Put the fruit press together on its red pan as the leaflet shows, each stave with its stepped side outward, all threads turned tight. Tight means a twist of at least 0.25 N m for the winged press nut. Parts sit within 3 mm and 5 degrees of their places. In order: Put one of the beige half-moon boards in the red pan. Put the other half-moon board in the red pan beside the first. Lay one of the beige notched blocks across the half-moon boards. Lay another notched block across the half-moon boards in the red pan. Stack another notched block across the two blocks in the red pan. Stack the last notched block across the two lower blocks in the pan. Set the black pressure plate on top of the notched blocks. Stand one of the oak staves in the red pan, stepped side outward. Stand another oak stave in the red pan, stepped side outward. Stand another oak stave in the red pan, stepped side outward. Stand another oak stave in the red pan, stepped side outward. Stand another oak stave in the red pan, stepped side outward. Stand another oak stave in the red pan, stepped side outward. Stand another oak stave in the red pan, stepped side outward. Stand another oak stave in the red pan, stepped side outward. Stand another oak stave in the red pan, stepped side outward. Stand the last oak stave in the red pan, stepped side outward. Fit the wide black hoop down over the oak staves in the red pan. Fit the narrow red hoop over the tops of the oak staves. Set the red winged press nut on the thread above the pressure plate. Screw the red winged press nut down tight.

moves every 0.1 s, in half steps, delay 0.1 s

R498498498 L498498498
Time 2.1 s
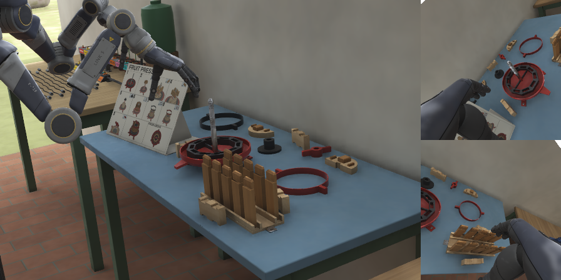C519 R467603661500600500600500509096t515488623i521606624m504606625r487607622l472604602e398608630 L434599758500600500400500491096t515512623i521394624m504394625r487393622l472396602e360595796

R498504498 L498504498
R498520498e500518500 L498518498e500518500
R498534498e502536500 L498534498e502534500
R498538498e504542500 L498538498e504542501
R500530498e504534501 L500530500e504534501
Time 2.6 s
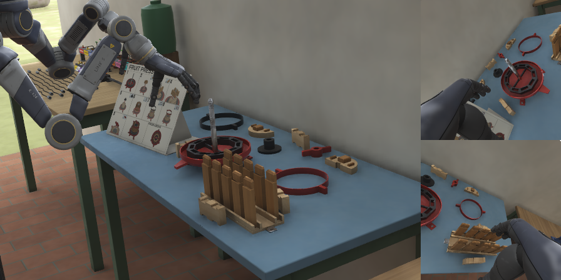C519 R467608661500600500600500509096t515488623i521606624m504606625r487607622l472604602e397612630 L434605758500600500400500491096t515512623i521394624m504394625r487393622l472396602e359599796

R498518498e502520500 L498518498e502520502
hold
hold
hold
hold
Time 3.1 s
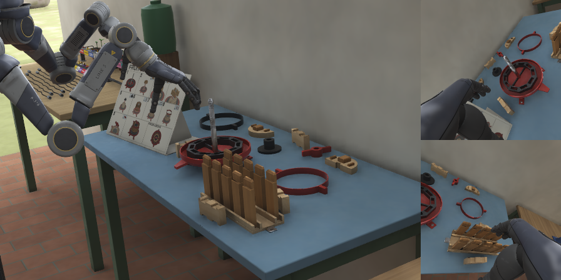C519 R467611661500600500600500509096t515488623i521606624m504606625r487607622l472604602e398617629 L434608758500600500400500491096t515512623i521394624m504394625r487393622l472396602e360604796

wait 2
Li501500500r500511501l500502501
Li502500500m501500500r500542494l502524507
Lm502500500r502564467l506554496
Li502500500r503553448l507562468
Lr502525453l504540454
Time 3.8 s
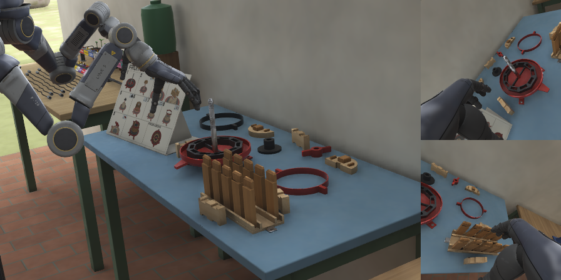C519 R467611661500600500600500509096t515488623i521606624m504606625r487607622l472604602e398617629 L434608758500600500400500491096t515512623i523395624m505394625r488435615l474421609e360604796

Ll502513464
Lr500500492
hold
Lr500500498l501500498 B502499501
B507497504
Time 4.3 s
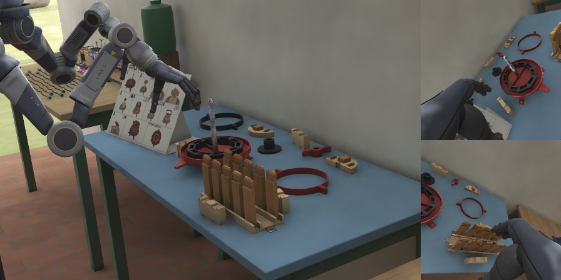C519 R467611661500600500600500509096t515488623i521606624m504606625r487607622l472604602e398617629 L434608758500600500400500491096t515512623i524395624m506394625r490460567l479461563e360604796

Ll500500498 B514494508
Ll500500498 B522491512
B529489516
B535486520
Ll500500499 B540484523
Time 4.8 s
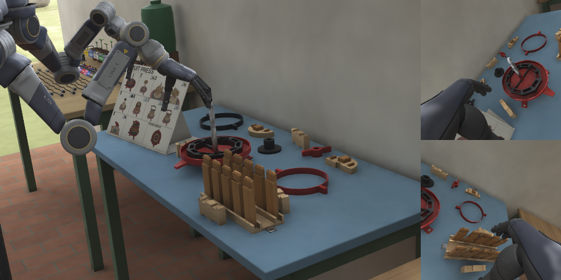C519 R477611663500600500599500512096t515488623i521606624m504606625r487607622l472604602e409617629 L440608759500600500401500488096t515512623i524395624m506394625r490460566l479461561e365604794

B545482526
B549481528
B553479531
B556478532
B559478533
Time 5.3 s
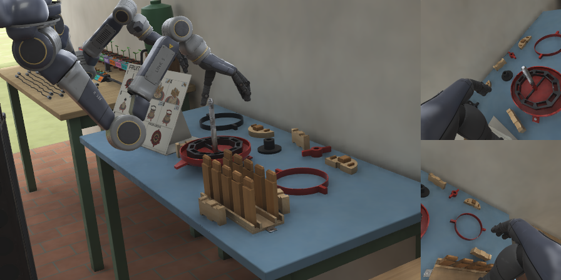C519 R504611671500600500597500522096t515488623i521606624m504606625r487607622l472604602e440617631 L458608763500600500403500478096t515512623i524395624m506394625r490460566l478461560e380604790

B560478533
B559477534
B558477534
B557478533
B555479531
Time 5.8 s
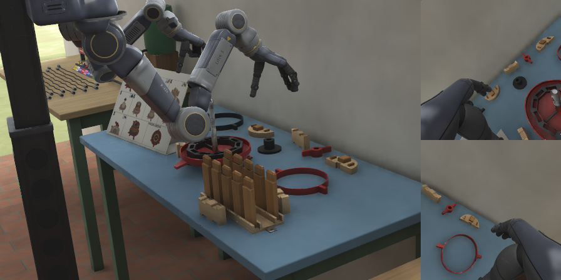C519 R538612686500600500594500535096t515488623i521606624m504606625r487607622l472604602e480617637 L481608771500600500406500465096t515512623i524395624m506394625r490460566l478461560e399604788

B551480529
B547482527
B542484524
B536485521
B530487517
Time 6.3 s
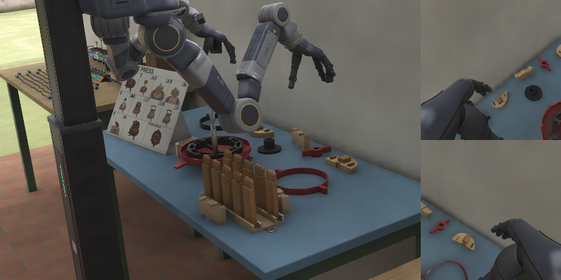C519 R565612701500600500590501545096t515488623i521606624m504606625r487607622l472604602e512617647 L499608780500600500410500456096t515512623i524395624m506394625r490460566l478461560e416604788

B524490514
B517493510
B510496506
hold
hold
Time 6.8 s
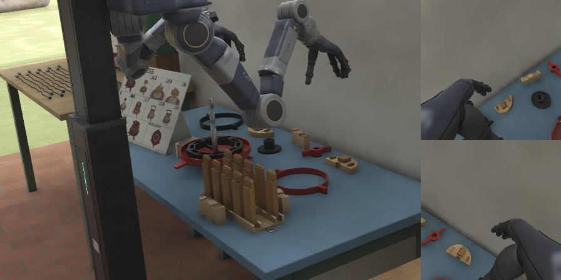C519 R577612709500600500587501549096t515488623i521606624m504606625r487607622l472604602e526617652 L507608784500600500413500451096t515512623i524395624m506394625r490460566l478461560e423604788

hold
hold
hold
hold
hold
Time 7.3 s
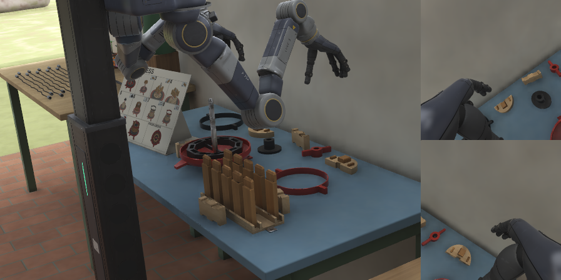C519 R576611709500600500587500549096t515488623i521606624m504606625r487607622l472604602e526617652 L506608784500600500413500451096t515512623i524395624m506394625r490460566l478461560e423604788

hold
L498502500500492500500t500498501i500503501m500502500
L500506502500484500500t500490501i500513501m500510500
R500500498 L504508501500482498500t500489501i500515501m500512500
L504508501500482498500t500486501i500512500m500512500
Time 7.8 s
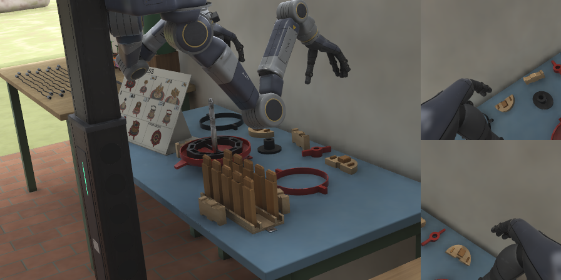C519 R576611709500600500587500549096t515488623i521606624m504606625r487607622l472604602e526617652 L507609784500600499416500446096t515509624i524399626m506397625r490460566l478461560e424604788

L502506502500482500500t500488500i500510500m500512500
L500508502500482500500t500488500i500511500m500512500
L502512504500478500500t500488500i500511500m500512500
L505514505498472498500t500488500i500510500m500512500
L505516507498468498500t500495500i500501500m500502500
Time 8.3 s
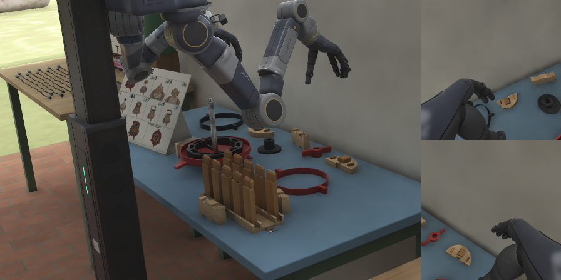C519 R576612709500600500587500549096t515488623i521606624m504606625r487607622l472604602e526617652 L508612786501600499427500432057t515490624i524419626m506416625r490460566l478461560e427606787

L505520509500464498500t501484498i499507499m500507499r500499498l501499498e520504498
L507522509500464498500t500498500i500502500m500503500r501500500l501500500
L507522511500464498500t500490499i499508499m500508499r500500499l501500499
L507524511500464498500t499505500i500499500m500501500r500500501l500500501
L509526511500464498500
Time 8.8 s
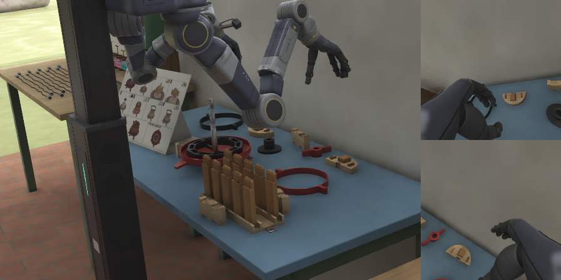C519 R576612709500600500587500549096t515488623i521606624m504606625r487607622l472604602e526617652 L510618789503600498453500412036t516478624i523427625m506426625r490460565l479461559e432608785

L510530513500464500500t500505501
L510530515500464498500
L512532515500464498500e523504491
L512536517500464498500e523502493
L512540519502464498500
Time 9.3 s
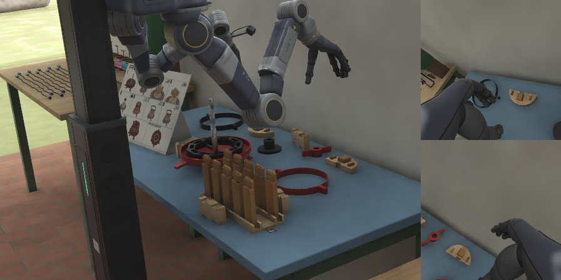C519 R576612709500600500587500549096t515488623i521606624m504606625r487607622l472604602e526617652 L513626793505600499485499401041t515481625i523425625m506426625r490460566l479461560e439611782

L515544520502464498500
L517546522500466498500
L519550524500468498500
L522558528502468498500
L524564533502468498500
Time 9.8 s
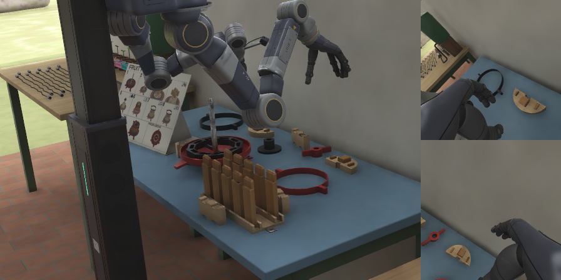C519 R576612709500600500587500549096t515488623i521606624m504606625r487607622l472604602e526617652 L518639799507600501518499402040t515481625i523425625m506426625r490460566l479461560e445613778

L527574537502470498500e537494493
L529580541502472498500e542488495
L531582542502474498500
L529578539500478498500
L522560530500486498500
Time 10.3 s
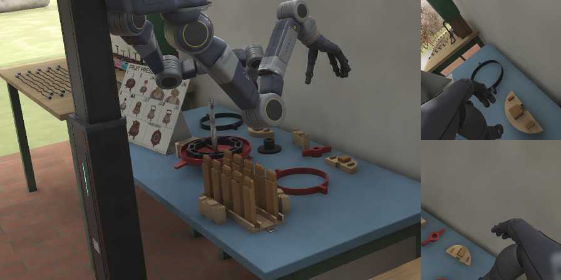C519 R576611709500600500587500549096t515488623i521606624m504606625r487607622l472604602e526617652 L526660810507600504545500411040t515481625i523425625m506426625r490460566l479461560e456611775

L512538519502490498500
L505516507
hold
hold
hold
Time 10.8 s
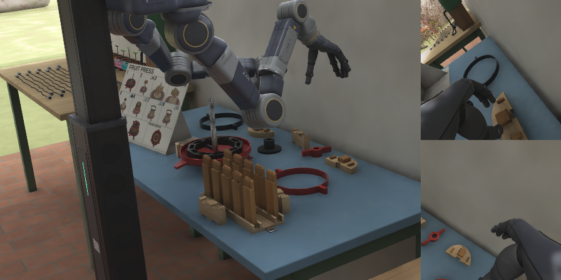C519 R576612709500600500587500549096t515488623i521606624m504606625r487607622l472604602e526617652 L529669815508600505552500415040t515481625i523425625m506426625r490460566l479461560e463609773

hold
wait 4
L498504498
L498512498
L498524498
L498530498
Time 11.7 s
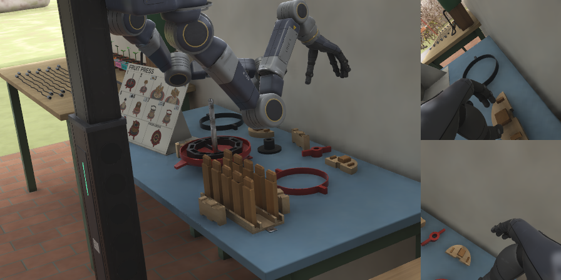C519 R576612709500600500587500549096t515488623i521606624m504606625r487607622l472604602e526617652 L529671815508600505552500415040t515481625i523425625m506426625r490460566l479461560e463610773

L500530498498500500500
L498526500t500494499i500503500m500503500
L498518500t500488499i500511500m500511500
L498514498i500511500
Lt500498500i500501500m500501500
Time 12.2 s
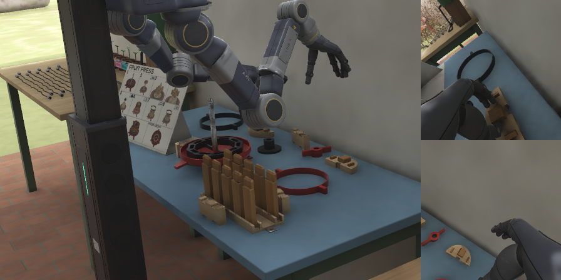C519 R576612709500600500587500549096t515488623i521606624m504606625r487607622l472604602e526617652 L529678815507600504552499415032t515476624i523429625m506429625r490460566l479461560e465610771

L498502498t501487496i499503498m500503497r500500498l500500498
Lt503472490i499510496m500510495r500500497
Lt504465485i498516495m500516494l501500497
Lt503468486i498517495r500500497
Lt503468486i498518495m499517494r500500497l501499497
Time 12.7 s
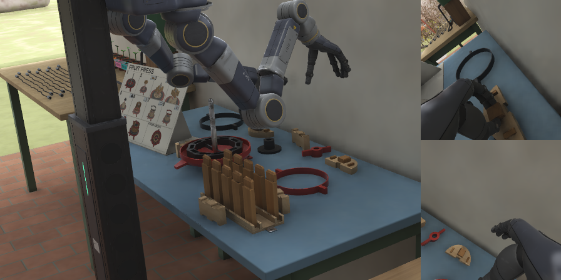C519 R576612709500600500587500549096t515488623i521606624m504606625r487607622l472604602e526617652 L529680815507600504552499415023t516470623i523432625m507433624r490460563l479461557e465610771

hold
Lr500500497l500500498
R497498494 L498496498l500500498
R495498476500496500500 L500480498i498517495m499516494r500499497l500500498
R492498455500492500500 L500462498t503469487i498516495m499515494l500499498
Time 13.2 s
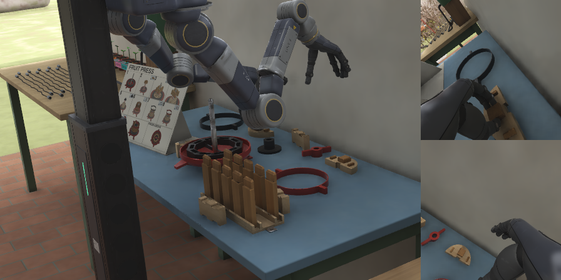C519 R576611708500600500587500549096t515488623i521606624m504606625r487607622l472604602e526617651 L529679815507600504552499415022t516470624i523433625m506433625r490460559l479460554e465610771

R488496435500490500500 L498448498e494492517
R486496419500486500500 L498440498t503470488m500515494r500499498l500499498e494488519
R486496405500484500500 L498428498e496488519
R485496397500482500500 L498418498l500499499e498486516
R483496393500482500500 L498414498t502471488i499516495r499499499e502482518
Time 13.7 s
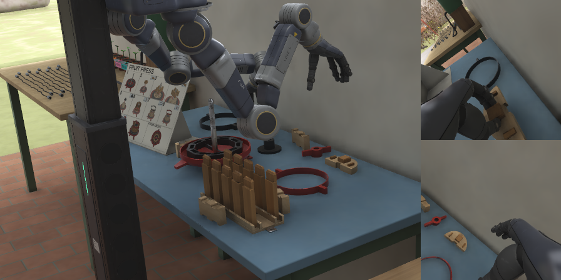C519 R573611687500600500581500559096t515488623i521606624m504606625r487607622l472604602e521622643 L529663815507600504552499415022t516470624i523433625m506433625r490458556l478459551e462609775

R483494393500482500500 L500412498e506478519
R483496393500482500500 L500414498e508476519
R485496393500482500500e492502455 L498414500e510474519
R486494399498484500500e495494428 L498420498e512472517
R486494403498484500500e491488408 L498424498
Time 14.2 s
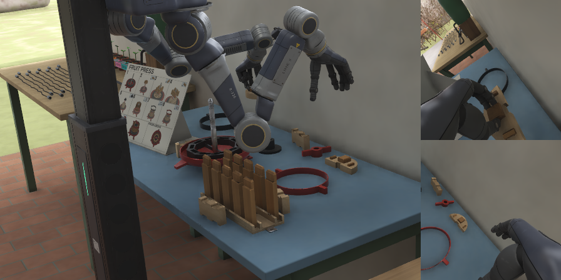C519 R569610659501600501569499572096t515488623i521606624m504606625r487607622l472604602e516624631 L529640815507600504552499415022t515470624i524433625m506433625r490457556l478458551e463603780

R484496401500484502500e482484401 L498420498
R483496397500484502500e474480404 L500416498e515456524
R484496405500484502500e474478419 L502418498e504414552
R487496423500488500500e476480436 L498428500e496390563
R488498437500490500500e480482448 L494436503e494394549
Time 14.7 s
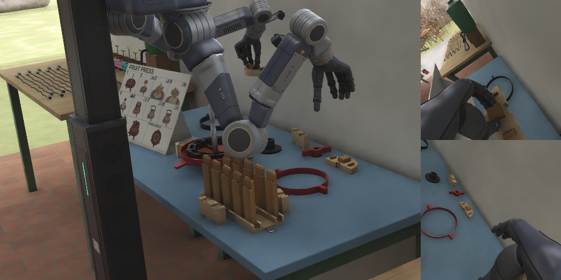C519 R566609633500600500557500582096t515488623i521606624m504606625r487607622l472604602e511620607 L530619814507600504552500414022t515470624i524433625m506433625r490457556l478458551e465591788

R489498445500490500500e481482456 L496440502500500500500e498410531
R492496451500492500500e483482464 L496442500t503472489i498515495m500514494r500499500e500422518
R494498470e491488479 L496448499e501436512
R497500490e499496494 L498456498e503450506
L498476500e504474501
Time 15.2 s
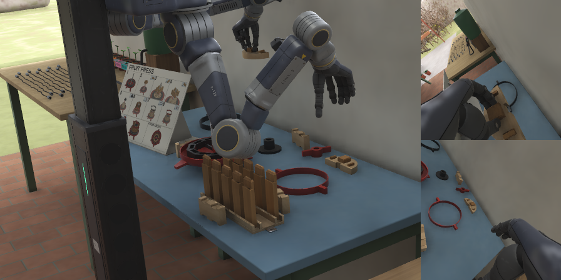C519 R564609622500600501552499585096t515488623i521606624m504606625r487607622l472604602e506616596 L529604814507600505552500414022t515470624i523433625m507433625r490457556l478458551e463567796

L498492502e504490500
R498498500
L498498500500500500500
hold
hold
R496498500
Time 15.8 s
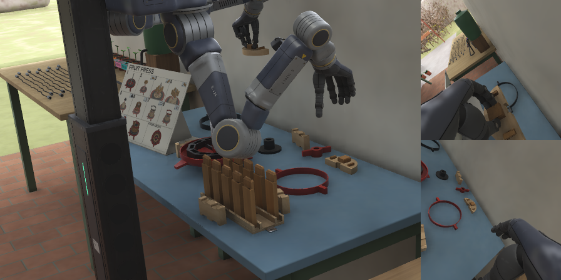C519 R564609622500600500552500585096t515488623i521606624m504606625r487607622l472604602e506616596 L530602814507600504552500414022t515470624i523433625m507433625r490457556l478458551e463564797

R496498500
hold
hold
B499500501
B495498508
B487495521
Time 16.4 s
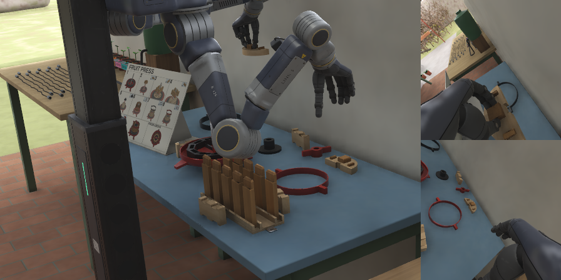C519 R564609622500600500552500585096t515488623i521606624m504606625r487607622l472604602e506616596 L529602815507600504552500415022t515470624i523433625m507433625r490457556l478458551e463564797

B478491535
B470487547
B464484558
L495496495 B460481566
R500500498 B457480571
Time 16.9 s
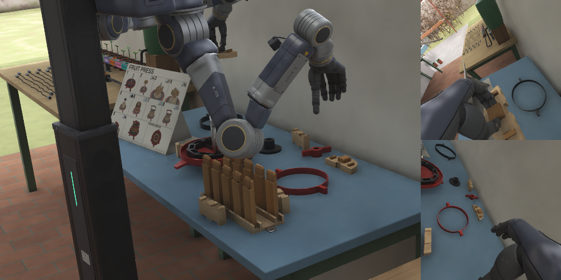C519 R561608630500600500537500593096t515488623i521606624m504606625r487607622l472604602e508616595 L495602815506600505566500425022t515470624i523433625m507433625r490457556l478458551e437564788

B456479573
B456479573
B457480570
B461483564
B466485555
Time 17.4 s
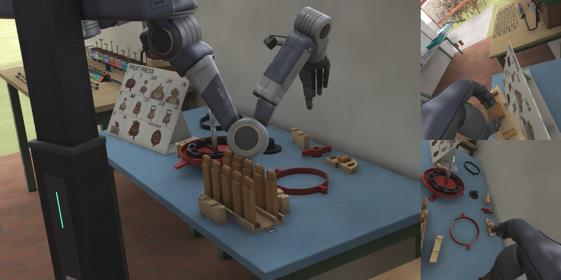C519 R555608642500600500511500599096t515488623i521606624m504606625r487607622l472604602e513616595 L441602802505600507583500445022t515470624i523433625m507433625r490457556l478458551e393564761

B473488545
B480491533
B489495519
hold
hold
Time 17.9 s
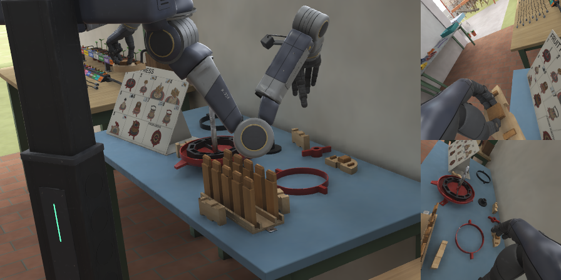C519 R551608647500600501498499600096t515488623i521606624m504606625r487607622l472604602e516616595 L418602791504600508590500456022t515470624i523433625m507433625r490457556l478458551e372564741

Lt504471488
hold
hold
hold
hold
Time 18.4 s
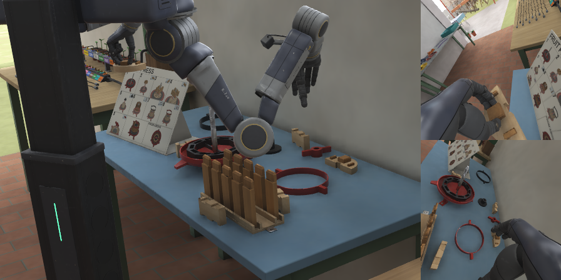C519 R551608648500600500498500600096t515488623i521606624m504606625r487607622l472604602e515616595 L418602792504600507590500456022t516470624i523433625m507433625r490457556l478458551e372564741

hold
hold
hold
L502508480500502500500e494500499
L507518461500506500500e486498498
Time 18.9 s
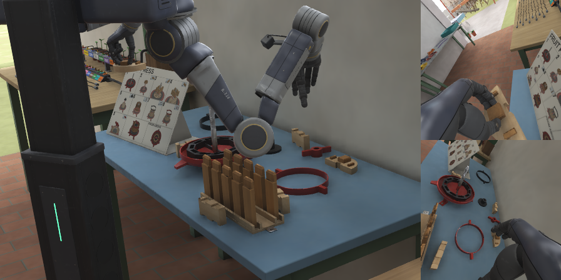C519 R551608648500600500498500600096t515488623i521606624m504606625r487607622l472604602e515616595 L418602791504600507590500456022t516470624i523433625m507433625r490457556l478458551e372564741

L514526446500510500500e486502498
L520532437500512500500e488506497
L529542428500514500500e498494500
L537548423500516500500e510480503
L543548424500516500500e525470505
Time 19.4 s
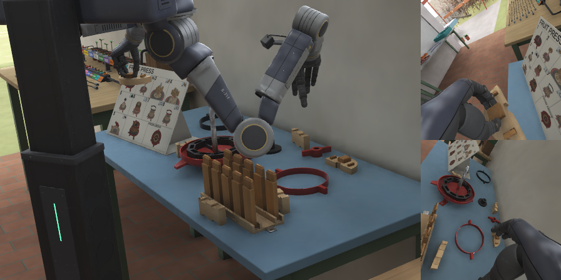C519 R551608648500600500498500600096t515488623i521606624m504606625r487607622l472604602e515616595 L424612775504600508584501446022t516470624i523433625m507433625r490457556l478458551e369564741

L547550426500518498500e537464506
L552550431500518498500e553466504
L557550437498516500500e561492505
L563550442498516500500e568522500
L568550445500518498500e570532495
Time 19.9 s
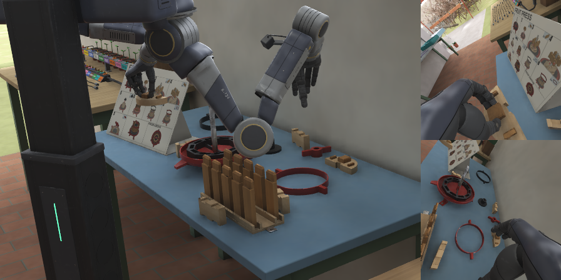C519 R551608647500600500498500600096t515488623i521606624m504606625r487607622l472604602e515616595 L439626756505600507575500434022t516470624i523433625m507433625r490457556l478458551e380557742

L569550451500518498500e571534491
L571550455500518498500e573532487
L574550459500518498500e572530483
L576548460500516500500
L576548460500516500500
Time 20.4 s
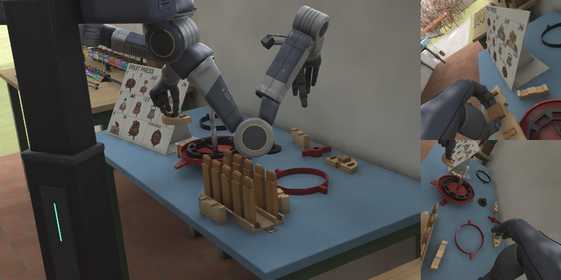C519 R551608647500600500498500600096t515488623i521606624m504606625r487607622l472604602e515616595 L459640744507600506563500422022t516470624i523433625m507433625r490457556l478458551e399565739

L574548461500518498500
L572548461502516498500
L566544464502514498500
L543538475500510498500
L521530487500506498500
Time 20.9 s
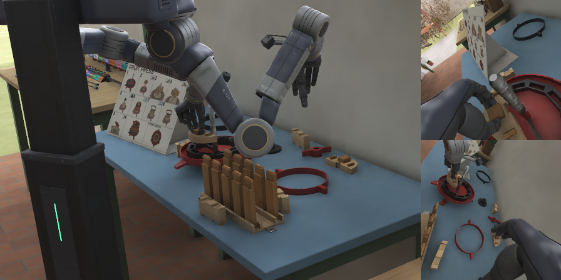C519 R551608647500600500498500600096t515488623i521606624m504606625r487607622l472604602e516616595 L479653734508600505551500414022t516470624i523433625m507433625r490457556l478458551e418575730

L504516498
hold
hold
hold
hold
hold
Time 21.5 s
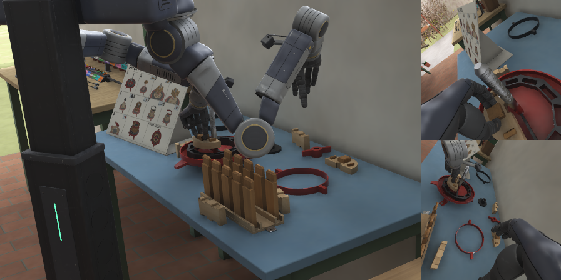C519 R551608647500600500498500600096t515488623i521606624m504606625r487607622l472604602e516616595 L481657733509600505550500413022t516470624i523433625m507433625r490457556l478458551e420578728

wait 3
L500502502500502502500
L507506505500504502500
L507508505
L502508502500502500500t502471488i499515495
L500510500
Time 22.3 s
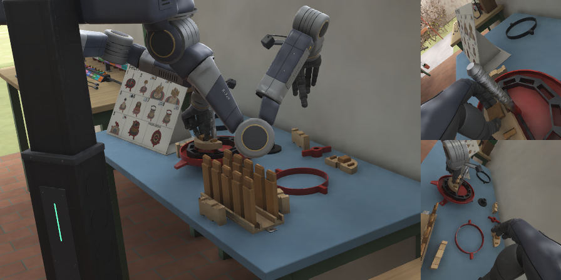C519 R551608647500600500498500600096t515488623i521606624m504606625r487607622l472604602e516616595 L482658734508600505548500412022t516470624i523433625m507433625r490457556l478458551e421578727

L498514500
L496514500
L498514498500500500500
L498516498
L498518498
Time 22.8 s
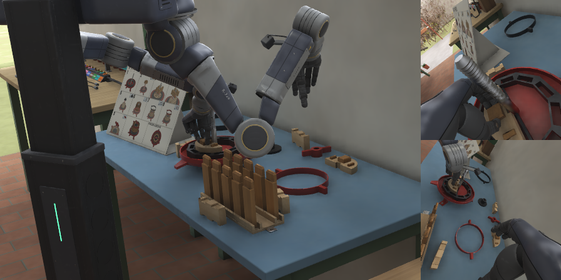C519 R551608647500600500498500600096t515488623i521606624m504606625r487607622l472604602e516616595 L482662735507600505548500412022t515470624i525433625m507433625r490457556l478458551e422581725

L498514500
L498514498e507502493
hold
L500510500t505470488i498513496m498515494
Lt506469487i498514496
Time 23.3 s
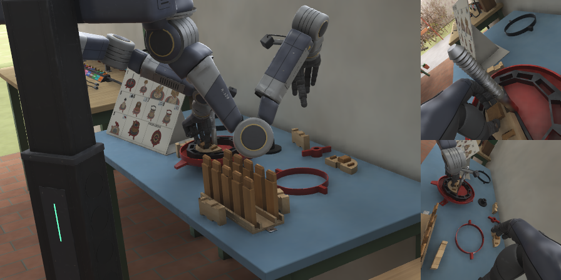C519 R551608647500600501498499600096t515488623i521606624m504606625r487607622l472604602e515616595 L482664734508600506548501412022t514471624i525434624m507433625r490457556l478458551e423581724

hold
L500506500
L498480500498500500500t506468487
L496456500500500500500
L494460501
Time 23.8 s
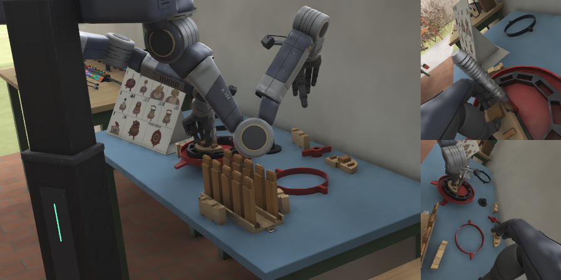C519 R551609648500600500498500600096t515488623i521606624m504606625r487607622l472604602e515616595 L482662735508600505548501412022t516470624i525433625m505433625r490457556l478458551e422581725

hold
hold
Lt504470487i497516495
hold
L502498500495500509500
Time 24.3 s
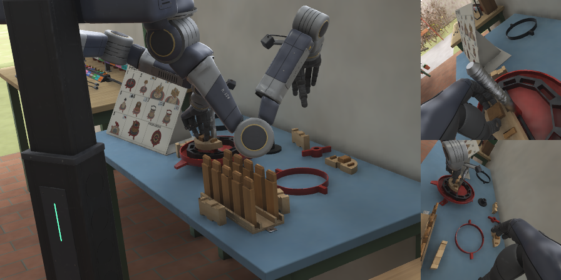C519 R551608647500600500498500600096t515488623i521606624m504606625r487607622l472604602e515616595 L481658735507600506548501412022t516470624i524433625m505433625r490457556l478458551e421579727

L504498500492502515500
L504500498494502513500
L502502498495500509500
L500508498
L498512500t502470487
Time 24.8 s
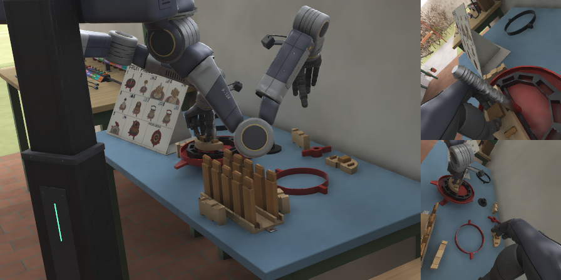C519 R551608647500600500498500600096t515488623i521606624m504606625r487607622l472604602e515616595 L482659734498600500547501412022t517470624i524432625m505433625r490457556l478458551e425579724

L496514500
L498514500
L498516498e507504493
L498518498
L498516500
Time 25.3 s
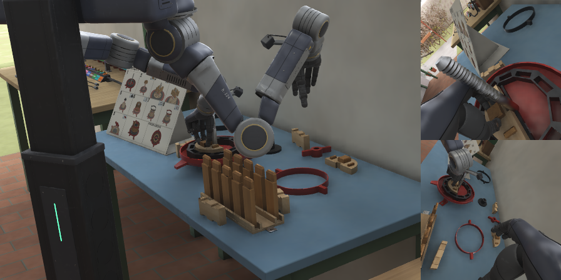C519 R551608647500600500498500600096t515488623i521606624m504606625r487607622l472604602e515616595 L482663734498600500547501412022t516470623i524432625m505433625r490457556l478458551e426581722

L498516498
hold
hold
L498482500500500500500
L498456498t503471488
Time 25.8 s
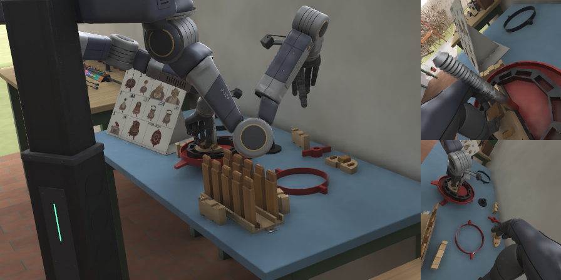C519 R551608647500600501498499600096t515488623i521606624m504606625r487607622l472604602e515616595 L482664734498600501547501412022t515470623i524432625m505433625r490457556l478458551e426582722

L496458499
hold
hold
hold
L502498502499502508500
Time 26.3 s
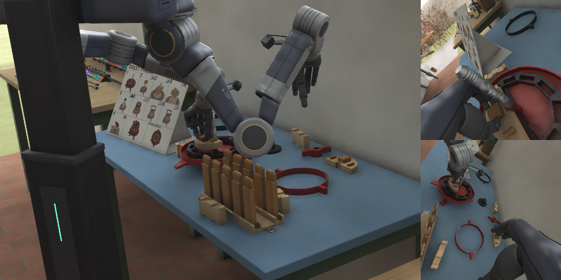C519 R551608647500600500498500600096t515488623i521606624m504606625r487607622l472604602e515616595 L482658734498600501547502412022t516470623i524432625m505433625r490457556l478458551e425579724

L504500503496502517500
L504502501496502515500
L500504500497502508500
L498508500
L500514500500502502500
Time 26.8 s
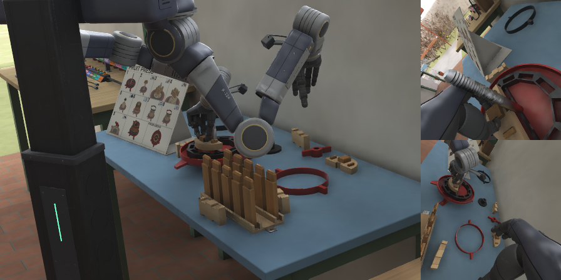C519 R551608647500600500498500600096t515488623i521606624m504606625r487607622l472604602e515616595 L482659735489599498546504411022t516470623i524432625m505433625r490457556l478458551e429579721

L500516500e511504489
L500516500e509502491
L500516500
L500518500
L500516500
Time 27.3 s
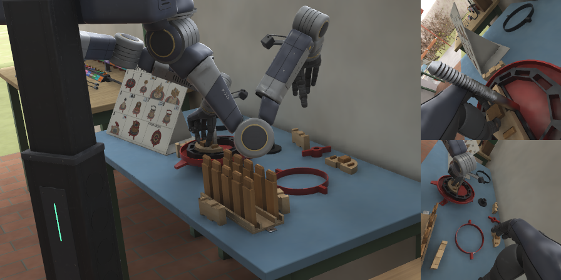C519 R551608647500600500498500600096t515488623i521606624m504606625r487607622l472604602e515616595 L482663735489599499545504411022t516470623i524432625m505433625r490457556l478458551e430581719

L500512500t501471488m501515493
L500508500
hold
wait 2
Rr500499500
Ri501500500m501500500r500480501l501492504
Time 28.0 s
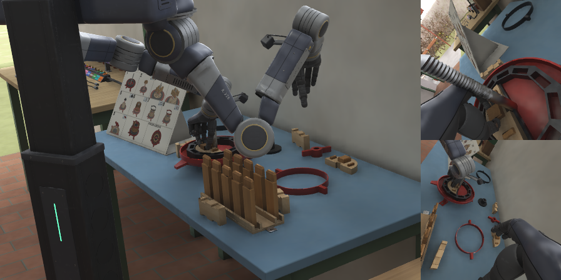C519 R551608647500600500498500600096t515488623i521606624m504606625r487607622l472604602e515616595 L482666735489599499546504411022t515470623i524433625m507433625r490457556l478458551e430582718

Ri502500500m502500500r501448487l503463506
Rr502437457l507439486
Ri502500500r502456447l507444457
Rr502484459l505472452
Rr501498486l501496470
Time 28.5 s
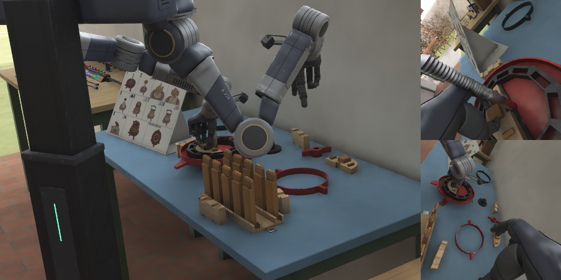C519 R551608647500600500498500600096t515488623i523605624m506606625r489540577l480539579e515616595 L482666735489599499546504411022t515470623i524433625m507433625r490457556l478458551e430582718

Rr500500498l500501493
Rr500500498l500500498 Lt502477492i498512496m499512495
Rr500501496l500500498 Lt500492498i499504499m500504499
Rl500500498 Lt500501500i500499500m500499500
Rr500500498 Lt500502500i500498500m500498500
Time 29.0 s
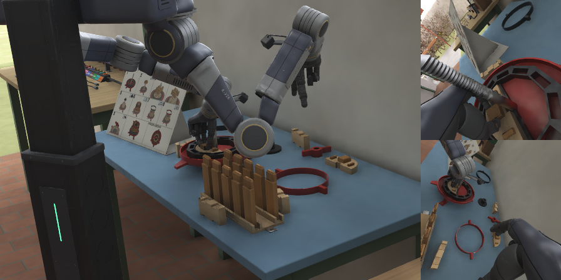C519 R551608647500600500498500600096t515488623i524605624m506606625r490540567l479539560e515616595 L483665735489599499546504411024t515471624i524432625m506432625r490457556l478458551e430582718

Lt500503500i500497500m500497500
Lt500504500i500496500m500496500
Lt500508500i500495500m500496500r500502503l501502502
Lt500508500i500498500m500498500r500501503l500501503
L500498500t501508501r500502507l501502506
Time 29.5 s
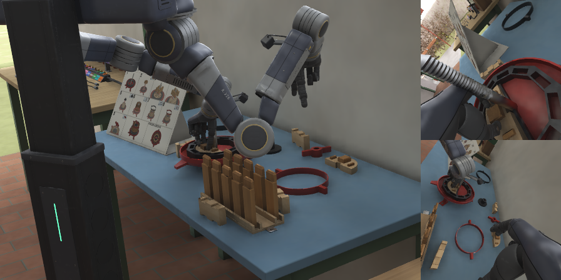C519 R551608647500600500498500600096t515488623i524605624m506606625r490540566l479539560e515616595 L483665735489599499545504411034t515476623i524426625m506427625r490458557l478459552e430582718

L498484500t501506501r500501504l500501504
L496466500500500500500
L498444500t500499500r500500502l500500502
L498430500t500497500
L498424498r500500502e494454519
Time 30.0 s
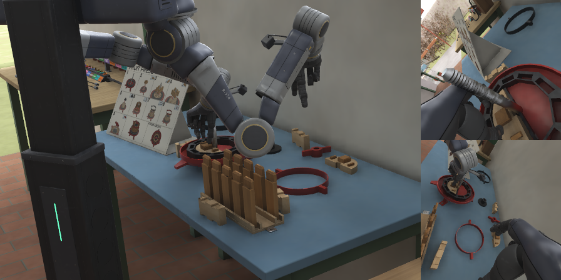C519 R551608648500600500498500600096t515488623i524605624m506606625r490540566l479539560e515616595 L482657735489599499545504411040t515482624i524427625m506427625r490459563l478461557e429579721

L498418500r500500502l501500501
L498416500l501500501
L496418499
L496420499r500501501l500500501e493458511
L496420500e495454509
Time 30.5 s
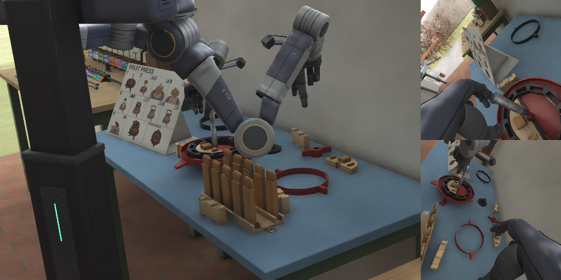C519 R551608647500600500498500600096t515488623i524605624m506606625r490540566l479539560e515616595 L483636735489599499545504411038t516480624i524427625m506427625r490459565l479461559e426568726

L496422500e497452506
L498430498e502444500
L498444498e503440496
L498458498e505450493
L496478499e503476496
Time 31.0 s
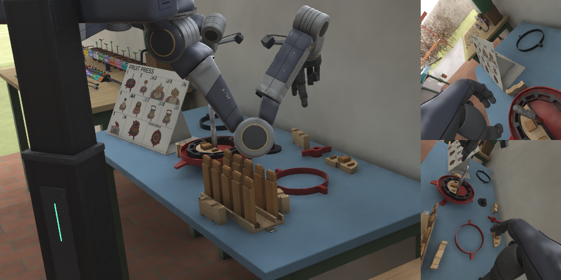C519 R551608647500600500498500600096t515488623i524605624m506606625r490540566l479539560e515616595 L482618735489599499545504411038t516480624i524427625m506427625r490460566l478461560e426553727

hold
hold
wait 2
L498498498
B506499500
B517497500
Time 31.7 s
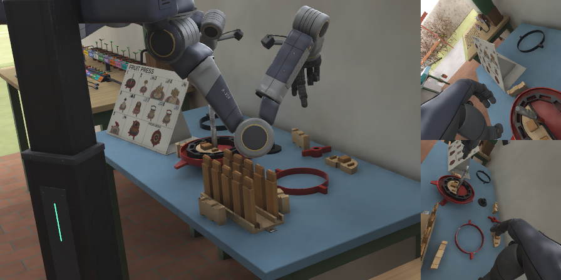C519 R551608647500600500498500600096t515488623i524605624m506606625r490540566l479539560e515616595 L482616735489599499545504411038t516480624i524427625m506427625r490460566l478461560e426550726

B529494500
B538492500
B546491499
B550491499
B551491500
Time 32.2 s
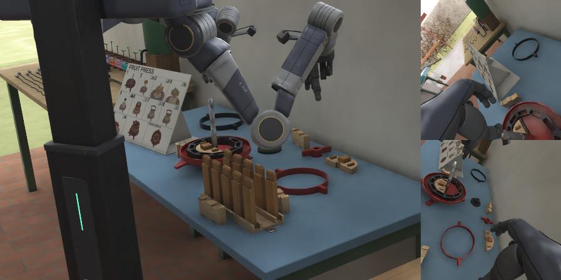C519 R564609662500600500498500600096t515488623i524605624m506606625r490540566l479539560e526616608 L495616750489599499545504411038t516480624i524427625m506427625r490460566l478461560e437550739

B549491500
B545491500
B537493499
B528495500
B517497500
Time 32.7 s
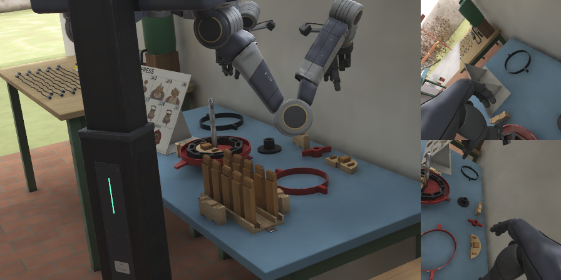C519 R579609682500600500498500600096t515488623i524605624m506606625r490540566l479539560e542616628 L511616769489599499545504411038t516480624i524427625m506427625r490460566l478461560e453550759

hold
hold
hold
hold
hold
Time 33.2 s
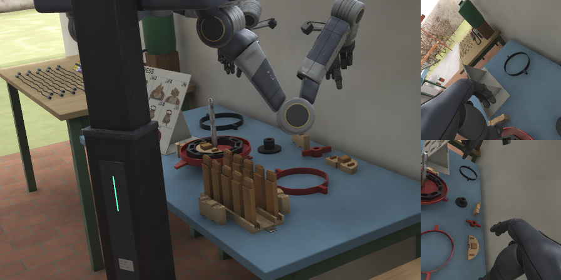C519 R580608682500600501498499600096t515488623i524605624m506606625r490540566l479539560e544616631 L511615770489599499545504411038t516480624i524427625m506427625r490460566l478461560e455550763

hold
hold
hold
hold
hold
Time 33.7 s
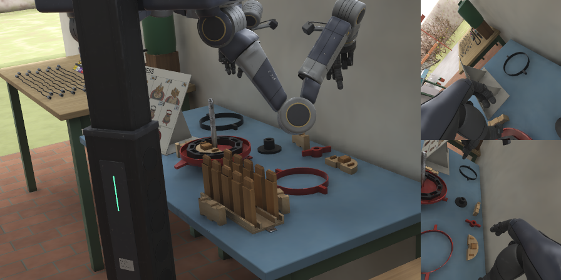C519 R580608683500600500498500600096t515488623i524605624m506606625r490540566l479539560e545616631 L512616771489599499545504411038t516480624i524427625m506427625r490460566l478461560e455550763

hold
Re503486471
Re502474447
Re501468439
Re501464441
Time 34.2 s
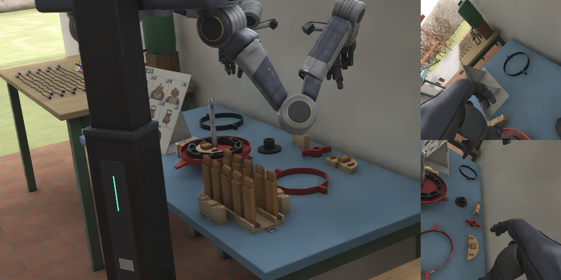C519 R580608683500600500498500600096t515488623i524605624m506606625r490540566l479539560e545614625 L512616771489599499545504411038t516480624i524427625m506427625r490460566l478461560e455550763

Re503460441
Re503454443
Re501450445
Re500446448
Re500462466
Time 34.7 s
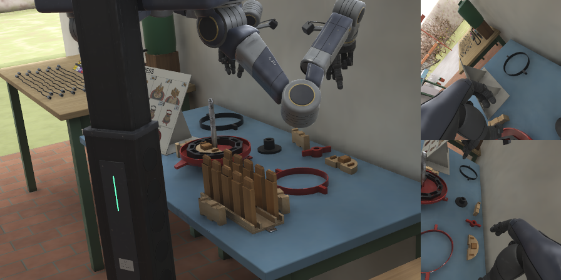C519 R580608683500600500498500600096t515488623i524605624m506606625r490540566l479539560e545602609 L512616771489599499545504411038t516480624i524427625m506427625r490460566l478461560e455550763

hold
hold
hold
R499510510500496500500t500508501i500489501m500492500e504516518 L484496502500508498500
R501522522500492500500t500512501i500485501m500488500e508528533 L468492506500516498500
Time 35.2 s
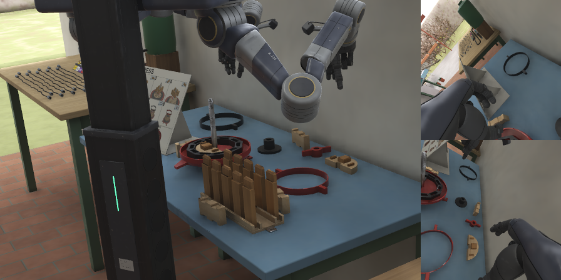C519 R580609684500600500498500600096t515488623i524605624m506606625r490540566l479539560e545597605 L512616771489599499545504411038t516480624i524427625m506427625r490460566l478461560e455550763

R503540538500486500500t500512501i500486500m500488500e513528539 L451488512500526496500
R506558550500482498500t500512500i500489500m500488500 L439488513499534494500
R509570557500478498500t500513500i500488500m500488500 L433486514499536494500
R511576559500478500500t500513500i500487500m500488500 L433484514499536494500
R513580555500478500500t500512500i500490500m500488500 L433484514499538494500e394470525
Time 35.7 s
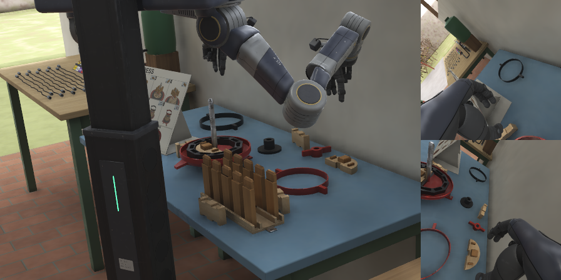C519 R583624696500600500482500598062t515508624i524583625m506587625r490540566l479539560e548604615 L498613774494600501518503402038t516480624i524427625m506427625r490460566l478461560e437545772

R512582551500478498500t500509500i500495500m500493500 L433486514497538494500e391470515
R514582547502480498500t500503500i500498500m501495500 L433486514497536494500e388478508
R516584544502480498500t500502500i500499500m501496500 L435486514497536494500e385486500
R515588540500482498500i500498500m500498500 L447488511498530496500e406488493
R514590535500482498500t500509499i499495499m500495499r500500498l500501498 L463492507498520498500
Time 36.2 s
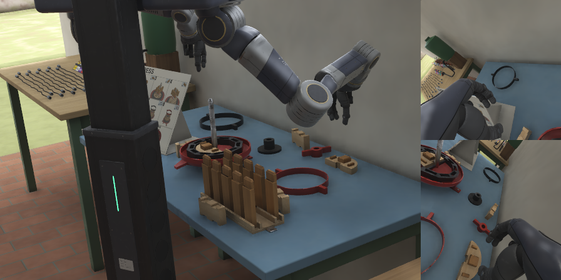C519 R587647710500600500463500593044t515517624i524575625m507576625r490540566l479539560e553607626 L481609779499600501484501401038t516480624i524427625m506427625r490460566l478461560e407538775

R517584526500484500500t500502500i500499500m500499500r499500500l500501500 L480496502498510498500
R517574520502488500500i500501500r500500501
R512560515502490498500r500500501l500500501e512500531 L498500498500500500500
R509544509t500498500m500501500 L498498498
R504522503500498498500i500501500 L498498498
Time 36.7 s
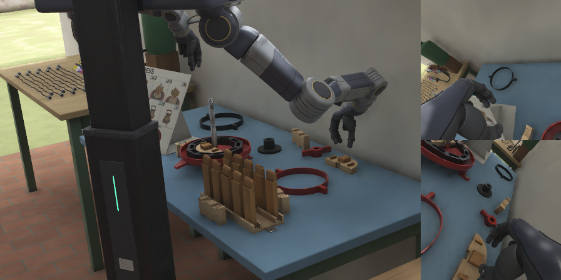C519 R592668716500600500452500587040t515520624i524574625m507574625r490540566l478540560e556609638 L478609779500600500477500403038t516480624i524427625m506427625r490460566l478461560e398537774

hold
hold
hold
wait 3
R498498500
hold
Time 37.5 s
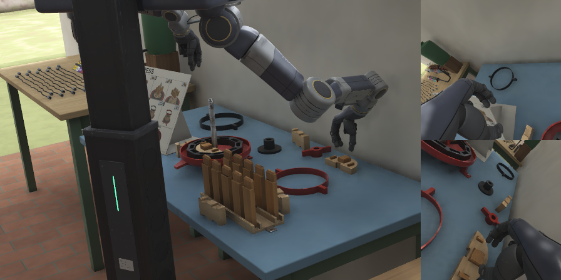C519 R592669716500600500451500587041t515519624i524575625m507575625r490540566l478540560e557609639 L478609779500600500477500403038t516480624i524427625m506427625r490460566l478461560e398537774

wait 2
R498504498
R498512498
R498522498500498502500
R498530498
R496530499
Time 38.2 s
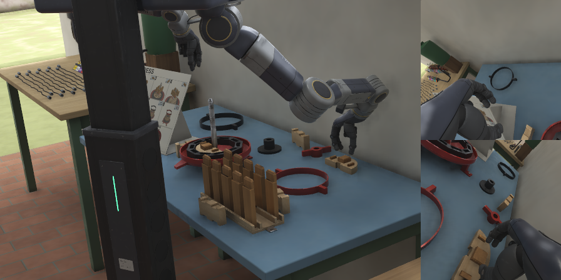C519 R592673716499600500450500587041t515519624i524575625m507575625r490540566l478540560e556609641 L478608779500600500477500403038t516480624i524427625m506427625r490460566l478461560e398537774

R496526499t500504500i500496500m500496500
R498520498t500512500i500488500m500488500
R500514498m500488500
R498506498t500504499i500498499m500498499
R498502498t501515496i499495498m499494497r500500498l501500498
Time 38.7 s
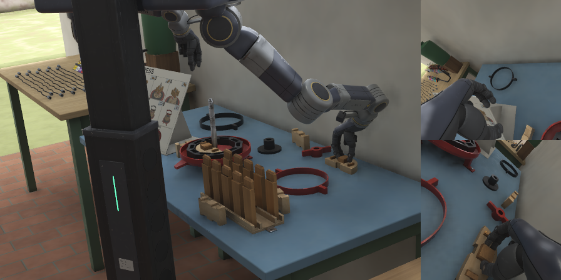C519 R592679716499600500450500587025t515526625i524566626m507566626r490540566l478540560e555611643 L478608779500600500477500403038t516480624i524427625m506427625r490460566l478461560e398537774

Rt503529489i498488496m499488494r500500497
Rt504535486i498483495m499483493l501500497
Rt504533486r500500497
Rt504534486i498481494m499482493r500500497l500500498
Rt504534485l500500498
Ri497482494m499483493r500500497l500500498
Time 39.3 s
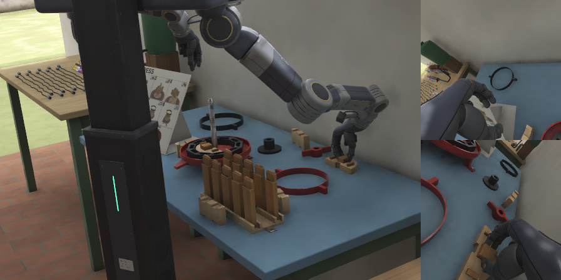C519 R592679716499600500450500587023t515529624i524566625m506566625r490540562l479540556e555611643 L478609779500600500477500403038t516480624i524427625m506427625r490460566l478461560e398537774

Rt504532487i498484495m500485494l501501498
R498500498502500500500t503530488i498485495r500501497l501501498e513484494
Rt503529489m500486494l500501498e523472489
Rt503528489i498486495r500501498l500500498e525470491
Rt503527490i498486496r500501498l500501498e525470493
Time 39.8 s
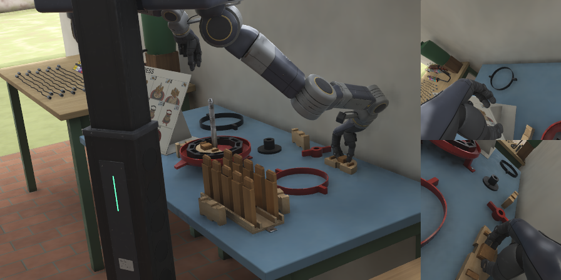C519 R592679716499600501450499587023t515529624i524566625m507566625r490541558l479541553e558608641 L478608779500600500477500403038t516480624i524427625m506427625r490460566l478461560e398537774

Rm499487495e526468495
Ri498487496r499501499l500501499e526466499
Rt503526490r499501499e520472502
hold
hold
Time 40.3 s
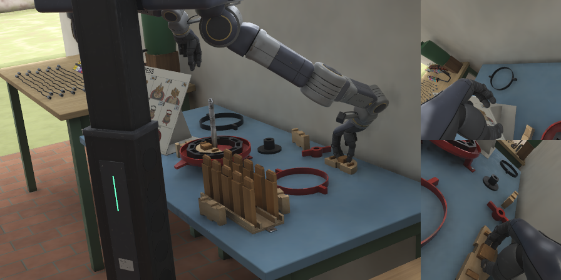C519 R592679716499600501450499587023t515529624i524566625m507566625r490542556l478542551e564599640 L478608779500600500477500403038t516480624i524427625m506427625r490460566l478461560e398537774

R488488503
R475476507
R451466514
R428462521e500488470
R412460525e503484473
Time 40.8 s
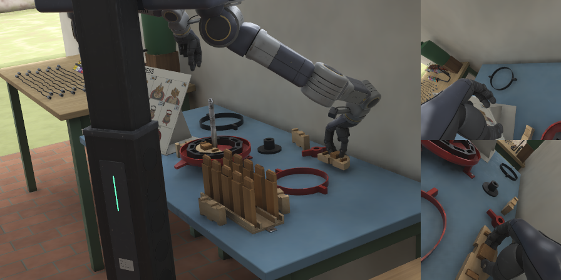C519 R584675719500600501450499587023t515528624i524566625m507566625r490542556l478542551e564598636 L478609779500600500477500403038t516480624i524427625m506427625r490460566l478461560e398537774

R405460528
R403458530
R405460528e510484497
R405460528
R403460528
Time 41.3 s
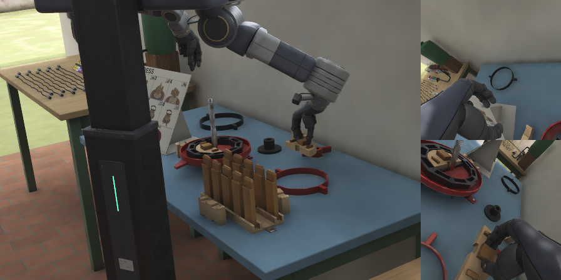C519 R559664726500600501450500587023t515528624i524566625m507566625r490542556l478542551e565594631 L478609779500600500477500403038t516480624i524427625m506427625r490460566l478461560e398537774

R403458528
R405458528e516486534
R405460528e517488542
R405460528
R405460528
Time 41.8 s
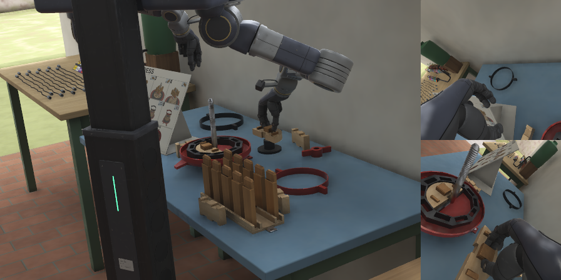C519 R533654734500600501450499587023t515528624i524566625m507566625r490542556l478542551e569590637 L478609779500600500477500403038t516480624i524427625m506427625r490460566l478461560e398537774

R405460528t502525491r500501500
R406464526
R408472525500502500500
R418492524
R430516521
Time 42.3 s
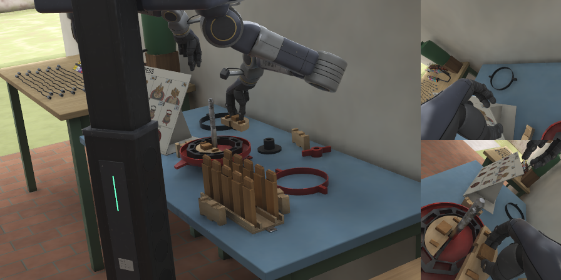C519 R508645742500600501451500587023t515528624i524566625m507566625r490543556l478542551e568595654 L478609779500600500477500403038t516480624i524427625m506427625r490460566l478461560e398537774

R451538512e478528535
R472550505
R488546501
R496534499
R500516498
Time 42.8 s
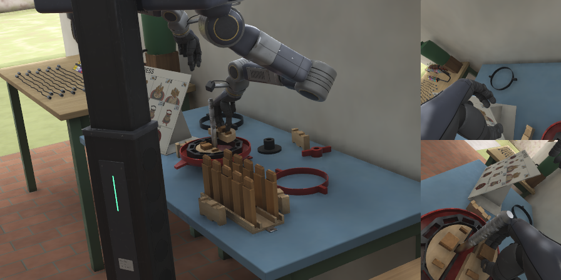C519 R499655745500600500451500587023t515528624i524566625m507566625r490543556l478542551e563602662 L478609779500600500477500403038t516480624i524427625m506427625r490460566l478461560e398537774

R500504498
hold
hold
R493502495
R489506491
R489508493500498502500
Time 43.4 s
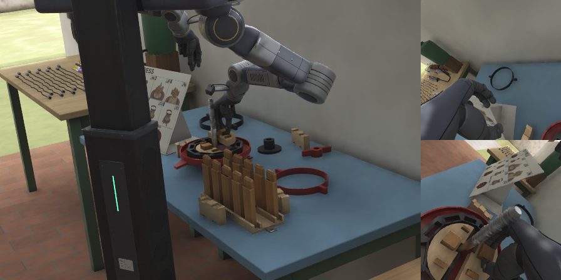C519 R499658744500600501451499587023t515528624i524566625m507566625r490543556l478542551e562603661 L478609779500600500477500403038t516480624i524427625m506427625r490460566l478461560e398537774

R493508495
R498510496
R500512498
R500514498
R500516498
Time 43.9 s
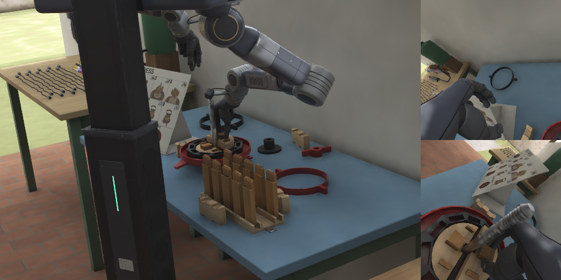C519 R498661744499600501450499587023t515528624i524566625m507566625r490543556l478542551e561605661 L478609779500600500477500403038t516480624i524427625m506427625r490460566l478461560e398537774

R500516498
R500518498
R500516498
R498512498
hold
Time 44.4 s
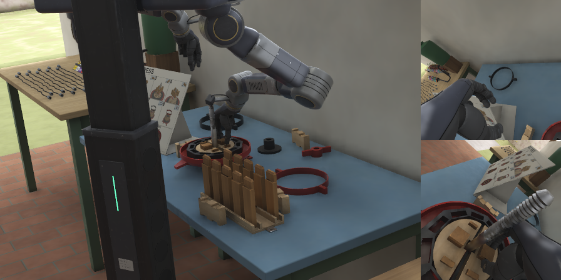C519 R498665744499600501450499587023t515528624i524566625m507566625r490543556l478542551e560606660 L478609779500600500477500403038t516480624i524427625m506427625r490460566l478461560e398537774

R500502498
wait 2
Rt501513496i499493498m499493497
R500502498t501500500i500499500m500499500
Rt500499500i500502500m500501500
Rt500498500i500503500m500503500
Rt500497500i500504500m500504500
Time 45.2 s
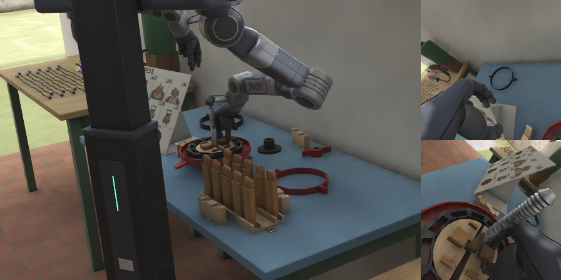C519 R497666744499600501450499587026t515526624i524567625m507567625r490543556l478542551e560607660 L478609779500600500477500403038t516480624i524427625m506427625r490460566l478461560e398537774

Rt500493500i500506500m500506500r500499502l500499501
Ri500503500m500504500r500499504l501497503
Rt500493501i500502500l500499504
R500492498t500494501r500499507l500499503
R500476498r500499505l500501504
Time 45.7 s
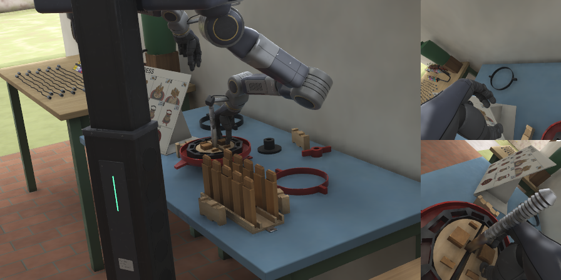C519 R497666744499600501450499587036t515522624i524573625m507573625r490542559l479540554e560607660 L478609779500600500477500403038t516480624i524427625m506427625r490460566l478461560e398537774

R511458495500496500500t500501500r500499505l501499505
R529446490500492500500t500503500
R541454487500490500500e539442491
R541476487500490502500t500502500e533450488
R541494487500488502500e524460485
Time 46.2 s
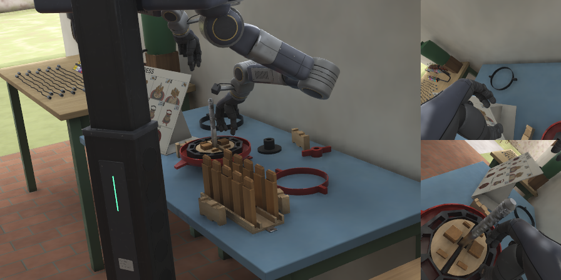C519 R503656742499600501446499584038t515520624i524573625m507573625r490540566l479539559e566598659 L478608779500600500477500403038t516480624i524427625m506427625r490460566l478461560e398537774

R543502487498486500500e518468484
R552504480498484500500e517466478
R565506470498478502500e516468466
R574508459498472502500
R575508451496468502500
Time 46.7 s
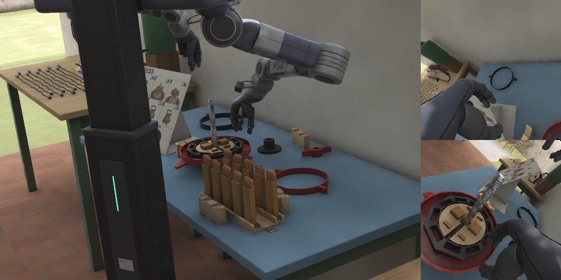C519 R517656737498600499434499575037t515521624i524573625m507573625r490540566l479539559e571589652 L478609779500600500477500403038t516480624i524427625m506427625r490460566l478461560e398537774

R565510442496466502500
R553510435496464502500
R540510429496462502500
R529510426496462500500e499490472
R519510421496464500500e501486474
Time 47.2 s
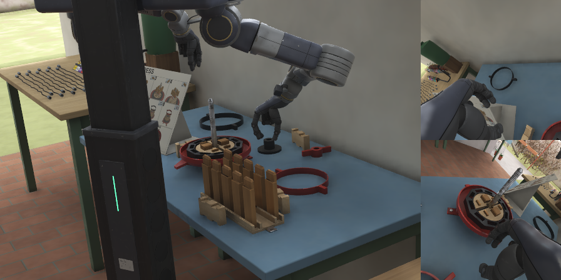C519 R533659721496600495414499551037t515521624i524573625m507573625r490540566l479539559e570588640 L478608779500600500477500403038t516480624i524427625m506427625r490460566l478461560e398537774

R510510418496464500500e499486474
R502510415496464500500e497488472
R493510412494464501500e497486472
R489512409494464501500e497486472
R485510407496464499500e494486470
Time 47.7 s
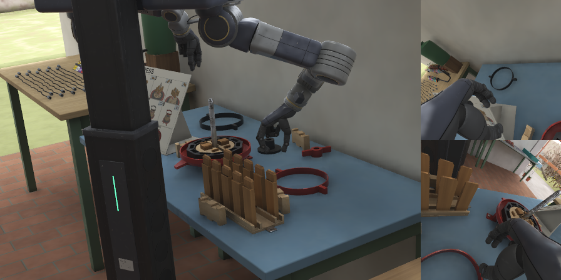C519 R536662699498600491402499520037t515521624i524573625m507573625r490540566l479539559e569584631 L478609779500600500477500403038t516480624i524427625m506427625r490460566l478461560e398537774

R481510408496464499500e494482470
R481510408494464499500e497478474
R483510407494464499500e497478474
R483510407496466499500e495476472
R484508421496470500500
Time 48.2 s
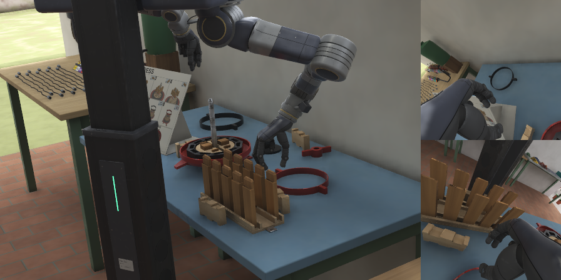C519 R532665673502599487401500485037t515521624i524573625m507573625r490540566l479539559e568579622 L478609779500600500477500403038t516480624i524427625m506427625r490460566l478461560e398537774

R487506443496478500500
R492504467498486498500
hold
hold
hold
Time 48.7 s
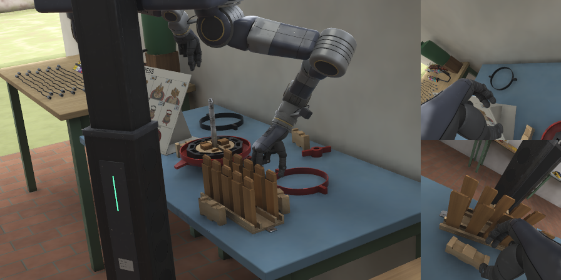C519 R530666660506599486405501468037t515521624i524573625m507573625r490540566l479539559e567575618 L478609779500600500477500403038t516480624i524427625m506427625r490460566l478461560e398537774

hold
R498508496
R498516496498502502500t500502500i500498500m500498500
R498526496t500505499
R500532498t500503500i500497500m500497500
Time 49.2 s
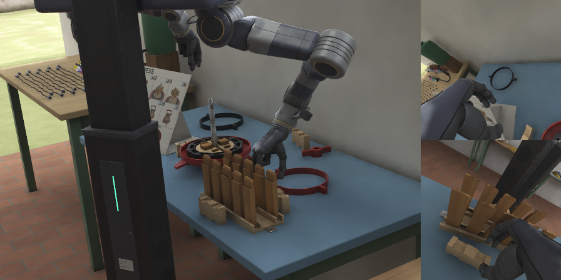C519 R530668660505599485405500469036t515521624i524572625m507573625r490540566l479539559e567576618 L478609779500600500477500403038t516480624i524427625m506427625r490460566l478461560e398537774

R500534498t500506499
R498530498t501514497i499493499m499494498r500500497l500500498
R498522498t500505500i500494500m500493500r500500501l500500501
R498516498t500496501i500496500m500496500r500500501l500500501
R498510498t500499500i500499500m500500501l500500501
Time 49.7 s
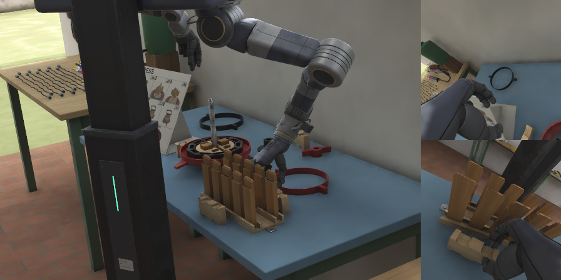C519 R530676659504599485405499469020t515532623i523566625m506567624r490540564l479539559e566582620 L478609779500600500477500403038t516480624i524427625m506427625r490460566l478461560e398537774

Rt502518495i499494498m500496498r500500498l500501498
Rt503533487i498485495m499486494r500500497l501500497
Rt504534485i498483494m499483492l501501497
Rt504531486i498481493m499482492r500500497l501501497
Rr500500497
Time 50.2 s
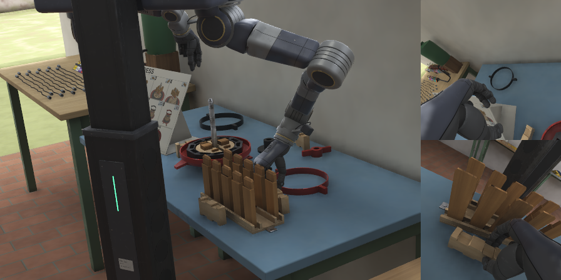C519 R530678659504599485405499469016t515534623i523564625m506565625r490540564l479539557e566583620 L478609779500600500477500403038t516480624i524427625m506427625r490460566l478461560e398537774

R498496500l500500498
R498482500500502500500i497483494m499484493r500500497l500500498
R497466506500504500500t503529487i497484495m499486494l500500498
R503450526500512500500t503528488i497485495r500501497l500501498
R510442551500522500500t503527489i498485495m500487495r500501497l500501498
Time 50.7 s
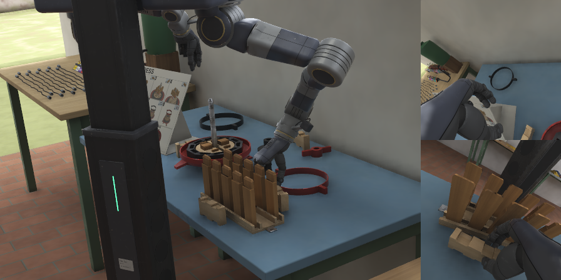C519 R529674660504599485405499470016t515533623i524563625m506564624r490540560l479540554e566581619 L478609779500600500477500403038t516480624i524427625m506427625r490460566l478461560e398537774

R515452571500530500500t503525490i498486495m500488495l500501498e512492519
R518468584500534500500r500501498
R521476590500536500500t502523491i498487495
R519478588500538500500m499489495r500501499
R517478587500538500500r499502499e510510535
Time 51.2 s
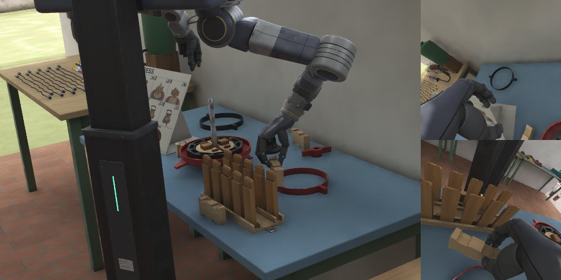C519 R534663680499599484400499497017t515533623i523564625m506564625r490542556l478542551e568580624 L478609779500600500477500403038t516480624i524427625m506427625r490460566l478461560e398537774

R517476587500536500500e513506539
R512476583502536498500t502524491e511506537
R506476582502536498500t503525490m500488495e508506533
R498476579500536500500e506506532
R487476576500538500500e506506532
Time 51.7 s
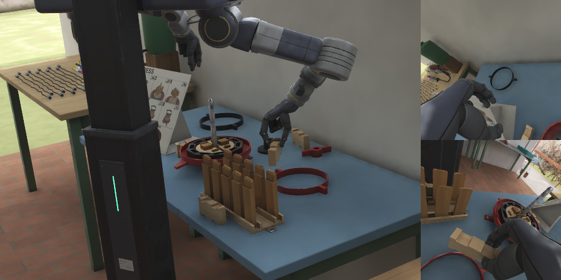C519 R538657703494599485405499531017t515532624i523563625m506564624r490543556l478542551e571583634 L478609779500600500477500403038t516480624i524427625m506427625r490460566l478461560e398537774

R477476571502538498500e506502530
R466476567502536498500e506500530
R455476562502536500500e506496532
R445476557500536500500e508494533
R430476551500536500500e509488539
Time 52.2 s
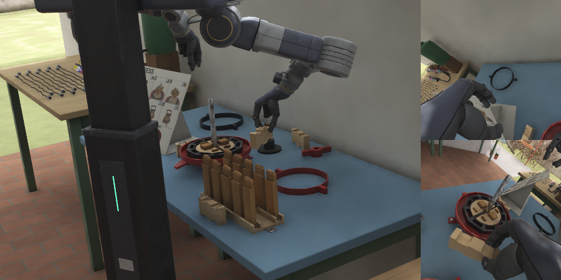C519 R531651723490599488422500562017t515532624i523563625m506564624r490543556l478542551e573583642 L478608779500600500477500403038t516480624i524427625m506427625r490460566l478461560e398537774

R421478544500534500500e510484547
R425482531500528500500e508484545
R438486520502522500500e503490540
R451490512502516500500
R459494509500512502500
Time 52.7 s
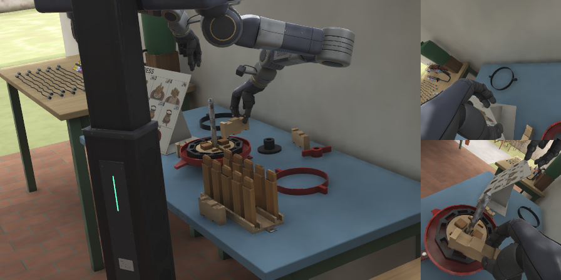C519 R512646734487599491441500581017t515532624i523563625m506564624r490543556l478542551e575579654 L478608779500600500477500403038t516480624i524427625m506427625r490460566l478461560e398537774

R457508509500512502500
R453524510500514500500
R464532504500510500500
R484532500
R496520499
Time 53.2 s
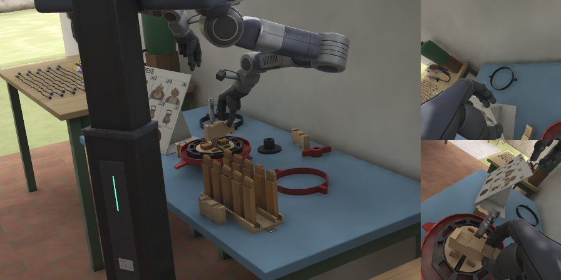C519 R501650737486599492451500587017t515532624i523563625m506564624r490543556l478542551e573585661 L478609779500600500477500403038t516480624i524427625m506427625r490460566l478461560e398537774

hold
R500500498
hold
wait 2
R498502500498502502500
R496506502497504504500t502525490m499489496
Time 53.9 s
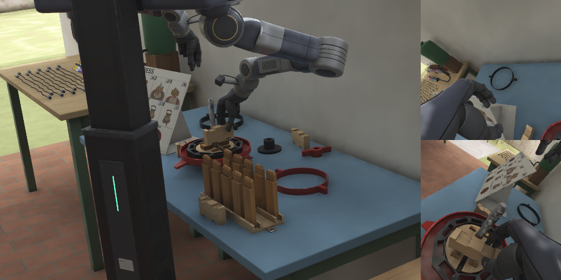C519 R501653737486599492451500587017t515532624i523563625m506564624r490543556l478542551e572587660 L478609779500600500477500403038t516480624i524427625m506427625r490460566l478461560e398537774

R496506502
R496506500498502502500e501498506
R498510500
R500514498
R498514498
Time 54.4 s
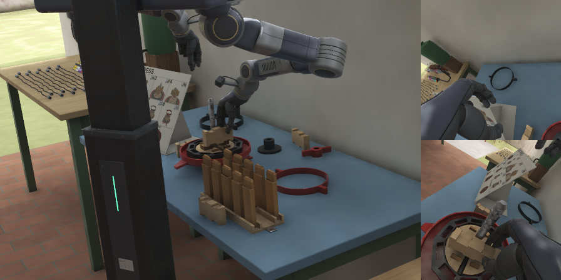C519 R500655737483598491453500588017t515533624i523563625m506564625r490543556l478542551e571587662 L478609779500600500477500403038t516480624i524427625m506427625r490460566l478461560e398537774

R498514498
R498514498
R500514498
R500508498
hold
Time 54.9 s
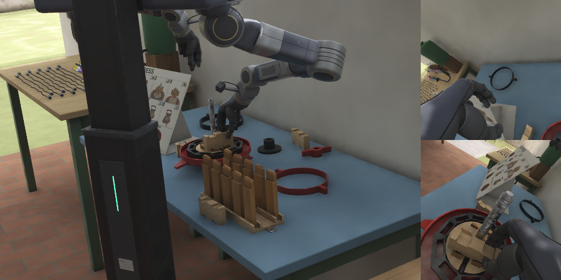C519 R500659737483598491453500588017t515533623i523563625m506564625r490543556l478542551e570589661 L478609779500600500477500403038t516480624i524427625m506427625r490460566l478461560e398537774

hold
Rt502519493i499490497m500491497
Rt501507498i500497499m500497499
Rt500499500i500501500m500501500
Rt500498500i500502500m500502500
Rt500497500i500503500m500503500
Rt500496500i500504500m500504500
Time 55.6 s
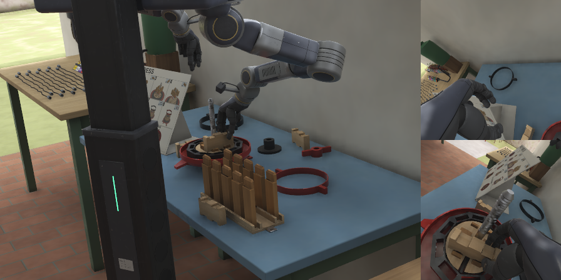C519 R500659737483598491453500588021t515530624i523565625m506566625r490543556l478542551e570590661 L478609779500600500477500403038t516480624i524427625m506427625r490460566l478461560e398537774

hold
Rt500496500i500501500m500501500r500498504l500499502
R498496498i500501500m500501500r500499503l501498505 L496498499
R498480498r500498507l500499504 L487498506e484514500
R498462502t500496500i500504500m500503500r500500504 L473498513e466530500
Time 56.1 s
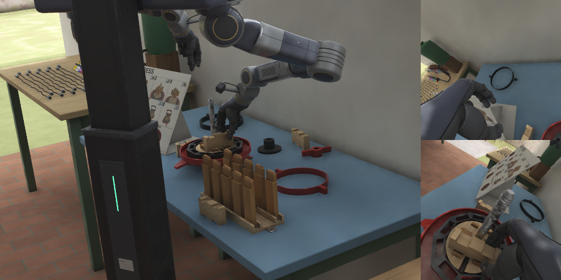C519 R500659737483598491453500588029t515525624i523569625m506570625r490542559l478540554e570590661 L477608780500600500477500403038t516480624i524427625m506427625r490460566l478461560e398537774

R498446514498502502500r500500504l500500502 L453500524
R495442529r500500502 L434500534e419526482
R496462535499502504500r500500502 L424500538e408534473
R496490537497504504500r500500502l501500502 L426498537
R497506541497504504500r500500502 L445500527
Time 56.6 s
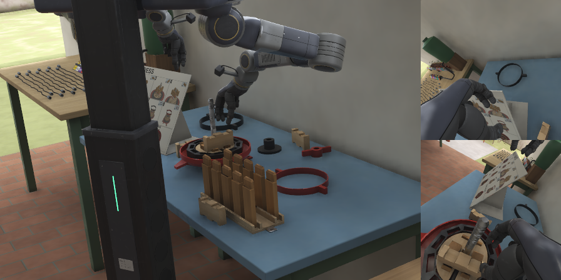C519 R500648744480598490454500589036t515522624i523572625m506572625r490541564l478540557e572585666 L462609788500600500477500403038t516480624i524427625m506427625r490460566l478461560e380544770

R495512545499504506500 L466498516
R492518563497506510500r500499501l500500501e478516551 L487498508
R484526583496508513500l500499501e466522569 L498498500500500502500
R469530592496510513500e453528576 L500500498
R456530588496510513500e445532575
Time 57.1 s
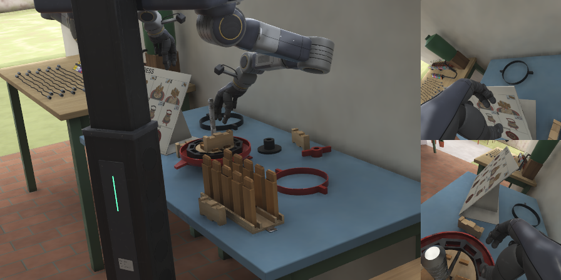C519 R496653762472595487459501591036t515522624i523572625m506572625r490541566l478539559e566588679 L456608791500600500477500403038t516480624i524427625m506427625r490460566l478461560e371546766

R441530576496508513500e440530570
R431528559497508512500e439526562
R436520536499508510500e453516544
R452514516499506506500
R465514506500504504500
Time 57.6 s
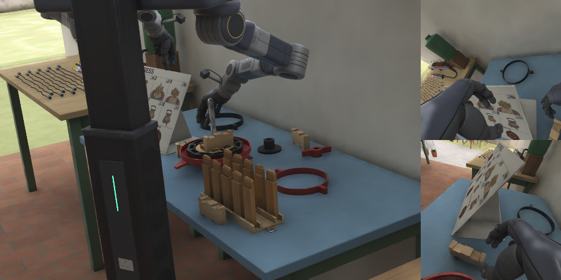C519 R480660778460591485466501594036t515522624i523572625m506572625r490540566l478539559e552595696 L455609792500600500477500403038t516480624i524427625m506427625r490460566l478461560e371545766

R474520503
R484530500500502502500
R492532499
R496522497
hold
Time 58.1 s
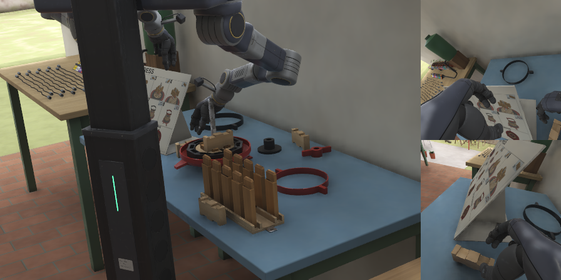C519 R475667779459590485467501595036t515522624i523572625m506572625r490540566l478539559e546599699 L455609792500600500477500403038t516480624i524427625m506427625r490460566l478461560e371546766

hold
hold
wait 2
R503498496 L504498498
hold
hold
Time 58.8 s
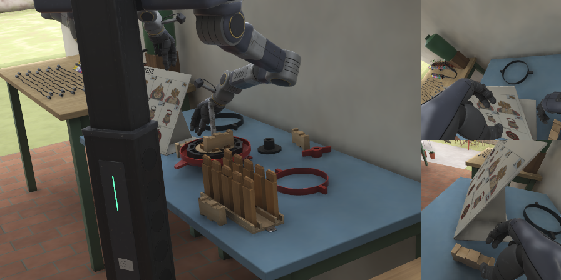C519 R475667779459590485467500595036t515522624i523572625m506572625r490540566l478539559e546600698 L456608792500600500477500403038t516480624i524427625m506427625r490460566l478461560e371546766

L501500496
hold
R500500498
R500506498
R500516498t500502500i500498500m500498500
R500526496502498500500t501504500i500499500
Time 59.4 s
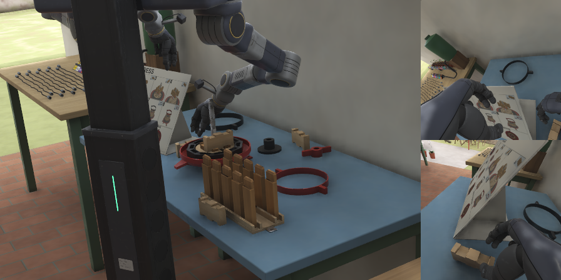C519 R475668779459590485467500595036t515522624i523572625m506572625r490540566l478539559e545600698 L456609791500600500477500403038t516480624i524427625m506427625r490460566l478461560e371546766

R500532496t500501501i500498501m500497501
R498532496t501503500i500499500m500498500
R500528498t501513497i500493499m500493498r500500497l501501498
R502522498t500506500i500493500m500494500r501500500l501500500
R500516498t500502501i500491501r500500501e490504503
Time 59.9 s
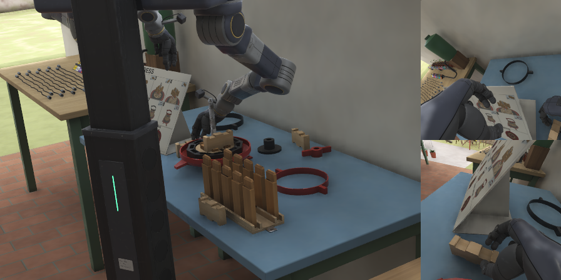C519 R475676779459590485466500594022t516530623i523568625m506566624r490540565l479539558e541605697 L456609791500600500477500403038t516480624i524427625m506427625r490460566l478461560e371546766

R500508498t499494502i500497501m500502501e494500503
Rt499500500m500499500e498500502
R501500496t501516495i499494497m500493497r500500498l500500499
Rt503530489i498486495m500484494r500500497l500500497
Rt504533486i498482493m499483492
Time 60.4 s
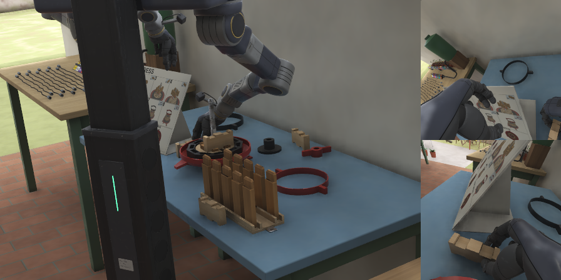C519 R475678779459590486466500594018t515530624i523563625m506563625r490540565l479539559e540606697 L456609791500600500477500403038t516480624i524427625m506427625r490460566l478461560e371546766

Rt504531487m499484493r500500497
R500496498t504530488i498484494r500500497l501501497
R500482498t504529488m500486494
R501466496t503527490i497486495m500487495r500500497
R503450494t503525490i497488495m500488495r500500497l500500498
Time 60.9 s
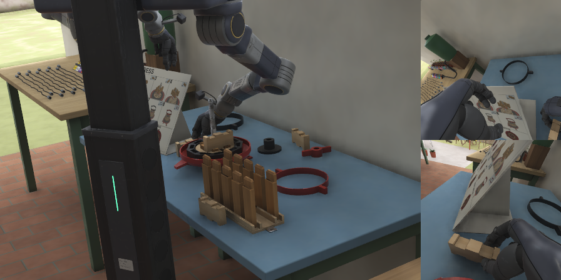C519 R475676779459590486467500594016t515531624i524562625m506562625r490540561l479540554e541605697 L456609791500600500477500403038t516480624i524427625m506427625r490460566l478461560e371546766

R505440491t503522492i497489496m499489495l500500498e530470500
R508432487500498502500t503521493m499490496r500501497l500500498e536466498
R511426478500496502500t503520494i499490497l500501498e541464491
R518424468500494500500m499491496
R527426458498492500500t502519494r500501499l500501499
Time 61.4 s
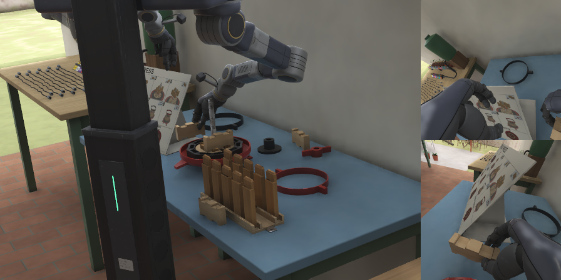C519 R477659775459590486465499594017t515530624i523562625m506562625r490541557l479540552e550597696 L456609791500600500477500403038t516480624i524427625m506427625r490460566l478461560e371546766

R536436445498490500500l500501499
R540448435500488500500e546482448
R539466437500488500500t502518494m500492497r499501499e538488447
R534480446498490502500e526496452
R527490456498492502500r499501499
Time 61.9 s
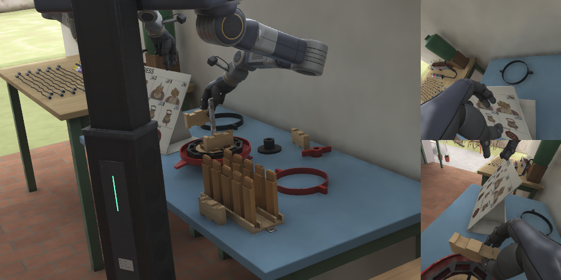C519 R487645761461590482457499590017t515531624i524562625m506562625r490542556l478542550e563591684 L456609791500600500477500403038t516480624i524427625m506427625r490460566l478461560e371546766

R522498465498494500500t502519494r500501500
R520514465500494500500
R522530463500494500500
R515536474
R506534487500498500500
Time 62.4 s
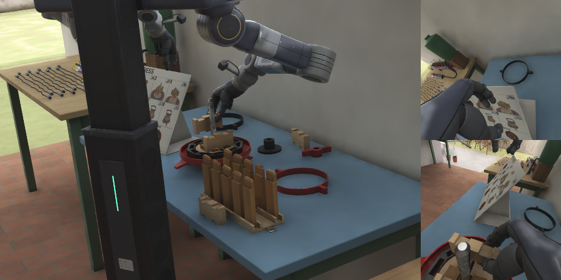C519 R493649751461590479452500588017t515531624i524562625m506562625r490543556l478542550e566593673 L456609791500600500477500403038t516480624i524427625m506427625r490460566l478461560e372546766

R501522496500498500500
hold
hold
hold
R499502494498500500500e502496504
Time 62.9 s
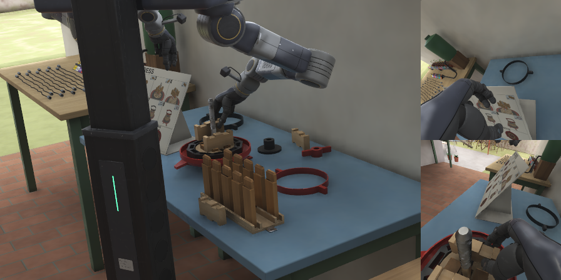C519 R493653750461590479451500587017t515531624i524562625m506562625r490543556l478542550e564596672 L456609791500600500477500403038t516480624i524427625m506427625r490460566l478461560e372546766

R501506492e502498500
R501506494498500502500e500502498
R501506496
R500510496
R500514498
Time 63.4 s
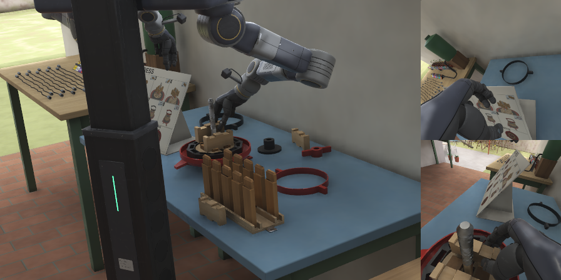C519 R494655749461589477451500587017t515531624i524562625m506562625r490543556l478542550e565596672 L456609791500600500477500403038t516480624i524427625m506427625r490460566l478461560e371546766

R500514498
R500514498
R500514498
R500514498
hold
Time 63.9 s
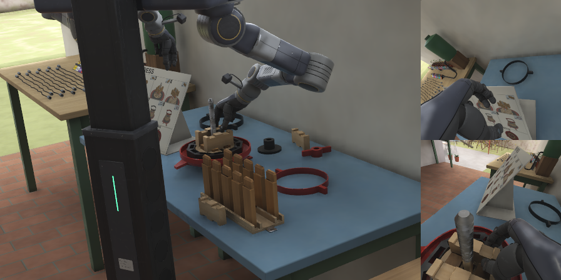C519 R494659749461589477451500587017t515531624i524562625m506563625r490543556l478542550e563599671 L456609791500600500477500403038t516480624i524427625m506427625r490460566l478461560e372546766

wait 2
Rt500509497i499495498m500495498
Rt500499500i500499500m500499500
Rt500499500i500502500m500502500
Rt500498500i500503500m500503500
Rt500497500i500504500m500504500
Rt500495500i500506500m500505500r500499502l500499501
R500500498t500496500r500497503l500499503
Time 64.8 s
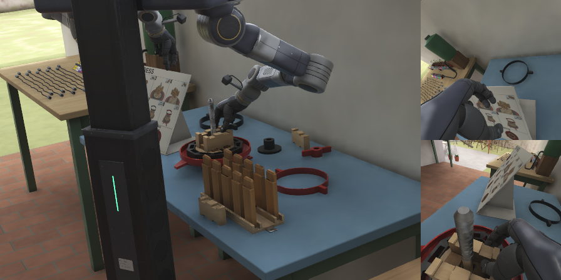C519 R494660749461589477451501587023t515527624i524565625m506565625r490543556l478542550e563599671 L456609791500600500477500403038t516480624i524427625m506427625r490460566l478461560e372546766

Rm500503500r500498506l501498506
Rr500499504
Rl500499503
R500490498r500500502l500500502
R500474498r500500502
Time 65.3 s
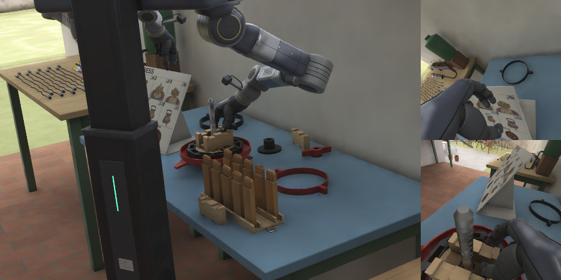C519 R494660749461589477451500587031t515524624i524570625m506570625r490541562l478540556e563599671 L456609791500600500477500403038t516480624i524427625m506427625r490460566l478461560e371546766

R506456499500504500500t500498500i500502500m500503500l501500502
R516444502502512498500r500500502e523466493
R529450505502520498500i500502500m500502500r500500502l500500502e524464485
R541472505501528496500r500500502
R547494506501534494500l500500501
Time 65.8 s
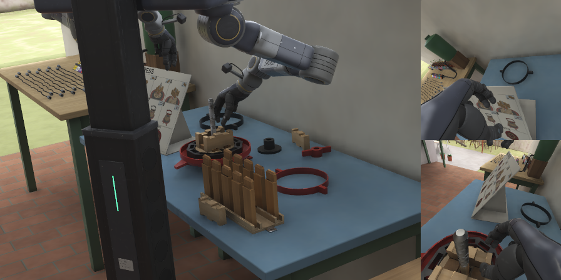C519 R497649750460590481458500591035t515522624i524572625m506572625r490541565l479539558e567593669 L456609791500600500477500403038t516480624i524427625m506427625r490460566l478461560e372546766

R549508508501536494500
R549512508501534494500
R549512508501534494500
R549512508501536494500
R547514508501536494500e495512478
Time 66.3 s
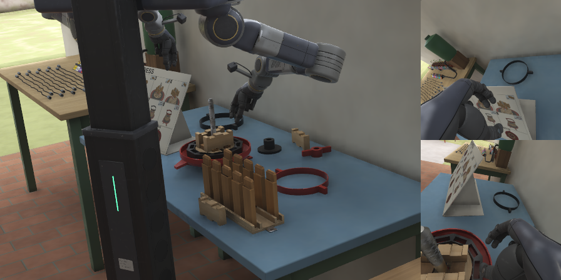C519 R511651753461592495489501599036t515522624i524572625m506572625r490541566l478539559e570591661 L456609791500600500477500403038t516480624i524427625m506427625r490460566l478461560e372546766

R547514508501534494500
R547512508499534494500
R550512510499536494500
R550512510499536492500
R549512508499536492500
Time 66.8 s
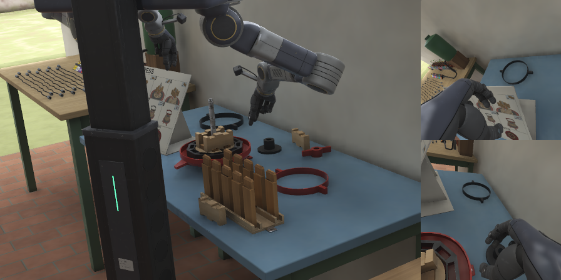C519 R524654757467594507523500597036t515522624i524572625m506572625r490541566l478539559e567597655 L456609791500600500477500403038t516480624i524427625m506427625r490460566l478461560e372546766

R547512508497536494500e482528500
R548514510497536494500
R548514512497534492500
R548512510497534494500
R547512508497534494500
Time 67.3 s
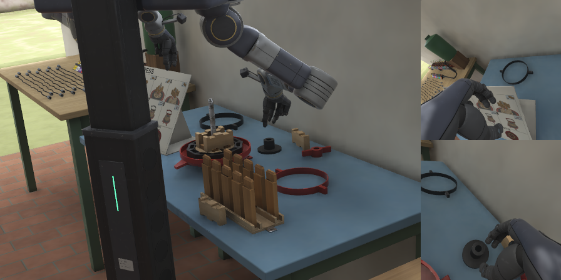C519 R538658760476596515553500585036t515522624i524572625m506572625r490541566l478539559e561606655 L456609791500600500477500403038t516480624i524427625m506427625r490460566l478461560e372546766

R548512510495536495500
R548512510495536495500e490508531
R548512510495534495500
R548512512495534495500
R546512511496534497500
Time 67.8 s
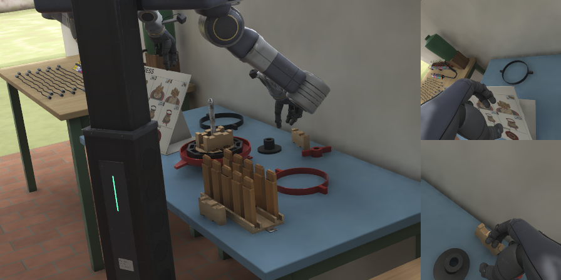C519 R552662763486597517578500562036t515522624i524572625m506572625r490541566l478539559e557609660 L456609791500600500477500403038t516480624i524427625m506427625r490460566l478461560e372546766

R543512509496532497500
R537510508496526497500
R529506507498522498500
R525504505498518498500
R525506505498516498500
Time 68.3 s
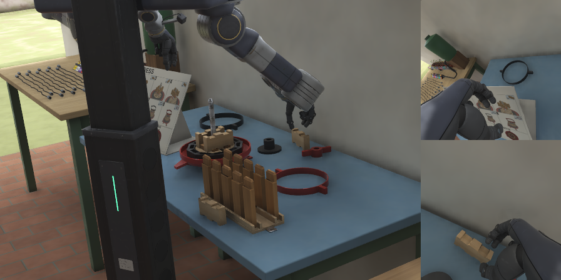C519 R563665766493598516592501539036t515522624i524572625m506572625r490541566l478539559e555610669 L456609791500600500477500403038t516480624i524427625m506427625r490460566l478461560e372546766

R519504504498514498500
R508500501
hold
hold
R500508496e502496504
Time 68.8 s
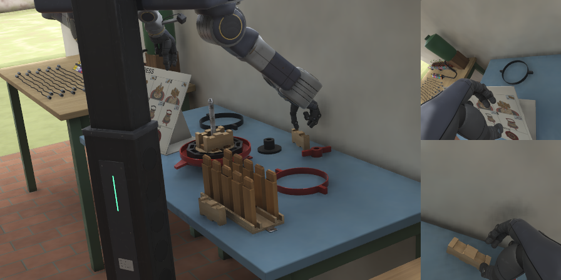C519 R567666767495599515595500530036t515522624i524572625m506572625r490541566l478539559e554609673 L456609791500600500477500403038t516480624i524427625m506427625r490460566l478461560e371546766

R501518496
R504526498t501505500i500498500m500498500
R502534498t500503500i500497500m500497500
R500534498t501506499m500497499
R498528498t501514497i499492499m500493498r500500497l501500498
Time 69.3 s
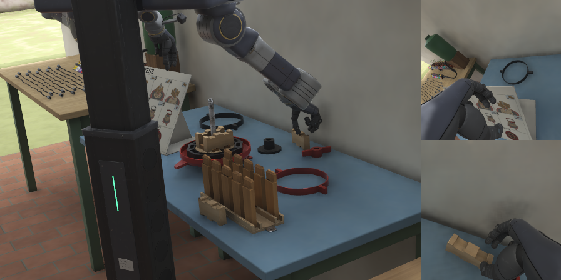C519 R568672767495599515595500530031t515525624i524571625m506571625r490541566l478539559e553610673 L456609791500600500477500403038t516480624i524427625m506427625r490460566l478461560e371546766

R498522498t500503500i500495500m500493500r500500501l501500500
R500518498t499496501i500495500m500492501r500500501
R500510498t500501500i500499500m500500501l500500501
Rt502519494i499492497m500496497r500500498l500500498
Rt504532487i498487495m499490494r500500497
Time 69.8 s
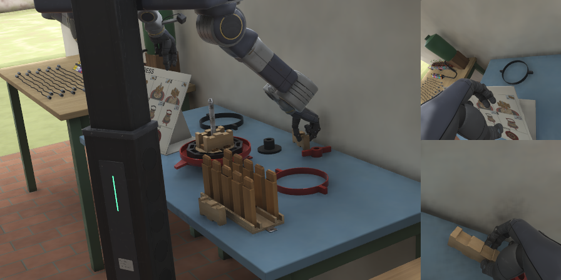C519 R567678767495599515595500530022t515527624i524564625m506563625r490541566l479539559e551611674 L456609791500600500477500403038t516480624i524427625m506427625r490460566l478461560e371546766

Rt504532486i498484494m499486493
Rt504531486i497481493m499483492r500500497l501500497
Rr500500497
R500496498
R500482498m499485493r500500497l500500498
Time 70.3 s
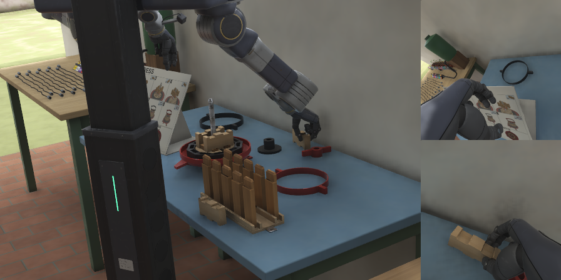C519 R567678767495599515595500530016t515533623i523564625m506564624r490540562l479539556e551611674 L456609791500600500477500403038t516480624i524427625m506427625r490460566l478461560e371546766

R500464498t504530487i498482494l500500498e512488501
R500442498e518482500
R500424498t503529487i498483494m500487494r500501498l500501498e520480500
R500416498t503528488i498484494m500487495e520478502
R500412498t503526489i498485494m499488495r500501498e523476503
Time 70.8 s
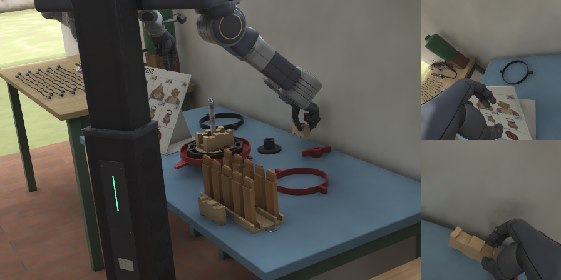C519 R567666767495599515595500530016t515532623i523563625m506563624r490540559l479540553e555608673 L456609791500600500477500403038t516480624i524427625m506427625r490460566l478461560e371546766

R500412498t503525490i498485495m499488495r499501498l500501499e521474507
R500414498i499486495e519472510
R500414498t503524490m500489495r499501499l500501499e518470512
R498420498t503524491r500502499e518470514
R498436498m499489496
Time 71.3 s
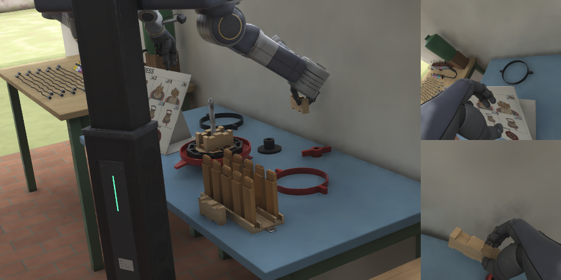C519 R567643767495599515595500530016t515532623i524563625m506564624r490542556l478541551e560601674 L456609791500600500477500403038t516480624i524427625m506427625r490460566l478461560e371546766

R500454498
R500476498
hold
Rt503523491i497487495
Rm500490496
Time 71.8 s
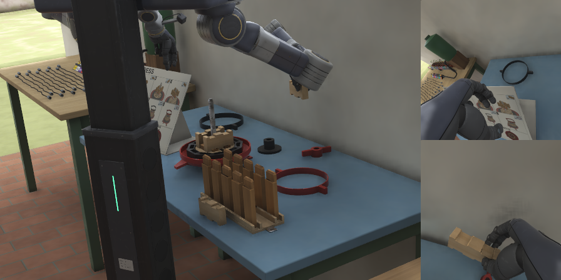C519 R567633767495599515595500530017t515532623i524563625m506564625r490543556l478542551e562598675 L456609791500600500477500403038t516480624i524427625m506427625r490460566l478461560e371546766

Ri498487496
Rt503524491
Rt503525490i498486495m499489495
R498500498
Rt503524491
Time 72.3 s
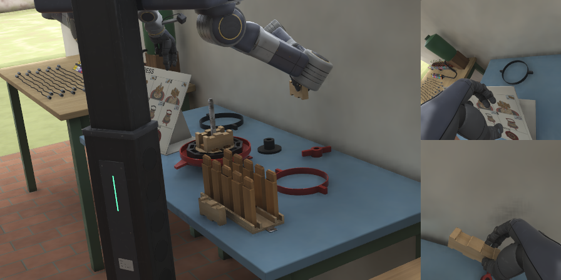C519 R567633767495599515595500530017t515532623i524563625m506564624r490543556l478542551e562598675 L456609791500600500477500403038t516480624i524427625m506427625r490460566l478461560e371546766

hold
hold
Le498510502
Le499532504
Le495548505
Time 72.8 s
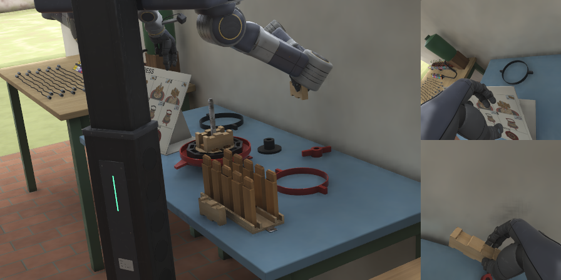C519 R567633767495599515595500530017t515532623i523563625m505563624r490543556l478542551e562598675 L456609791500600500477500403038t516480624i524427625m506427625r490460566l478461560e371546766

Le500542504
hold
Ri499486495m500490496
hold
hold
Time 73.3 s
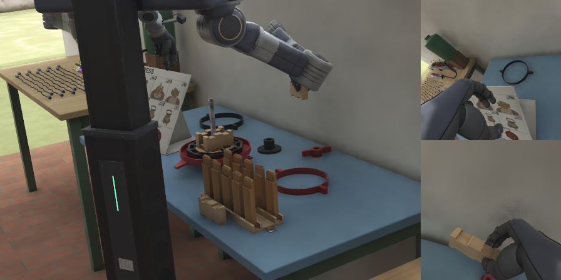C519 R567633767495599515595500530017t515532623i523563625m505563624r490543556l478542551e562598675 L456609791500600500477500403038t516480624i524427625m506427625r490460566l478461560e371554767

B499501498
B498504492
B496510483
B493515474
L494498499 B490520465
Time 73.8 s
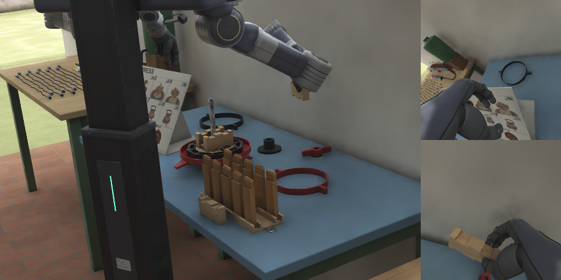C519 R568633764495599515596500528017t515532623i523563625m506563624r490543556l478542551e561598673 L458609791499600500475500403038t516480624i524427625m506427625r490460566l478461560e371554769

B488524457
B487529450
B485533443
B484536437
B483539431
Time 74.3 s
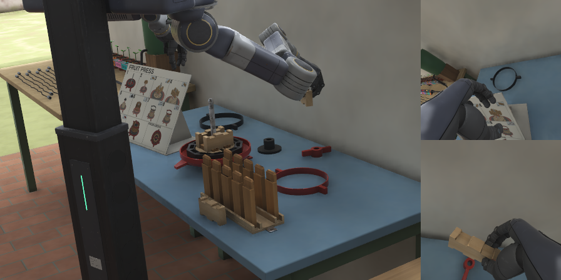C519 R568633743498599516599500511017t515532623i523563625m506563624r490543556l478542551e546598655 L464608789499600500459500409038t516480624i524427625m506427625r490460566l478461560e375554781

Rt502524491m500491497 B482542427
B480544423
B480545421
B480547419
B480547418
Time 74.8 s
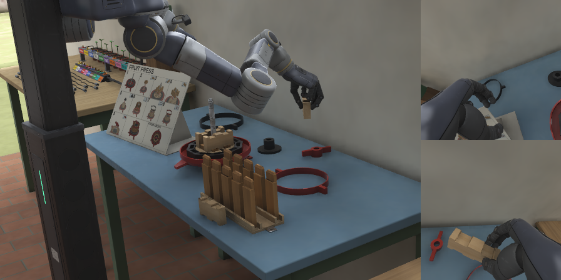C519 R562633710502599516599500483017t514532623i524563625m506564625r490543556l478542551e515598631 L474608783499600500435500424038t516480624i524427625m506427625r490460566l478461560e387554800

Rt503522492m500490496 B480547418
B481546420
B481545423
B481542426
B482540430
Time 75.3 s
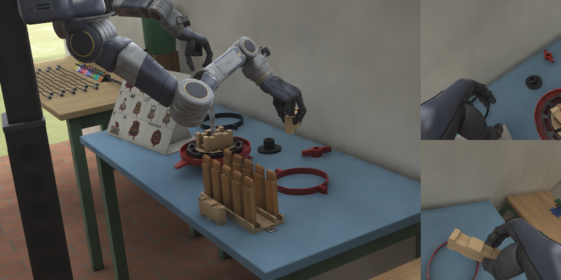C519 R545633678507599514589500454017t514532623i524563625m507564625r490543556l478542551e476598617 L483609774500600500415500447038t516480624i524427625m506427625r490460566l478461560e405554817

B484537435
B485534441
B486530448
B488525455
B490520463
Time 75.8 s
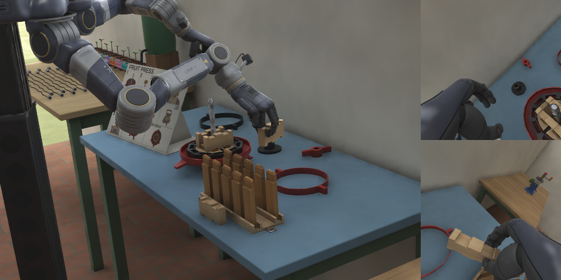C519 R525633658510599512575500434017t514532623i524563625m507564625r490543556l478542551e444598614 L488609765500600500405500469038t516480624i524427625m506427625r490460566l478461560e422554825

Rt504522492i498487496 B492516471
B495511480
B497506489
hold
hold
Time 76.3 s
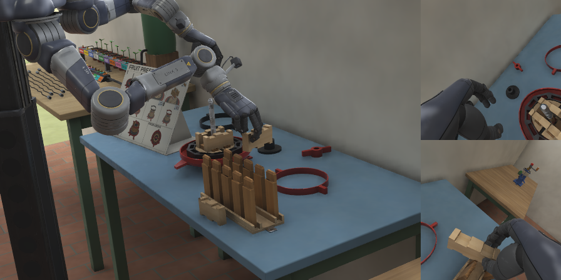C519 R515633651511599511569500427017t514532623i524563625m507564625r490543556l478542551e431598615 L489609761500600500402500478038t516480624i524427625m506427625r490460566l478461560e430554827

hold
hold
hold
Rt504521492i498488495m499491496
hold
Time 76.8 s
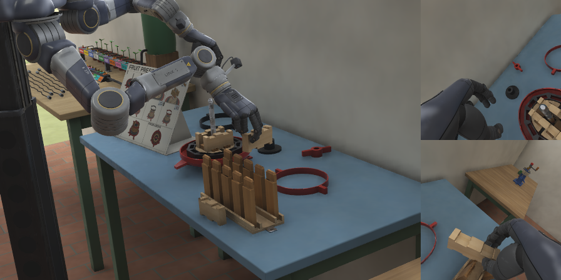C519 R516633650511599511569500427017t514532623i524563625m507564625r490543556l478542551e431598615 L489609761500600500402500478038t516480624i524427625m506427625r490460566l478461560e430554827

hold
Rt504524491i498486495
Rt504526490i498485495m499490496
R499498508500496500500
R501500522500490500500
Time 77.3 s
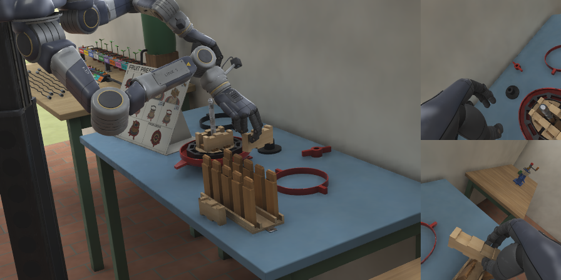C519 R515633650511599511569500427017t515532623i523563625m506563624r490543556l478542551e431598615 L489609761500600500402500478038t516480624i524427625m506427625r490460566l478461560e430554827

R503502544500482498500i498485494
R504506566502472498500t504525490
R506506580502466498500e518496518
R508504584502464500500e523492519
R508504582502464500500e523494523
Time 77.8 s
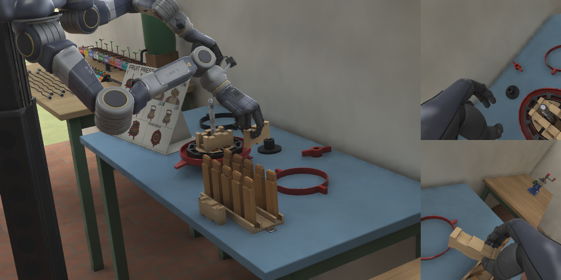C519 R517635664510599514582500443016t515532623i523563625m506563624r490543556l478542551e434598618 L489609761500600500402500478038t516480624i524427625m506427625r490460566l478461560e430554827

R506506584502464498500e521494524
R504506582502462498500
R502506582502462498500
R498504581502464498500
R494504579502464500500e522492528
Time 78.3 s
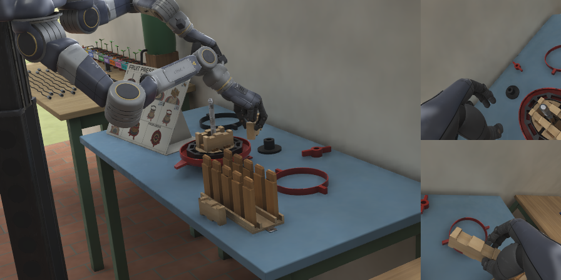C519 R519637687505598517597500474017t515532623i523563625m506563624r490543556l478542551e439597625 L489609761500600500402500478038t516480624i524427625m506427625r490460566l478461560e430554827

R490506580502464500500e521490526
R486506580502464500500e520494528
R481506579502464500500e516496528
R475504576504464500500e513496527
R469506574504464500500e511498527
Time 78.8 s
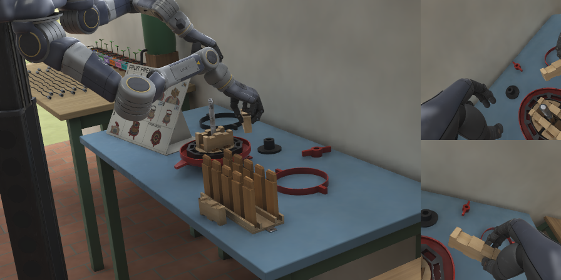C519 R516639710498598519600500508017t515532623i523563625m506563624r490543556l478542551e445595633 L489609761500600500402500478038t516480624i524427625m506427625r490460566l478461560e430554827

R463506575502464498500e511500527
R458504570502466498500e511500527
R457504562502470500500
R462502549502474502500
R468502536502480502500
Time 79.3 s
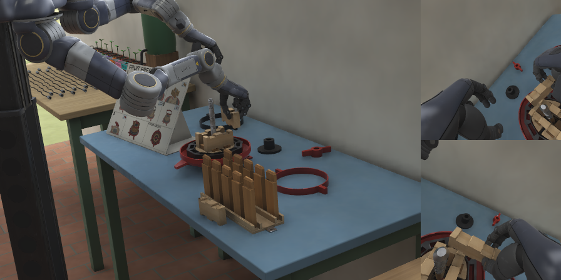C519 R506640729493598519592499540017t515532623i523563625m506563624r490543556l478542551e447595639 L489609761500600500402500478038t516480624i524427625m506427625r490460566l478461560e429554827

R477504525502486500500
R484514514502492500500
R489516505500496500500
R494508501
hold
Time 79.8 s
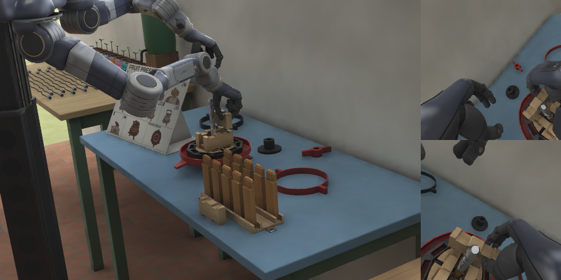C519 R501643736490598518586499550017t515532623i523563625m506563624r490543556l478542551e447596642 L489609761500600500402500478038t516480624i524427625m506427625r490460566l478461560e429554827

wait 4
R498496496t503525490
hold
hold
hold
R496502499
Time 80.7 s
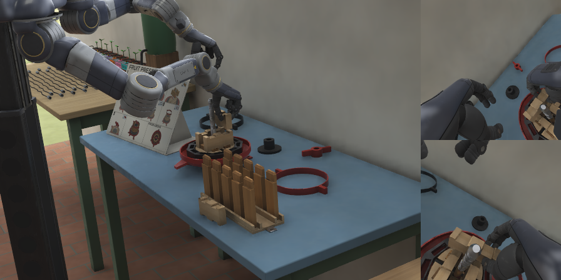C519 R501643736490598518586499551016t515532623i523563625m506563624r490543556l478542551e447596642 L489609761500600500402500478038t516480624i524427625m506427625r490460566l478461560e429554827

R494506497498502500500
R492508497
R494508499
R496512499
R498514498
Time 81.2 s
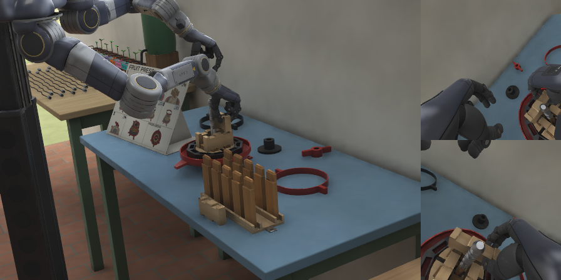C519 R500645736490598517587500550016t515532623i523563625m506563624r490543556l478542551e447597642 L489609761500600500402500478038t516480624i524427625m506427625r490460566l478461560e429554827

R498514498
R498514498
R498512498e502498504
R498508498
R498502498
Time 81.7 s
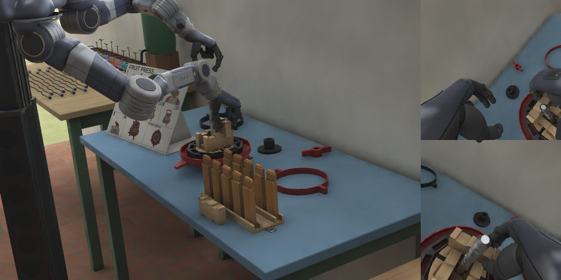C519 R500650736490598517587500550016t515532623i523563625m506563624r490543556l478542551e446598643 L489609761500600500402500478038t516480624i524427625m506427625r490460566l478461560e429554827

hold
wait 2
R498500498498500500500t502519493i498488496m500493498
Rt501507498i499496499m500498499
Rt500499500i500501500m500501500
Rt500498500i500502500m500502500
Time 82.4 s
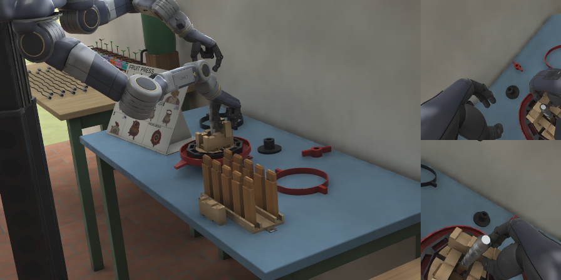C519 R500650736490598516587500550017t515532623i523563625m506564625r490543556l478542551e446598643 L489609761500600500402500478038t516480624i524427625m506427625r490460566l478461560e430554827

Rt500497500i500503500m500503500
Rt500496500i500504500m500504500
hold
Rt500496500r500498504l500499503
R498494498
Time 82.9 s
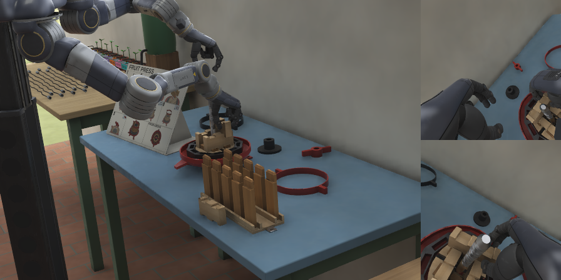C519 R500650735490598516587501550027t514527624i523568625m506569625r490543556l478542551e446598643 L489609761500600500402500478038t516480624i524427625m506427625r490460566l478461560e430554827

R498480498502500500500i500501500r500498507l501498506
R498462498t501499501r500500504l500499504
R498438498r500500504l500500503
R498420498r500500502l500500502
R500412498r500500502e522458495
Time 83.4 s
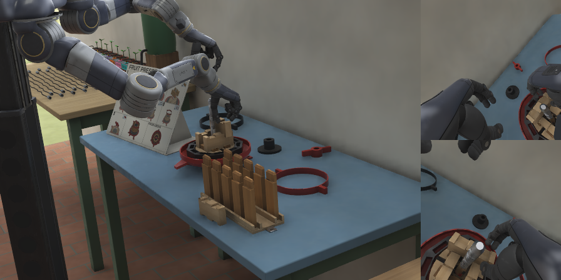C519 R500642736490598517587500550030t515524624i523569625m506569625r490541563l478540557e447596642 L489609761500600500402500478038t516480624i524427625m506427625r490460566l478461560e429554827

R500414498r500500502e522454495
R498430498l501500501
R496452499r500499501
R496474499r500499501
Rl500499501
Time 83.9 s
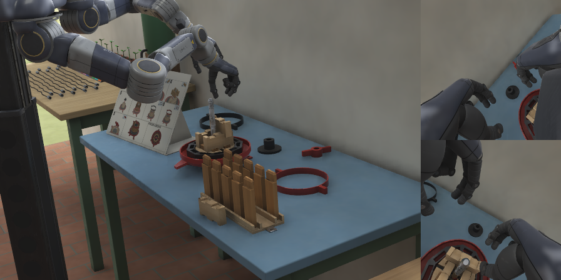C519 R500623736490598517587500550030t515524625i523570625m506569625r490541565l479540559e452587641 L489609761500600500402500478038t516480624i524427625m506427625r490460566l478461560e429554827

hold
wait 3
Rt500493501i501510501m501505501r500500501
Rt498473500i500530497m500521500r499499512l501500505
Rt499455493i499548489m500540495r497523541l499507530
Rt500453486i497545485m498547488r496566546l494541545
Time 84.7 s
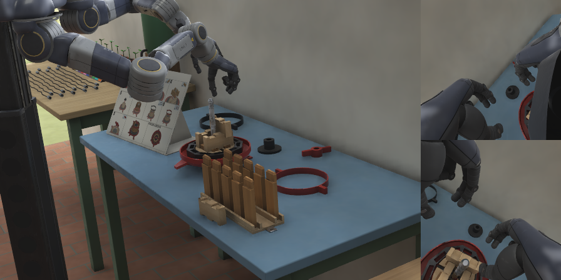C519 R500622736490598517587500550047t515516626i524580626m506575626r490539569l479538560e452586641 L489609761500600500402500478038t516480624i524427625m506427625r490460566l478461560e429554827

Rt499466484i497533484m498539485r498588525l489578525
Rt500480486r500564502l490576500
Rt501492493m499512493r502529492l496549480
Rt501496495m500505496r501512493l501516487
R498498496502502500500t501502502i500495504m500496504r500501502l504497503 L498498500
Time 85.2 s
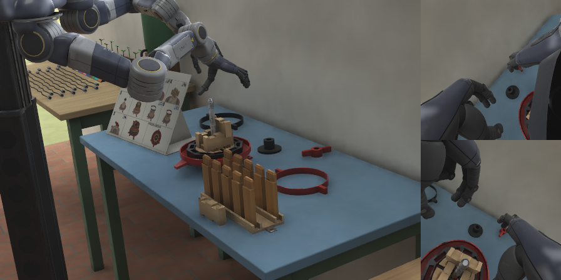C519 R500622735490598517587500550096t514465608i521629608m504628610r488623609l468618591e452586641 L489609761500600500402500478038t516480624i524427625m506427625r490460566l478461560e429554827

R488502485502506500500t500511509i500487510m500487510r499492508l503490510 L499498512
R476506471500514500500l502490510 L499498528
R460512453500524500500t500511508i500488509m500489508r500489508l501495504 L501498554
R448514436500530500500t500507504i500496503l500498502e468528450 L501498576e433502532
R441516429500534500500i500496503r500497502e461530446 L503498586e427500531
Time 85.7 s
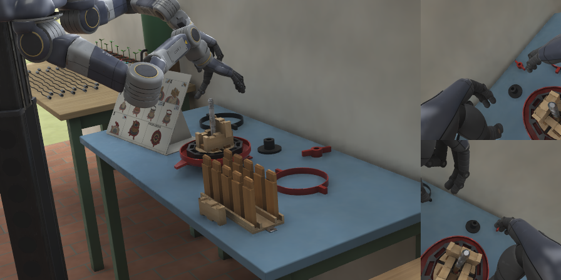C519 R496623730492598519592500540096t515475616i521617617m504617619r487617616l472611598e449590636 L490609768500600500402500478038t516480624i524427625m506427625r490460566l478461560e423555831

R441518427500536500500t500501501i500499501m500499500e456534453 L504498584e432502524
R440520425500536502500t500500499i500493503m500496501e452536457 L504498564e452504516
R442520424498536502500t500495497i500499500m500499500e451534460 L503498540e471504508
R442520424498536502500t500501500i500499500e447534464 L500498518e488502503
R444520424500536500500t500510503i500496501m500498500e444532467
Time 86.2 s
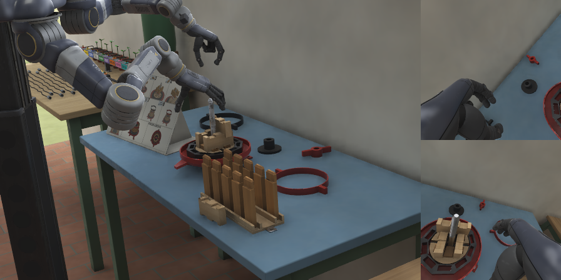C519 R480628710499598521600499508096t515479618i521610621m504612622r487614618l472611598e436599623 L491608787500600500402500478038t516480624i524427625m506427625r490460566l478461560e408555837

R446522424500536500500t500502501i500501500m500501500e440530469
R453524425498536502500t500502500i500499500m500499500e440526471
R460526424498536502500t500507502i500497501m500498500e438522471
R468530423498536502500t500499500i500502499m500501500e436516470
R476534420500536502500e436510470
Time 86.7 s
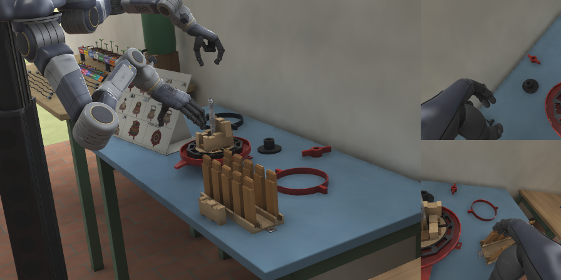C519 R468634690506598521597500474096t515483619i521610621m504611622r487614618l472611598e419607614 L491608788500600500402500478038t516480624i524427625m506427625r490460566l478461560e407555837

R486538421500536500500m500503500e438506471
R498542420500536500500e443502477
R508544420498536502500e449500482
R523548421498534502500e460500489
R535552423500532500500e471504495
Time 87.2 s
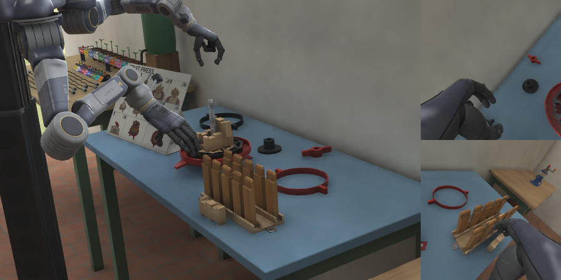C519 R466645669512598518582500443096t515481619i521613620m504613622r487614618l472611598e402609606 L491608788500600500402500478038t516480624i524427625m506427625r490460566l478461560e407555837

R545554426500530500500e484508502
R554552429500530500500e497510508
R558550434500528498500e508510513
R555548441500524498500
R543536454498516500500
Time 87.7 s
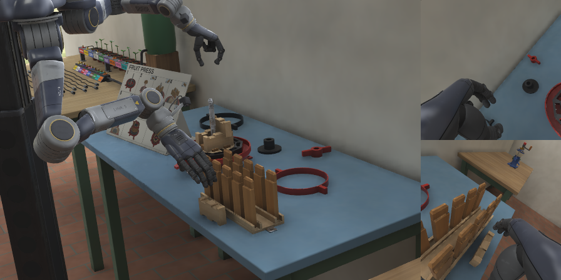C519 R480659649516598514563501422096t515481619i521613620m504613622r487614618l472611598e399610607 L491608788500600500402500478038t516480624i524427625m506427625r490460566l478461560e407555837

R527522471500512500500
R512510486
hold
hold
hold
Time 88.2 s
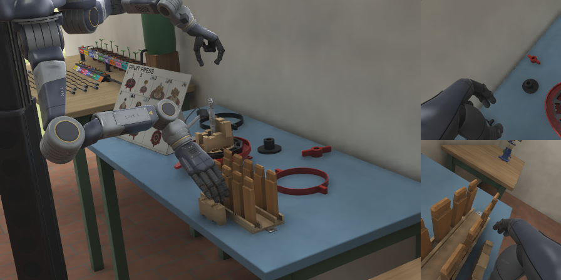C519 R487665642517598512555501416096t515481619i521613620m504613622r487614618l472611598e401612609 L491608788500600500402500478038t516480624i524427625m506427625r490460566l478461560e407555837

hold
hold
R498500502
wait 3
R498508498
R498516498498500500500t500502501i500498501m500498501r500498501l500498501
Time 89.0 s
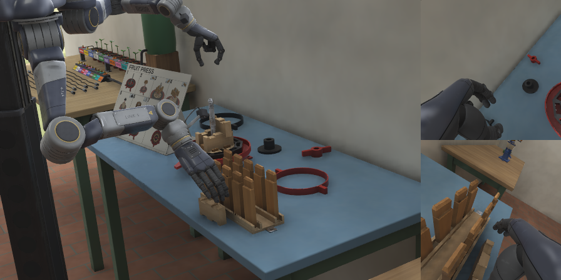C519 R487665642517598512555501416096t515481619i521613620m504613622r487614618l472611598e401612609 L491608788500600500402500478038t516480624i524427625m506427625r490460566l478461560e407555837

R498524498t500504501i500499500
R498530498t500502502i500498502m500496502r500496502l500498501
R498532498t500503502i500497502m500495502r500495503l500496503e500504504
R498528498t500506504i500494504m500492503r500492503l500493505e502502502
R498522498t500509503i500492503m500494501r500493502
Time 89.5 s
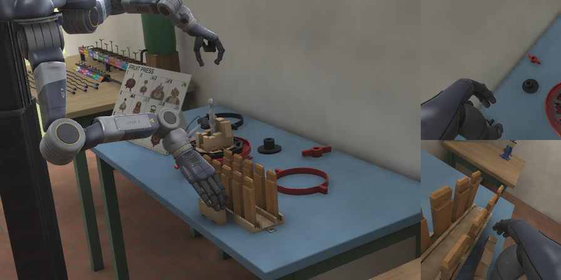C519 R487672642517598512555500417096t515483621i521611621m504610623r487610620l472608599e401613611 L491608788500600500402500478038t516480624i524427625m506427625r490460566l478461560e407555837

R498516500t500510503m500498501
R498510500t500502501i500498501m500496500r500497500l501499500
Rt500510503r500497500l501498501
Rt500525505i500490503m500492501r500497500
R498500498t501540503i500481504m500489501
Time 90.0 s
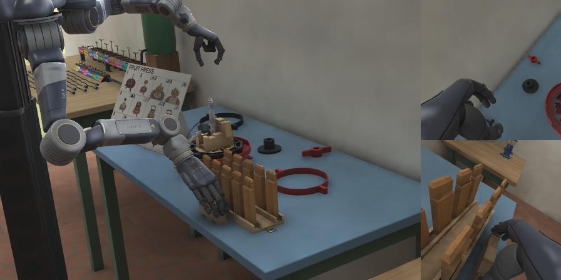C519 R487676642517598511555500416096t515489623i521606624m504604625r487602622l472602604e401614611 L491608788500600500402500478038t516480624i524427625m506427625r490460566l478461560e407555837

Rt501542502i500479504m500488501
Rt501540502m500487501
R500500496t500539501i499478504m500485501 L500500500
R500486498m500484501 L499500512
R500470498 L499498528
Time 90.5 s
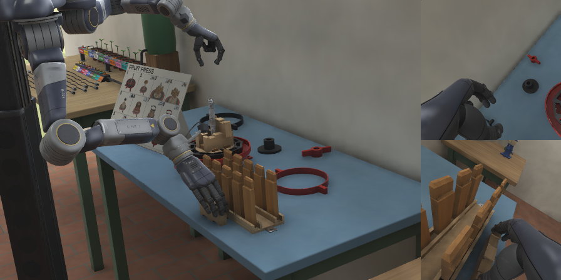C519 R487676642517598512555500417096t515494625i521606624m504605625r487600622l473600604e400614611 L491608788500600500402500478038t516480624i524427625m506427625r490460566l478461560e407555837

R498462498 L500498552
R496462500t501535498i500483503r500498500l500498501 L501498572e457504507
R496448502t500473497i501510498m500506499r500499500l500499500e509488489 L502500582e455502508
R494434503i501514497e512482486 L502498580e460502505
R494440503t499467498r500501500e511486491 L501498554e476504503
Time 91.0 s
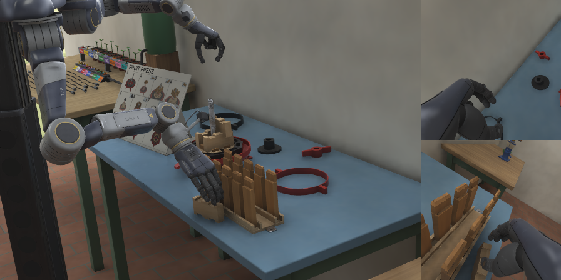C519 R486665642517598512555500416047t516527626i520587628m504591626r487599622l473599605e401612609 L492609803500600500402500478038t516480624i524427625m506427625r490460566l478461560e398556839

R496470502t500488498i500504499m500503500l500499501e508494497 L498498520e492502501
hold
Rt500499500
Rl500501500
hold
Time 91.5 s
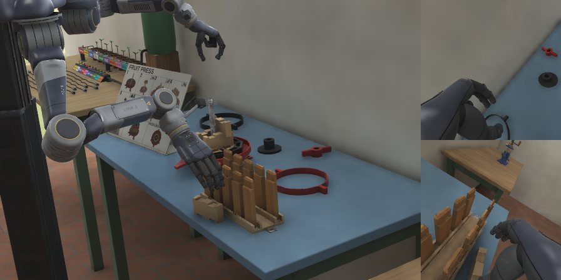C519 R486658643517598511555500416090t515494624i521600625m504599625r487600622l473598606e402610608 L492609810500600500402500478038t516480624i524427625m506427625r490460566l478461560e395557839

R498494500
R498482500
R498466498
R498446498
R498438498e519482490
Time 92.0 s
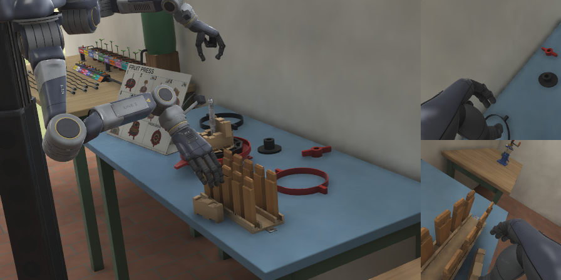C519 R486654643517598512555500417091t515494624i521600625m504599625r487600622l473598606e403610607 L492609810500600500402500478038t516480624i524427625m506427625r490460566l478461560e395557839

R498448498
R498464500
R498484500
hold
hold
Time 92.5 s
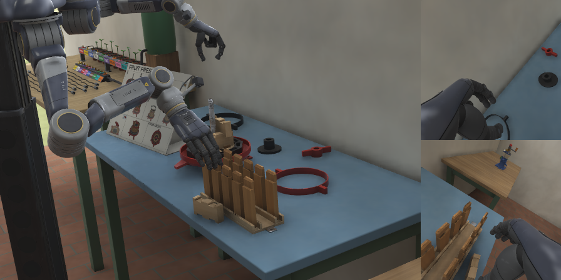C519 R486643643517598512555500417091t515494624i521600625m504599625r487600622l473598606e406607606 L492609810500600500402500478038t516480624i524427625m506427625r490460566l478461560e395557839

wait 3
R498500498
hold
hold
R498498498 B500500499
B499501492
B497502479
B495503466
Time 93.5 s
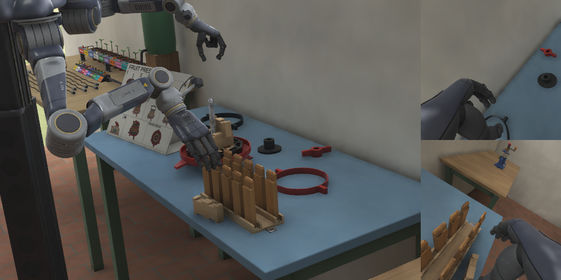C519 R485643641517598511554500416091t515494624i521600625m504599625r487600622l473598606e405607606 L493609809500600500402500480038t516480624i524427625m506427625r490460566l478461560e395557839

B494505455
B492506445
B491507437
B490507431
B490508426
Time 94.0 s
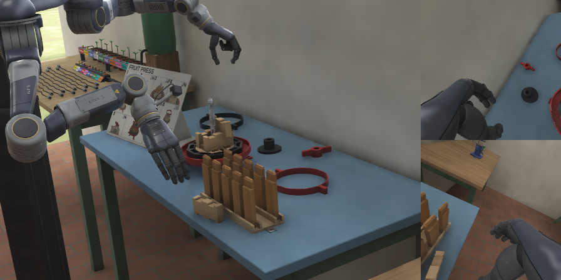C519 R464643623519598508536500407091t515494624i521600625m504599625r487600622l473598606e382607603 L506609785500600500400500500038t516480624i524427625m506427625r490460566l478461560e414557835

B490508424
B490508425
B490507427
B491507432
B492507439
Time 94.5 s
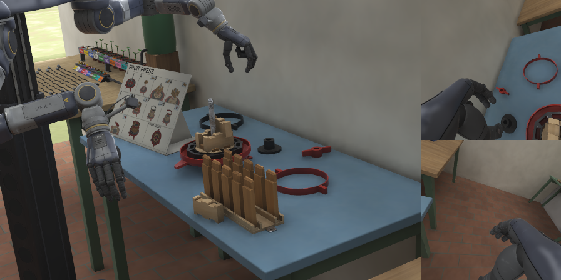C519 R430643604521598502508500400091t515494624i521600625m504599625r487600622l473598606e346607609 L516609748500600500404500528038t516480624i524427625m506427625r490460566l478461560e442557821

B493506448
B494504458
B496503470
B498501483
hold
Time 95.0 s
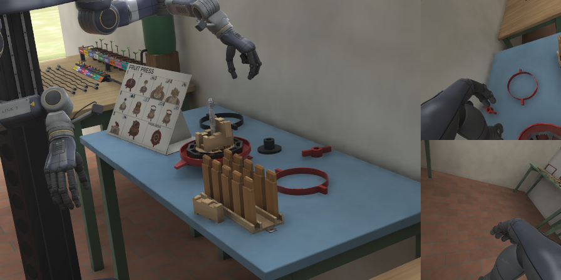C519 R409643598521598499492500400091t515494624i521600625m504599625r487600622l473598606e324607617 L517609726500600500410500543038t516480624i524427625m506427625r490460566l478461560e457556809

hold
hold
hold
R497496510500492500500 L490504487498494500500t499499500i500501500m500501500
R496494519500486502500 L482510470498486498500t500496500
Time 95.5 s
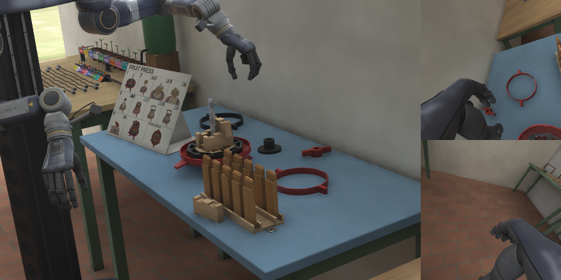C519 R409643598521598499493500400091t515494624i521600625m504599625r487600622l473598606e323607618 L517609725500600500409500542038t516480624i524427625m506427625r490460566l478461560e458557808

R494494521500482502500 L471518447498478498500t500499500
R495494523500480502500 L463526428496470499500t500496499i500501500m500501500
R495492529500476504500 L458530417494466499500t500501500m500500501e561516424
R496490535500470504500e483484492 L455530415494466497500
R493488539499466504500e479478494 L456528417496464497500
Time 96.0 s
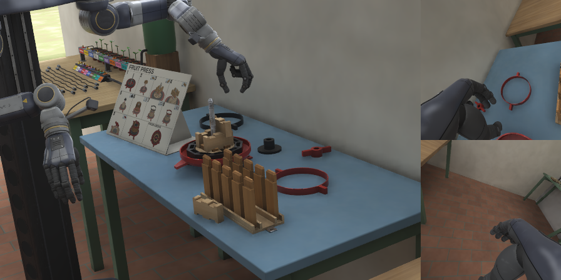C519 R408641605518598502512500401091t515494624i521600625m504599625r487600622l473598606e319605617 L508615708501600496402502519034t515477624i524428625m506428625r490460566l478461560e468560796

R493488543499466504500e479476493 L454530417496464497500i500499500
R493488543499466504500 L456532419494464497500
R493488543499464504500 L456530419494464497500
R495488543499464504500 L456530419496464497500
R495488543499464504500 L456530421496464497500e502536369
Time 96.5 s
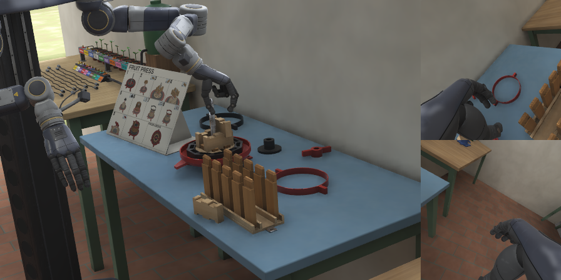C519 R406638616512599506544500410090t515494624i521600625m504599625r487600622l473598606e313600615 L497624685506600493401505485036t515478624i524427625m506428626r490460566l478461560e481568765

R493488543499464504500 L456530423495464495500e490530372
R493488545497464504500 L457530425495466495500e479530380
R495488545497464504500 L457530429496466497500e470528389
R495488545497464504500 L460528436498468496500
R495488545496466502500 L468522454498476496500
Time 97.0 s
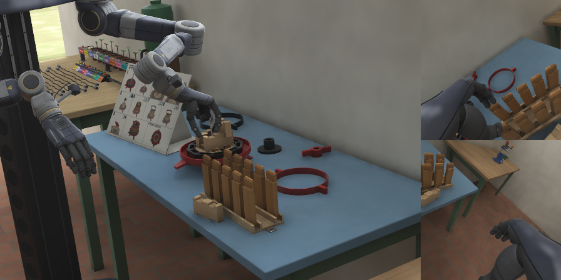C519 R405635627506600506572500430090t515494624i521600625m504599625r487600622l473598606e310593613 L486632664513599493412508454036t515478624i524427625m506428626r490460566l478461560e477577732

R496488547496466502500 L478516470498484496500
R496486547496464502500 L483520478498486498500
R495486545496464502500e504468483 L483532476498484498500
R495488543496466502500e506470483 L481552476500484498500
R495490541496468502500e508476485 L483568478500486496500
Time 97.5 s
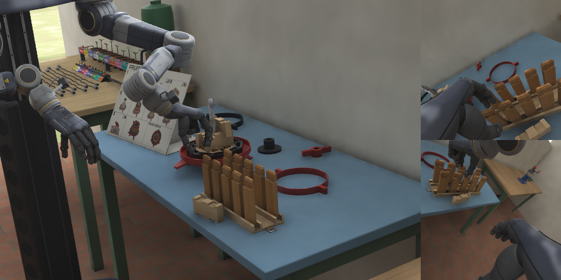C519 R404632639502600503591500458090t515494624i521600625m504599625r487600622l473598606e310587609 L480640656517598495421510439036t515478624i524427625m506428626r490460566l478461560e469582717

R496492535498474500500e509480491 L488576485498492498500
R497494529498480500500 L493576491498494498500
R497492527498482500500 L496568497
R497494523498484500500 L498558500
R498496514498490500500 L498546502
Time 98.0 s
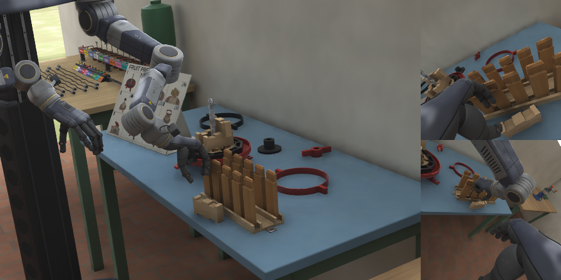C519 R403630647500600501598500478090t515494624i521600625m504599625r487600622l473598606e312581606 L478660652519598496426511434036t515478624i524427625m506428626r490460566l478461560e460591710

L498534502e489506491
L500518502e495498493
Le498500496
hold
hold
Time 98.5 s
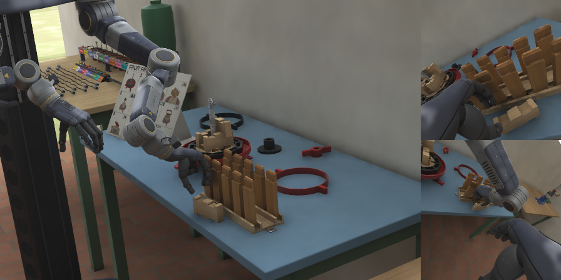C519 R403630648500600500598500481090t515494624i521600625m504599625r487600622l473598606e313581606 L478666652519598495426511434036t515478624i524427625m506428626r490460566l478461560e457593708

hold
hold
R502498504 L500498504
R503498506
hold
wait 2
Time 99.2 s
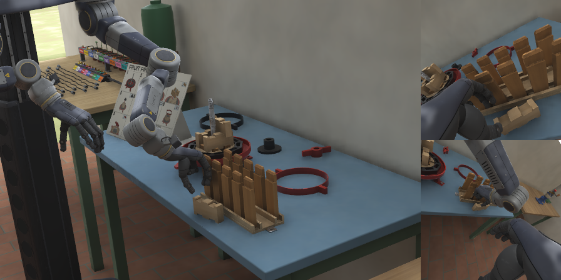C519 R403630648500600500598500481090t515494624i521600625m504599625r487600622l473598606e314581606 L478666652519598495426511434036t515478624i524427625m506428626r490460566l478461560e457593709

L498508502500498502500
L498518502t500499500i500502500m500502499
L496526502t500496499i500501500m500503499
L496532502t500497500i500502500m500504499
L498532502t500496499
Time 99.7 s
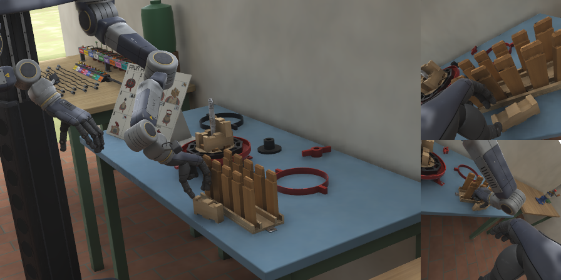C519 R403630648500600500598500481090t515494624i521600625m504599625r487600622l473598606e314581606 L477671652518598496426510433032t515476624i524429625m506430625r490460566l478461560e456595708

L498530502t501488497i499506499m500506498r500499498l501500498
L500524502t500495500i500506500m500504500r500499500l501500500
L500518502t500494501i500509501m500503501
Lt500501500i500499500m500501500r500500501
Lt501485495i499505498m500507497r500500498l500500498
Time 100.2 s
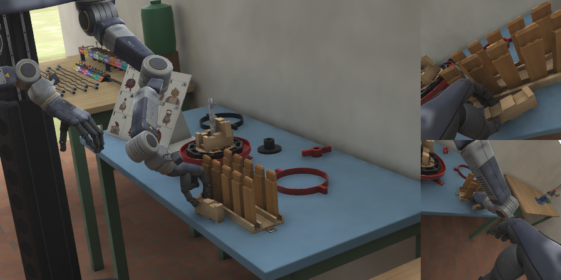C519 R403630648500600500598500481090t515494624i521600625m504599625r487600622l473598606e314581606 L477678652518598496426510433020t516470624i524435626m506434625r490459566l479461559e452598706

Lt503472488i498511495m499513494r500500497
Lt503470487i498514495m499514494
Lt503470487i498517495m499517493r500500497l501500498
Lm499518493r500500497l501499498
L498496502t503470486i499517494l501499498
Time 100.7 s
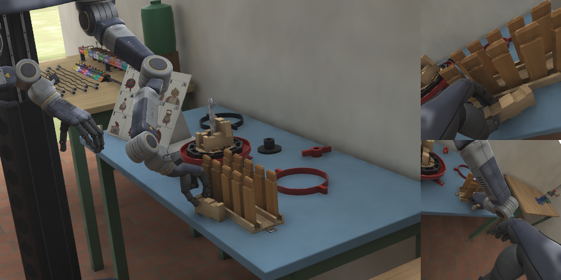C519 R403630648500600500598500481090t515494624i521600625m504599625r487600622l473598606e314581606 L477678652518598496426510433016t516467623i523435625m506436624r490460562l479460557e451598706

L498484502t503469485r500500497l500500498
L500468502t503469486i499515495m500515493l500500498
L502460502t503470487i498514495r500499497l500500498
L500458504t503472488m500514494l500500498
L500448504500502500500t502473488i498513495m500513494r500499498l500499498e525476509
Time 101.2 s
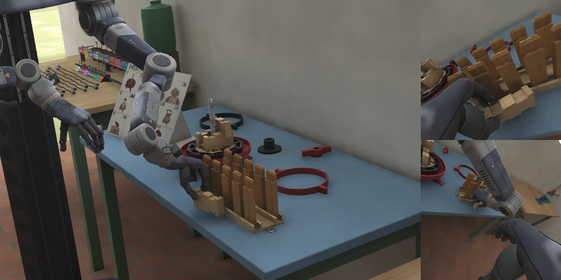C519 R403630648500600500598500481090t515494624i521600625m504599625r487600622l473598606e314581606 L477671652518598496426510433016t516468623i523436625m506437624r490459558l479460553e454596708

L500436504500504500500t502474489i499512496e529472510
L500424504500506500500t502475490m500512495r499499498e532468514
L501420506500508500500l500499499e532468516
L501418508500510500500i498511497e532466518
L501416508500514500500r500499499e533464520
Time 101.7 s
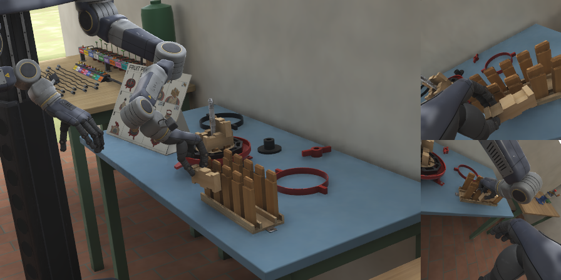C519 R403630648500600500598500481090t515494624i521600625m504599625r487600622l473598606e314581606 L477653653517598495423510437016t516468623i524436625m507437625r490458556l478458551e462589711

L501414510500518500500e533460522
L503416512500522500500t502476491i499511496m499512495r500499500e534458528
L504422514500528500500t502477491e532460532
L504430516500532500500i499510496m499511495e531462539
L504442516500534500500e529466543
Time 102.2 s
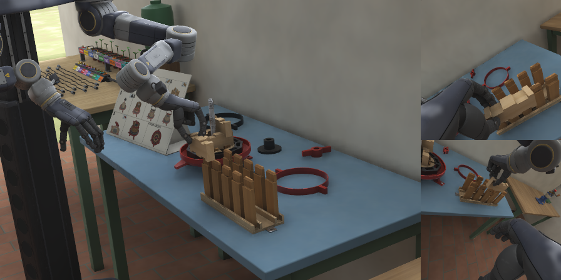C519 R403630648500600500598500481090t515494624i521600625m504599625r487600622l473598606e314581606 L478631655516598491411510455016t516468623i524436625m506437625r490457556l478458551e472579719

L504452514500534500500t502476491m499512495e525470541
L502466514500528500500t502474489i498512496e519478536
L501478510500522500500t502473488m500513494e514484531
L501486510500518500500e511488527
L501486510498518500500t502472488i499513496m500514494
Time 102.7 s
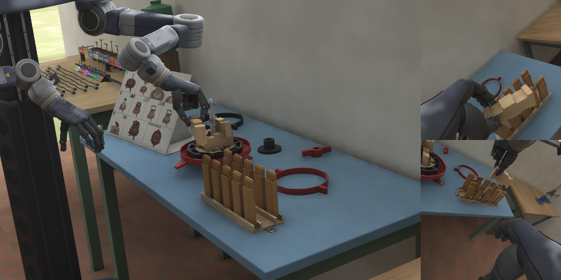C519 R403630648500600500598500481090t515494624i521600625m504599625r487600622l473598606e314581606 L479621658513598487402510480016t516467623i523436625m506437624r490457556l478458551e478571729

L501486510498518500500
L503488512500520500500
L504490518500528500500
L503490522498534500500t502473489i498512496
L503492526498536500500e510484569
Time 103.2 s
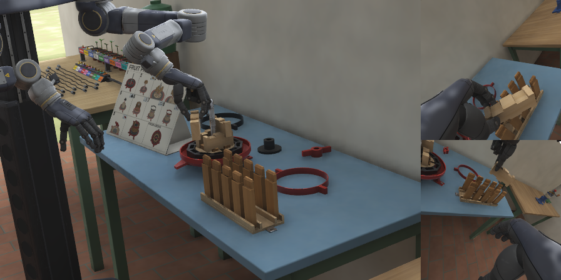C519 R403630648500600500598500481090t515494624i521600625m504599625r487600622l473598606e314581606 L480618661509598484401510502016t516467623i524436625m507437625r490457556l478458551e481569739

L503494528500536500500t502474489i498511496m499513494
L504498530500536500500
L504500530498538500500
L504502530498538500500e494488581
L504502530500536500500e491486576
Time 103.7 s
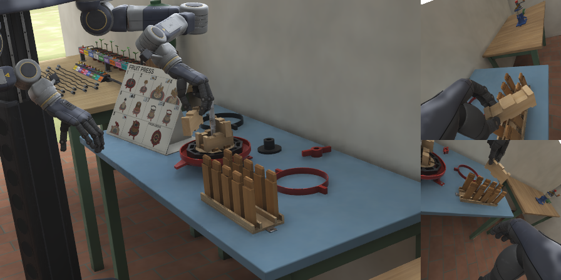C519 R403630648500600500598500481090t515494624i521600625m504599625r487600622l473598606e314581606 L481617668503598481407510536016t516468623i523436625m507437624r490457556l478458551e482566759

L504502532500536500500e485490574
L504504532500536500500e481492573
L504506532498536500500e478486567
L502508532498538500500
L504508534500538500500
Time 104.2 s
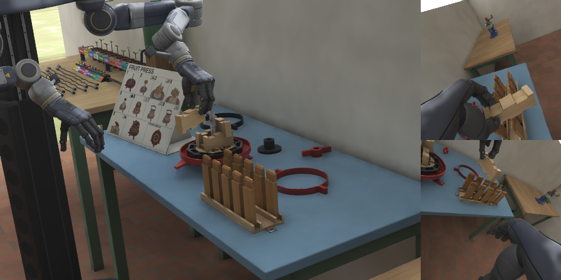C519 R403630648500600500598500481090t515494624i521600625m504599625r487600622l473598606e314581606 L482619676497598481425510565016t516468623i523436625m507437624r490457556l478458551e477563779

L504508534500536500500
L502510532498536500500e480456535
L502512532498538500500e483446526
L504512534500538500500e485460522
L506512535500536500500e485492522
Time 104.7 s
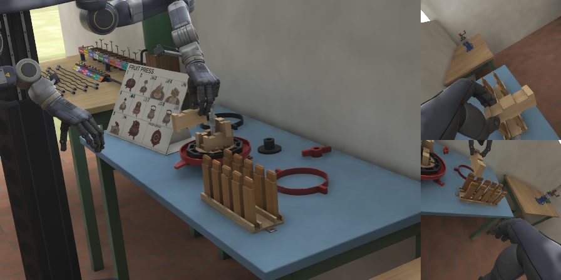C519 R403630648500600500598500481090t515494624i521600625m504599625r487600622l473598606e314581606 L483623685491598483452510587016t516468623i523436625m507437624r490457556l478458551e472553791

L506510534500536500500e483534528
L504512534500538500500e483564528
L500514534498538500500e483572522
L500514534498538500500
L500514534500538500500
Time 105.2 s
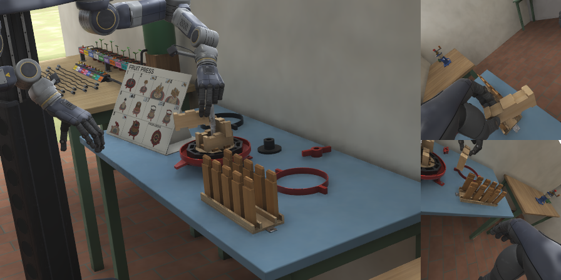C519 R403630648500600500598500481090t515494624i521600625m504599625r487600622l473598606e314581606 L485626694485598486484511598016t516468623i523436625m507437624r490457556l478458551e467561799

L502512534500538500500
L502514534500538500500
L502516534500538500500e503524490
L502514534500538500500e508514485
L502514534500538500500e510512483
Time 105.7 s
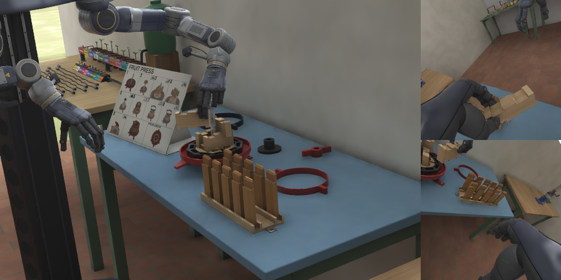C519 R403630648500600500598500481090t515494624i521600625m504599625r487600622l473598606e314581606 L485630704481598492519512598016t516468623i523436625m507437624r490457556l478458551e464573799

L502514534500538500500e512506482
L502514534500538500500
L502514534500536500500
L502514534500536500500
L502516534500536500500
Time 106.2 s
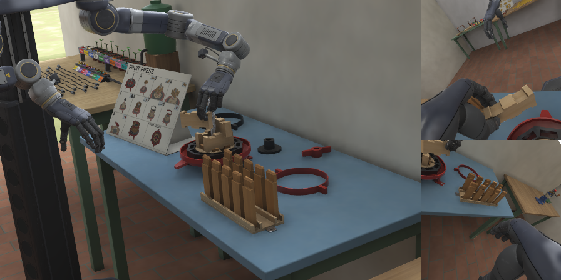C519 R403630648500600500598500481090t515494624i521600625m504599625r487600622l473598606e314581606 L487635713479598498551512585016t516468623i523436625m507437624r490457556l478458551e467575795

L502516536502536500500e517496476
L502514536502538500500e519490474
L502514534500538500500
L502514534500536500500t502473488i499510497m498514494
L502516532502534500500
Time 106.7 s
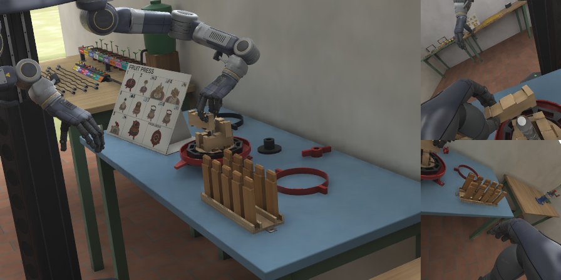C519 R403630648500600500598500481090t515494624i521600625m504599625r487600622l473598606e314581606 L488639723480598505577513562016t516468623i523436625m507437624r490457556l478458551e471575789

L501520526502528498500
L498524516500518500500
L497514508500508500500
hold
L498498500
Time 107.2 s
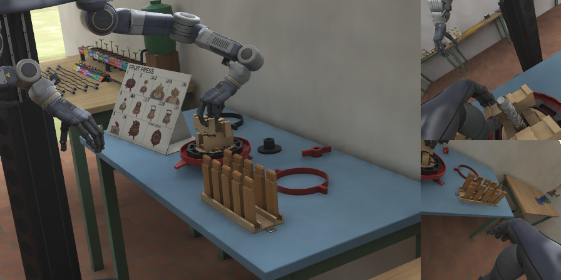C519 R403630648500600500598500481090t515494624i521600625m504599625r487600622l473598606e314581606 L488644728482598509587512547016t516467623i523436625m505437624r490457556l478458551e472577785

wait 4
L498498498
hold
hold
hold
L500500502504502500500
L504504503506502499500
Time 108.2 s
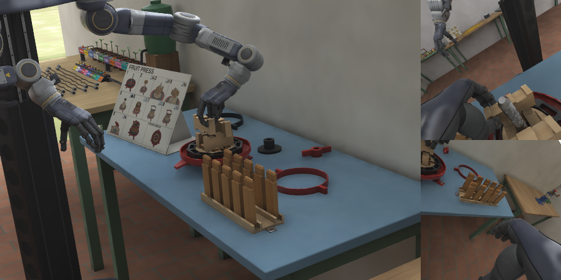C519 R403630648500600500598500481090t515494624i521600625m504599625r487600622l473598606e314581606 L488644727482598509587512548016t516467623i523436625m505437624r490457556l478458551e473577785

L504504501
L502506502502500500500
L500508502
L498512502e503498494
L498514500
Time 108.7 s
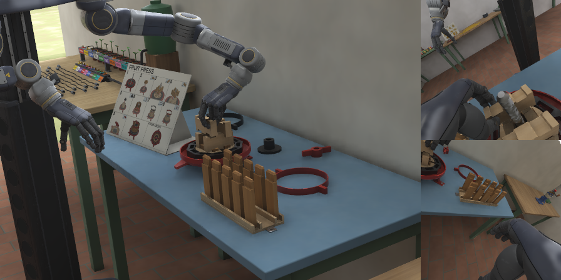C519 R403630648500600500598500481090t515494624i521600625m504599625r487600622l473598606e314581606 L490646728482598512588510547016t516467623i523436625m505437624r490457556l478458551e473577783

L498514500
L498512500
L498508500
L498504500
hold
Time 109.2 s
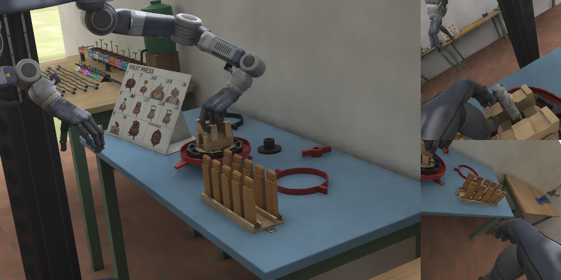C519 R403630648500600500598500481090t515494624i521600625m504599625r487600622l473598606e314581606 L490650728482598512588510547016t516467623i523435625m505437624r490457556l478458551e474578782

hold
Lt500486495i500506498m500507497
Lt500499500i500501500m500501500
Lt500502500i500499500m500499500
Lt500503500i500497500m500497500
Lt500503500i500496500m500496500
Lt500503500i500496500
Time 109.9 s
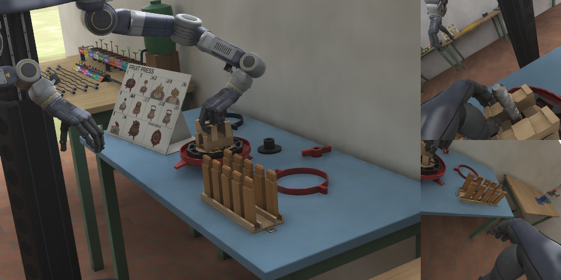C519 R403630648500600500598500481090t515494624i521600625m504599625r487600622l473598606e314581606 L490650728482598512588510547022t516470623i523433625m505434625r490457556l478458551e474578781

Lt500504500i500498500r500501502l500501501
Lt499504500r500502504l500502504
L496490500t499503501i500501500r500501504l500501503
L498472500t499503501r500500503l500500503
L502458500500494500500t500510501i500491500m501490500r500500503l500500503
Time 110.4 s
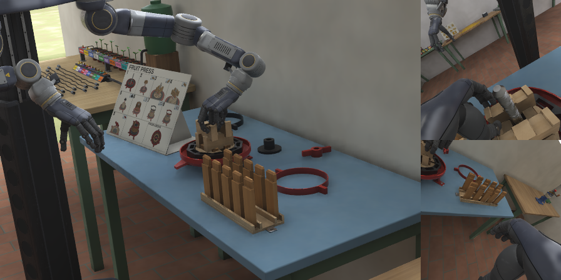C519 R403630648500600500598500481090t515494624i521600625m504599625r487600622l473598606e314581606 L489649728482598512588510547029t515475624i523431625m505431625r490459560l478460554e474578782

L506448497500484500500t500512500i500489500m501488500r500500503l501500502
L512454497500474498500t500510500i500490500e495478523
L516470496498466498500r500500502l501500502e491486525
L517484494498464498500r500500502
L517492494500464498500
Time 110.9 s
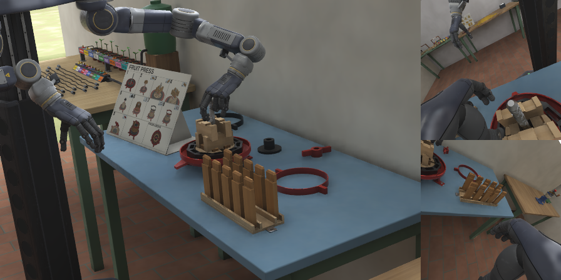C519 R403630648500600500598500481090t515494624i521600625m504599625r487600622l473598606e314581606 L493638727481598508576510565052t515487624i523420625m506420625r490458563l478460557e472573787

L515496494500466498500r500500502l500501501
L513498494500472496500r500501501
L510500497500476496500r500501501l500501501
L508500497500480498500r500501501e493498511
L508500497500482498500
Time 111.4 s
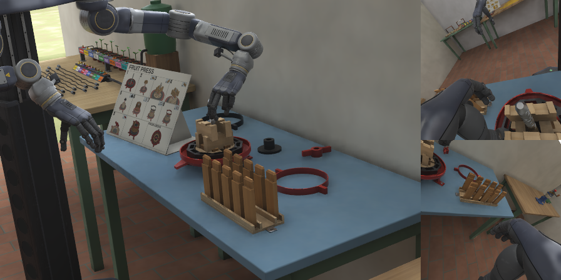C519 R403630648500600500598500481090t515494624i521600625m504599625r487600622l473598606e314581606 L497638725482598502555508583053t515487624i523420625m506420625r490459565l478461559e469575793

L508500497500482498500
L506502499500482498500
L506500499500482498500
L508500497500482498500
L508500497500480498500
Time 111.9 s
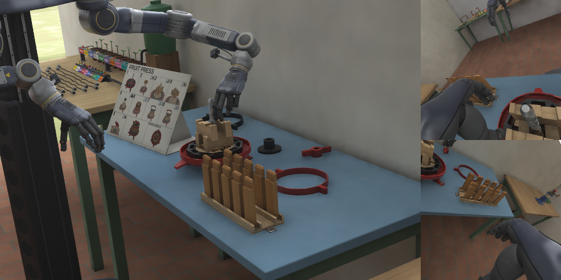C519 R403630648500600500598500481090t515494624i521600625m504599625r487600622l473598606e314581606 L500638724483599499541507591053t515487624i523420625m506420625r490460566l478461559e466575796

L508500497500482498500
L508502497500482498500e493498509
L508502497500482498500e493496509
L506500499500482498500e491498511
L508500499500478498500
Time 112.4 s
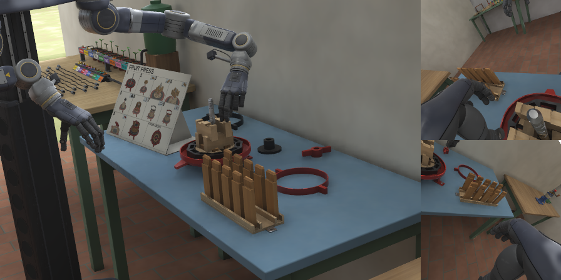C519 R403630648500600500598500481090t515494624i521600625m504599625r487600622l473598606e314581606 L502639723485599497524507597053t515487624i523420625m506420625r490460566l478461559e464575799

L512502499500472498500
L516504496500466498500
L516504496500464498500
L516502498502464498500e488492516
L516502498502464498500e490486515
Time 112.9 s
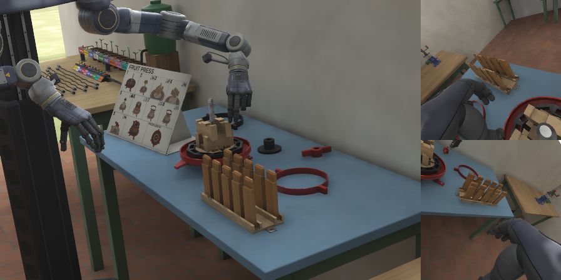C519 R403630648500600500598500481090t515494624i521600625m504599625r487600622l473598606e314581606 L507640722487599493495507600053t515487624i523420625m506420625r490460566l478461559e460576803

L516504498501462496500e492486513
L516504500501462496500e493484511
L516504502502464498500e497480508
L516506500502464498500
L516506500502464498500
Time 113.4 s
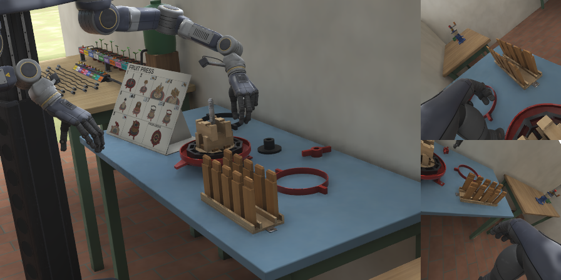C519 R403630648500600500598500481090t515494624i521600625m504599625r487600622l473598606e314581606 L512642722492599491462505592053t515487624i523420625m506420625r490460566l478461559e458572806

L516504502502462498500
L517504504504462498500
L517504504504464498500e526434481
L517506504502464500500
L515506506502462500500e526448469
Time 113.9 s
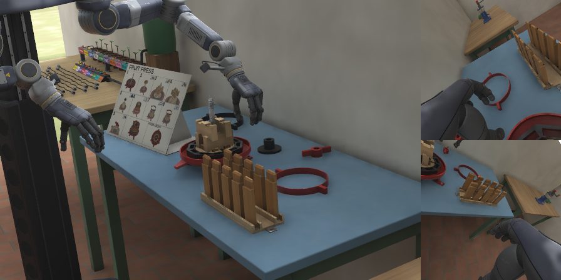C519 R403630648500600500598500481090t515494624i521600625m504599625r487600622l473598606e314581606 L517644723497600492433504574053t515487624i523420625m506420625r490460566l478461559e461560805

L515506508502462500500e511492489
L515506508502462500500
L518506512502462500500
L518508516502462498500
L518508518502462498500
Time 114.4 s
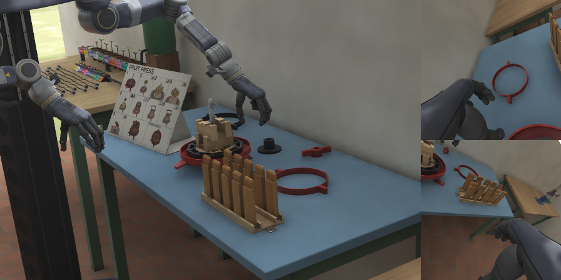C519 R403630648500600500598500481090t515494624i521600625m504599625r487600622l473598606e314581606 L522646725499600494412502547053t515487624i523420625m506420625r490460566l478461559e464560802

L518508518502462500500
L519510520504462500500
L517510522504464500500e506526487
L515512526502464500500e506522487
L516514532502464500500e505520489
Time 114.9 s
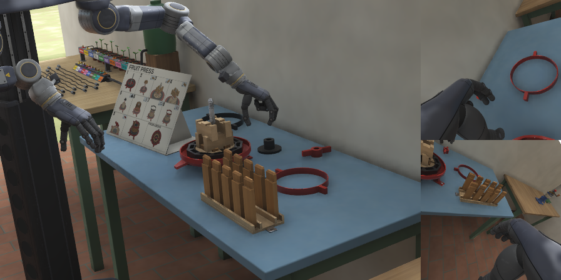C519 R403630648500600500598500481090t515494624i521600625m504599625r487600622l473598606e314581606 L528649731501600496401502513053t515487624i523420625m506420625r490460566l478461559e463570801

L515514540502464500500
L516516546502464502500
L515518555502466502500
L512522565502468502500e494512503
L512524579502468502500e489508509
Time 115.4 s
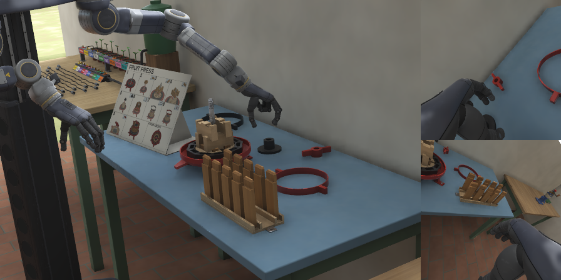C519 R403630648500600500598500481090t515494624i521600625m504599625r487600622l473598606e314581606 L532654743501600498402501480053t515487624i523420625m506420625r490460566l478461559e463576800

L513526593502468502500e482514514
L512532595502470500500e480518515
L509540590502472500500e485520508
L508542566502480500500
L502540534502490500500
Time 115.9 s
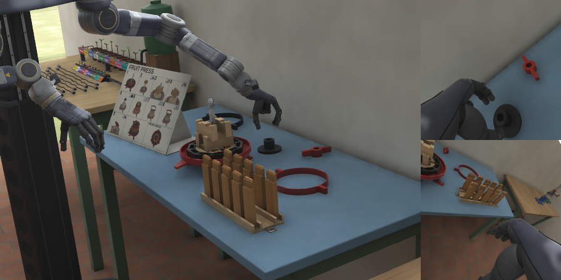C519 R403630648500600500598500481090t515494624i521600625m504599625r487600622l473598606e314581606 L536663767500600500412500453053t515487624i523420625m506420625r490460566l478461559e458580803

L499528510500496500500
L498512502
hold
hold
hold
L498508498
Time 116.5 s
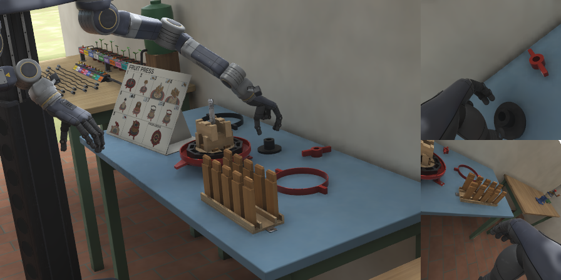C519 R403630648500600500598500481090t515494624i521600625m504599625r487600622l473598606e314581606 L536668770500600500413500451053t515487624i523420625m506420625r490460566l478461559e457584803

L500520498t500499500
L500532498t500495500i500502500m500502500r500500499
L498536500t500496500i500503500m500503500r500500501e508516483
L498536500t500493500i500503500r500500499
L498530500502500500500t501484497i500508499m500508498r500500497l501500498
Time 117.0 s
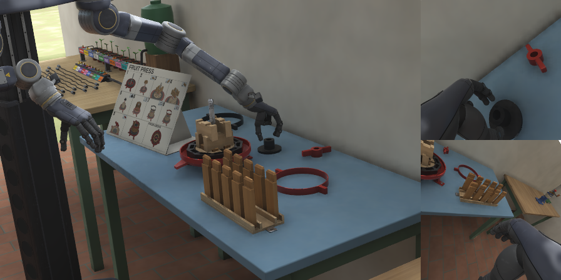C519 R403630648500600500598500481090t515494624i521600625m504599625r487600622l473598606e314581606 L536675770500600500413500451048t515484624i523421625m506421625r490460566l478461559e458587800

L498526500t500494500i500506500m500506500r500500501l501500500
L498520500t500492501i500511501m500511501r500500501
L498510502t500500501i500500501m500499501
Lt501484496i499505499m500504498r500500498l500500499
Lt503469488i498511496m499510495r500500497l500500497
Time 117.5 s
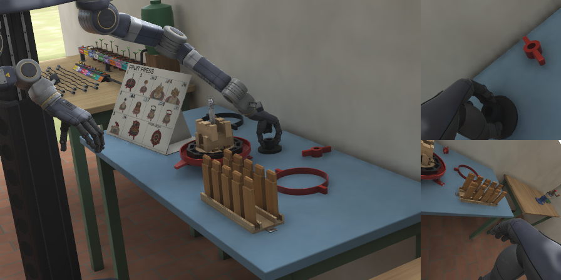C519 R403630648500600500598500481090t515494624i521600625m504599625r487600622l473598606e314581606 L537681770500600501413500451033t515477625i524429626m506429626r490460566l479461559e458590797

L498500500t504466486i498515495m499514494
Lt504466486i498519495m499518494r500500497l501499497
Li498521494r500500497
Ll501499498
Lr500500497l500500498
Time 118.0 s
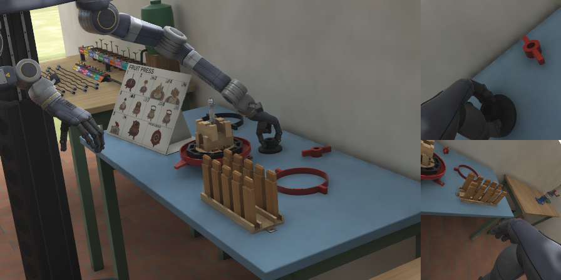C519 R403630648500600500598500481090t515494624i521600625m504599625r487600622l473598606e314581606 L536682770500600501413500451029t516472624i524428625m505429624r490460562l479460555e458591797

L498496500
L498480500t503466486m501517494r500499497l500500498
L498462500
L500444502e502470518
L498432500t503468486i498518495m500516494r500499498l500499499e502462520
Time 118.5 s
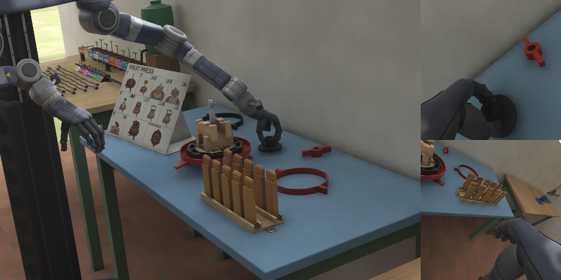C519 R404630648500600500598500481090t515494624i521600625m504599625r487600622l473598606e314581606 L536679770500600501413500451029t515473624i524429625m506429625r490459558l479460552e458589799

L498422500e501458522
L498414500t503469487m500515494l500499499e499456522
L498410500t503470488r499499499l500499499e500454520
L498410500i497517495e500450518
L498410498r499499499e498452516
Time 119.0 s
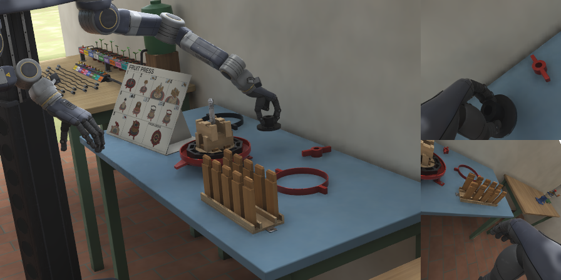C519 R403630648500600500598500481090t515494624i521600625m504599625r487600622l473598606e314581606 L537659770500600501413500451029t515473624i525429625m506429625r490458556l478459551e457578805

L496410500r500499500e498452514
L496410500e497452512
L498410500e499454508
L498410500e499454506
L498410500e497454506
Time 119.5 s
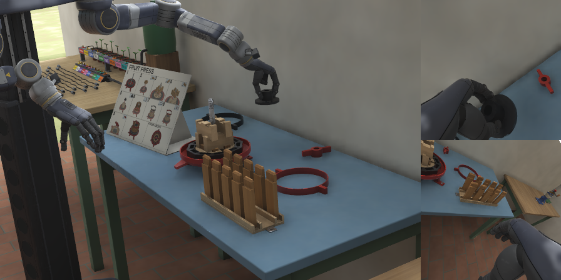C519 R403630648500600500598500481090t515494624i521600625m504599625r487600622l473598606e314581606 L537635770500600501413500451029t515473624i525429625m506429625r490457556l478458551e456565809

L498410500e498456502
L496412499e498456500
L496422500e500462498
L496434500e496470500
L498442500e496474500
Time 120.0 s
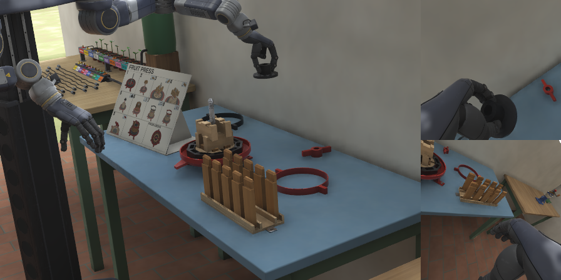C519 R403630648500600500598500481090t515494624i521600625m504599625r487600622l473598606e314581606 L537613770500600501413500451029t515473624i525429625m506429625r490457556l478458551e455553810

L498454500e501478496
L498470500
hold
hold
hold
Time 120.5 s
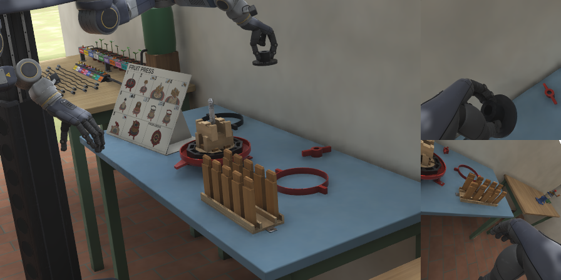C519 R403630648500600500598500481090t515494624i521600625m504599625r487600622l473598606e314581606 L537604770500600501413500451029t515473624i525429625m506429625r490457556l478458551e454549810

B501499502
B503496507
B507491516
B511485525
B514480532
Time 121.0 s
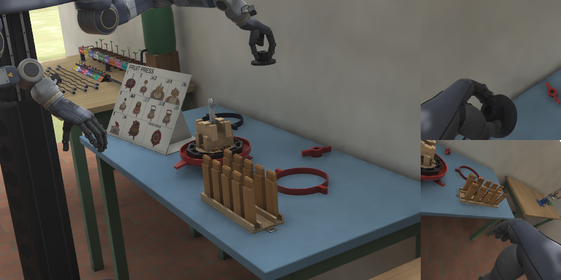C519 R406629647500600500599500485090t515494624i521600625m504599625r487600622l473598606e316581602 L535604773500600501415500448029t515473624i525429625m506429625r490457556l478458551e452549810

B517476539
B521473547
B525469555
B527466560
B529462565
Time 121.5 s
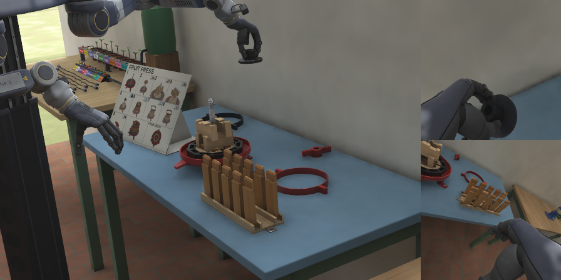C519 R418629638500600500600500502090t515494624i521600625m504599625r487600622l473598606e336581580 L524604784500600501425500434029t515473624i525429625m506429625r490457556l478458551e437549807

B532460570
B535458575
Lt504470488i496518495 B536456578
B537455580
L498496498 B538454581
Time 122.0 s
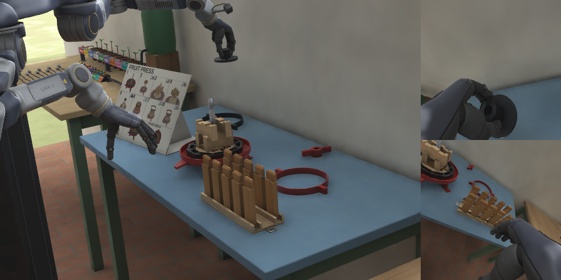C519 R441630629500600500596500529090t515494624i521600625m504599625r487600622l473598606e377581551 L502604799499600501446500416029t516473624i524429625m506429625r490457556l478458551e414549797

B538454582
Lt503468487 B537454582
B537454581
B537455579
B535457577
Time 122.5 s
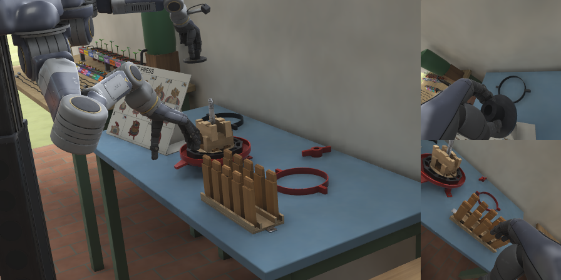C519 R469630626500600500582500557090t515494624i521600625m504599625r487600622l473598606e431581533 L475604807499600500474500403029t517473624i523428625m506429624r490457556l478458551e391549778

B533459573
B531461569
B529464563
B526467557
B523470551
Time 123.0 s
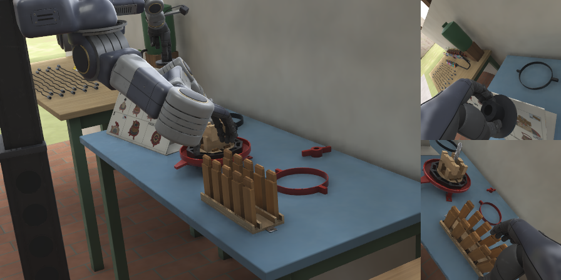C519 R492630631500600500564500577090t515494624i521600625m504599625r487600622l473598606e481581532 L451604807499600500500500400029t517473624i523428625m506429624r490457556l478458551e376549757

Lt502468487m500516494 B520474545
B516479537
B512483529
B509488521
B506493513
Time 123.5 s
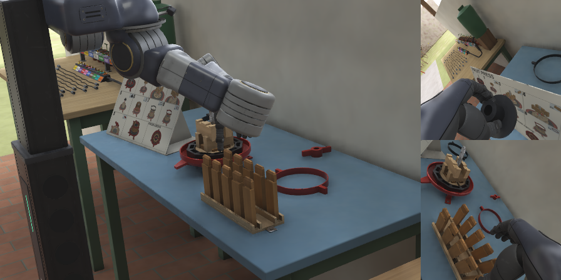C519 R504630636500600500553500585090t515494624i521600625m504599625r487600622l473598606e510581537 L438604804499600500515500401029t516473624i523428625m506429624r490457556l478458551e371549743

hold
Lt501469488
hold
hold
hold
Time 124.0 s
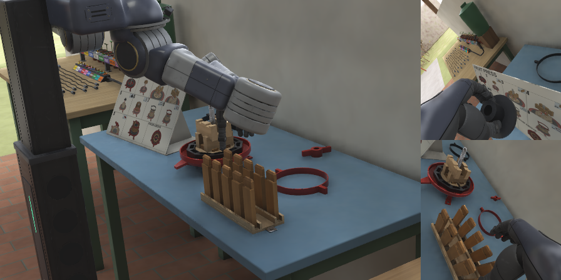C519 R504629637500600500551500586090t515494624i521600625m504599625r487600622l473598606e514581538 L436604804499600500516500401029t515473624i523429625m506429625r490457556l478458551e370549741

hold
hold
hold
L499494494
L510496483500508500500
L520500469500516500500
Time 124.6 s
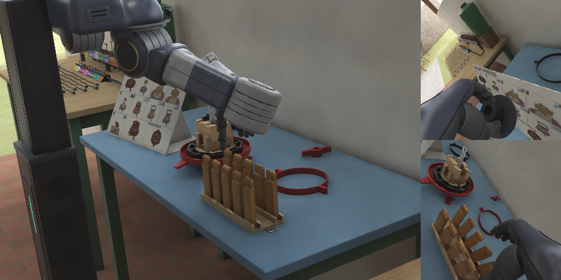C519 R505630637500600500551500586090t515494624i521600625m504599625r487600622l473598606e514581538 L436604804499600500516500401029t515473624i523429625m506429625r490457556l478458551e370549741

L527502460502520500500
L531502456502522500500
L540504447500528500500e500502500
L547506438500532500500
L550506433500536500500e502502502
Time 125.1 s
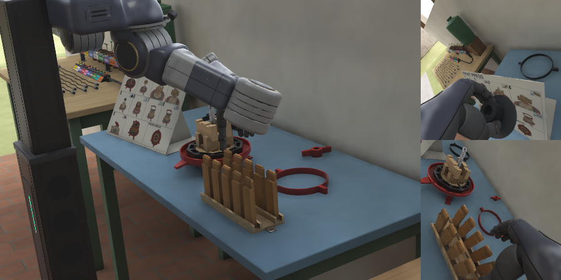C519 R505630637500600500551500586090t515494624i521600625m504599625r487600622l473598606e514581538 L444606794499600501497501400029t515473624i523429625m506429625r490457556l478458551e369550740

L552506431500536498500e506504503
L552508431500536498500e509506505
L552508431500536498500e511506507
L552508433500536500500e513510510
L550508433500536500500e520508512
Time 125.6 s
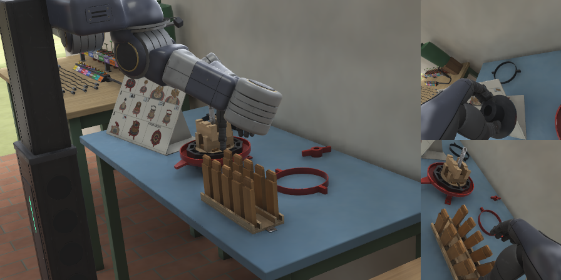C519 R505630637500600500551500586090t515494624i521600625m504599625r487600622l473598606e514581538 L459609777500600501463501407029t515473624i523429625m506429625r490457556l478458551e370552741

L550508433500536498500e522504511
L550508431500536498500
L550506431500536500500
L550506433500536500500
L552508433500536498500e536508516
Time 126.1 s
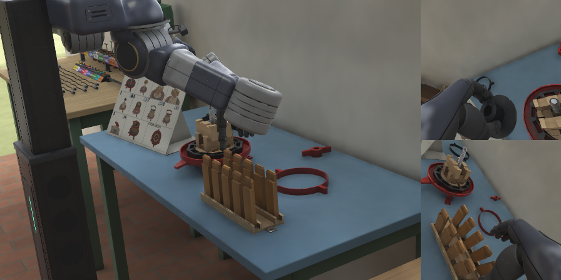C519 R505630637500600500551500586090t515494624i521600625m504599625r487600622l473598606e514581538 L473613759500600501434501425029t515473624i523429625m506429625r490457556l478458551e376554745

L552508433500534498500e540506517
L549506436500534500500e544506517
L545506440500532500500e542508515
L531514456500524498500e531514510
L517516474500514498500e519512506
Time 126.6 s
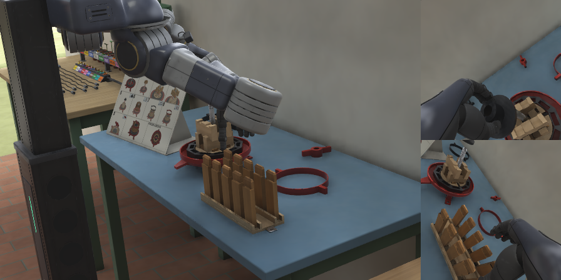C519 R505630637500600500551500586090t515494624i521600625m504599625r487600622l473598606e514581538 L487616742501600501414501449029t515473624i523429625m506429625r490457556l478458551e387557749

L505510489e510506501
hold
L498496500
hold
hold
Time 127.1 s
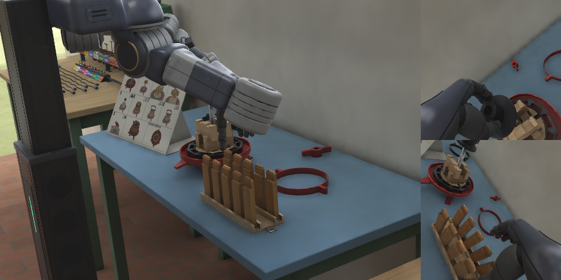C519 R505630637500600500551500586090t515494624i521600625m504599625r487600622l473598606e514581538 L489619739501600500411501455029t515473624i523429625m506429625r490457556l478458551e389559749

hold
L498502498
L498510498
L498512498
L498512498
L498512498
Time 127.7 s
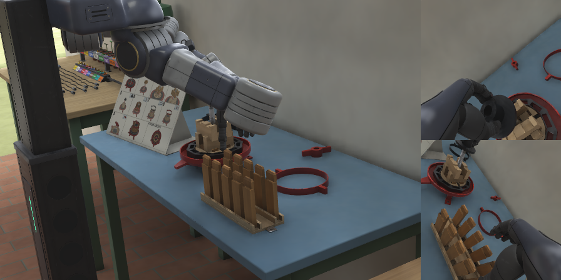C519 R505630637500600500551500586090t515494624i521600625m504599625r487600622l473598606e514581538 L489621739501600500411501455029t515473624i523429625m506429625r490457556l478458551e389560749

L500514498
L500524498
L498536498
L498542498e504522500
L498542498500500500500
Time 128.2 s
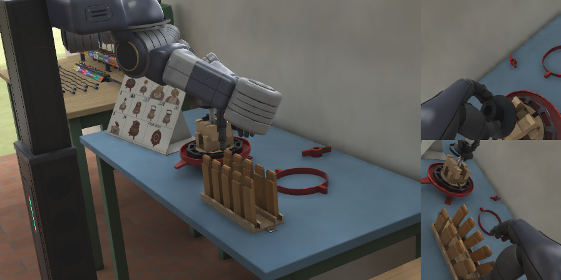C519 R505630637500600500551500586090t515494624i521600625m504599625r487600622l473598606e514581538 L489629739501600500411501455029t515473624i523429625m506429625r490457556l478458551e390566749

L500542496
L498538498
L498528498
L498514498
hold
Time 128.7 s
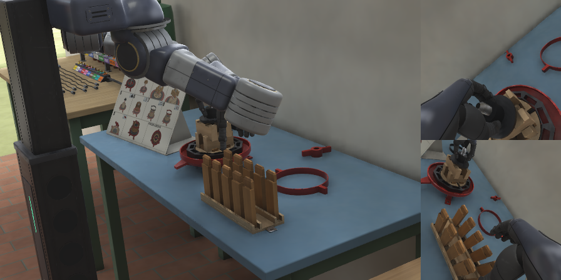C519 R505630637500600500551500586090t515494624i521600625m504599625r487600622l473598606e514581538 L489640739501600500411501455029t514473624i523429625m506429625r490457556l478458551e390573748

hold
L498500498t503476492i499513497m500512496
Lt501492498i500505499m500504499
Lt500501500i500499500m500499500
Lt500502500i499498500m500498500
Lt500503500i499497500m500497500
Lt500504500i499496500m500496500
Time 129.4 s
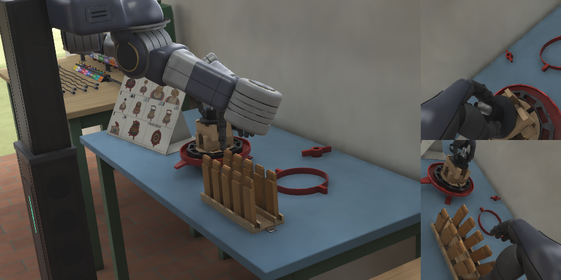C519 R505630637500600500551500586090t515494624i521600625m504599625r487600622l473598606e514581538 L489641739501600500411501455033t514475624i523427625m505428625r490457556l478458551e390573748

Lt500510500i500493500m500492500r500502504l500502504
Lt500507500i501495500m501495500r500501504l500501503
Li501499500m501499500r500502507l501502506
Lt501501500i501502500
R500500496 L500496498r500500504l500500503
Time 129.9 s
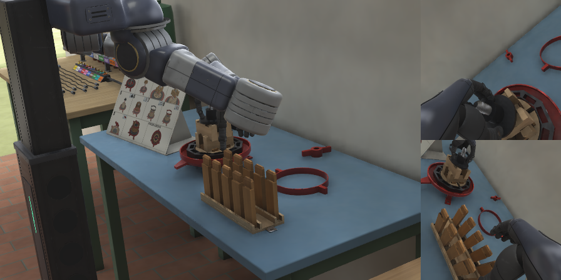C519 R505630637500600500551500586090t515494624i521600625m504599625r487600622l473598606e514581538 L489641739501600500411501455048t514484624i523421625m506421625r490459560l478460554e390573748

R504500487 L500482498r500500502l500500502
R513500474 L500464498t500496500i500504500m500503500r500500503l500501503
R524500451 L497446494t500488500i500512500m500511500r500501502l501501502e501464506
R532500432 L499434488e503452508
R537500425 L503434471t500497500i500502500m500501500
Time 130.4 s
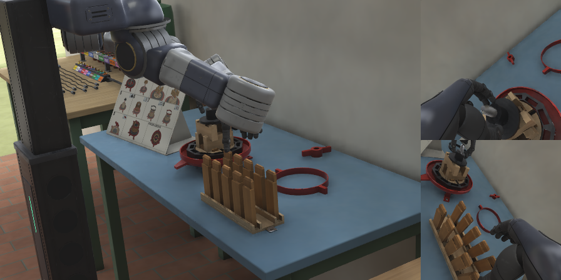C519 R508630632500600500551500586090t515494624i521600625m504599625r487600622l473598606e508576531 L489634739501600500411501455039t515480624i524427625m506426625r490460566l478461559e390569749

R538500429 L508444453500498500500t501486497i499507498m500506498r500500498l500500498
R530500446 L514472432t500499500i500501500m500501500r500499500l500499500
R520500465 L516502415502496498500t501489497i499508498m500507498r500500499l500500499e562520509
R510500483 L517524407502496498500t499504502i500499501m500500502r500500501l500500501e577534505
L515534406502496498500t500495499i500503500m500502500r500501500e586544497
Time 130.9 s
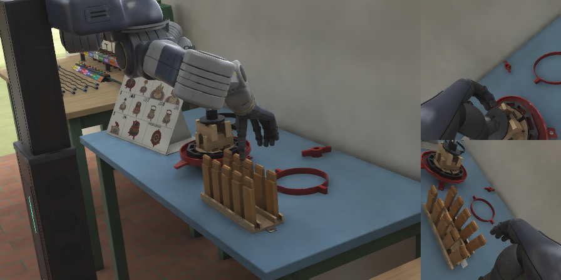C519 R516630616500600500551500586090t515494624i521600625m504599625r487600622l473598606e492560517 L492624724502600501412502453019t515469623i523436625m506434624r490459565l479461559e399566751

L515540406t501486496i499506498m499506498r500500497l500500498e591552489
L515540408500496498500t500503500i500499500m500500501r500500501l500500501e594552480
L515540406500496498500t499508502m500498501
L515540408502496500500i501494502r500500502
L513540412502496500500e591550455
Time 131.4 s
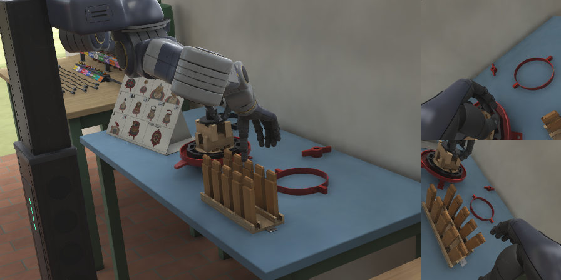C519 R517630615500600500551500586090t515494624i521600625m504599625r487600622l473598606e491559517 L497634699504600502413504450015t515466623i523437625m506436625r490460566l478461559e424579747

L512536418e579542452
L508526437500498498500e557532459
L505518459
L502508480
L499502494500500500500
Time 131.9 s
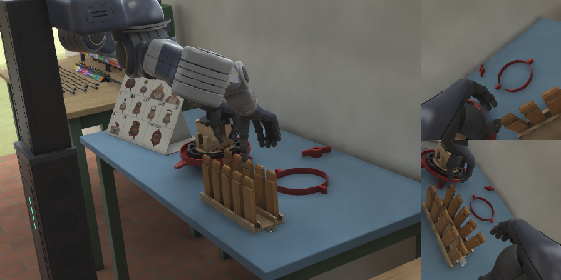C519 R517630615500600500551500586090t515494624i521600625m504599625r487600622l473598606e492559517 L500643680504600503415505448022t514472624i524435625m506434625r490460566l478461560e442590736

hold
hold
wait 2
L496498502
hold
hold
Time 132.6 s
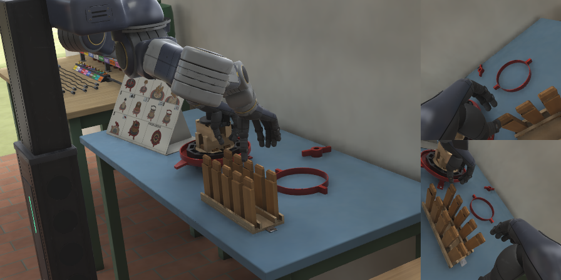C519 R517630615500600500551500586090t515494624i521600625m504599625r487600622l473598606e492559517 L500643679504600503415505448022t514472624i524435625m506434625r490460566l478461560e443590735

hold
L498508502
L498516502
L498526500
L498534500
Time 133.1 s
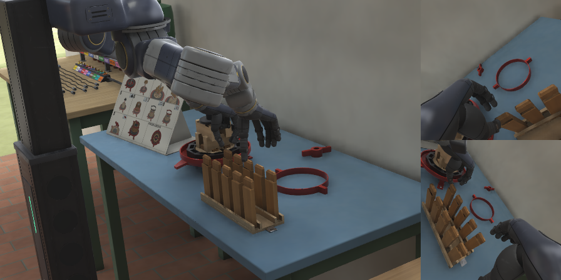C519 R517630615500600500551500586090t515494624i521600625m504599625r487600622l473598606e492559517 L501646679504600503415505448022t514472624i524435625m506434625r490460566l478461560e442591735

L498534500
L498528500t501495500i500504500m500504500e500506496
L496522500t501494500i500505500m500505500e502502498
L498516500i500505500
L498510500t500495500i500506500m500505500
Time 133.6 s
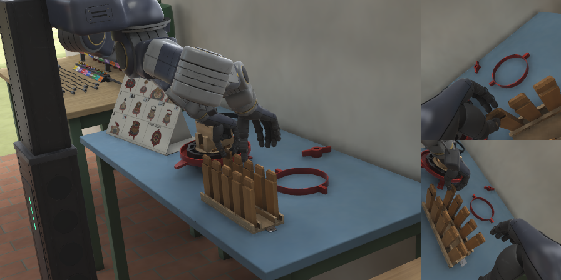C519 R517630615500600500551500586090t515494624i521600625m504599625r487600622l473598606e492559517 L500654679504600503415505448014t515468624i524438626m506438625r490460566l478461560e441593734

Lt500496500i500505500m500505500
Lt500496500i500506500m500505500
Lt500496500i500506500m500505500
Lt500499500i500502500m500501500
Lt500492497i499503498m500502498r500500499l501500499
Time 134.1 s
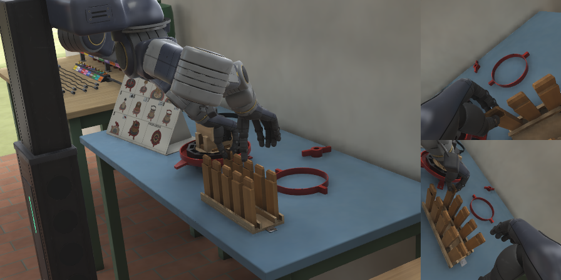C519 R517630615500600500551500586090t515494624i521600625m504599625r487600622l473598606e492559517 L500655679504600503415505448005t515465625i524445626m506444626r490460566l478461560e441594734

L498496500t501485494i498505497m500505497r500500497l501500497
L498482500t502481493i498508496m499507496
L498464500t502484494r500500497l501500497
L494444503502502500500m499508496r500500497l501500497
L493428507500506500500i498509497e500464518
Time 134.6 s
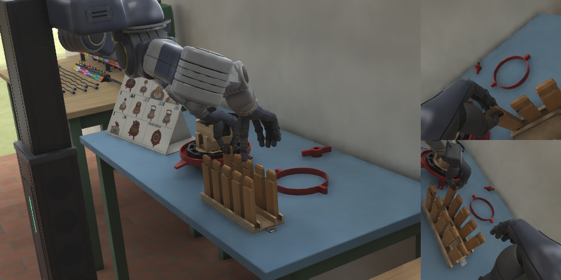C519 R517630615500600500551500586090t515494624i521600625m504599625r487600622l473598606e492559517 L500649680504600503415505448003t515462624i524444625m506444625r490460563l479461557e441593735

L490422517500516500500t502484494r500500497l500500498e484450532
L485424526500524500500r500500497l500500498e463444543
L480432533500530500500e441442547
L476442537500534500500r500499498l500499498e423438548
L477454539500536500500e411438543
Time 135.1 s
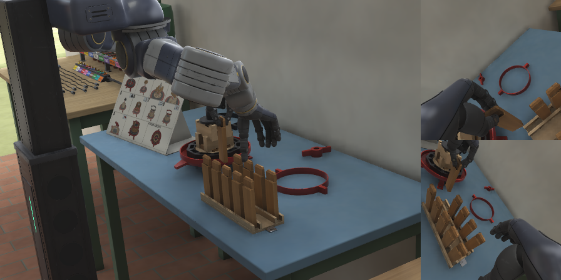C519 R517630615500600500551500586090t515494624i521600625m504599625r487600622l473598606e491559517 L497630686505600502406505466003t515462624i523444626m506444625r491460559l479461553e434580744

L477462541500536500500e403440534
L477468541500536500500r499499499l500499499e400442524
L477474541500538500500e403436514
L477476541500538500500
L477476541498538500500r500499499l500499499
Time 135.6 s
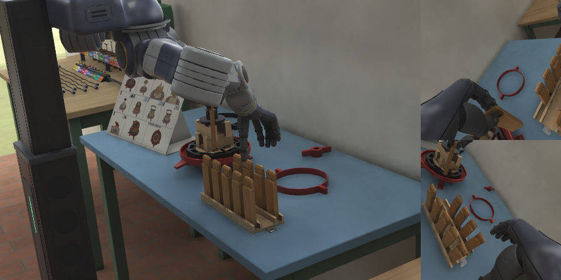C519 R517630615500600500551500586090t515494624i521600625m504599625r487600622l473598606e492559517 L491621697505600501400505500003t515462624i523445626m506444625r490459557l478459552e409563752

L477476541498538500500
L479476541500538500500
L479476541500538500500r500499499
L479474543500538500500
L479474541500538500500
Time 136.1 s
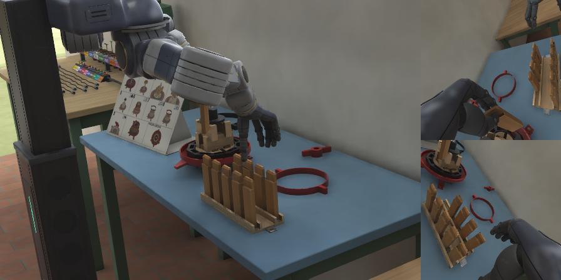C519 R517630615500600500551500586090t515494624i521600625m504599625r487600622l473598606e492559517 L486614709505600499406505534003t515462624i523445626m506444625r490458556l478458551e391547749

L479476541500540500500
L479476543500540500500
L479474543500540500500
L481474543500540500500
L484474546500538500500e517508506
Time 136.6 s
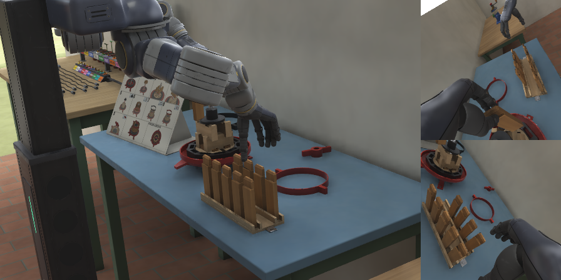C519 R517630615500600500551500586090t515494624i521600625m504599625r487600622l473598606e492559517 L480608721504600497424505565003t515462624i523445626m506444625r490457556l478458551e384558748

L486472548500538500500
L488470550500538502500
L490470554500536502500
L493470557502534500500e541484509
L499470557502532500500
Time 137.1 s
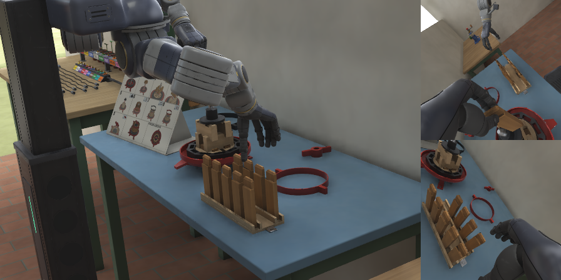C519 R517630615500600500551500586090t515494624i521600625m504599625r487600622l473598606e492559517 L477600735503600495451506587003t515462624i523445626m506444625r490457556l478458551e390559750

L504472552500526502500
L509478543500518502500
L512484535502510500500
L517496540502508500500
L520508550500510500500e559494503
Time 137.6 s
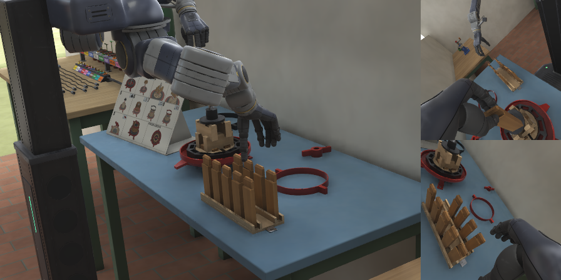C519 R517630615500600500551500586090t515494624i521600625m504599625r487600622l473598606e492559517 L480594748502600495468505595003t515462624i523445626m506444625r490457556l478458551e402556752

L520534548500510502500e554506499
L519556538502508500500e546522500
L513568527502506500500e534528498
L506570519502504500500e528530499
L503568512e520532498
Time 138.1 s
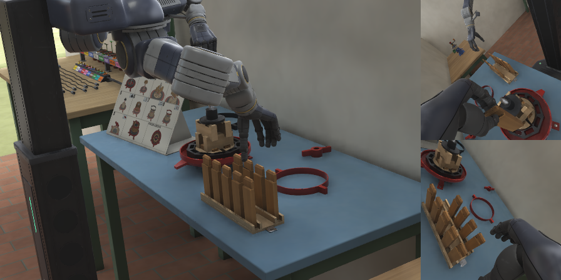C519 R517630615500600500551500586090t515494624i521600625m504599625r487600622l473598606e491559517 L485607758501600495476505597003t515462624i523445626m506444625r490457556l478458551e414559752

R498498498 L501564506e512532497
L500560502e514528498
L500558502500502500500e513528494
L500552502e513524494
L500544500
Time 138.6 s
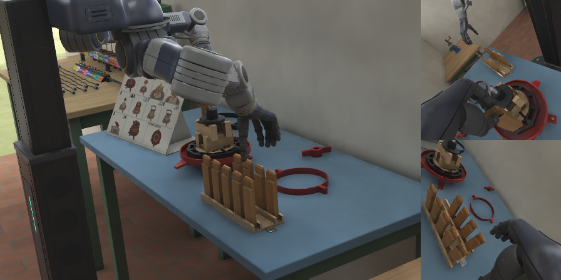C519 R517630615500600500551500586090t515494624i521600625m504599625r487600622l473598606e491559517 L486625760501600495477505597003t515462624i523445626m506444625r490457556l478458551e418567751

L498536498
L498530498
L498518498
hold
hold
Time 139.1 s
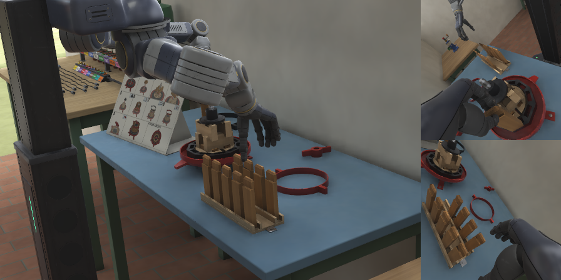C519 R517630615500600500551500586090t515494624i521600625m504599625r487600622l473598606e491559517 L486633760501600495477505597003t515462624i523445626m506444625r490457556l478458551e420572750

hold
hold
Li498510496m500507497
hold
L500498498
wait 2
L498498498
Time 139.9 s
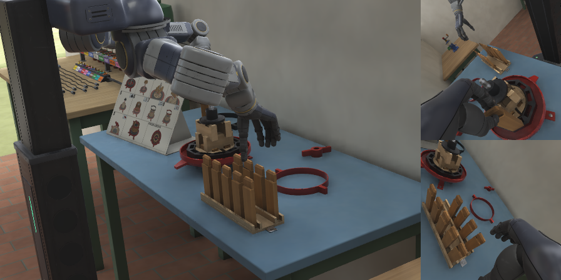C519 R517630615500600500551500586090t515494624i521600625m504599625r487600622l473598606e491559517 L486633760501600495477505597003t515462624i523445625m507444625r490457556l478458551e420572750

L498498496
L499500492
L501502488
L502502486498500500500
L501502488
L501504492498500498500
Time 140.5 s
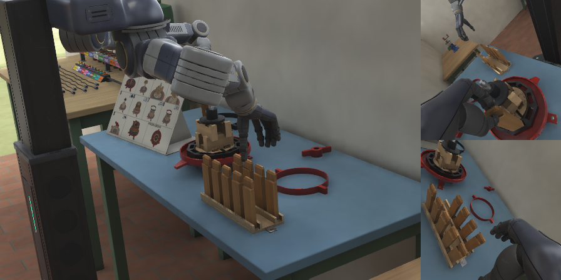C519 R517630615500600500551500586090t515494624i521600625m504599625r487600622l473598606e491559517 L486633758501600494477506597003t515462624i523445625m507444625r490457556l478458551e419573750

L500504496
L500510496
L498516498
L498518498
L498516498
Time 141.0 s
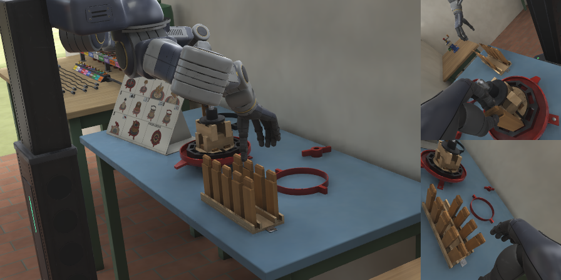C519 R517630615500600500551500586090t515494624i521600625m504599625r487600622l473598606e491559517 L487637757502600493477507597003t515462624i523445625m507444625r490457556l478458551e419575749

L498516498
L498518500
L498520498e510502499
L498522498
hold
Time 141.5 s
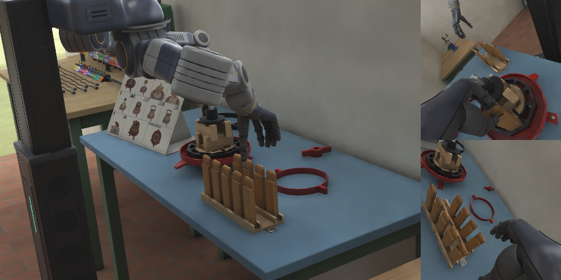C519 R517630615500600500551500586090t515494624i521600625m504599625r487600622l473598606e491559517 L486642757502600493477507597003t515462624i523445625m507444625r490457556l478458551e420577749

L498504498
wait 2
Lt502488496i499507497m499505498
Lt501496499i500502499m500502499
Lt500501500i500499500m500499500
Lt500502500i500498500m500498500
Lt500503500i500497500m500497500
Lt500504500i500496500m500496500
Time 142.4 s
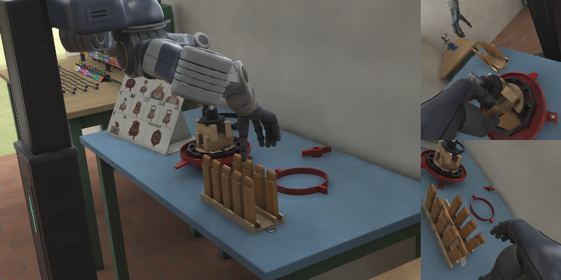C519 R517630615500600500551500586090t515494624i521600625m504599625r487600622l473598606e491559517 L486643757502600493477507597007t515464624i523443625m507442625r490457556l478458551e421577748

Lt500505500i500494500m500496500r500500503l500502504
Lm500497500r500501504l500501503
L500498498m500498500r500502507l501502506
Lr500501504
L498496498r500500504l500500503
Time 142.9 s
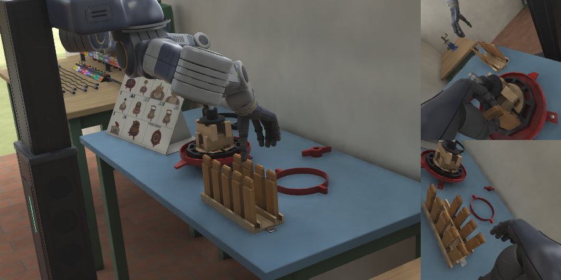C519 R517630615500600500551500586090t515494624i521600625m504599625r487600622l473598606e491559517 L487643757502600493477507597017t515469624i523437625m507437625r490459561l478460556e421577748

L498482498r500500502l500500502
L498464498t500502500i500498500m500498500r500500502l500500502
L496446497r500500502
L493432493500502500500r500500502
L488426483500506500500r500501501e479464509
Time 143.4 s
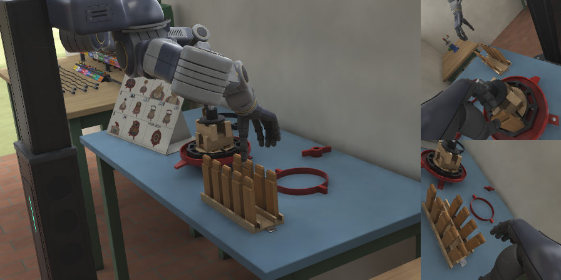C519 R517630615500600500551500586090t515494624i521600625m504599625r487600622l473598606e491559517 L486634757502600494477507597021t515471624i523435625m507435625r490459565l478461559e419574749

L481430474500510500500r500501501e477466509
L474452465500514500500e472480505
L473478461500516500500e476492503
L475496463500516500500e480500500
L478504464500514500500e484506500
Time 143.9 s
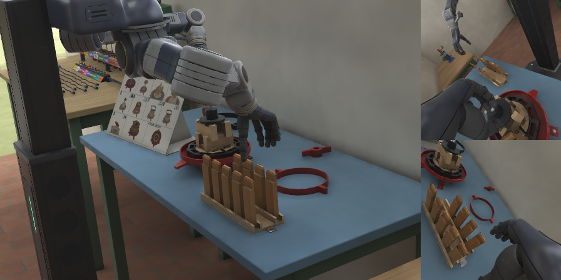C519 R517630615500600500551500586090t515494624i521600625m504599625r487600622l473598606e491559517 L481622749501600494489506599021t515471624i523435625m507435625r490460566l478461559e411568751

L476512455500518500500e486506500
L475516441500524502500
L475518428500530502500
L480520420500534500500
L490524415500534500500e518514498
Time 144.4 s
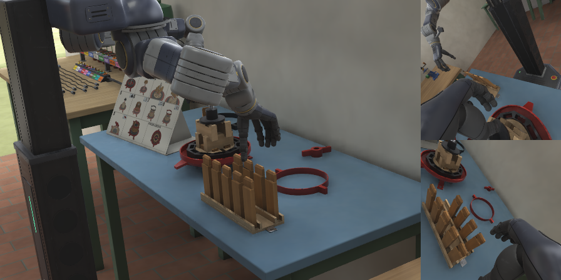C519 R517630615500600500551500586090t515494624i521600625m504599625r487600622l473598606e492559517 L475626734499600495511505599021t515471624i523435625m507435625r490460566l478461559e407570751

L495524412498534500500e532510498
L501522413498536500500e544510497
L505522413500536500500
L509522412500536500500
L514522414500534500500e569512486
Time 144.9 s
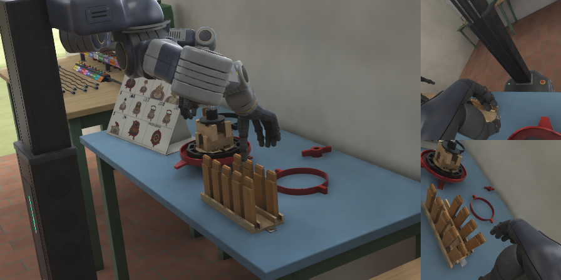C519 R517630615500600500551500586090t515494624i521600625m504599625r487600622l473598606e492559517 L475633710497600495543506590021t515471624i523435625m507435625r490460566l478461559e416573750

L518522413500534500500
L520522415500536500500
L520524415500536500500e584514465
L520524413500534500500e586508459
L522522415500534498500
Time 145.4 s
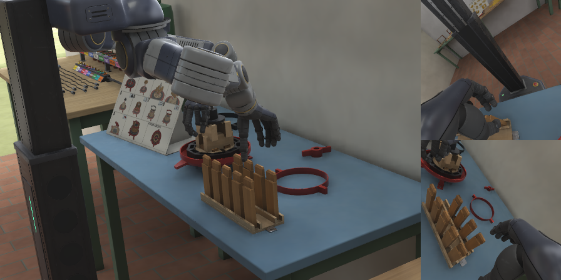C519 R517630615500600500551500586090t515494624i521600625m504599625r487600622l473598606e492559517 L480639687495600497570506571021t515471624i523435625m507435625r490460566l478461559e437577743

L521520421500532498500
L515516438500526500500
L507510459500518500500
L502504480
hold
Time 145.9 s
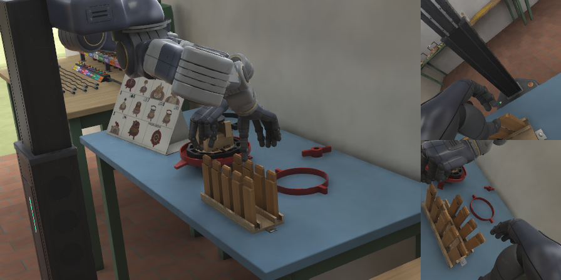C519 R517630615500600500551500586090t515494624i521600625m504599625r487600622l473598606e491559517 L485644670495600498585505552021t515471624i523435625m507435625r490460566l478461559e456580731

hold
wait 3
L498500500
L498500502
hold
hold
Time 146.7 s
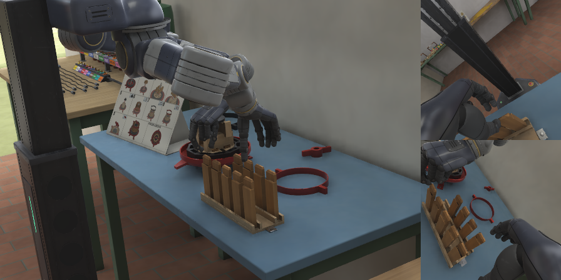C519 R517630615500600500551500586090t515494624i521600625m504599625r487600622l473598606e491559517 L485644670495600498585505552021t515471624i523435625m507435625r490460566l478461559e456581730

hold
L498506500500500498500
L496516500e500500500
L496526502500502498500
L498530502
L498530500
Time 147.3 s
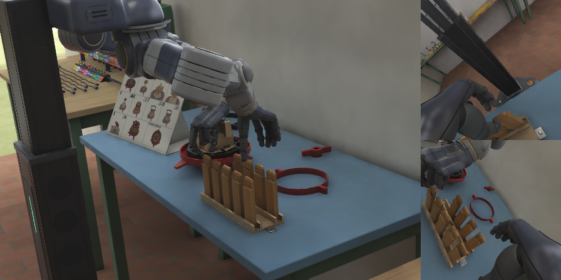C519 R517630615500600500551500586090t515494624i521600625m504599625r487600622l473598606e491559517 L485648670496600498585505552021t515471624i523435625m507435625r490460566l478461559e456581730

L498526500t500497500i500504500m500504500
L496520500t500496500i500505500
L496516500i500505500m500505500
L498510500t500496500i500505500m500505500
Lt500496500i500505500m500505500
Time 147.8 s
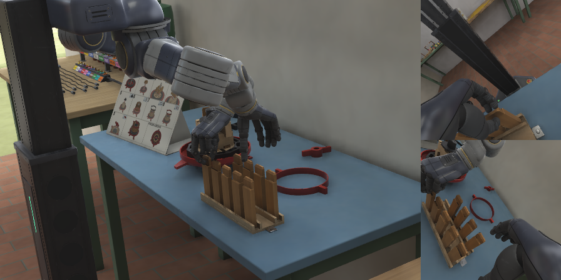C519 R517630615500600500551500586090t515494624i521600625m504599625r487600622l473598606e491559517 L485654670496600498585505552013t515468624i523439626m507440625r490460566l478461559e456585729

Li500505500m500505500
Lt500496500i500506500m500505500
Lt500501500i500506500m500505500
Lt500498499i500502499m499501499
L496496500t501490497i499503498m499503498r500500498l501500499
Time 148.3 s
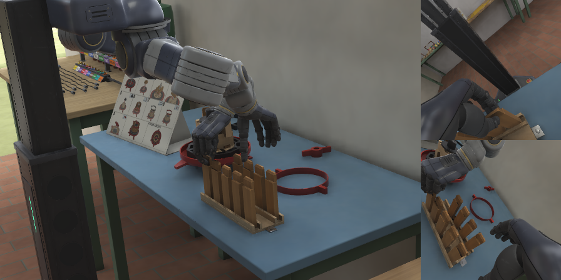C519 R517630615500600500551500586090t515494624i521600625m504599625r487600622l473598606e491559517 L485654670496600498585504552006t515467625i524446626m507446626r490460566l478461559e456585729

L496482500t502482494i498505497m499504497r500500497l501500497
L498468502500498500500t502481494i498507497m500507497e497482510
L505464509500486500500t502483494i498509497m500508496r500500497e492482515
L512470517500474500500r500500497l500500498e481486523
L515480520498466500500l500500498
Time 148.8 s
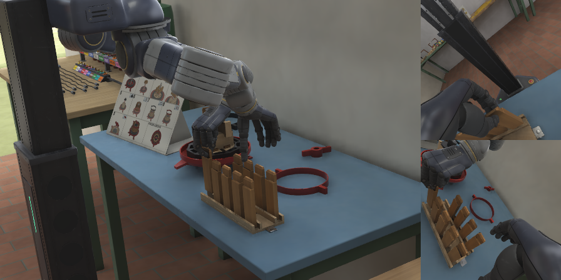C519 R517630615500600500551500586090t515494624i521600625m504599625r487600622l473598606e491559517 L486648672496600498582504558003t515463624i523445626m507445625r490460562l479460556e455582731

L515488522498462500500r500500497l500499498
L515490522500462500500
L515490522500462500500r500499497l500499498
L515490522500462500500e470498520
L515490522500464498500e470496520
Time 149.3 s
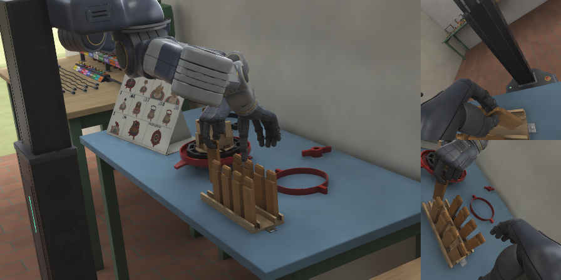C519 R517630615500600500551500586090t515494624i521600625m504599625r487600622l473598606e491559517 L490645677497600496557505582003t515463624i523445626m507445625r490460559l479459553e447583736

L515490522500464498500r499499498l500499498e472496518
L517490522500462500500
L517490522500462500500
L515490520500464500500r500498499
L515490520500464500500
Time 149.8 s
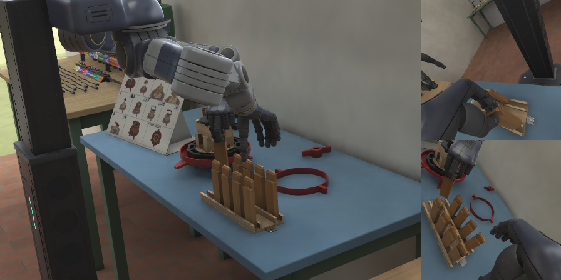C519 R517630615500600500551500586090t515494624i521600625m504599625r487600622l473598606e491559517 L496643683499600495525505597003t515463624i523445626m507445625r490459556l478458551e438582741

L515492520500462500500
L515492522500462498500e471498512
L515490522500462498500e473494511
L515490522500464500500e477496509
L517490520500464500500e477496509
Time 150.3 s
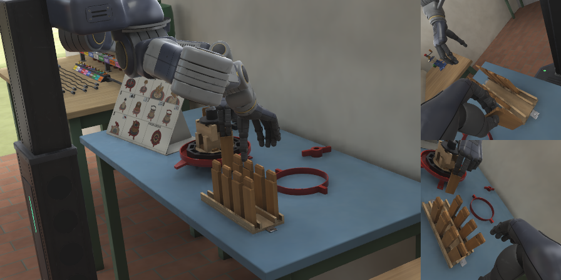C519 R517630615500600500551500586090t515494624i521600625m504599625r487600622l473598606e491559517 L500640689501600495489505599003t515463624i523445626m507445625r490457556l478458551e430582744

L517490520500462498500
L515490522500462498500
L515490522500464500500
L515490520500464500500
L517490520500462500500e483486508
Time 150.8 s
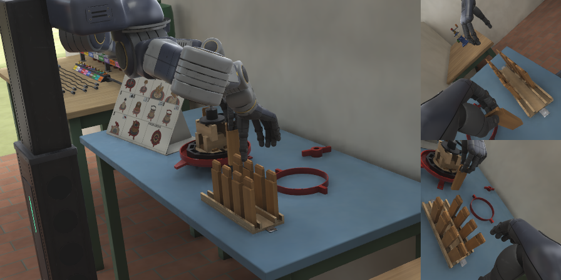C519 R517630615500600500551500586090t515494624i521600625m504599625r487600622l473598606e491559517 L505638695502600495456505590003t515463624i523445626m507445625r490457556l478458551e423582747

L517490520500462500500e485482508
L515490520500462500500e485482508
L515490522500464500500
L515490522500464498500
L515490522500462498500
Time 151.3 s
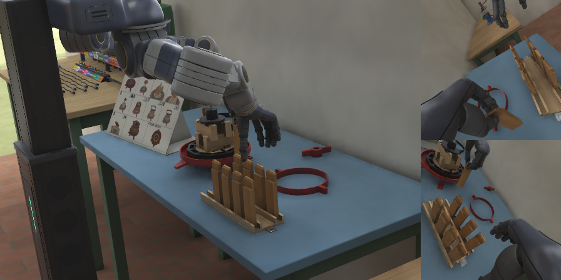C519 R517630615500600500551500586090t515494624i521600625m504599625r487600622l473598606e491559517 L510635701504600496428505569003t515463624i523445626m507445625r490457556l478458551e419578749

L513490521500462500500
L513490521500462500500e501470506
L513488523500462500500
L513488523500462500500
L513490523500462500500
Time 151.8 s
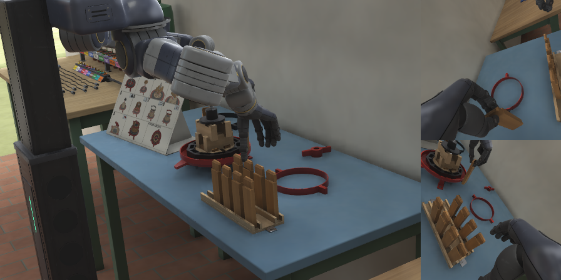C519 R517630615500600500551500586090t515494624i521600625m504599625r487600622l473598606e492559517 L515633708505600498408505539003t515463624i523445626m507445625r490457556l478458551e418571750

L513490523500464500500
L511488525500462500500
L509488525500462500500
L507488525500462500500e508498499
L507488525500462500500e510500499
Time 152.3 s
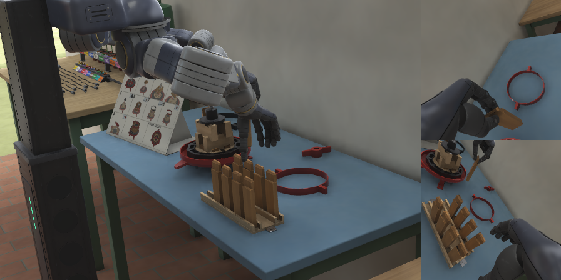C519 R517630615500600500551500586090t515494624i521600625m504599625r487600622l473598606e491559517 L518630714505600499400505505003t515463624i523445626m507445625r490457556l478458551e419569750

L507488527500462500500e510502499
L507490527500462500500
L505488528500462500500
L504488530500462500500
L500488532502462500500
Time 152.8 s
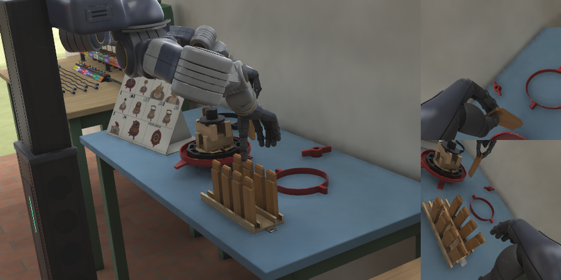C519 R517630615500600500551500586090t515494624i521600625m504599625r487600622l473598606e491559517 L520627722505600501405505470003t515463624i523446626m507445625r490457556l478458551e421570750

L498486532502464500500e514496498
L496486533500464500500e514492498
L494486535500462500500e514494498
L491486539500462500500e510496499
L487484542500464500500e508494499
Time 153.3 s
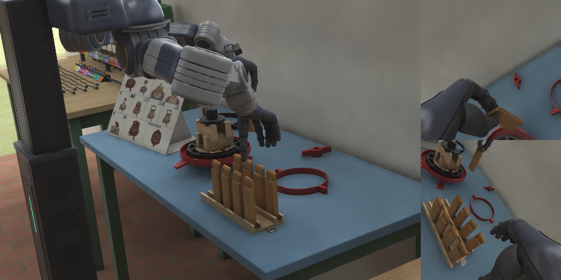C519 R517630615500600500551500586090t515494624i521600625m504599625r487600622l473598606e491559517 L520624732505600503421505438003t515463624i523446626m507445625r490457556l478458551e425570749

L479482545500464500500
L474484548500464500500
L470484548500470500500
L467484544502476500500e484492504
L468488538502482500500e484488504
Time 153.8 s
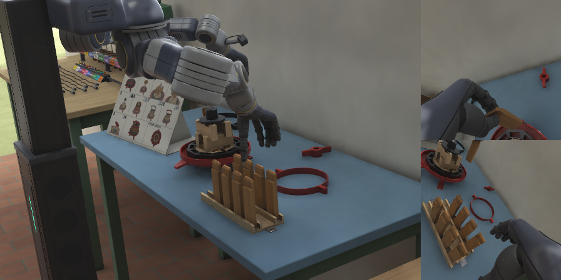C519 R517630615500600500551500586090t515494624i521600625m504599625r487600622l473598606e491559517 L514620745504600504444505417003t515463624i523445626m507445625r490457556l478458551e424569750

L470490532500486500500
L469492530500488502500
L467498530500490502500
L460514535500488500500
L456532540500486500500e462512503
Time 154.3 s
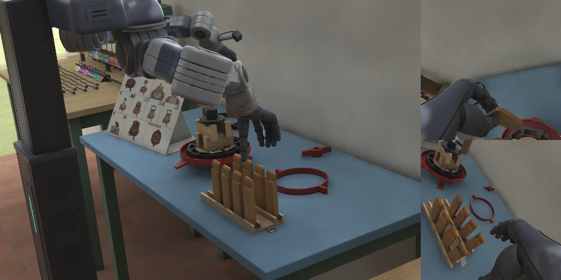C519 R517630615500600500551500586090t515494624i521600625m504599625r487600622l473598606e491559517 L506619754503600505455505411003t515463624i523445626m507445625r490457556l478458551e417567751

L466548532500490500500
L480556519500494500500
L491550507
L496536500
L498516498
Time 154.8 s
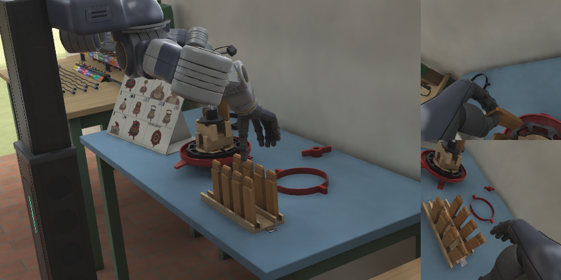C519 R517630615500600500551500586090t515494624i521600625m504599625r487600622l473598606e492559517 L499632760502600504462505408003t515463624i523445626m507445625r490457556l478458551e411574750

L498504498
hold
hold
L495500491
L492500485502502500500t502485495e498496500
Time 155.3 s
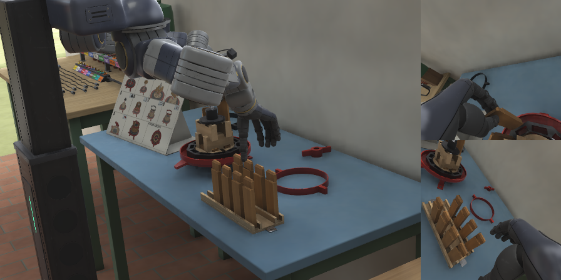C519 R517630615500600500551500586090t515494624i521600625m504599625r487600622l473598606e491559517 L499633760502600505462505408003t515463624i523445626m507445625r490457556l478458551e411575750

L492500483e498496500
L494500487502502500500e500500500
L495502491e498502500
L495504495
L498510496
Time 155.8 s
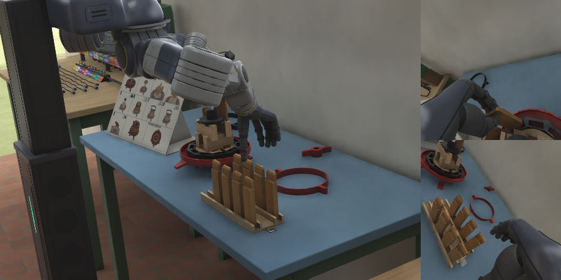C519 R517630615500600500551500586090t515494624i521600625m504599625r487600622l473598606e491559517 L498634756502600506460506408003t515464624i523446626m507445625r490457556l478458551e410575750

L498516498
L498516498
L498514500
L498516500
L498520498
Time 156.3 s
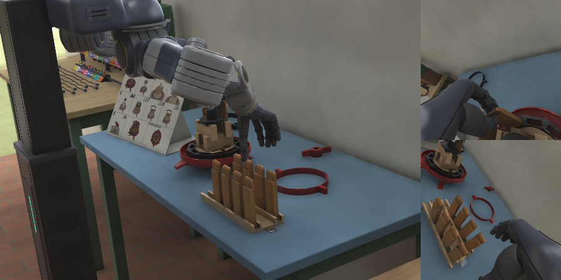C519 R517630615500600500551500586090t515494624i521600625m504599625r487600622l473598606e492559517 L498638756502600506460506408003t515464624i523446626m507445625r490457556l478458551e410577749

L500522498
L500522498e502504500
L498512500e502502500
L498502500e500502500
Le500502500
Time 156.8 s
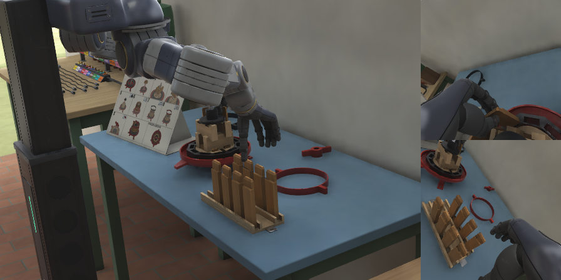C519 R517630615500600500551500586090t515494624i521600625m504599625r487600622l473598606e492559517 L498643756502600506460506408003t515464624i523446626m507445625r490457556l478458551e410579749

hold
Lt501488496i499506497m499506497
Lt500496499i500502499m500502499
Lt500501500i500499500m500499500
Lt500502500i500498500m500498500
Lt500503500i500497500m500497500
Lt500504500i500496500m500496500
Lt500505500i500493500m500494500r500502504l500502504
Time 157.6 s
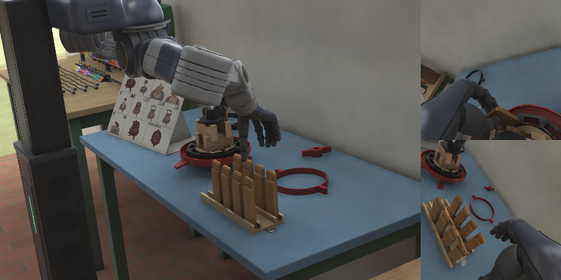C519 R517630615500600500551500586090t515494624i521600625m504599625r487600622l473598606e492559517 L498643756502600506460506408009t515466624i524443625m507443625r490457556l478458551e410580749

Lt500503500r500501504l500501503
Lr500502507l501502506
hold
L498496498m499499500r500500504l500500503
L498482498r500500502l500500502
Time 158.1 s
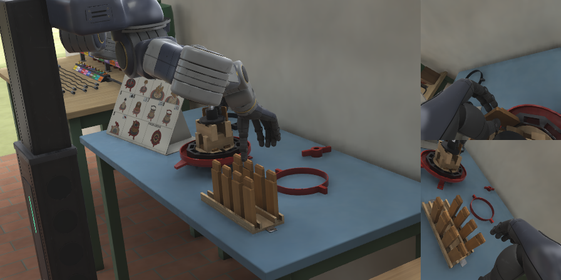C519 R517630615500600500551500586090t515494624i521600625m504599625r487600622l473598606e492559517 L498643756502600506460506408018t515470624i524437625m507437625r490459563l479461557e410580749

L500466498r500500502l500500502
L505466495500502500500
L517474490500504500500r500500502
L530482482500508500500e529484503
L541486469500514500500t500502500i500498500m500498500
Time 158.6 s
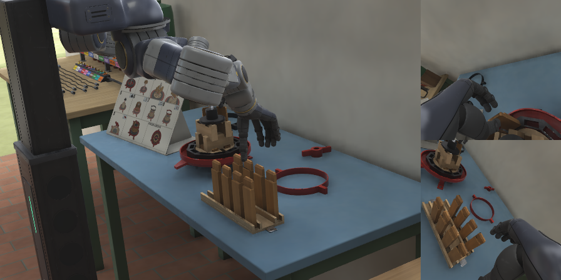C519 R517630615500600500551500586090t515494624i521600625m504599625r487600622l473598606e492559517 L501636755502600506458506409019t515470624i524437625m506436625r490459566l478461559e412577749

L550488444500520500500
L553490419500524500500e555502491
L540496402500524500500e555502489
L525500394500524500500e547506488
L511506392498522500500e543508487
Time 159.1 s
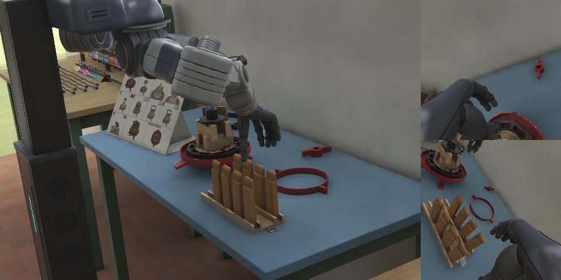C519 R517630615500600500551500586090t515494624i521600625m504599625r487600622l473598606e492559517 L513634735503600505441506419023t514472624i524435625m506435625r490459566l478461559e424576748

L501510391498520498500e540510485
L493512392500518498500
L489514393500518500500
L485516391498518502500e547522472
L485516391498516500500e551518470
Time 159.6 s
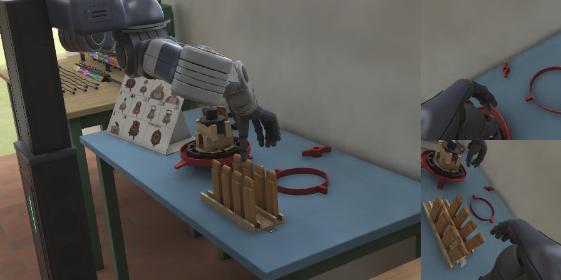C519 R517630615500600500551500586090t515494624i521600625m504599625r487600622l473598606e491559517 L513637706504600504427506431023t514472624i524435625m506435625r490459566l478461559e436580743

L485516393500516500500e554522463
L483514393500516500500e555524457
L483514395500516500500e555522453
L484514401500516500500e552520451
L487512425500512500500e539516459
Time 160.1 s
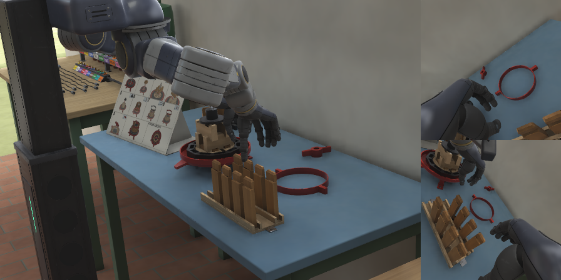C519 R517630615500600500551500586090t515494624i521600625m504599625r487600622l473598606e492559517 L509642676504600503418506443023t514472624i524435625m506435625r490459566l478461559e451586733

L490508451498508500500
L495502478
hold
hold
hold
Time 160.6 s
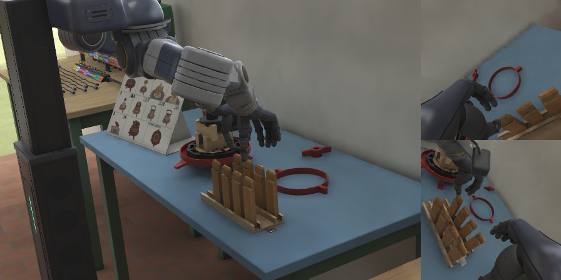C519 R517630615500600500551500586090t515494624i521600625m504599625r487600622l473598606e492559517 L508643667504600503415505447023t514472624i524435625m506435625r490459566l478461559e456588726

L496506500
L496516499
L496528500
L496534500
L496532500
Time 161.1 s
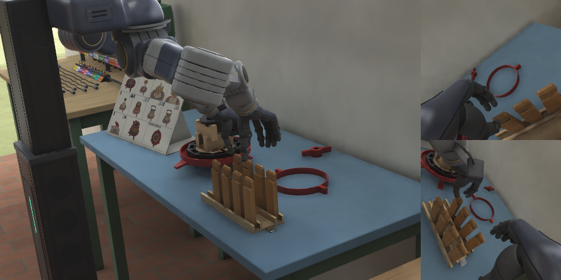C519 R517630615500600500551500586090t515494624i521600625m504599625r487600622l473598606e492559517 L507648667504600503415505447023t514472624i524435625m506435625r490459566l478461559e456590726

L496528500t501495500i500505500m500504500e500506496
L498522500m500505500
L498518500t500495500i500506500
Lt500496500i500506500m500505500
Lt500496500i500506500m500505500
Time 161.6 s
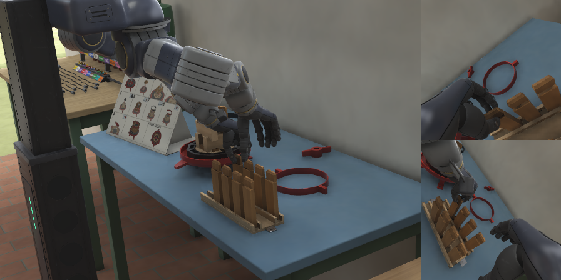C519 R517630615500600500551500586090t515494624i521600625m504599625r487600622l473598606e492559517 L507654667504600503415505448013t515467624i524440626m506439625r490459566l478461559e455592725

Lt500496500i500506500m500505500
Lt500496500i500506500m500505500
Lt500501500i500502500m500505500
Lt501494498i499504498m500502499r500500499
L498498500t501486495i498506497m500504497r500500497l501500498
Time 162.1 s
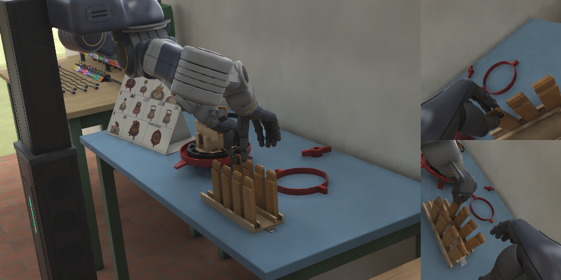C519 R517630615500600500551500586090t515494624i521600625m504599625r487600622l473598606e492559517 L507654667505600503415505447006t515466625i524446626m506445626r490459566l478461559e455593725

L498484500t502480493i498508497m500505496
L497466504500502500500i498508497m500506496r500500497l501500497
L489448524500508500500i498509496m499507496r500500497e488466534
L483434544500516500500m499508496l500500498
R496498500500500500500 L476430563500524500500r500500497l500500498
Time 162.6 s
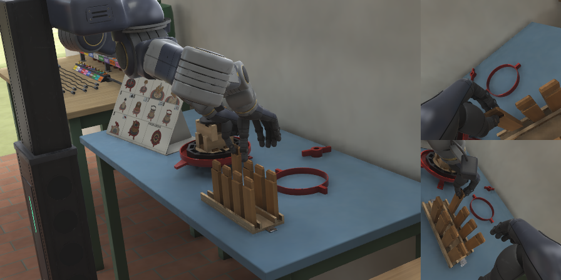C519 R517630615500600500551500586090t515494624i521600625m504599625r487600622l473598606e492559517 L506646670504600502413505451003t515463624i524446626m506444625r490459562l479461556e454589728

L473430572500528500500e419430578
L471430576500528500500r500500497l500499498e404422574
L471430574500528500500e393418563
L473430574500528500500r500499497l500499498
L473430574500528502500
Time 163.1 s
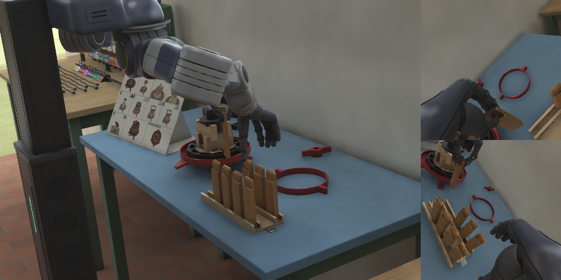C519 R517630615500600500551500586090t515494624i521600625m504599625r487600622l473598606e491559517 L499627690505600501403505475003t515463624i524446625m506444625r490459558l479460553e431570747

L473430576500528502500
L473430576500530500500r499499499l500499499
L473432576500530500500
L473430574500528500500
L473430574498528500500
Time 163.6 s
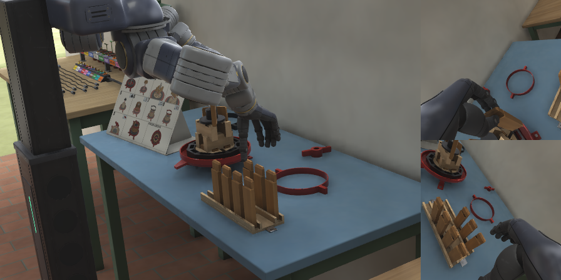C519 R517630615500600500551500586090t515494624i521600625m504599625r487600622l473598606e491559517 L492608711505600501400505502003t515463624i524446625m506444625r490458556l478458552e399549751

L473432574498530500500
L473432574500532500500
L471432572500532500500
L470434570500534500500e492520499
L470438566500534502500e500508502
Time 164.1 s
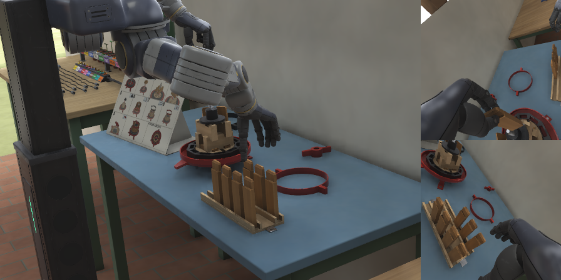C519 R517630615500600500551500586090t515494624i521600625m504599625r487600622l473598606e491559517 L485589731505600499404505529003t515463624i524446625m506444625r490458556l478458551e382550747

L476452551500526502500e513500504
L482468534500520500500e513502504
L485480528500516500500e513504504
L485490528500516502500e513502504
L480514535500520502500
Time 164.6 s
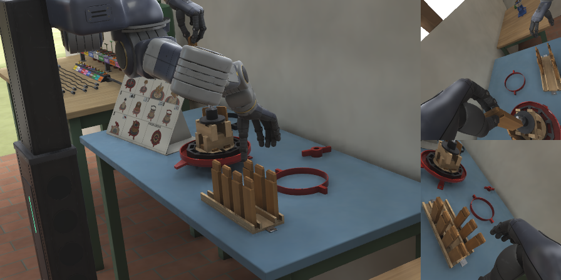C519 R517630615500600500551500586090t515494624i521600625m504599625r487600622l473598606e491559517 L480580743505600497413505548003t515463624i524446625m506444625r490458556l478458551e383552747

L479538539500522500500
L482558532500518500500
L487568524502512500500e500538500
L490570513502508500500e498534498
L493568509500506500500e500534498
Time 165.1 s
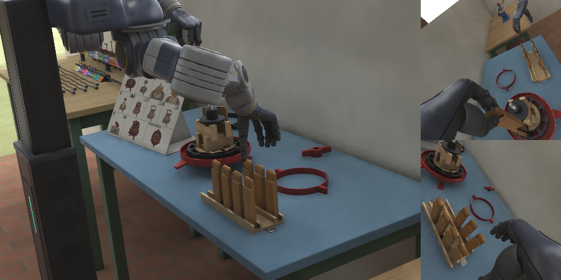C519 R517630615500600500551500586090t515494624i521600625m504599625r487600622l473598606e491559517 L476593752504600497421505562003t515463624i524446625m506444625r490458556l478458551e385560748

L495566505500504500500e502534498
L497564504e500534496
L496560502502502500500t503483494m499507497r500499499l500500499e500530496
L496560500e501530496
L496558500500502500500e503532496
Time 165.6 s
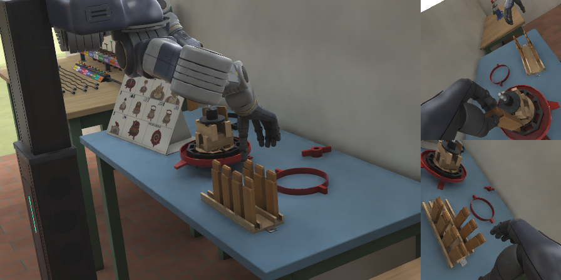C519 R517630615500600500551500586090t515494624i521600625m504599625r487600622l473598606e491559517 L475611754504600497424505564003t515463624i524446625m506444625r490458556l478458551e385569747

L496556500e503528496
L498550500e503524496
L498542500e503522496
L498540498e503522496
L498538498e501518496
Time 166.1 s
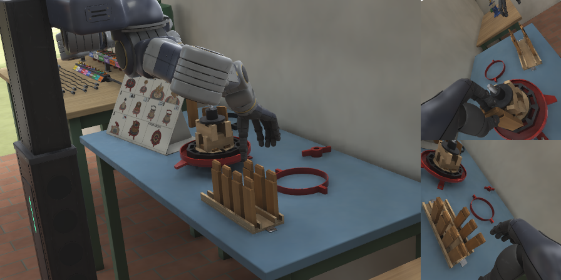C519 R517630615500600500551500586090t515494624i521600625m504599625r487600622l473598606e491559517 L475625754503600496424505565003t515463624i524446625m506444625r490457556l478458551e385577746

L498536498
L498530500500502500500
L500516500
L500504498
hold
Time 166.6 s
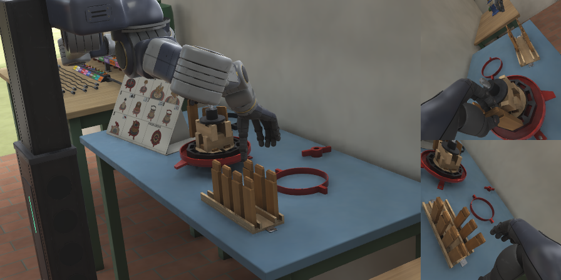C519 R517630615500600500551500586090t515494624i521600625m504599625r487600622l473598606e491559517 L475633754503600496425505565003t515463624i524446625m506444625r490457556l478458551e386581745

hold
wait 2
L503498494502498500500
L507500489502496500500
L506502487500494500500
L505502489500494498500
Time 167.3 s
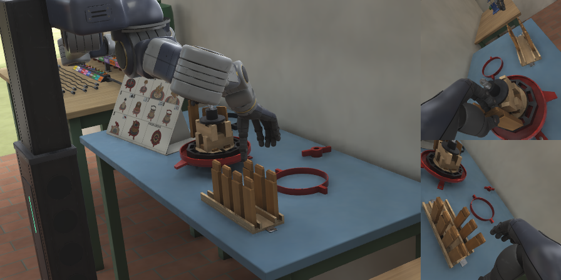C519 R517630615500600500551500586090t515494624i521600625m504599625r487600622l473598606e491559517 L475633753503600497424504564003t515463624i524446625m506444625r490457556l478458551e385581744

L503502492
L501502494
L500508498
L500516498
L498518498
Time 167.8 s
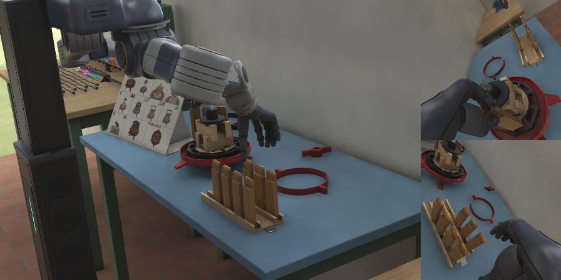C519 R517630615500600500551500586090t515494624i521600625m504599625r487600622l473598606e491559517 L477635752504600497422505562003t515463624i524446625m506444625r490457556l478458551e385583744

L498516498
L498516500e504500501
L500518498
L498520498
L498522498
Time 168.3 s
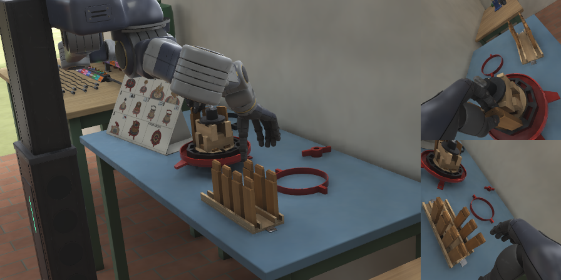C519 R517630615500600500551500586090t515494624i521600625m504599625r487600622l473598606e491559517 L477640752504600497422505562003t515463624i524446625m506444625r490457556l478458551e385584743

L498514500
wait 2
Lt503487496i498507498m500506498
Lt501496499i499502499m500502499
Lt500501500i500499500m500499500
Lt500502500i500498500m500498500
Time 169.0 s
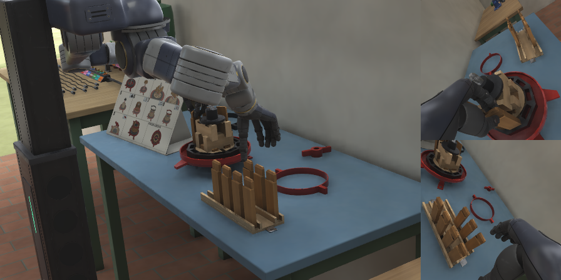C519 R517630615500600500551500586090t515494624i521600625m504599625r487600622l473598606e491559517 L477643752504600497422505562004t515464624i524446626m506444625r490457556l478458551e386586743

Lt500503500i500497500m500497500
Lt500504500i500496500m500496500
Lt500505500i500493500m500495500r500502504l501501504
Lt500503500m500496500r500501504l500501503
Lt500501500r500502507l501502506
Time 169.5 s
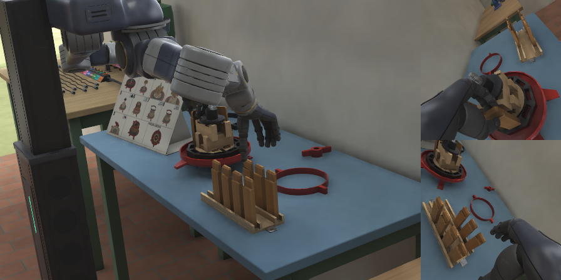C519 R517630615500600500551500586090t515494624i521600625m504599625r487600622l473598606e491559517 L476643752504600497422505562015t515469624i524439626m506439625r490458557l478459552e386586743

Ll500501502
L500496498m500499500r500500504l501502503
L500480498r500500502l501501503
L498462496t500502500i500498500m500498500r500500502
L486446488500504500500m500498500r500500502
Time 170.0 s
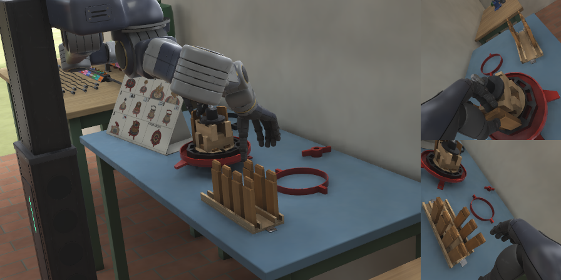C519 R517630615500600500551500586090t515494624i521600625m504599625r487600622l473598606e491559517 L477640752504600497422505562018t515470624i524437626m506437625r490459564l479461558e386585743

L475440475500512500500r500500502e478470503
L458458455500522500500l500499501e469478496
L442484437500530500500e462494487
L441502429500534500500e464504482
L447508430498536500500e474506485
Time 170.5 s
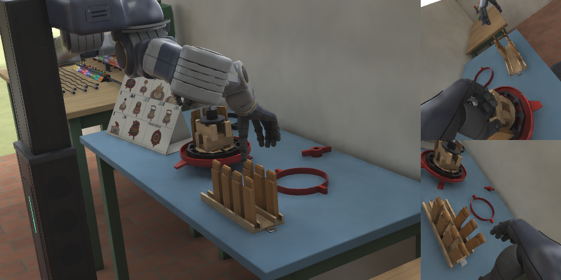C519 R517630615500600500551500586090t515494624i521600625m504599625r487600622l473598606e491559517 L467631741504600497435505575022t515471624i524435626m506435625r490459566l479461559e378581742

L457508433498536500500
R500500500 L468508433500536500500
L478508432500536502500
L484510433498536502500
L490510435498536500500e524500511
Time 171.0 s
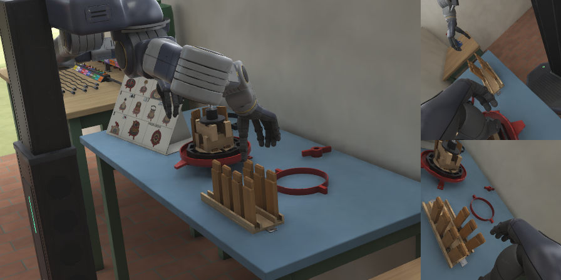C519 R517630615500600500551500586090t515494624i521600625m504599625r487600622l473598606e492559517 L457633722502600496464505593022t515471624i524435626m506435625r490459566l479461560e374583739

L496508436500536500500
L504508437500536500500
L510510436500538500500
L517508438500538500500
L523508439500536500500e577504521
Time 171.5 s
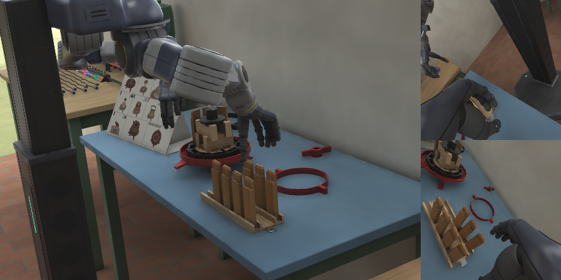C519 R517630615500600500551500586090t515494624i521600625m504599625r487600622l473598606e492559517 L458636705501600495498505600022t515471624i524435626m506435625r490459566l479461560e384584743

L527508440500536500500e587502518
L531508442500536500500e594506511
L537508443500536500500e601508504
L541510443498536500500e606506497
L543508442498536500500
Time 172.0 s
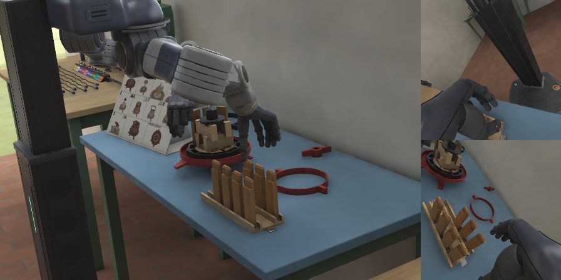C519 R517630615500600500551500586090t515494624i521600625m504599625r487600622l473598606e492559517 L467638689498600496532505595022t515471624i524435626m506435625r490459566l479461560e408585747

L543508442500536500500
L543508442500536500500
L543508442500536498500e604496461
L543508442500536498500e599492456
L544510444500536498500e598492446
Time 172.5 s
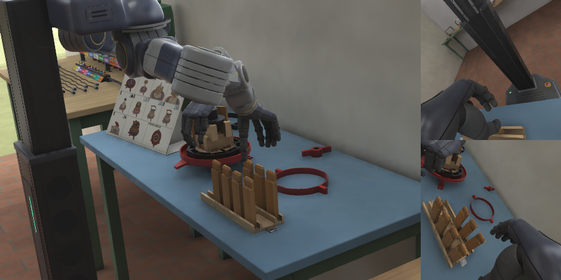C519 R517630615500600500551500586090t515494624i521600625m504599625r487600622l473598606e492559517 L480641673496600496562505578022t515471624i524435626m506435625r490459566l479461560e438586740

L544510444500538500500
L542508445500536500500
L533506454500530500500
L522504467500520498500
L510502485500510498500
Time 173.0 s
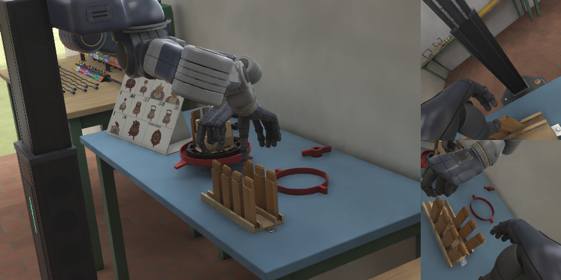C519 R517630615500600500551500586090t515494624i521600625m504599625r487600622l473598606e492559517 L491643659495600497583506555022t515471624i524435626m506435625r490459566l479461560e461585723

L502500498
hold
hold
L496506500
L496514500500502498500
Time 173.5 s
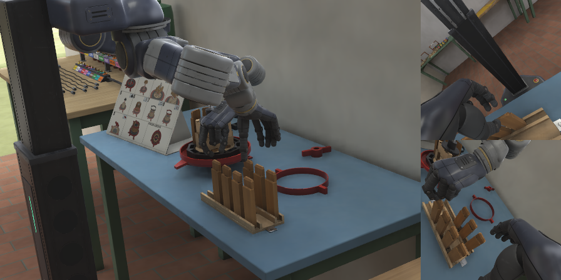C519 R517630615500600500551500586090t515494624i521600625m504599625r487600622l473598606e492559517 L492644658495600498585505553022t515471624i524435626m506435625r490459566l479461560e464584720

L496524502e500504498
L496530502e500506496
L496532500
L496528500t500496500i500505500m500504500
L496522500t500495500i500506500m500505500
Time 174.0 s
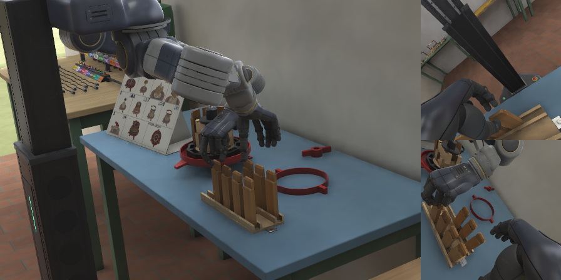C519 R517630615500600500551500586090t515494624i521600625m504599625r487600622l473598606e492559517 L492651658496600497585505552022t515471624i524435626m506435625r490459566l479461560e463587720

L496516500t500495500i500506500
L498508500t500495500i499507500m500505500
Lt500496500i499506500m500505500
Lt500496500i500507500m500505500
Li500506499m500505500
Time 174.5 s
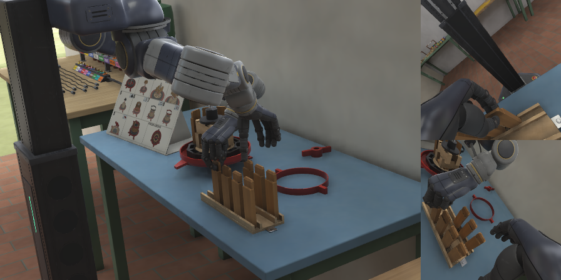C519 R517630615500600500551500586090t515494624i521600625m504599625r487600622l473598606e492559517 L491654658496600497585505552006t515465625i524444626m506443625r490459566l479461560e463588719

Li500503499m500501500
Lt501491497i499504498m500503498r500500499l500500499
L496496502t502484494i498506497m500505497r500500497l500500497
L496484500t502481493i497509496m500507496l501500497
L498466502r500500497
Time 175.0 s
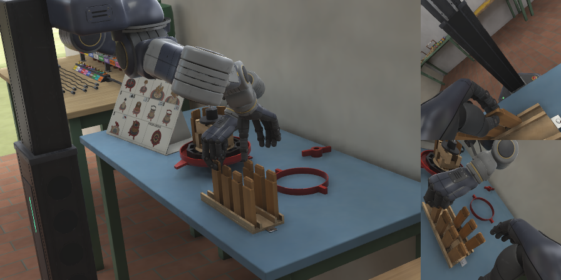C519 R517630615500600500551500586090t515494624i521600625m504599625r487600622l473598606e492559517 L491654659496600498585505552003t515463624i524446626m506444625r490459564l478461558e463588719

L503448508500494498500i498510496m499508496r500500497l501499498e500476516
L508438515500484500500l501499498e495470525
L517448522500474500500r500500497l500500498
L524466529500468500500t503483494r500500497l500500498
L526482533500464500500
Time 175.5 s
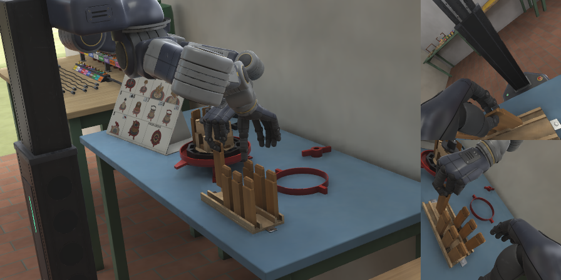C519 R517630615500600500551500586090t515494624i521600625m504599625r487600622l473598606e492559517 L495641662497600497577504563003t515463624i525446626m506444625r490460561l479460555e461583724

L524490535500464500500r500499497l500499498
L524494533500464500500
L526494533500464500500e478498521
L526496533500464500500r500499498l500499498e478496521
L526496533500464498500e478498519
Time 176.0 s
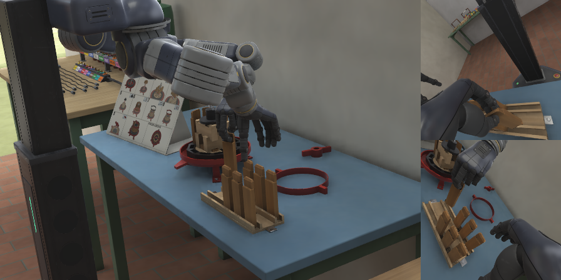C519 R517630615500600500551500586090t515494624i521600625m504599625r487600622l473598606e491559517 L503638671497600496551505586003t515463624i525446626m506444625r490459557l478459552e455583730

L526494533500464498500e476502517
L524494533500462500500e478500517
L524494533500462500500
L526494533500464498500
L526496533500464498500
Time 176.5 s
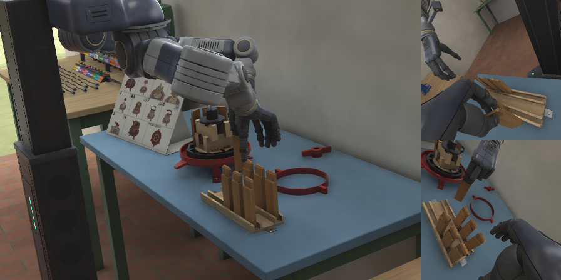C519 R517630615500600500551500586090t515494624i521600625m504599625r487600622l473598606e491559517 L510637680499600495519505598003t515463624i525446626m506444625r490458556l478458551e449583735

L524496533500464500500
L524494533500464500500
L524494533500464498500e483496512
L524494531500464498500e483494512
L522494532500464500500e485496510
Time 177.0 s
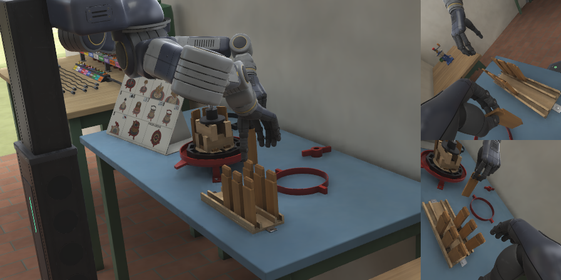C519 R517630615500600500551500586090t515494624i521600625m504599625r487600622l473598606e491559517 L518636689501600495485505599003t515463624i525446626m506444625r490458556l478458551e444583738

L522494534500464500500e483496510
L520494534500464498500
L516494534500464498500
L516494534500464498500
L514494535500464500500
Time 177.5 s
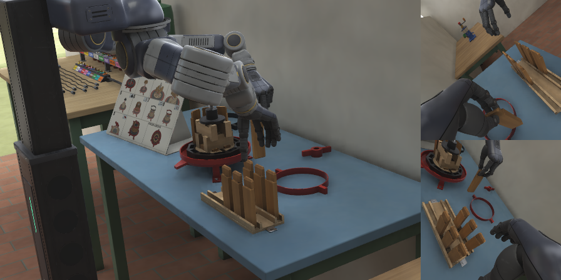C519 R517630615500600500551500586090t515494624i521600625m504599625r487600622l473598606e491559517 L524635698503600496452505588003t515463624i525446626m506444625r490458556l478458551e438583741

L512494535500464500500
L510496535500464498500e481488512
L508494535500464498500e481488512
L506494535502464500500e481490510
L504494536500464500500e483492508
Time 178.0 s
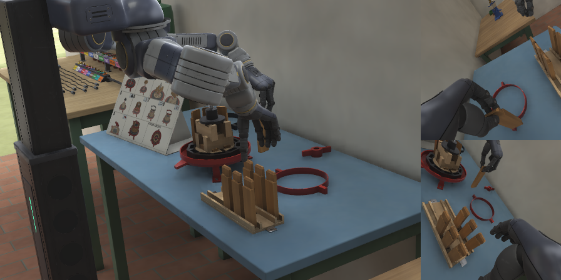C519 R517630615500600500551500586090t515494624i521600625m504599625r487600622l473598606e491559517 L528634708504600497425506566003t515463624i525446626m506444625r490458556l478458551e433581744

L500494536500464500500e479486511
L498496536500464500500t504482493i497511496r499499500
L497496539500464498500
L495494539500464498500
L492494537500464500500
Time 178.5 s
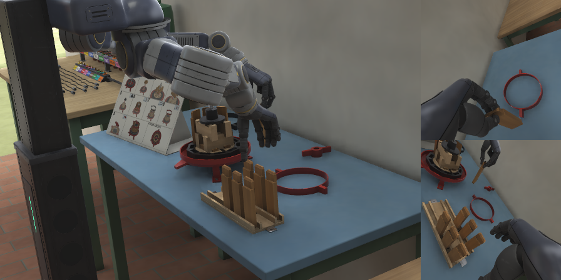C519 R517630615500600500551500586090t515494624i521600625m504599625r487600622l473598606e491559517 L528633719506600498407506537003t515463624i525446626m506444625r490457556l478458551e427578747

L488494538500464500500e483476510
L487494540500464500500
L483494542500462500500
L479494541500462500500
L475496541500464500500
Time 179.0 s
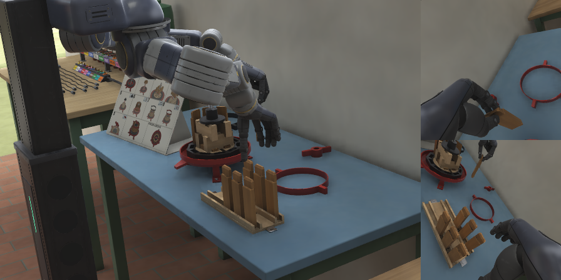C519 R517630615500600500551500586090t515494624i521600625m504599625r487600622l473598606e491559517 L525632730506600500400506504003t515463624i525446626m506444625r490457556l478458551e421573749

L473496542500464500500
L471494542500464500500e476496503
L467494542500464500500e474494503
L463494543500464500500e474500501
L459496543500464500500e472502501
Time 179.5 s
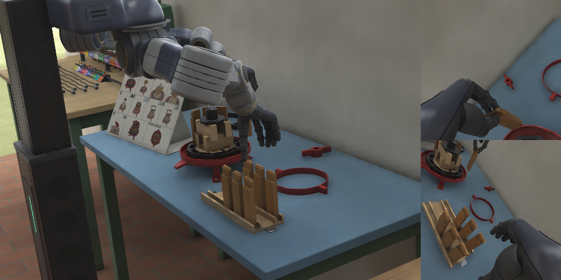C519 R517630615500600500551500586090t515494624i521600625m504599625r487600622l473598606e491559517 L517631742506600502405506470003t515463624i525446626m506444625r490457556l478458551e413572750

L459498543500466500500
L468506532500474500500
L480512521500484500500
L491512507500492502500
hold
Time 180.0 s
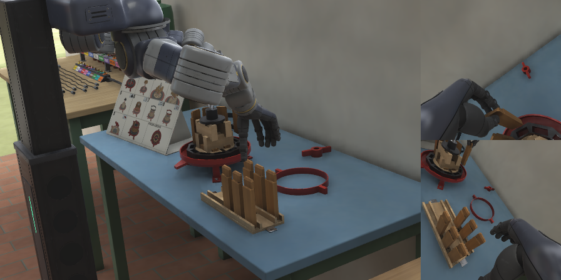C519 R517630615500600500551500586090t515494624i521600625m504599625r487600622l473598606e492559517 L510632751505600503415506448003t515463624i525446626m506444625r490457556l478458551e407575750

hold
hold
hold
Li496512495
hold
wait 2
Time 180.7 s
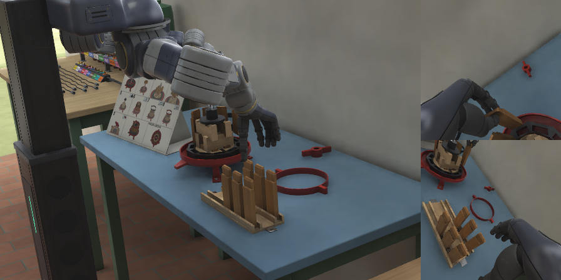C519 R517630615500600500551500586090t515494624i521600625m504599625r487600622l473598606e492559517 L510633750505600503415506448003t515463624i524446626m506444625r490457556l478458551e407575750

L491498493500498498500
L485500490500494496500
L485502492500492498500
L487504494498494498500
L491504495
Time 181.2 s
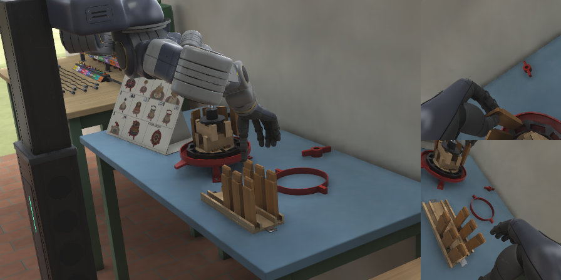C519 R517630615500600500551500586090t515494624i521600625m504599625r487600622l473598606e492559517 L508633749506600503417507445003t515463624i524446626m506444625r490457556l478458551e405576750

L494504497500498500500
L496510497
L498516498
L498516498
L498514498
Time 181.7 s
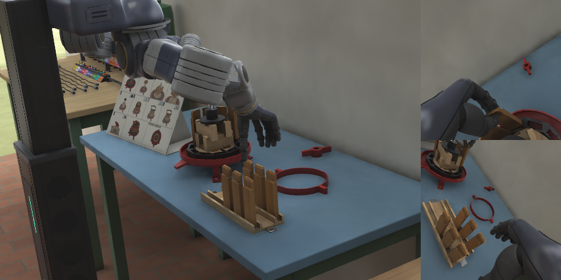C519 R517630615500600500551500586090t515494624i521600625m504599625r487600622l473598606e492559517 L506636748506600503418507443003t515463624i524446626m506444625r490457556l478458551e404579749

L498516500e502504498
L498520500e504504498
L500522498
L500522498
L498514498
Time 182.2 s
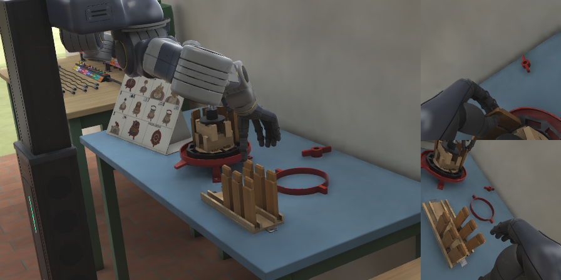C519 R517630615500600500551500586090t515494624i521600625m504599625r487600622l473598606e492559517 L507641748506600503418507444003t515463624i524446626m506444625r490457556l478458551e404581748

hold
hold
Lt502491498i498506498m500504499
Lt499500500i500501500m500501500
Lt500501500i500498500m500498500
Lt500502500i500497500m500497500
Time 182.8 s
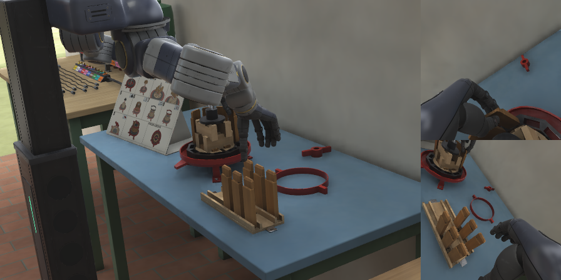C519 R517630615500600500551500586090t515494624i521600625m504599625r487600622l473598606e492559517 L506643748506600503418507443005t515465625i524446626m506444625r490457556l478458551e404582748

Lt501503500i500496500m500496500
Lt501506500i501489500m500494500r500501502l500501501
Lt500504500i500493500r501503503l501502505
Lt500502500i500495499r500502506l500501504
Li499500499r500501504l501502504
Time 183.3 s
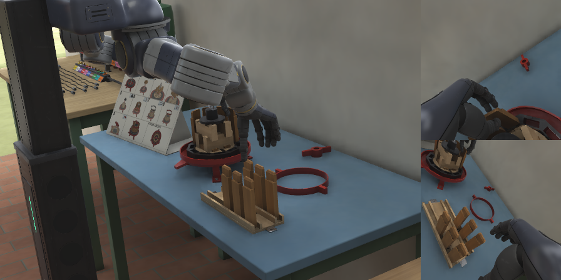C519 R517630615500600500551500586090t515494624i521600625m504599625r487600622l473598606e492559517 L506643748506600503418507444018t515470625i524436626m506437625r490459558l478460553e404582748

Ll501501504
R501500494 L500488500r500500502l501501504
R508500483 L500472500r500500502
R518500464 L502460480r500500502
R527500442 L503458443r500500502l500500501e517486506
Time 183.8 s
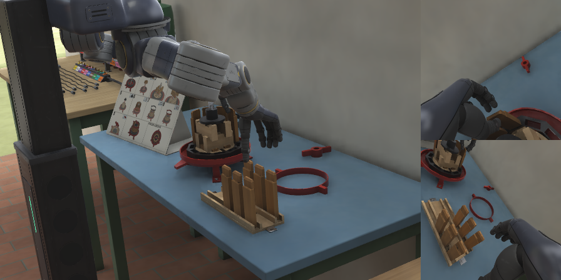C519 R518630613500600500551500586090t515494624i521600625m504599625r487600622l473598606e490557516 L507639748506600503418507443018t515470625i523437625m506437625r490460563l479461559e404581748

R536498429 L505464413500502500500t500502500i500498500m500498500r500500502e531492504
R539498425 L506472401r500500502e544504499
R536498435 L507478396500502500500e554508495
R525498457 L507484392e564508492
R511498476 L507490392500502502500e573512487
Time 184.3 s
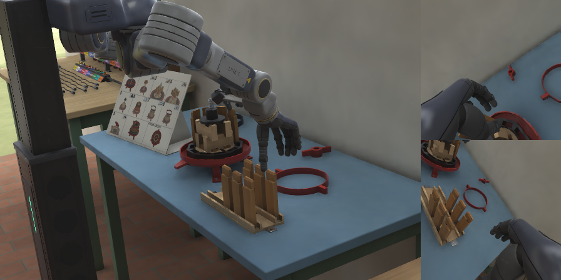C519 R528630595500600500552500586090t515494624i521600625m504599625r487600622l473598606e481540515 L509631724506600503417507445022t515472625i523435625m506435625r490460566l478461559e413580748

L507496392e578516480
L507502392500502500500e583516472
L507506394500502500500e584518465
L505512395e585522455
L505516395500502502500e582524448
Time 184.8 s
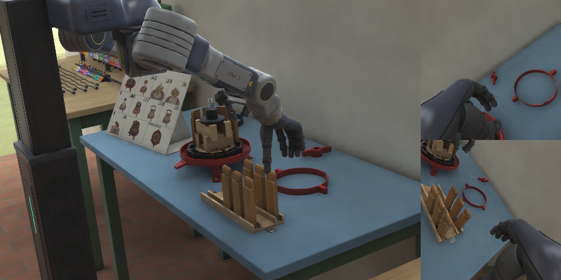C519 R529630593500600500551500586090t515494624i521600625m504599625r487600622l473598606e478541514 L511631694506600503416507446022t515472625i523435625m506435625r490460566l478461559e435584742

L505522395e579524440
L505528397500502500500e573524437
L506532401e566524429
L506534405498502500500e557524426
L504530419e543520436
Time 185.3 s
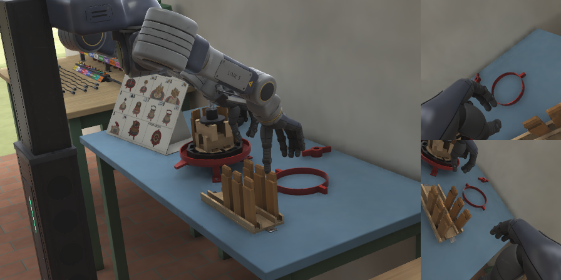C519 R529630593500600500551500586090t515494624i521600625m504599625r487600622l473598606e478541514 L513639666505600503415506447022t515472625i523435625m506435625r490460566l478461559e456591725

L501522441500502500500
L500512468
hold
hold
hold
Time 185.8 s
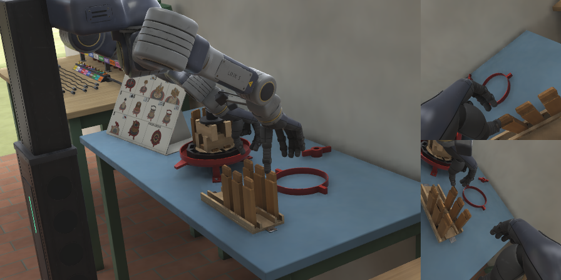C519 R529630593500600500551500586090t515494624i521600625m504599625r487600622l473598606e478541514 L514643655505600503415506448022t515472625i523435625m506435625r490460566l478461559e463594714

hold
hold
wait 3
L496506502
L496516502
L496528502
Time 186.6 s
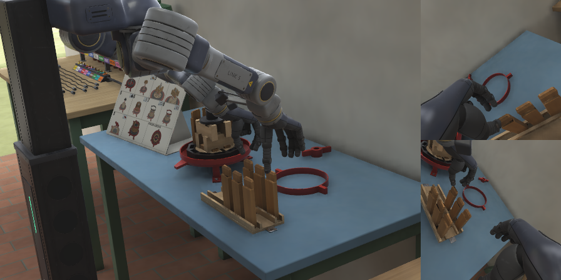C519 R529630593500600500551500586090t515494624i521600625m504599625r487600622l473598606e478541514 L514644655505600503415506448022t515472625i523435625m506435625r490460566l478461559e463594714

L496534500498500502500
L496534500
L498530500t500495500i500503500m500504500e498506498
L498524502t500494500i500504500m500505500
L498516500t500494500i500504500m500505500
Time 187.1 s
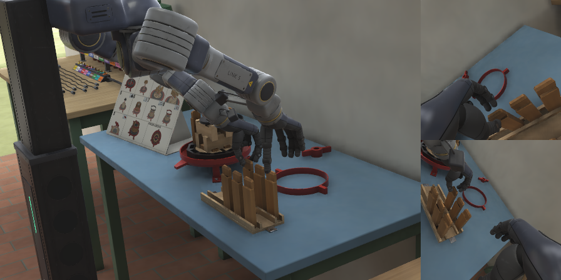C519 R529630593500600500551500586090t515494624i521600625m504599625r487600622l473598606e478541514 L514652655504600502415504448021t515471625i523435625m506435625r490460566l478461559e461598714

L496508500t500495500i500504500m500505500
Lt500495500i500504500m500505500
Lt500495500i500504500m500505500
Lt500495500i500505500m500505500
Lt500500499i500505500m500500499
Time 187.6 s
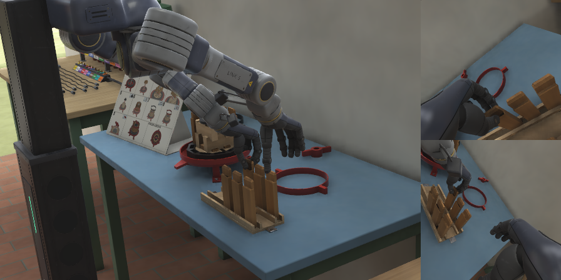C519 R529630593500600500551500586090t515494624i521600625m504599625r487600622l473598606e478541514 L514655655504600502415504448006t515464625i523442625m506443626r490460566l478461559e460598713

Lt500498499i500502500m500502499
L498498500t500490497i499502499m500505498r500500499
L498484500t501482495i499504498m499508497r500500497l501500498
L497466504t502479493i498507497m499509496
L485448526500504500500i499508497r500500497l501499497
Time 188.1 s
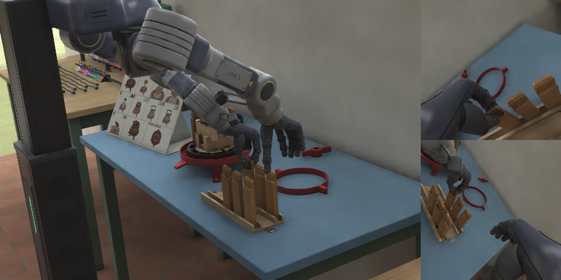C519 R529630593500600500551500586090t515494624i521600625m504599625r487600622l473598606e478541514 L514653655504600502415504448004t515462625i523443626m507444626r490460565l479461559e460598713

L474438550500510500500i498509496m500510495r500500497e475468559
L466434569500514498500l501500497e457460578
L459436578500516500500r500500497l500500498e440460584
L457436580500516500500e429456581
L459436578500516500500i499508497r500499497l500500498
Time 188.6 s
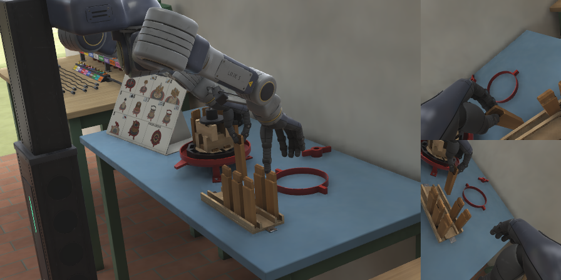C519 R529630593500600500551500586090t515494624i521600625m504599625r487600622l473598606e478541514 L507637669505600502410505456003t516462625i523443625m507444626r490460561l479461555e451590730

L459438578500516500500
L461438577500516500500r500499498l500499498e399450561
L459438580502516500500e391448550
L459436580502514500500e382450541
L459438580500514500500r500499499l500499499e376454525
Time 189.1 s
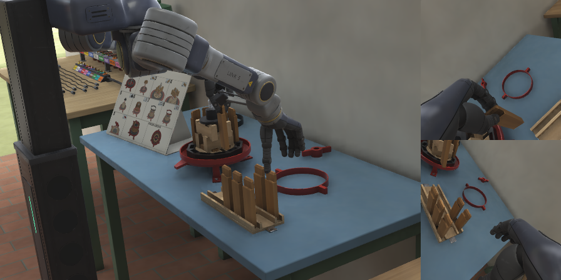C519 R529630593500600500551500586090t515494624i521600625m504599625r487600622l473598606e478541514 L497620690505600502405505470003t516462625i524444625m508444626r490459557l478460552e425577748

L459440580500516500500e372452512
L457440580500518500500e371460498
L458440582500518500500r499499499
L456444582500516500500
L455448578500516500500
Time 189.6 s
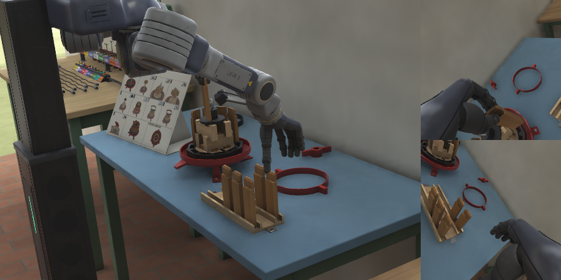C519 R529630593500600500551500586090t515494624i521600625m504599625r487600622l473598606e478541514 L486604712506600501401506485003t516462625i524444625m508444626r490458556l478459551e391566749

L460458565500516502500
L466470553500512502500
L475482539500510500500e468502484
L478490531500508500500e474508487
L474506535500508500500e478520485
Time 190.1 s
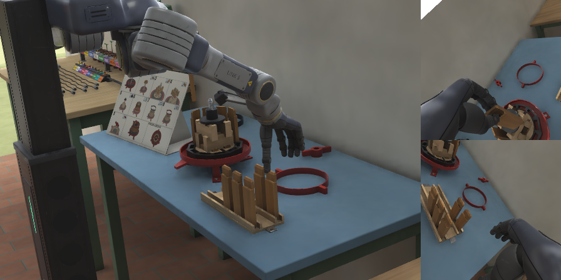C519 R529630594500600500551500586090t515494624i521600625m504599625r487600622l473598606e478541514 L477594729506600500400506497003t516462625i524444625m508444626r490457556l478459551e374566743

L469524544500510500500e473532479
L471546540500510500500e477538477
L478562531500508500500
L484568520
R500500498 L490568513500502502500
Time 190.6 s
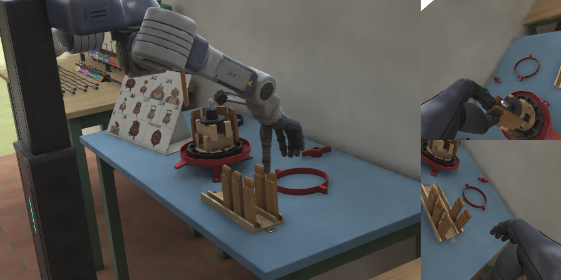C519 R529630594500600500551500586090t515494624i521600625m504599625r487600622l473598606e478541514 L470603739506600499400506506003t516462625i524444625m508444626r490457556l478459551e367575737

L495566507e492534483
L495562505502502500500e494530483
L494558503e492530481
L496556502e496528484
L498550500
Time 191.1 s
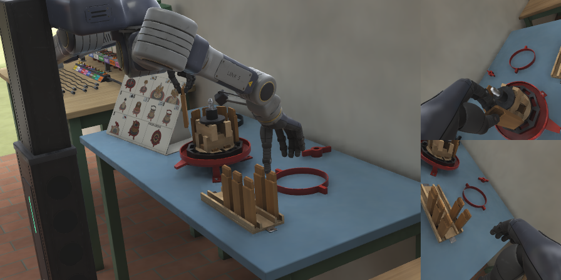C519 R529630593500600500551500586090t515494624i521600625m504599625r487600622l473598606e478542514 L469621741505600500400505507003t516462625i524444625m508444626r490457556l478459551e365585732

L498542500
L498536500
L498530498
L498518498
hold
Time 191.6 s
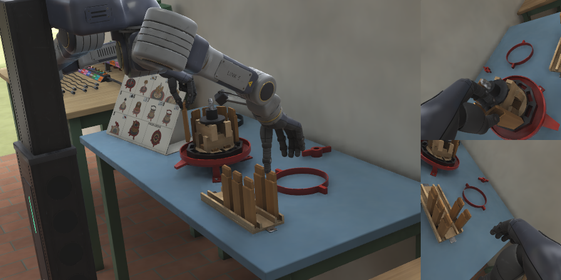C519 R529630593500600500551500586090t515494624i521600625m504599625r487600622l473598606e478542514 L469632742505600500400505507003t516462625i524444625m508444626r490457556l478459551e365591729

hold
hold
L506498497500506500500
L512500497502510502500
L514502498502512504500
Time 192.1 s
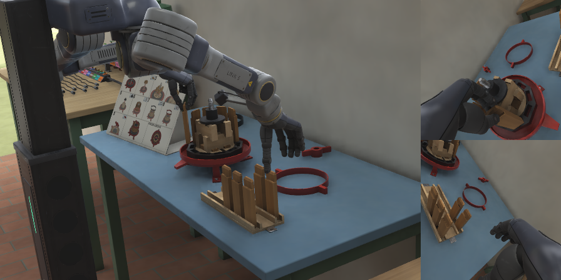C519 R529630593500600500551500586090t515494624i521600625m504599625r487600622l473598606e478542514 L469633742505600500401505509003t516462625i524444625m508444626r490457556l478459551e366591729

L510500499502512502500
L506500497
L502502498502502500500
L500508498
L498516498
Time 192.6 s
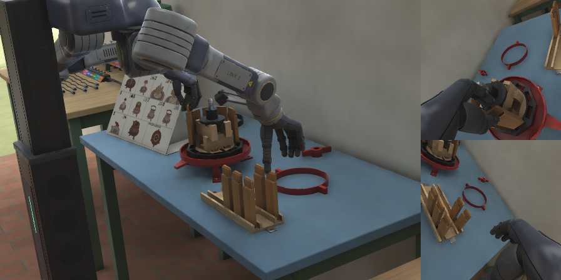C519 R529630593500600500551500586090t515494624i521600625m504599625r487600622l473598606e478542514 L472634742504600501401504517003t516462625i524444625m508444626r490457556l478459551e369591732

L498518500
L498516500
L498516498e500502498
L498518498
L498522500
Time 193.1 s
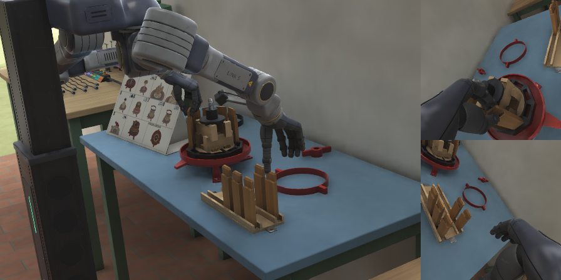C519 R529630593500600500551500586090t515494624i521600625m504599625r487600622l473598606e478542514 L472639741504600502401503517003t516462625i524443625m508444626r490457556l478459551e369592731

L498522498
L498514498
hold
hold
Lt501486495i499505499m498508497
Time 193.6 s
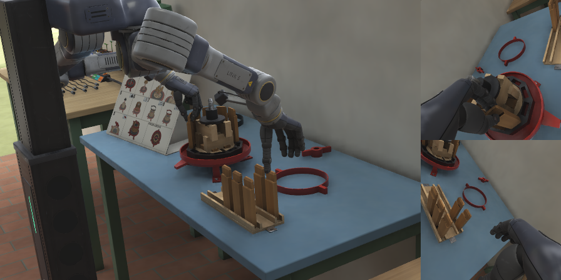C519 R529630593500600500551500586090t515494624i521600625m504599625r487600622l473598606e478542514 L472643741504600502401504517003t516462625i524444625m507444626r490457556l478459551e369594730

Lt500495499i500502500m499503499
Lt500501500i500499500m500499500
Lt500502500i500498500m501498500
Lt500503499i500497499m501497499
Lt500504500i500496500m501496500
Lt500507500i500494500m500494500r500500503l500501502
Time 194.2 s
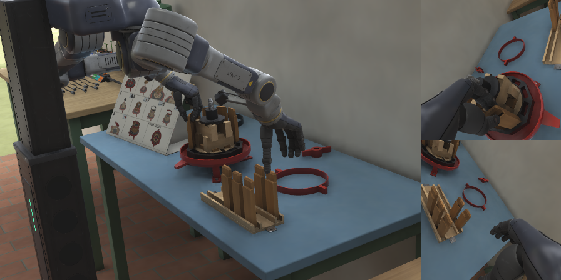C519 R529630593500600500551500586090t515494624i521600625m504599625r487600622l473598606e478542514 L472643741504600502401503517008t516464625i524441625m507442626r490457556l478459551e369594730

Lt500505500i500496500m499495500r500501504l501502505
Li500499500r500502507l500501504
Lr500501504
L500496500m499500500r500499503l500500502
L500480500r500500502
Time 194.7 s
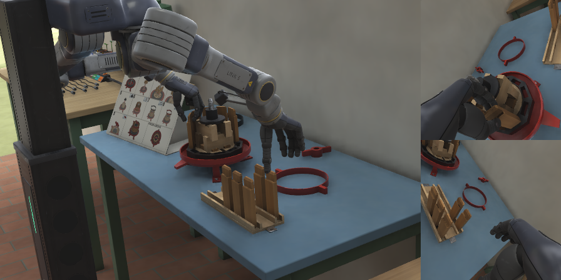C519 R529630593500600500551500586090t515494624i521600625m504599625r487600622l473598606e478542514 L472643741504600502401503517019t516470625i524437625m507436625r490459562l478460556e369594730

L500462496500502500500t499502500i500498500m500499500
L502446486500510498500r500500502l501500502
L505442473500520500500i500498500r500500502
L509460461500528500500m500499500e517476524
L510482452500534500500r500501501
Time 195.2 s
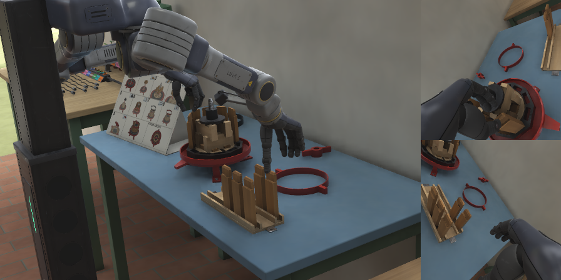C519 R529630593500600500551500586090t515494624i521600625m504599625r487600622l473598606e478542514 L472633739504600501403504524022t515472625i524435625m507435625r490459565l478460558e370590733

L512498450498536500500l500501501
L512504448498538500500
L512506448500538498500
L512508448500538498500
L512508448498538500500e541498519
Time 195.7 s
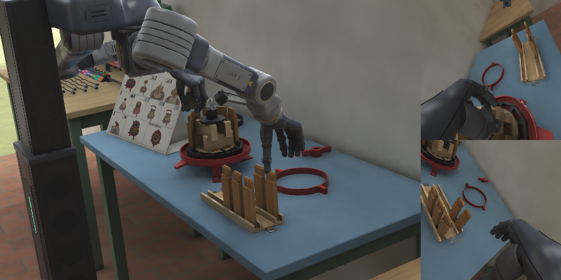C519 R529630593500600500551500586090t515494624i521600625m504599625r487600622l473598606e478541514 L476631725505600500417504555022t515472625i524435625m506435625r490460566l478461560e377590737

L514506448498536500500
L512506450500536500500
L512508448500538500500
L512506448500538500500
L514506448500536500500
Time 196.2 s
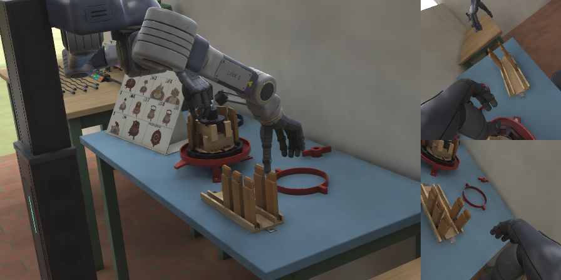C519 R529630593500600500551500586090t515494624i521600625m504599625r487600622l473598606e478541514 L480634711504600498441504581022t515472625i524435625m506435625r490460566l478461560e389590742

L512506450500536500500e558496513
L512506448498538500500e560496511
L512506448498538500500e563498506
L514506448500538500500
L512506450500536500500
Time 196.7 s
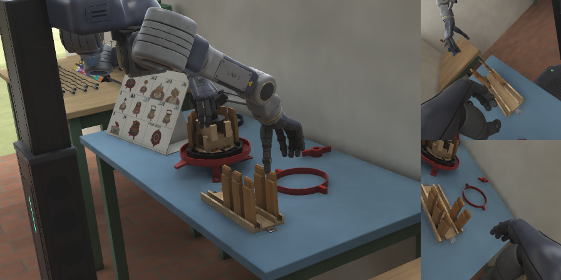C519 R529630593500600500551500586090t515494624i521600625m504599625r487600622l473598606e478541514 L484636697502600496473505596022t515472625i524435625m506435625r490460566l478461560e405590745

L512506450500536500500
L512508448500536500500
L512508448500538500500
L512506448498538500500e573494485
L512506448498538500500e572490483
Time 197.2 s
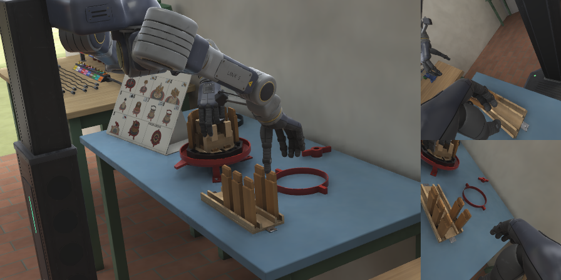C519 R529630593500600500551500586090t515494624i521600625m504599625r487600622l473598606e478541514 L488638683500600496508504600022t515472625i524435625m506435625r490460566l478461560e424590743

L512506450500536500500
L512506450500536500500
L512506450500538498500
L512506448500538498500
L512506448500536500500
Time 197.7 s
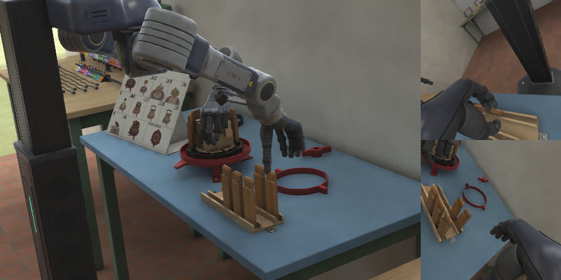C519 R529630593500600500551500586090t515494624i521600625m504599625r487600622l473598606e478541514 L491640669498600495542505590022t515472625i524435625m506435625r490460566l478461560e444589736

L512506450500536500500e569488451
L512506450500536500500e564486448
L510506452500534500500e558488447
L507506461500528500500
L505504471500522500500
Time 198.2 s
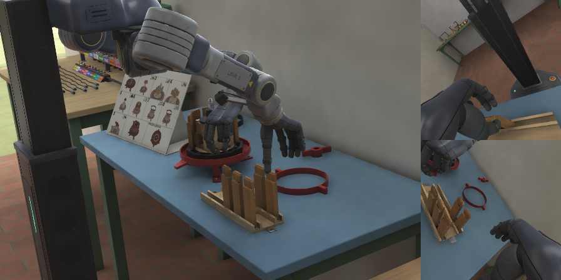C519 R529630593500600500551500586090t515494624i521600625m504599625r487600622l473598606e478541514 L495642655496600496570505571022t515472625i524435625m506435625r490460566l478461560e461586722

L505502475500520500500
L505502477500518498500
L503502475500518498500
L503502477500518500500
L502502486
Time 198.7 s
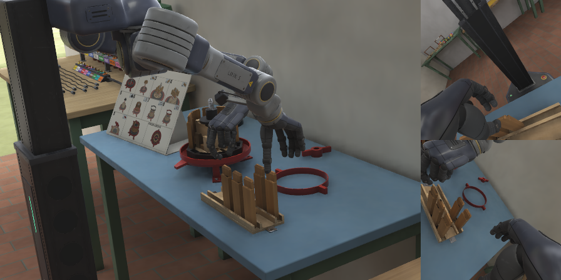C519 R529630593500600500551500586090t515494624i521600625m504599625r487600622l473598606e478541514 L497643648496600497583505556022t515472625i524435625m506435625r490460566l478461560e469585712

hold
hold
hold
hold
L498506500
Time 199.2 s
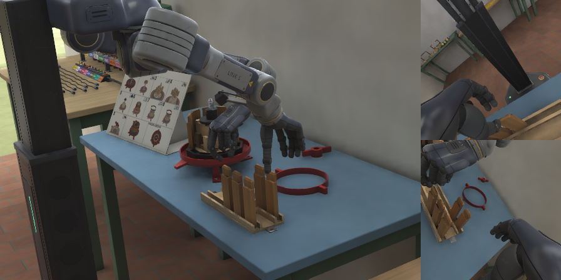C519 R529630593500600500551500586090t515494624i521600625m504599625r487600622l473598606e478541514 L498643646495600497585505552022t515472625i524435625m506435625r490460566l478461560e470585710

L498516500500502500500
L498526502
L499534504502500498500
L496534502e501506494
L496528500t500495500i500504500m500504500
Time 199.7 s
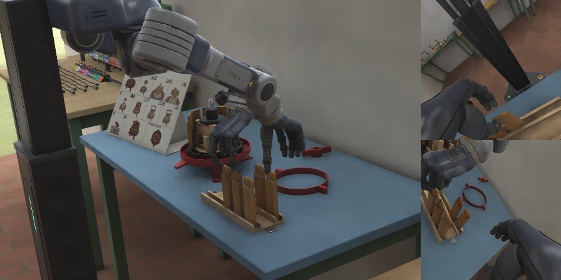C519 R529630593500600500551500586090t515494624i521600625m504599625r487600622l473598606e478541514 L498649646496600498585505552022t515472625i524435625m506435625r490460566l478461560e470587708

L498522500t500494500i500505500m500505500
L498518500t500494500i500505500m500505500
Lt500495500i500505500m500505500
Lt500495500i500505500m500505500
Lt500495500i500505500m500505500
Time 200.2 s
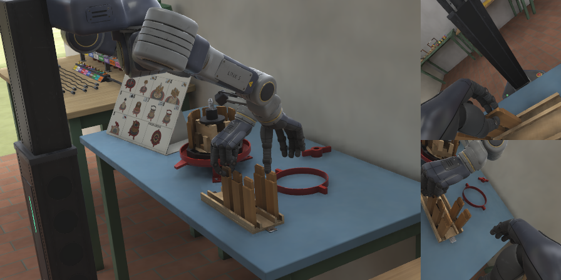C519 R529630593500600500551500586090t515494624i521600625m504599625r487600622l473598606e478541514 L498654646496600498585505552010t515466625i524440625m506440625r490460566l478461560e470589707

Lt500495500i500505500m500506500
Lt500496498i499502499m500502499
Lt501489496i499504498m499504497r500500498l501499498
L498498500t502482493i498506497m499506496r500500497
L496484500t502481493i498508497m499508496l501499497
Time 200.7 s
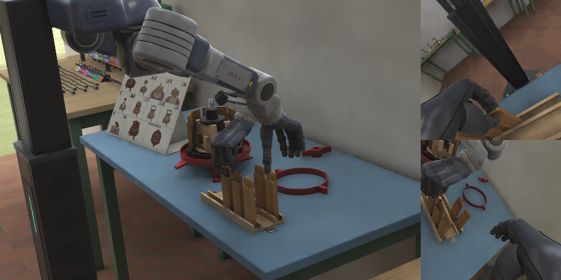C519 R529630593500600500551500586090t515494624i521600625m504599625r487600622l473598606e478541514 L498654646496600498585504552005t515463625i524444625m506444626r490460566l478461559e470588707

L497468504r500500497
L500462518500488500500t502483494r500500497l501500498
L502466532498474500500i499509497l500500498
L505476542498466500500r500500497l500500498
L506484546500464500500e466498551
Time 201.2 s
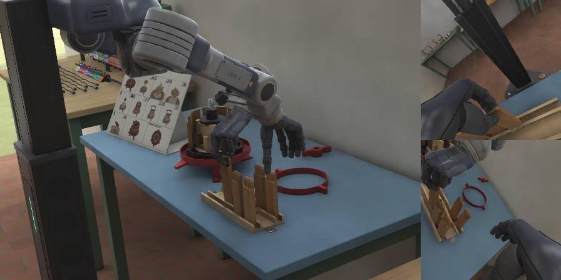C519 R529630593500600500551500586090t515494624i521600625m504599625r487600622l473598606e478541514 L499647650496600497580505560003t515462624i523444625m506444625r490460561l479460555e468587713

L504488548500462500500r500499497l500499498e464496551
L504488548500462500500
L504488548500464500500
L506486548500464500500r500499498l500499498
L506486546500464500500
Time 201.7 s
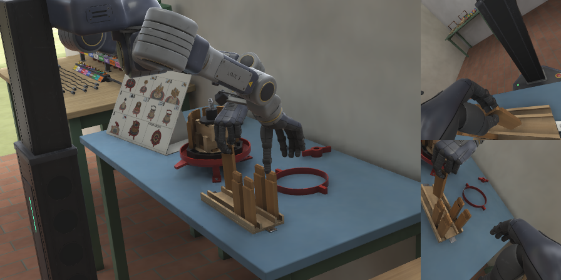C519 R529630593500600500551500586090t515494624i521600625m504599625r487600622l473598606e478541514 L501644662497600496555505583003t515462624i524444625m506444625r490459558l478459553e457587726

L504488546500464500500
L504488546500462500500r500499499e456498534
L504486548500462500500
L506486548500464500500
L506488546500464500500
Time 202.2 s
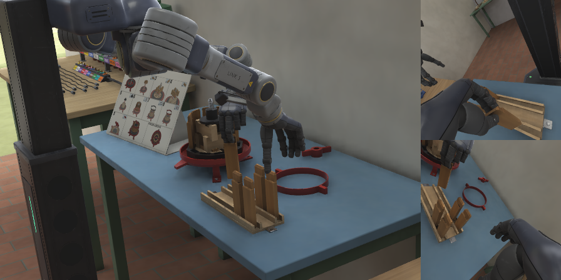C519 R529630593500600500551500586090t515494624i521600625m504599625r487600622l473598606e478542514 L503640675499600495523505597003t515462624i524444625m506444625r490458556l478458551e445588736

L504488546500464500500
L504488548500462500500e456498521
L506486546500462500500e458494519
L506486546500464500500e460496517
L504488546500464498500e462498515
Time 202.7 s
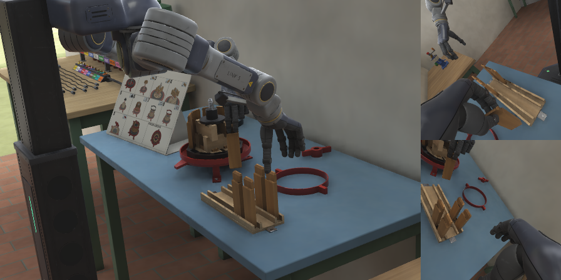C519 R529630593500600500551500586090t515494624i521600625m504599625r487600622l473598606e478541514 L505637688500600495487505599003t515462624i524444625m506444625r490458556l478458551e433588741

L504488548500464498500
L506486546500464500500
L506486546500462500500
L506488546500462500500
L506488546500464500500
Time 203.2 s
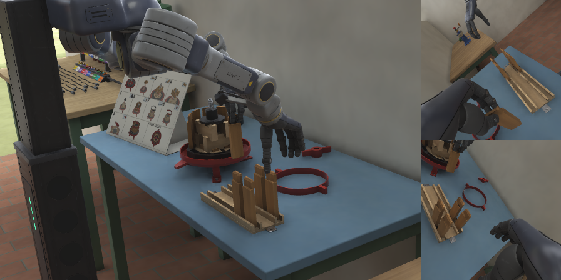C519 R529630593500600500551500586090t515494624i521600625m504599625r487600622l473598606e478542514 L507634700502600495454505589003t515462624i524444625m506444625r490458556l478458551e422588745

L506486546500464500500e471486510
L506486546502464500500
L504486546502464500500
L504488546500462500500
L506488546500462498500
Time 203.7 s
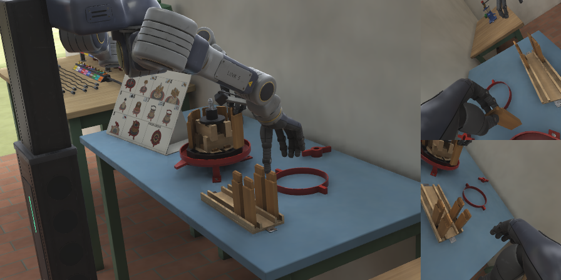C519 R529630593500600500551500586090t515494624i521600625m504599625r487600622l473598606e478541514 L509631713503600496427505568003t515462624i524444625m506444625r490458556l478458551e414585747

L506486546500464498500
L506486546500464500500e485484506
L506486546500462500500e487480508
L505488544502462500500
L505492544502464500500
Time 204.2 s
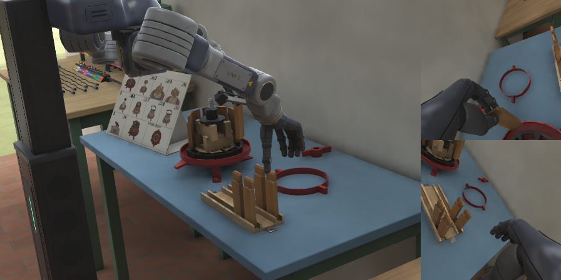C519 R529630593500600500551500586090t515494624i521600625m504599625r487600622l473598606e478542514 L511627726505600497408505538003t515462624i524444625m506444625r490458556l478458551e409582748

L505506544500466500500
L505520540500468500500
L501530524500478500500
L499532510500490498500
L498522502
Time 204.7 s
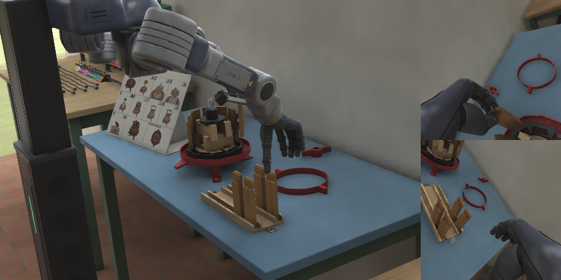C519 R529630593500600500551500586090t515494624i521600625m504599625r487600622l473598606e478542514 L513630736505600499401505510003t515462624i524444625m506444625r490458556l478458551e407583748

L498506500502500500500
Le504490503
Lt501484494i498509496r499499500
hold
hold
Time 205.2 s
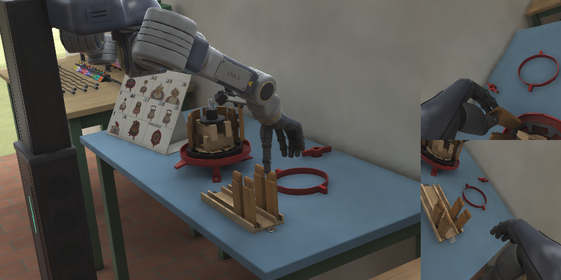C519 R529630593500600500551500586090t515494624i521600625m504599625r487600622l473598606e478542514 L513633737505600500400505508003t515462624i524444625m506444625r490457556l478458551e407583748

hold
L490500499
L480500498498498498500
L478500501
L482500500
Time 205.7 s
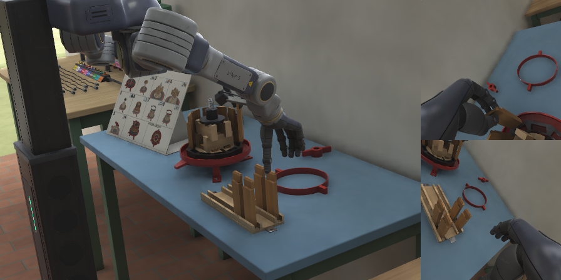C519 R529630593500600500551500586090t515494624i521600625m504599625r487600622l473598606e478542514 L511634737506600499400506508003t514462624i524445625m506444625r489457556l478458551e404584747

L490502499
L494502501
L496508500
L498516498
L498518498
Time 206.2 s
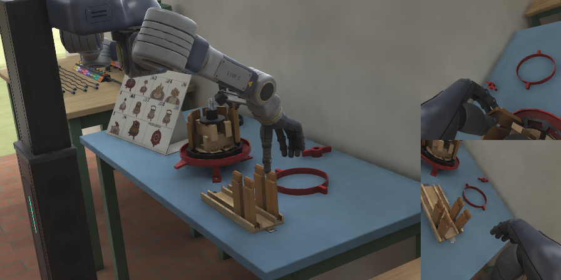C519 R529630593500600500551500586090t515494624i521600625m504599625r487600622l473598606e478542514 L508635737506600499400506508003t514462624i524445625m506444625r489457556l478458551e402585747

L498516500
L498516500
L498518498
L498522498
L498522500
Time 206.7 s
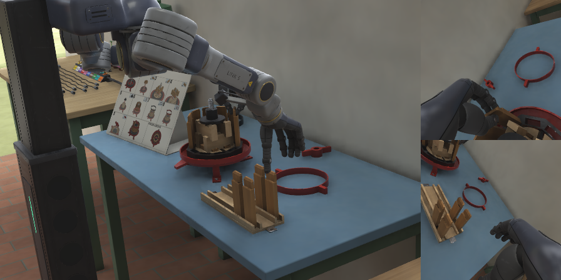C519 R529630593500600500551500586090t515494624i521600625m504599625r487600622l473598606e478542514 L508640737506600499400506508003t514462624i524445625m506444625r489457556l478458551e402588745

L498514500
hold
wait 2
Lt502487496i498507498m500506498
Lt501496499i499502499m500502499
Lt500501500i500499500m500499500
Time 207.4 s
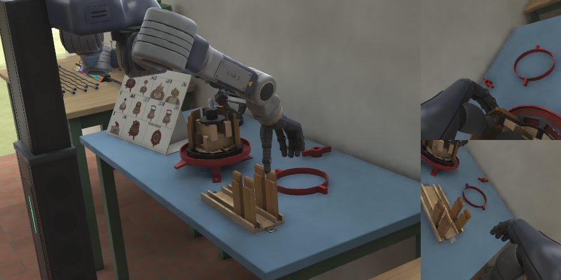C519 R529630593500600500551500586090t515494624i521600625m504599625r487600622l473598606e478542514 L509643737506600499400506508003t514462624i524444625m506443625r489457556l478458551e402590745

Lt500502500i500498500m500498500
Lt500503500i500497500m500497500
Lt500504500i500496500m500496500
Lt500506500i500495500m500495500r500502503l501502502
Lt501504500r500501503l500501503
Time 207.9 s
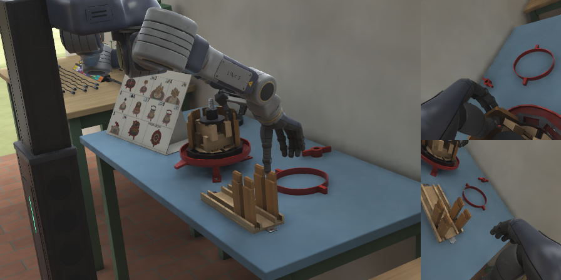C519 R529630593500600500551500586090t515494624i521600625m504599625r487600622l473598606e478542514 L509643737506600499400506508012t514467625i524440625m506440625r489457556l478458551e402590745

Lr500502507l501502506
Li500499500r500500504
L498496498r500500504l501500502
L498480498r500500502l500500502e501484506
L499466494500498500500r500500502e501478510
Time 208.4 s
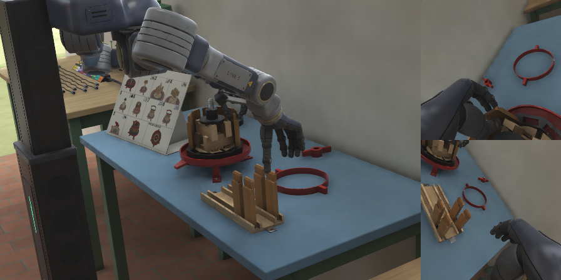C519 R529630593500600500551500586090t515494624i521600625m504599625r487600622l473598606e478542514 L508643737506600498400506508018t515470625i524437625m506437625r490459563l479460557e402590745

L504470463500492500500l500501502
L509484426500486500500t500502500i500498500m500498500r500500502
L512494404500482500500r500501501l501500501
L511502394500480500500i500498500
L513506392500480500500r500501501
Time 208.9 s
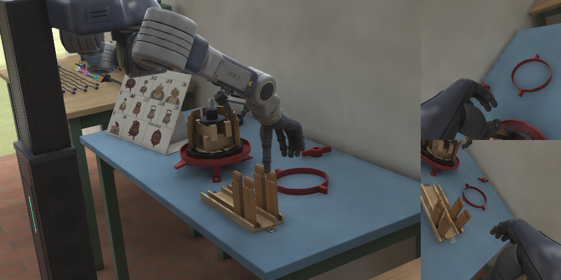C519 R529630593500600500551500586090t515494624i521600625m504599625r487600622l473598606e478542514 L511638721506600499400506497021t515471625i524436625m506435625r490459565l478461559e406589745

L513508394500480500500e565542472
L513506394500478500500e573540467
L513506394500478500500e582538460
L513506394500478500500e587534453
L511506394500480500500e590530445
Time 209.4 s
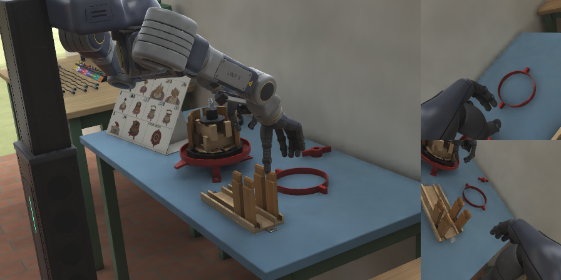C519 R529630593500600500551500586090t515494624i521600625m504599625r487600622l473598606e478541514 L515640691505600500403505477022t515471625i524435625m506435625r490460566l479461559e423600737

L511506394500480500500e593524434
L511508394500480500500e592518426
L513506392500480500500e591510418
L511506394500480500500e584504411
L511506406500482500500e570500415
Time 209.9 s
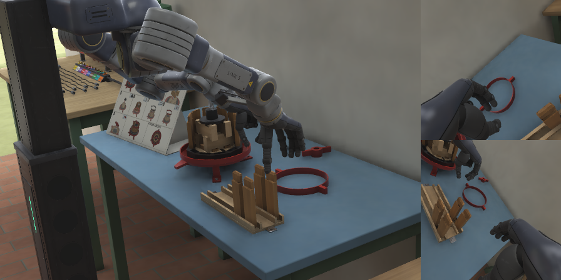C519 R529630593500600500551500586090t515494624i521600625m504599625r487600622l473598606e478541514 L519642662505600502409505459022t515471625i524435625m506435625r490460566l479461559e448606719

L508504418500484500500e555496425
L506502433500488500500
L504502447500490500500
L500502470
hold
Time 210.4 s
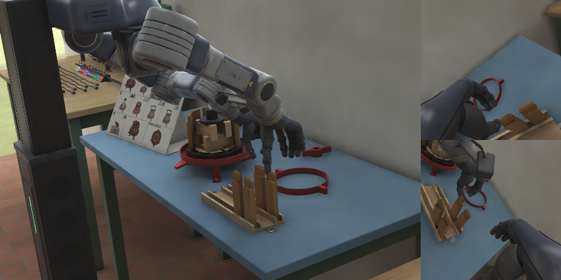C519 R529630593500600500551500586090t515494624i521600625m504599625r487600622l473598606e478541514 L521643643504600503415505447022t515471625i524435625m506435625r490460566l479461559e462606699

L498498500
hold
hold
L498506500
L498516502500500498500
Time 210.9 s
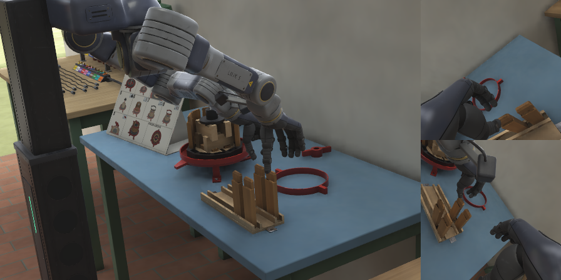C519 R529630593500600500551500586090t515494624i521600625m504599625r487600622l473598606e478541514 L521643643504600503415505448022t515471625i524435625m506435625r490460566l479461559e463606698

L496526502
L494534503
L496534502
L498528502t500495500i500503500m500505500
L498522500t500494500i500504500e498502502
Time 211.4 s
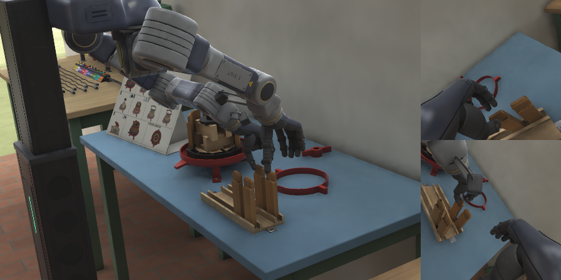C519 R529630593500600500551500586090t515494624i521600625m504599625r487600622l473598606e478541514 L521651643504600503415505448022t515471625i524435625m506435625r490460566l479461559e460608698

L498518500i500504500m500506500
Lt500495500i500504500m500506500
L496502500t500495500i500504500m500506500
Lt500495500i500504500m500506500
Lt500500499i500505500m500501499
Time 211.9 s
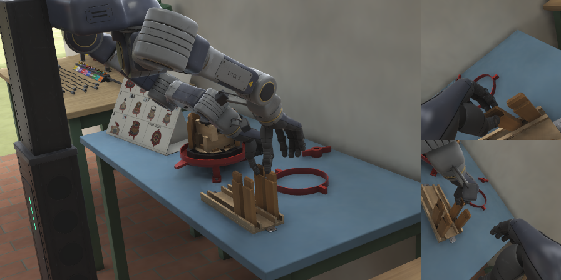C519 R529630593500600500551500586090t515494624i521600625m504599625r487600622l473598606e478541514 L521655643505600503415505448007t515464625i524441625m506443626r490460566l479461559e459609698

Lt500500499i500505500
Li500505500m500500499
L498496502t500493498i500501499m500503499
L498482502t501486496i499502498m500506498r500500497l500500498
L495466505t502480493i498505497m499509496
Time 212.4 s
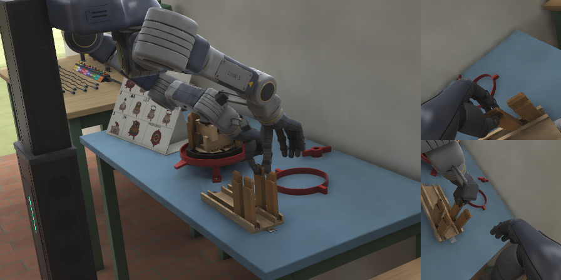C519 R529630593500600500551500586090t515494624i521600625m504599625r487600622l473598606e478541514 L521654644504600503415505447005t515464624i524445625m506444625r490460566l479461559e459609698

L479458529i498507497m499509496l501500497
L463460561t502483494i498509497r500500497l501499497e470502554
L451466581e452504570
L446472589m500509496r500500497l500500498e439506574
L445474591r500500497l500500498e428506573
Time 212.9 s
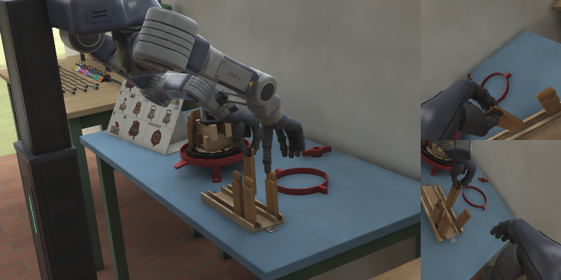C519 R529630593500600500551500586090t515494624i521600625m504599625r487600622l473598606e478541514 L513644657505600502415505448003t515462624i523444625m506444625r490460562l479460555e453609708

L445474591e424502570
L445474591r500499497l500499498e420494568
L445474593e411488565
L445474593e405482560
L445474593t501484494r500499498l500499498e398476553
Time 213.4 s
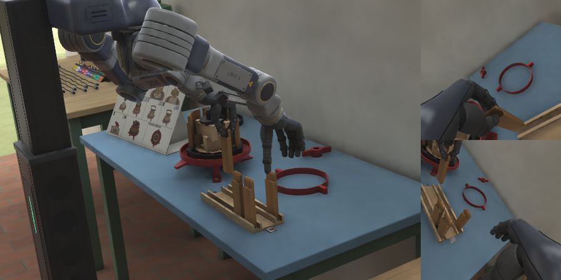C519 R529630593500600500551500586090t515494624i521600625m504599625r487600622l473598606e478541514 L499637682505600502415505448003t515462624i523444625m507444625r490459558l478459553e431609727

L445474593e391470548
L445474593e386464538
L445474593m499509495r500498499e381458529
L445474593e379454517
L445474593e379452503
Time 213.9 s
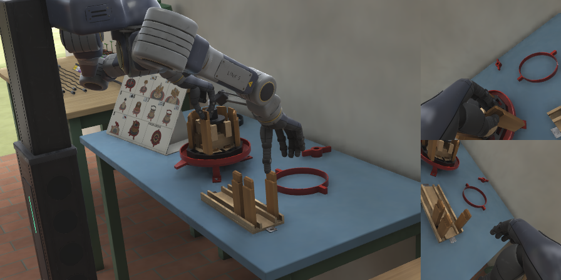C519 R529630593500600500551500586090t515494624i521600625m504599625r487600622l473598606e478541514 L484631707505600502415505448003t515462624i523444625m507445625r490458556l478458551e401600739

L446476589e386452490
L451494581
L462514567
L477528539
L490532515
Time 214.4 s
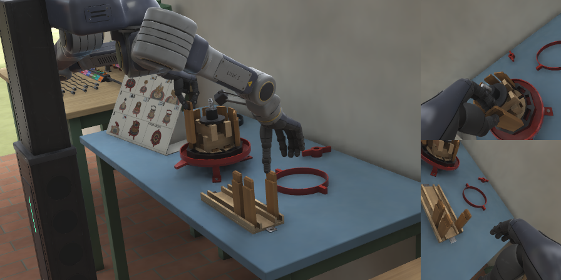C519 R529630593500600500551500586090t515494624i521600625m504599625r487600622l473598606e478541514 L472629728505600502415505448003t515462624i523444625m507445625r490457556l478458551e373589735

L496520502
hold
L498500498
L498500498500502500500
hold
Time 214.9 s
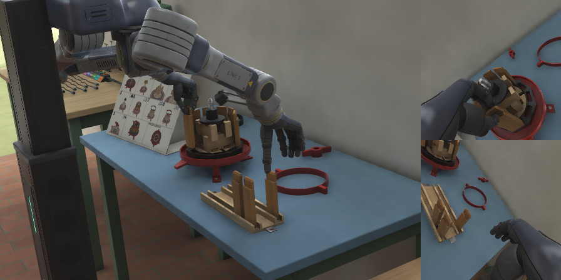C519 R529630593500600500551500586090t515494624i521600625m504599625r487600622l473598606e478541514 L472633729505600502415505448003t515462624i523444625m507445625r490457556l478458551e370591732

hold
L504500501502502500500
L509500505504506500500
L509500505504510500500
L506500501504510498500
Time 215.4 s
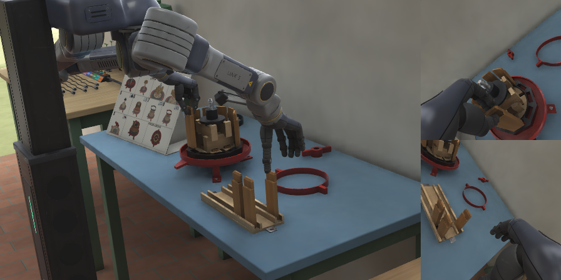C519 R529630593500600500551500586090t515494624i521600625m504599625r487600622l473598606e478541514 L473634730505600504413506451003t515462624i523444625m507445625r490457556l478458551e370590733

L502502502
L500502500
L500508500
L500516500
L498518500
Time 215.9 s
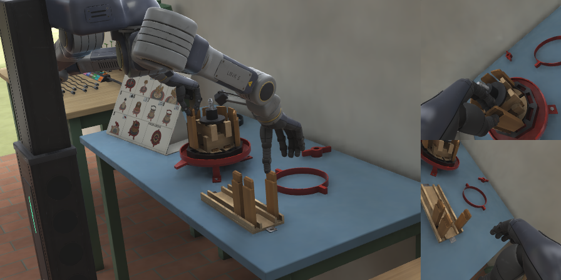C519 R529630593500600500551500586090t515494624i521600625m504599625r487600622l473598606e478541514 L474635730506600505411507454003t515462624i523444625m507445625r490457556l478458551e370590733

L498516498
L498516498500500500500
L498518498
L498522500
L498522500
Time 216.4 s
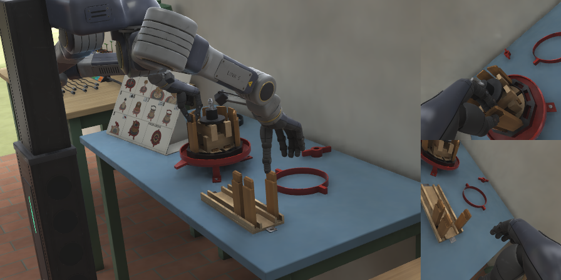C519 R529630593500600500551500586090t515494624i521600625m504599625r487600622l473598606e478541514 L474640730506600505411507454003t515462624i523444625m507445625r490457556l478458551e370593731

L498514498
hold
L498500498
hold
Lt501488497i499506498m499507497
Lt500496499i500502499m500503499
Lt500501500i500499500m500499500
Lt500502500i500498500m500498500
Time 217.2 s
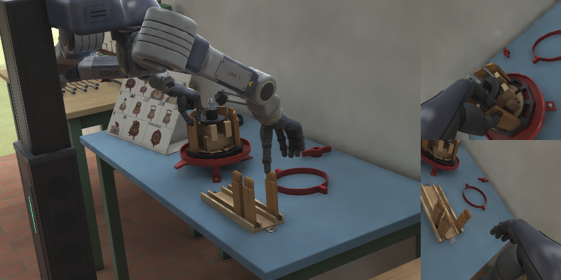C519 R529630593500600500551500586090t515494624i521600625m504599625r487600622l473598606e478541514 L474643730506600505411507454004t515463625i524444625m507444625r490457556l478458551e370594730

Lt500503500i500496500m500496500
Lt500504500i500496500m500496500
Lt500505500i500495500m500494500r500502504l500501504
Lt500503500l500501503
Lr500502507l501502506
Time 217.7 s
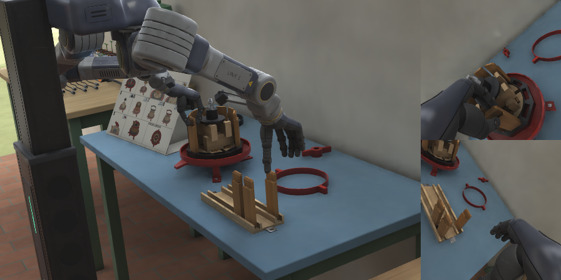C519 R529630593500600500551500586090t515494624i521600625m504599625r487600622l473598606e478541514 L474643730506600505411507454015t515469625i524438625m507438625r490458558l478459552e370594730

Ll500500503
L498496500r500500504l500500503
L498482500r500500502l500500502e503486512
L500464498t500502500i500498500m500498500r500500502
L503448490500508500500r500500502
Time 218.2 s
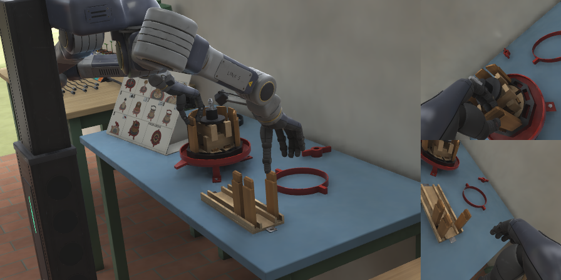C519 R529630593500600500551500586090t515494624i521600625m504599625r487600622l473598606e478542514 L474641730506600505411507454018t515469625i524437625m507436625r490459564l478460558e370593731

L505444477500520500500t500502500i500498500l501500501
L508460469500528500500
L510480463500534500500
L511494460500538500500l500501501
L511500460500538500500
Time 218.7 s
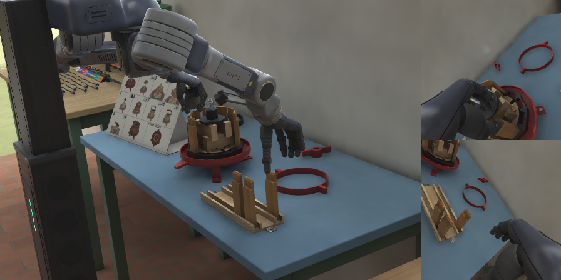C519 R529630593500600500551500586090t515494624i521600625m504599625r487600622l473598606e478542514 L477631723506600504403507476022t515471625i524435625m507435625r490459566l479460559e372584737

L511504460500538500500
L511506460500538500500e521468522
L511506458498536500500e527466523
L511504458498536500500
L511506460500536500500
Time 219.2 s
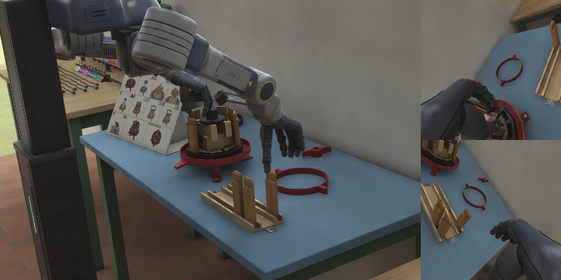C519 R529630593500600500551500586090t515494624i521600625m504599625r487600622l473598606e478541514 L480632712507600501401506511022t515471625i524435625m507435625r490459566l479461560e378576743

L511506460500538500500
L511504460498538500500
L511504458498536500500
L511506458500536500500
L511506460500538500500
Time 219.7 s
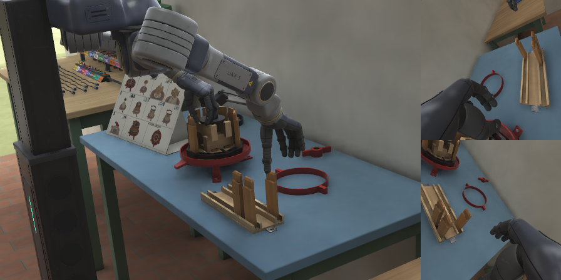C519 R529630593500600500551500586090t515494624i521600625m504599625r487600622l473598606e478541514 L484634701506600498411506544022t515471625i524435625m507435625r490459566l479461560e389569748

L511504460500538500500
L511504460500538500500
L511506458500538500500
L511506458500536500500e553516502
L511504460500536500500e552516500
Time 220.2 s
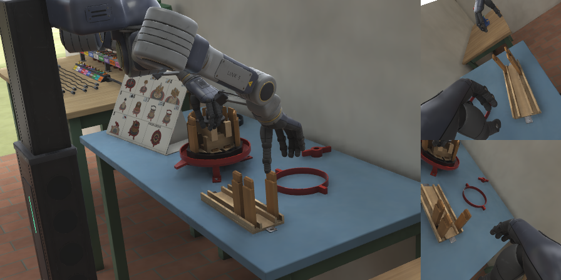C519 R529630593500600500551500586090t515494624i521600625m504599625r487600622l473598606e478541514 L487635690504600497432506573022t515471625i524435625m507435625r490459566l479461560e402571750

L511504460500538500500e554516497
L511506458498538500500e558520493
L511506460498538500500e559518491
L511504460500536500500
L511504460500536500500
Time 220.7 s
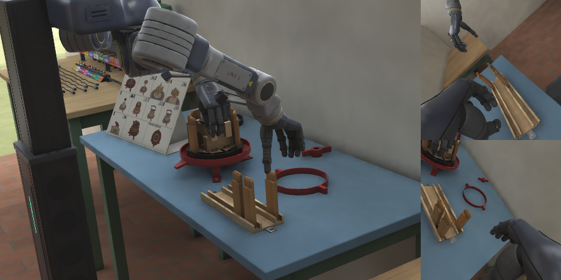C519 R529630593500600500551500586090t515494624i521600625m504599625r487600622l473598606e478541514 L491637679503600495462506592022t515471625i524435625m507435625r490459566l479461560e417576749

L511506460500538500500
L511506458500538500500
L511504458500536500500e566506476
L511504460500536500500e565502474
L511504460500536500500e565506468
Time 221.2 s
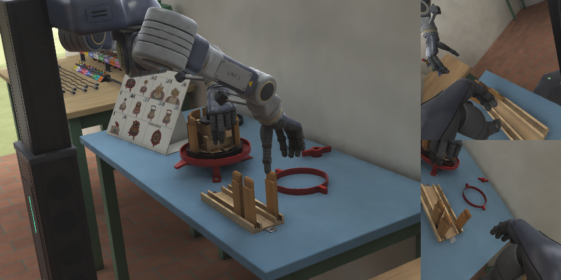C519 R529630593500600500551500586090t515494624i521600625m504599625r487600622l473598606e478541514 L495639668500600494496506600022t515471625i524435625m507435625r490459566l479461560e435579744

L511506460500538500500e564504464
L511506460500538498500
L511504460500536498500
L511504460500536500500
L511506460500538500500
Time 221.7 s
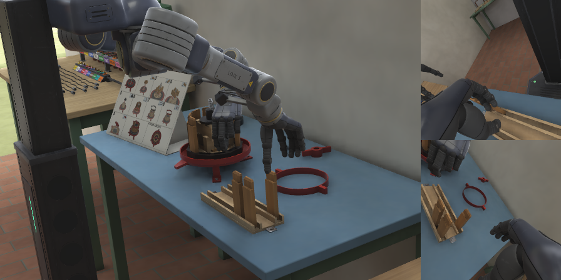C519 R529630593500600500551500586090t515494624i521600625m504599625r487600622l473598606e478541514 L498640657499600494531506595022t515471625i524435625m507435625r490459566l479461560e452580734

L511506460500538500500e560494444
L509506461502536500500
L509504461502536500500
L511504460500536500500
L510502469500530498500
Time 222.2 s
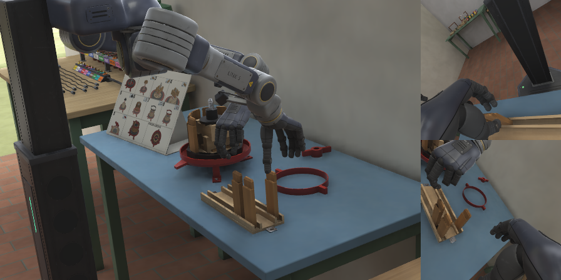C519 R529630593500600500551500586090t515494624i521600625m504599625r487600622l473598606e478541514 L502642645496600496562506579022t515471625i524435625m507435625r490459566l479461560e467580719

L505502475500522498500
L504502481500520500500
L504502481500518500500
L504502481500518500500e521490459
L504502479500518500500
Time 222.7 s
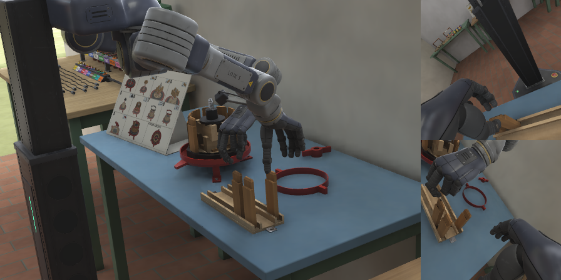C519 R529630593500600500551500586090t515494624i521600625m504599625r487600622l473598606e478541514 L504643639495600497577506564022t515471625i524435625m507435625r490459566l479461560e474579706

L504502479500518498500
L504502481500518498500
L501500490
L498500496500504500500
hold
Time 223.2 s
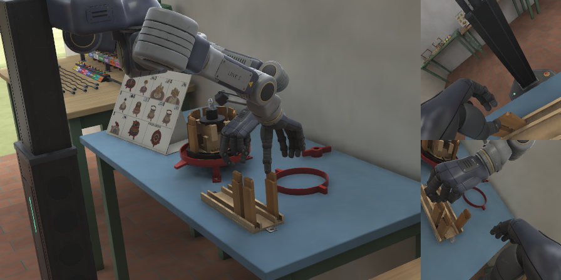C519 R529630593500600500551500586090t515494624i521600625m504599625r487600622l473598606e478541514 L505644634495600497585505553022t515471625i524435625m507435625r490459566l479461560e478578697

hold
L496506500
L496514500
L494524501502500498500
L494532501
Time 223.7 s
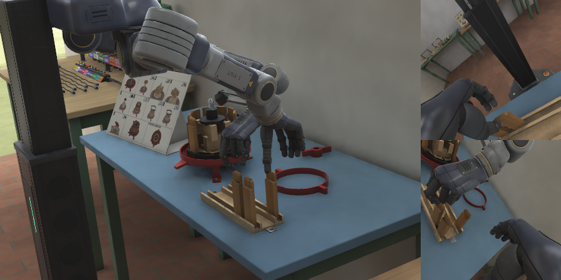C519 R529630593500600500551500586090t515494624i521600625m504599625r487600622l473598606e478541514 L505646635495600497585505553022t515471625i524435625m507435625r490459566l479461560e478579696

L496532500
L496526500t500495500i500504500m500504500
L496522502t500494500i500505500m500505500
L498516502i500505500m500505500
L498508500t500495500i500505500m500505500
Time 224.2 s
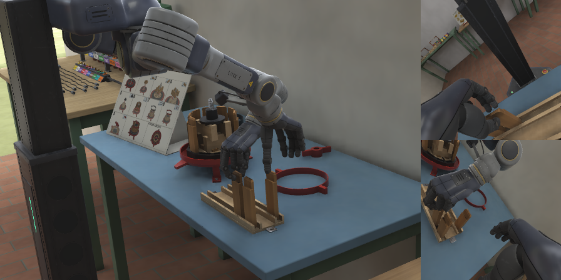C519 R529630593500600500551500586090t515494624i521600625m504599625r487600622l473598606e478541514 L505654635496600498585504552014t515467625i524439625m507438625r490459566l479461560e477583695

Lt500495500i500505500m500505500
Lt500495500i500505500m500505500
Li500505500m500506500
Lt500496498i500502499m500502499
Lt501489496i499504498m499504497r500500498l500499498
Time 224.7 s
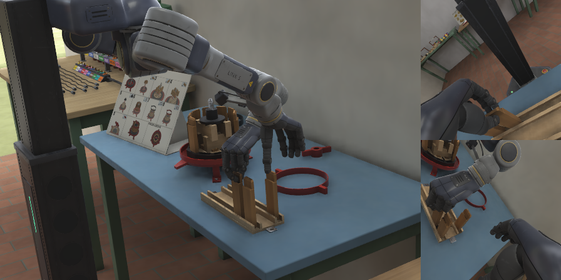C519 R529630593500600500551500586090t515494624i521600625m504599625r487600622l473598606e478541514 L505654634496600498585504552005t515464625i524444626m507444626r490459566l479461560e477583694

L498498502t502482493i498506497m499506496r500500497l501500497
L496484500t502481493i498508497m499508496l501499497e506486501
L497468504r500500497l501499497
L499462522500488500500t502483494r500500497
L499464540500476500500l500500498
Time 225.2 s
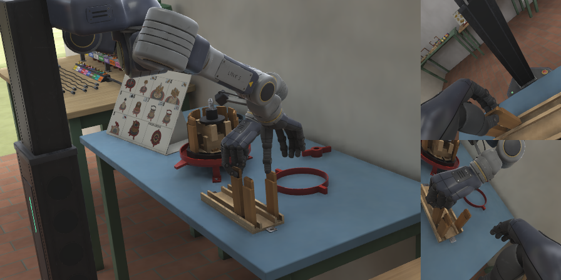C519 R529630593500600500551500586090t515494624i521600625m504599625r487600622l473598606e478541514 L505650635496600498585504553003t515462624i524444625m506444625r490459562l479460556e478581695

L499472555500468500500r500500497l500500498
L497478561500466500500
L497482561498464500500r500499497l500499498e463496573
L499484559498464500500e460494567
L499484561500464500500e457498562
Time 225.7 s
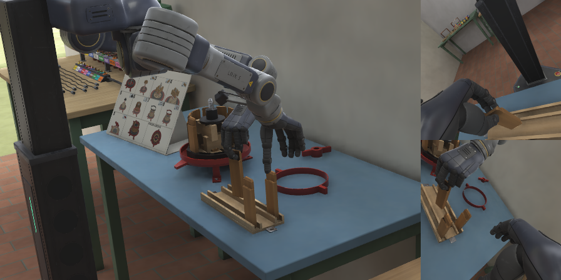C519 R529630593500600500551500586090t515494624i521600625m504599625r487600622l473598606e478541514 L505644650497600496564505577003t515462624i524444625m506444625r491459558l479459553e470580715

L499484561500464500500r499499498l500499498e455496558
L497484561500464500500
L497484561500464500500
L499484561500464500500
L499482561500464500500
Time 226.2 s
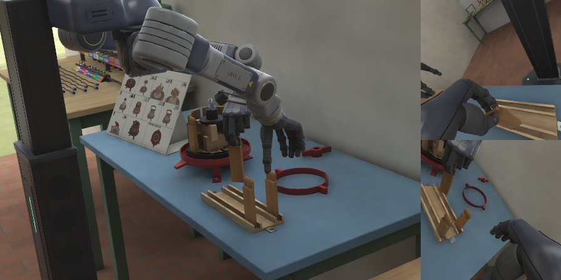C519 R529630593500600500551500586090t515494624i521600625m504599625r487600622l473598606e478541514 L506639667498600496534505594003t515462624i524444625m506444625r490458556l478458551e456579731

L497482559500464500500e451490540
L497484559500464500500e450488536
L497484561500464500500e450490532
L499482561500464500500
L499484561500464500500
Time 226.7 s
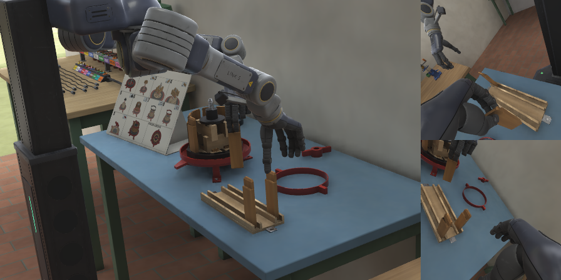C519 R529630593500600500551500586090t515494624i521600625m504599625r487600622l473598606e478541514 L506635683500600495501505600003t515462624i524444625m506444625r490458556l478458551e442577741

L499484561500466500500
L499484559500466500500e452490520
L499482559500464500500e452488518
L499482559500464500500e454488516
L499484561500464498500e455488514
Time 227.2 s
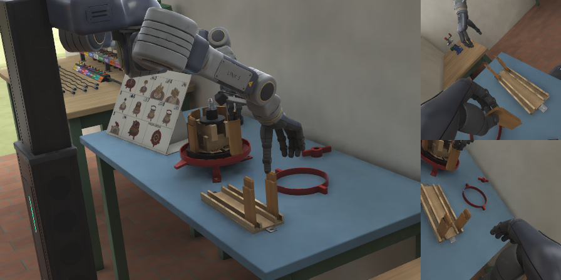C519 R529630593500600500551500586090t515494624i521600625m504599625r487600622l473598606e478541514 L506631699501600495467505594003t515462624i524444625m506444625r490458556l478458551e428575747

L497484559500464500500
L497484559500464500500
L499484559502464500500
L501488558502464500500
L501502554500466500500e470492504
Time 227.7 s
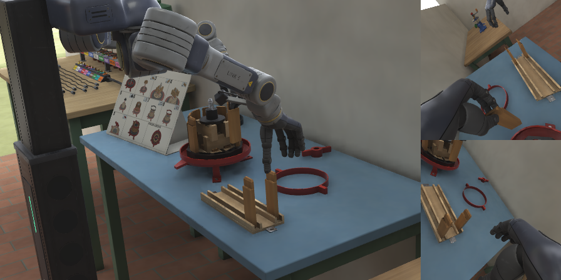C519 R529630593500600500551500586090t515494624i521600625m504599625r487600622l473598606e478542514 L507627716503600496437505578003t515462624i524444625m506444625r490458556l478458551e416572750

L498518549500470498500e476500501
L498530531500482498500
L497532512500492500500
L498520502
hold
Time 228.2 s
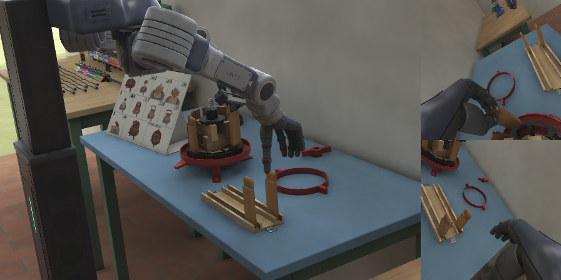C519 R529630593500600500551500586090t515494624i521600625m504599625r487600622l473598606e478541514 L507633724504600496424505565003t515462624i524444625m506444625r490458556l478458551e411573750

hold
L498498498
L496498500
L491500505500502500500t501484494i498509496r500499500
L485500508498504498500
L483500510498504498500
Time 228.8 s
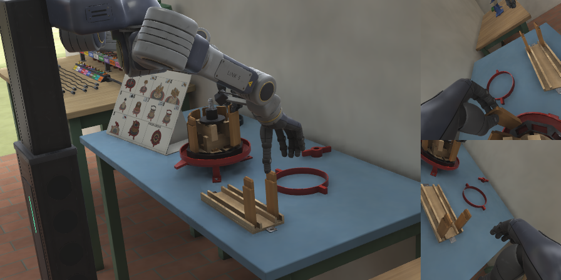C519 R529630593500600500551500586090t515494624i521600625m504599625r487600622l473598606e478541514 L506633725504600497425505565003t515462624i524444625m506444625r490458556l478458551e410574750

L485502508498504500500
L491502505
L494502503
L496508500
L498516498
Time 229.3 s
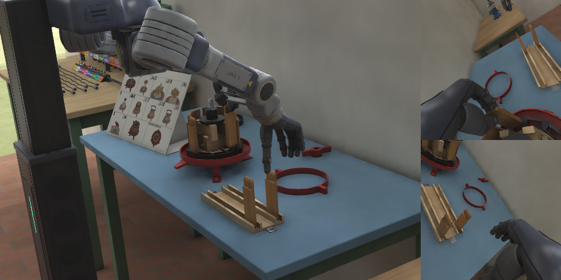C519 R529630593500600500551500586090t515494624i521600625m504599625r487600622l473598606e478541514 L503634727504600495426506567003t515462624i523444625m506444625r490457556l478458551e408576750

L498518500
L498516500e502504500
L498516500e502504500
L498518498e502508498
L498522498e503512496
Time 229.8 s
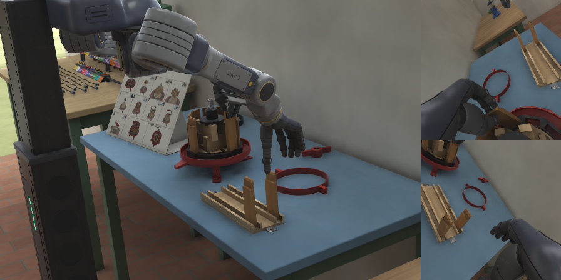C519 R529630593500600500551500586090t515494624i521600625m504599625r487600622l473598606e478542514 L503639727504600495426506567003t515462624i523444625m506444625r490457556l478458551e408578749

L498522498e503514496
L498514500e502510498
Le502504500
hold
hold
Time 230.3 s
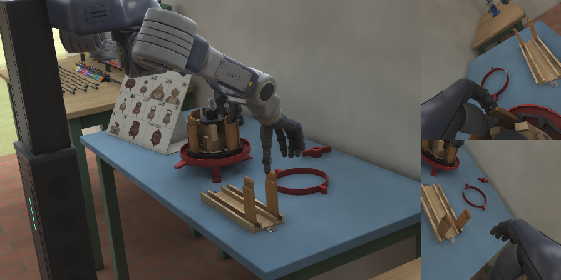C519 R529630593500600500551500586090t515494624i521600625m504599625r487600622l473598606e478542514 L503643727504600495426506567003t515462624i523444625m506444625r490457556l478458551e408580749

Lt501488496i499506498m500506497
Lt500496499i500502499m500502499
Lt500501500i500499500m500499500
Lt500502500i500498500m500498500
Lt500503500i500497500m500497500
L498500498t500504500i500496500m500496500
Lt500506500i500495500m500495500r500500503l500502504
Lr500501504l500501503
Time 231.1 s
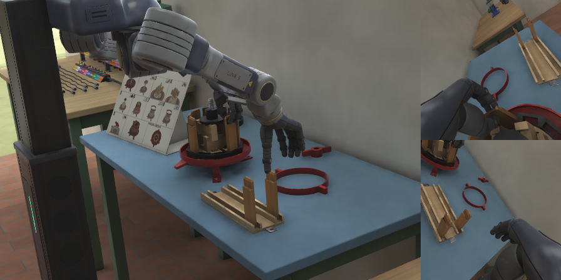C519 R529630593500600500551500586090t515494624i521600625m504599625r487600622l473598606e478542514 L503643727504600495426506567012t514466624i524440625m507439625r490457556l478458551e408580749

Lr500502507l501502506
Lt501501500l500500504
R500498498 L498496500r500500503
R504498487 L498482500r500500502l500500502
R513500474 L500464498t500502500i500498500m500498500r500500502
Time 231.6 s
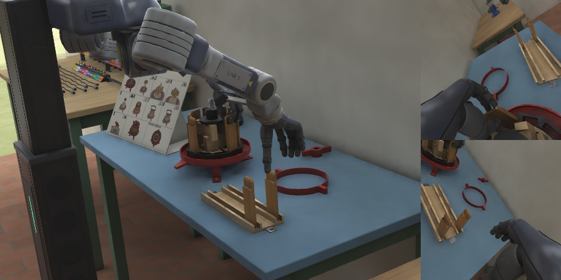C519 R529630593500600500551500586090t515494624i521600625m504599625r487600622l473598606e478542514 L503642727504600495426506567018t515470624i524437625m507436625r490459563l478460557e408580749

R524500453 L504448487500494500500r500501503e499466508
R534500435e471522490 L511440474500486500500r500500502l501500501e501456510
R537500427e484498498 L521458455502476500500r500501501e511458509
R538498429e496484502 L531486440502468500500e525464507
R530498446e502486504 L534502433500466500500l500501501e539460503
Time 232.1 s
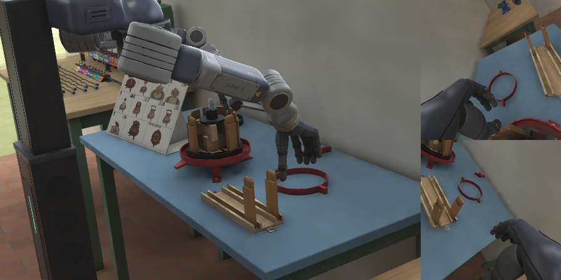C519 R537630578500600501551500586090t515494624i521600625m504599625r487600622l473598606e471546512 L507631720504600496418505557022t515472624i524435625m507434625r490460566l479460559e409571751

R520498465e504494501 L534508431500464500500
R508500483 L534510431500464500500e562462496
L532508430500464498500e559502491
L532508430500462498500e561532485
L534508431500462498500e566546478
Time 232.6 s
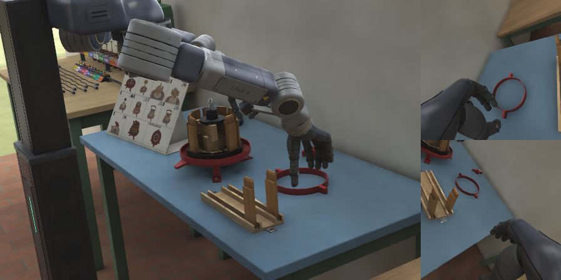C519 R541630571500600500551500586090t515494624i521600625m504599625r487600622l473598606e471545512 L517633701505600498404505528022t515472624i524435625m507434625r490460566l478461560e423563750

L534510433500462498500e571552469
L532510432500462498500e576552460
L529510428500464500500e581546452
L527510422500464500500e585542441
L524510416500464498500e588536429
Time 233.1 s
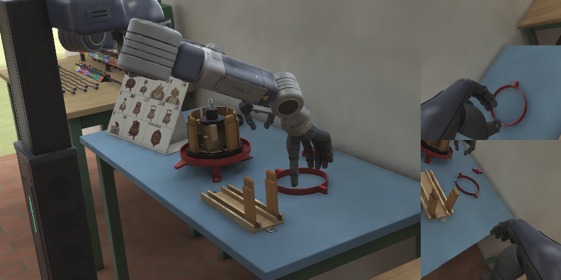C519 R541630572500600500551500586090t515494624i521600625m504599625r487600622l473598606e471545512 L526636682505600500400505494022t515472624i524435625m507434625r490460566l478461560e443576741

L519512411500466500500e587530419
L515512406500466500500e583526407
L508514400502468500500e578524398
L500514397502470500500e567520393
L494514398500474500500e555516392
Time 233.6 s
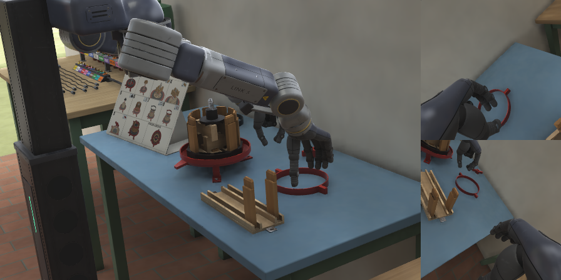C519 R541630571500600500551500586090t515494624i521600625m504599625r487600622l473598606e471545512 L531640656505600502407505463022t515472624i524435625m507434625r490460566l478461560e465584718

L488512405500480498500e540512400
L484510415500484498500e528510412
L484506433500490500500e520506429
L486506451500494500500
L491502475
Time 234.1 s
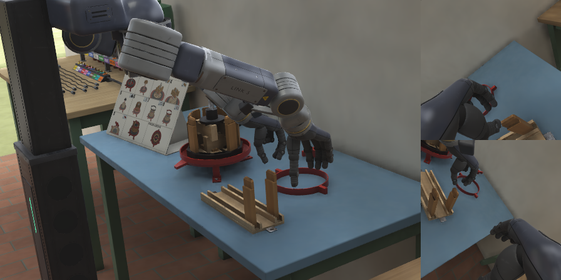C519 R541630571500600500551500586090t515494624i521600625m504599625r487600622l473598606e471544512 L528643633504600504414505449022t515472624i524435625m507434625r490460566l478461560e476587693

L495500493
hold
hold
L498506500498500500500
L498516500
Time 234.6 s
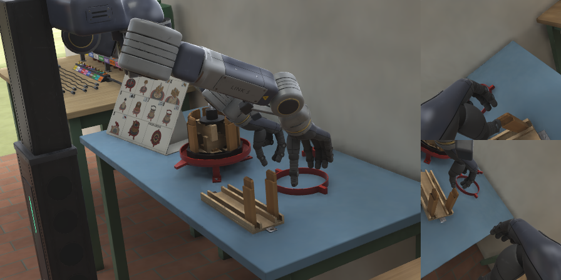C519 R541630572500600500551500586090t515494624i521600625m504599625r487600622l473598606e471545512 L527644631505600503415506448022t515472624i524435625m507434625r490460566l478461560e476588690

L498526502
L498532502500498500500
L498532500
L498528500498500500500t500496500i500503500m500504500
L498520500t500495500i500504500m500505500
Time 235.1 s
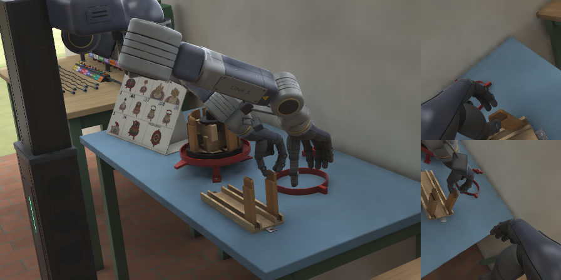C519 R541630571500600500551500586090t515494624i521600625m504599625r487600622l473598606e471545512 L528652631504600503415505447022t515472624i524435625m507434625r490460566l478461560e475591689

L496516502500500500500t500495500m500505500e500500496
L496510500t500495500i500504500m500505500
Lt500496500i500504500m500505500
Lt500496500i500504500m500505500
Lt500495500i500504500m500506500
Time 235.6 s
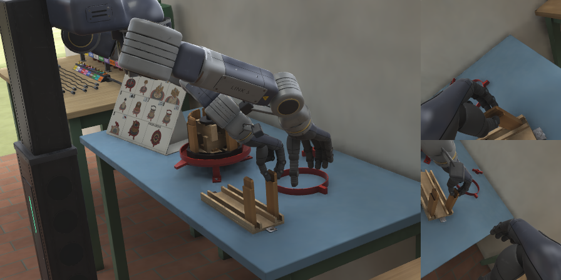C519 R541630571500600500551500586090t515494624i521600625m504599625r487600622l473598606e471544512 L527655631504600502415504447008t515465624i524441625m507442626r490460566l478461560e474592689

Lt500500499i500504500m500501500
Lt500500499i500505500
L498496500t500497499i499500500m499503499
L498484500t501489498i499501499m499506498r500499499l500500499
L495470505t502483495i499504498m499509496r500500497l501500497
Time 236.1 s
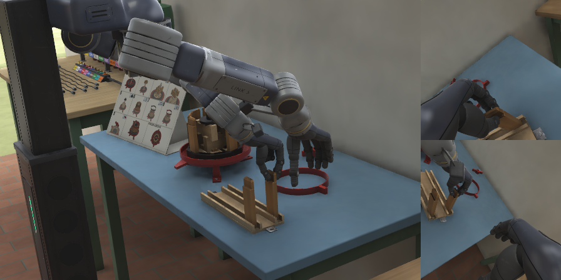C519 R541630571500600500551500586090t515494624i521600625m504599625r487600622l473598606e471544512 L527654631504600502415504447006t515465624i524444626m506444626r490460566l478461560e474592689

L485460526500496500500t502480493i499508497m499510495
L472458550500490500500r500500497l501499497
L462464571500486500500r500500497l501499497e485496560
L456472582500484500500t501483494r500500497e480496567
L452476588500482500500i498509497r500500497l500500498e472500570
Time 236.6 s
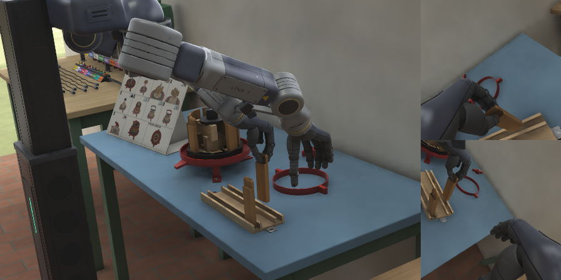C519 R541630571500600500551500586090t515494624i521600625m504599625r487600622l473598606e471544512 L521645643504600502419504441003t515462624i524444625m506445626r490460562l479460555e473591698

L452476588500482500500r500500497l500500498e466502569
L452476586502482500500e462500565
L452476586502482500500r500499497l500499498e457498564
L452476588500482502500e453498562
L452476588500482502500e449496563
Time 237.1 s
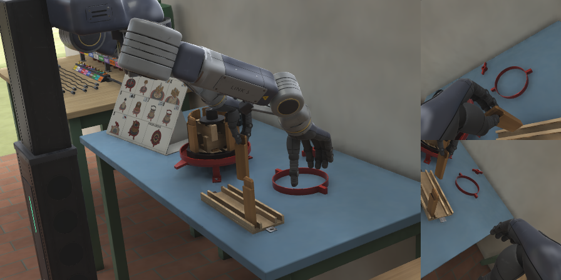C519 R541630571500600500551500586090t515494624i521600625m504599625r487600622l473598606e471545512 L509638667504600503430505428003t515463625i524444625m506445626r490460558l479460552e463591717

L452476588502482500500e445494559
L452476586502482500500r499499499l500499499e441492558
L452476586500482502500e436488554
L452476586500482502500e430486553
L452476586500482500500r500498499e425484547
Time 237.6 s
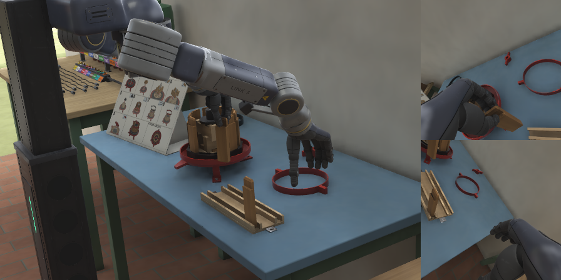C519 R541630572500600500551500586090t515494624i521600625m504599625r487600622l473598606e471545512 L496632691503600504444505418003t515463625i524444625m506445626r490459556l478458551e446589734

L454474586502482500500e426466551
L454474586502482500500e434432550
L454480584500482500500e429426545
L460500571500486500500e427458529
L468520554500490502500e439490513
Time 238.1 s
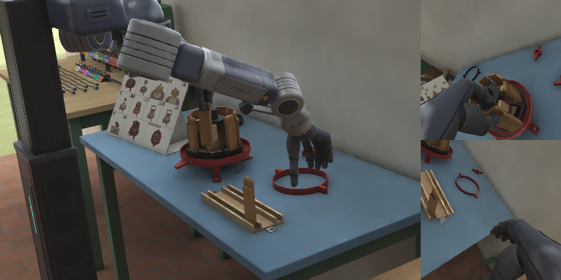C519 R541630572500600500551500586090t515494624i521600625m504599625r487600622l473598606e471545512 L484626714503600504458505409003t515463625i524444625m506445626r490457556l478458551e426576748

L482530532500494500500e464506502
L492530513500496500500e486510500
L496518502
hold
Lt500483493i498509496
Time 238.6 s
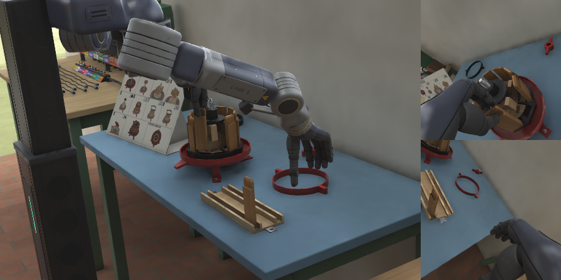C519 R541630572500600500551500586090t515494624i521600625m504599625r487600622l473598606e471545512 L481633720502600504462505408003t515463625i524444625m506445626r490457556l478458551e416576749

hold
L498500500
L501502506502506498500
L501502512502510498500
L501502512500510498500
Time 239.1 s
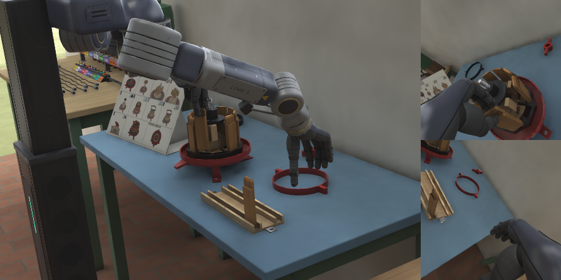C519 R541630572500600500551500586090t515494624i521600625m504599625r487600622l473598606e471545512 L482633720503600505459506409003t514463624i524445625m506445626r490457556l478458551e416576749

L499502510500510496500
L499504506
L499504504
L500510502
L500516500500502500500
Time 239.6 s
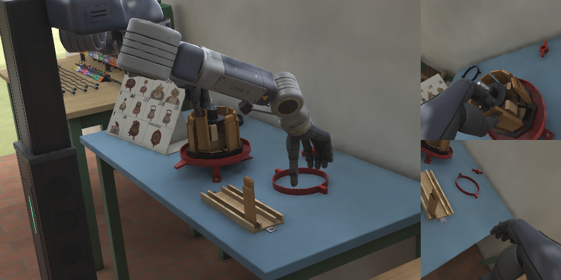C519 R541630572500600500551500586090t515494624i521600625m504599625r487600622l473598606e471545512 L482634723505600505455506411003t514463624i524445625m506445626r490457556l478458551e411575750

L498518498
L496516500
L496516500
L498520500
L498524500e506506497
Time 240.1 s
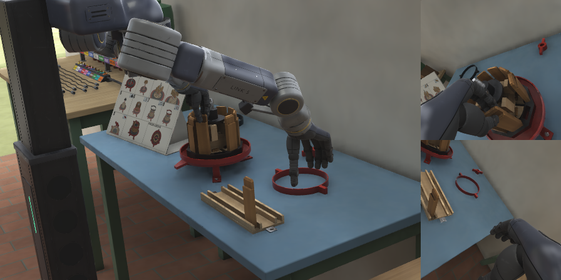C519 R541630572500600500551500586090t515494624i521600625m504599625r487600622l473598606e471545512 L482639723504600505454506412003t514463624i524445625m506445626r490457556l478458551e411577749

L498522500
L498512500
L498504498
hold
hold
Lt501487496i498507497m500507497
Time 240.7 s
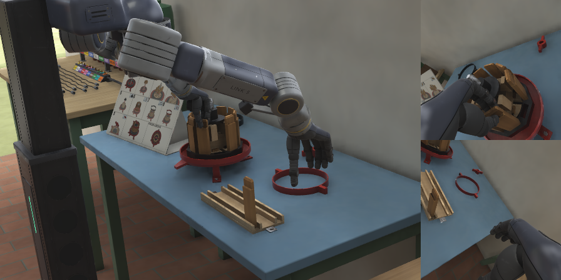C519 R541630572500600500551500586090t515494624i521600625m504599625r487600622l473598606e471545512 L482643722505600505454506412003t514463624i524445625m506445626r490457556l478458551e411578749

Lt500495499i499502499m500502499
Lt500501500i500499500m500499500
Lt500502500i501498500m500498500
Lt500503500i500497500m500497500
Lt500504500i500496500m500496500
Lt500506500i500494501m500493500r500502504l500501504
Lt500503500l500501503
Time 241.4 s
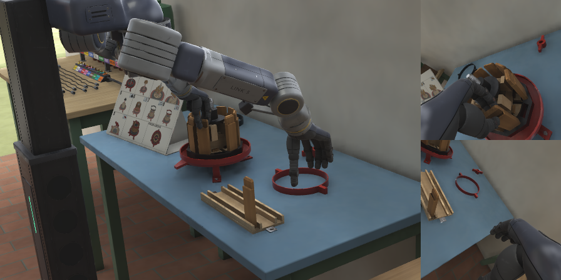C519 R541630572500600500551500586090t515494624i521600625m504599625r487600622l473598606e471545512 L482643722504600505454506412012t514467625i524441625m506441626r490457556l478458551e411578749

Li500497500r500502507l501502506
Lt501500500r500500504l500500503
L498496500r500500503l500500503
L498482500r500500502l500500502
L501468494r500500502
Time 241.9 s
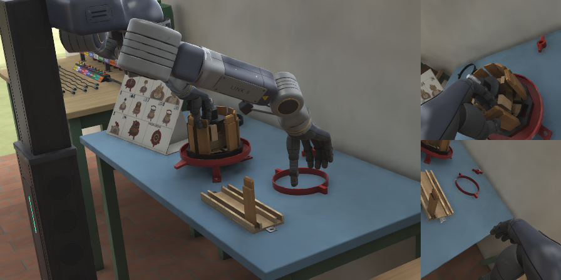C519 R541630572500600500551500586090t515494624i521600625m504599625r487600622l473598606e471545512 L482643722504600505454506412018t515470625i524437625m506436626r490459563l478460557e411578749

L510472465502506500500r500500502
L518484431500512500500t500502500i500498500m501498499r500500502l501500501e563512490
L525496410500514500500e586522479
L528504398500516500500r500501501e597530468
L529508394500516500500l500501501e600534458
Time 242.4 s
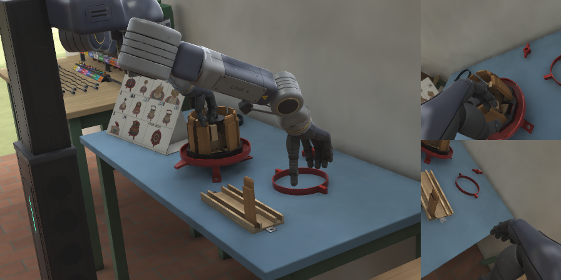C519 R541630572500600500551500586090t515494624i521600625m504599625r487600622l473598606e471545512 L487638707505600505446507416022t515471625i524435625m507433625r490459566l479460559e423580747

L528506396500516500500e596532448
L528506398500516500500e590530443
L528506400498516500500e583526435
L528506400498516500500e578520430
L528506400500516500500e571518425
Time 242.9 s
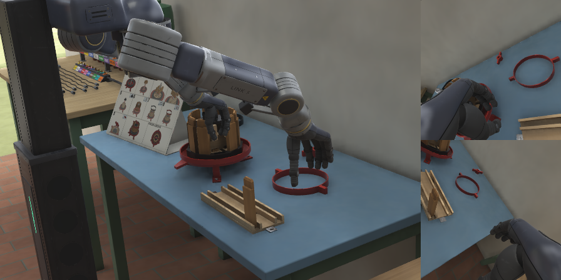C519 R541630571500600500551500586090t515494624i521600625m504599625r487600622l473598606e471545512 L495640679505600504434506425022t515472624i524435625m507434625r490460566l478461560e449588732

L528506398500516500500e565514422
L528506398500516500500e559510420
L528506400498516500500e553504419
L528506400498516500500e547500420
L528504400500516500500e542496416
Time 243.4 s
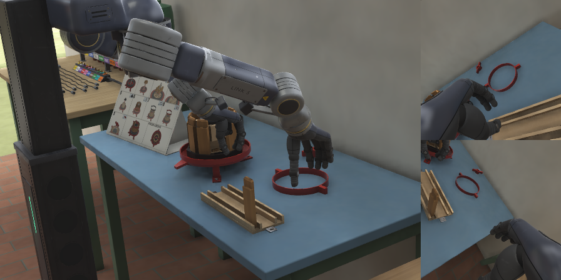C519 R541630571500600500551500586090t515494624i521600625m504599625r487600622l473598606e471545512 L504642651504600504424506435022t515472624i524435625m507434625r490460566l478461560e466592711

L526504402500516500500e534494417
L522504415498514500500e526494430
L518504431498512498500e517494443
L515502444500510498500e512494452
L512500452500508498500e509494457
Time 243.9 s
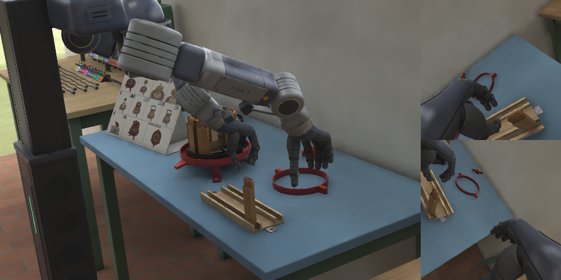C519 R541630571500600500551500586090t515494624i521600625m504599625r487600622l473598606e471545512 L511643628504600504416506446022t515472624i524435625m507434625r490460566l478461560e475590690

L505500471
hold
hold
hold
L498500502
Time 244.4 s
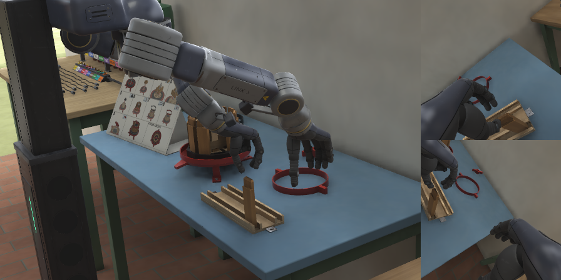C519 R541630571500600500551500586090t515494624i521600625m504599625r487600622l473598606e471544512 L512644623505600503415506448022t515472624i524435625m507434625r490460566l478461560e476589685

hold
L498506500
L498516500500500502500
L498526500
L498532500
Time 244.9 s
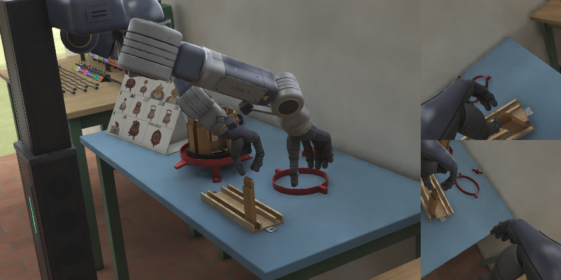C519 R541630571500600500551500586090t515494624i521600625m504599625r487600622l473598606e471544512 L512646623504600503415505448022t515472624i524435625m507434625r490460566l478461560e476590684

L496530502498500500500
L496526502t500496500i500504500m500504500
L498522502t500495500
L498518500t500495500i500505500m500504500
Lt500495500i500505500m500504500
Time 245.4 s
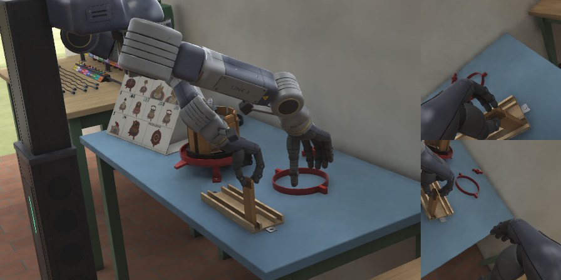C519 R541630571500600500551500586090t515494624i521600625m504599625r487600622l473598606e471544512 L512654623504600503415504448015t515468625i524438625m507437625r490460566l478461560e474594684

Lt500495500i500505500m500504500
L498498500t500495500i500505500m500504500
Lt500495500i500505500m500505500e506492497
Lt500500499m500505500
Lt500496498i499502499m499501499
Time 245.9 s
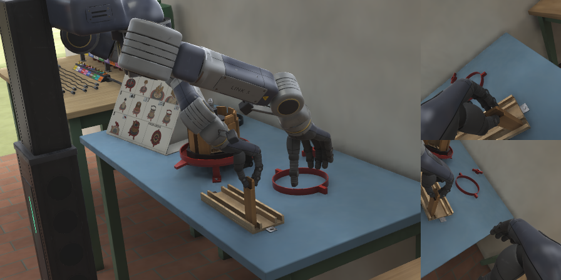C519 R541630571500600500551500586090t515494624i521600625m504599625r487600622l473598606e471545512 L512654623504600503415505448005t515464625i524444626m507442626r490460566l478461560e474594684

L496498500t501489496i498504498m499503498r500500498l501499498
L496484500t502481494i498506497m499504497r500500497
L497466506500498500500t502481494i498508497m500506497l501500497
L492460533500488500500t502483494m500507497r500500497l501500497
L486464564500476500500r500500497
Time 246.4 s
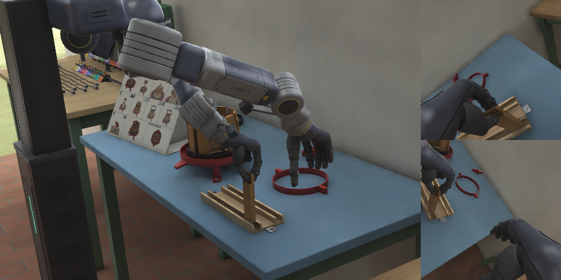C519 R541630571500600500551500586090t515494624i521600625m504599625r487600622l473598606e471545512 L512650624504600503416504446003t515461624i524444625m506443625r490460563l479461557e475593685

L482472587500468500500r500500497l500500498e488500554
L482478597500464500500r500500497l500500498e485502558
L480480597502464500500e479506559
L480482597502462500500r500499497l500499498e475508556
L480482597500462500500e479492559
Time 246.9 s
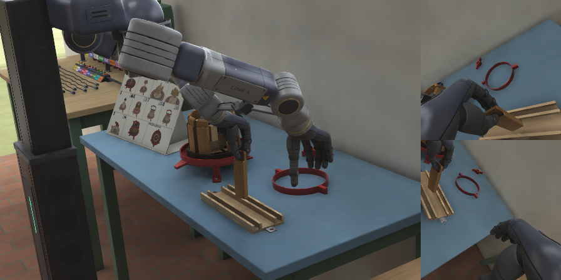C519 R541630572500600500551500586090t515494624i521600625m504599625r487600622l473598606e471545512 L508643648503600504436505423003t515461624i523444626m507443625r490460559l479460554e471593699

L480482597500462500500e483476562
L480480599502464500500m499508496r499499499l500499498e488458564
L480480599502464502500e488446564
L480482597500462502500e481450561
L480482597500462500500r500499499l500499499e473456560
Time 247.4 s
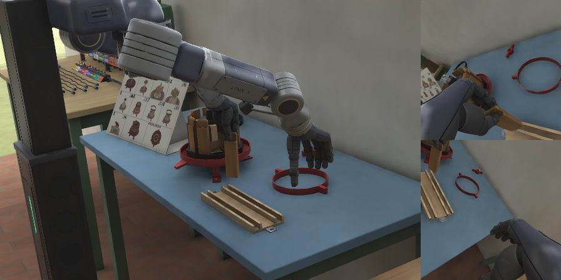C519 R541630572500600500551500586090t515494624i521600625m504599625r487600622l473598606e471545512 L503638675502600504466505406003t515461624i523444626m506443625r490459557l478459551e466586717

R496498500 L480480597502462500500e467460558
L480480597502464500500e468446554
L480482597500464500500e470426550
L480482597500464502500e469420544
L481480593500464502500e470416536
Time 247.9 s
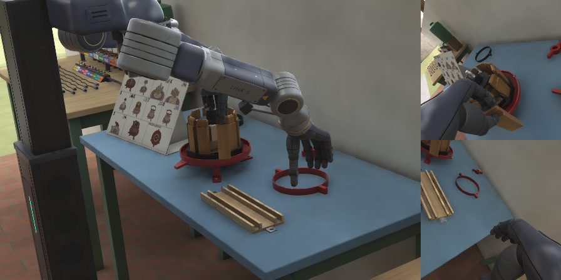C519 R541630572500600500551500586090t515494624i521600625m504599625r487600622l473598606e471545512 L498634701500600505501505400003t515461624i523444626m506443625r490458556l478458551e457571733

Re502504500 L482484583500468500500e473422525
L487496560500478500500e478456517
L492508535500486500500e489492507
L494510517e496502502
Le500504500
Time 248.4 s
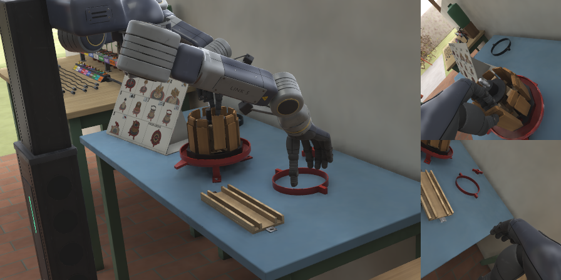C519 R541630572500600500551500586090t515494624i521600625m504599625r487600622l473598606e470545512 L495633718499600505523505403003t515461624i523444626m506443625r490458556l478458551e450557739

hold
hold
L497500504504500500500
L495502511
L495502511504500498500t501485494r500499499
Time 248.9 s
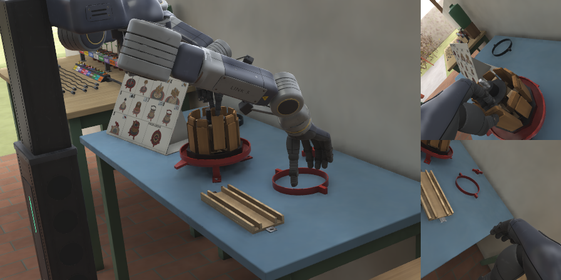C519 R541630572500600500551500586090t515494624i521600625m504599625r487600622l473598606e471545512 L494633719499600506523507403003t515461624i523444626m506443625r490458556l478458551e450557739

L495502509504498498500
L495502505
L497504504
L496510502
L496516500
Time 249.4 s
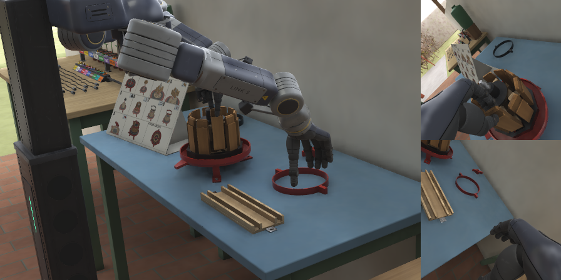C519 R541630572500600500551500586090t515494624i521600625m504599625r487600622l473598606e471545512 L494634721499600508524508403003t515462624i523444625m506443625r490457555l478458550e449558740

L496516500
L498516502
L498516500e504506498
L498518500e507504495
L498522500
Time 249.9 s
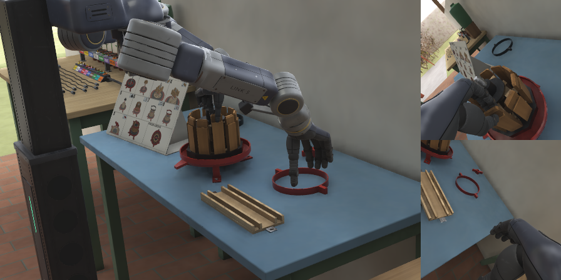C519 R541630572500600500551500586090t515494624i521600625m504599625r487600622l473598606e471545512 L494639721499600508524508403003t515462624i523444625m506443625r490457555l478458550e450560739

L498522500
L498514500
hold
hold
hold
hold
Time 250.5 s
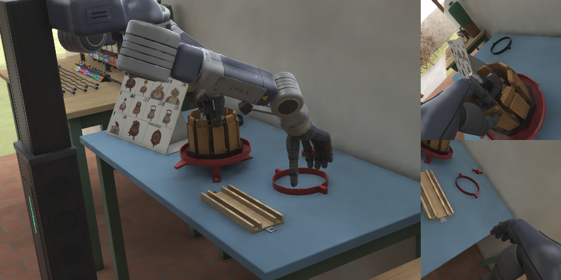C519 R541630571500600500551500586090t515494624i521600625m504599625r487600622l473598606e470545512 L494643721499600508524508403003t515462624i523444625m506443625r490457555l478458550e451562739

Rt500499500i500501500r500498500
Rt500497500i501503500m501502500r500481498l500494502
Rt500495499i502505499m501505500r501452483l503465502
Rt500495499i503505499m502506500r502444458l506444482
Rm501505500r502462451l506450458
Rm501503500r501486462l503475455
Rl501496473
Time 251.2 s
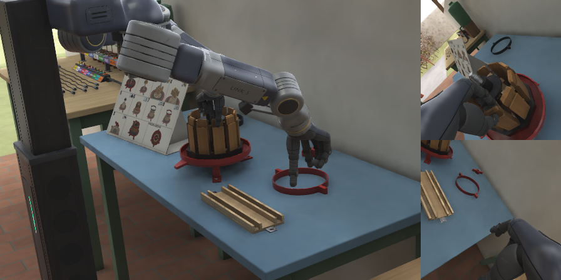C519 R541630571500600500551500586096t515489623i524605625m506605625r489541584l478542590e470545512 L494643721499600508524508403003t515462624i523444625m506443625r490457555l478458550e451562739

Rr501500495l500502488
Rr501500498l500501496 Lt501489496i499507497m500505497
Rl500501497 Lt500496499i500502499m500502499
Lt500501500i500499500m500499500
Rr500500499 Lt500502500i500497500m500498500
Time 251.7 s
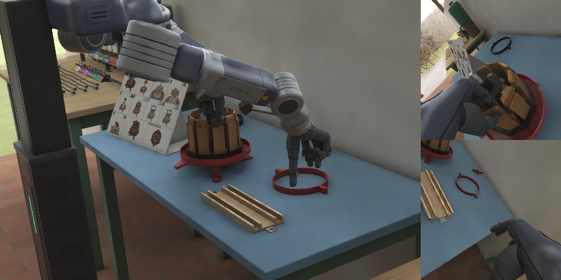C519 R541630571500600500551500586096t515488623i524606624m506606625r490540567l478539561e470545512 L494643721499600508524508403004t514462624i524444625m507443624r490457555l478458550e451562739

Lt500503500i500496500m500497500
Lt500504500i500496500m500496500
Lt500505500i500495500m500495500r500501504l500502504
Lm500497501l501503504
Lt501503500r500502507l500501504
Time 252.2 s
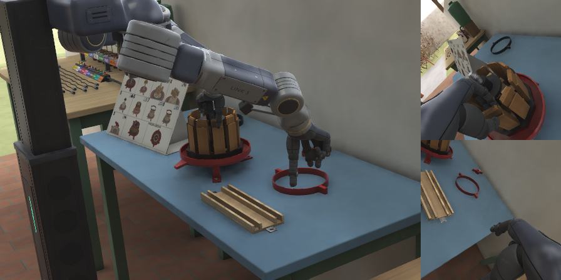C519 R541630572500600500551500586096t515488623i524606624m506606625r490540566l478539560e470545512 L494643721499600508524508403015t514468624i524438625m507437625r490458557l478459552e451563739

Lr500501503l500500502
L496496500l500500502
L498486500r500500502
L498472500502500500500l500500502
L498452500
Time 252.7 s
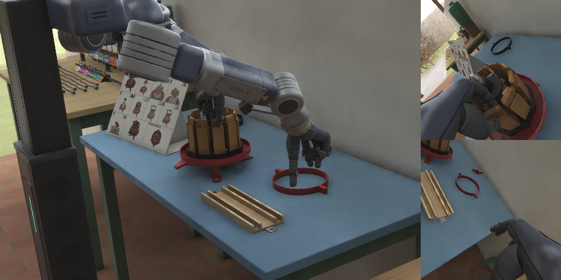C519 R541630572500600500551500586096t515488623i524606624m506606625r490540566l478539560e470545512 L494641721499600508524508403018t515470624i524437625m507436625r490459563l478460556e451562739

Re502498500 L498436498r500500502l501500502e495458505
L498428500r500500502l501500502e496432500
L498424500e501412490
L498426498r500500501l500500501e497416488
L496432499l500501501e489438493
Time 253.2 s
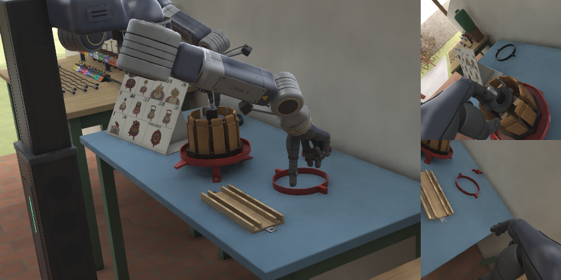C519 R541630572500600500551500586096t515488623i524606624m506606625r490540566l478539560e471545512 L494623720500600509524509403018t515470624i524437625m507436625r490459565l479460559e450547739

L496448500e488464497
L498466502e492480499
L498482502
hold
hold
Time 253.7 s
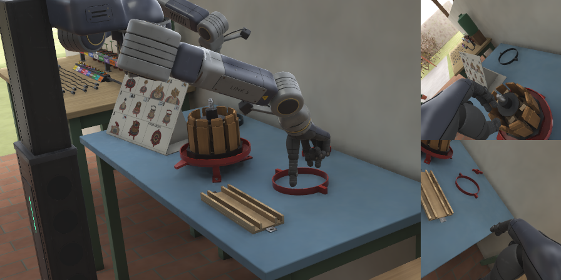C519 R541630572500600500551500586096t515488623i524606624m506606625r490540566l478539560e471545512 L494613720499600509524509403018t515470624i524437625m507436625r490459566l478461560e447537737

hold
hold
hold
B504504506
B512510515
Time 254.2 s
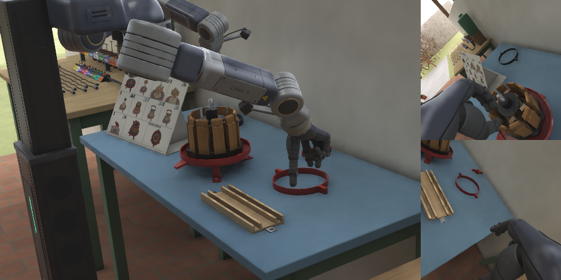C519 R541630572500600500551500586096t515488623i524606624m506606625r490540566l478539560e471545512 L494613720499600509524509403018t515470624i524437625m507437625r490459566l478461560e447537737

B521518526
B528525536
B534532545
B540537553
B544541558
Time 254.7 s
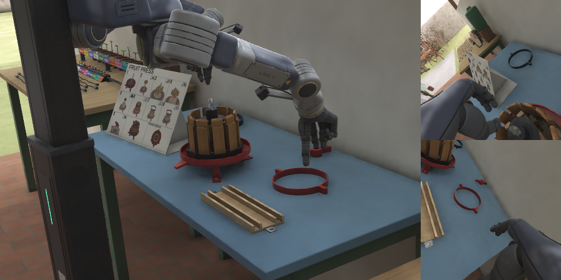C519 R552630606500600500540500592096t515488623i524606624m506606625r490540566l478539560e487545534 L486613748498600509536509407018t515470624i524437625m507437625r490459566l478461560e439537756

B546544562
B547546564
B548546564
B547544562
B543541559
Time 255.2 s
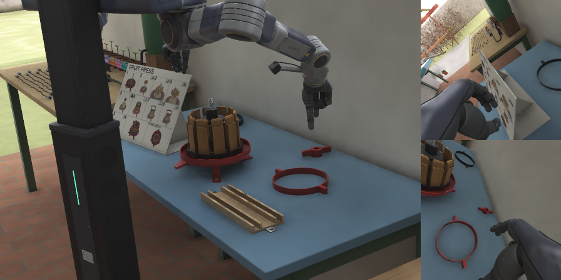C519 R560630673500600500517500599096t515488623i524606624m506606625r490540566l478539560e514545586 L463613795496600508557509418018t515470624i524437625m507437625r490459566l478461560e416537791

R498498496500500500500 B539537553
B534532546
B528526537
B521519527
B513511517
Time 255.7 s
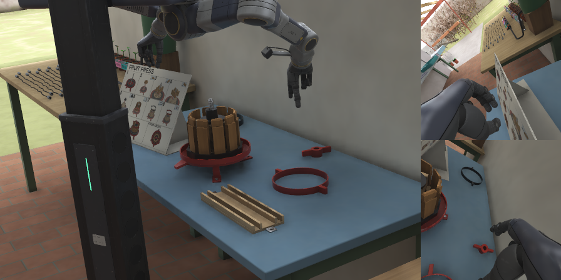C519 R555630723500600500499500600096t515488623i524606624m506606625r490540566l478539560e525545632 L438613826495600507570509430018t515470624i524437625m507437625r490459566l478461560e391537814

hold
hold
B500500500
hold
hold
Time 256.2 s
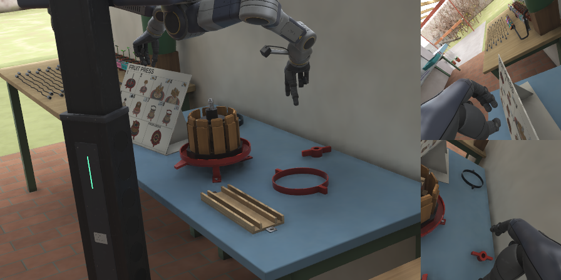C519 R555630727500600500497500600096t515488623i524606624m506606625r490540566l478539560e526545639 L435612827495600508572509431018t515470624i524437625m507437625r490459566l478461560e387537818

hold
hold
hold
hold
hold
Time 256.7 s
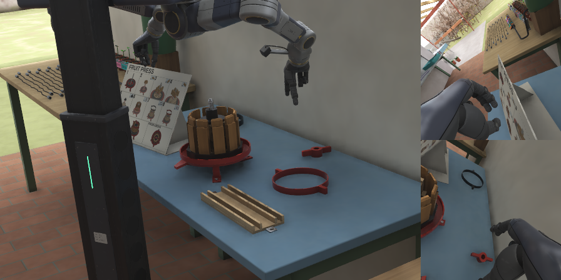C519 R555630728500600500497500600096t515488623i524606624m506606625r490540566l478539560e527545640 L435613828495600507572509431018t515470624i524437625m507437625r490459566l478461560e386537818

hold
Re505490507
Re508478513
Re508472515
R495500509t500513501i500491501m500492500
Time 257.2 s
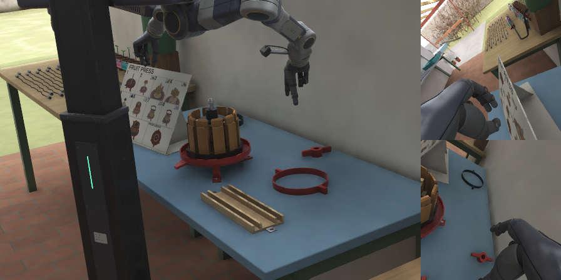C519 R555630728500600500497500600096t515488623i524606624m506606625r490540566l478539560e527543641 L435613828495600507572509431018t515470624i524437625m507437625r490459566l478461560e387537818

R489504528t500516501i500488501m500488500
R484506550t500515501i500488501m500488500e538484546
R480508569t500512500i500489500m500488500e548480561
R476512582t500514500i500489500m500488500e553492572
R473514592t500514500i500490500m500488500e554498580
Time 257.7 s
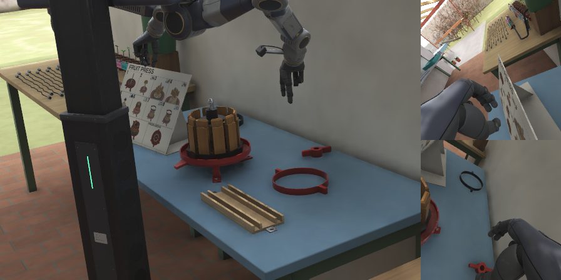C519 R551632740499600500497500600068t515507624i524589626m506591625r490540566l478539560e535538651 L435613828495600507572509431018t515470624i524437625m507437625r490459566l478461560e387537818

R471514596t500512500i500489500m500488500e553504590
R471514596500502500500t500510500i500489500m500488500e548510595
R472514598t500509500i500488500m500488500e540512598
R470514598t500509500i500487500m500488500e533518601
R472514598t500502499i500497499m500498499l501500499e525516602
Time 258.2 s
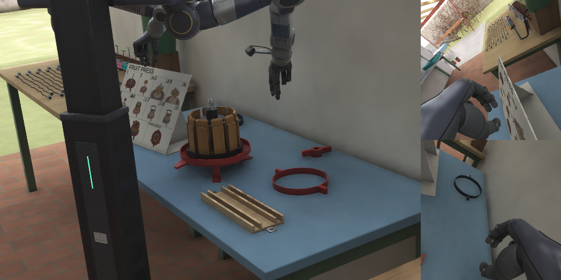C519 R544636767499600499498501600033t515524625i524572626m506572625r490540566l478539560e548540675 L435613828495600507572509431018t515470624i524437625m507437625r490459566l478461560e387537818

R474514598502502498500t501515496i499491498m500492497r500500498l501500498e515510607
R471514596t500501500i500498500m500498500r499500500l500500499e506508612
R471512596502502500500t501512497i499491498m500492498r500500499l500500499e499512605
R471514596t500495502i500500501m500500502r500500501l500500501e492520602
R469518594t501504499i500497499m500498499l501500500
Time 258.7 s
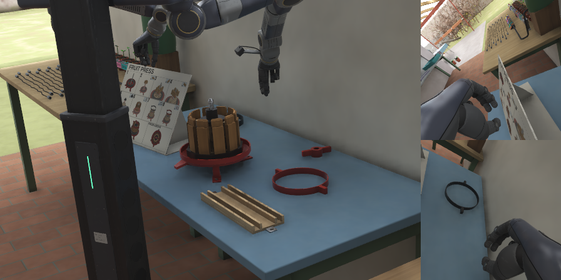C519 R537641794500600500499500600013t515535623i523562624m506563624r490540565l479539559e552543703 L435613828495600507572509431018t515470624i524437625m507437625r490459566l478461560e387537818

R465520593t501513496i499494498m500494498r500501498l500500498e486546584
R461524591t499497501i500501501m500500501r500500501l500500501e483556575
R454530584502502500500t499493502r500500501l500500501
R447536577i501505502
R440542570
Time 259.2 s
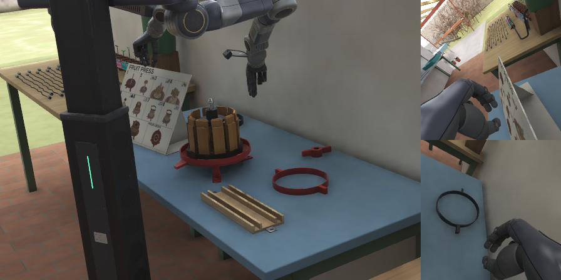C519 R527648819499600500499500600015t515533624i523563626m506563625r490540566l479539560e547554726 L435613828495600507572509431018t515470624i524437625m507437625r490459566l478461560e386537818

R435548562e451540577
R432552553500502498500
R427556543e448554555
R425558529502502500500e453568542
R430554521
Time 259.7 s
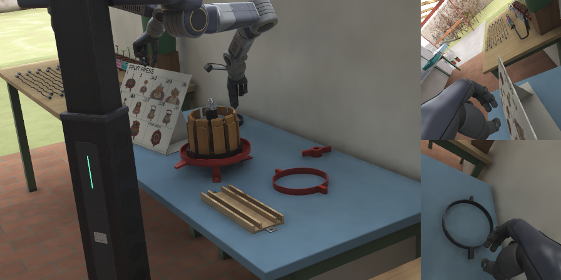C519 R508663834500600499500501600019t515530624i524563626m506564626r490540566l479539560e534567745 L435613828495600507572509431018t515470624i524437625m507437625r490459566l478461560e387537818

R441546513
R455534508
R474520501
R490508499
hold
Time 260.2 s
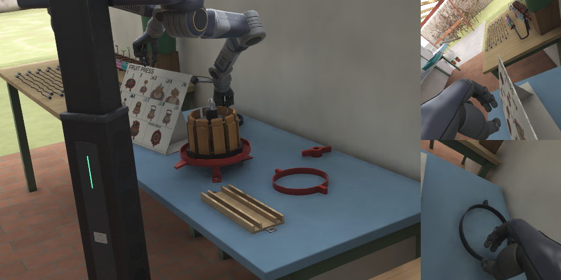C519 R496673837500600500501500600019t515530624i524563626m506564626r490540566l479539560e525577751 L435613828495600507572509431018t515470624i524437625m507437625r490459566l478461560e386537818

hold
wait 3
R499496494
R501496494
hold
hold
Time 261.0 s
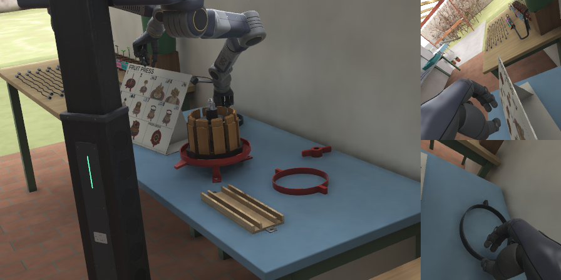C519 R496672837500600500501500600019t515530624i524563626m506564626r490540566l479539560e525578751 L435613828495600507572509431018t515470624i524437625m507437625r490459566l478461560e386537818

hold
R498506498
R496516500t500501500i500499500m500499500
R494526501t501505499i500497499m500497499r500500499l500500499
R494532501500502500500t500504500i500496500m500496500r499500500l500499500
R496532500t500506499i500497499m500497499r500500499l500500499e477520509
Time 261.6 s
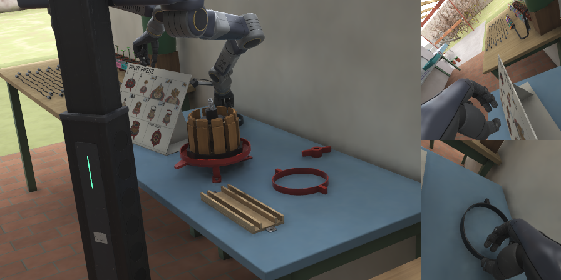C519 R496676838500600500501500600017t515531624i524563625m506563625r490540566l479539560e523580752 L435613828495600507572509431018t515470624i524437625m507437625r490459566l478461560e386537818

R498528498t501513496i499493498m500494497r500500497l500500498
R500522498t500503500i500496500m500495500r500500501l501500500
R498516496t500500501i500498501m500497501r500500501l500500501
R498508496t499492502i501499501m500499502
Ri500496500m500502500
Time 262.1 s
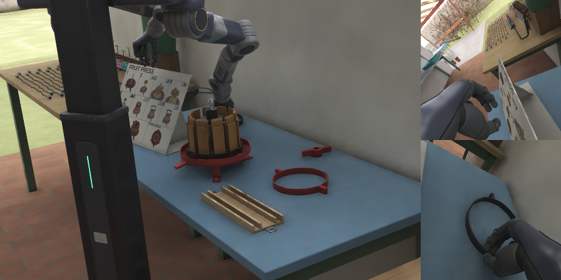C519 R495683838500600500502500600003t515539623i524556625m506556625r490540566l479539559e519585753 L435613828495600507572509431018t515470624i524437625m507437625r490459566l478461560e386537818

Ri500495500
R500498496t500501500i500498500m500499500
Rt502516495i498494497m500492497r500500498l501500499
Rt504529488i497489494m499485493r500500497l501500497
Rt505534483i496485492m499483491
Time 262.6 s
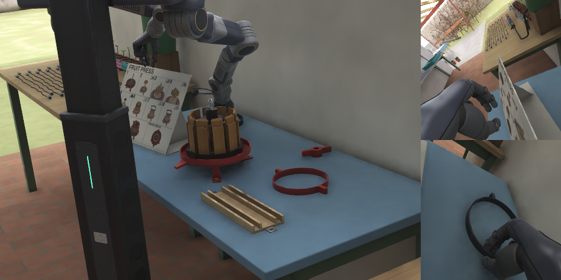C519 R495684838500600500502500600003t515536624i524553625m506555625r490540566l478539560e519585753 L435613828495600507572509431018t515470624i524437625m507437625r490459566l478461560e386537818

Rt504530485m499486492r500500497l501500497
Rt504526487i498487494m500487493r500500497l501501497
Rt504522489i499488495m501489494e501514492
Rt505526487i499487494m503487493r500500497l500500498e504528483
Rt504529484i496485493m504486492r500500497l500500498e504536479
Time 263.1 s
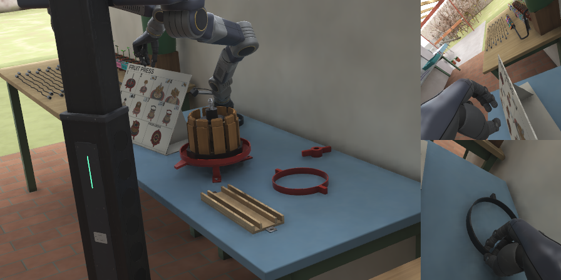C519 R495684838500600500502500600000t515541623i523552624m501552624r490540561l479540555e519586752 L435613828495600507572509431018t515470624i524437625m507437625r490459566l478461560e386537818

Ri497485492l500500498e501536478
Rr500501498l500501498e497538478
Rt503529484e494536481
Re492534483
R500498498r499501499l500501499
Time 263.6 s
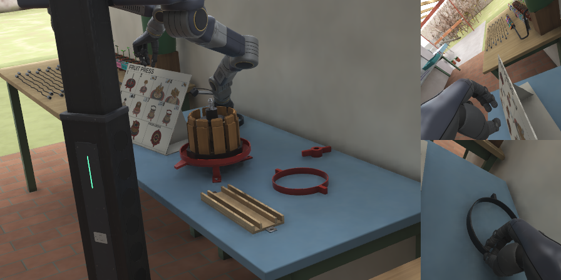C519 R495684838500600500502500600000t515541622i523552624m503552624r490541558l479540552e520596746 L435613828495600507572509431018t515470624i524437625m507437625r490459566l478461560e386537818

hold
hold
R508496485500498500500t503528485r500501499
R517496474500494500500
R519498472500494500500t501522489i498488494m502488493r500501499l500501499
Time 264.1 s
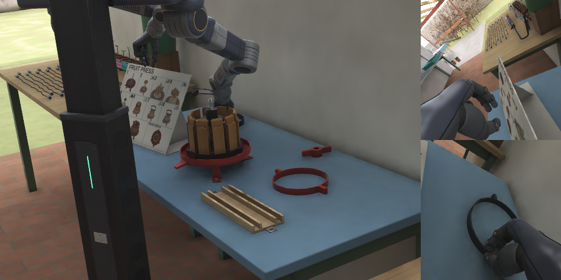C519 R496684837500600500501500600000t515541622i522552624m503553624r490542557l478541551e520598744 L435613829495600507572509431018t515470624i524437625m507437625r490459566l478461560e386537818

R517498474500494500500r500501499
R517496474500494500500t501525487i497486493m502486492
R517496474500496500500t500521490i497489495m503489494
R517498474498496500500i498489495
R519498474498494500500t501519492m499491496
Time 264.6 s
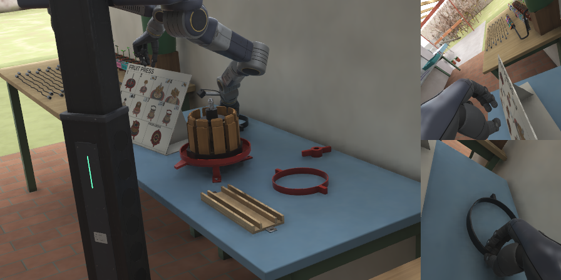C519 R501683830500600501495499600000t514541622i520552624m506553624r490543556l478542550e526599737 L435613828495600507572509431018t515470624i524437625m507437625r490459566l478461560e386537818

R517496476500494500500i500490496m499492496
R513498478500496500500
R511498478500496500500m499490495
R513498478500496500500
R515498476500494500500
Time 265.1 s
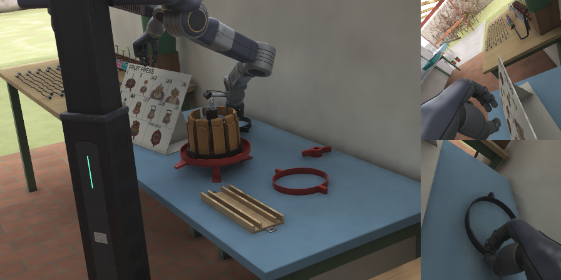C519 R506684825500600500491500600000t514541623i524552624m507553624r490543555l478542550e531599731 L435613828495600507572509431018t515470624i524437625m507437625r490459566l478461560e386537818

R517498474500494500500
R519496474500494500500
R519496475500494500500
R515498478500494500500
R512498480
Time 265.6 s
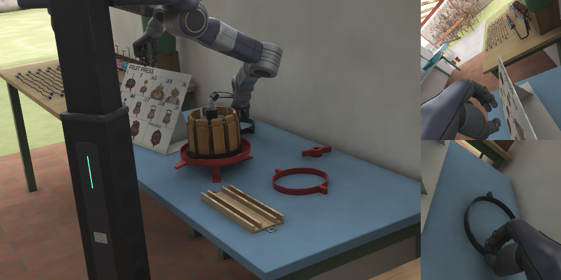C519 R511683818500600500485500599000t514540623i523551624m505553624r490543555l478542550e535598725 L435613828495600507572509431018t515470624i524437625m507437625r490459566l478461560e386537818

R512498480500496500500
R515498478500494500500
R517496476500494500500t502520491m501489494
R519496474498494500500e512492484
R517498474498494500500e510492485
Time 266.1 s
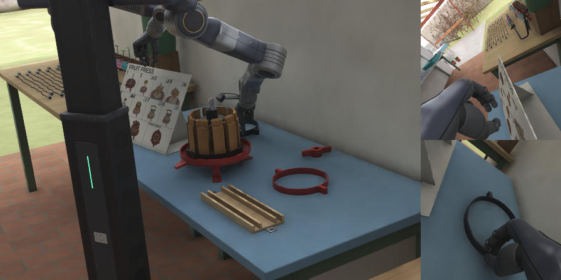C519 R515683813500600501480499598000t514540623i524551624m505553624r490543555l478542550e538598719 L435613828495600507572509431018t515470624i524437625m507437625r490459566l478461560e386537818

R515498476500494500500t502520491m498491495e508496483
R513498478
R512498480500496500500
R514498480500496500500
R515496478500496500500
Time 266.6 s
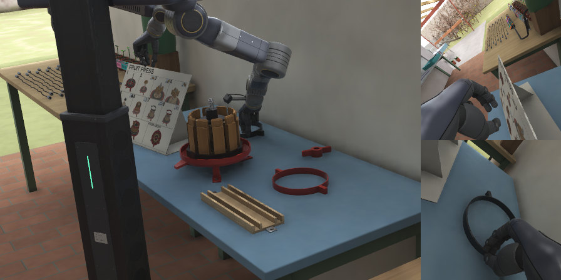C519 R520683807500600500476500597000t514541623i524551624m507553624r490543555l478542550e540597714 L435613828495600507572509431018t515470624i524437625m507437625r490459566l478461560e386537818

R517498476500494500500
R517498474500494500500
R517498474500494500500
R515496478500494500500
R514496480500494500500
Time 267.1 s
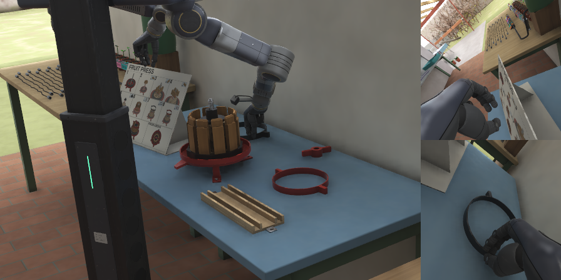C519 R525684801500600500471500596000t514541623i524551624m507553624r490543555l478542550e541598707 L435613828495600507572509431018t515470624i524437625m507437625r490459566l478461560e386537818

R512498480t503520491m499490494
R514498480500496500500
R515498478498494500500e503498490
R517498476498494500500
R519498475500494498500
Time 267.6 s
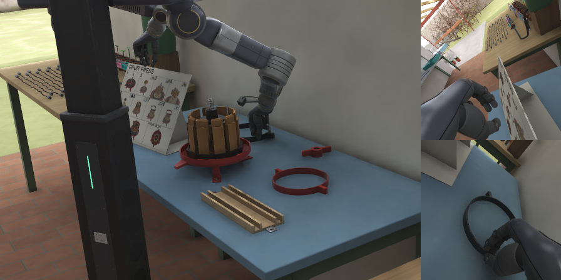C519 R529683796500600500466500594000t515541623i524551624m507553624r490543555l478542550e541599702 L435613828495600507572509431018t515470624i524437625m507437625r490459566l478461560e386537818

R517498476500494498500
R515496478500494500500
R514498480
R514498480500496500500
R514498480500494500500
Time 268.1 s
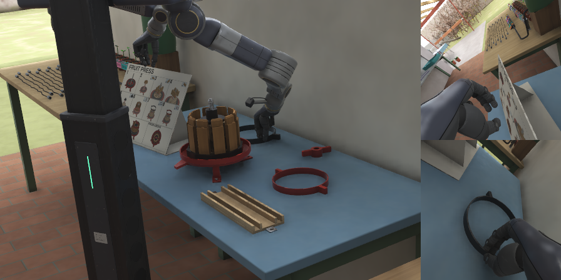C519 R534683790500600500461500592000t515541623i524551624m507553624r490543555l478542550e541600697 L435613828495600507572509431018t515470624i524437625m507437625r490459566l478461560e386537818

R516498480
R517498476500496500500t504520491
R517496476500494500500e503496490
R517496476500494500500
R517498478500494500500
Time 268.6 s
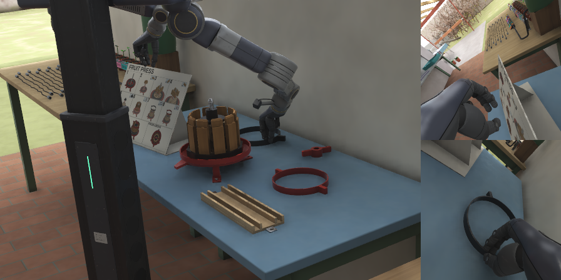C519 R538683785500600500457500590000t515541623i524551624m507553624r490543555l478542550e540600693 L435613828495600507572509431018t515470624i524437625m507437625r490459566l478461560e386537818

R515498478500494500500
R512498480500494498500
R512498482
R514498480498496500500
R517496478498494500500
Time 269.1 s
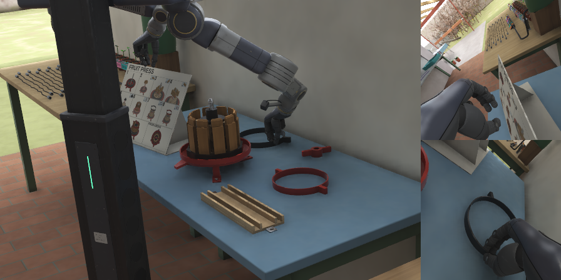C519 R543683779501600500452500588000t515541623i524551624m507553624r490543555l478542550e540601689 L435613828495600507572509431018t515470624i524437625m507437625r490459566l478461560e386537818

R519496475500494500500
R517498476500494500500
R515498476500494500500
R516496480500494500500t504524488i497489495m498488494e504494498
R514496480500494500500t505527486i496487494m498487493e504492500
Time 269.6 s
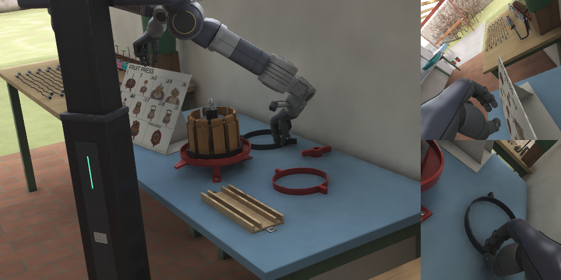C519 R548683773500600500448500585000t515541623i524552624m507553624r490543555l478542550e540601687 L435613828495600507572509431018t515470624i524437625m507437625r490459566l478461560e386537818

R515498478500494498500t505530483i496486492m498485491e504494498
R517498476500494498500
R512498482500496500500t506530483i498484492m499483490
Rt506530484m498483491
hold
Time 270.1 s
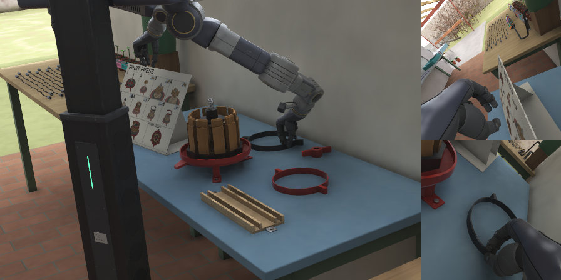C519 R552683768500600500443500582000t515542622i521552624m506553624r490543555l478542550e540600685 L435613828495600507572509431018t515470624i524437625m507437625r490459566l478461560e386537818

hold
Rt502532483m498486492
hold
hold
R496498500
hold
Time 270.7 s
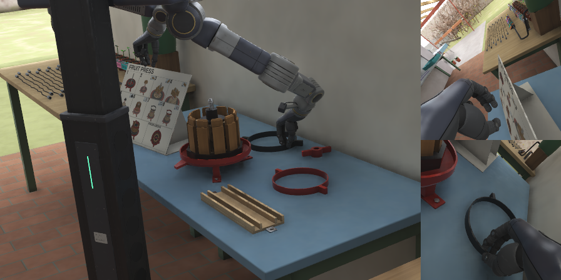C519 R552683768500600500443500582000t518540623i528551624m506551624r490543555l478542550e540600685 L435613828495600507572509431018t515470624i524437625m507437625r490459566l478461560e386537818

hold
hold
Rt500518493i495491496m499493496
Rt501500500i501500500m500499500
Rt500499500i501502500m500501500
Rt500498500i501503500m500503500
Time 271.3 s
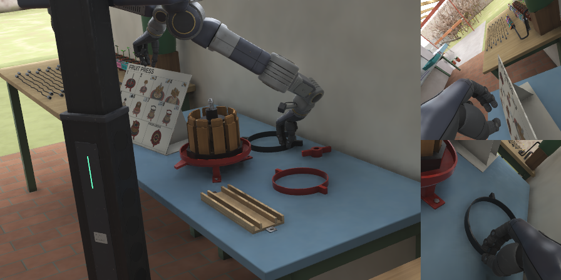C519 R552683768500600500443500582000t519538624i528551624m506552625r490543555l478542550e540600685 L435613828495600507572509431018t515470624i524437625m507437625r490459566l478461560e386537818

Rt500498499i500504499m500504499
Rt499493500i500509500m500510500r500499502l500499502
Rt498492500i499509501m500509501r500498506
Rt497495501i498507502r500499504l501498505
Ri496504502m500503501r500498504l501498506
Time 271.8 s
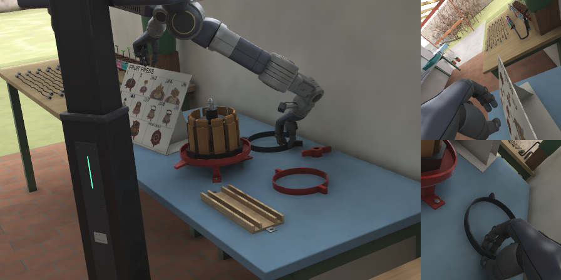C519 R552683768500600500443500582016t517530624i528561624m506562625r490541559l478541552e540600685 L435613828495600507572509431018t515470624i524437625m507437625r490459566l478461560e386537818

Ri497502501r500499505
R498490498t499496500i498505500m500505500l500500503 L498492500t500505500i500495500m500495500
R498476498m500505500r500501503l500500502 L502478502
R498456498i499504500r500500502 L515474510500506498500
R498438500t500498500 L537486524502512498500
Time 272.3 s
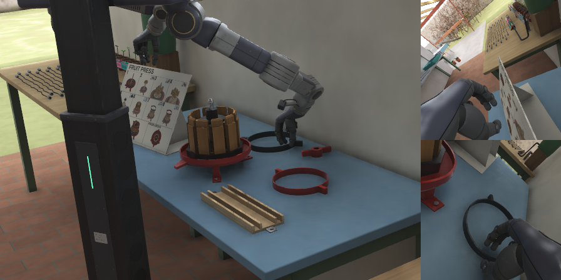C519 R552680768500600500443500582026t515527624i524567625m506567625r490540565l478540558e541599684 L436610829495600507572509431026t515474624i524432625m507432625r490459566l478461560e386536818

R500428500500502500500r500500501e518462484 L557502535502518498500
R500426500500504500500l501499501e520458483 L567516540501522496500
R502424500498506502500e516460484 L573526539501524494500
R500422500498508502500e514462486 L575534533501524494500
R502422502498512502500e512462486 L576538525503526494500
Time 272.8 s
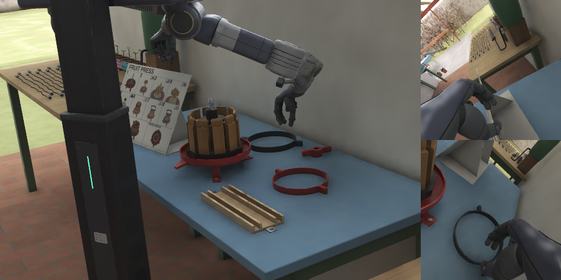C519 R553660768500600499446501584028t515526624i524568626m506568625r490540566l479539560e545589679 L453614839499600508558507419028t515474624i524432625m507432626r490459566l478461560e394539818

R504424503499516504500e513460490 L576540515503530494500
R507434505499522506500 L577542503501532494500
R509448505497528506500 L575544491501532492500e540530495
R511468507497532506500 L570546479501532492500e537528493
R511486507497534508500 L567546470501532492500e534532494
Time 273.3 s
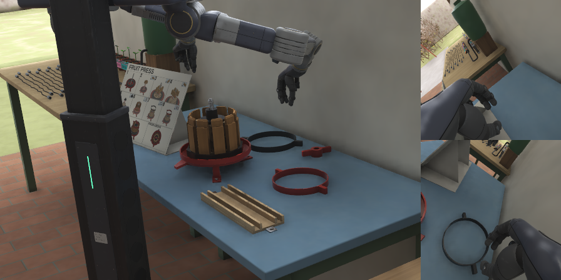C519 R555643770495600498464501593028t515526624i524568626m506568625r490540566l479539560e547579675 L475625841507599509534506406028t515474624i524432625m507432626r490459566l478461560e406547817

R513504506499536508500 L564546460499532492500e533530492
R513516506499536508500 L558546451499532492500e533526490
R511526505499536508500 L555544443499532492500
R511530505501536508500 L551542437497532492500
R511536505501534506500 L548542434497530494500
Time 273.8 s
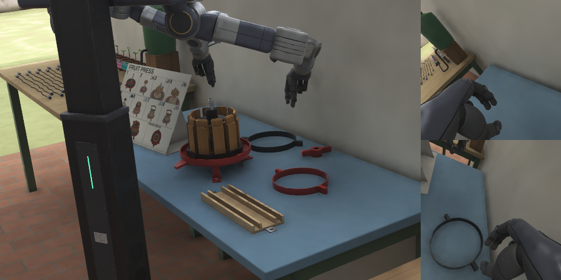C519 R559647772486599499497500600028t515526624i523568626m506568625r490540566l479539560e547579674 L492638828515599504504503400028t515474624i524432625m507432626r490459566l478461560e415555815

R511540505501532506500e499510506 L546542434497530494500e532528484
R509538505501528506500 L546542434497530494500e534526482
R506530503500522504500 L547542436497528494500e534528480
R504526501500516504500 L545544438497528494500e530532480
R502524502502516504500 L541546441497526494500e530536478
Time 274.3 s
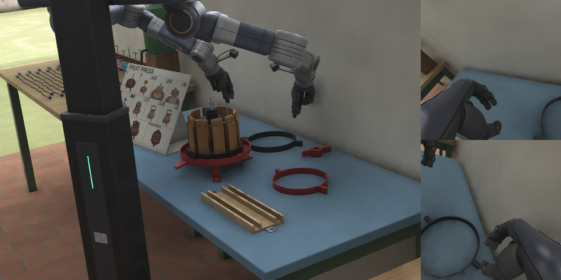C519 R561657773481598504523501597028t515526624i523568626m506568625r490540566l479539560e546582674 L506650810520598497477501403028t515474624i524432625m507432626r490459566l478461560e423563811

R502522502502516502500 L536550449497522494500e529536476
R504522501500514502500 L529556458498520496500
R504530501500516504500 L522558467498516496500
R504544501502518504500 L513558476498510498500
R502548502502514502500 L506552487500506498500e513536478
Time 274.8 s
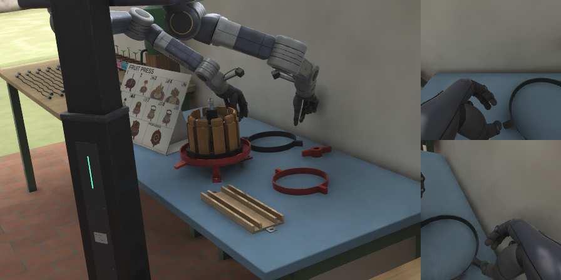C519 R563665774478597508537500593028t515526624i524568626m506568625r490540566l479539560e545586675 L515665798522597490459500409028t515474624i524432625m507432626r490459566l478461560e430573805

R500542500500508500500 L503542494e514528480
R498528500500504500500 L500526496
L498510498
hold
hold
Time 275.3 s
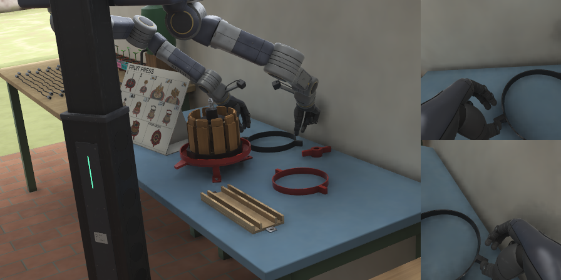C519 R563673774478597510543500590028t515526624i524568626m506568625r490540566l479539560e543591677 L516673797522597490457500410028t515474624i524432625m507432626r490459566l478461560e432579801

R498498498
R498502498 L498502498
R498510498 L498510498
R496518499t500502500i500498500m500499500 L496518499t500498500i500501500m500502500
R496526499500502498500t501507499i500496499m500497499r500500499l500501498 L496528499t501492499i500503500m500504499r500500499l501500499
R498530498t500501500i500498500m500499500r499500500l500501500 L498532498500502500500t500495500i500505500m500505500r500500501l501500500
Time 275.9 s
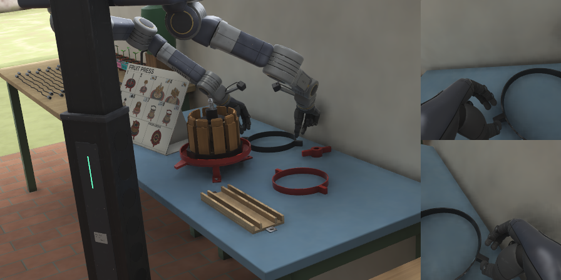C519 R563676774478597510542500591028t515526624i523568626m506568625r490540566l479539560e542593678 L516675797522597490458500409027t515474624i524432625m507432625r490459566l478461560e433581800

R498530498t501511497i499494498m500494498r500500499l500500499 L498528498t500496499i500502499m500503499r500501500
R498524500t499501500i500498500m500498500r500500501l500500501e494516513 L496524499t501489497i499506498m499507498r500500498l500499498e506512487
R498518500t500502501i500496501m500496501e497510510 L498518500t500498500i500504500m500505500r499500500l500500501
R496510499t499494502i501499501m500498501 L498512498t499500501i500502501m500503501r500500501l500500501
R496504499i500496500m500496501 Lt499507502i501501501m500497501
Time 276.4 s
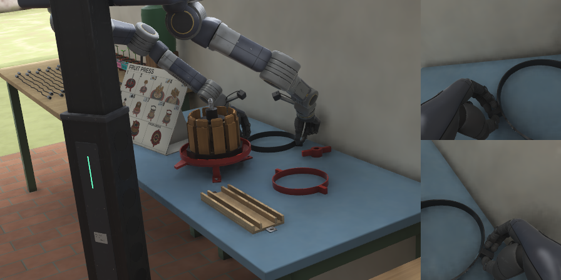C519 R563683774478597510543500590017t515532624i523563625m506564625r490540566l479539559e540597680 L516683797522597490457500410010t516464623i523439624m506439624r490460565l479461558e434586797

Ri500494500m500495500 Li500503500
Rm500495500 Li500504500
Rm500495500 Li500504500
Ri500501499m500495500 Li500505500
R498498498m500495500 L498498500i500505500
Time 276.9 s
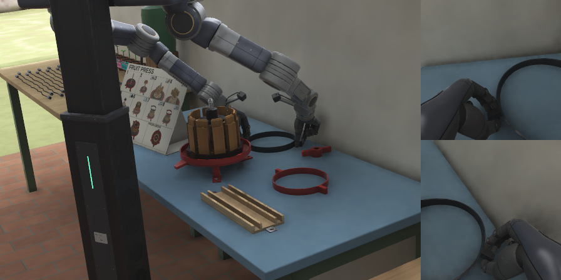C519 R563684774479597510543500590015t515528625i524557626m506557625r490540566l479539560e540598680 L516684797522597490457500410017t515471624i524442625m506437625r490460566l479461560e434586797

Rm500495500 Lt501489497i499504498m500504498r500500499l500500499
Rt501511498i499495499m500497498r500500499l500500499 Lt503475492i498509496m500511496r500500497l500500497
R498496498t503525492i498487496m499492494r500500497l500500498 L498496498t504464484i496514493m499516493l501500497
R498482498t504536485i497482493m499486491 L498482500i496518491m499513494r500500497
R498462500t504532486m498484491r500500497l501500497 L498462500t504469485i496521490m499513494r500500497l501499497
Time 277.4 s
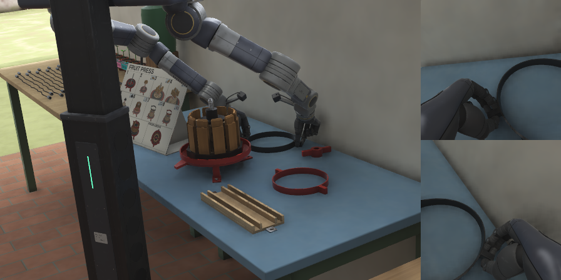C519 R563684774478597510543500590008t515531624i523554624m506554625r490540565l479539559e540598680 L516684797522597490457500410007t515464623i524443625m506442623r490460564l479461558e434586796

R498436500t503526490i497487495m500485492r500500497 L496438500i497522490r500500497e495460523
R498418500t502524491i497488496m501487493r500500497l501501498 L496420499r500500497e493446527
R498410498t501526490i496487495m498486493r500500497l500500498 L498410498i497521490r500500497l500500498e491444527
R498414498t502530487i497486493m499485491r500500497l500500498 L496414499e493446523
R498430498t504533485i496484492m501483490l500500498 L496430500r500499497l500500498
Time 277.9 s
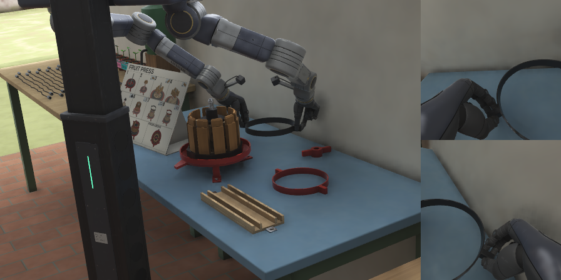C519 R563667774479597510543500590006t515532624i524554625m503553625r490540561l479540555e545586675 L516667797522597490457500410006t515464623i523444625m505443623r490460560l479460554e432575803

R498450500t504535483i496483491m500482489r500501497l500501498e509468495 L496452500
R498474500i496483492m497483490l500501498 L498476500
R498490500l500501498 Lm500513493r499499499l500499499
hold
Rt501536483i492485493m497485491r499501499l500501499
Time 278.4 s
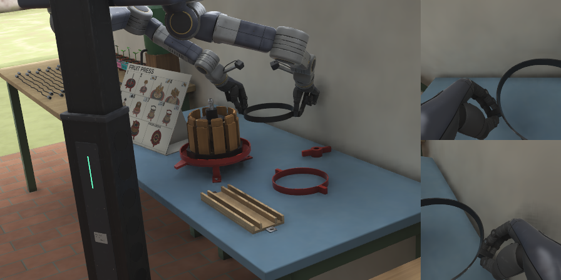C519 R564656774479597510544500590006t518531624i527552624m507552625r490541557l478541552e547579673 L516656797522597490457500410006t514464623i523444625m506443623r490459557l479460552e430568806

Lr500499499l500499499
B496495496
Rt502535483i499484492r500502499 B490486490
B482475482
B476466476
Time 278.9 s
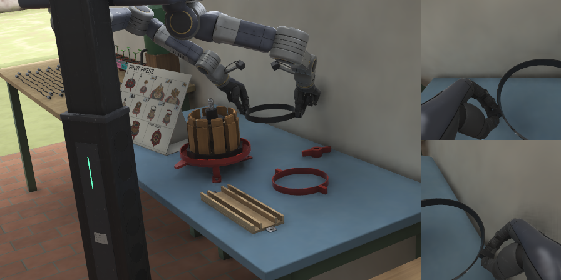C519 R565656771479597510544500590006t515532624i518553624m507553625r490542556l478542551e548579669 L518657794522597489456500410006t515464623i523444625m507443623r490458556l478458551e433568803

B470458470
L501496494 B465453466
B462450464
B462449463
Rt502535484i502483492 B463450463
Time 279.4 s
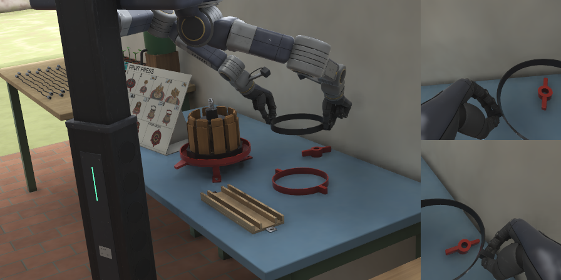C519 R584656726480597513554500584006t515532624i518553624m507552625r490543556l478542551e554579629 L540656755520597487446500416006t515464623i523444625m507443623r490458556l478458551e456568775

B464452465
B468457469
B473463473
Rt501535483i500484492m497484490 B479471479
B486480486
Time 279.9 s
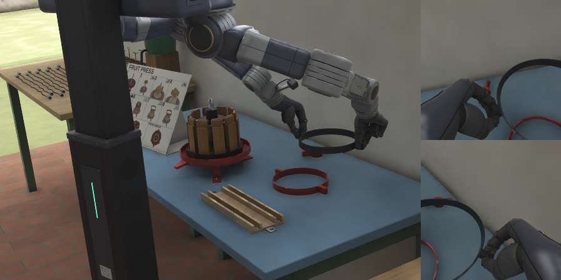C519 R598656677482597516565500576006t515532624i520553625m507553625r490543556l478542551e557579585 L558656711518597485436500423006t515464623i523444625m507443623r490458556l478458551e476568742

B494491493
Ri502483491m498485491
hold
hold
Rt500535483i498486493
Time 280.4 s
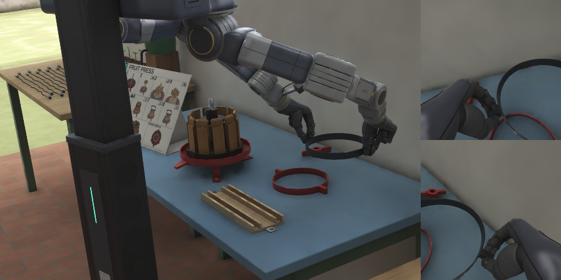C519 R600656668482597516566500575006t515532624i522553624m507552624r490543556l478542551e556579576 L560656703518597484434500425006t515464623i523444625m507443623r490458556l478458551e480568735

Ri497487494m498484491
L498496496500500500500
Li497520491m498514492r500499500
hold
hold
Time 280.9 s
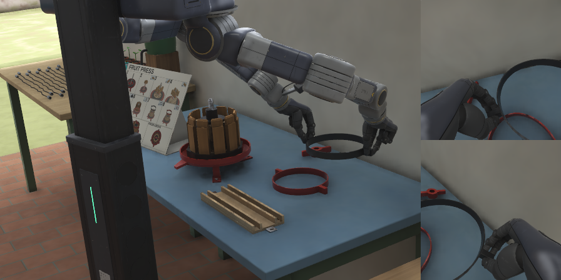C519 R600656667482597516567500575006t515532624i524553625m505553625r490543556l478542551e556579575 L561656702518597484434500425006t515464623i522444625m507443623r490458556l478458551e480568735

Lt504469485i501521489
L498498498e494520503
Le481544510
L496498499t503469485i499520491e475560511
Le473562507
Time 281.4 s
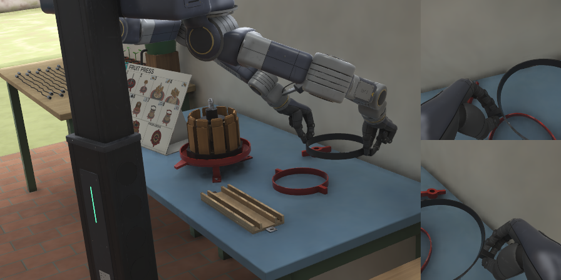C519 R600656667482597516567500575006t514532624i524553625m505553625r490543556l478542551e556579575 L561656702518597484434500425006t515465624i521444625m508444623r490457556l478458551e478573736

Li498519491e472564501
Li497518492e473562497
L498498498e475562491
Li496516492e481546490
Rt501534484i496485493m500484491 Li494514493
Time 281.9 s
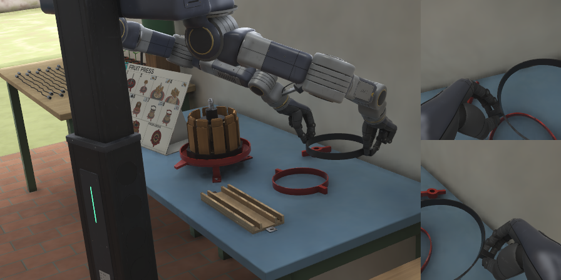C519 R600656668482597516567500575006t514532624i524553625m505553625r490543556l478542551e556579575 L560656703518597484434500425006t516465624i527445625m508444623r490457556l478458551e471590736

hold
hold
Ri499482491 Li495516493
R496496500 L496496502
R483490506500502500500 L485490510500502498500
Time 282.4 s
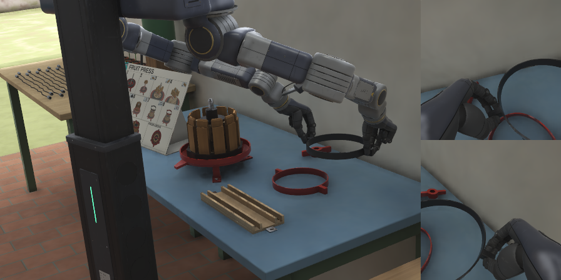C519 R600656668482597516566500575006t513533624i520553624m504553625r490543556l478542551e556579575 L561656702518597484434500425006t516465624i526444625m508444623r490457556l478458551e470592736

R464480517i497485493 L470480520500504498500
R449470526500504500500 L453470530500506500500
R435464532500506500500 L444464537500506500500e450488548
R424458538500506500500 L435460544500506500500e438482554
R414454541500506500500 L427454549500508500500e424480556
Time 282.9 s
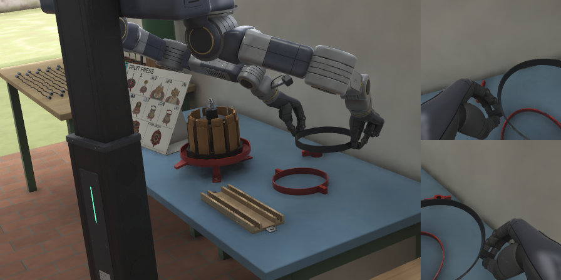C519 R590651673483597517569500572006t513532624i524553624m505553625r490543556l478542551e557575575 L552651709518597483431500427006t516465624i527445625m508444623r490457556l478458551e461591744

R409450545500508500500 L422448554500510500500e416474555
R409450545500508502500 L420450554500510500500e409470549
R409450545500508502500 L422450554500510500500e408466541
R409450545500508500500 L422450554500510500500e404460536
R409450545500506500500 L422450554500510500500e401458528
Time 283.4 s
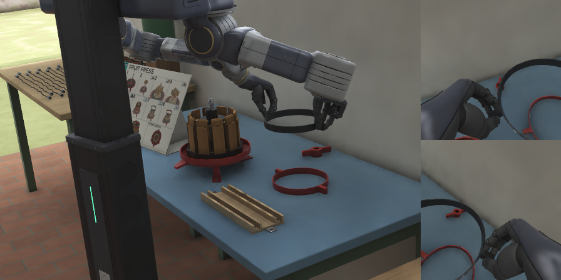C519 R567638684484597518574500567006t513532624i524553625m505553625r490543556l478542551e558580578 L532638723517597483426501432006t516465624i527445625m508444623r490457556l478458551e438584758

R409452545500506500500 L422450554500508500500e398458519
R409452545500508502500 L422448554498508500500e393450511
R409452545500508502500 L422448554498510500500e393446501
R409452545500506500500t503534484i496484492 L422450552500510500500e396446491
R411452545500506500500 L424450552500510500500e399450480
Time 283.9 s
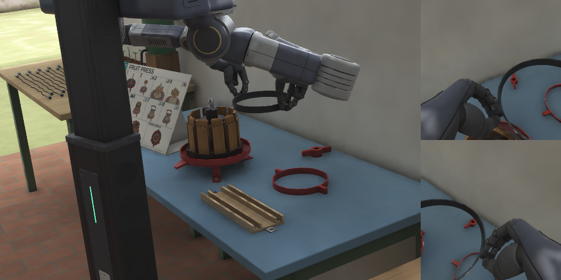C519 R544625697486597520579499561006t513532624i524553625m505553625r490543556l478542551e565585600 L511625738515597481421501438006t516465624i527445625m508444623r490457556l478458551e409572762

R413454545500508500500 L426452551500508500500e402452472
R413458543500508500500 L425456549500508500500e411456465
R413468543500506500500 L427468549500508500500e416468460
R417482542500506502500 L431482547500510500500e428482458
R426506537500506502500 L439504542500508500500
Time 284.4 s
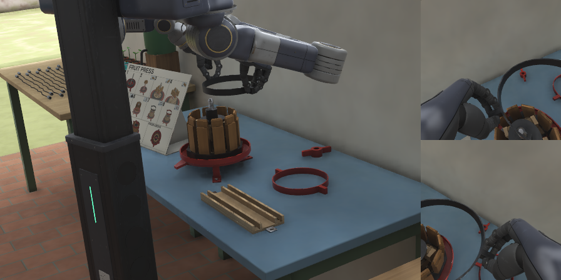C519 R520614709488597521584499555006t514532624i525553624m505553625r490543556l478542551e564584637 L491614753514597481417501444006t516465624i527445625m508444623r490457556l478458551e383560754

R437530530500504500500 L448528533500506500500
R454546522500502500500e469518540 L462546523500506500500
R471554514e478520517 L477556513t503468485
R485556506502500502500e488522499 L488556503
R492552501e491520493 L496554499
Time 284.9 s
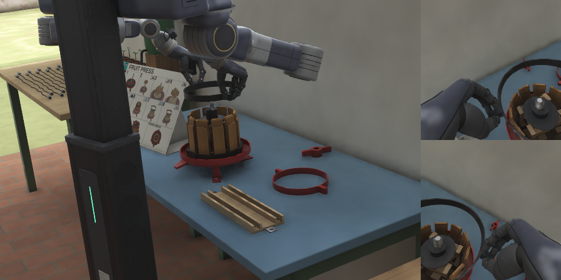C519 R505622717489597521586499551006t514532624i524553624m505553625r490543556l478542551e554588654 L478622762513597480414501448006t516465624i527445625m508444623r490457556l478458551e371565745

R496544499500500500500e495514495 L500546496500502500500
R496536499i495483491m500485491 L500538496
R498520498 L500524496i493517493
R500506498
hold
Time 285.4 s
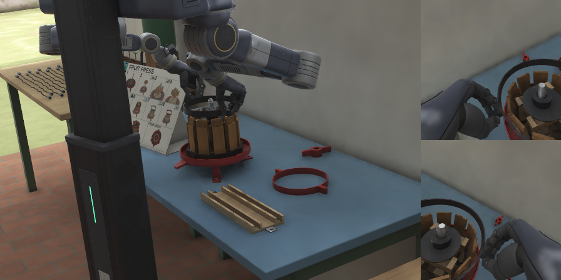C519 R504633717489597521586499551006t514532624i522553624m506553625r490543556l478542551e553592653 L477633763513597480414501449006t516465624i526444625m508444623r490457556l478458551e371572744

Li497520490
R500498496
hold
R500498496 L501498496i496518491
R501498494 L503498494
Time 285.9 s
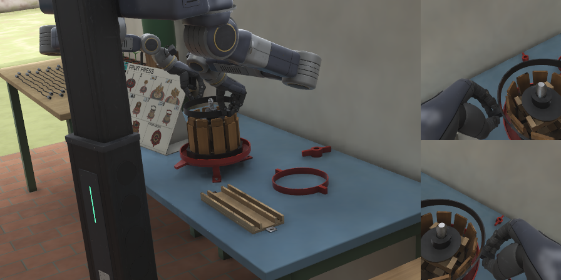C519 R504634717488597521586499551006t514532624i522553624m507553625r490543556l478542551e553592652 L477633763513597480414501449006t516465624i524445625m508444623r490457556l478458551e371572744

hold
Li495517492
hold
hold
R500504500 L500504498
R500510502498500502500 L500512500498502502500
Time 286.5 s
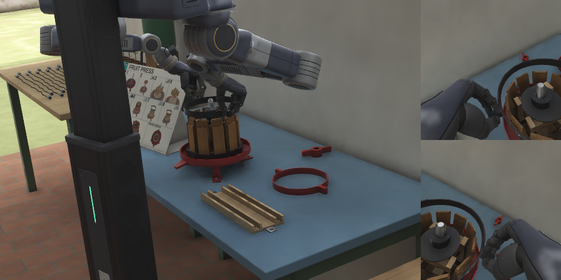C519 R504634717488597521586499551006t514532624i522553624m507553625r490543556l478542551e553592652 L477633762513597480414501449006t516465624i525445625m508444623r490457556l478458551e372572744

R498520500 L502520500
R500526498 L502526498
R500528498 L500528496e504514500
R498526496 L499524494e502510500
R500518496 L500520496e502510500
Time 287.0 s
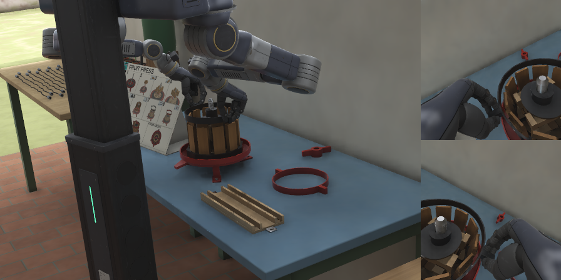C519 R504640717488597520586500551006t514532624i522553624m507553625r490543556l478542551e552594651 L477639763512597479414499450006t516465624i525445625m508444623r490457556l478458551e373575744

R500514498 L500516496e504510500
R500516498t504534484 L501516496e502510500
R500522498 L501520496e504514500
R500534498 L500532496e508520499
R500544498 L500544496e508524497
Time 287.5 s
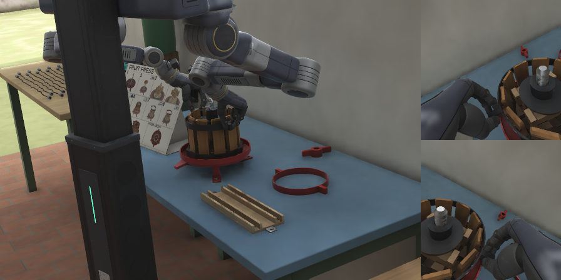C519 R504645717488597520586500551006t514532624i522553624m507553625r490543556l478542551e552596649 L477645763512597479414499449006t516465624i525445625m508444623r490457556l478458551e374578744

R500552498 L501552496e510530497
R500556498e492516497 L501556496e512530497
R500552498e492514497 L500554496e512528497
R500546498e490514497 L500546496e512524497
R500534498e492510497 L501532496e510518497
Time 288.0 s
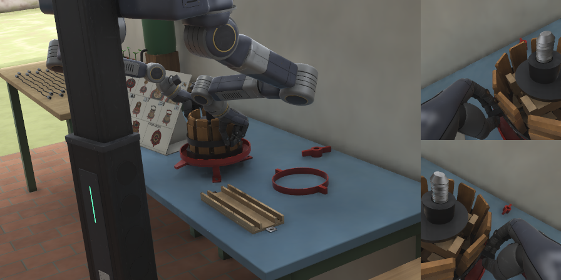C519 R504659718488597520586500551006t514532624i522553624m507553625r490543556l478542551e550601648 L477659763512597479414499449006t516465624i525445625m508444623r490457556l478458551e376585743

R500520498e494506499 L501520496e506512499
Re496502500 L500508496e502504502
hold
R500502498500500500500
hold
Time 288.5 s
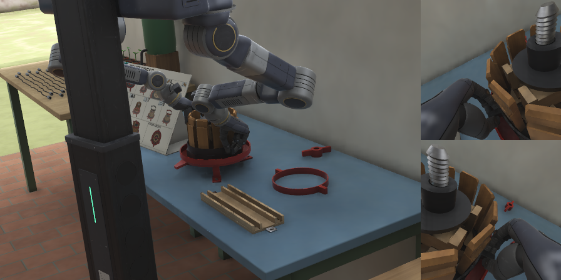C519 R504665717488597521586500551006t514532624i522553624m507552625r490543556l478542551e549602647 L477665763512597479414500450006t516465624i525445625m508444622r490457556l478458551e377588742

Rt503526490i498487494m498489494 Lt502475490i496513495m498510495
Rt501510497i500495498m499496498 Lt501491497i498504498m499503498
Rt500499500i500501500m500501500 Lt500501500i500499500m500499500
Rt500498500i500502500m501502500 Lt500502500i500498500m500498500
Rt500497500i500503500m501503500 Lt500503500i501497500m501497500
Rt500497500i500504500m501504500 Lt500504500i501496500m501496500
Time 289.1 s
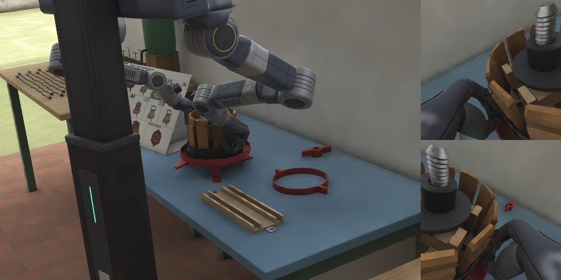C519 R504665718488597521586500551011t513529624i522554624m507554625r490543556l478542551e549602647 L477665763512597479414499450011t516468624i525443625m508442623r490457556l478458551e377588743

Rt501494500i501510501m500511500r500498504l501498502 Lt500506500i500491500m500492501r500501502l500502504
R500498496t501497500l500499503 L500498498t499504500i499492500m499494502r500502506l500501503
Rt501500500i501507501r500498507l501498506 Li498495500m498496502r500501504l501502506
Ri501503500r500500504 Lr500501503l500500503
R500498498t501502500i501502500r500500503l500499502 L500496498t499502500i499498500m499497501r500500502l500500503
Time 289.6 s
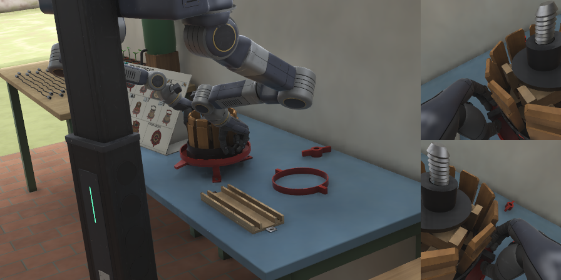C519 R504665717488597521586500551025t514525624i523565625m507565625r490541561l478540555e548602647 L477665763512597479414500450024t515473624i524434625m507435625r490459561l478460556e377588742

R500490498r500500502l500500502 L500482498l500500502
R500480498t501499500i500503500m499503500r500500502 L500464498r500500502
R502476498t500499500i500502500r500500502 L500446498r500500502
R507478493r500500502l500500501 L500434496r500500502l501500501
R516474486e519484488 L501428496r500500502e491460511
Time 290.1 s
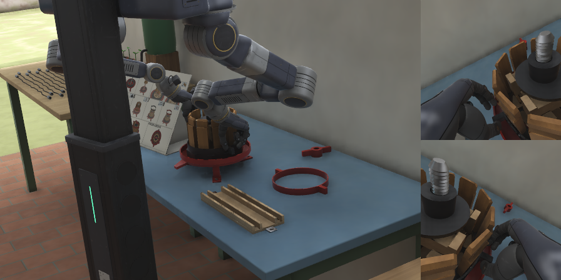C519 R504661717488597521586500551028t515526624i523568625m506568625r490541565l478540558e549602647 L477656763512597479414500450028t515475624i524432625m507432625r490459564l478460558e376585743

R525470477r500499501l501500501e527480476 L503426496e494458513
R531470472502498500500e530478468 L505424495r500501501l500501501e496458513
R533472472e532478464 L505422495r500501501
R537472471e532478462 L508422497
R537474469e531478458 L510420497
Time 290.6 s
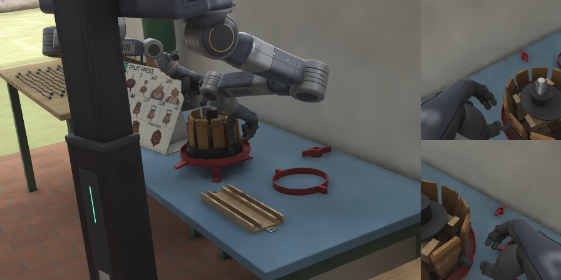C519 R512654712488597522586500551028t515526624i523568625m506569625r490540566l479539559e556597641 L478636762512597479414500450028t515475624i524432625m507432625r490460566l479461560e373573745

R538476467500498502500e528474452 L514418496
R538478467e528472448 L518418496
R540480465e524472449 L526418495502498500500
R540484467e524472447 L537422493
R542488467500498500500e519472443 L553442491502500502500
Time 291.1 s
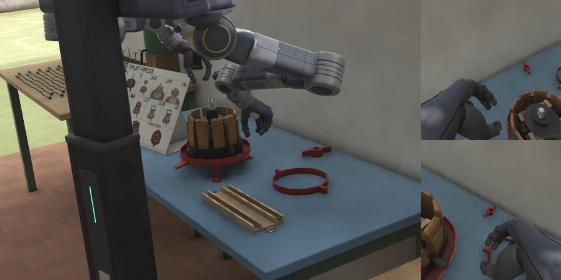C519 R522648703487597522585500552028t515526624i523568625m506569625r490540566l479539559e563590627 L483614762512597480414500449028t515475624i524432625m507432625r490460566l479461560e376561749

R544490466e517470441 L564466492
R544494464502498500500e513470438 L556490493502498502500
R542500465e509470438 L540508495
R540502465e505472441 L533520490
R540506465e503472443 L534528484
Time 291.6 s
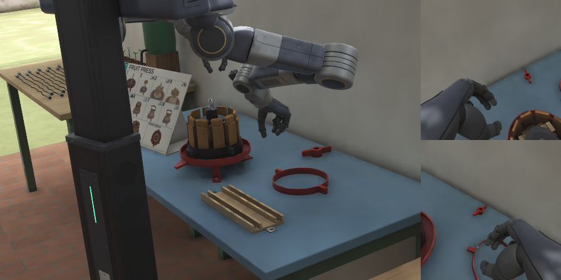C519 R534646695486597522584500553028t515526624i523568625m506569625r490540566l479539559e567582611 L497609761510598481414499448028t515475624i524432625m507432625r490460566l479461560e389555757

R540512465500498502500 L547542470502498500500
R540514467 L559554456504498501500
R541518469 L564560444504498501500
R539522469e493484459 L559562436504498501500e583540516
R537526469502498500500e491486463 L552562431504498501500e583546506
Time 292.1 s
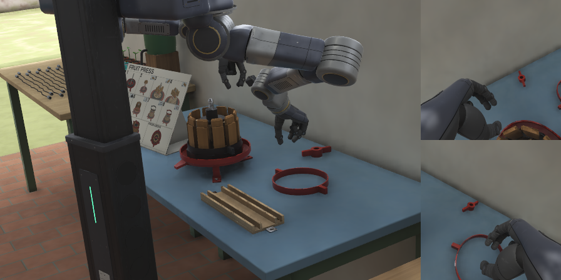C519 R545650686485596522584501554028t515526624i523568625m506569625r490540566l479539559e567576596 L512623750510598483415499447028t515475624i524432625m507432625r490460566l479461560e405562763

R535528470e490490465 L548562430504498501500e583552500
R533530472 L546560428504498501500e582554494
R531532474 L546560428504496501500e585556486
R531534474 L544560428e584554478
R531536474500498500500 L544562428502498502500e579552472
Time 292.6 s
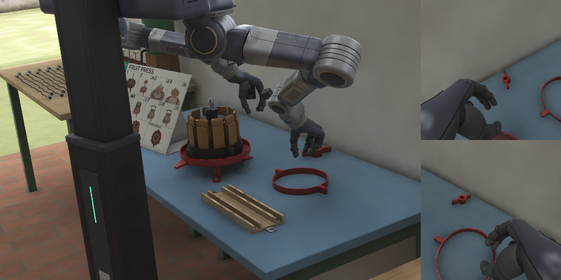C519 R555659678485596523583500555028t515526624i523568625m506569625r490540566l479539559e564574587 L525640731508599487416499445028t515475624i524432625m507432625r490460566l479461560e428575762

R527536475 L542562428504498501500e578550466
R527534476 L540562433e574546461
R528534478502500500500 L533564444502498500500e560542460
R526532479 L525568455502498500500
R518526484 L516572468
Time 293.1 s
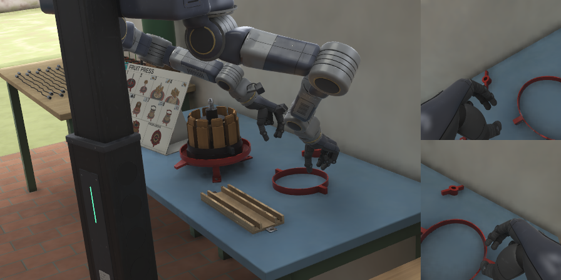C519 R563669672484596523583500556028t515526624i523568625m506569625r490540566l479539559e561576581 L536658714507599489417499444028t515475624i524432625m507432625r490460566l479461560e448588753

R513518488 L510570481502500500500
R509514491500498500500 L503556492e511524478
R507510491 L500540496e508514487
R503506496 L500520498
hold
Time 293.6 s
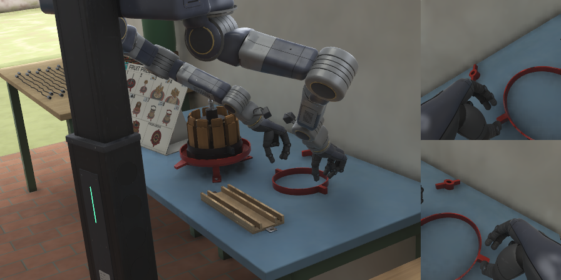C519 R567674669484596523582500557028t515526624i523568625m506569625r490540566l479539559e559578579 L539673710506599490417500444028t515475624i524432625m507432625r490460566l479461560e453597746

R498498500
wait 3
R498498500 L496498502
R496498502 L494498503
hold
hold
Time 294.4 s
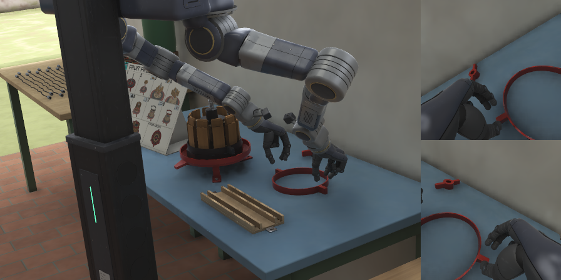C519 R567674669484596523582500557028t515526624i523568625m506569625r490540566l479539559e559579579 L538673710507599490417500444028t515475624i524432625m507432625r490460566l479461560e453597745

R498498500
hold
R498502500 L498502500
R498508498 L498510500
R498518498t500502500 L498520498t500499500i500501500m500501500
R500526498t501508498i500496499m500497499r500500498l500500499 L498528498498500498500t501492499i499504499m500504499r500500499l500499499
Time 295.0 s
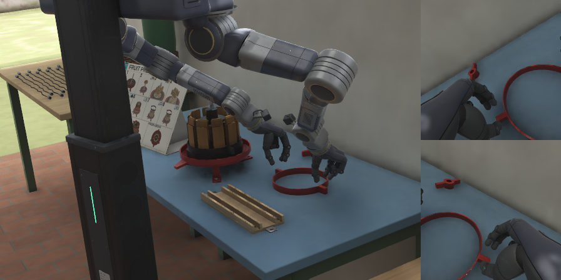C519 R567675669484596523582500557028t515526624i523568625m506569625r490540566l479539559e558580579 L538675710506599490417500444028t515475624i524432625m507432625r490460566l479461560e453598745

R500528498t500504500i500496500m500496500r499500500l500499500 L500530498t500496500i500505500m500505500r499500500l500499500
R498526498498500498500r500500501 L498528500t500497500
R496524500t499500501i500497501m500497501r500500501l500500501 L498524500t500498501i501503501m500504501r500500501
R498518500t500502501i500496501m500496501 L498520500i500504500m500505500e505502493
R498510500t500503500i500495500m500496500 L498512500t500497500i500505500m500505500l501501500
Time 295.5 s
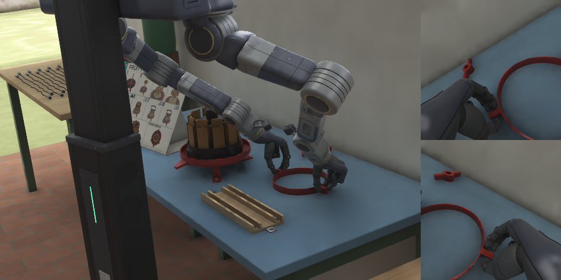C519 R567683669484596522582500557019t515530624i523563626m506564625r490540566l479539559e556586580 L539683710507599489417500444017t515470624i524437626m507438626r490460566l478460560e452602742

Rt500504500i500494500m500495500 Lt500495500i500506500m500506500
R498500500t500505500i500493500m500495500 Li500505500m500505500
Ri500494500m500495500 Lt500496500i500506500m500500499
Rt500499500i500499499m500495500 Lt501491497i499505498m499505497r500500499
Rt500504499i500495498m500499499 Lt502477491i497510495m499511494r500500497l500500498
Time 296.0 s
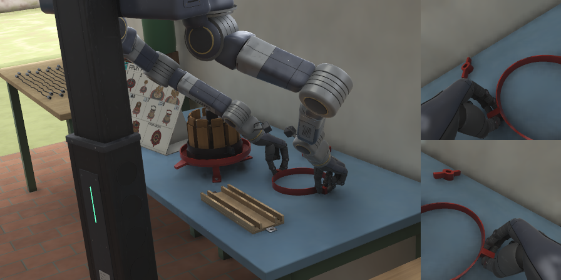C519 R567684669484596522582500557009t515533625i524557627m506558626r490540566l479539560e555587580 L539684710507599489417500444009t515467625i524443626m507442625r490460566l479461560e453602742

Rt502518493i498489496m500494496r500500498l500500498 Lt504465483i496516492m499517492
Rt504532486i497483494m499488493r500500497 Lt504465482i496517492m499517491r500500497l501500497
Rt505539480i495480491m499484491l501500497 Lt505465482i497518492m497517491r500500497
R496490500t504537481r500500497 L498490500m496518491r500500497l501499497
R496474500m500485492r500500497l501501497e512476503 L496474502r500500497
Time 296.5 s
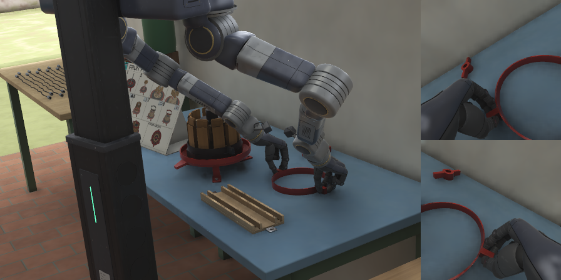C519 R567684669485596522583500556006t516535624i525555626m504556624r490540563l479539557e555587580 L539684710507599490417500444006t515464624i524444625m507444625r490460562l480461556e453602742

R496462500e516466502 L496462500r500500497l500500498
R496460500r500500497l500500498e516464502 L496460500r500500497l500500498
R496460502r500500497l500500498e514466500 L496460500
R496460502e512466501 L496460502
R494452503i494480490r500501498l500501498e513462504 L494452503i494518492r499499499l500499498
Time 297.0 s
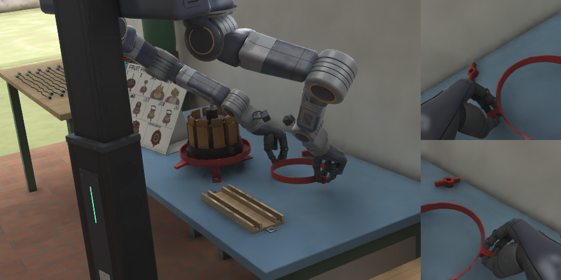C519 R567674669485596522583500557006t516535624i525555626m502556624r490540559l479540554e558580579 L538674710507599490417500444006t516465624i526444625m505444625r491460558l479460553e452598745

R491436505e517446506 L493438505
R485426508e517438506 L487426508
R479422511t500536482i491478490r500501499l500501499e515434508 L483422510r500499499l500499499
R476422515502500502500e514436512 L482422514
R474422517e514438516 L478424517
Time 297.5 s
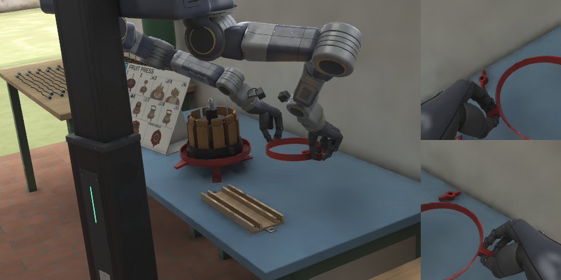C519 R564656671485596522583500556005t518536624i527556626m502554624r490541557l478541552e562566580 L535657713507599490417500444006t514464624i521443625m505444626r490459557l478459551e449591751

R470424522t499535482i492476488m503486492r499501499e513440523 L474424519i499519491r500498499l500499500e487476512
R467426524500500500500e512444529 L469424524500502500500e469458528
R459428529m504485491l500500499e512450535 L461428529e461450531
R454430534500502500500e513456543 L456430534500502500500e451452528
R446436537e515464553 L450434538e439458526
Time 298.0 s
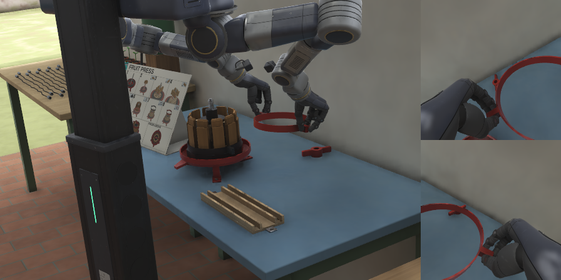C519 R556637678485596523583500555005t518536624i524556626m503555624r490542556l478542551e565550586 L527637719507599490417500445006t514464624i521443625m505444626r490457556l478458551e441579759

R441440542t498535482i495477489m500485493r500501499e516474563 L447440543500502500500e432462520
R435446546502502500500m499487494e517484576 L441446547e418460518
R432454551e517492593 L436452552500502500500e409462511
R428460553500502500500m501484492e515500605 L430460557500504500500e398464502
R424466556500502500500t499535482m499486492e508506616 L429466559e393470495
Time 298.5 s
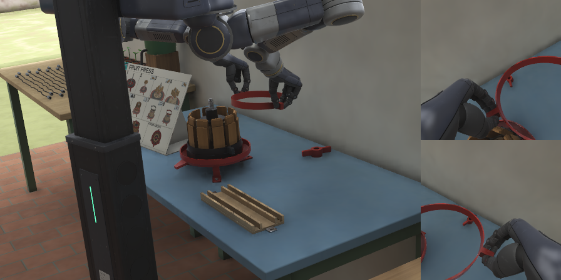C519 R539622690485596524584500553006t516536624i523556626m507557625r490543556l478542551e569544605 L512622732507599490416500446006t514464624i521443625m505444626r490457556l478458551e421569764

R426474553500502500500m498487493e498510617 L430474557500502500500t505466482m500519489e400472486
R433482546500502500500e491510606 L438480550500502502500
R444488539500502500500e485510591 L447486543500502502500
R454492532e481510575 L456490536500502500500
R459494527e480508563 L461492531
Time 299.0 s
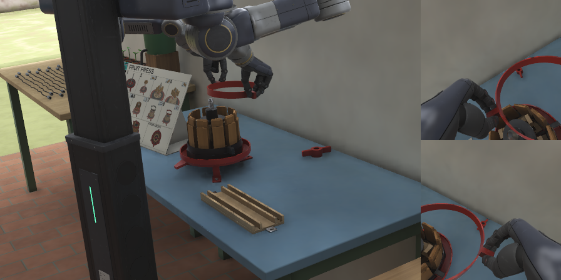C519 R521617704486596524586500551006t516536624i523556626m508557625r490543556l478542551e568546634 L495617746506599490414500449006t514464624i521444625m505444625r490457556l478458551e395561760

R463494525502500502500e482506551 L465494526
R461498527502502502500e477510555 L463498529500502500500
R456504532500502500500e472514564 L458504533t504466483
R452516534e466522567 L454518536
R452534534e465528563 L454534536
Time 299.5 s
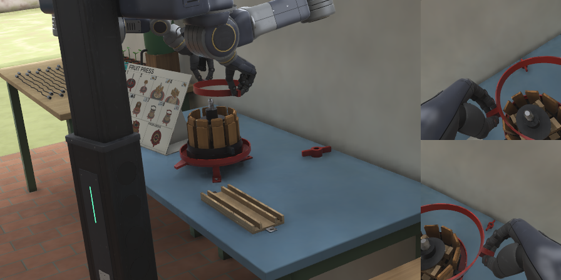C519 R510617712486596524587500550006t516536624i523556626m508557625r490543556l478542551e562549651 L485617755506599489413500450006t514464624i521444625m505444625r490457556l478458551e381560753

R461548525500500500500e466538553 L463548529500502500500
R476554515e476538535 L476554517
R489552505e486534520 L489550505
R498540498e493526509 L496540500
R500526496e498516502 L500524498e502516500
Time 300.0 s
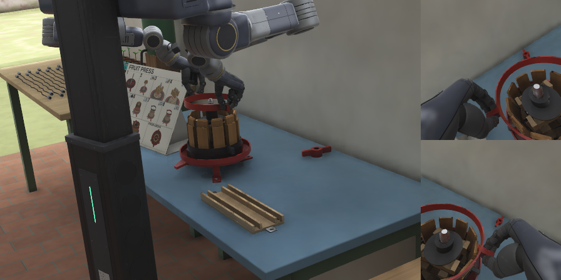C519 R502631718487596524587500549006t516536624i523556626m508557625r490543556l478542551e554558664 L478631761506599489413500451006t514464624i521444625m505444625r490457556l478458551e374566747

R500510496502500500500e500506500 L500508498e504504501
Ri496478489m497486492 Le504502501
hold
hold
R501500494501500496500 L500500496503500496500
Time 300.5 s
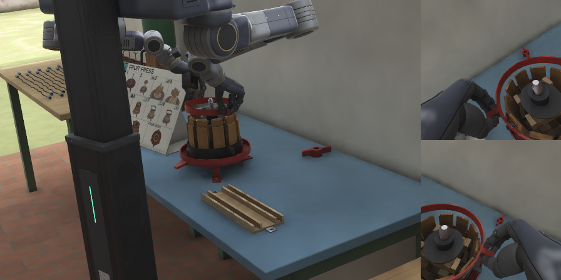C519 R502633718487596525587500549006t515536624i524556626m506557625r490543556l478542551e553560665 L478633761506599489413500451006t514464624i521444625m505444625r490457556l478458551e374569747

R501504492505500491500 L501504496505502491500
R499506492505500491500i495478490m500485492 L501506496505502493500
R499508494 L500508496503500496500
R499512494502500498500 L500510496
R500514496 L500512498
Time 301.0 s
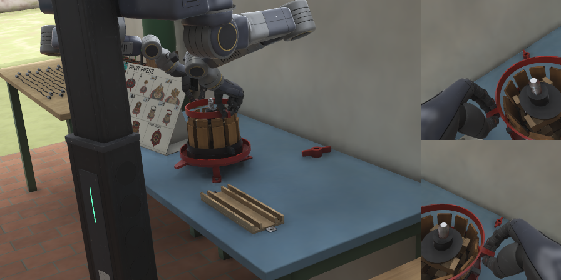C519 R503635718492596527587494548006t515536624i522556626m509557625r490543556l478542551e552561667 L478635761511599492413506451006t514464624i521444625m505444625r490457556l478458551e372572744

R501514496m496486493 L500514498t503466483i499518492
R501514496e498500502 L500514498
R500518496 L500516498
R500520496t502534483m499484492 L498520498
R499518494 L498518498
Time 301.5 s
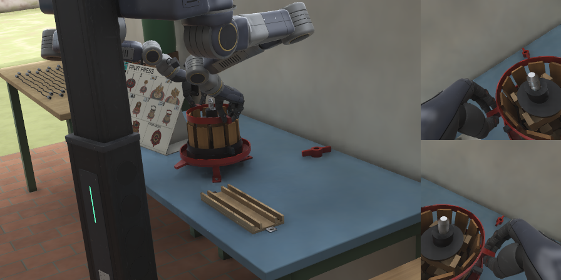C519 R502640718492596528587493548006t513536624i521557626m506557625r490543556l478542551e551564668 L478640761511599492413506451006t514464624i523444625m505444625r490457556l478458551e372575744

R501512496 L500512498
R501506496
L500500498
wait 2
R500502496t500519493i499489496m497492496 Lt500482493i499509496m500510495
Rt501500500i500499500m500499500 Lt499500500i500501500m500501500
Rt500499500i500501500m501501500 Lt500501500i500499500m500499500
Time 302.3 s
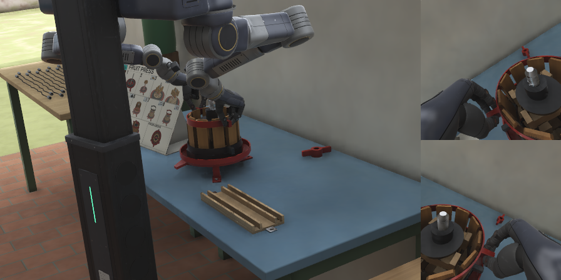C519 R503642717492596528587493548006t514536624i522556626m509557625r490543556l478542551e550566668 L478642761512599492413506451006t514464624i523444625m505444625r490457556l478458551e373578743

Rt500498500i499503500m501503500 Lt500502500i499497500m500497500
Rt499497499i499504499m501504499 Lt500503500i500496500m500496500
Rt499493500i500510500m500507500r500499502l500499501 Lt500507500i500492500m500491500r500501502l500501501
Rt500492500i501508500m499507500r500497503l501498505 Lm501493500r500503503l501502505
R500498498500500500500t500496500i501506500m498505500r500498506l501499504 Lt501504500r500502506l500501503
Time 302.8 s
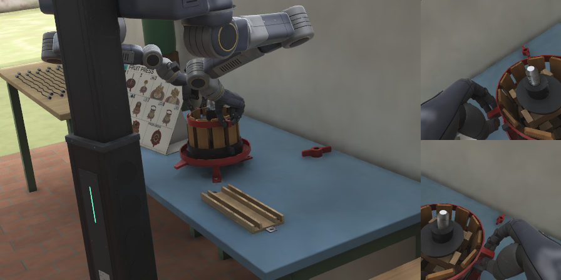C519 R503643717492596528587493548016t515531624i522561626m510562625r490542556l478542551e550566668 L478642761511599492413506451016t514470624i523439626m505439626r490457556l478458551e373578743

Rr500499504l501498504 Lt501501500r500501504l501502506
Ri501501499m499500500r500500503l500499504 Lr500500503
R500490498m498500500r500500502l500499504 L500492496t500499500r500500502
R500474498i501500500r500500502 L500478496m501500500r500500502l500500502
R502452498r500500502l501500502e507470495 L500460498r500500502
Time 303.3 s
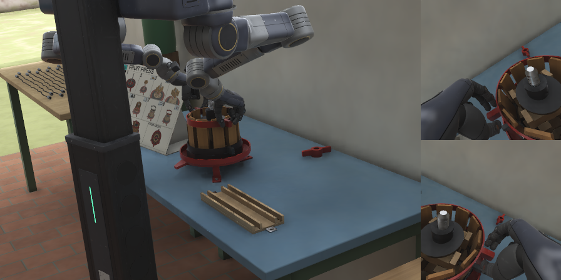C519 R503642717492596527587493548025t515527624i523567625m508567625r490540562l478539557e550565668 L478642761511599492413506451024t515473624i523434626m506434626r490460562l479461558e373577743

R502434498r500500502e509456493 L500444496r500500502e499458510
R500422498r500500502e511454489 L501442496r500500502e503470508
R500420496r500500502e510454487 L502454498e501472506
R500430496e509460489 L500474496e500480504
R500448498e505472491 L500488498e502486504
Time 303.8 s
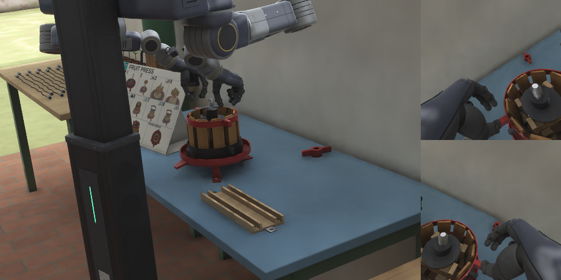C519 R503624717492596528587494548025t515527624i524567626m506567625r490540565l479539559e553555665 L478630761511599492413506451024t515473624i523434626m507434626r490460565l478461559e372569745

R500470498e501484496
R502486498
R502496498
hold
hold
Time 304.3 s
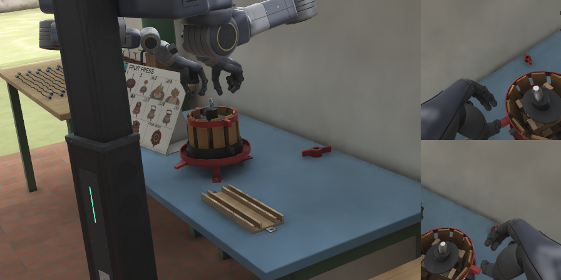C519 R503617718492596527587494548025t515527624i524567626m506567625r490540566l479539559e553551664 L478628761511599492413506451024t515473624i523434626m507434626r490460566l478461559e372568745

hold
L500498496
R501500496 L501498494
R501500494
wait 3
B501499504
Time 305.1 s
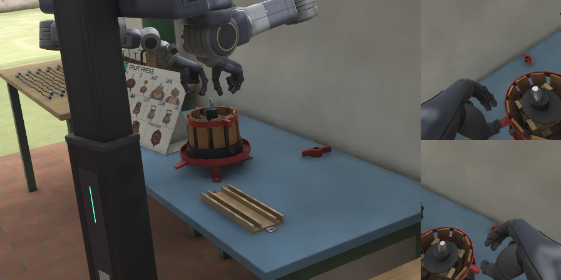C519 R503617717492596528587493548025t515527624i524567626m506567625r490540566l479539559e553551664 L478628760511599492413506451024t515473624i523434626m507434626r490460566l478461559e372568745

B505498517
B510496535
R502500500 B515494551
B518493560
B518493561
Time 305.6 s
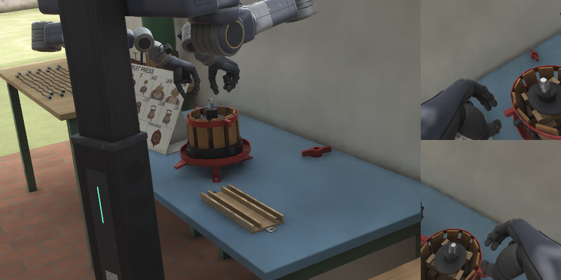C519 R499617724489596527582493556025t515527624i524567626m506567625r490540566l479539559e554551676 L470628764512599493418506443024t515473624i523434626m507434626r490460566l478461559e366568739

B516494556
B513495545
B509497530
hold
hold
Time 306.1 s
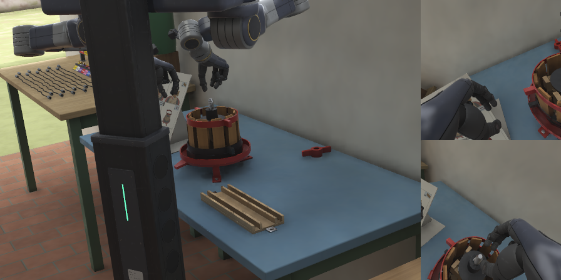C519 R490617737485596524570494571025t515527624i524567626m506567625r490540566l479539559e553551700 L454628771513599495430506429024t515473624i523434626m507434626r490460566l478461559e356568726

hold
hold
hold
hold
Re502512500
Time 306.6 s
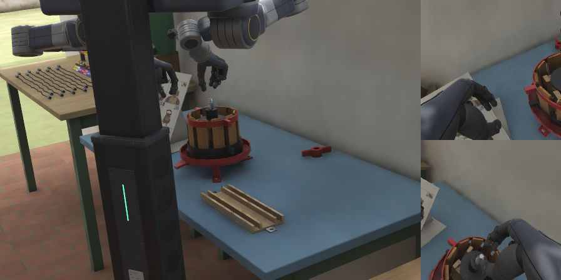C519 R490617736485596524570493571025t515527624i524567626m506567625r490540566l479539559e553551700 L454628771513599496430506429024t515473624i523434626m507434626r490460566l478461559e356568727

Re508534497
Re510550497
hold
hold
hold
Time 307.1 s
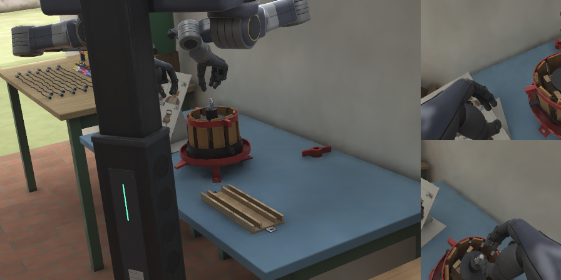C519 R490617736485596524570494571025t515527624i524567626m506567625r490540566l479539559e554558699 L454628771513599496430506429024t515473624i523434626m507434626r490460566l478461559e356568727

hold
R515500504500496500500t500494501i500507500m500507501
R534502512498490498500t500486501i500515500m500515501
R561504525496484497500t500486500m500514500
R583506536496478497500
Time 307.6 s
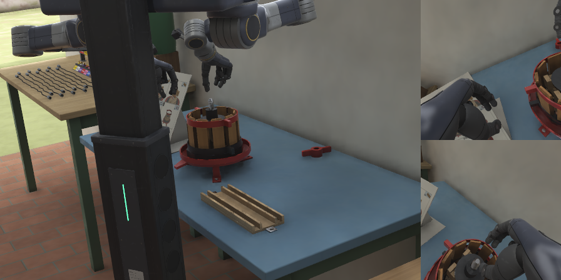C519 R494617739485596522567494574043t515518625i524576626m506576626r490540566l479539559e558557696 L454628771513599495430506429024t515473624i523434626m507434626r490460566l478461559e356568727

R596508541496474497500e578478414
R598510542496472497500e564476416
R597514538495472495500
R597520536495470493500
R594528531495470493500e529490444
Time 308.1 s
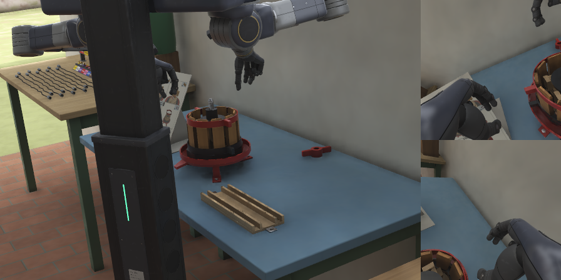C519 R520621750484598513546496589055t515512624i524581626m506582625r490540566l479539559e576553675 L454628771513599496430506429024t515473624i523434626m507434626r490460566l478461559e356568727

R594536525495470495500e519492457
R591548517497470492500e516496464
R588556509497468492500e509498477
R583562502497468492500e505506489
R578566496499470492500e503514496
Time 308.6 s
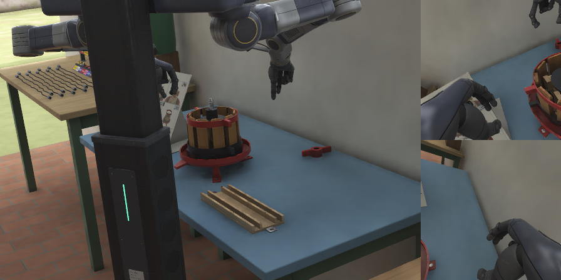C519 R545634755488599504519498598055t515512624i524581626m506582625r490540566l479539559e581551664 L454628771513599496430506429024t515473624i523434626m507434626r490460566l478461559e356568727

R569574490499472492500
R563576484499472492500
R558580477499472492500
R555582473501472492500
R553584471501472490500
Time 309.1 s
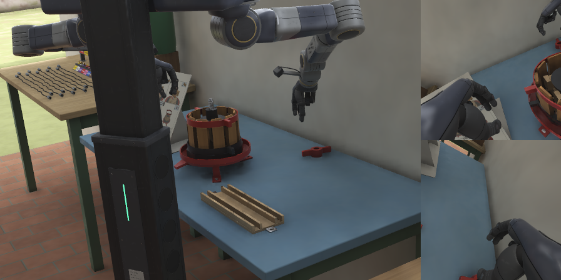C519 R564655752494600500493499600055t515512624i524581626m506582625r490540566l479539559e583563660 L454628771513599495430506429024t515473624i523434626m507434626r490460566l478461559e356568727

R549580474499474490500
R538562479499480494500
R524542485501486496500e487544494
R511520493e494518501
R504504498
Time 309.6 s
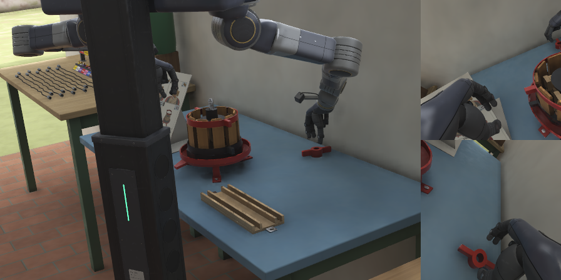C519 R574672747499600500475500597055t515512624i524581626m506582625r490540566l479539559e580586653 L454628771513599496430506429024t515473624i523434626m507434626r490460566l478461559e356568727

hold
hold
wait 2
R498498500
hold
hold
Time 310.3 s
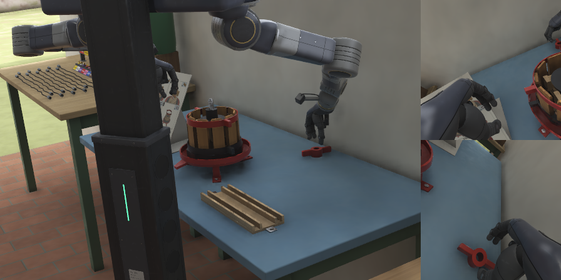C519 R574672747500600500475500597055t515512624i524581626m506582625r490540566l479539559e579586653 L454628771513599496430506429024t515473624i523434626m507434626r490460566l478461559e356568727

hold
R498506498
R498514496t500502500
R498524496500502500500t501506500i500498500m500498500
R498530496t500504500i500497500m500497500
R498532498t500503500i500495500m500495500
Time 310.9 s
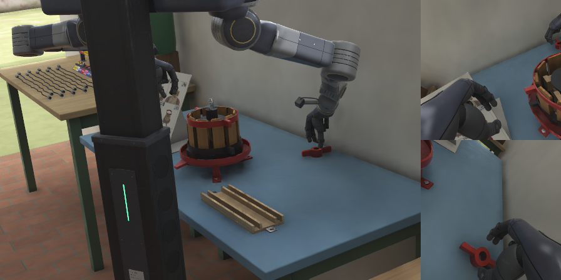C519 R574676747500600500476500597051t515515624i524581626m506581625r490540566l479539559e578588653 L454628771513599496430506429024t515473624i523434626m507434626r490460566l478461559e356568727

R500528498t500508499m500496499r500500499l500500499
R498522498t500502500i500497500m500497500r500500501l500501500
R498516498t500509500i500490500m500490500
R500510496t500498501i500488500m500489501r500500501l500500501
Rt500504500i499497500m500498500
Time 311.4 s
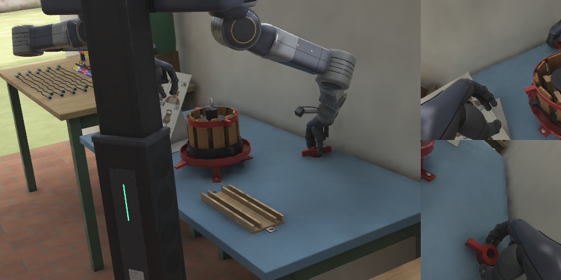C519 R574683747500600500476500597036t515521624i524572626m506572625r490540566l479540559e575594654 L454628771513599496430506429024t515473624i523434626m507434626r490460566l478461559e356568727

Rt501516496i499496498m500497497r500500497l500500498
Rt503530490i498492496m499493495l501500497
Rt502524493r500500497
Rt502523493i499486496m500487496r500500497l501501497
Rr500500497
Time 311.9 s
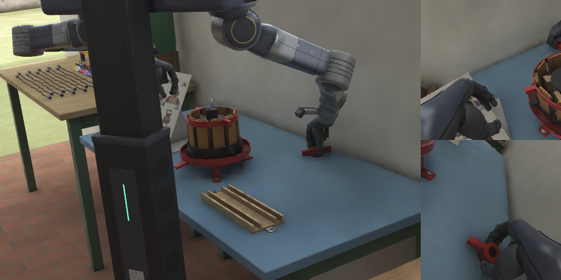C519 R574683746500600500476500597030t515526623i523570625m506571624r490540563l479539557e575595654 L454628771513599496430506429024t515473624i523434626m507434626r490460566l478461559e356568727

Ri499486497r500500497l501500498
R498494498r500500497l500500498
R494484499500498498500
R486468498500494498500r500501497l500500498e514474502
R463452496500484500500e518464498
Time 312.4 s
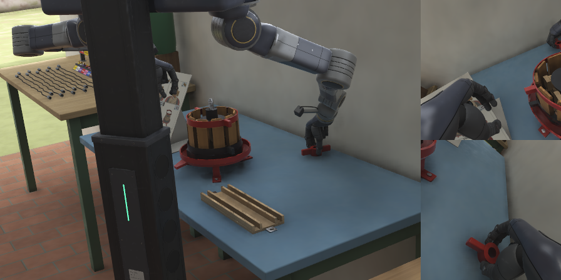C519 R573681746501600500475500597030t515525624i524569625m507571624r490540559l479540554e575594654 L454628771513599496430506429024t515473624i523434626m507434626r490460566l478461559e356568727

R443440495500476502500t502525492i498486496m499487496l500501498e518464498
R431432492500470500500t503529490i498485496m499485495r500501498e518462500
R426428491500466500500t503532488i497483495m499483494e517458504
R422428491500466500500t504534487i497482495r499501499l500501499
R423428493500466500500r499502499
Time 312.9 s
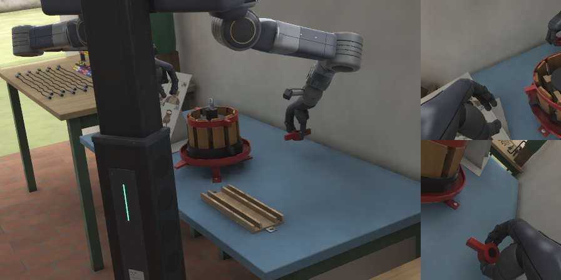C519 R557665745501600500451500587029t515525624i524569625m506570625r490541556l478541551e581583653 L454628771513599496430506429024t515473624i523434626m507434626r490460566l478461559e356568727

R423428493500466500500
R425428493498466502500e503466522
R425428493498466502500t504532488i498483495m499484494e499468528
R423428493500466500500e498468531
R424428491500466500500t503530489i498484495m499485495e496468533
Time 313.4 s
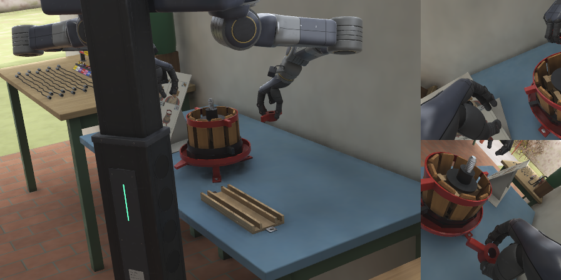C519 R536646744501600500426501567029t515525624i523569625m506570625r490543556l478542551e582573658 L454628771513599496430506429024t515473624i523434626m507434626r490460566l478461559e356568727

R424428491500466502500e492468537
R424428491500466502500
R425428493500466500500t503529490i499485496m500486495
R425430493500466500500
R425430493500466500500e478470549
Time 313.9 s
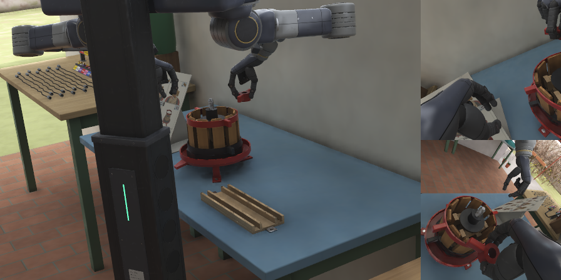C519 R515627742501600500408501540029t515525624i524569625m505570625r490543556l478542551e580564668 L454628771513599496430506429024t515473624i523434626m507434626r490460566l478461559e356568727

R426430491500468500500t503528490i498486496e474466552
R426434491500468502500e468472552
R426454491498468502500e466488553
R433478492500470500500e462498551
R453514494500478500500e470512538
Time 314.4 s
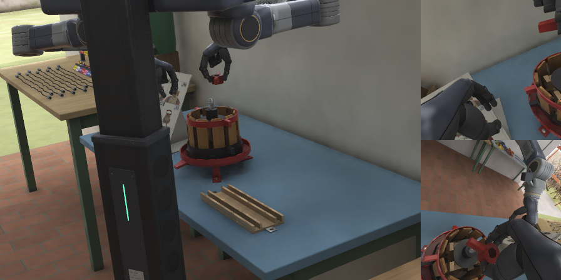C519 R495612740500600500401500510029t515525624i524569625m505570625r490543556l478542551e572557681 L454628771513599496430506429024t515473624i523434626m507434626r490460566l478461559e356568727

R473540497500488500500
R490544497500494502500
R500532496
R501516496
hold
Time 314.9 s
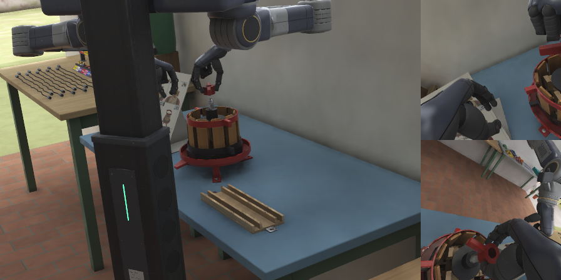C519 R490620740500600500400500501029t515525624i524569625m505570625r490543556l478542551e568563687 L454628771513599496430506429024t515473624i523434626m507434626r490460566l478461559e356568727

Rt502527491m500487495
hold
hold
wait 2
R503498496
hold
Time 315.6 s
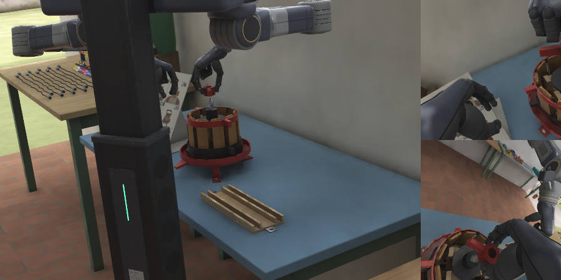C519 R490621740500600500400500501030t515525624i524569625m506570625r490543556l478542551e568563687 L454628771513599495430506429024t515473624i523434626m507434626r490460566l478461559e356568727

hold
hold
R501500492498500502500
R501502490
R503504490499500504500
R503506492
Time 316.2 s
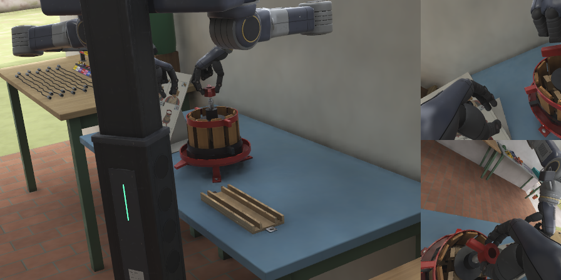C519 R490621739499600499400499501030t515525624i524569625m506570625r490543556l478542551e568564686 L454628771513599495430506429024t515473624i523434626m507434626r490460566l478461559e356568727

R501508496
R500512496
R500514498e498500502
R500512498e498500502
R500510498
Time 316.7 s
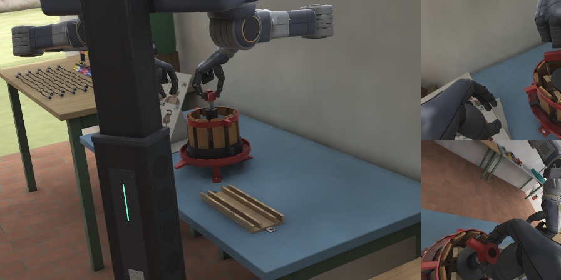C519 R490625738498600498400498501030t515525624i524569625m506570625r490543556l478542551e569566685 L454628771513599495430506429024t515473624i523434626m507434626r490460566l478461559e356568727

R501512496
R501512496
R501510496
R500506498
hold
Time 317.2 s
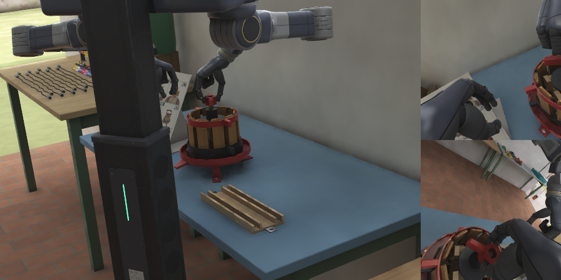C519 R490628738498600498400498501029t514525624i524568625m506570625r490543556l478542551e569568685 L454628771513599496430506429024t515473624i523434626m507434626r490460566l478461559e356568727

hold
R500500496498540498500
R498500496498580498500t504528491e529448470
R500502496500582500500e520420479
R500502496500562500500
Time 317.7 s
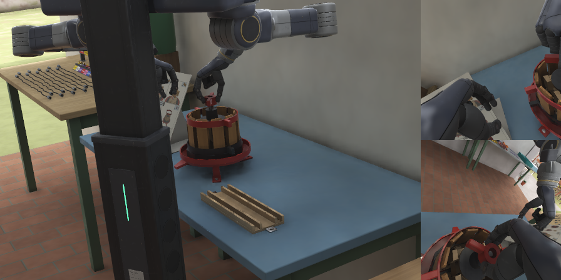C519 R490628738498600498404499530029t514525624i524568625m506570625r490543556l478542551e572563682 L454628771513599495430506429024t515473624i523434626m507434626r490460566l478461559e356568727

R500502498498552500500e489424507
R500502498498550498500e478426515
R500502496498548498500e481454512
R499502494498548498500e499504504
R499502494500550500500e506550501
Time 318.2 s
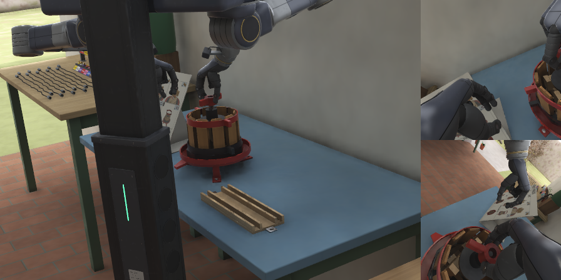C519 R490628739498600498431500573029t514525624i524568625m506570625r490543556l478542551e569544683 L454628771513599496430506429024t515473624i523434626m507434626r490460566l478461559e356568727

R500502496500552500500e510576501
R500502496498558498500e499582512
R500502498498578496500
R500502498498596496500
R500502498498606498500t506527490m500485495e428542567
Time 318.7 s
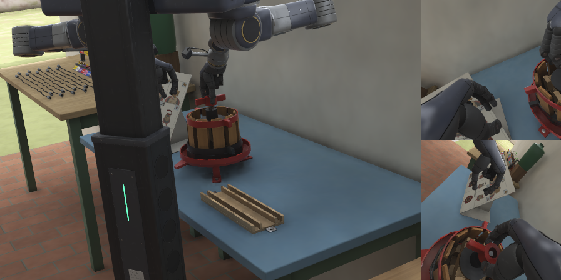C519 R489628739497600498480501598029t513526624i524568625m506571625r490543556l478542551e569560686 L454628771513599495430506429024t515473624i523434626m507434626r490460566l478461559e356568727

R500502498498598498500t504520494i498490497m500490497
R500502496498560496500t501506499i499497499m500497499
Rt500499500i500501500m500501500
Rt500498500i500502500m500502500
Rt500497500i500503500m500503500
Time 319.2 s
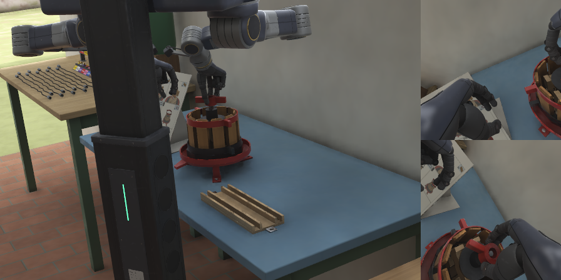C519 R489629739498600499543502590032t513524624i524569625m506572625r490543556l478542551e555568698 L454628771513599495430506429024t515473624i523434626m507434626r490460566l478461559e356568727

Rt500495500i500504500m500504500
Rt501491500i500509500m500509500r500499502l500499501
Ri500508500r500498506l501498505
Rt502495500i500505500m500503500r500498505l500498504
Ri500501500m500498500r500498504l501498506
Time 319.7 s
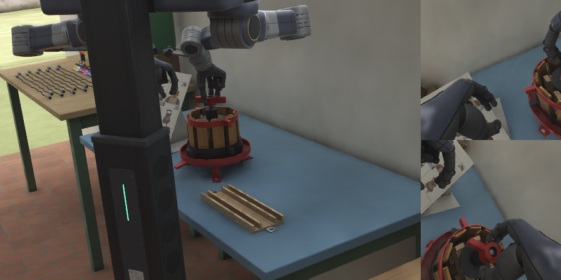C519 R489629739498600498543502590049t514516624i524578625m506581625r490542558l478541552e555568698 L454628771513599496430506429024t515473624i523434626m507434626r490460566l478461559e356568727

R502496498r500498503
R502484498r500499503l501500504e500486502
R502470498l501500502e502478502
R502460498r500500502
R502460498r500500502l500500501
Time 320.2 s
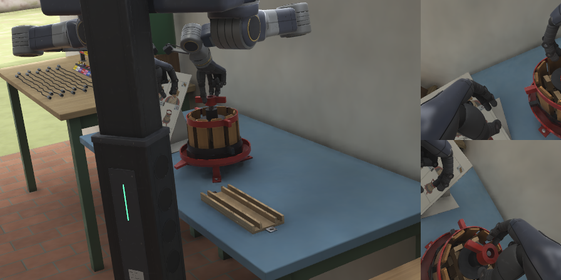C519 R489626739498600498543502590050t515514624i524580625m506579625r490540564l479539559e555565698 L454628771513599495430506429024t515473624i523434626m507434626r490460566l478461559e356568727

R502476498
Rr500501501
hold
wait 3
Rt506503501i500505500m500501501
Rt531518498i501521498m501514503r500499508l500500501
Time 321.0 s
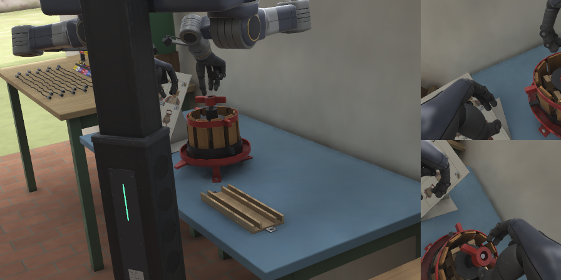C519 R489621739498600498543502590050t515514624i524580625m506579625r490540566l479539560e555563698 L454628771513599496430506429024t515473624i523434626m507434626r490460566l478461559e356568727

Rt550541486i502540490m500537500r498512538l499501517
Rt548561468i502549480m499555489r493556554l491526542
Rt519569455i501539479m498553480r493599527l481569534
R501498496t490556460r495589499l482581508
Rt486530478i500509492m499516488l488553491
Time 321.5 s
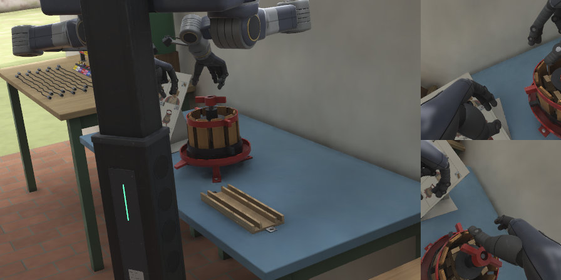C519 R489621739498600498543502590045t574572597i526631609m505633618r484589622l472562601e555563698 L454628771513599496430506429024t515473624i523434626m507434626r490460566l478461559e356568727

Rt492509494i499500500m500507494
Rt498492507i493477517m499479513r500496503l500502498
Rt493477513i490443527m499430516r502454517l502482510
Rt481463512i493419520m501401484r505412498l511440506
Rt469455500i498435507m502421455r506413461l517425477
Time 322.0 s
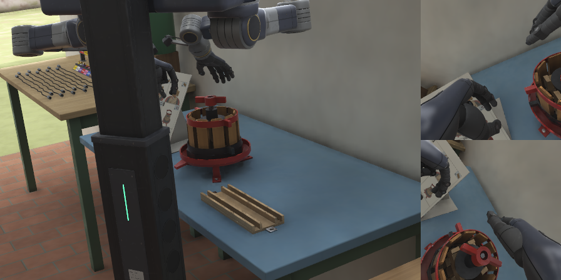C519 R489620739498600498543502590012t557594583i519617619m504623622r483627611l461613594e555563698 L454628771513599496430506429024t515473624i523434626m507434626r490460566l478461559e356568727

Rt472464494i500464498m503462455r505447446l513443460
Rt480477495i500489498m501492479l508480463
Rt492491497i500497499m500498493l503498484
Rm500500496l501501494
R495502489t498498499i500496499
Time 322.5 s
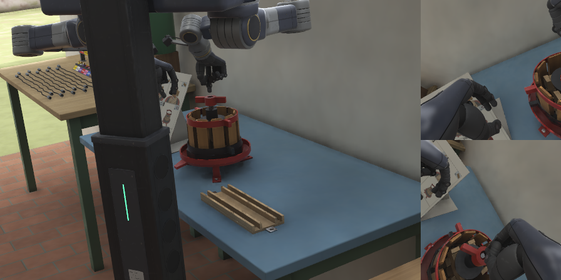C519 R489620739498600498543502590000t523546583i517553626m506543578r490540567l477539562e555563698 L454628771513599496430506429024t515473624i523434626m507434626r490460566l478461559e356568727

R485506474502500500500t498498499
R479508464t499499499
R479508462502500498500t499500498i500499500e481504512
R485514474e481504510
R489524491502500498500e487512508
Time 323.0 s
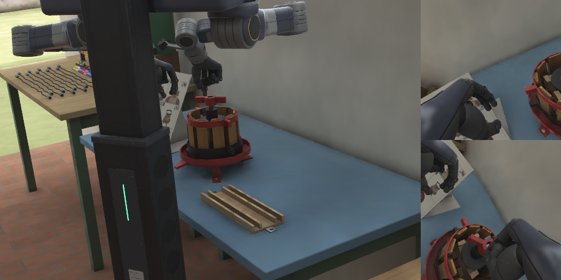C519 R485622733499600499543501590000t522544581i517549625m506544575r490540566l478539560e552565700 L454628771513599496430506429024t515473624i523434626m507434626r490460566l478461559e356568727

R491530505e485512508
R489528511
R486518520
R486508530
R495500543
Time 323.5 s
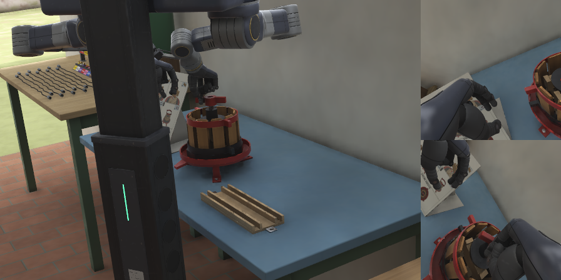C519 R482629735500600500543500590000t521544580i517548625m506544575r490540566l478539560e548568702 L454628771513599496430506429024t515473624i523434626m507434626r490460566l478461559e356568727

R506498550
R524498551i500501500e511492495
R544500547e527488487
R560502527i500501500e543494475
R569502504i500501501e552496465
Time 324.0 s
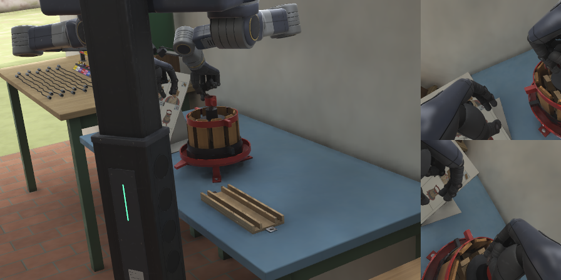C519 R486629748500600500543500590000t521544580i518546624m506544575r490540566l478539560e549566702 L454628771513599496430506429024t515473624i523434626m507434626r490460566l478461559e356568727

R564500478i500502501e556492461
R553500455
R533500440i499500500
R512500432
R486500435i500499500e502506498
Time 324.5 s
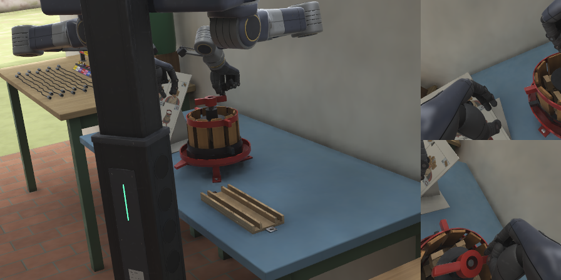C519 R500630742500600500543500590000t521544580i517549625m506544575r490540566l478539560e563566692 L454628771513599495430506429024t515473624i523434626m507434626r490460566l478461559e356568727

R463500442e478508519
R443500461e460512535
R432500484e441512546
R435500512e443512541
R444500533e446506535
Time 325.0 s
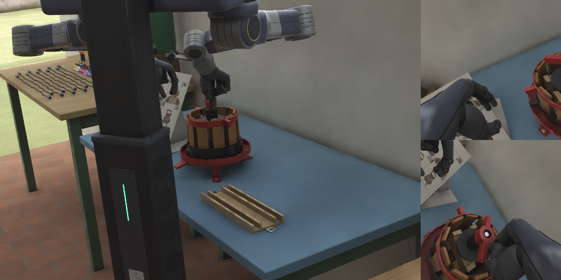C519 R490630730500600500543500590000t521544580i517548625m506544575r490540566l478539560e555568697 L454628771513599496430506429024t515473624i523434626m507434626r490460566l478461559e356568727

R462500551e462502523
R485500562e479494513
R512500563e504494500
R535500556e521496489
R555500538i499502501e538492479
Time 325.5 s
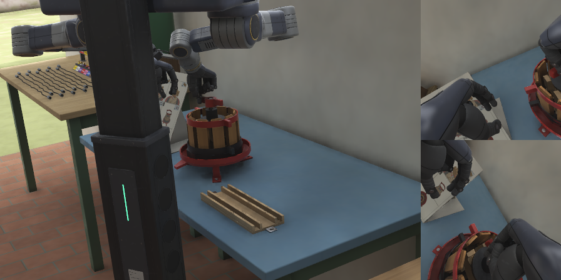C519 R482630744500600500543500590000t521544580i518546624m506544575r490540566l478539560e547568703 L454628771513599495430506429024t515473624i523434626m507434626r490460566l478461559e356568727

R566500514i499503501e551490470
R567500490e558496461
R560500466e557498457
R542502447e542498465
R520500433e533500472
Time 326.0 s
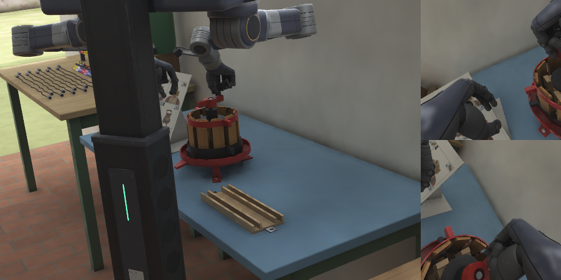C519 R498631747500600500543500590000t521544580i517549625m506544575r490540566l478539560e560567694 L454628771513599495430506429024t515473624i523434626m507434626r490460566l478461559e356568727

R496500432e513506488
R472502437e489508509
R450500454i500498499e467514528
R436500474e449516541
R434500500i500497499e441512544
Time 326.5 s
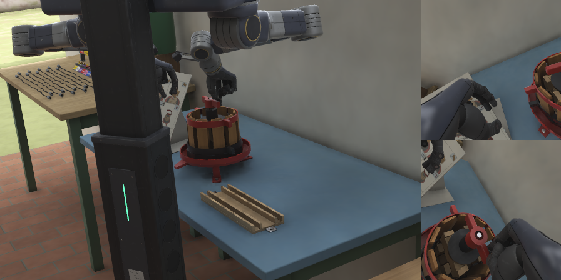C519 R495631731500600500543500590000t521544580i517551625m506544575r490540566l478539560e560569694 L454628771513599496430506429024t515473624i523434626m507434626r490460566l478461559e356568727

R436500524e440508540
R453500546i499501500e455504528
R475500559i500499499e472496518
R502500564e493496505
R526498561i499502501e513492494
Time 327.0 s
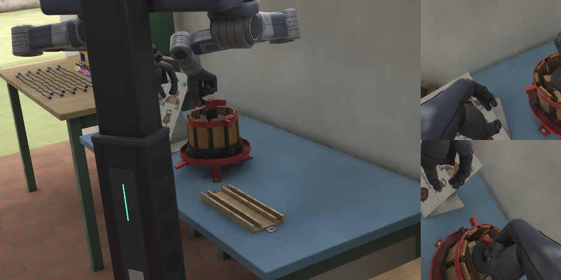C519 R481631739500600500543500590000t521544580i517547624m506544575r490540566l478539560e547570703 L454628771513599496430506429024t515473624i523434626m507434626r490460566l478461559e356568727

R548500545i499505502e530490484
R563500524i499503501
R568500500i500500499
R564500476i499501500
R549502454i499503501e548496462
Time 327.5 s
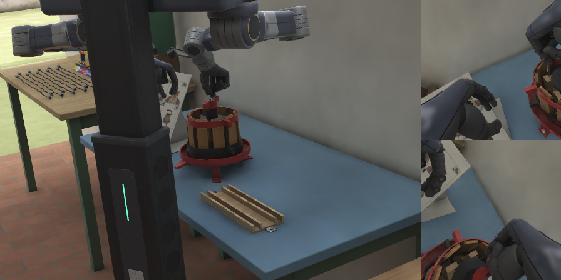C519 R494631749500600500543500590000t521544580i517548624m506544575r490540566l478539560e555568697 L454628771513599495430506429024t515473624i523434626m507434626r490460566l478461559e356568727

R531502438i500498500e540494467
R506500431i501495498e520502481
R482500434i501493497e498508500
R459500447i501496498e476510521
R441500465i500498499
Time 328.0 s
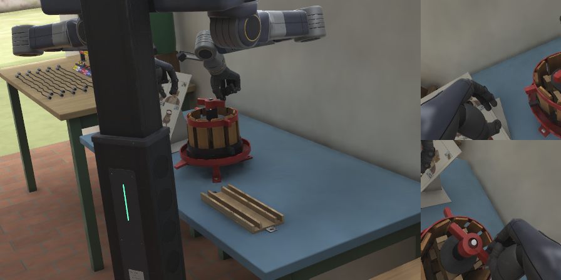C519 R499632734500600500543500590000t521544580i517547624m506544575r490540566l478539560e563569691 L454628771513599496430506429024t515473624i523434626m507434626r490460566l478461559e356568727

R434500488
R433500514i500497499
R446500537i501493497e448500535
R464500555i501496498
R492498563i501495498
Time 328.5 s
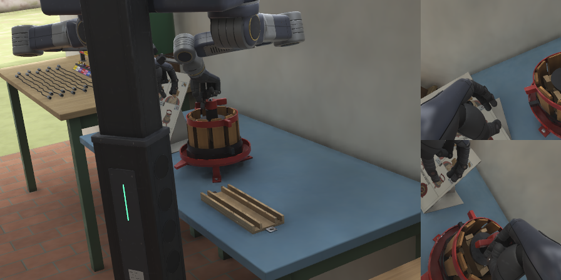C519 R483632734500600500543500590000t521544580i518543622m506544575r490540566l478539560e549572701 L454628771513599496430506429024t515473624i523434626m507434626r490460566l478461559e356568727

R516500563
R541500551i500498499e525492487
R557500535e541492477
R566500510e549492470
R567502486i499502501e558494461
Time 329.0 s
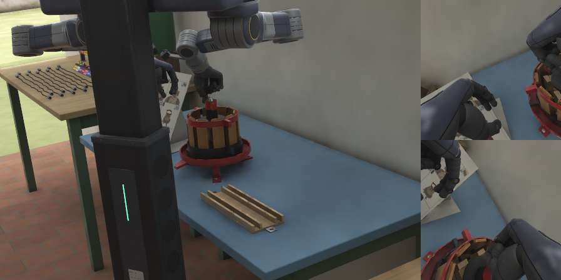C519 R488632749500600500543500590000t521544580i519536619m506544575r490540566l478539560e551570700 L454628771513599496430506429024t515473624i523434626m507434626r490460566l478461559e356568727

R556502463i499503502e553496459
R541500443e544500462
R518500433i500502501e529500474
R493500430e509506491
R475500443e489510507
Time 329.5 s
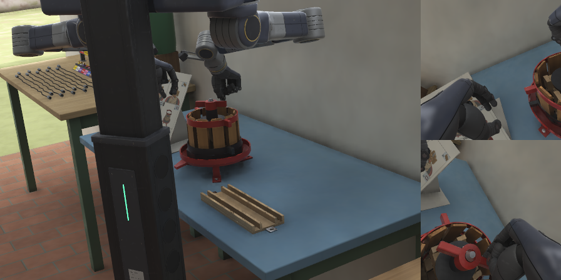C519 R501633739500600500543500590000t521544580i519540621m506544575r490540566l478539560e563569691 L454628771513599495430506429024t515473624i523434626m507434626r490460566l478461559e356568727

R469500463e482512514
R477500481e484504514
R489500491i500498499
hold
Ri500498499
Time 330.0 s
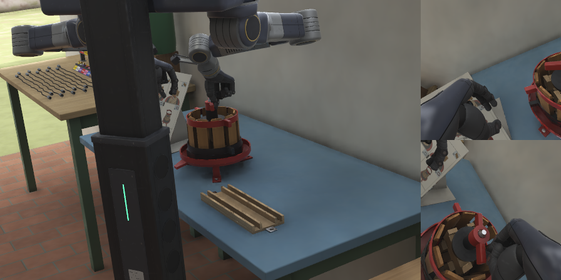C519 R495633731500600500543500590000t521544580i519541621m506544575r490540566l478539560e560571693 L454628771513599495430506429024t515473624i523434626m507434626r490460566l478461559e356568727

Ri500498499
R491500495i500498499
R479500493
R471500491i500498499
R469498496
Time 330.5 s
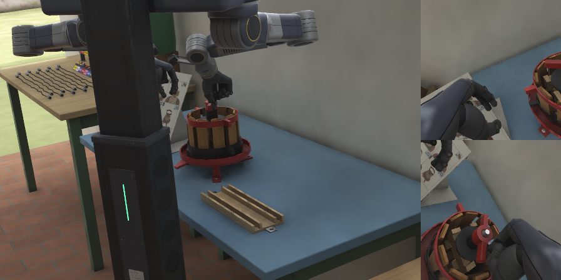C519 R493633730500600500543500590000t521544580i519541621m506544575r490540566l478539560e559572694 L454628771513599496430506429024t515473624i523434626m507434626r490460566l478461559e356568727

R470498500
R470498504500500502500i501496498
R474500503i501495498
R478500503i501494497
Ri501493497
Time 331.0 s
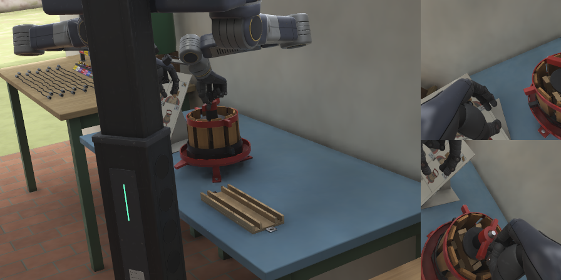C519 R489633730500600500544500590000t521544580i518543622m506544575r490540566l478539560e554573698 L455628771513599496430506429024t515473624i523434626m507434626r490460566l478461559e356568727

hold
hold
R486500500i502492496
R493500495
R501500494
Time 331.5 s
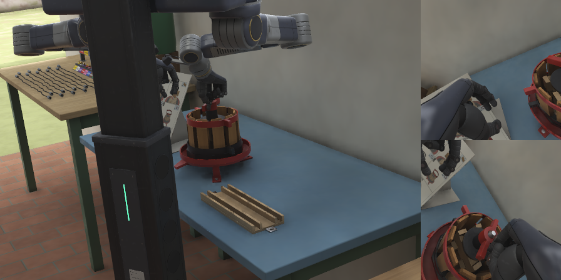C519 R489633730499600500544500590000t521544580i518542622m506544575r490540566l478539560e554573697 L455628771513599496430506429024t515473624i523434626m507434626r490460566l478461559e356568727

R507496493e513490492
R511480495i501496498e513480494
R514460498
R512454499i499506503
R508456497i498509504
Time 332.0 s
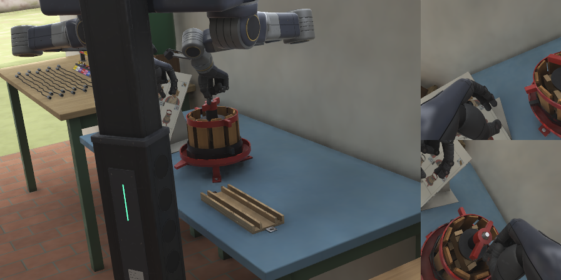C519 R491627730499600500543500590000t521544580i519537619m506544575r490540566l478539560e557570696 L454628771513599496430506429024t515473624i523434626m507434626r490460566l478461559e356568727

R507442493i498510504e506468499
R514426484i499506503
R534432466e535464474
R554452445e557450453
R570476431e566454429
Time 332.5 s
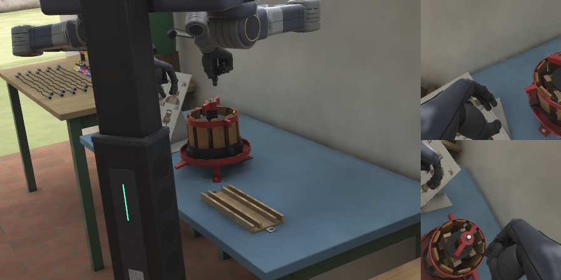C519 R497611725499600500543500590000t521544580i517548624m506544575r490540566l478539560e562562693 L454628771513599495430506429024t515473624i523434626m507434626r490460566l478461559e356568727

R576492426e574480410
R574498427e572496396
R568496431e561494388
R552496447
R534498466
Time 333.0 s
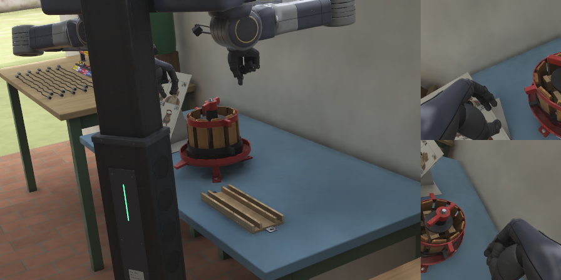C519 R516609706499600500543500590000t521544580i517547624m506544575r490540566l478539560e580556668 L454628771513599496430506429024t515473624i523434626m507434626r490460566l478461559e356568727

R514500484
R503500496
hold
hold
hold
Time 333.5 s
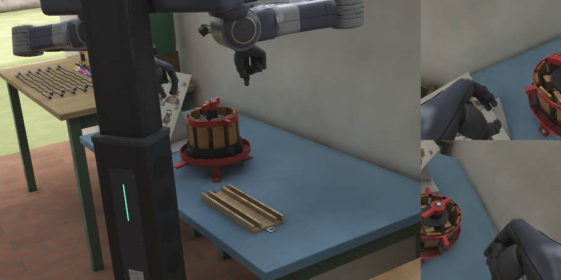C519 R519609704499600500543500590000t521544580i517547624m506544575r490540566l478539560e584556659 L454628771513599496430506429024t515473624i523434626m507434626r490460566l478461559e356568727

hold
R500500496
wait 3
Rt500500502i499504501
Rt499498518i499518504m500501511r500499505l500499501
Rt497481538i500537504m499509531r499502526l501497514
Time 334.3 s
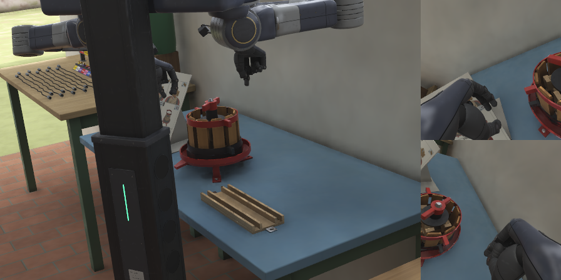C519 R519609704499600500543500590000t521544581i517549625m506544575r490540566l478539560e583556659 L454628771513599496430506429024t515473624i523434626m507434626r490460566l478461559e356568727

Rt495458541i502547500m498537547r498529551l499510539
Rt495447526i504541496m498559539r498557550l495543547
Rt497462508i504525495m499553519r499559530l493566528
Rt499480499m500527503r499542506l496552507
Rt500492498m500511499r500517498l499525495
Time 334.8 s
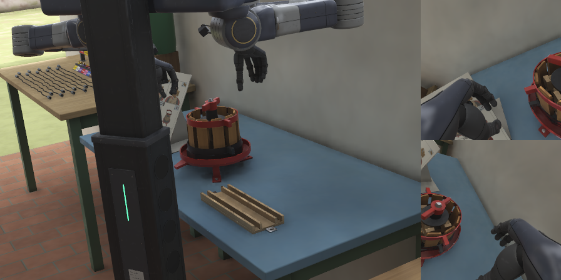C519 R519609704499600500543500590094t515493624i520604625m504600626r488594624l472587609e583556659 L454628771513599496430506429024t515473624i523434626m507434626r490460566l478461559e356568727

Rr500509498l500510495
hold
hold
hold
hold
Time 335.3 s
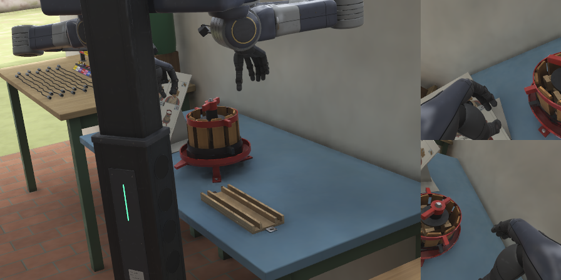C519 R519609704499600500543500590096t515488623i521606624m504606625r488607621l472604603e583556659 L454628771513599496430506429024t515473624i523434626m507434626r490460566l478461559e356568727

hold
hold
hold
hold
hold
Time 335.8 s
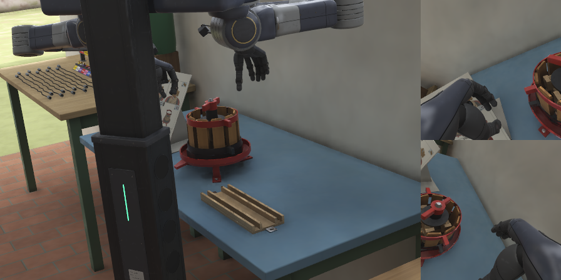C519 R519609704499600500543500590096t515488623i521606624m504606625r488607621l472604603e583556659 L454628771513599496430506429024t515473624i523434626m507434626r490460566l478461559e356568727

hold
hold
hold
hold
hold
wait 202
done
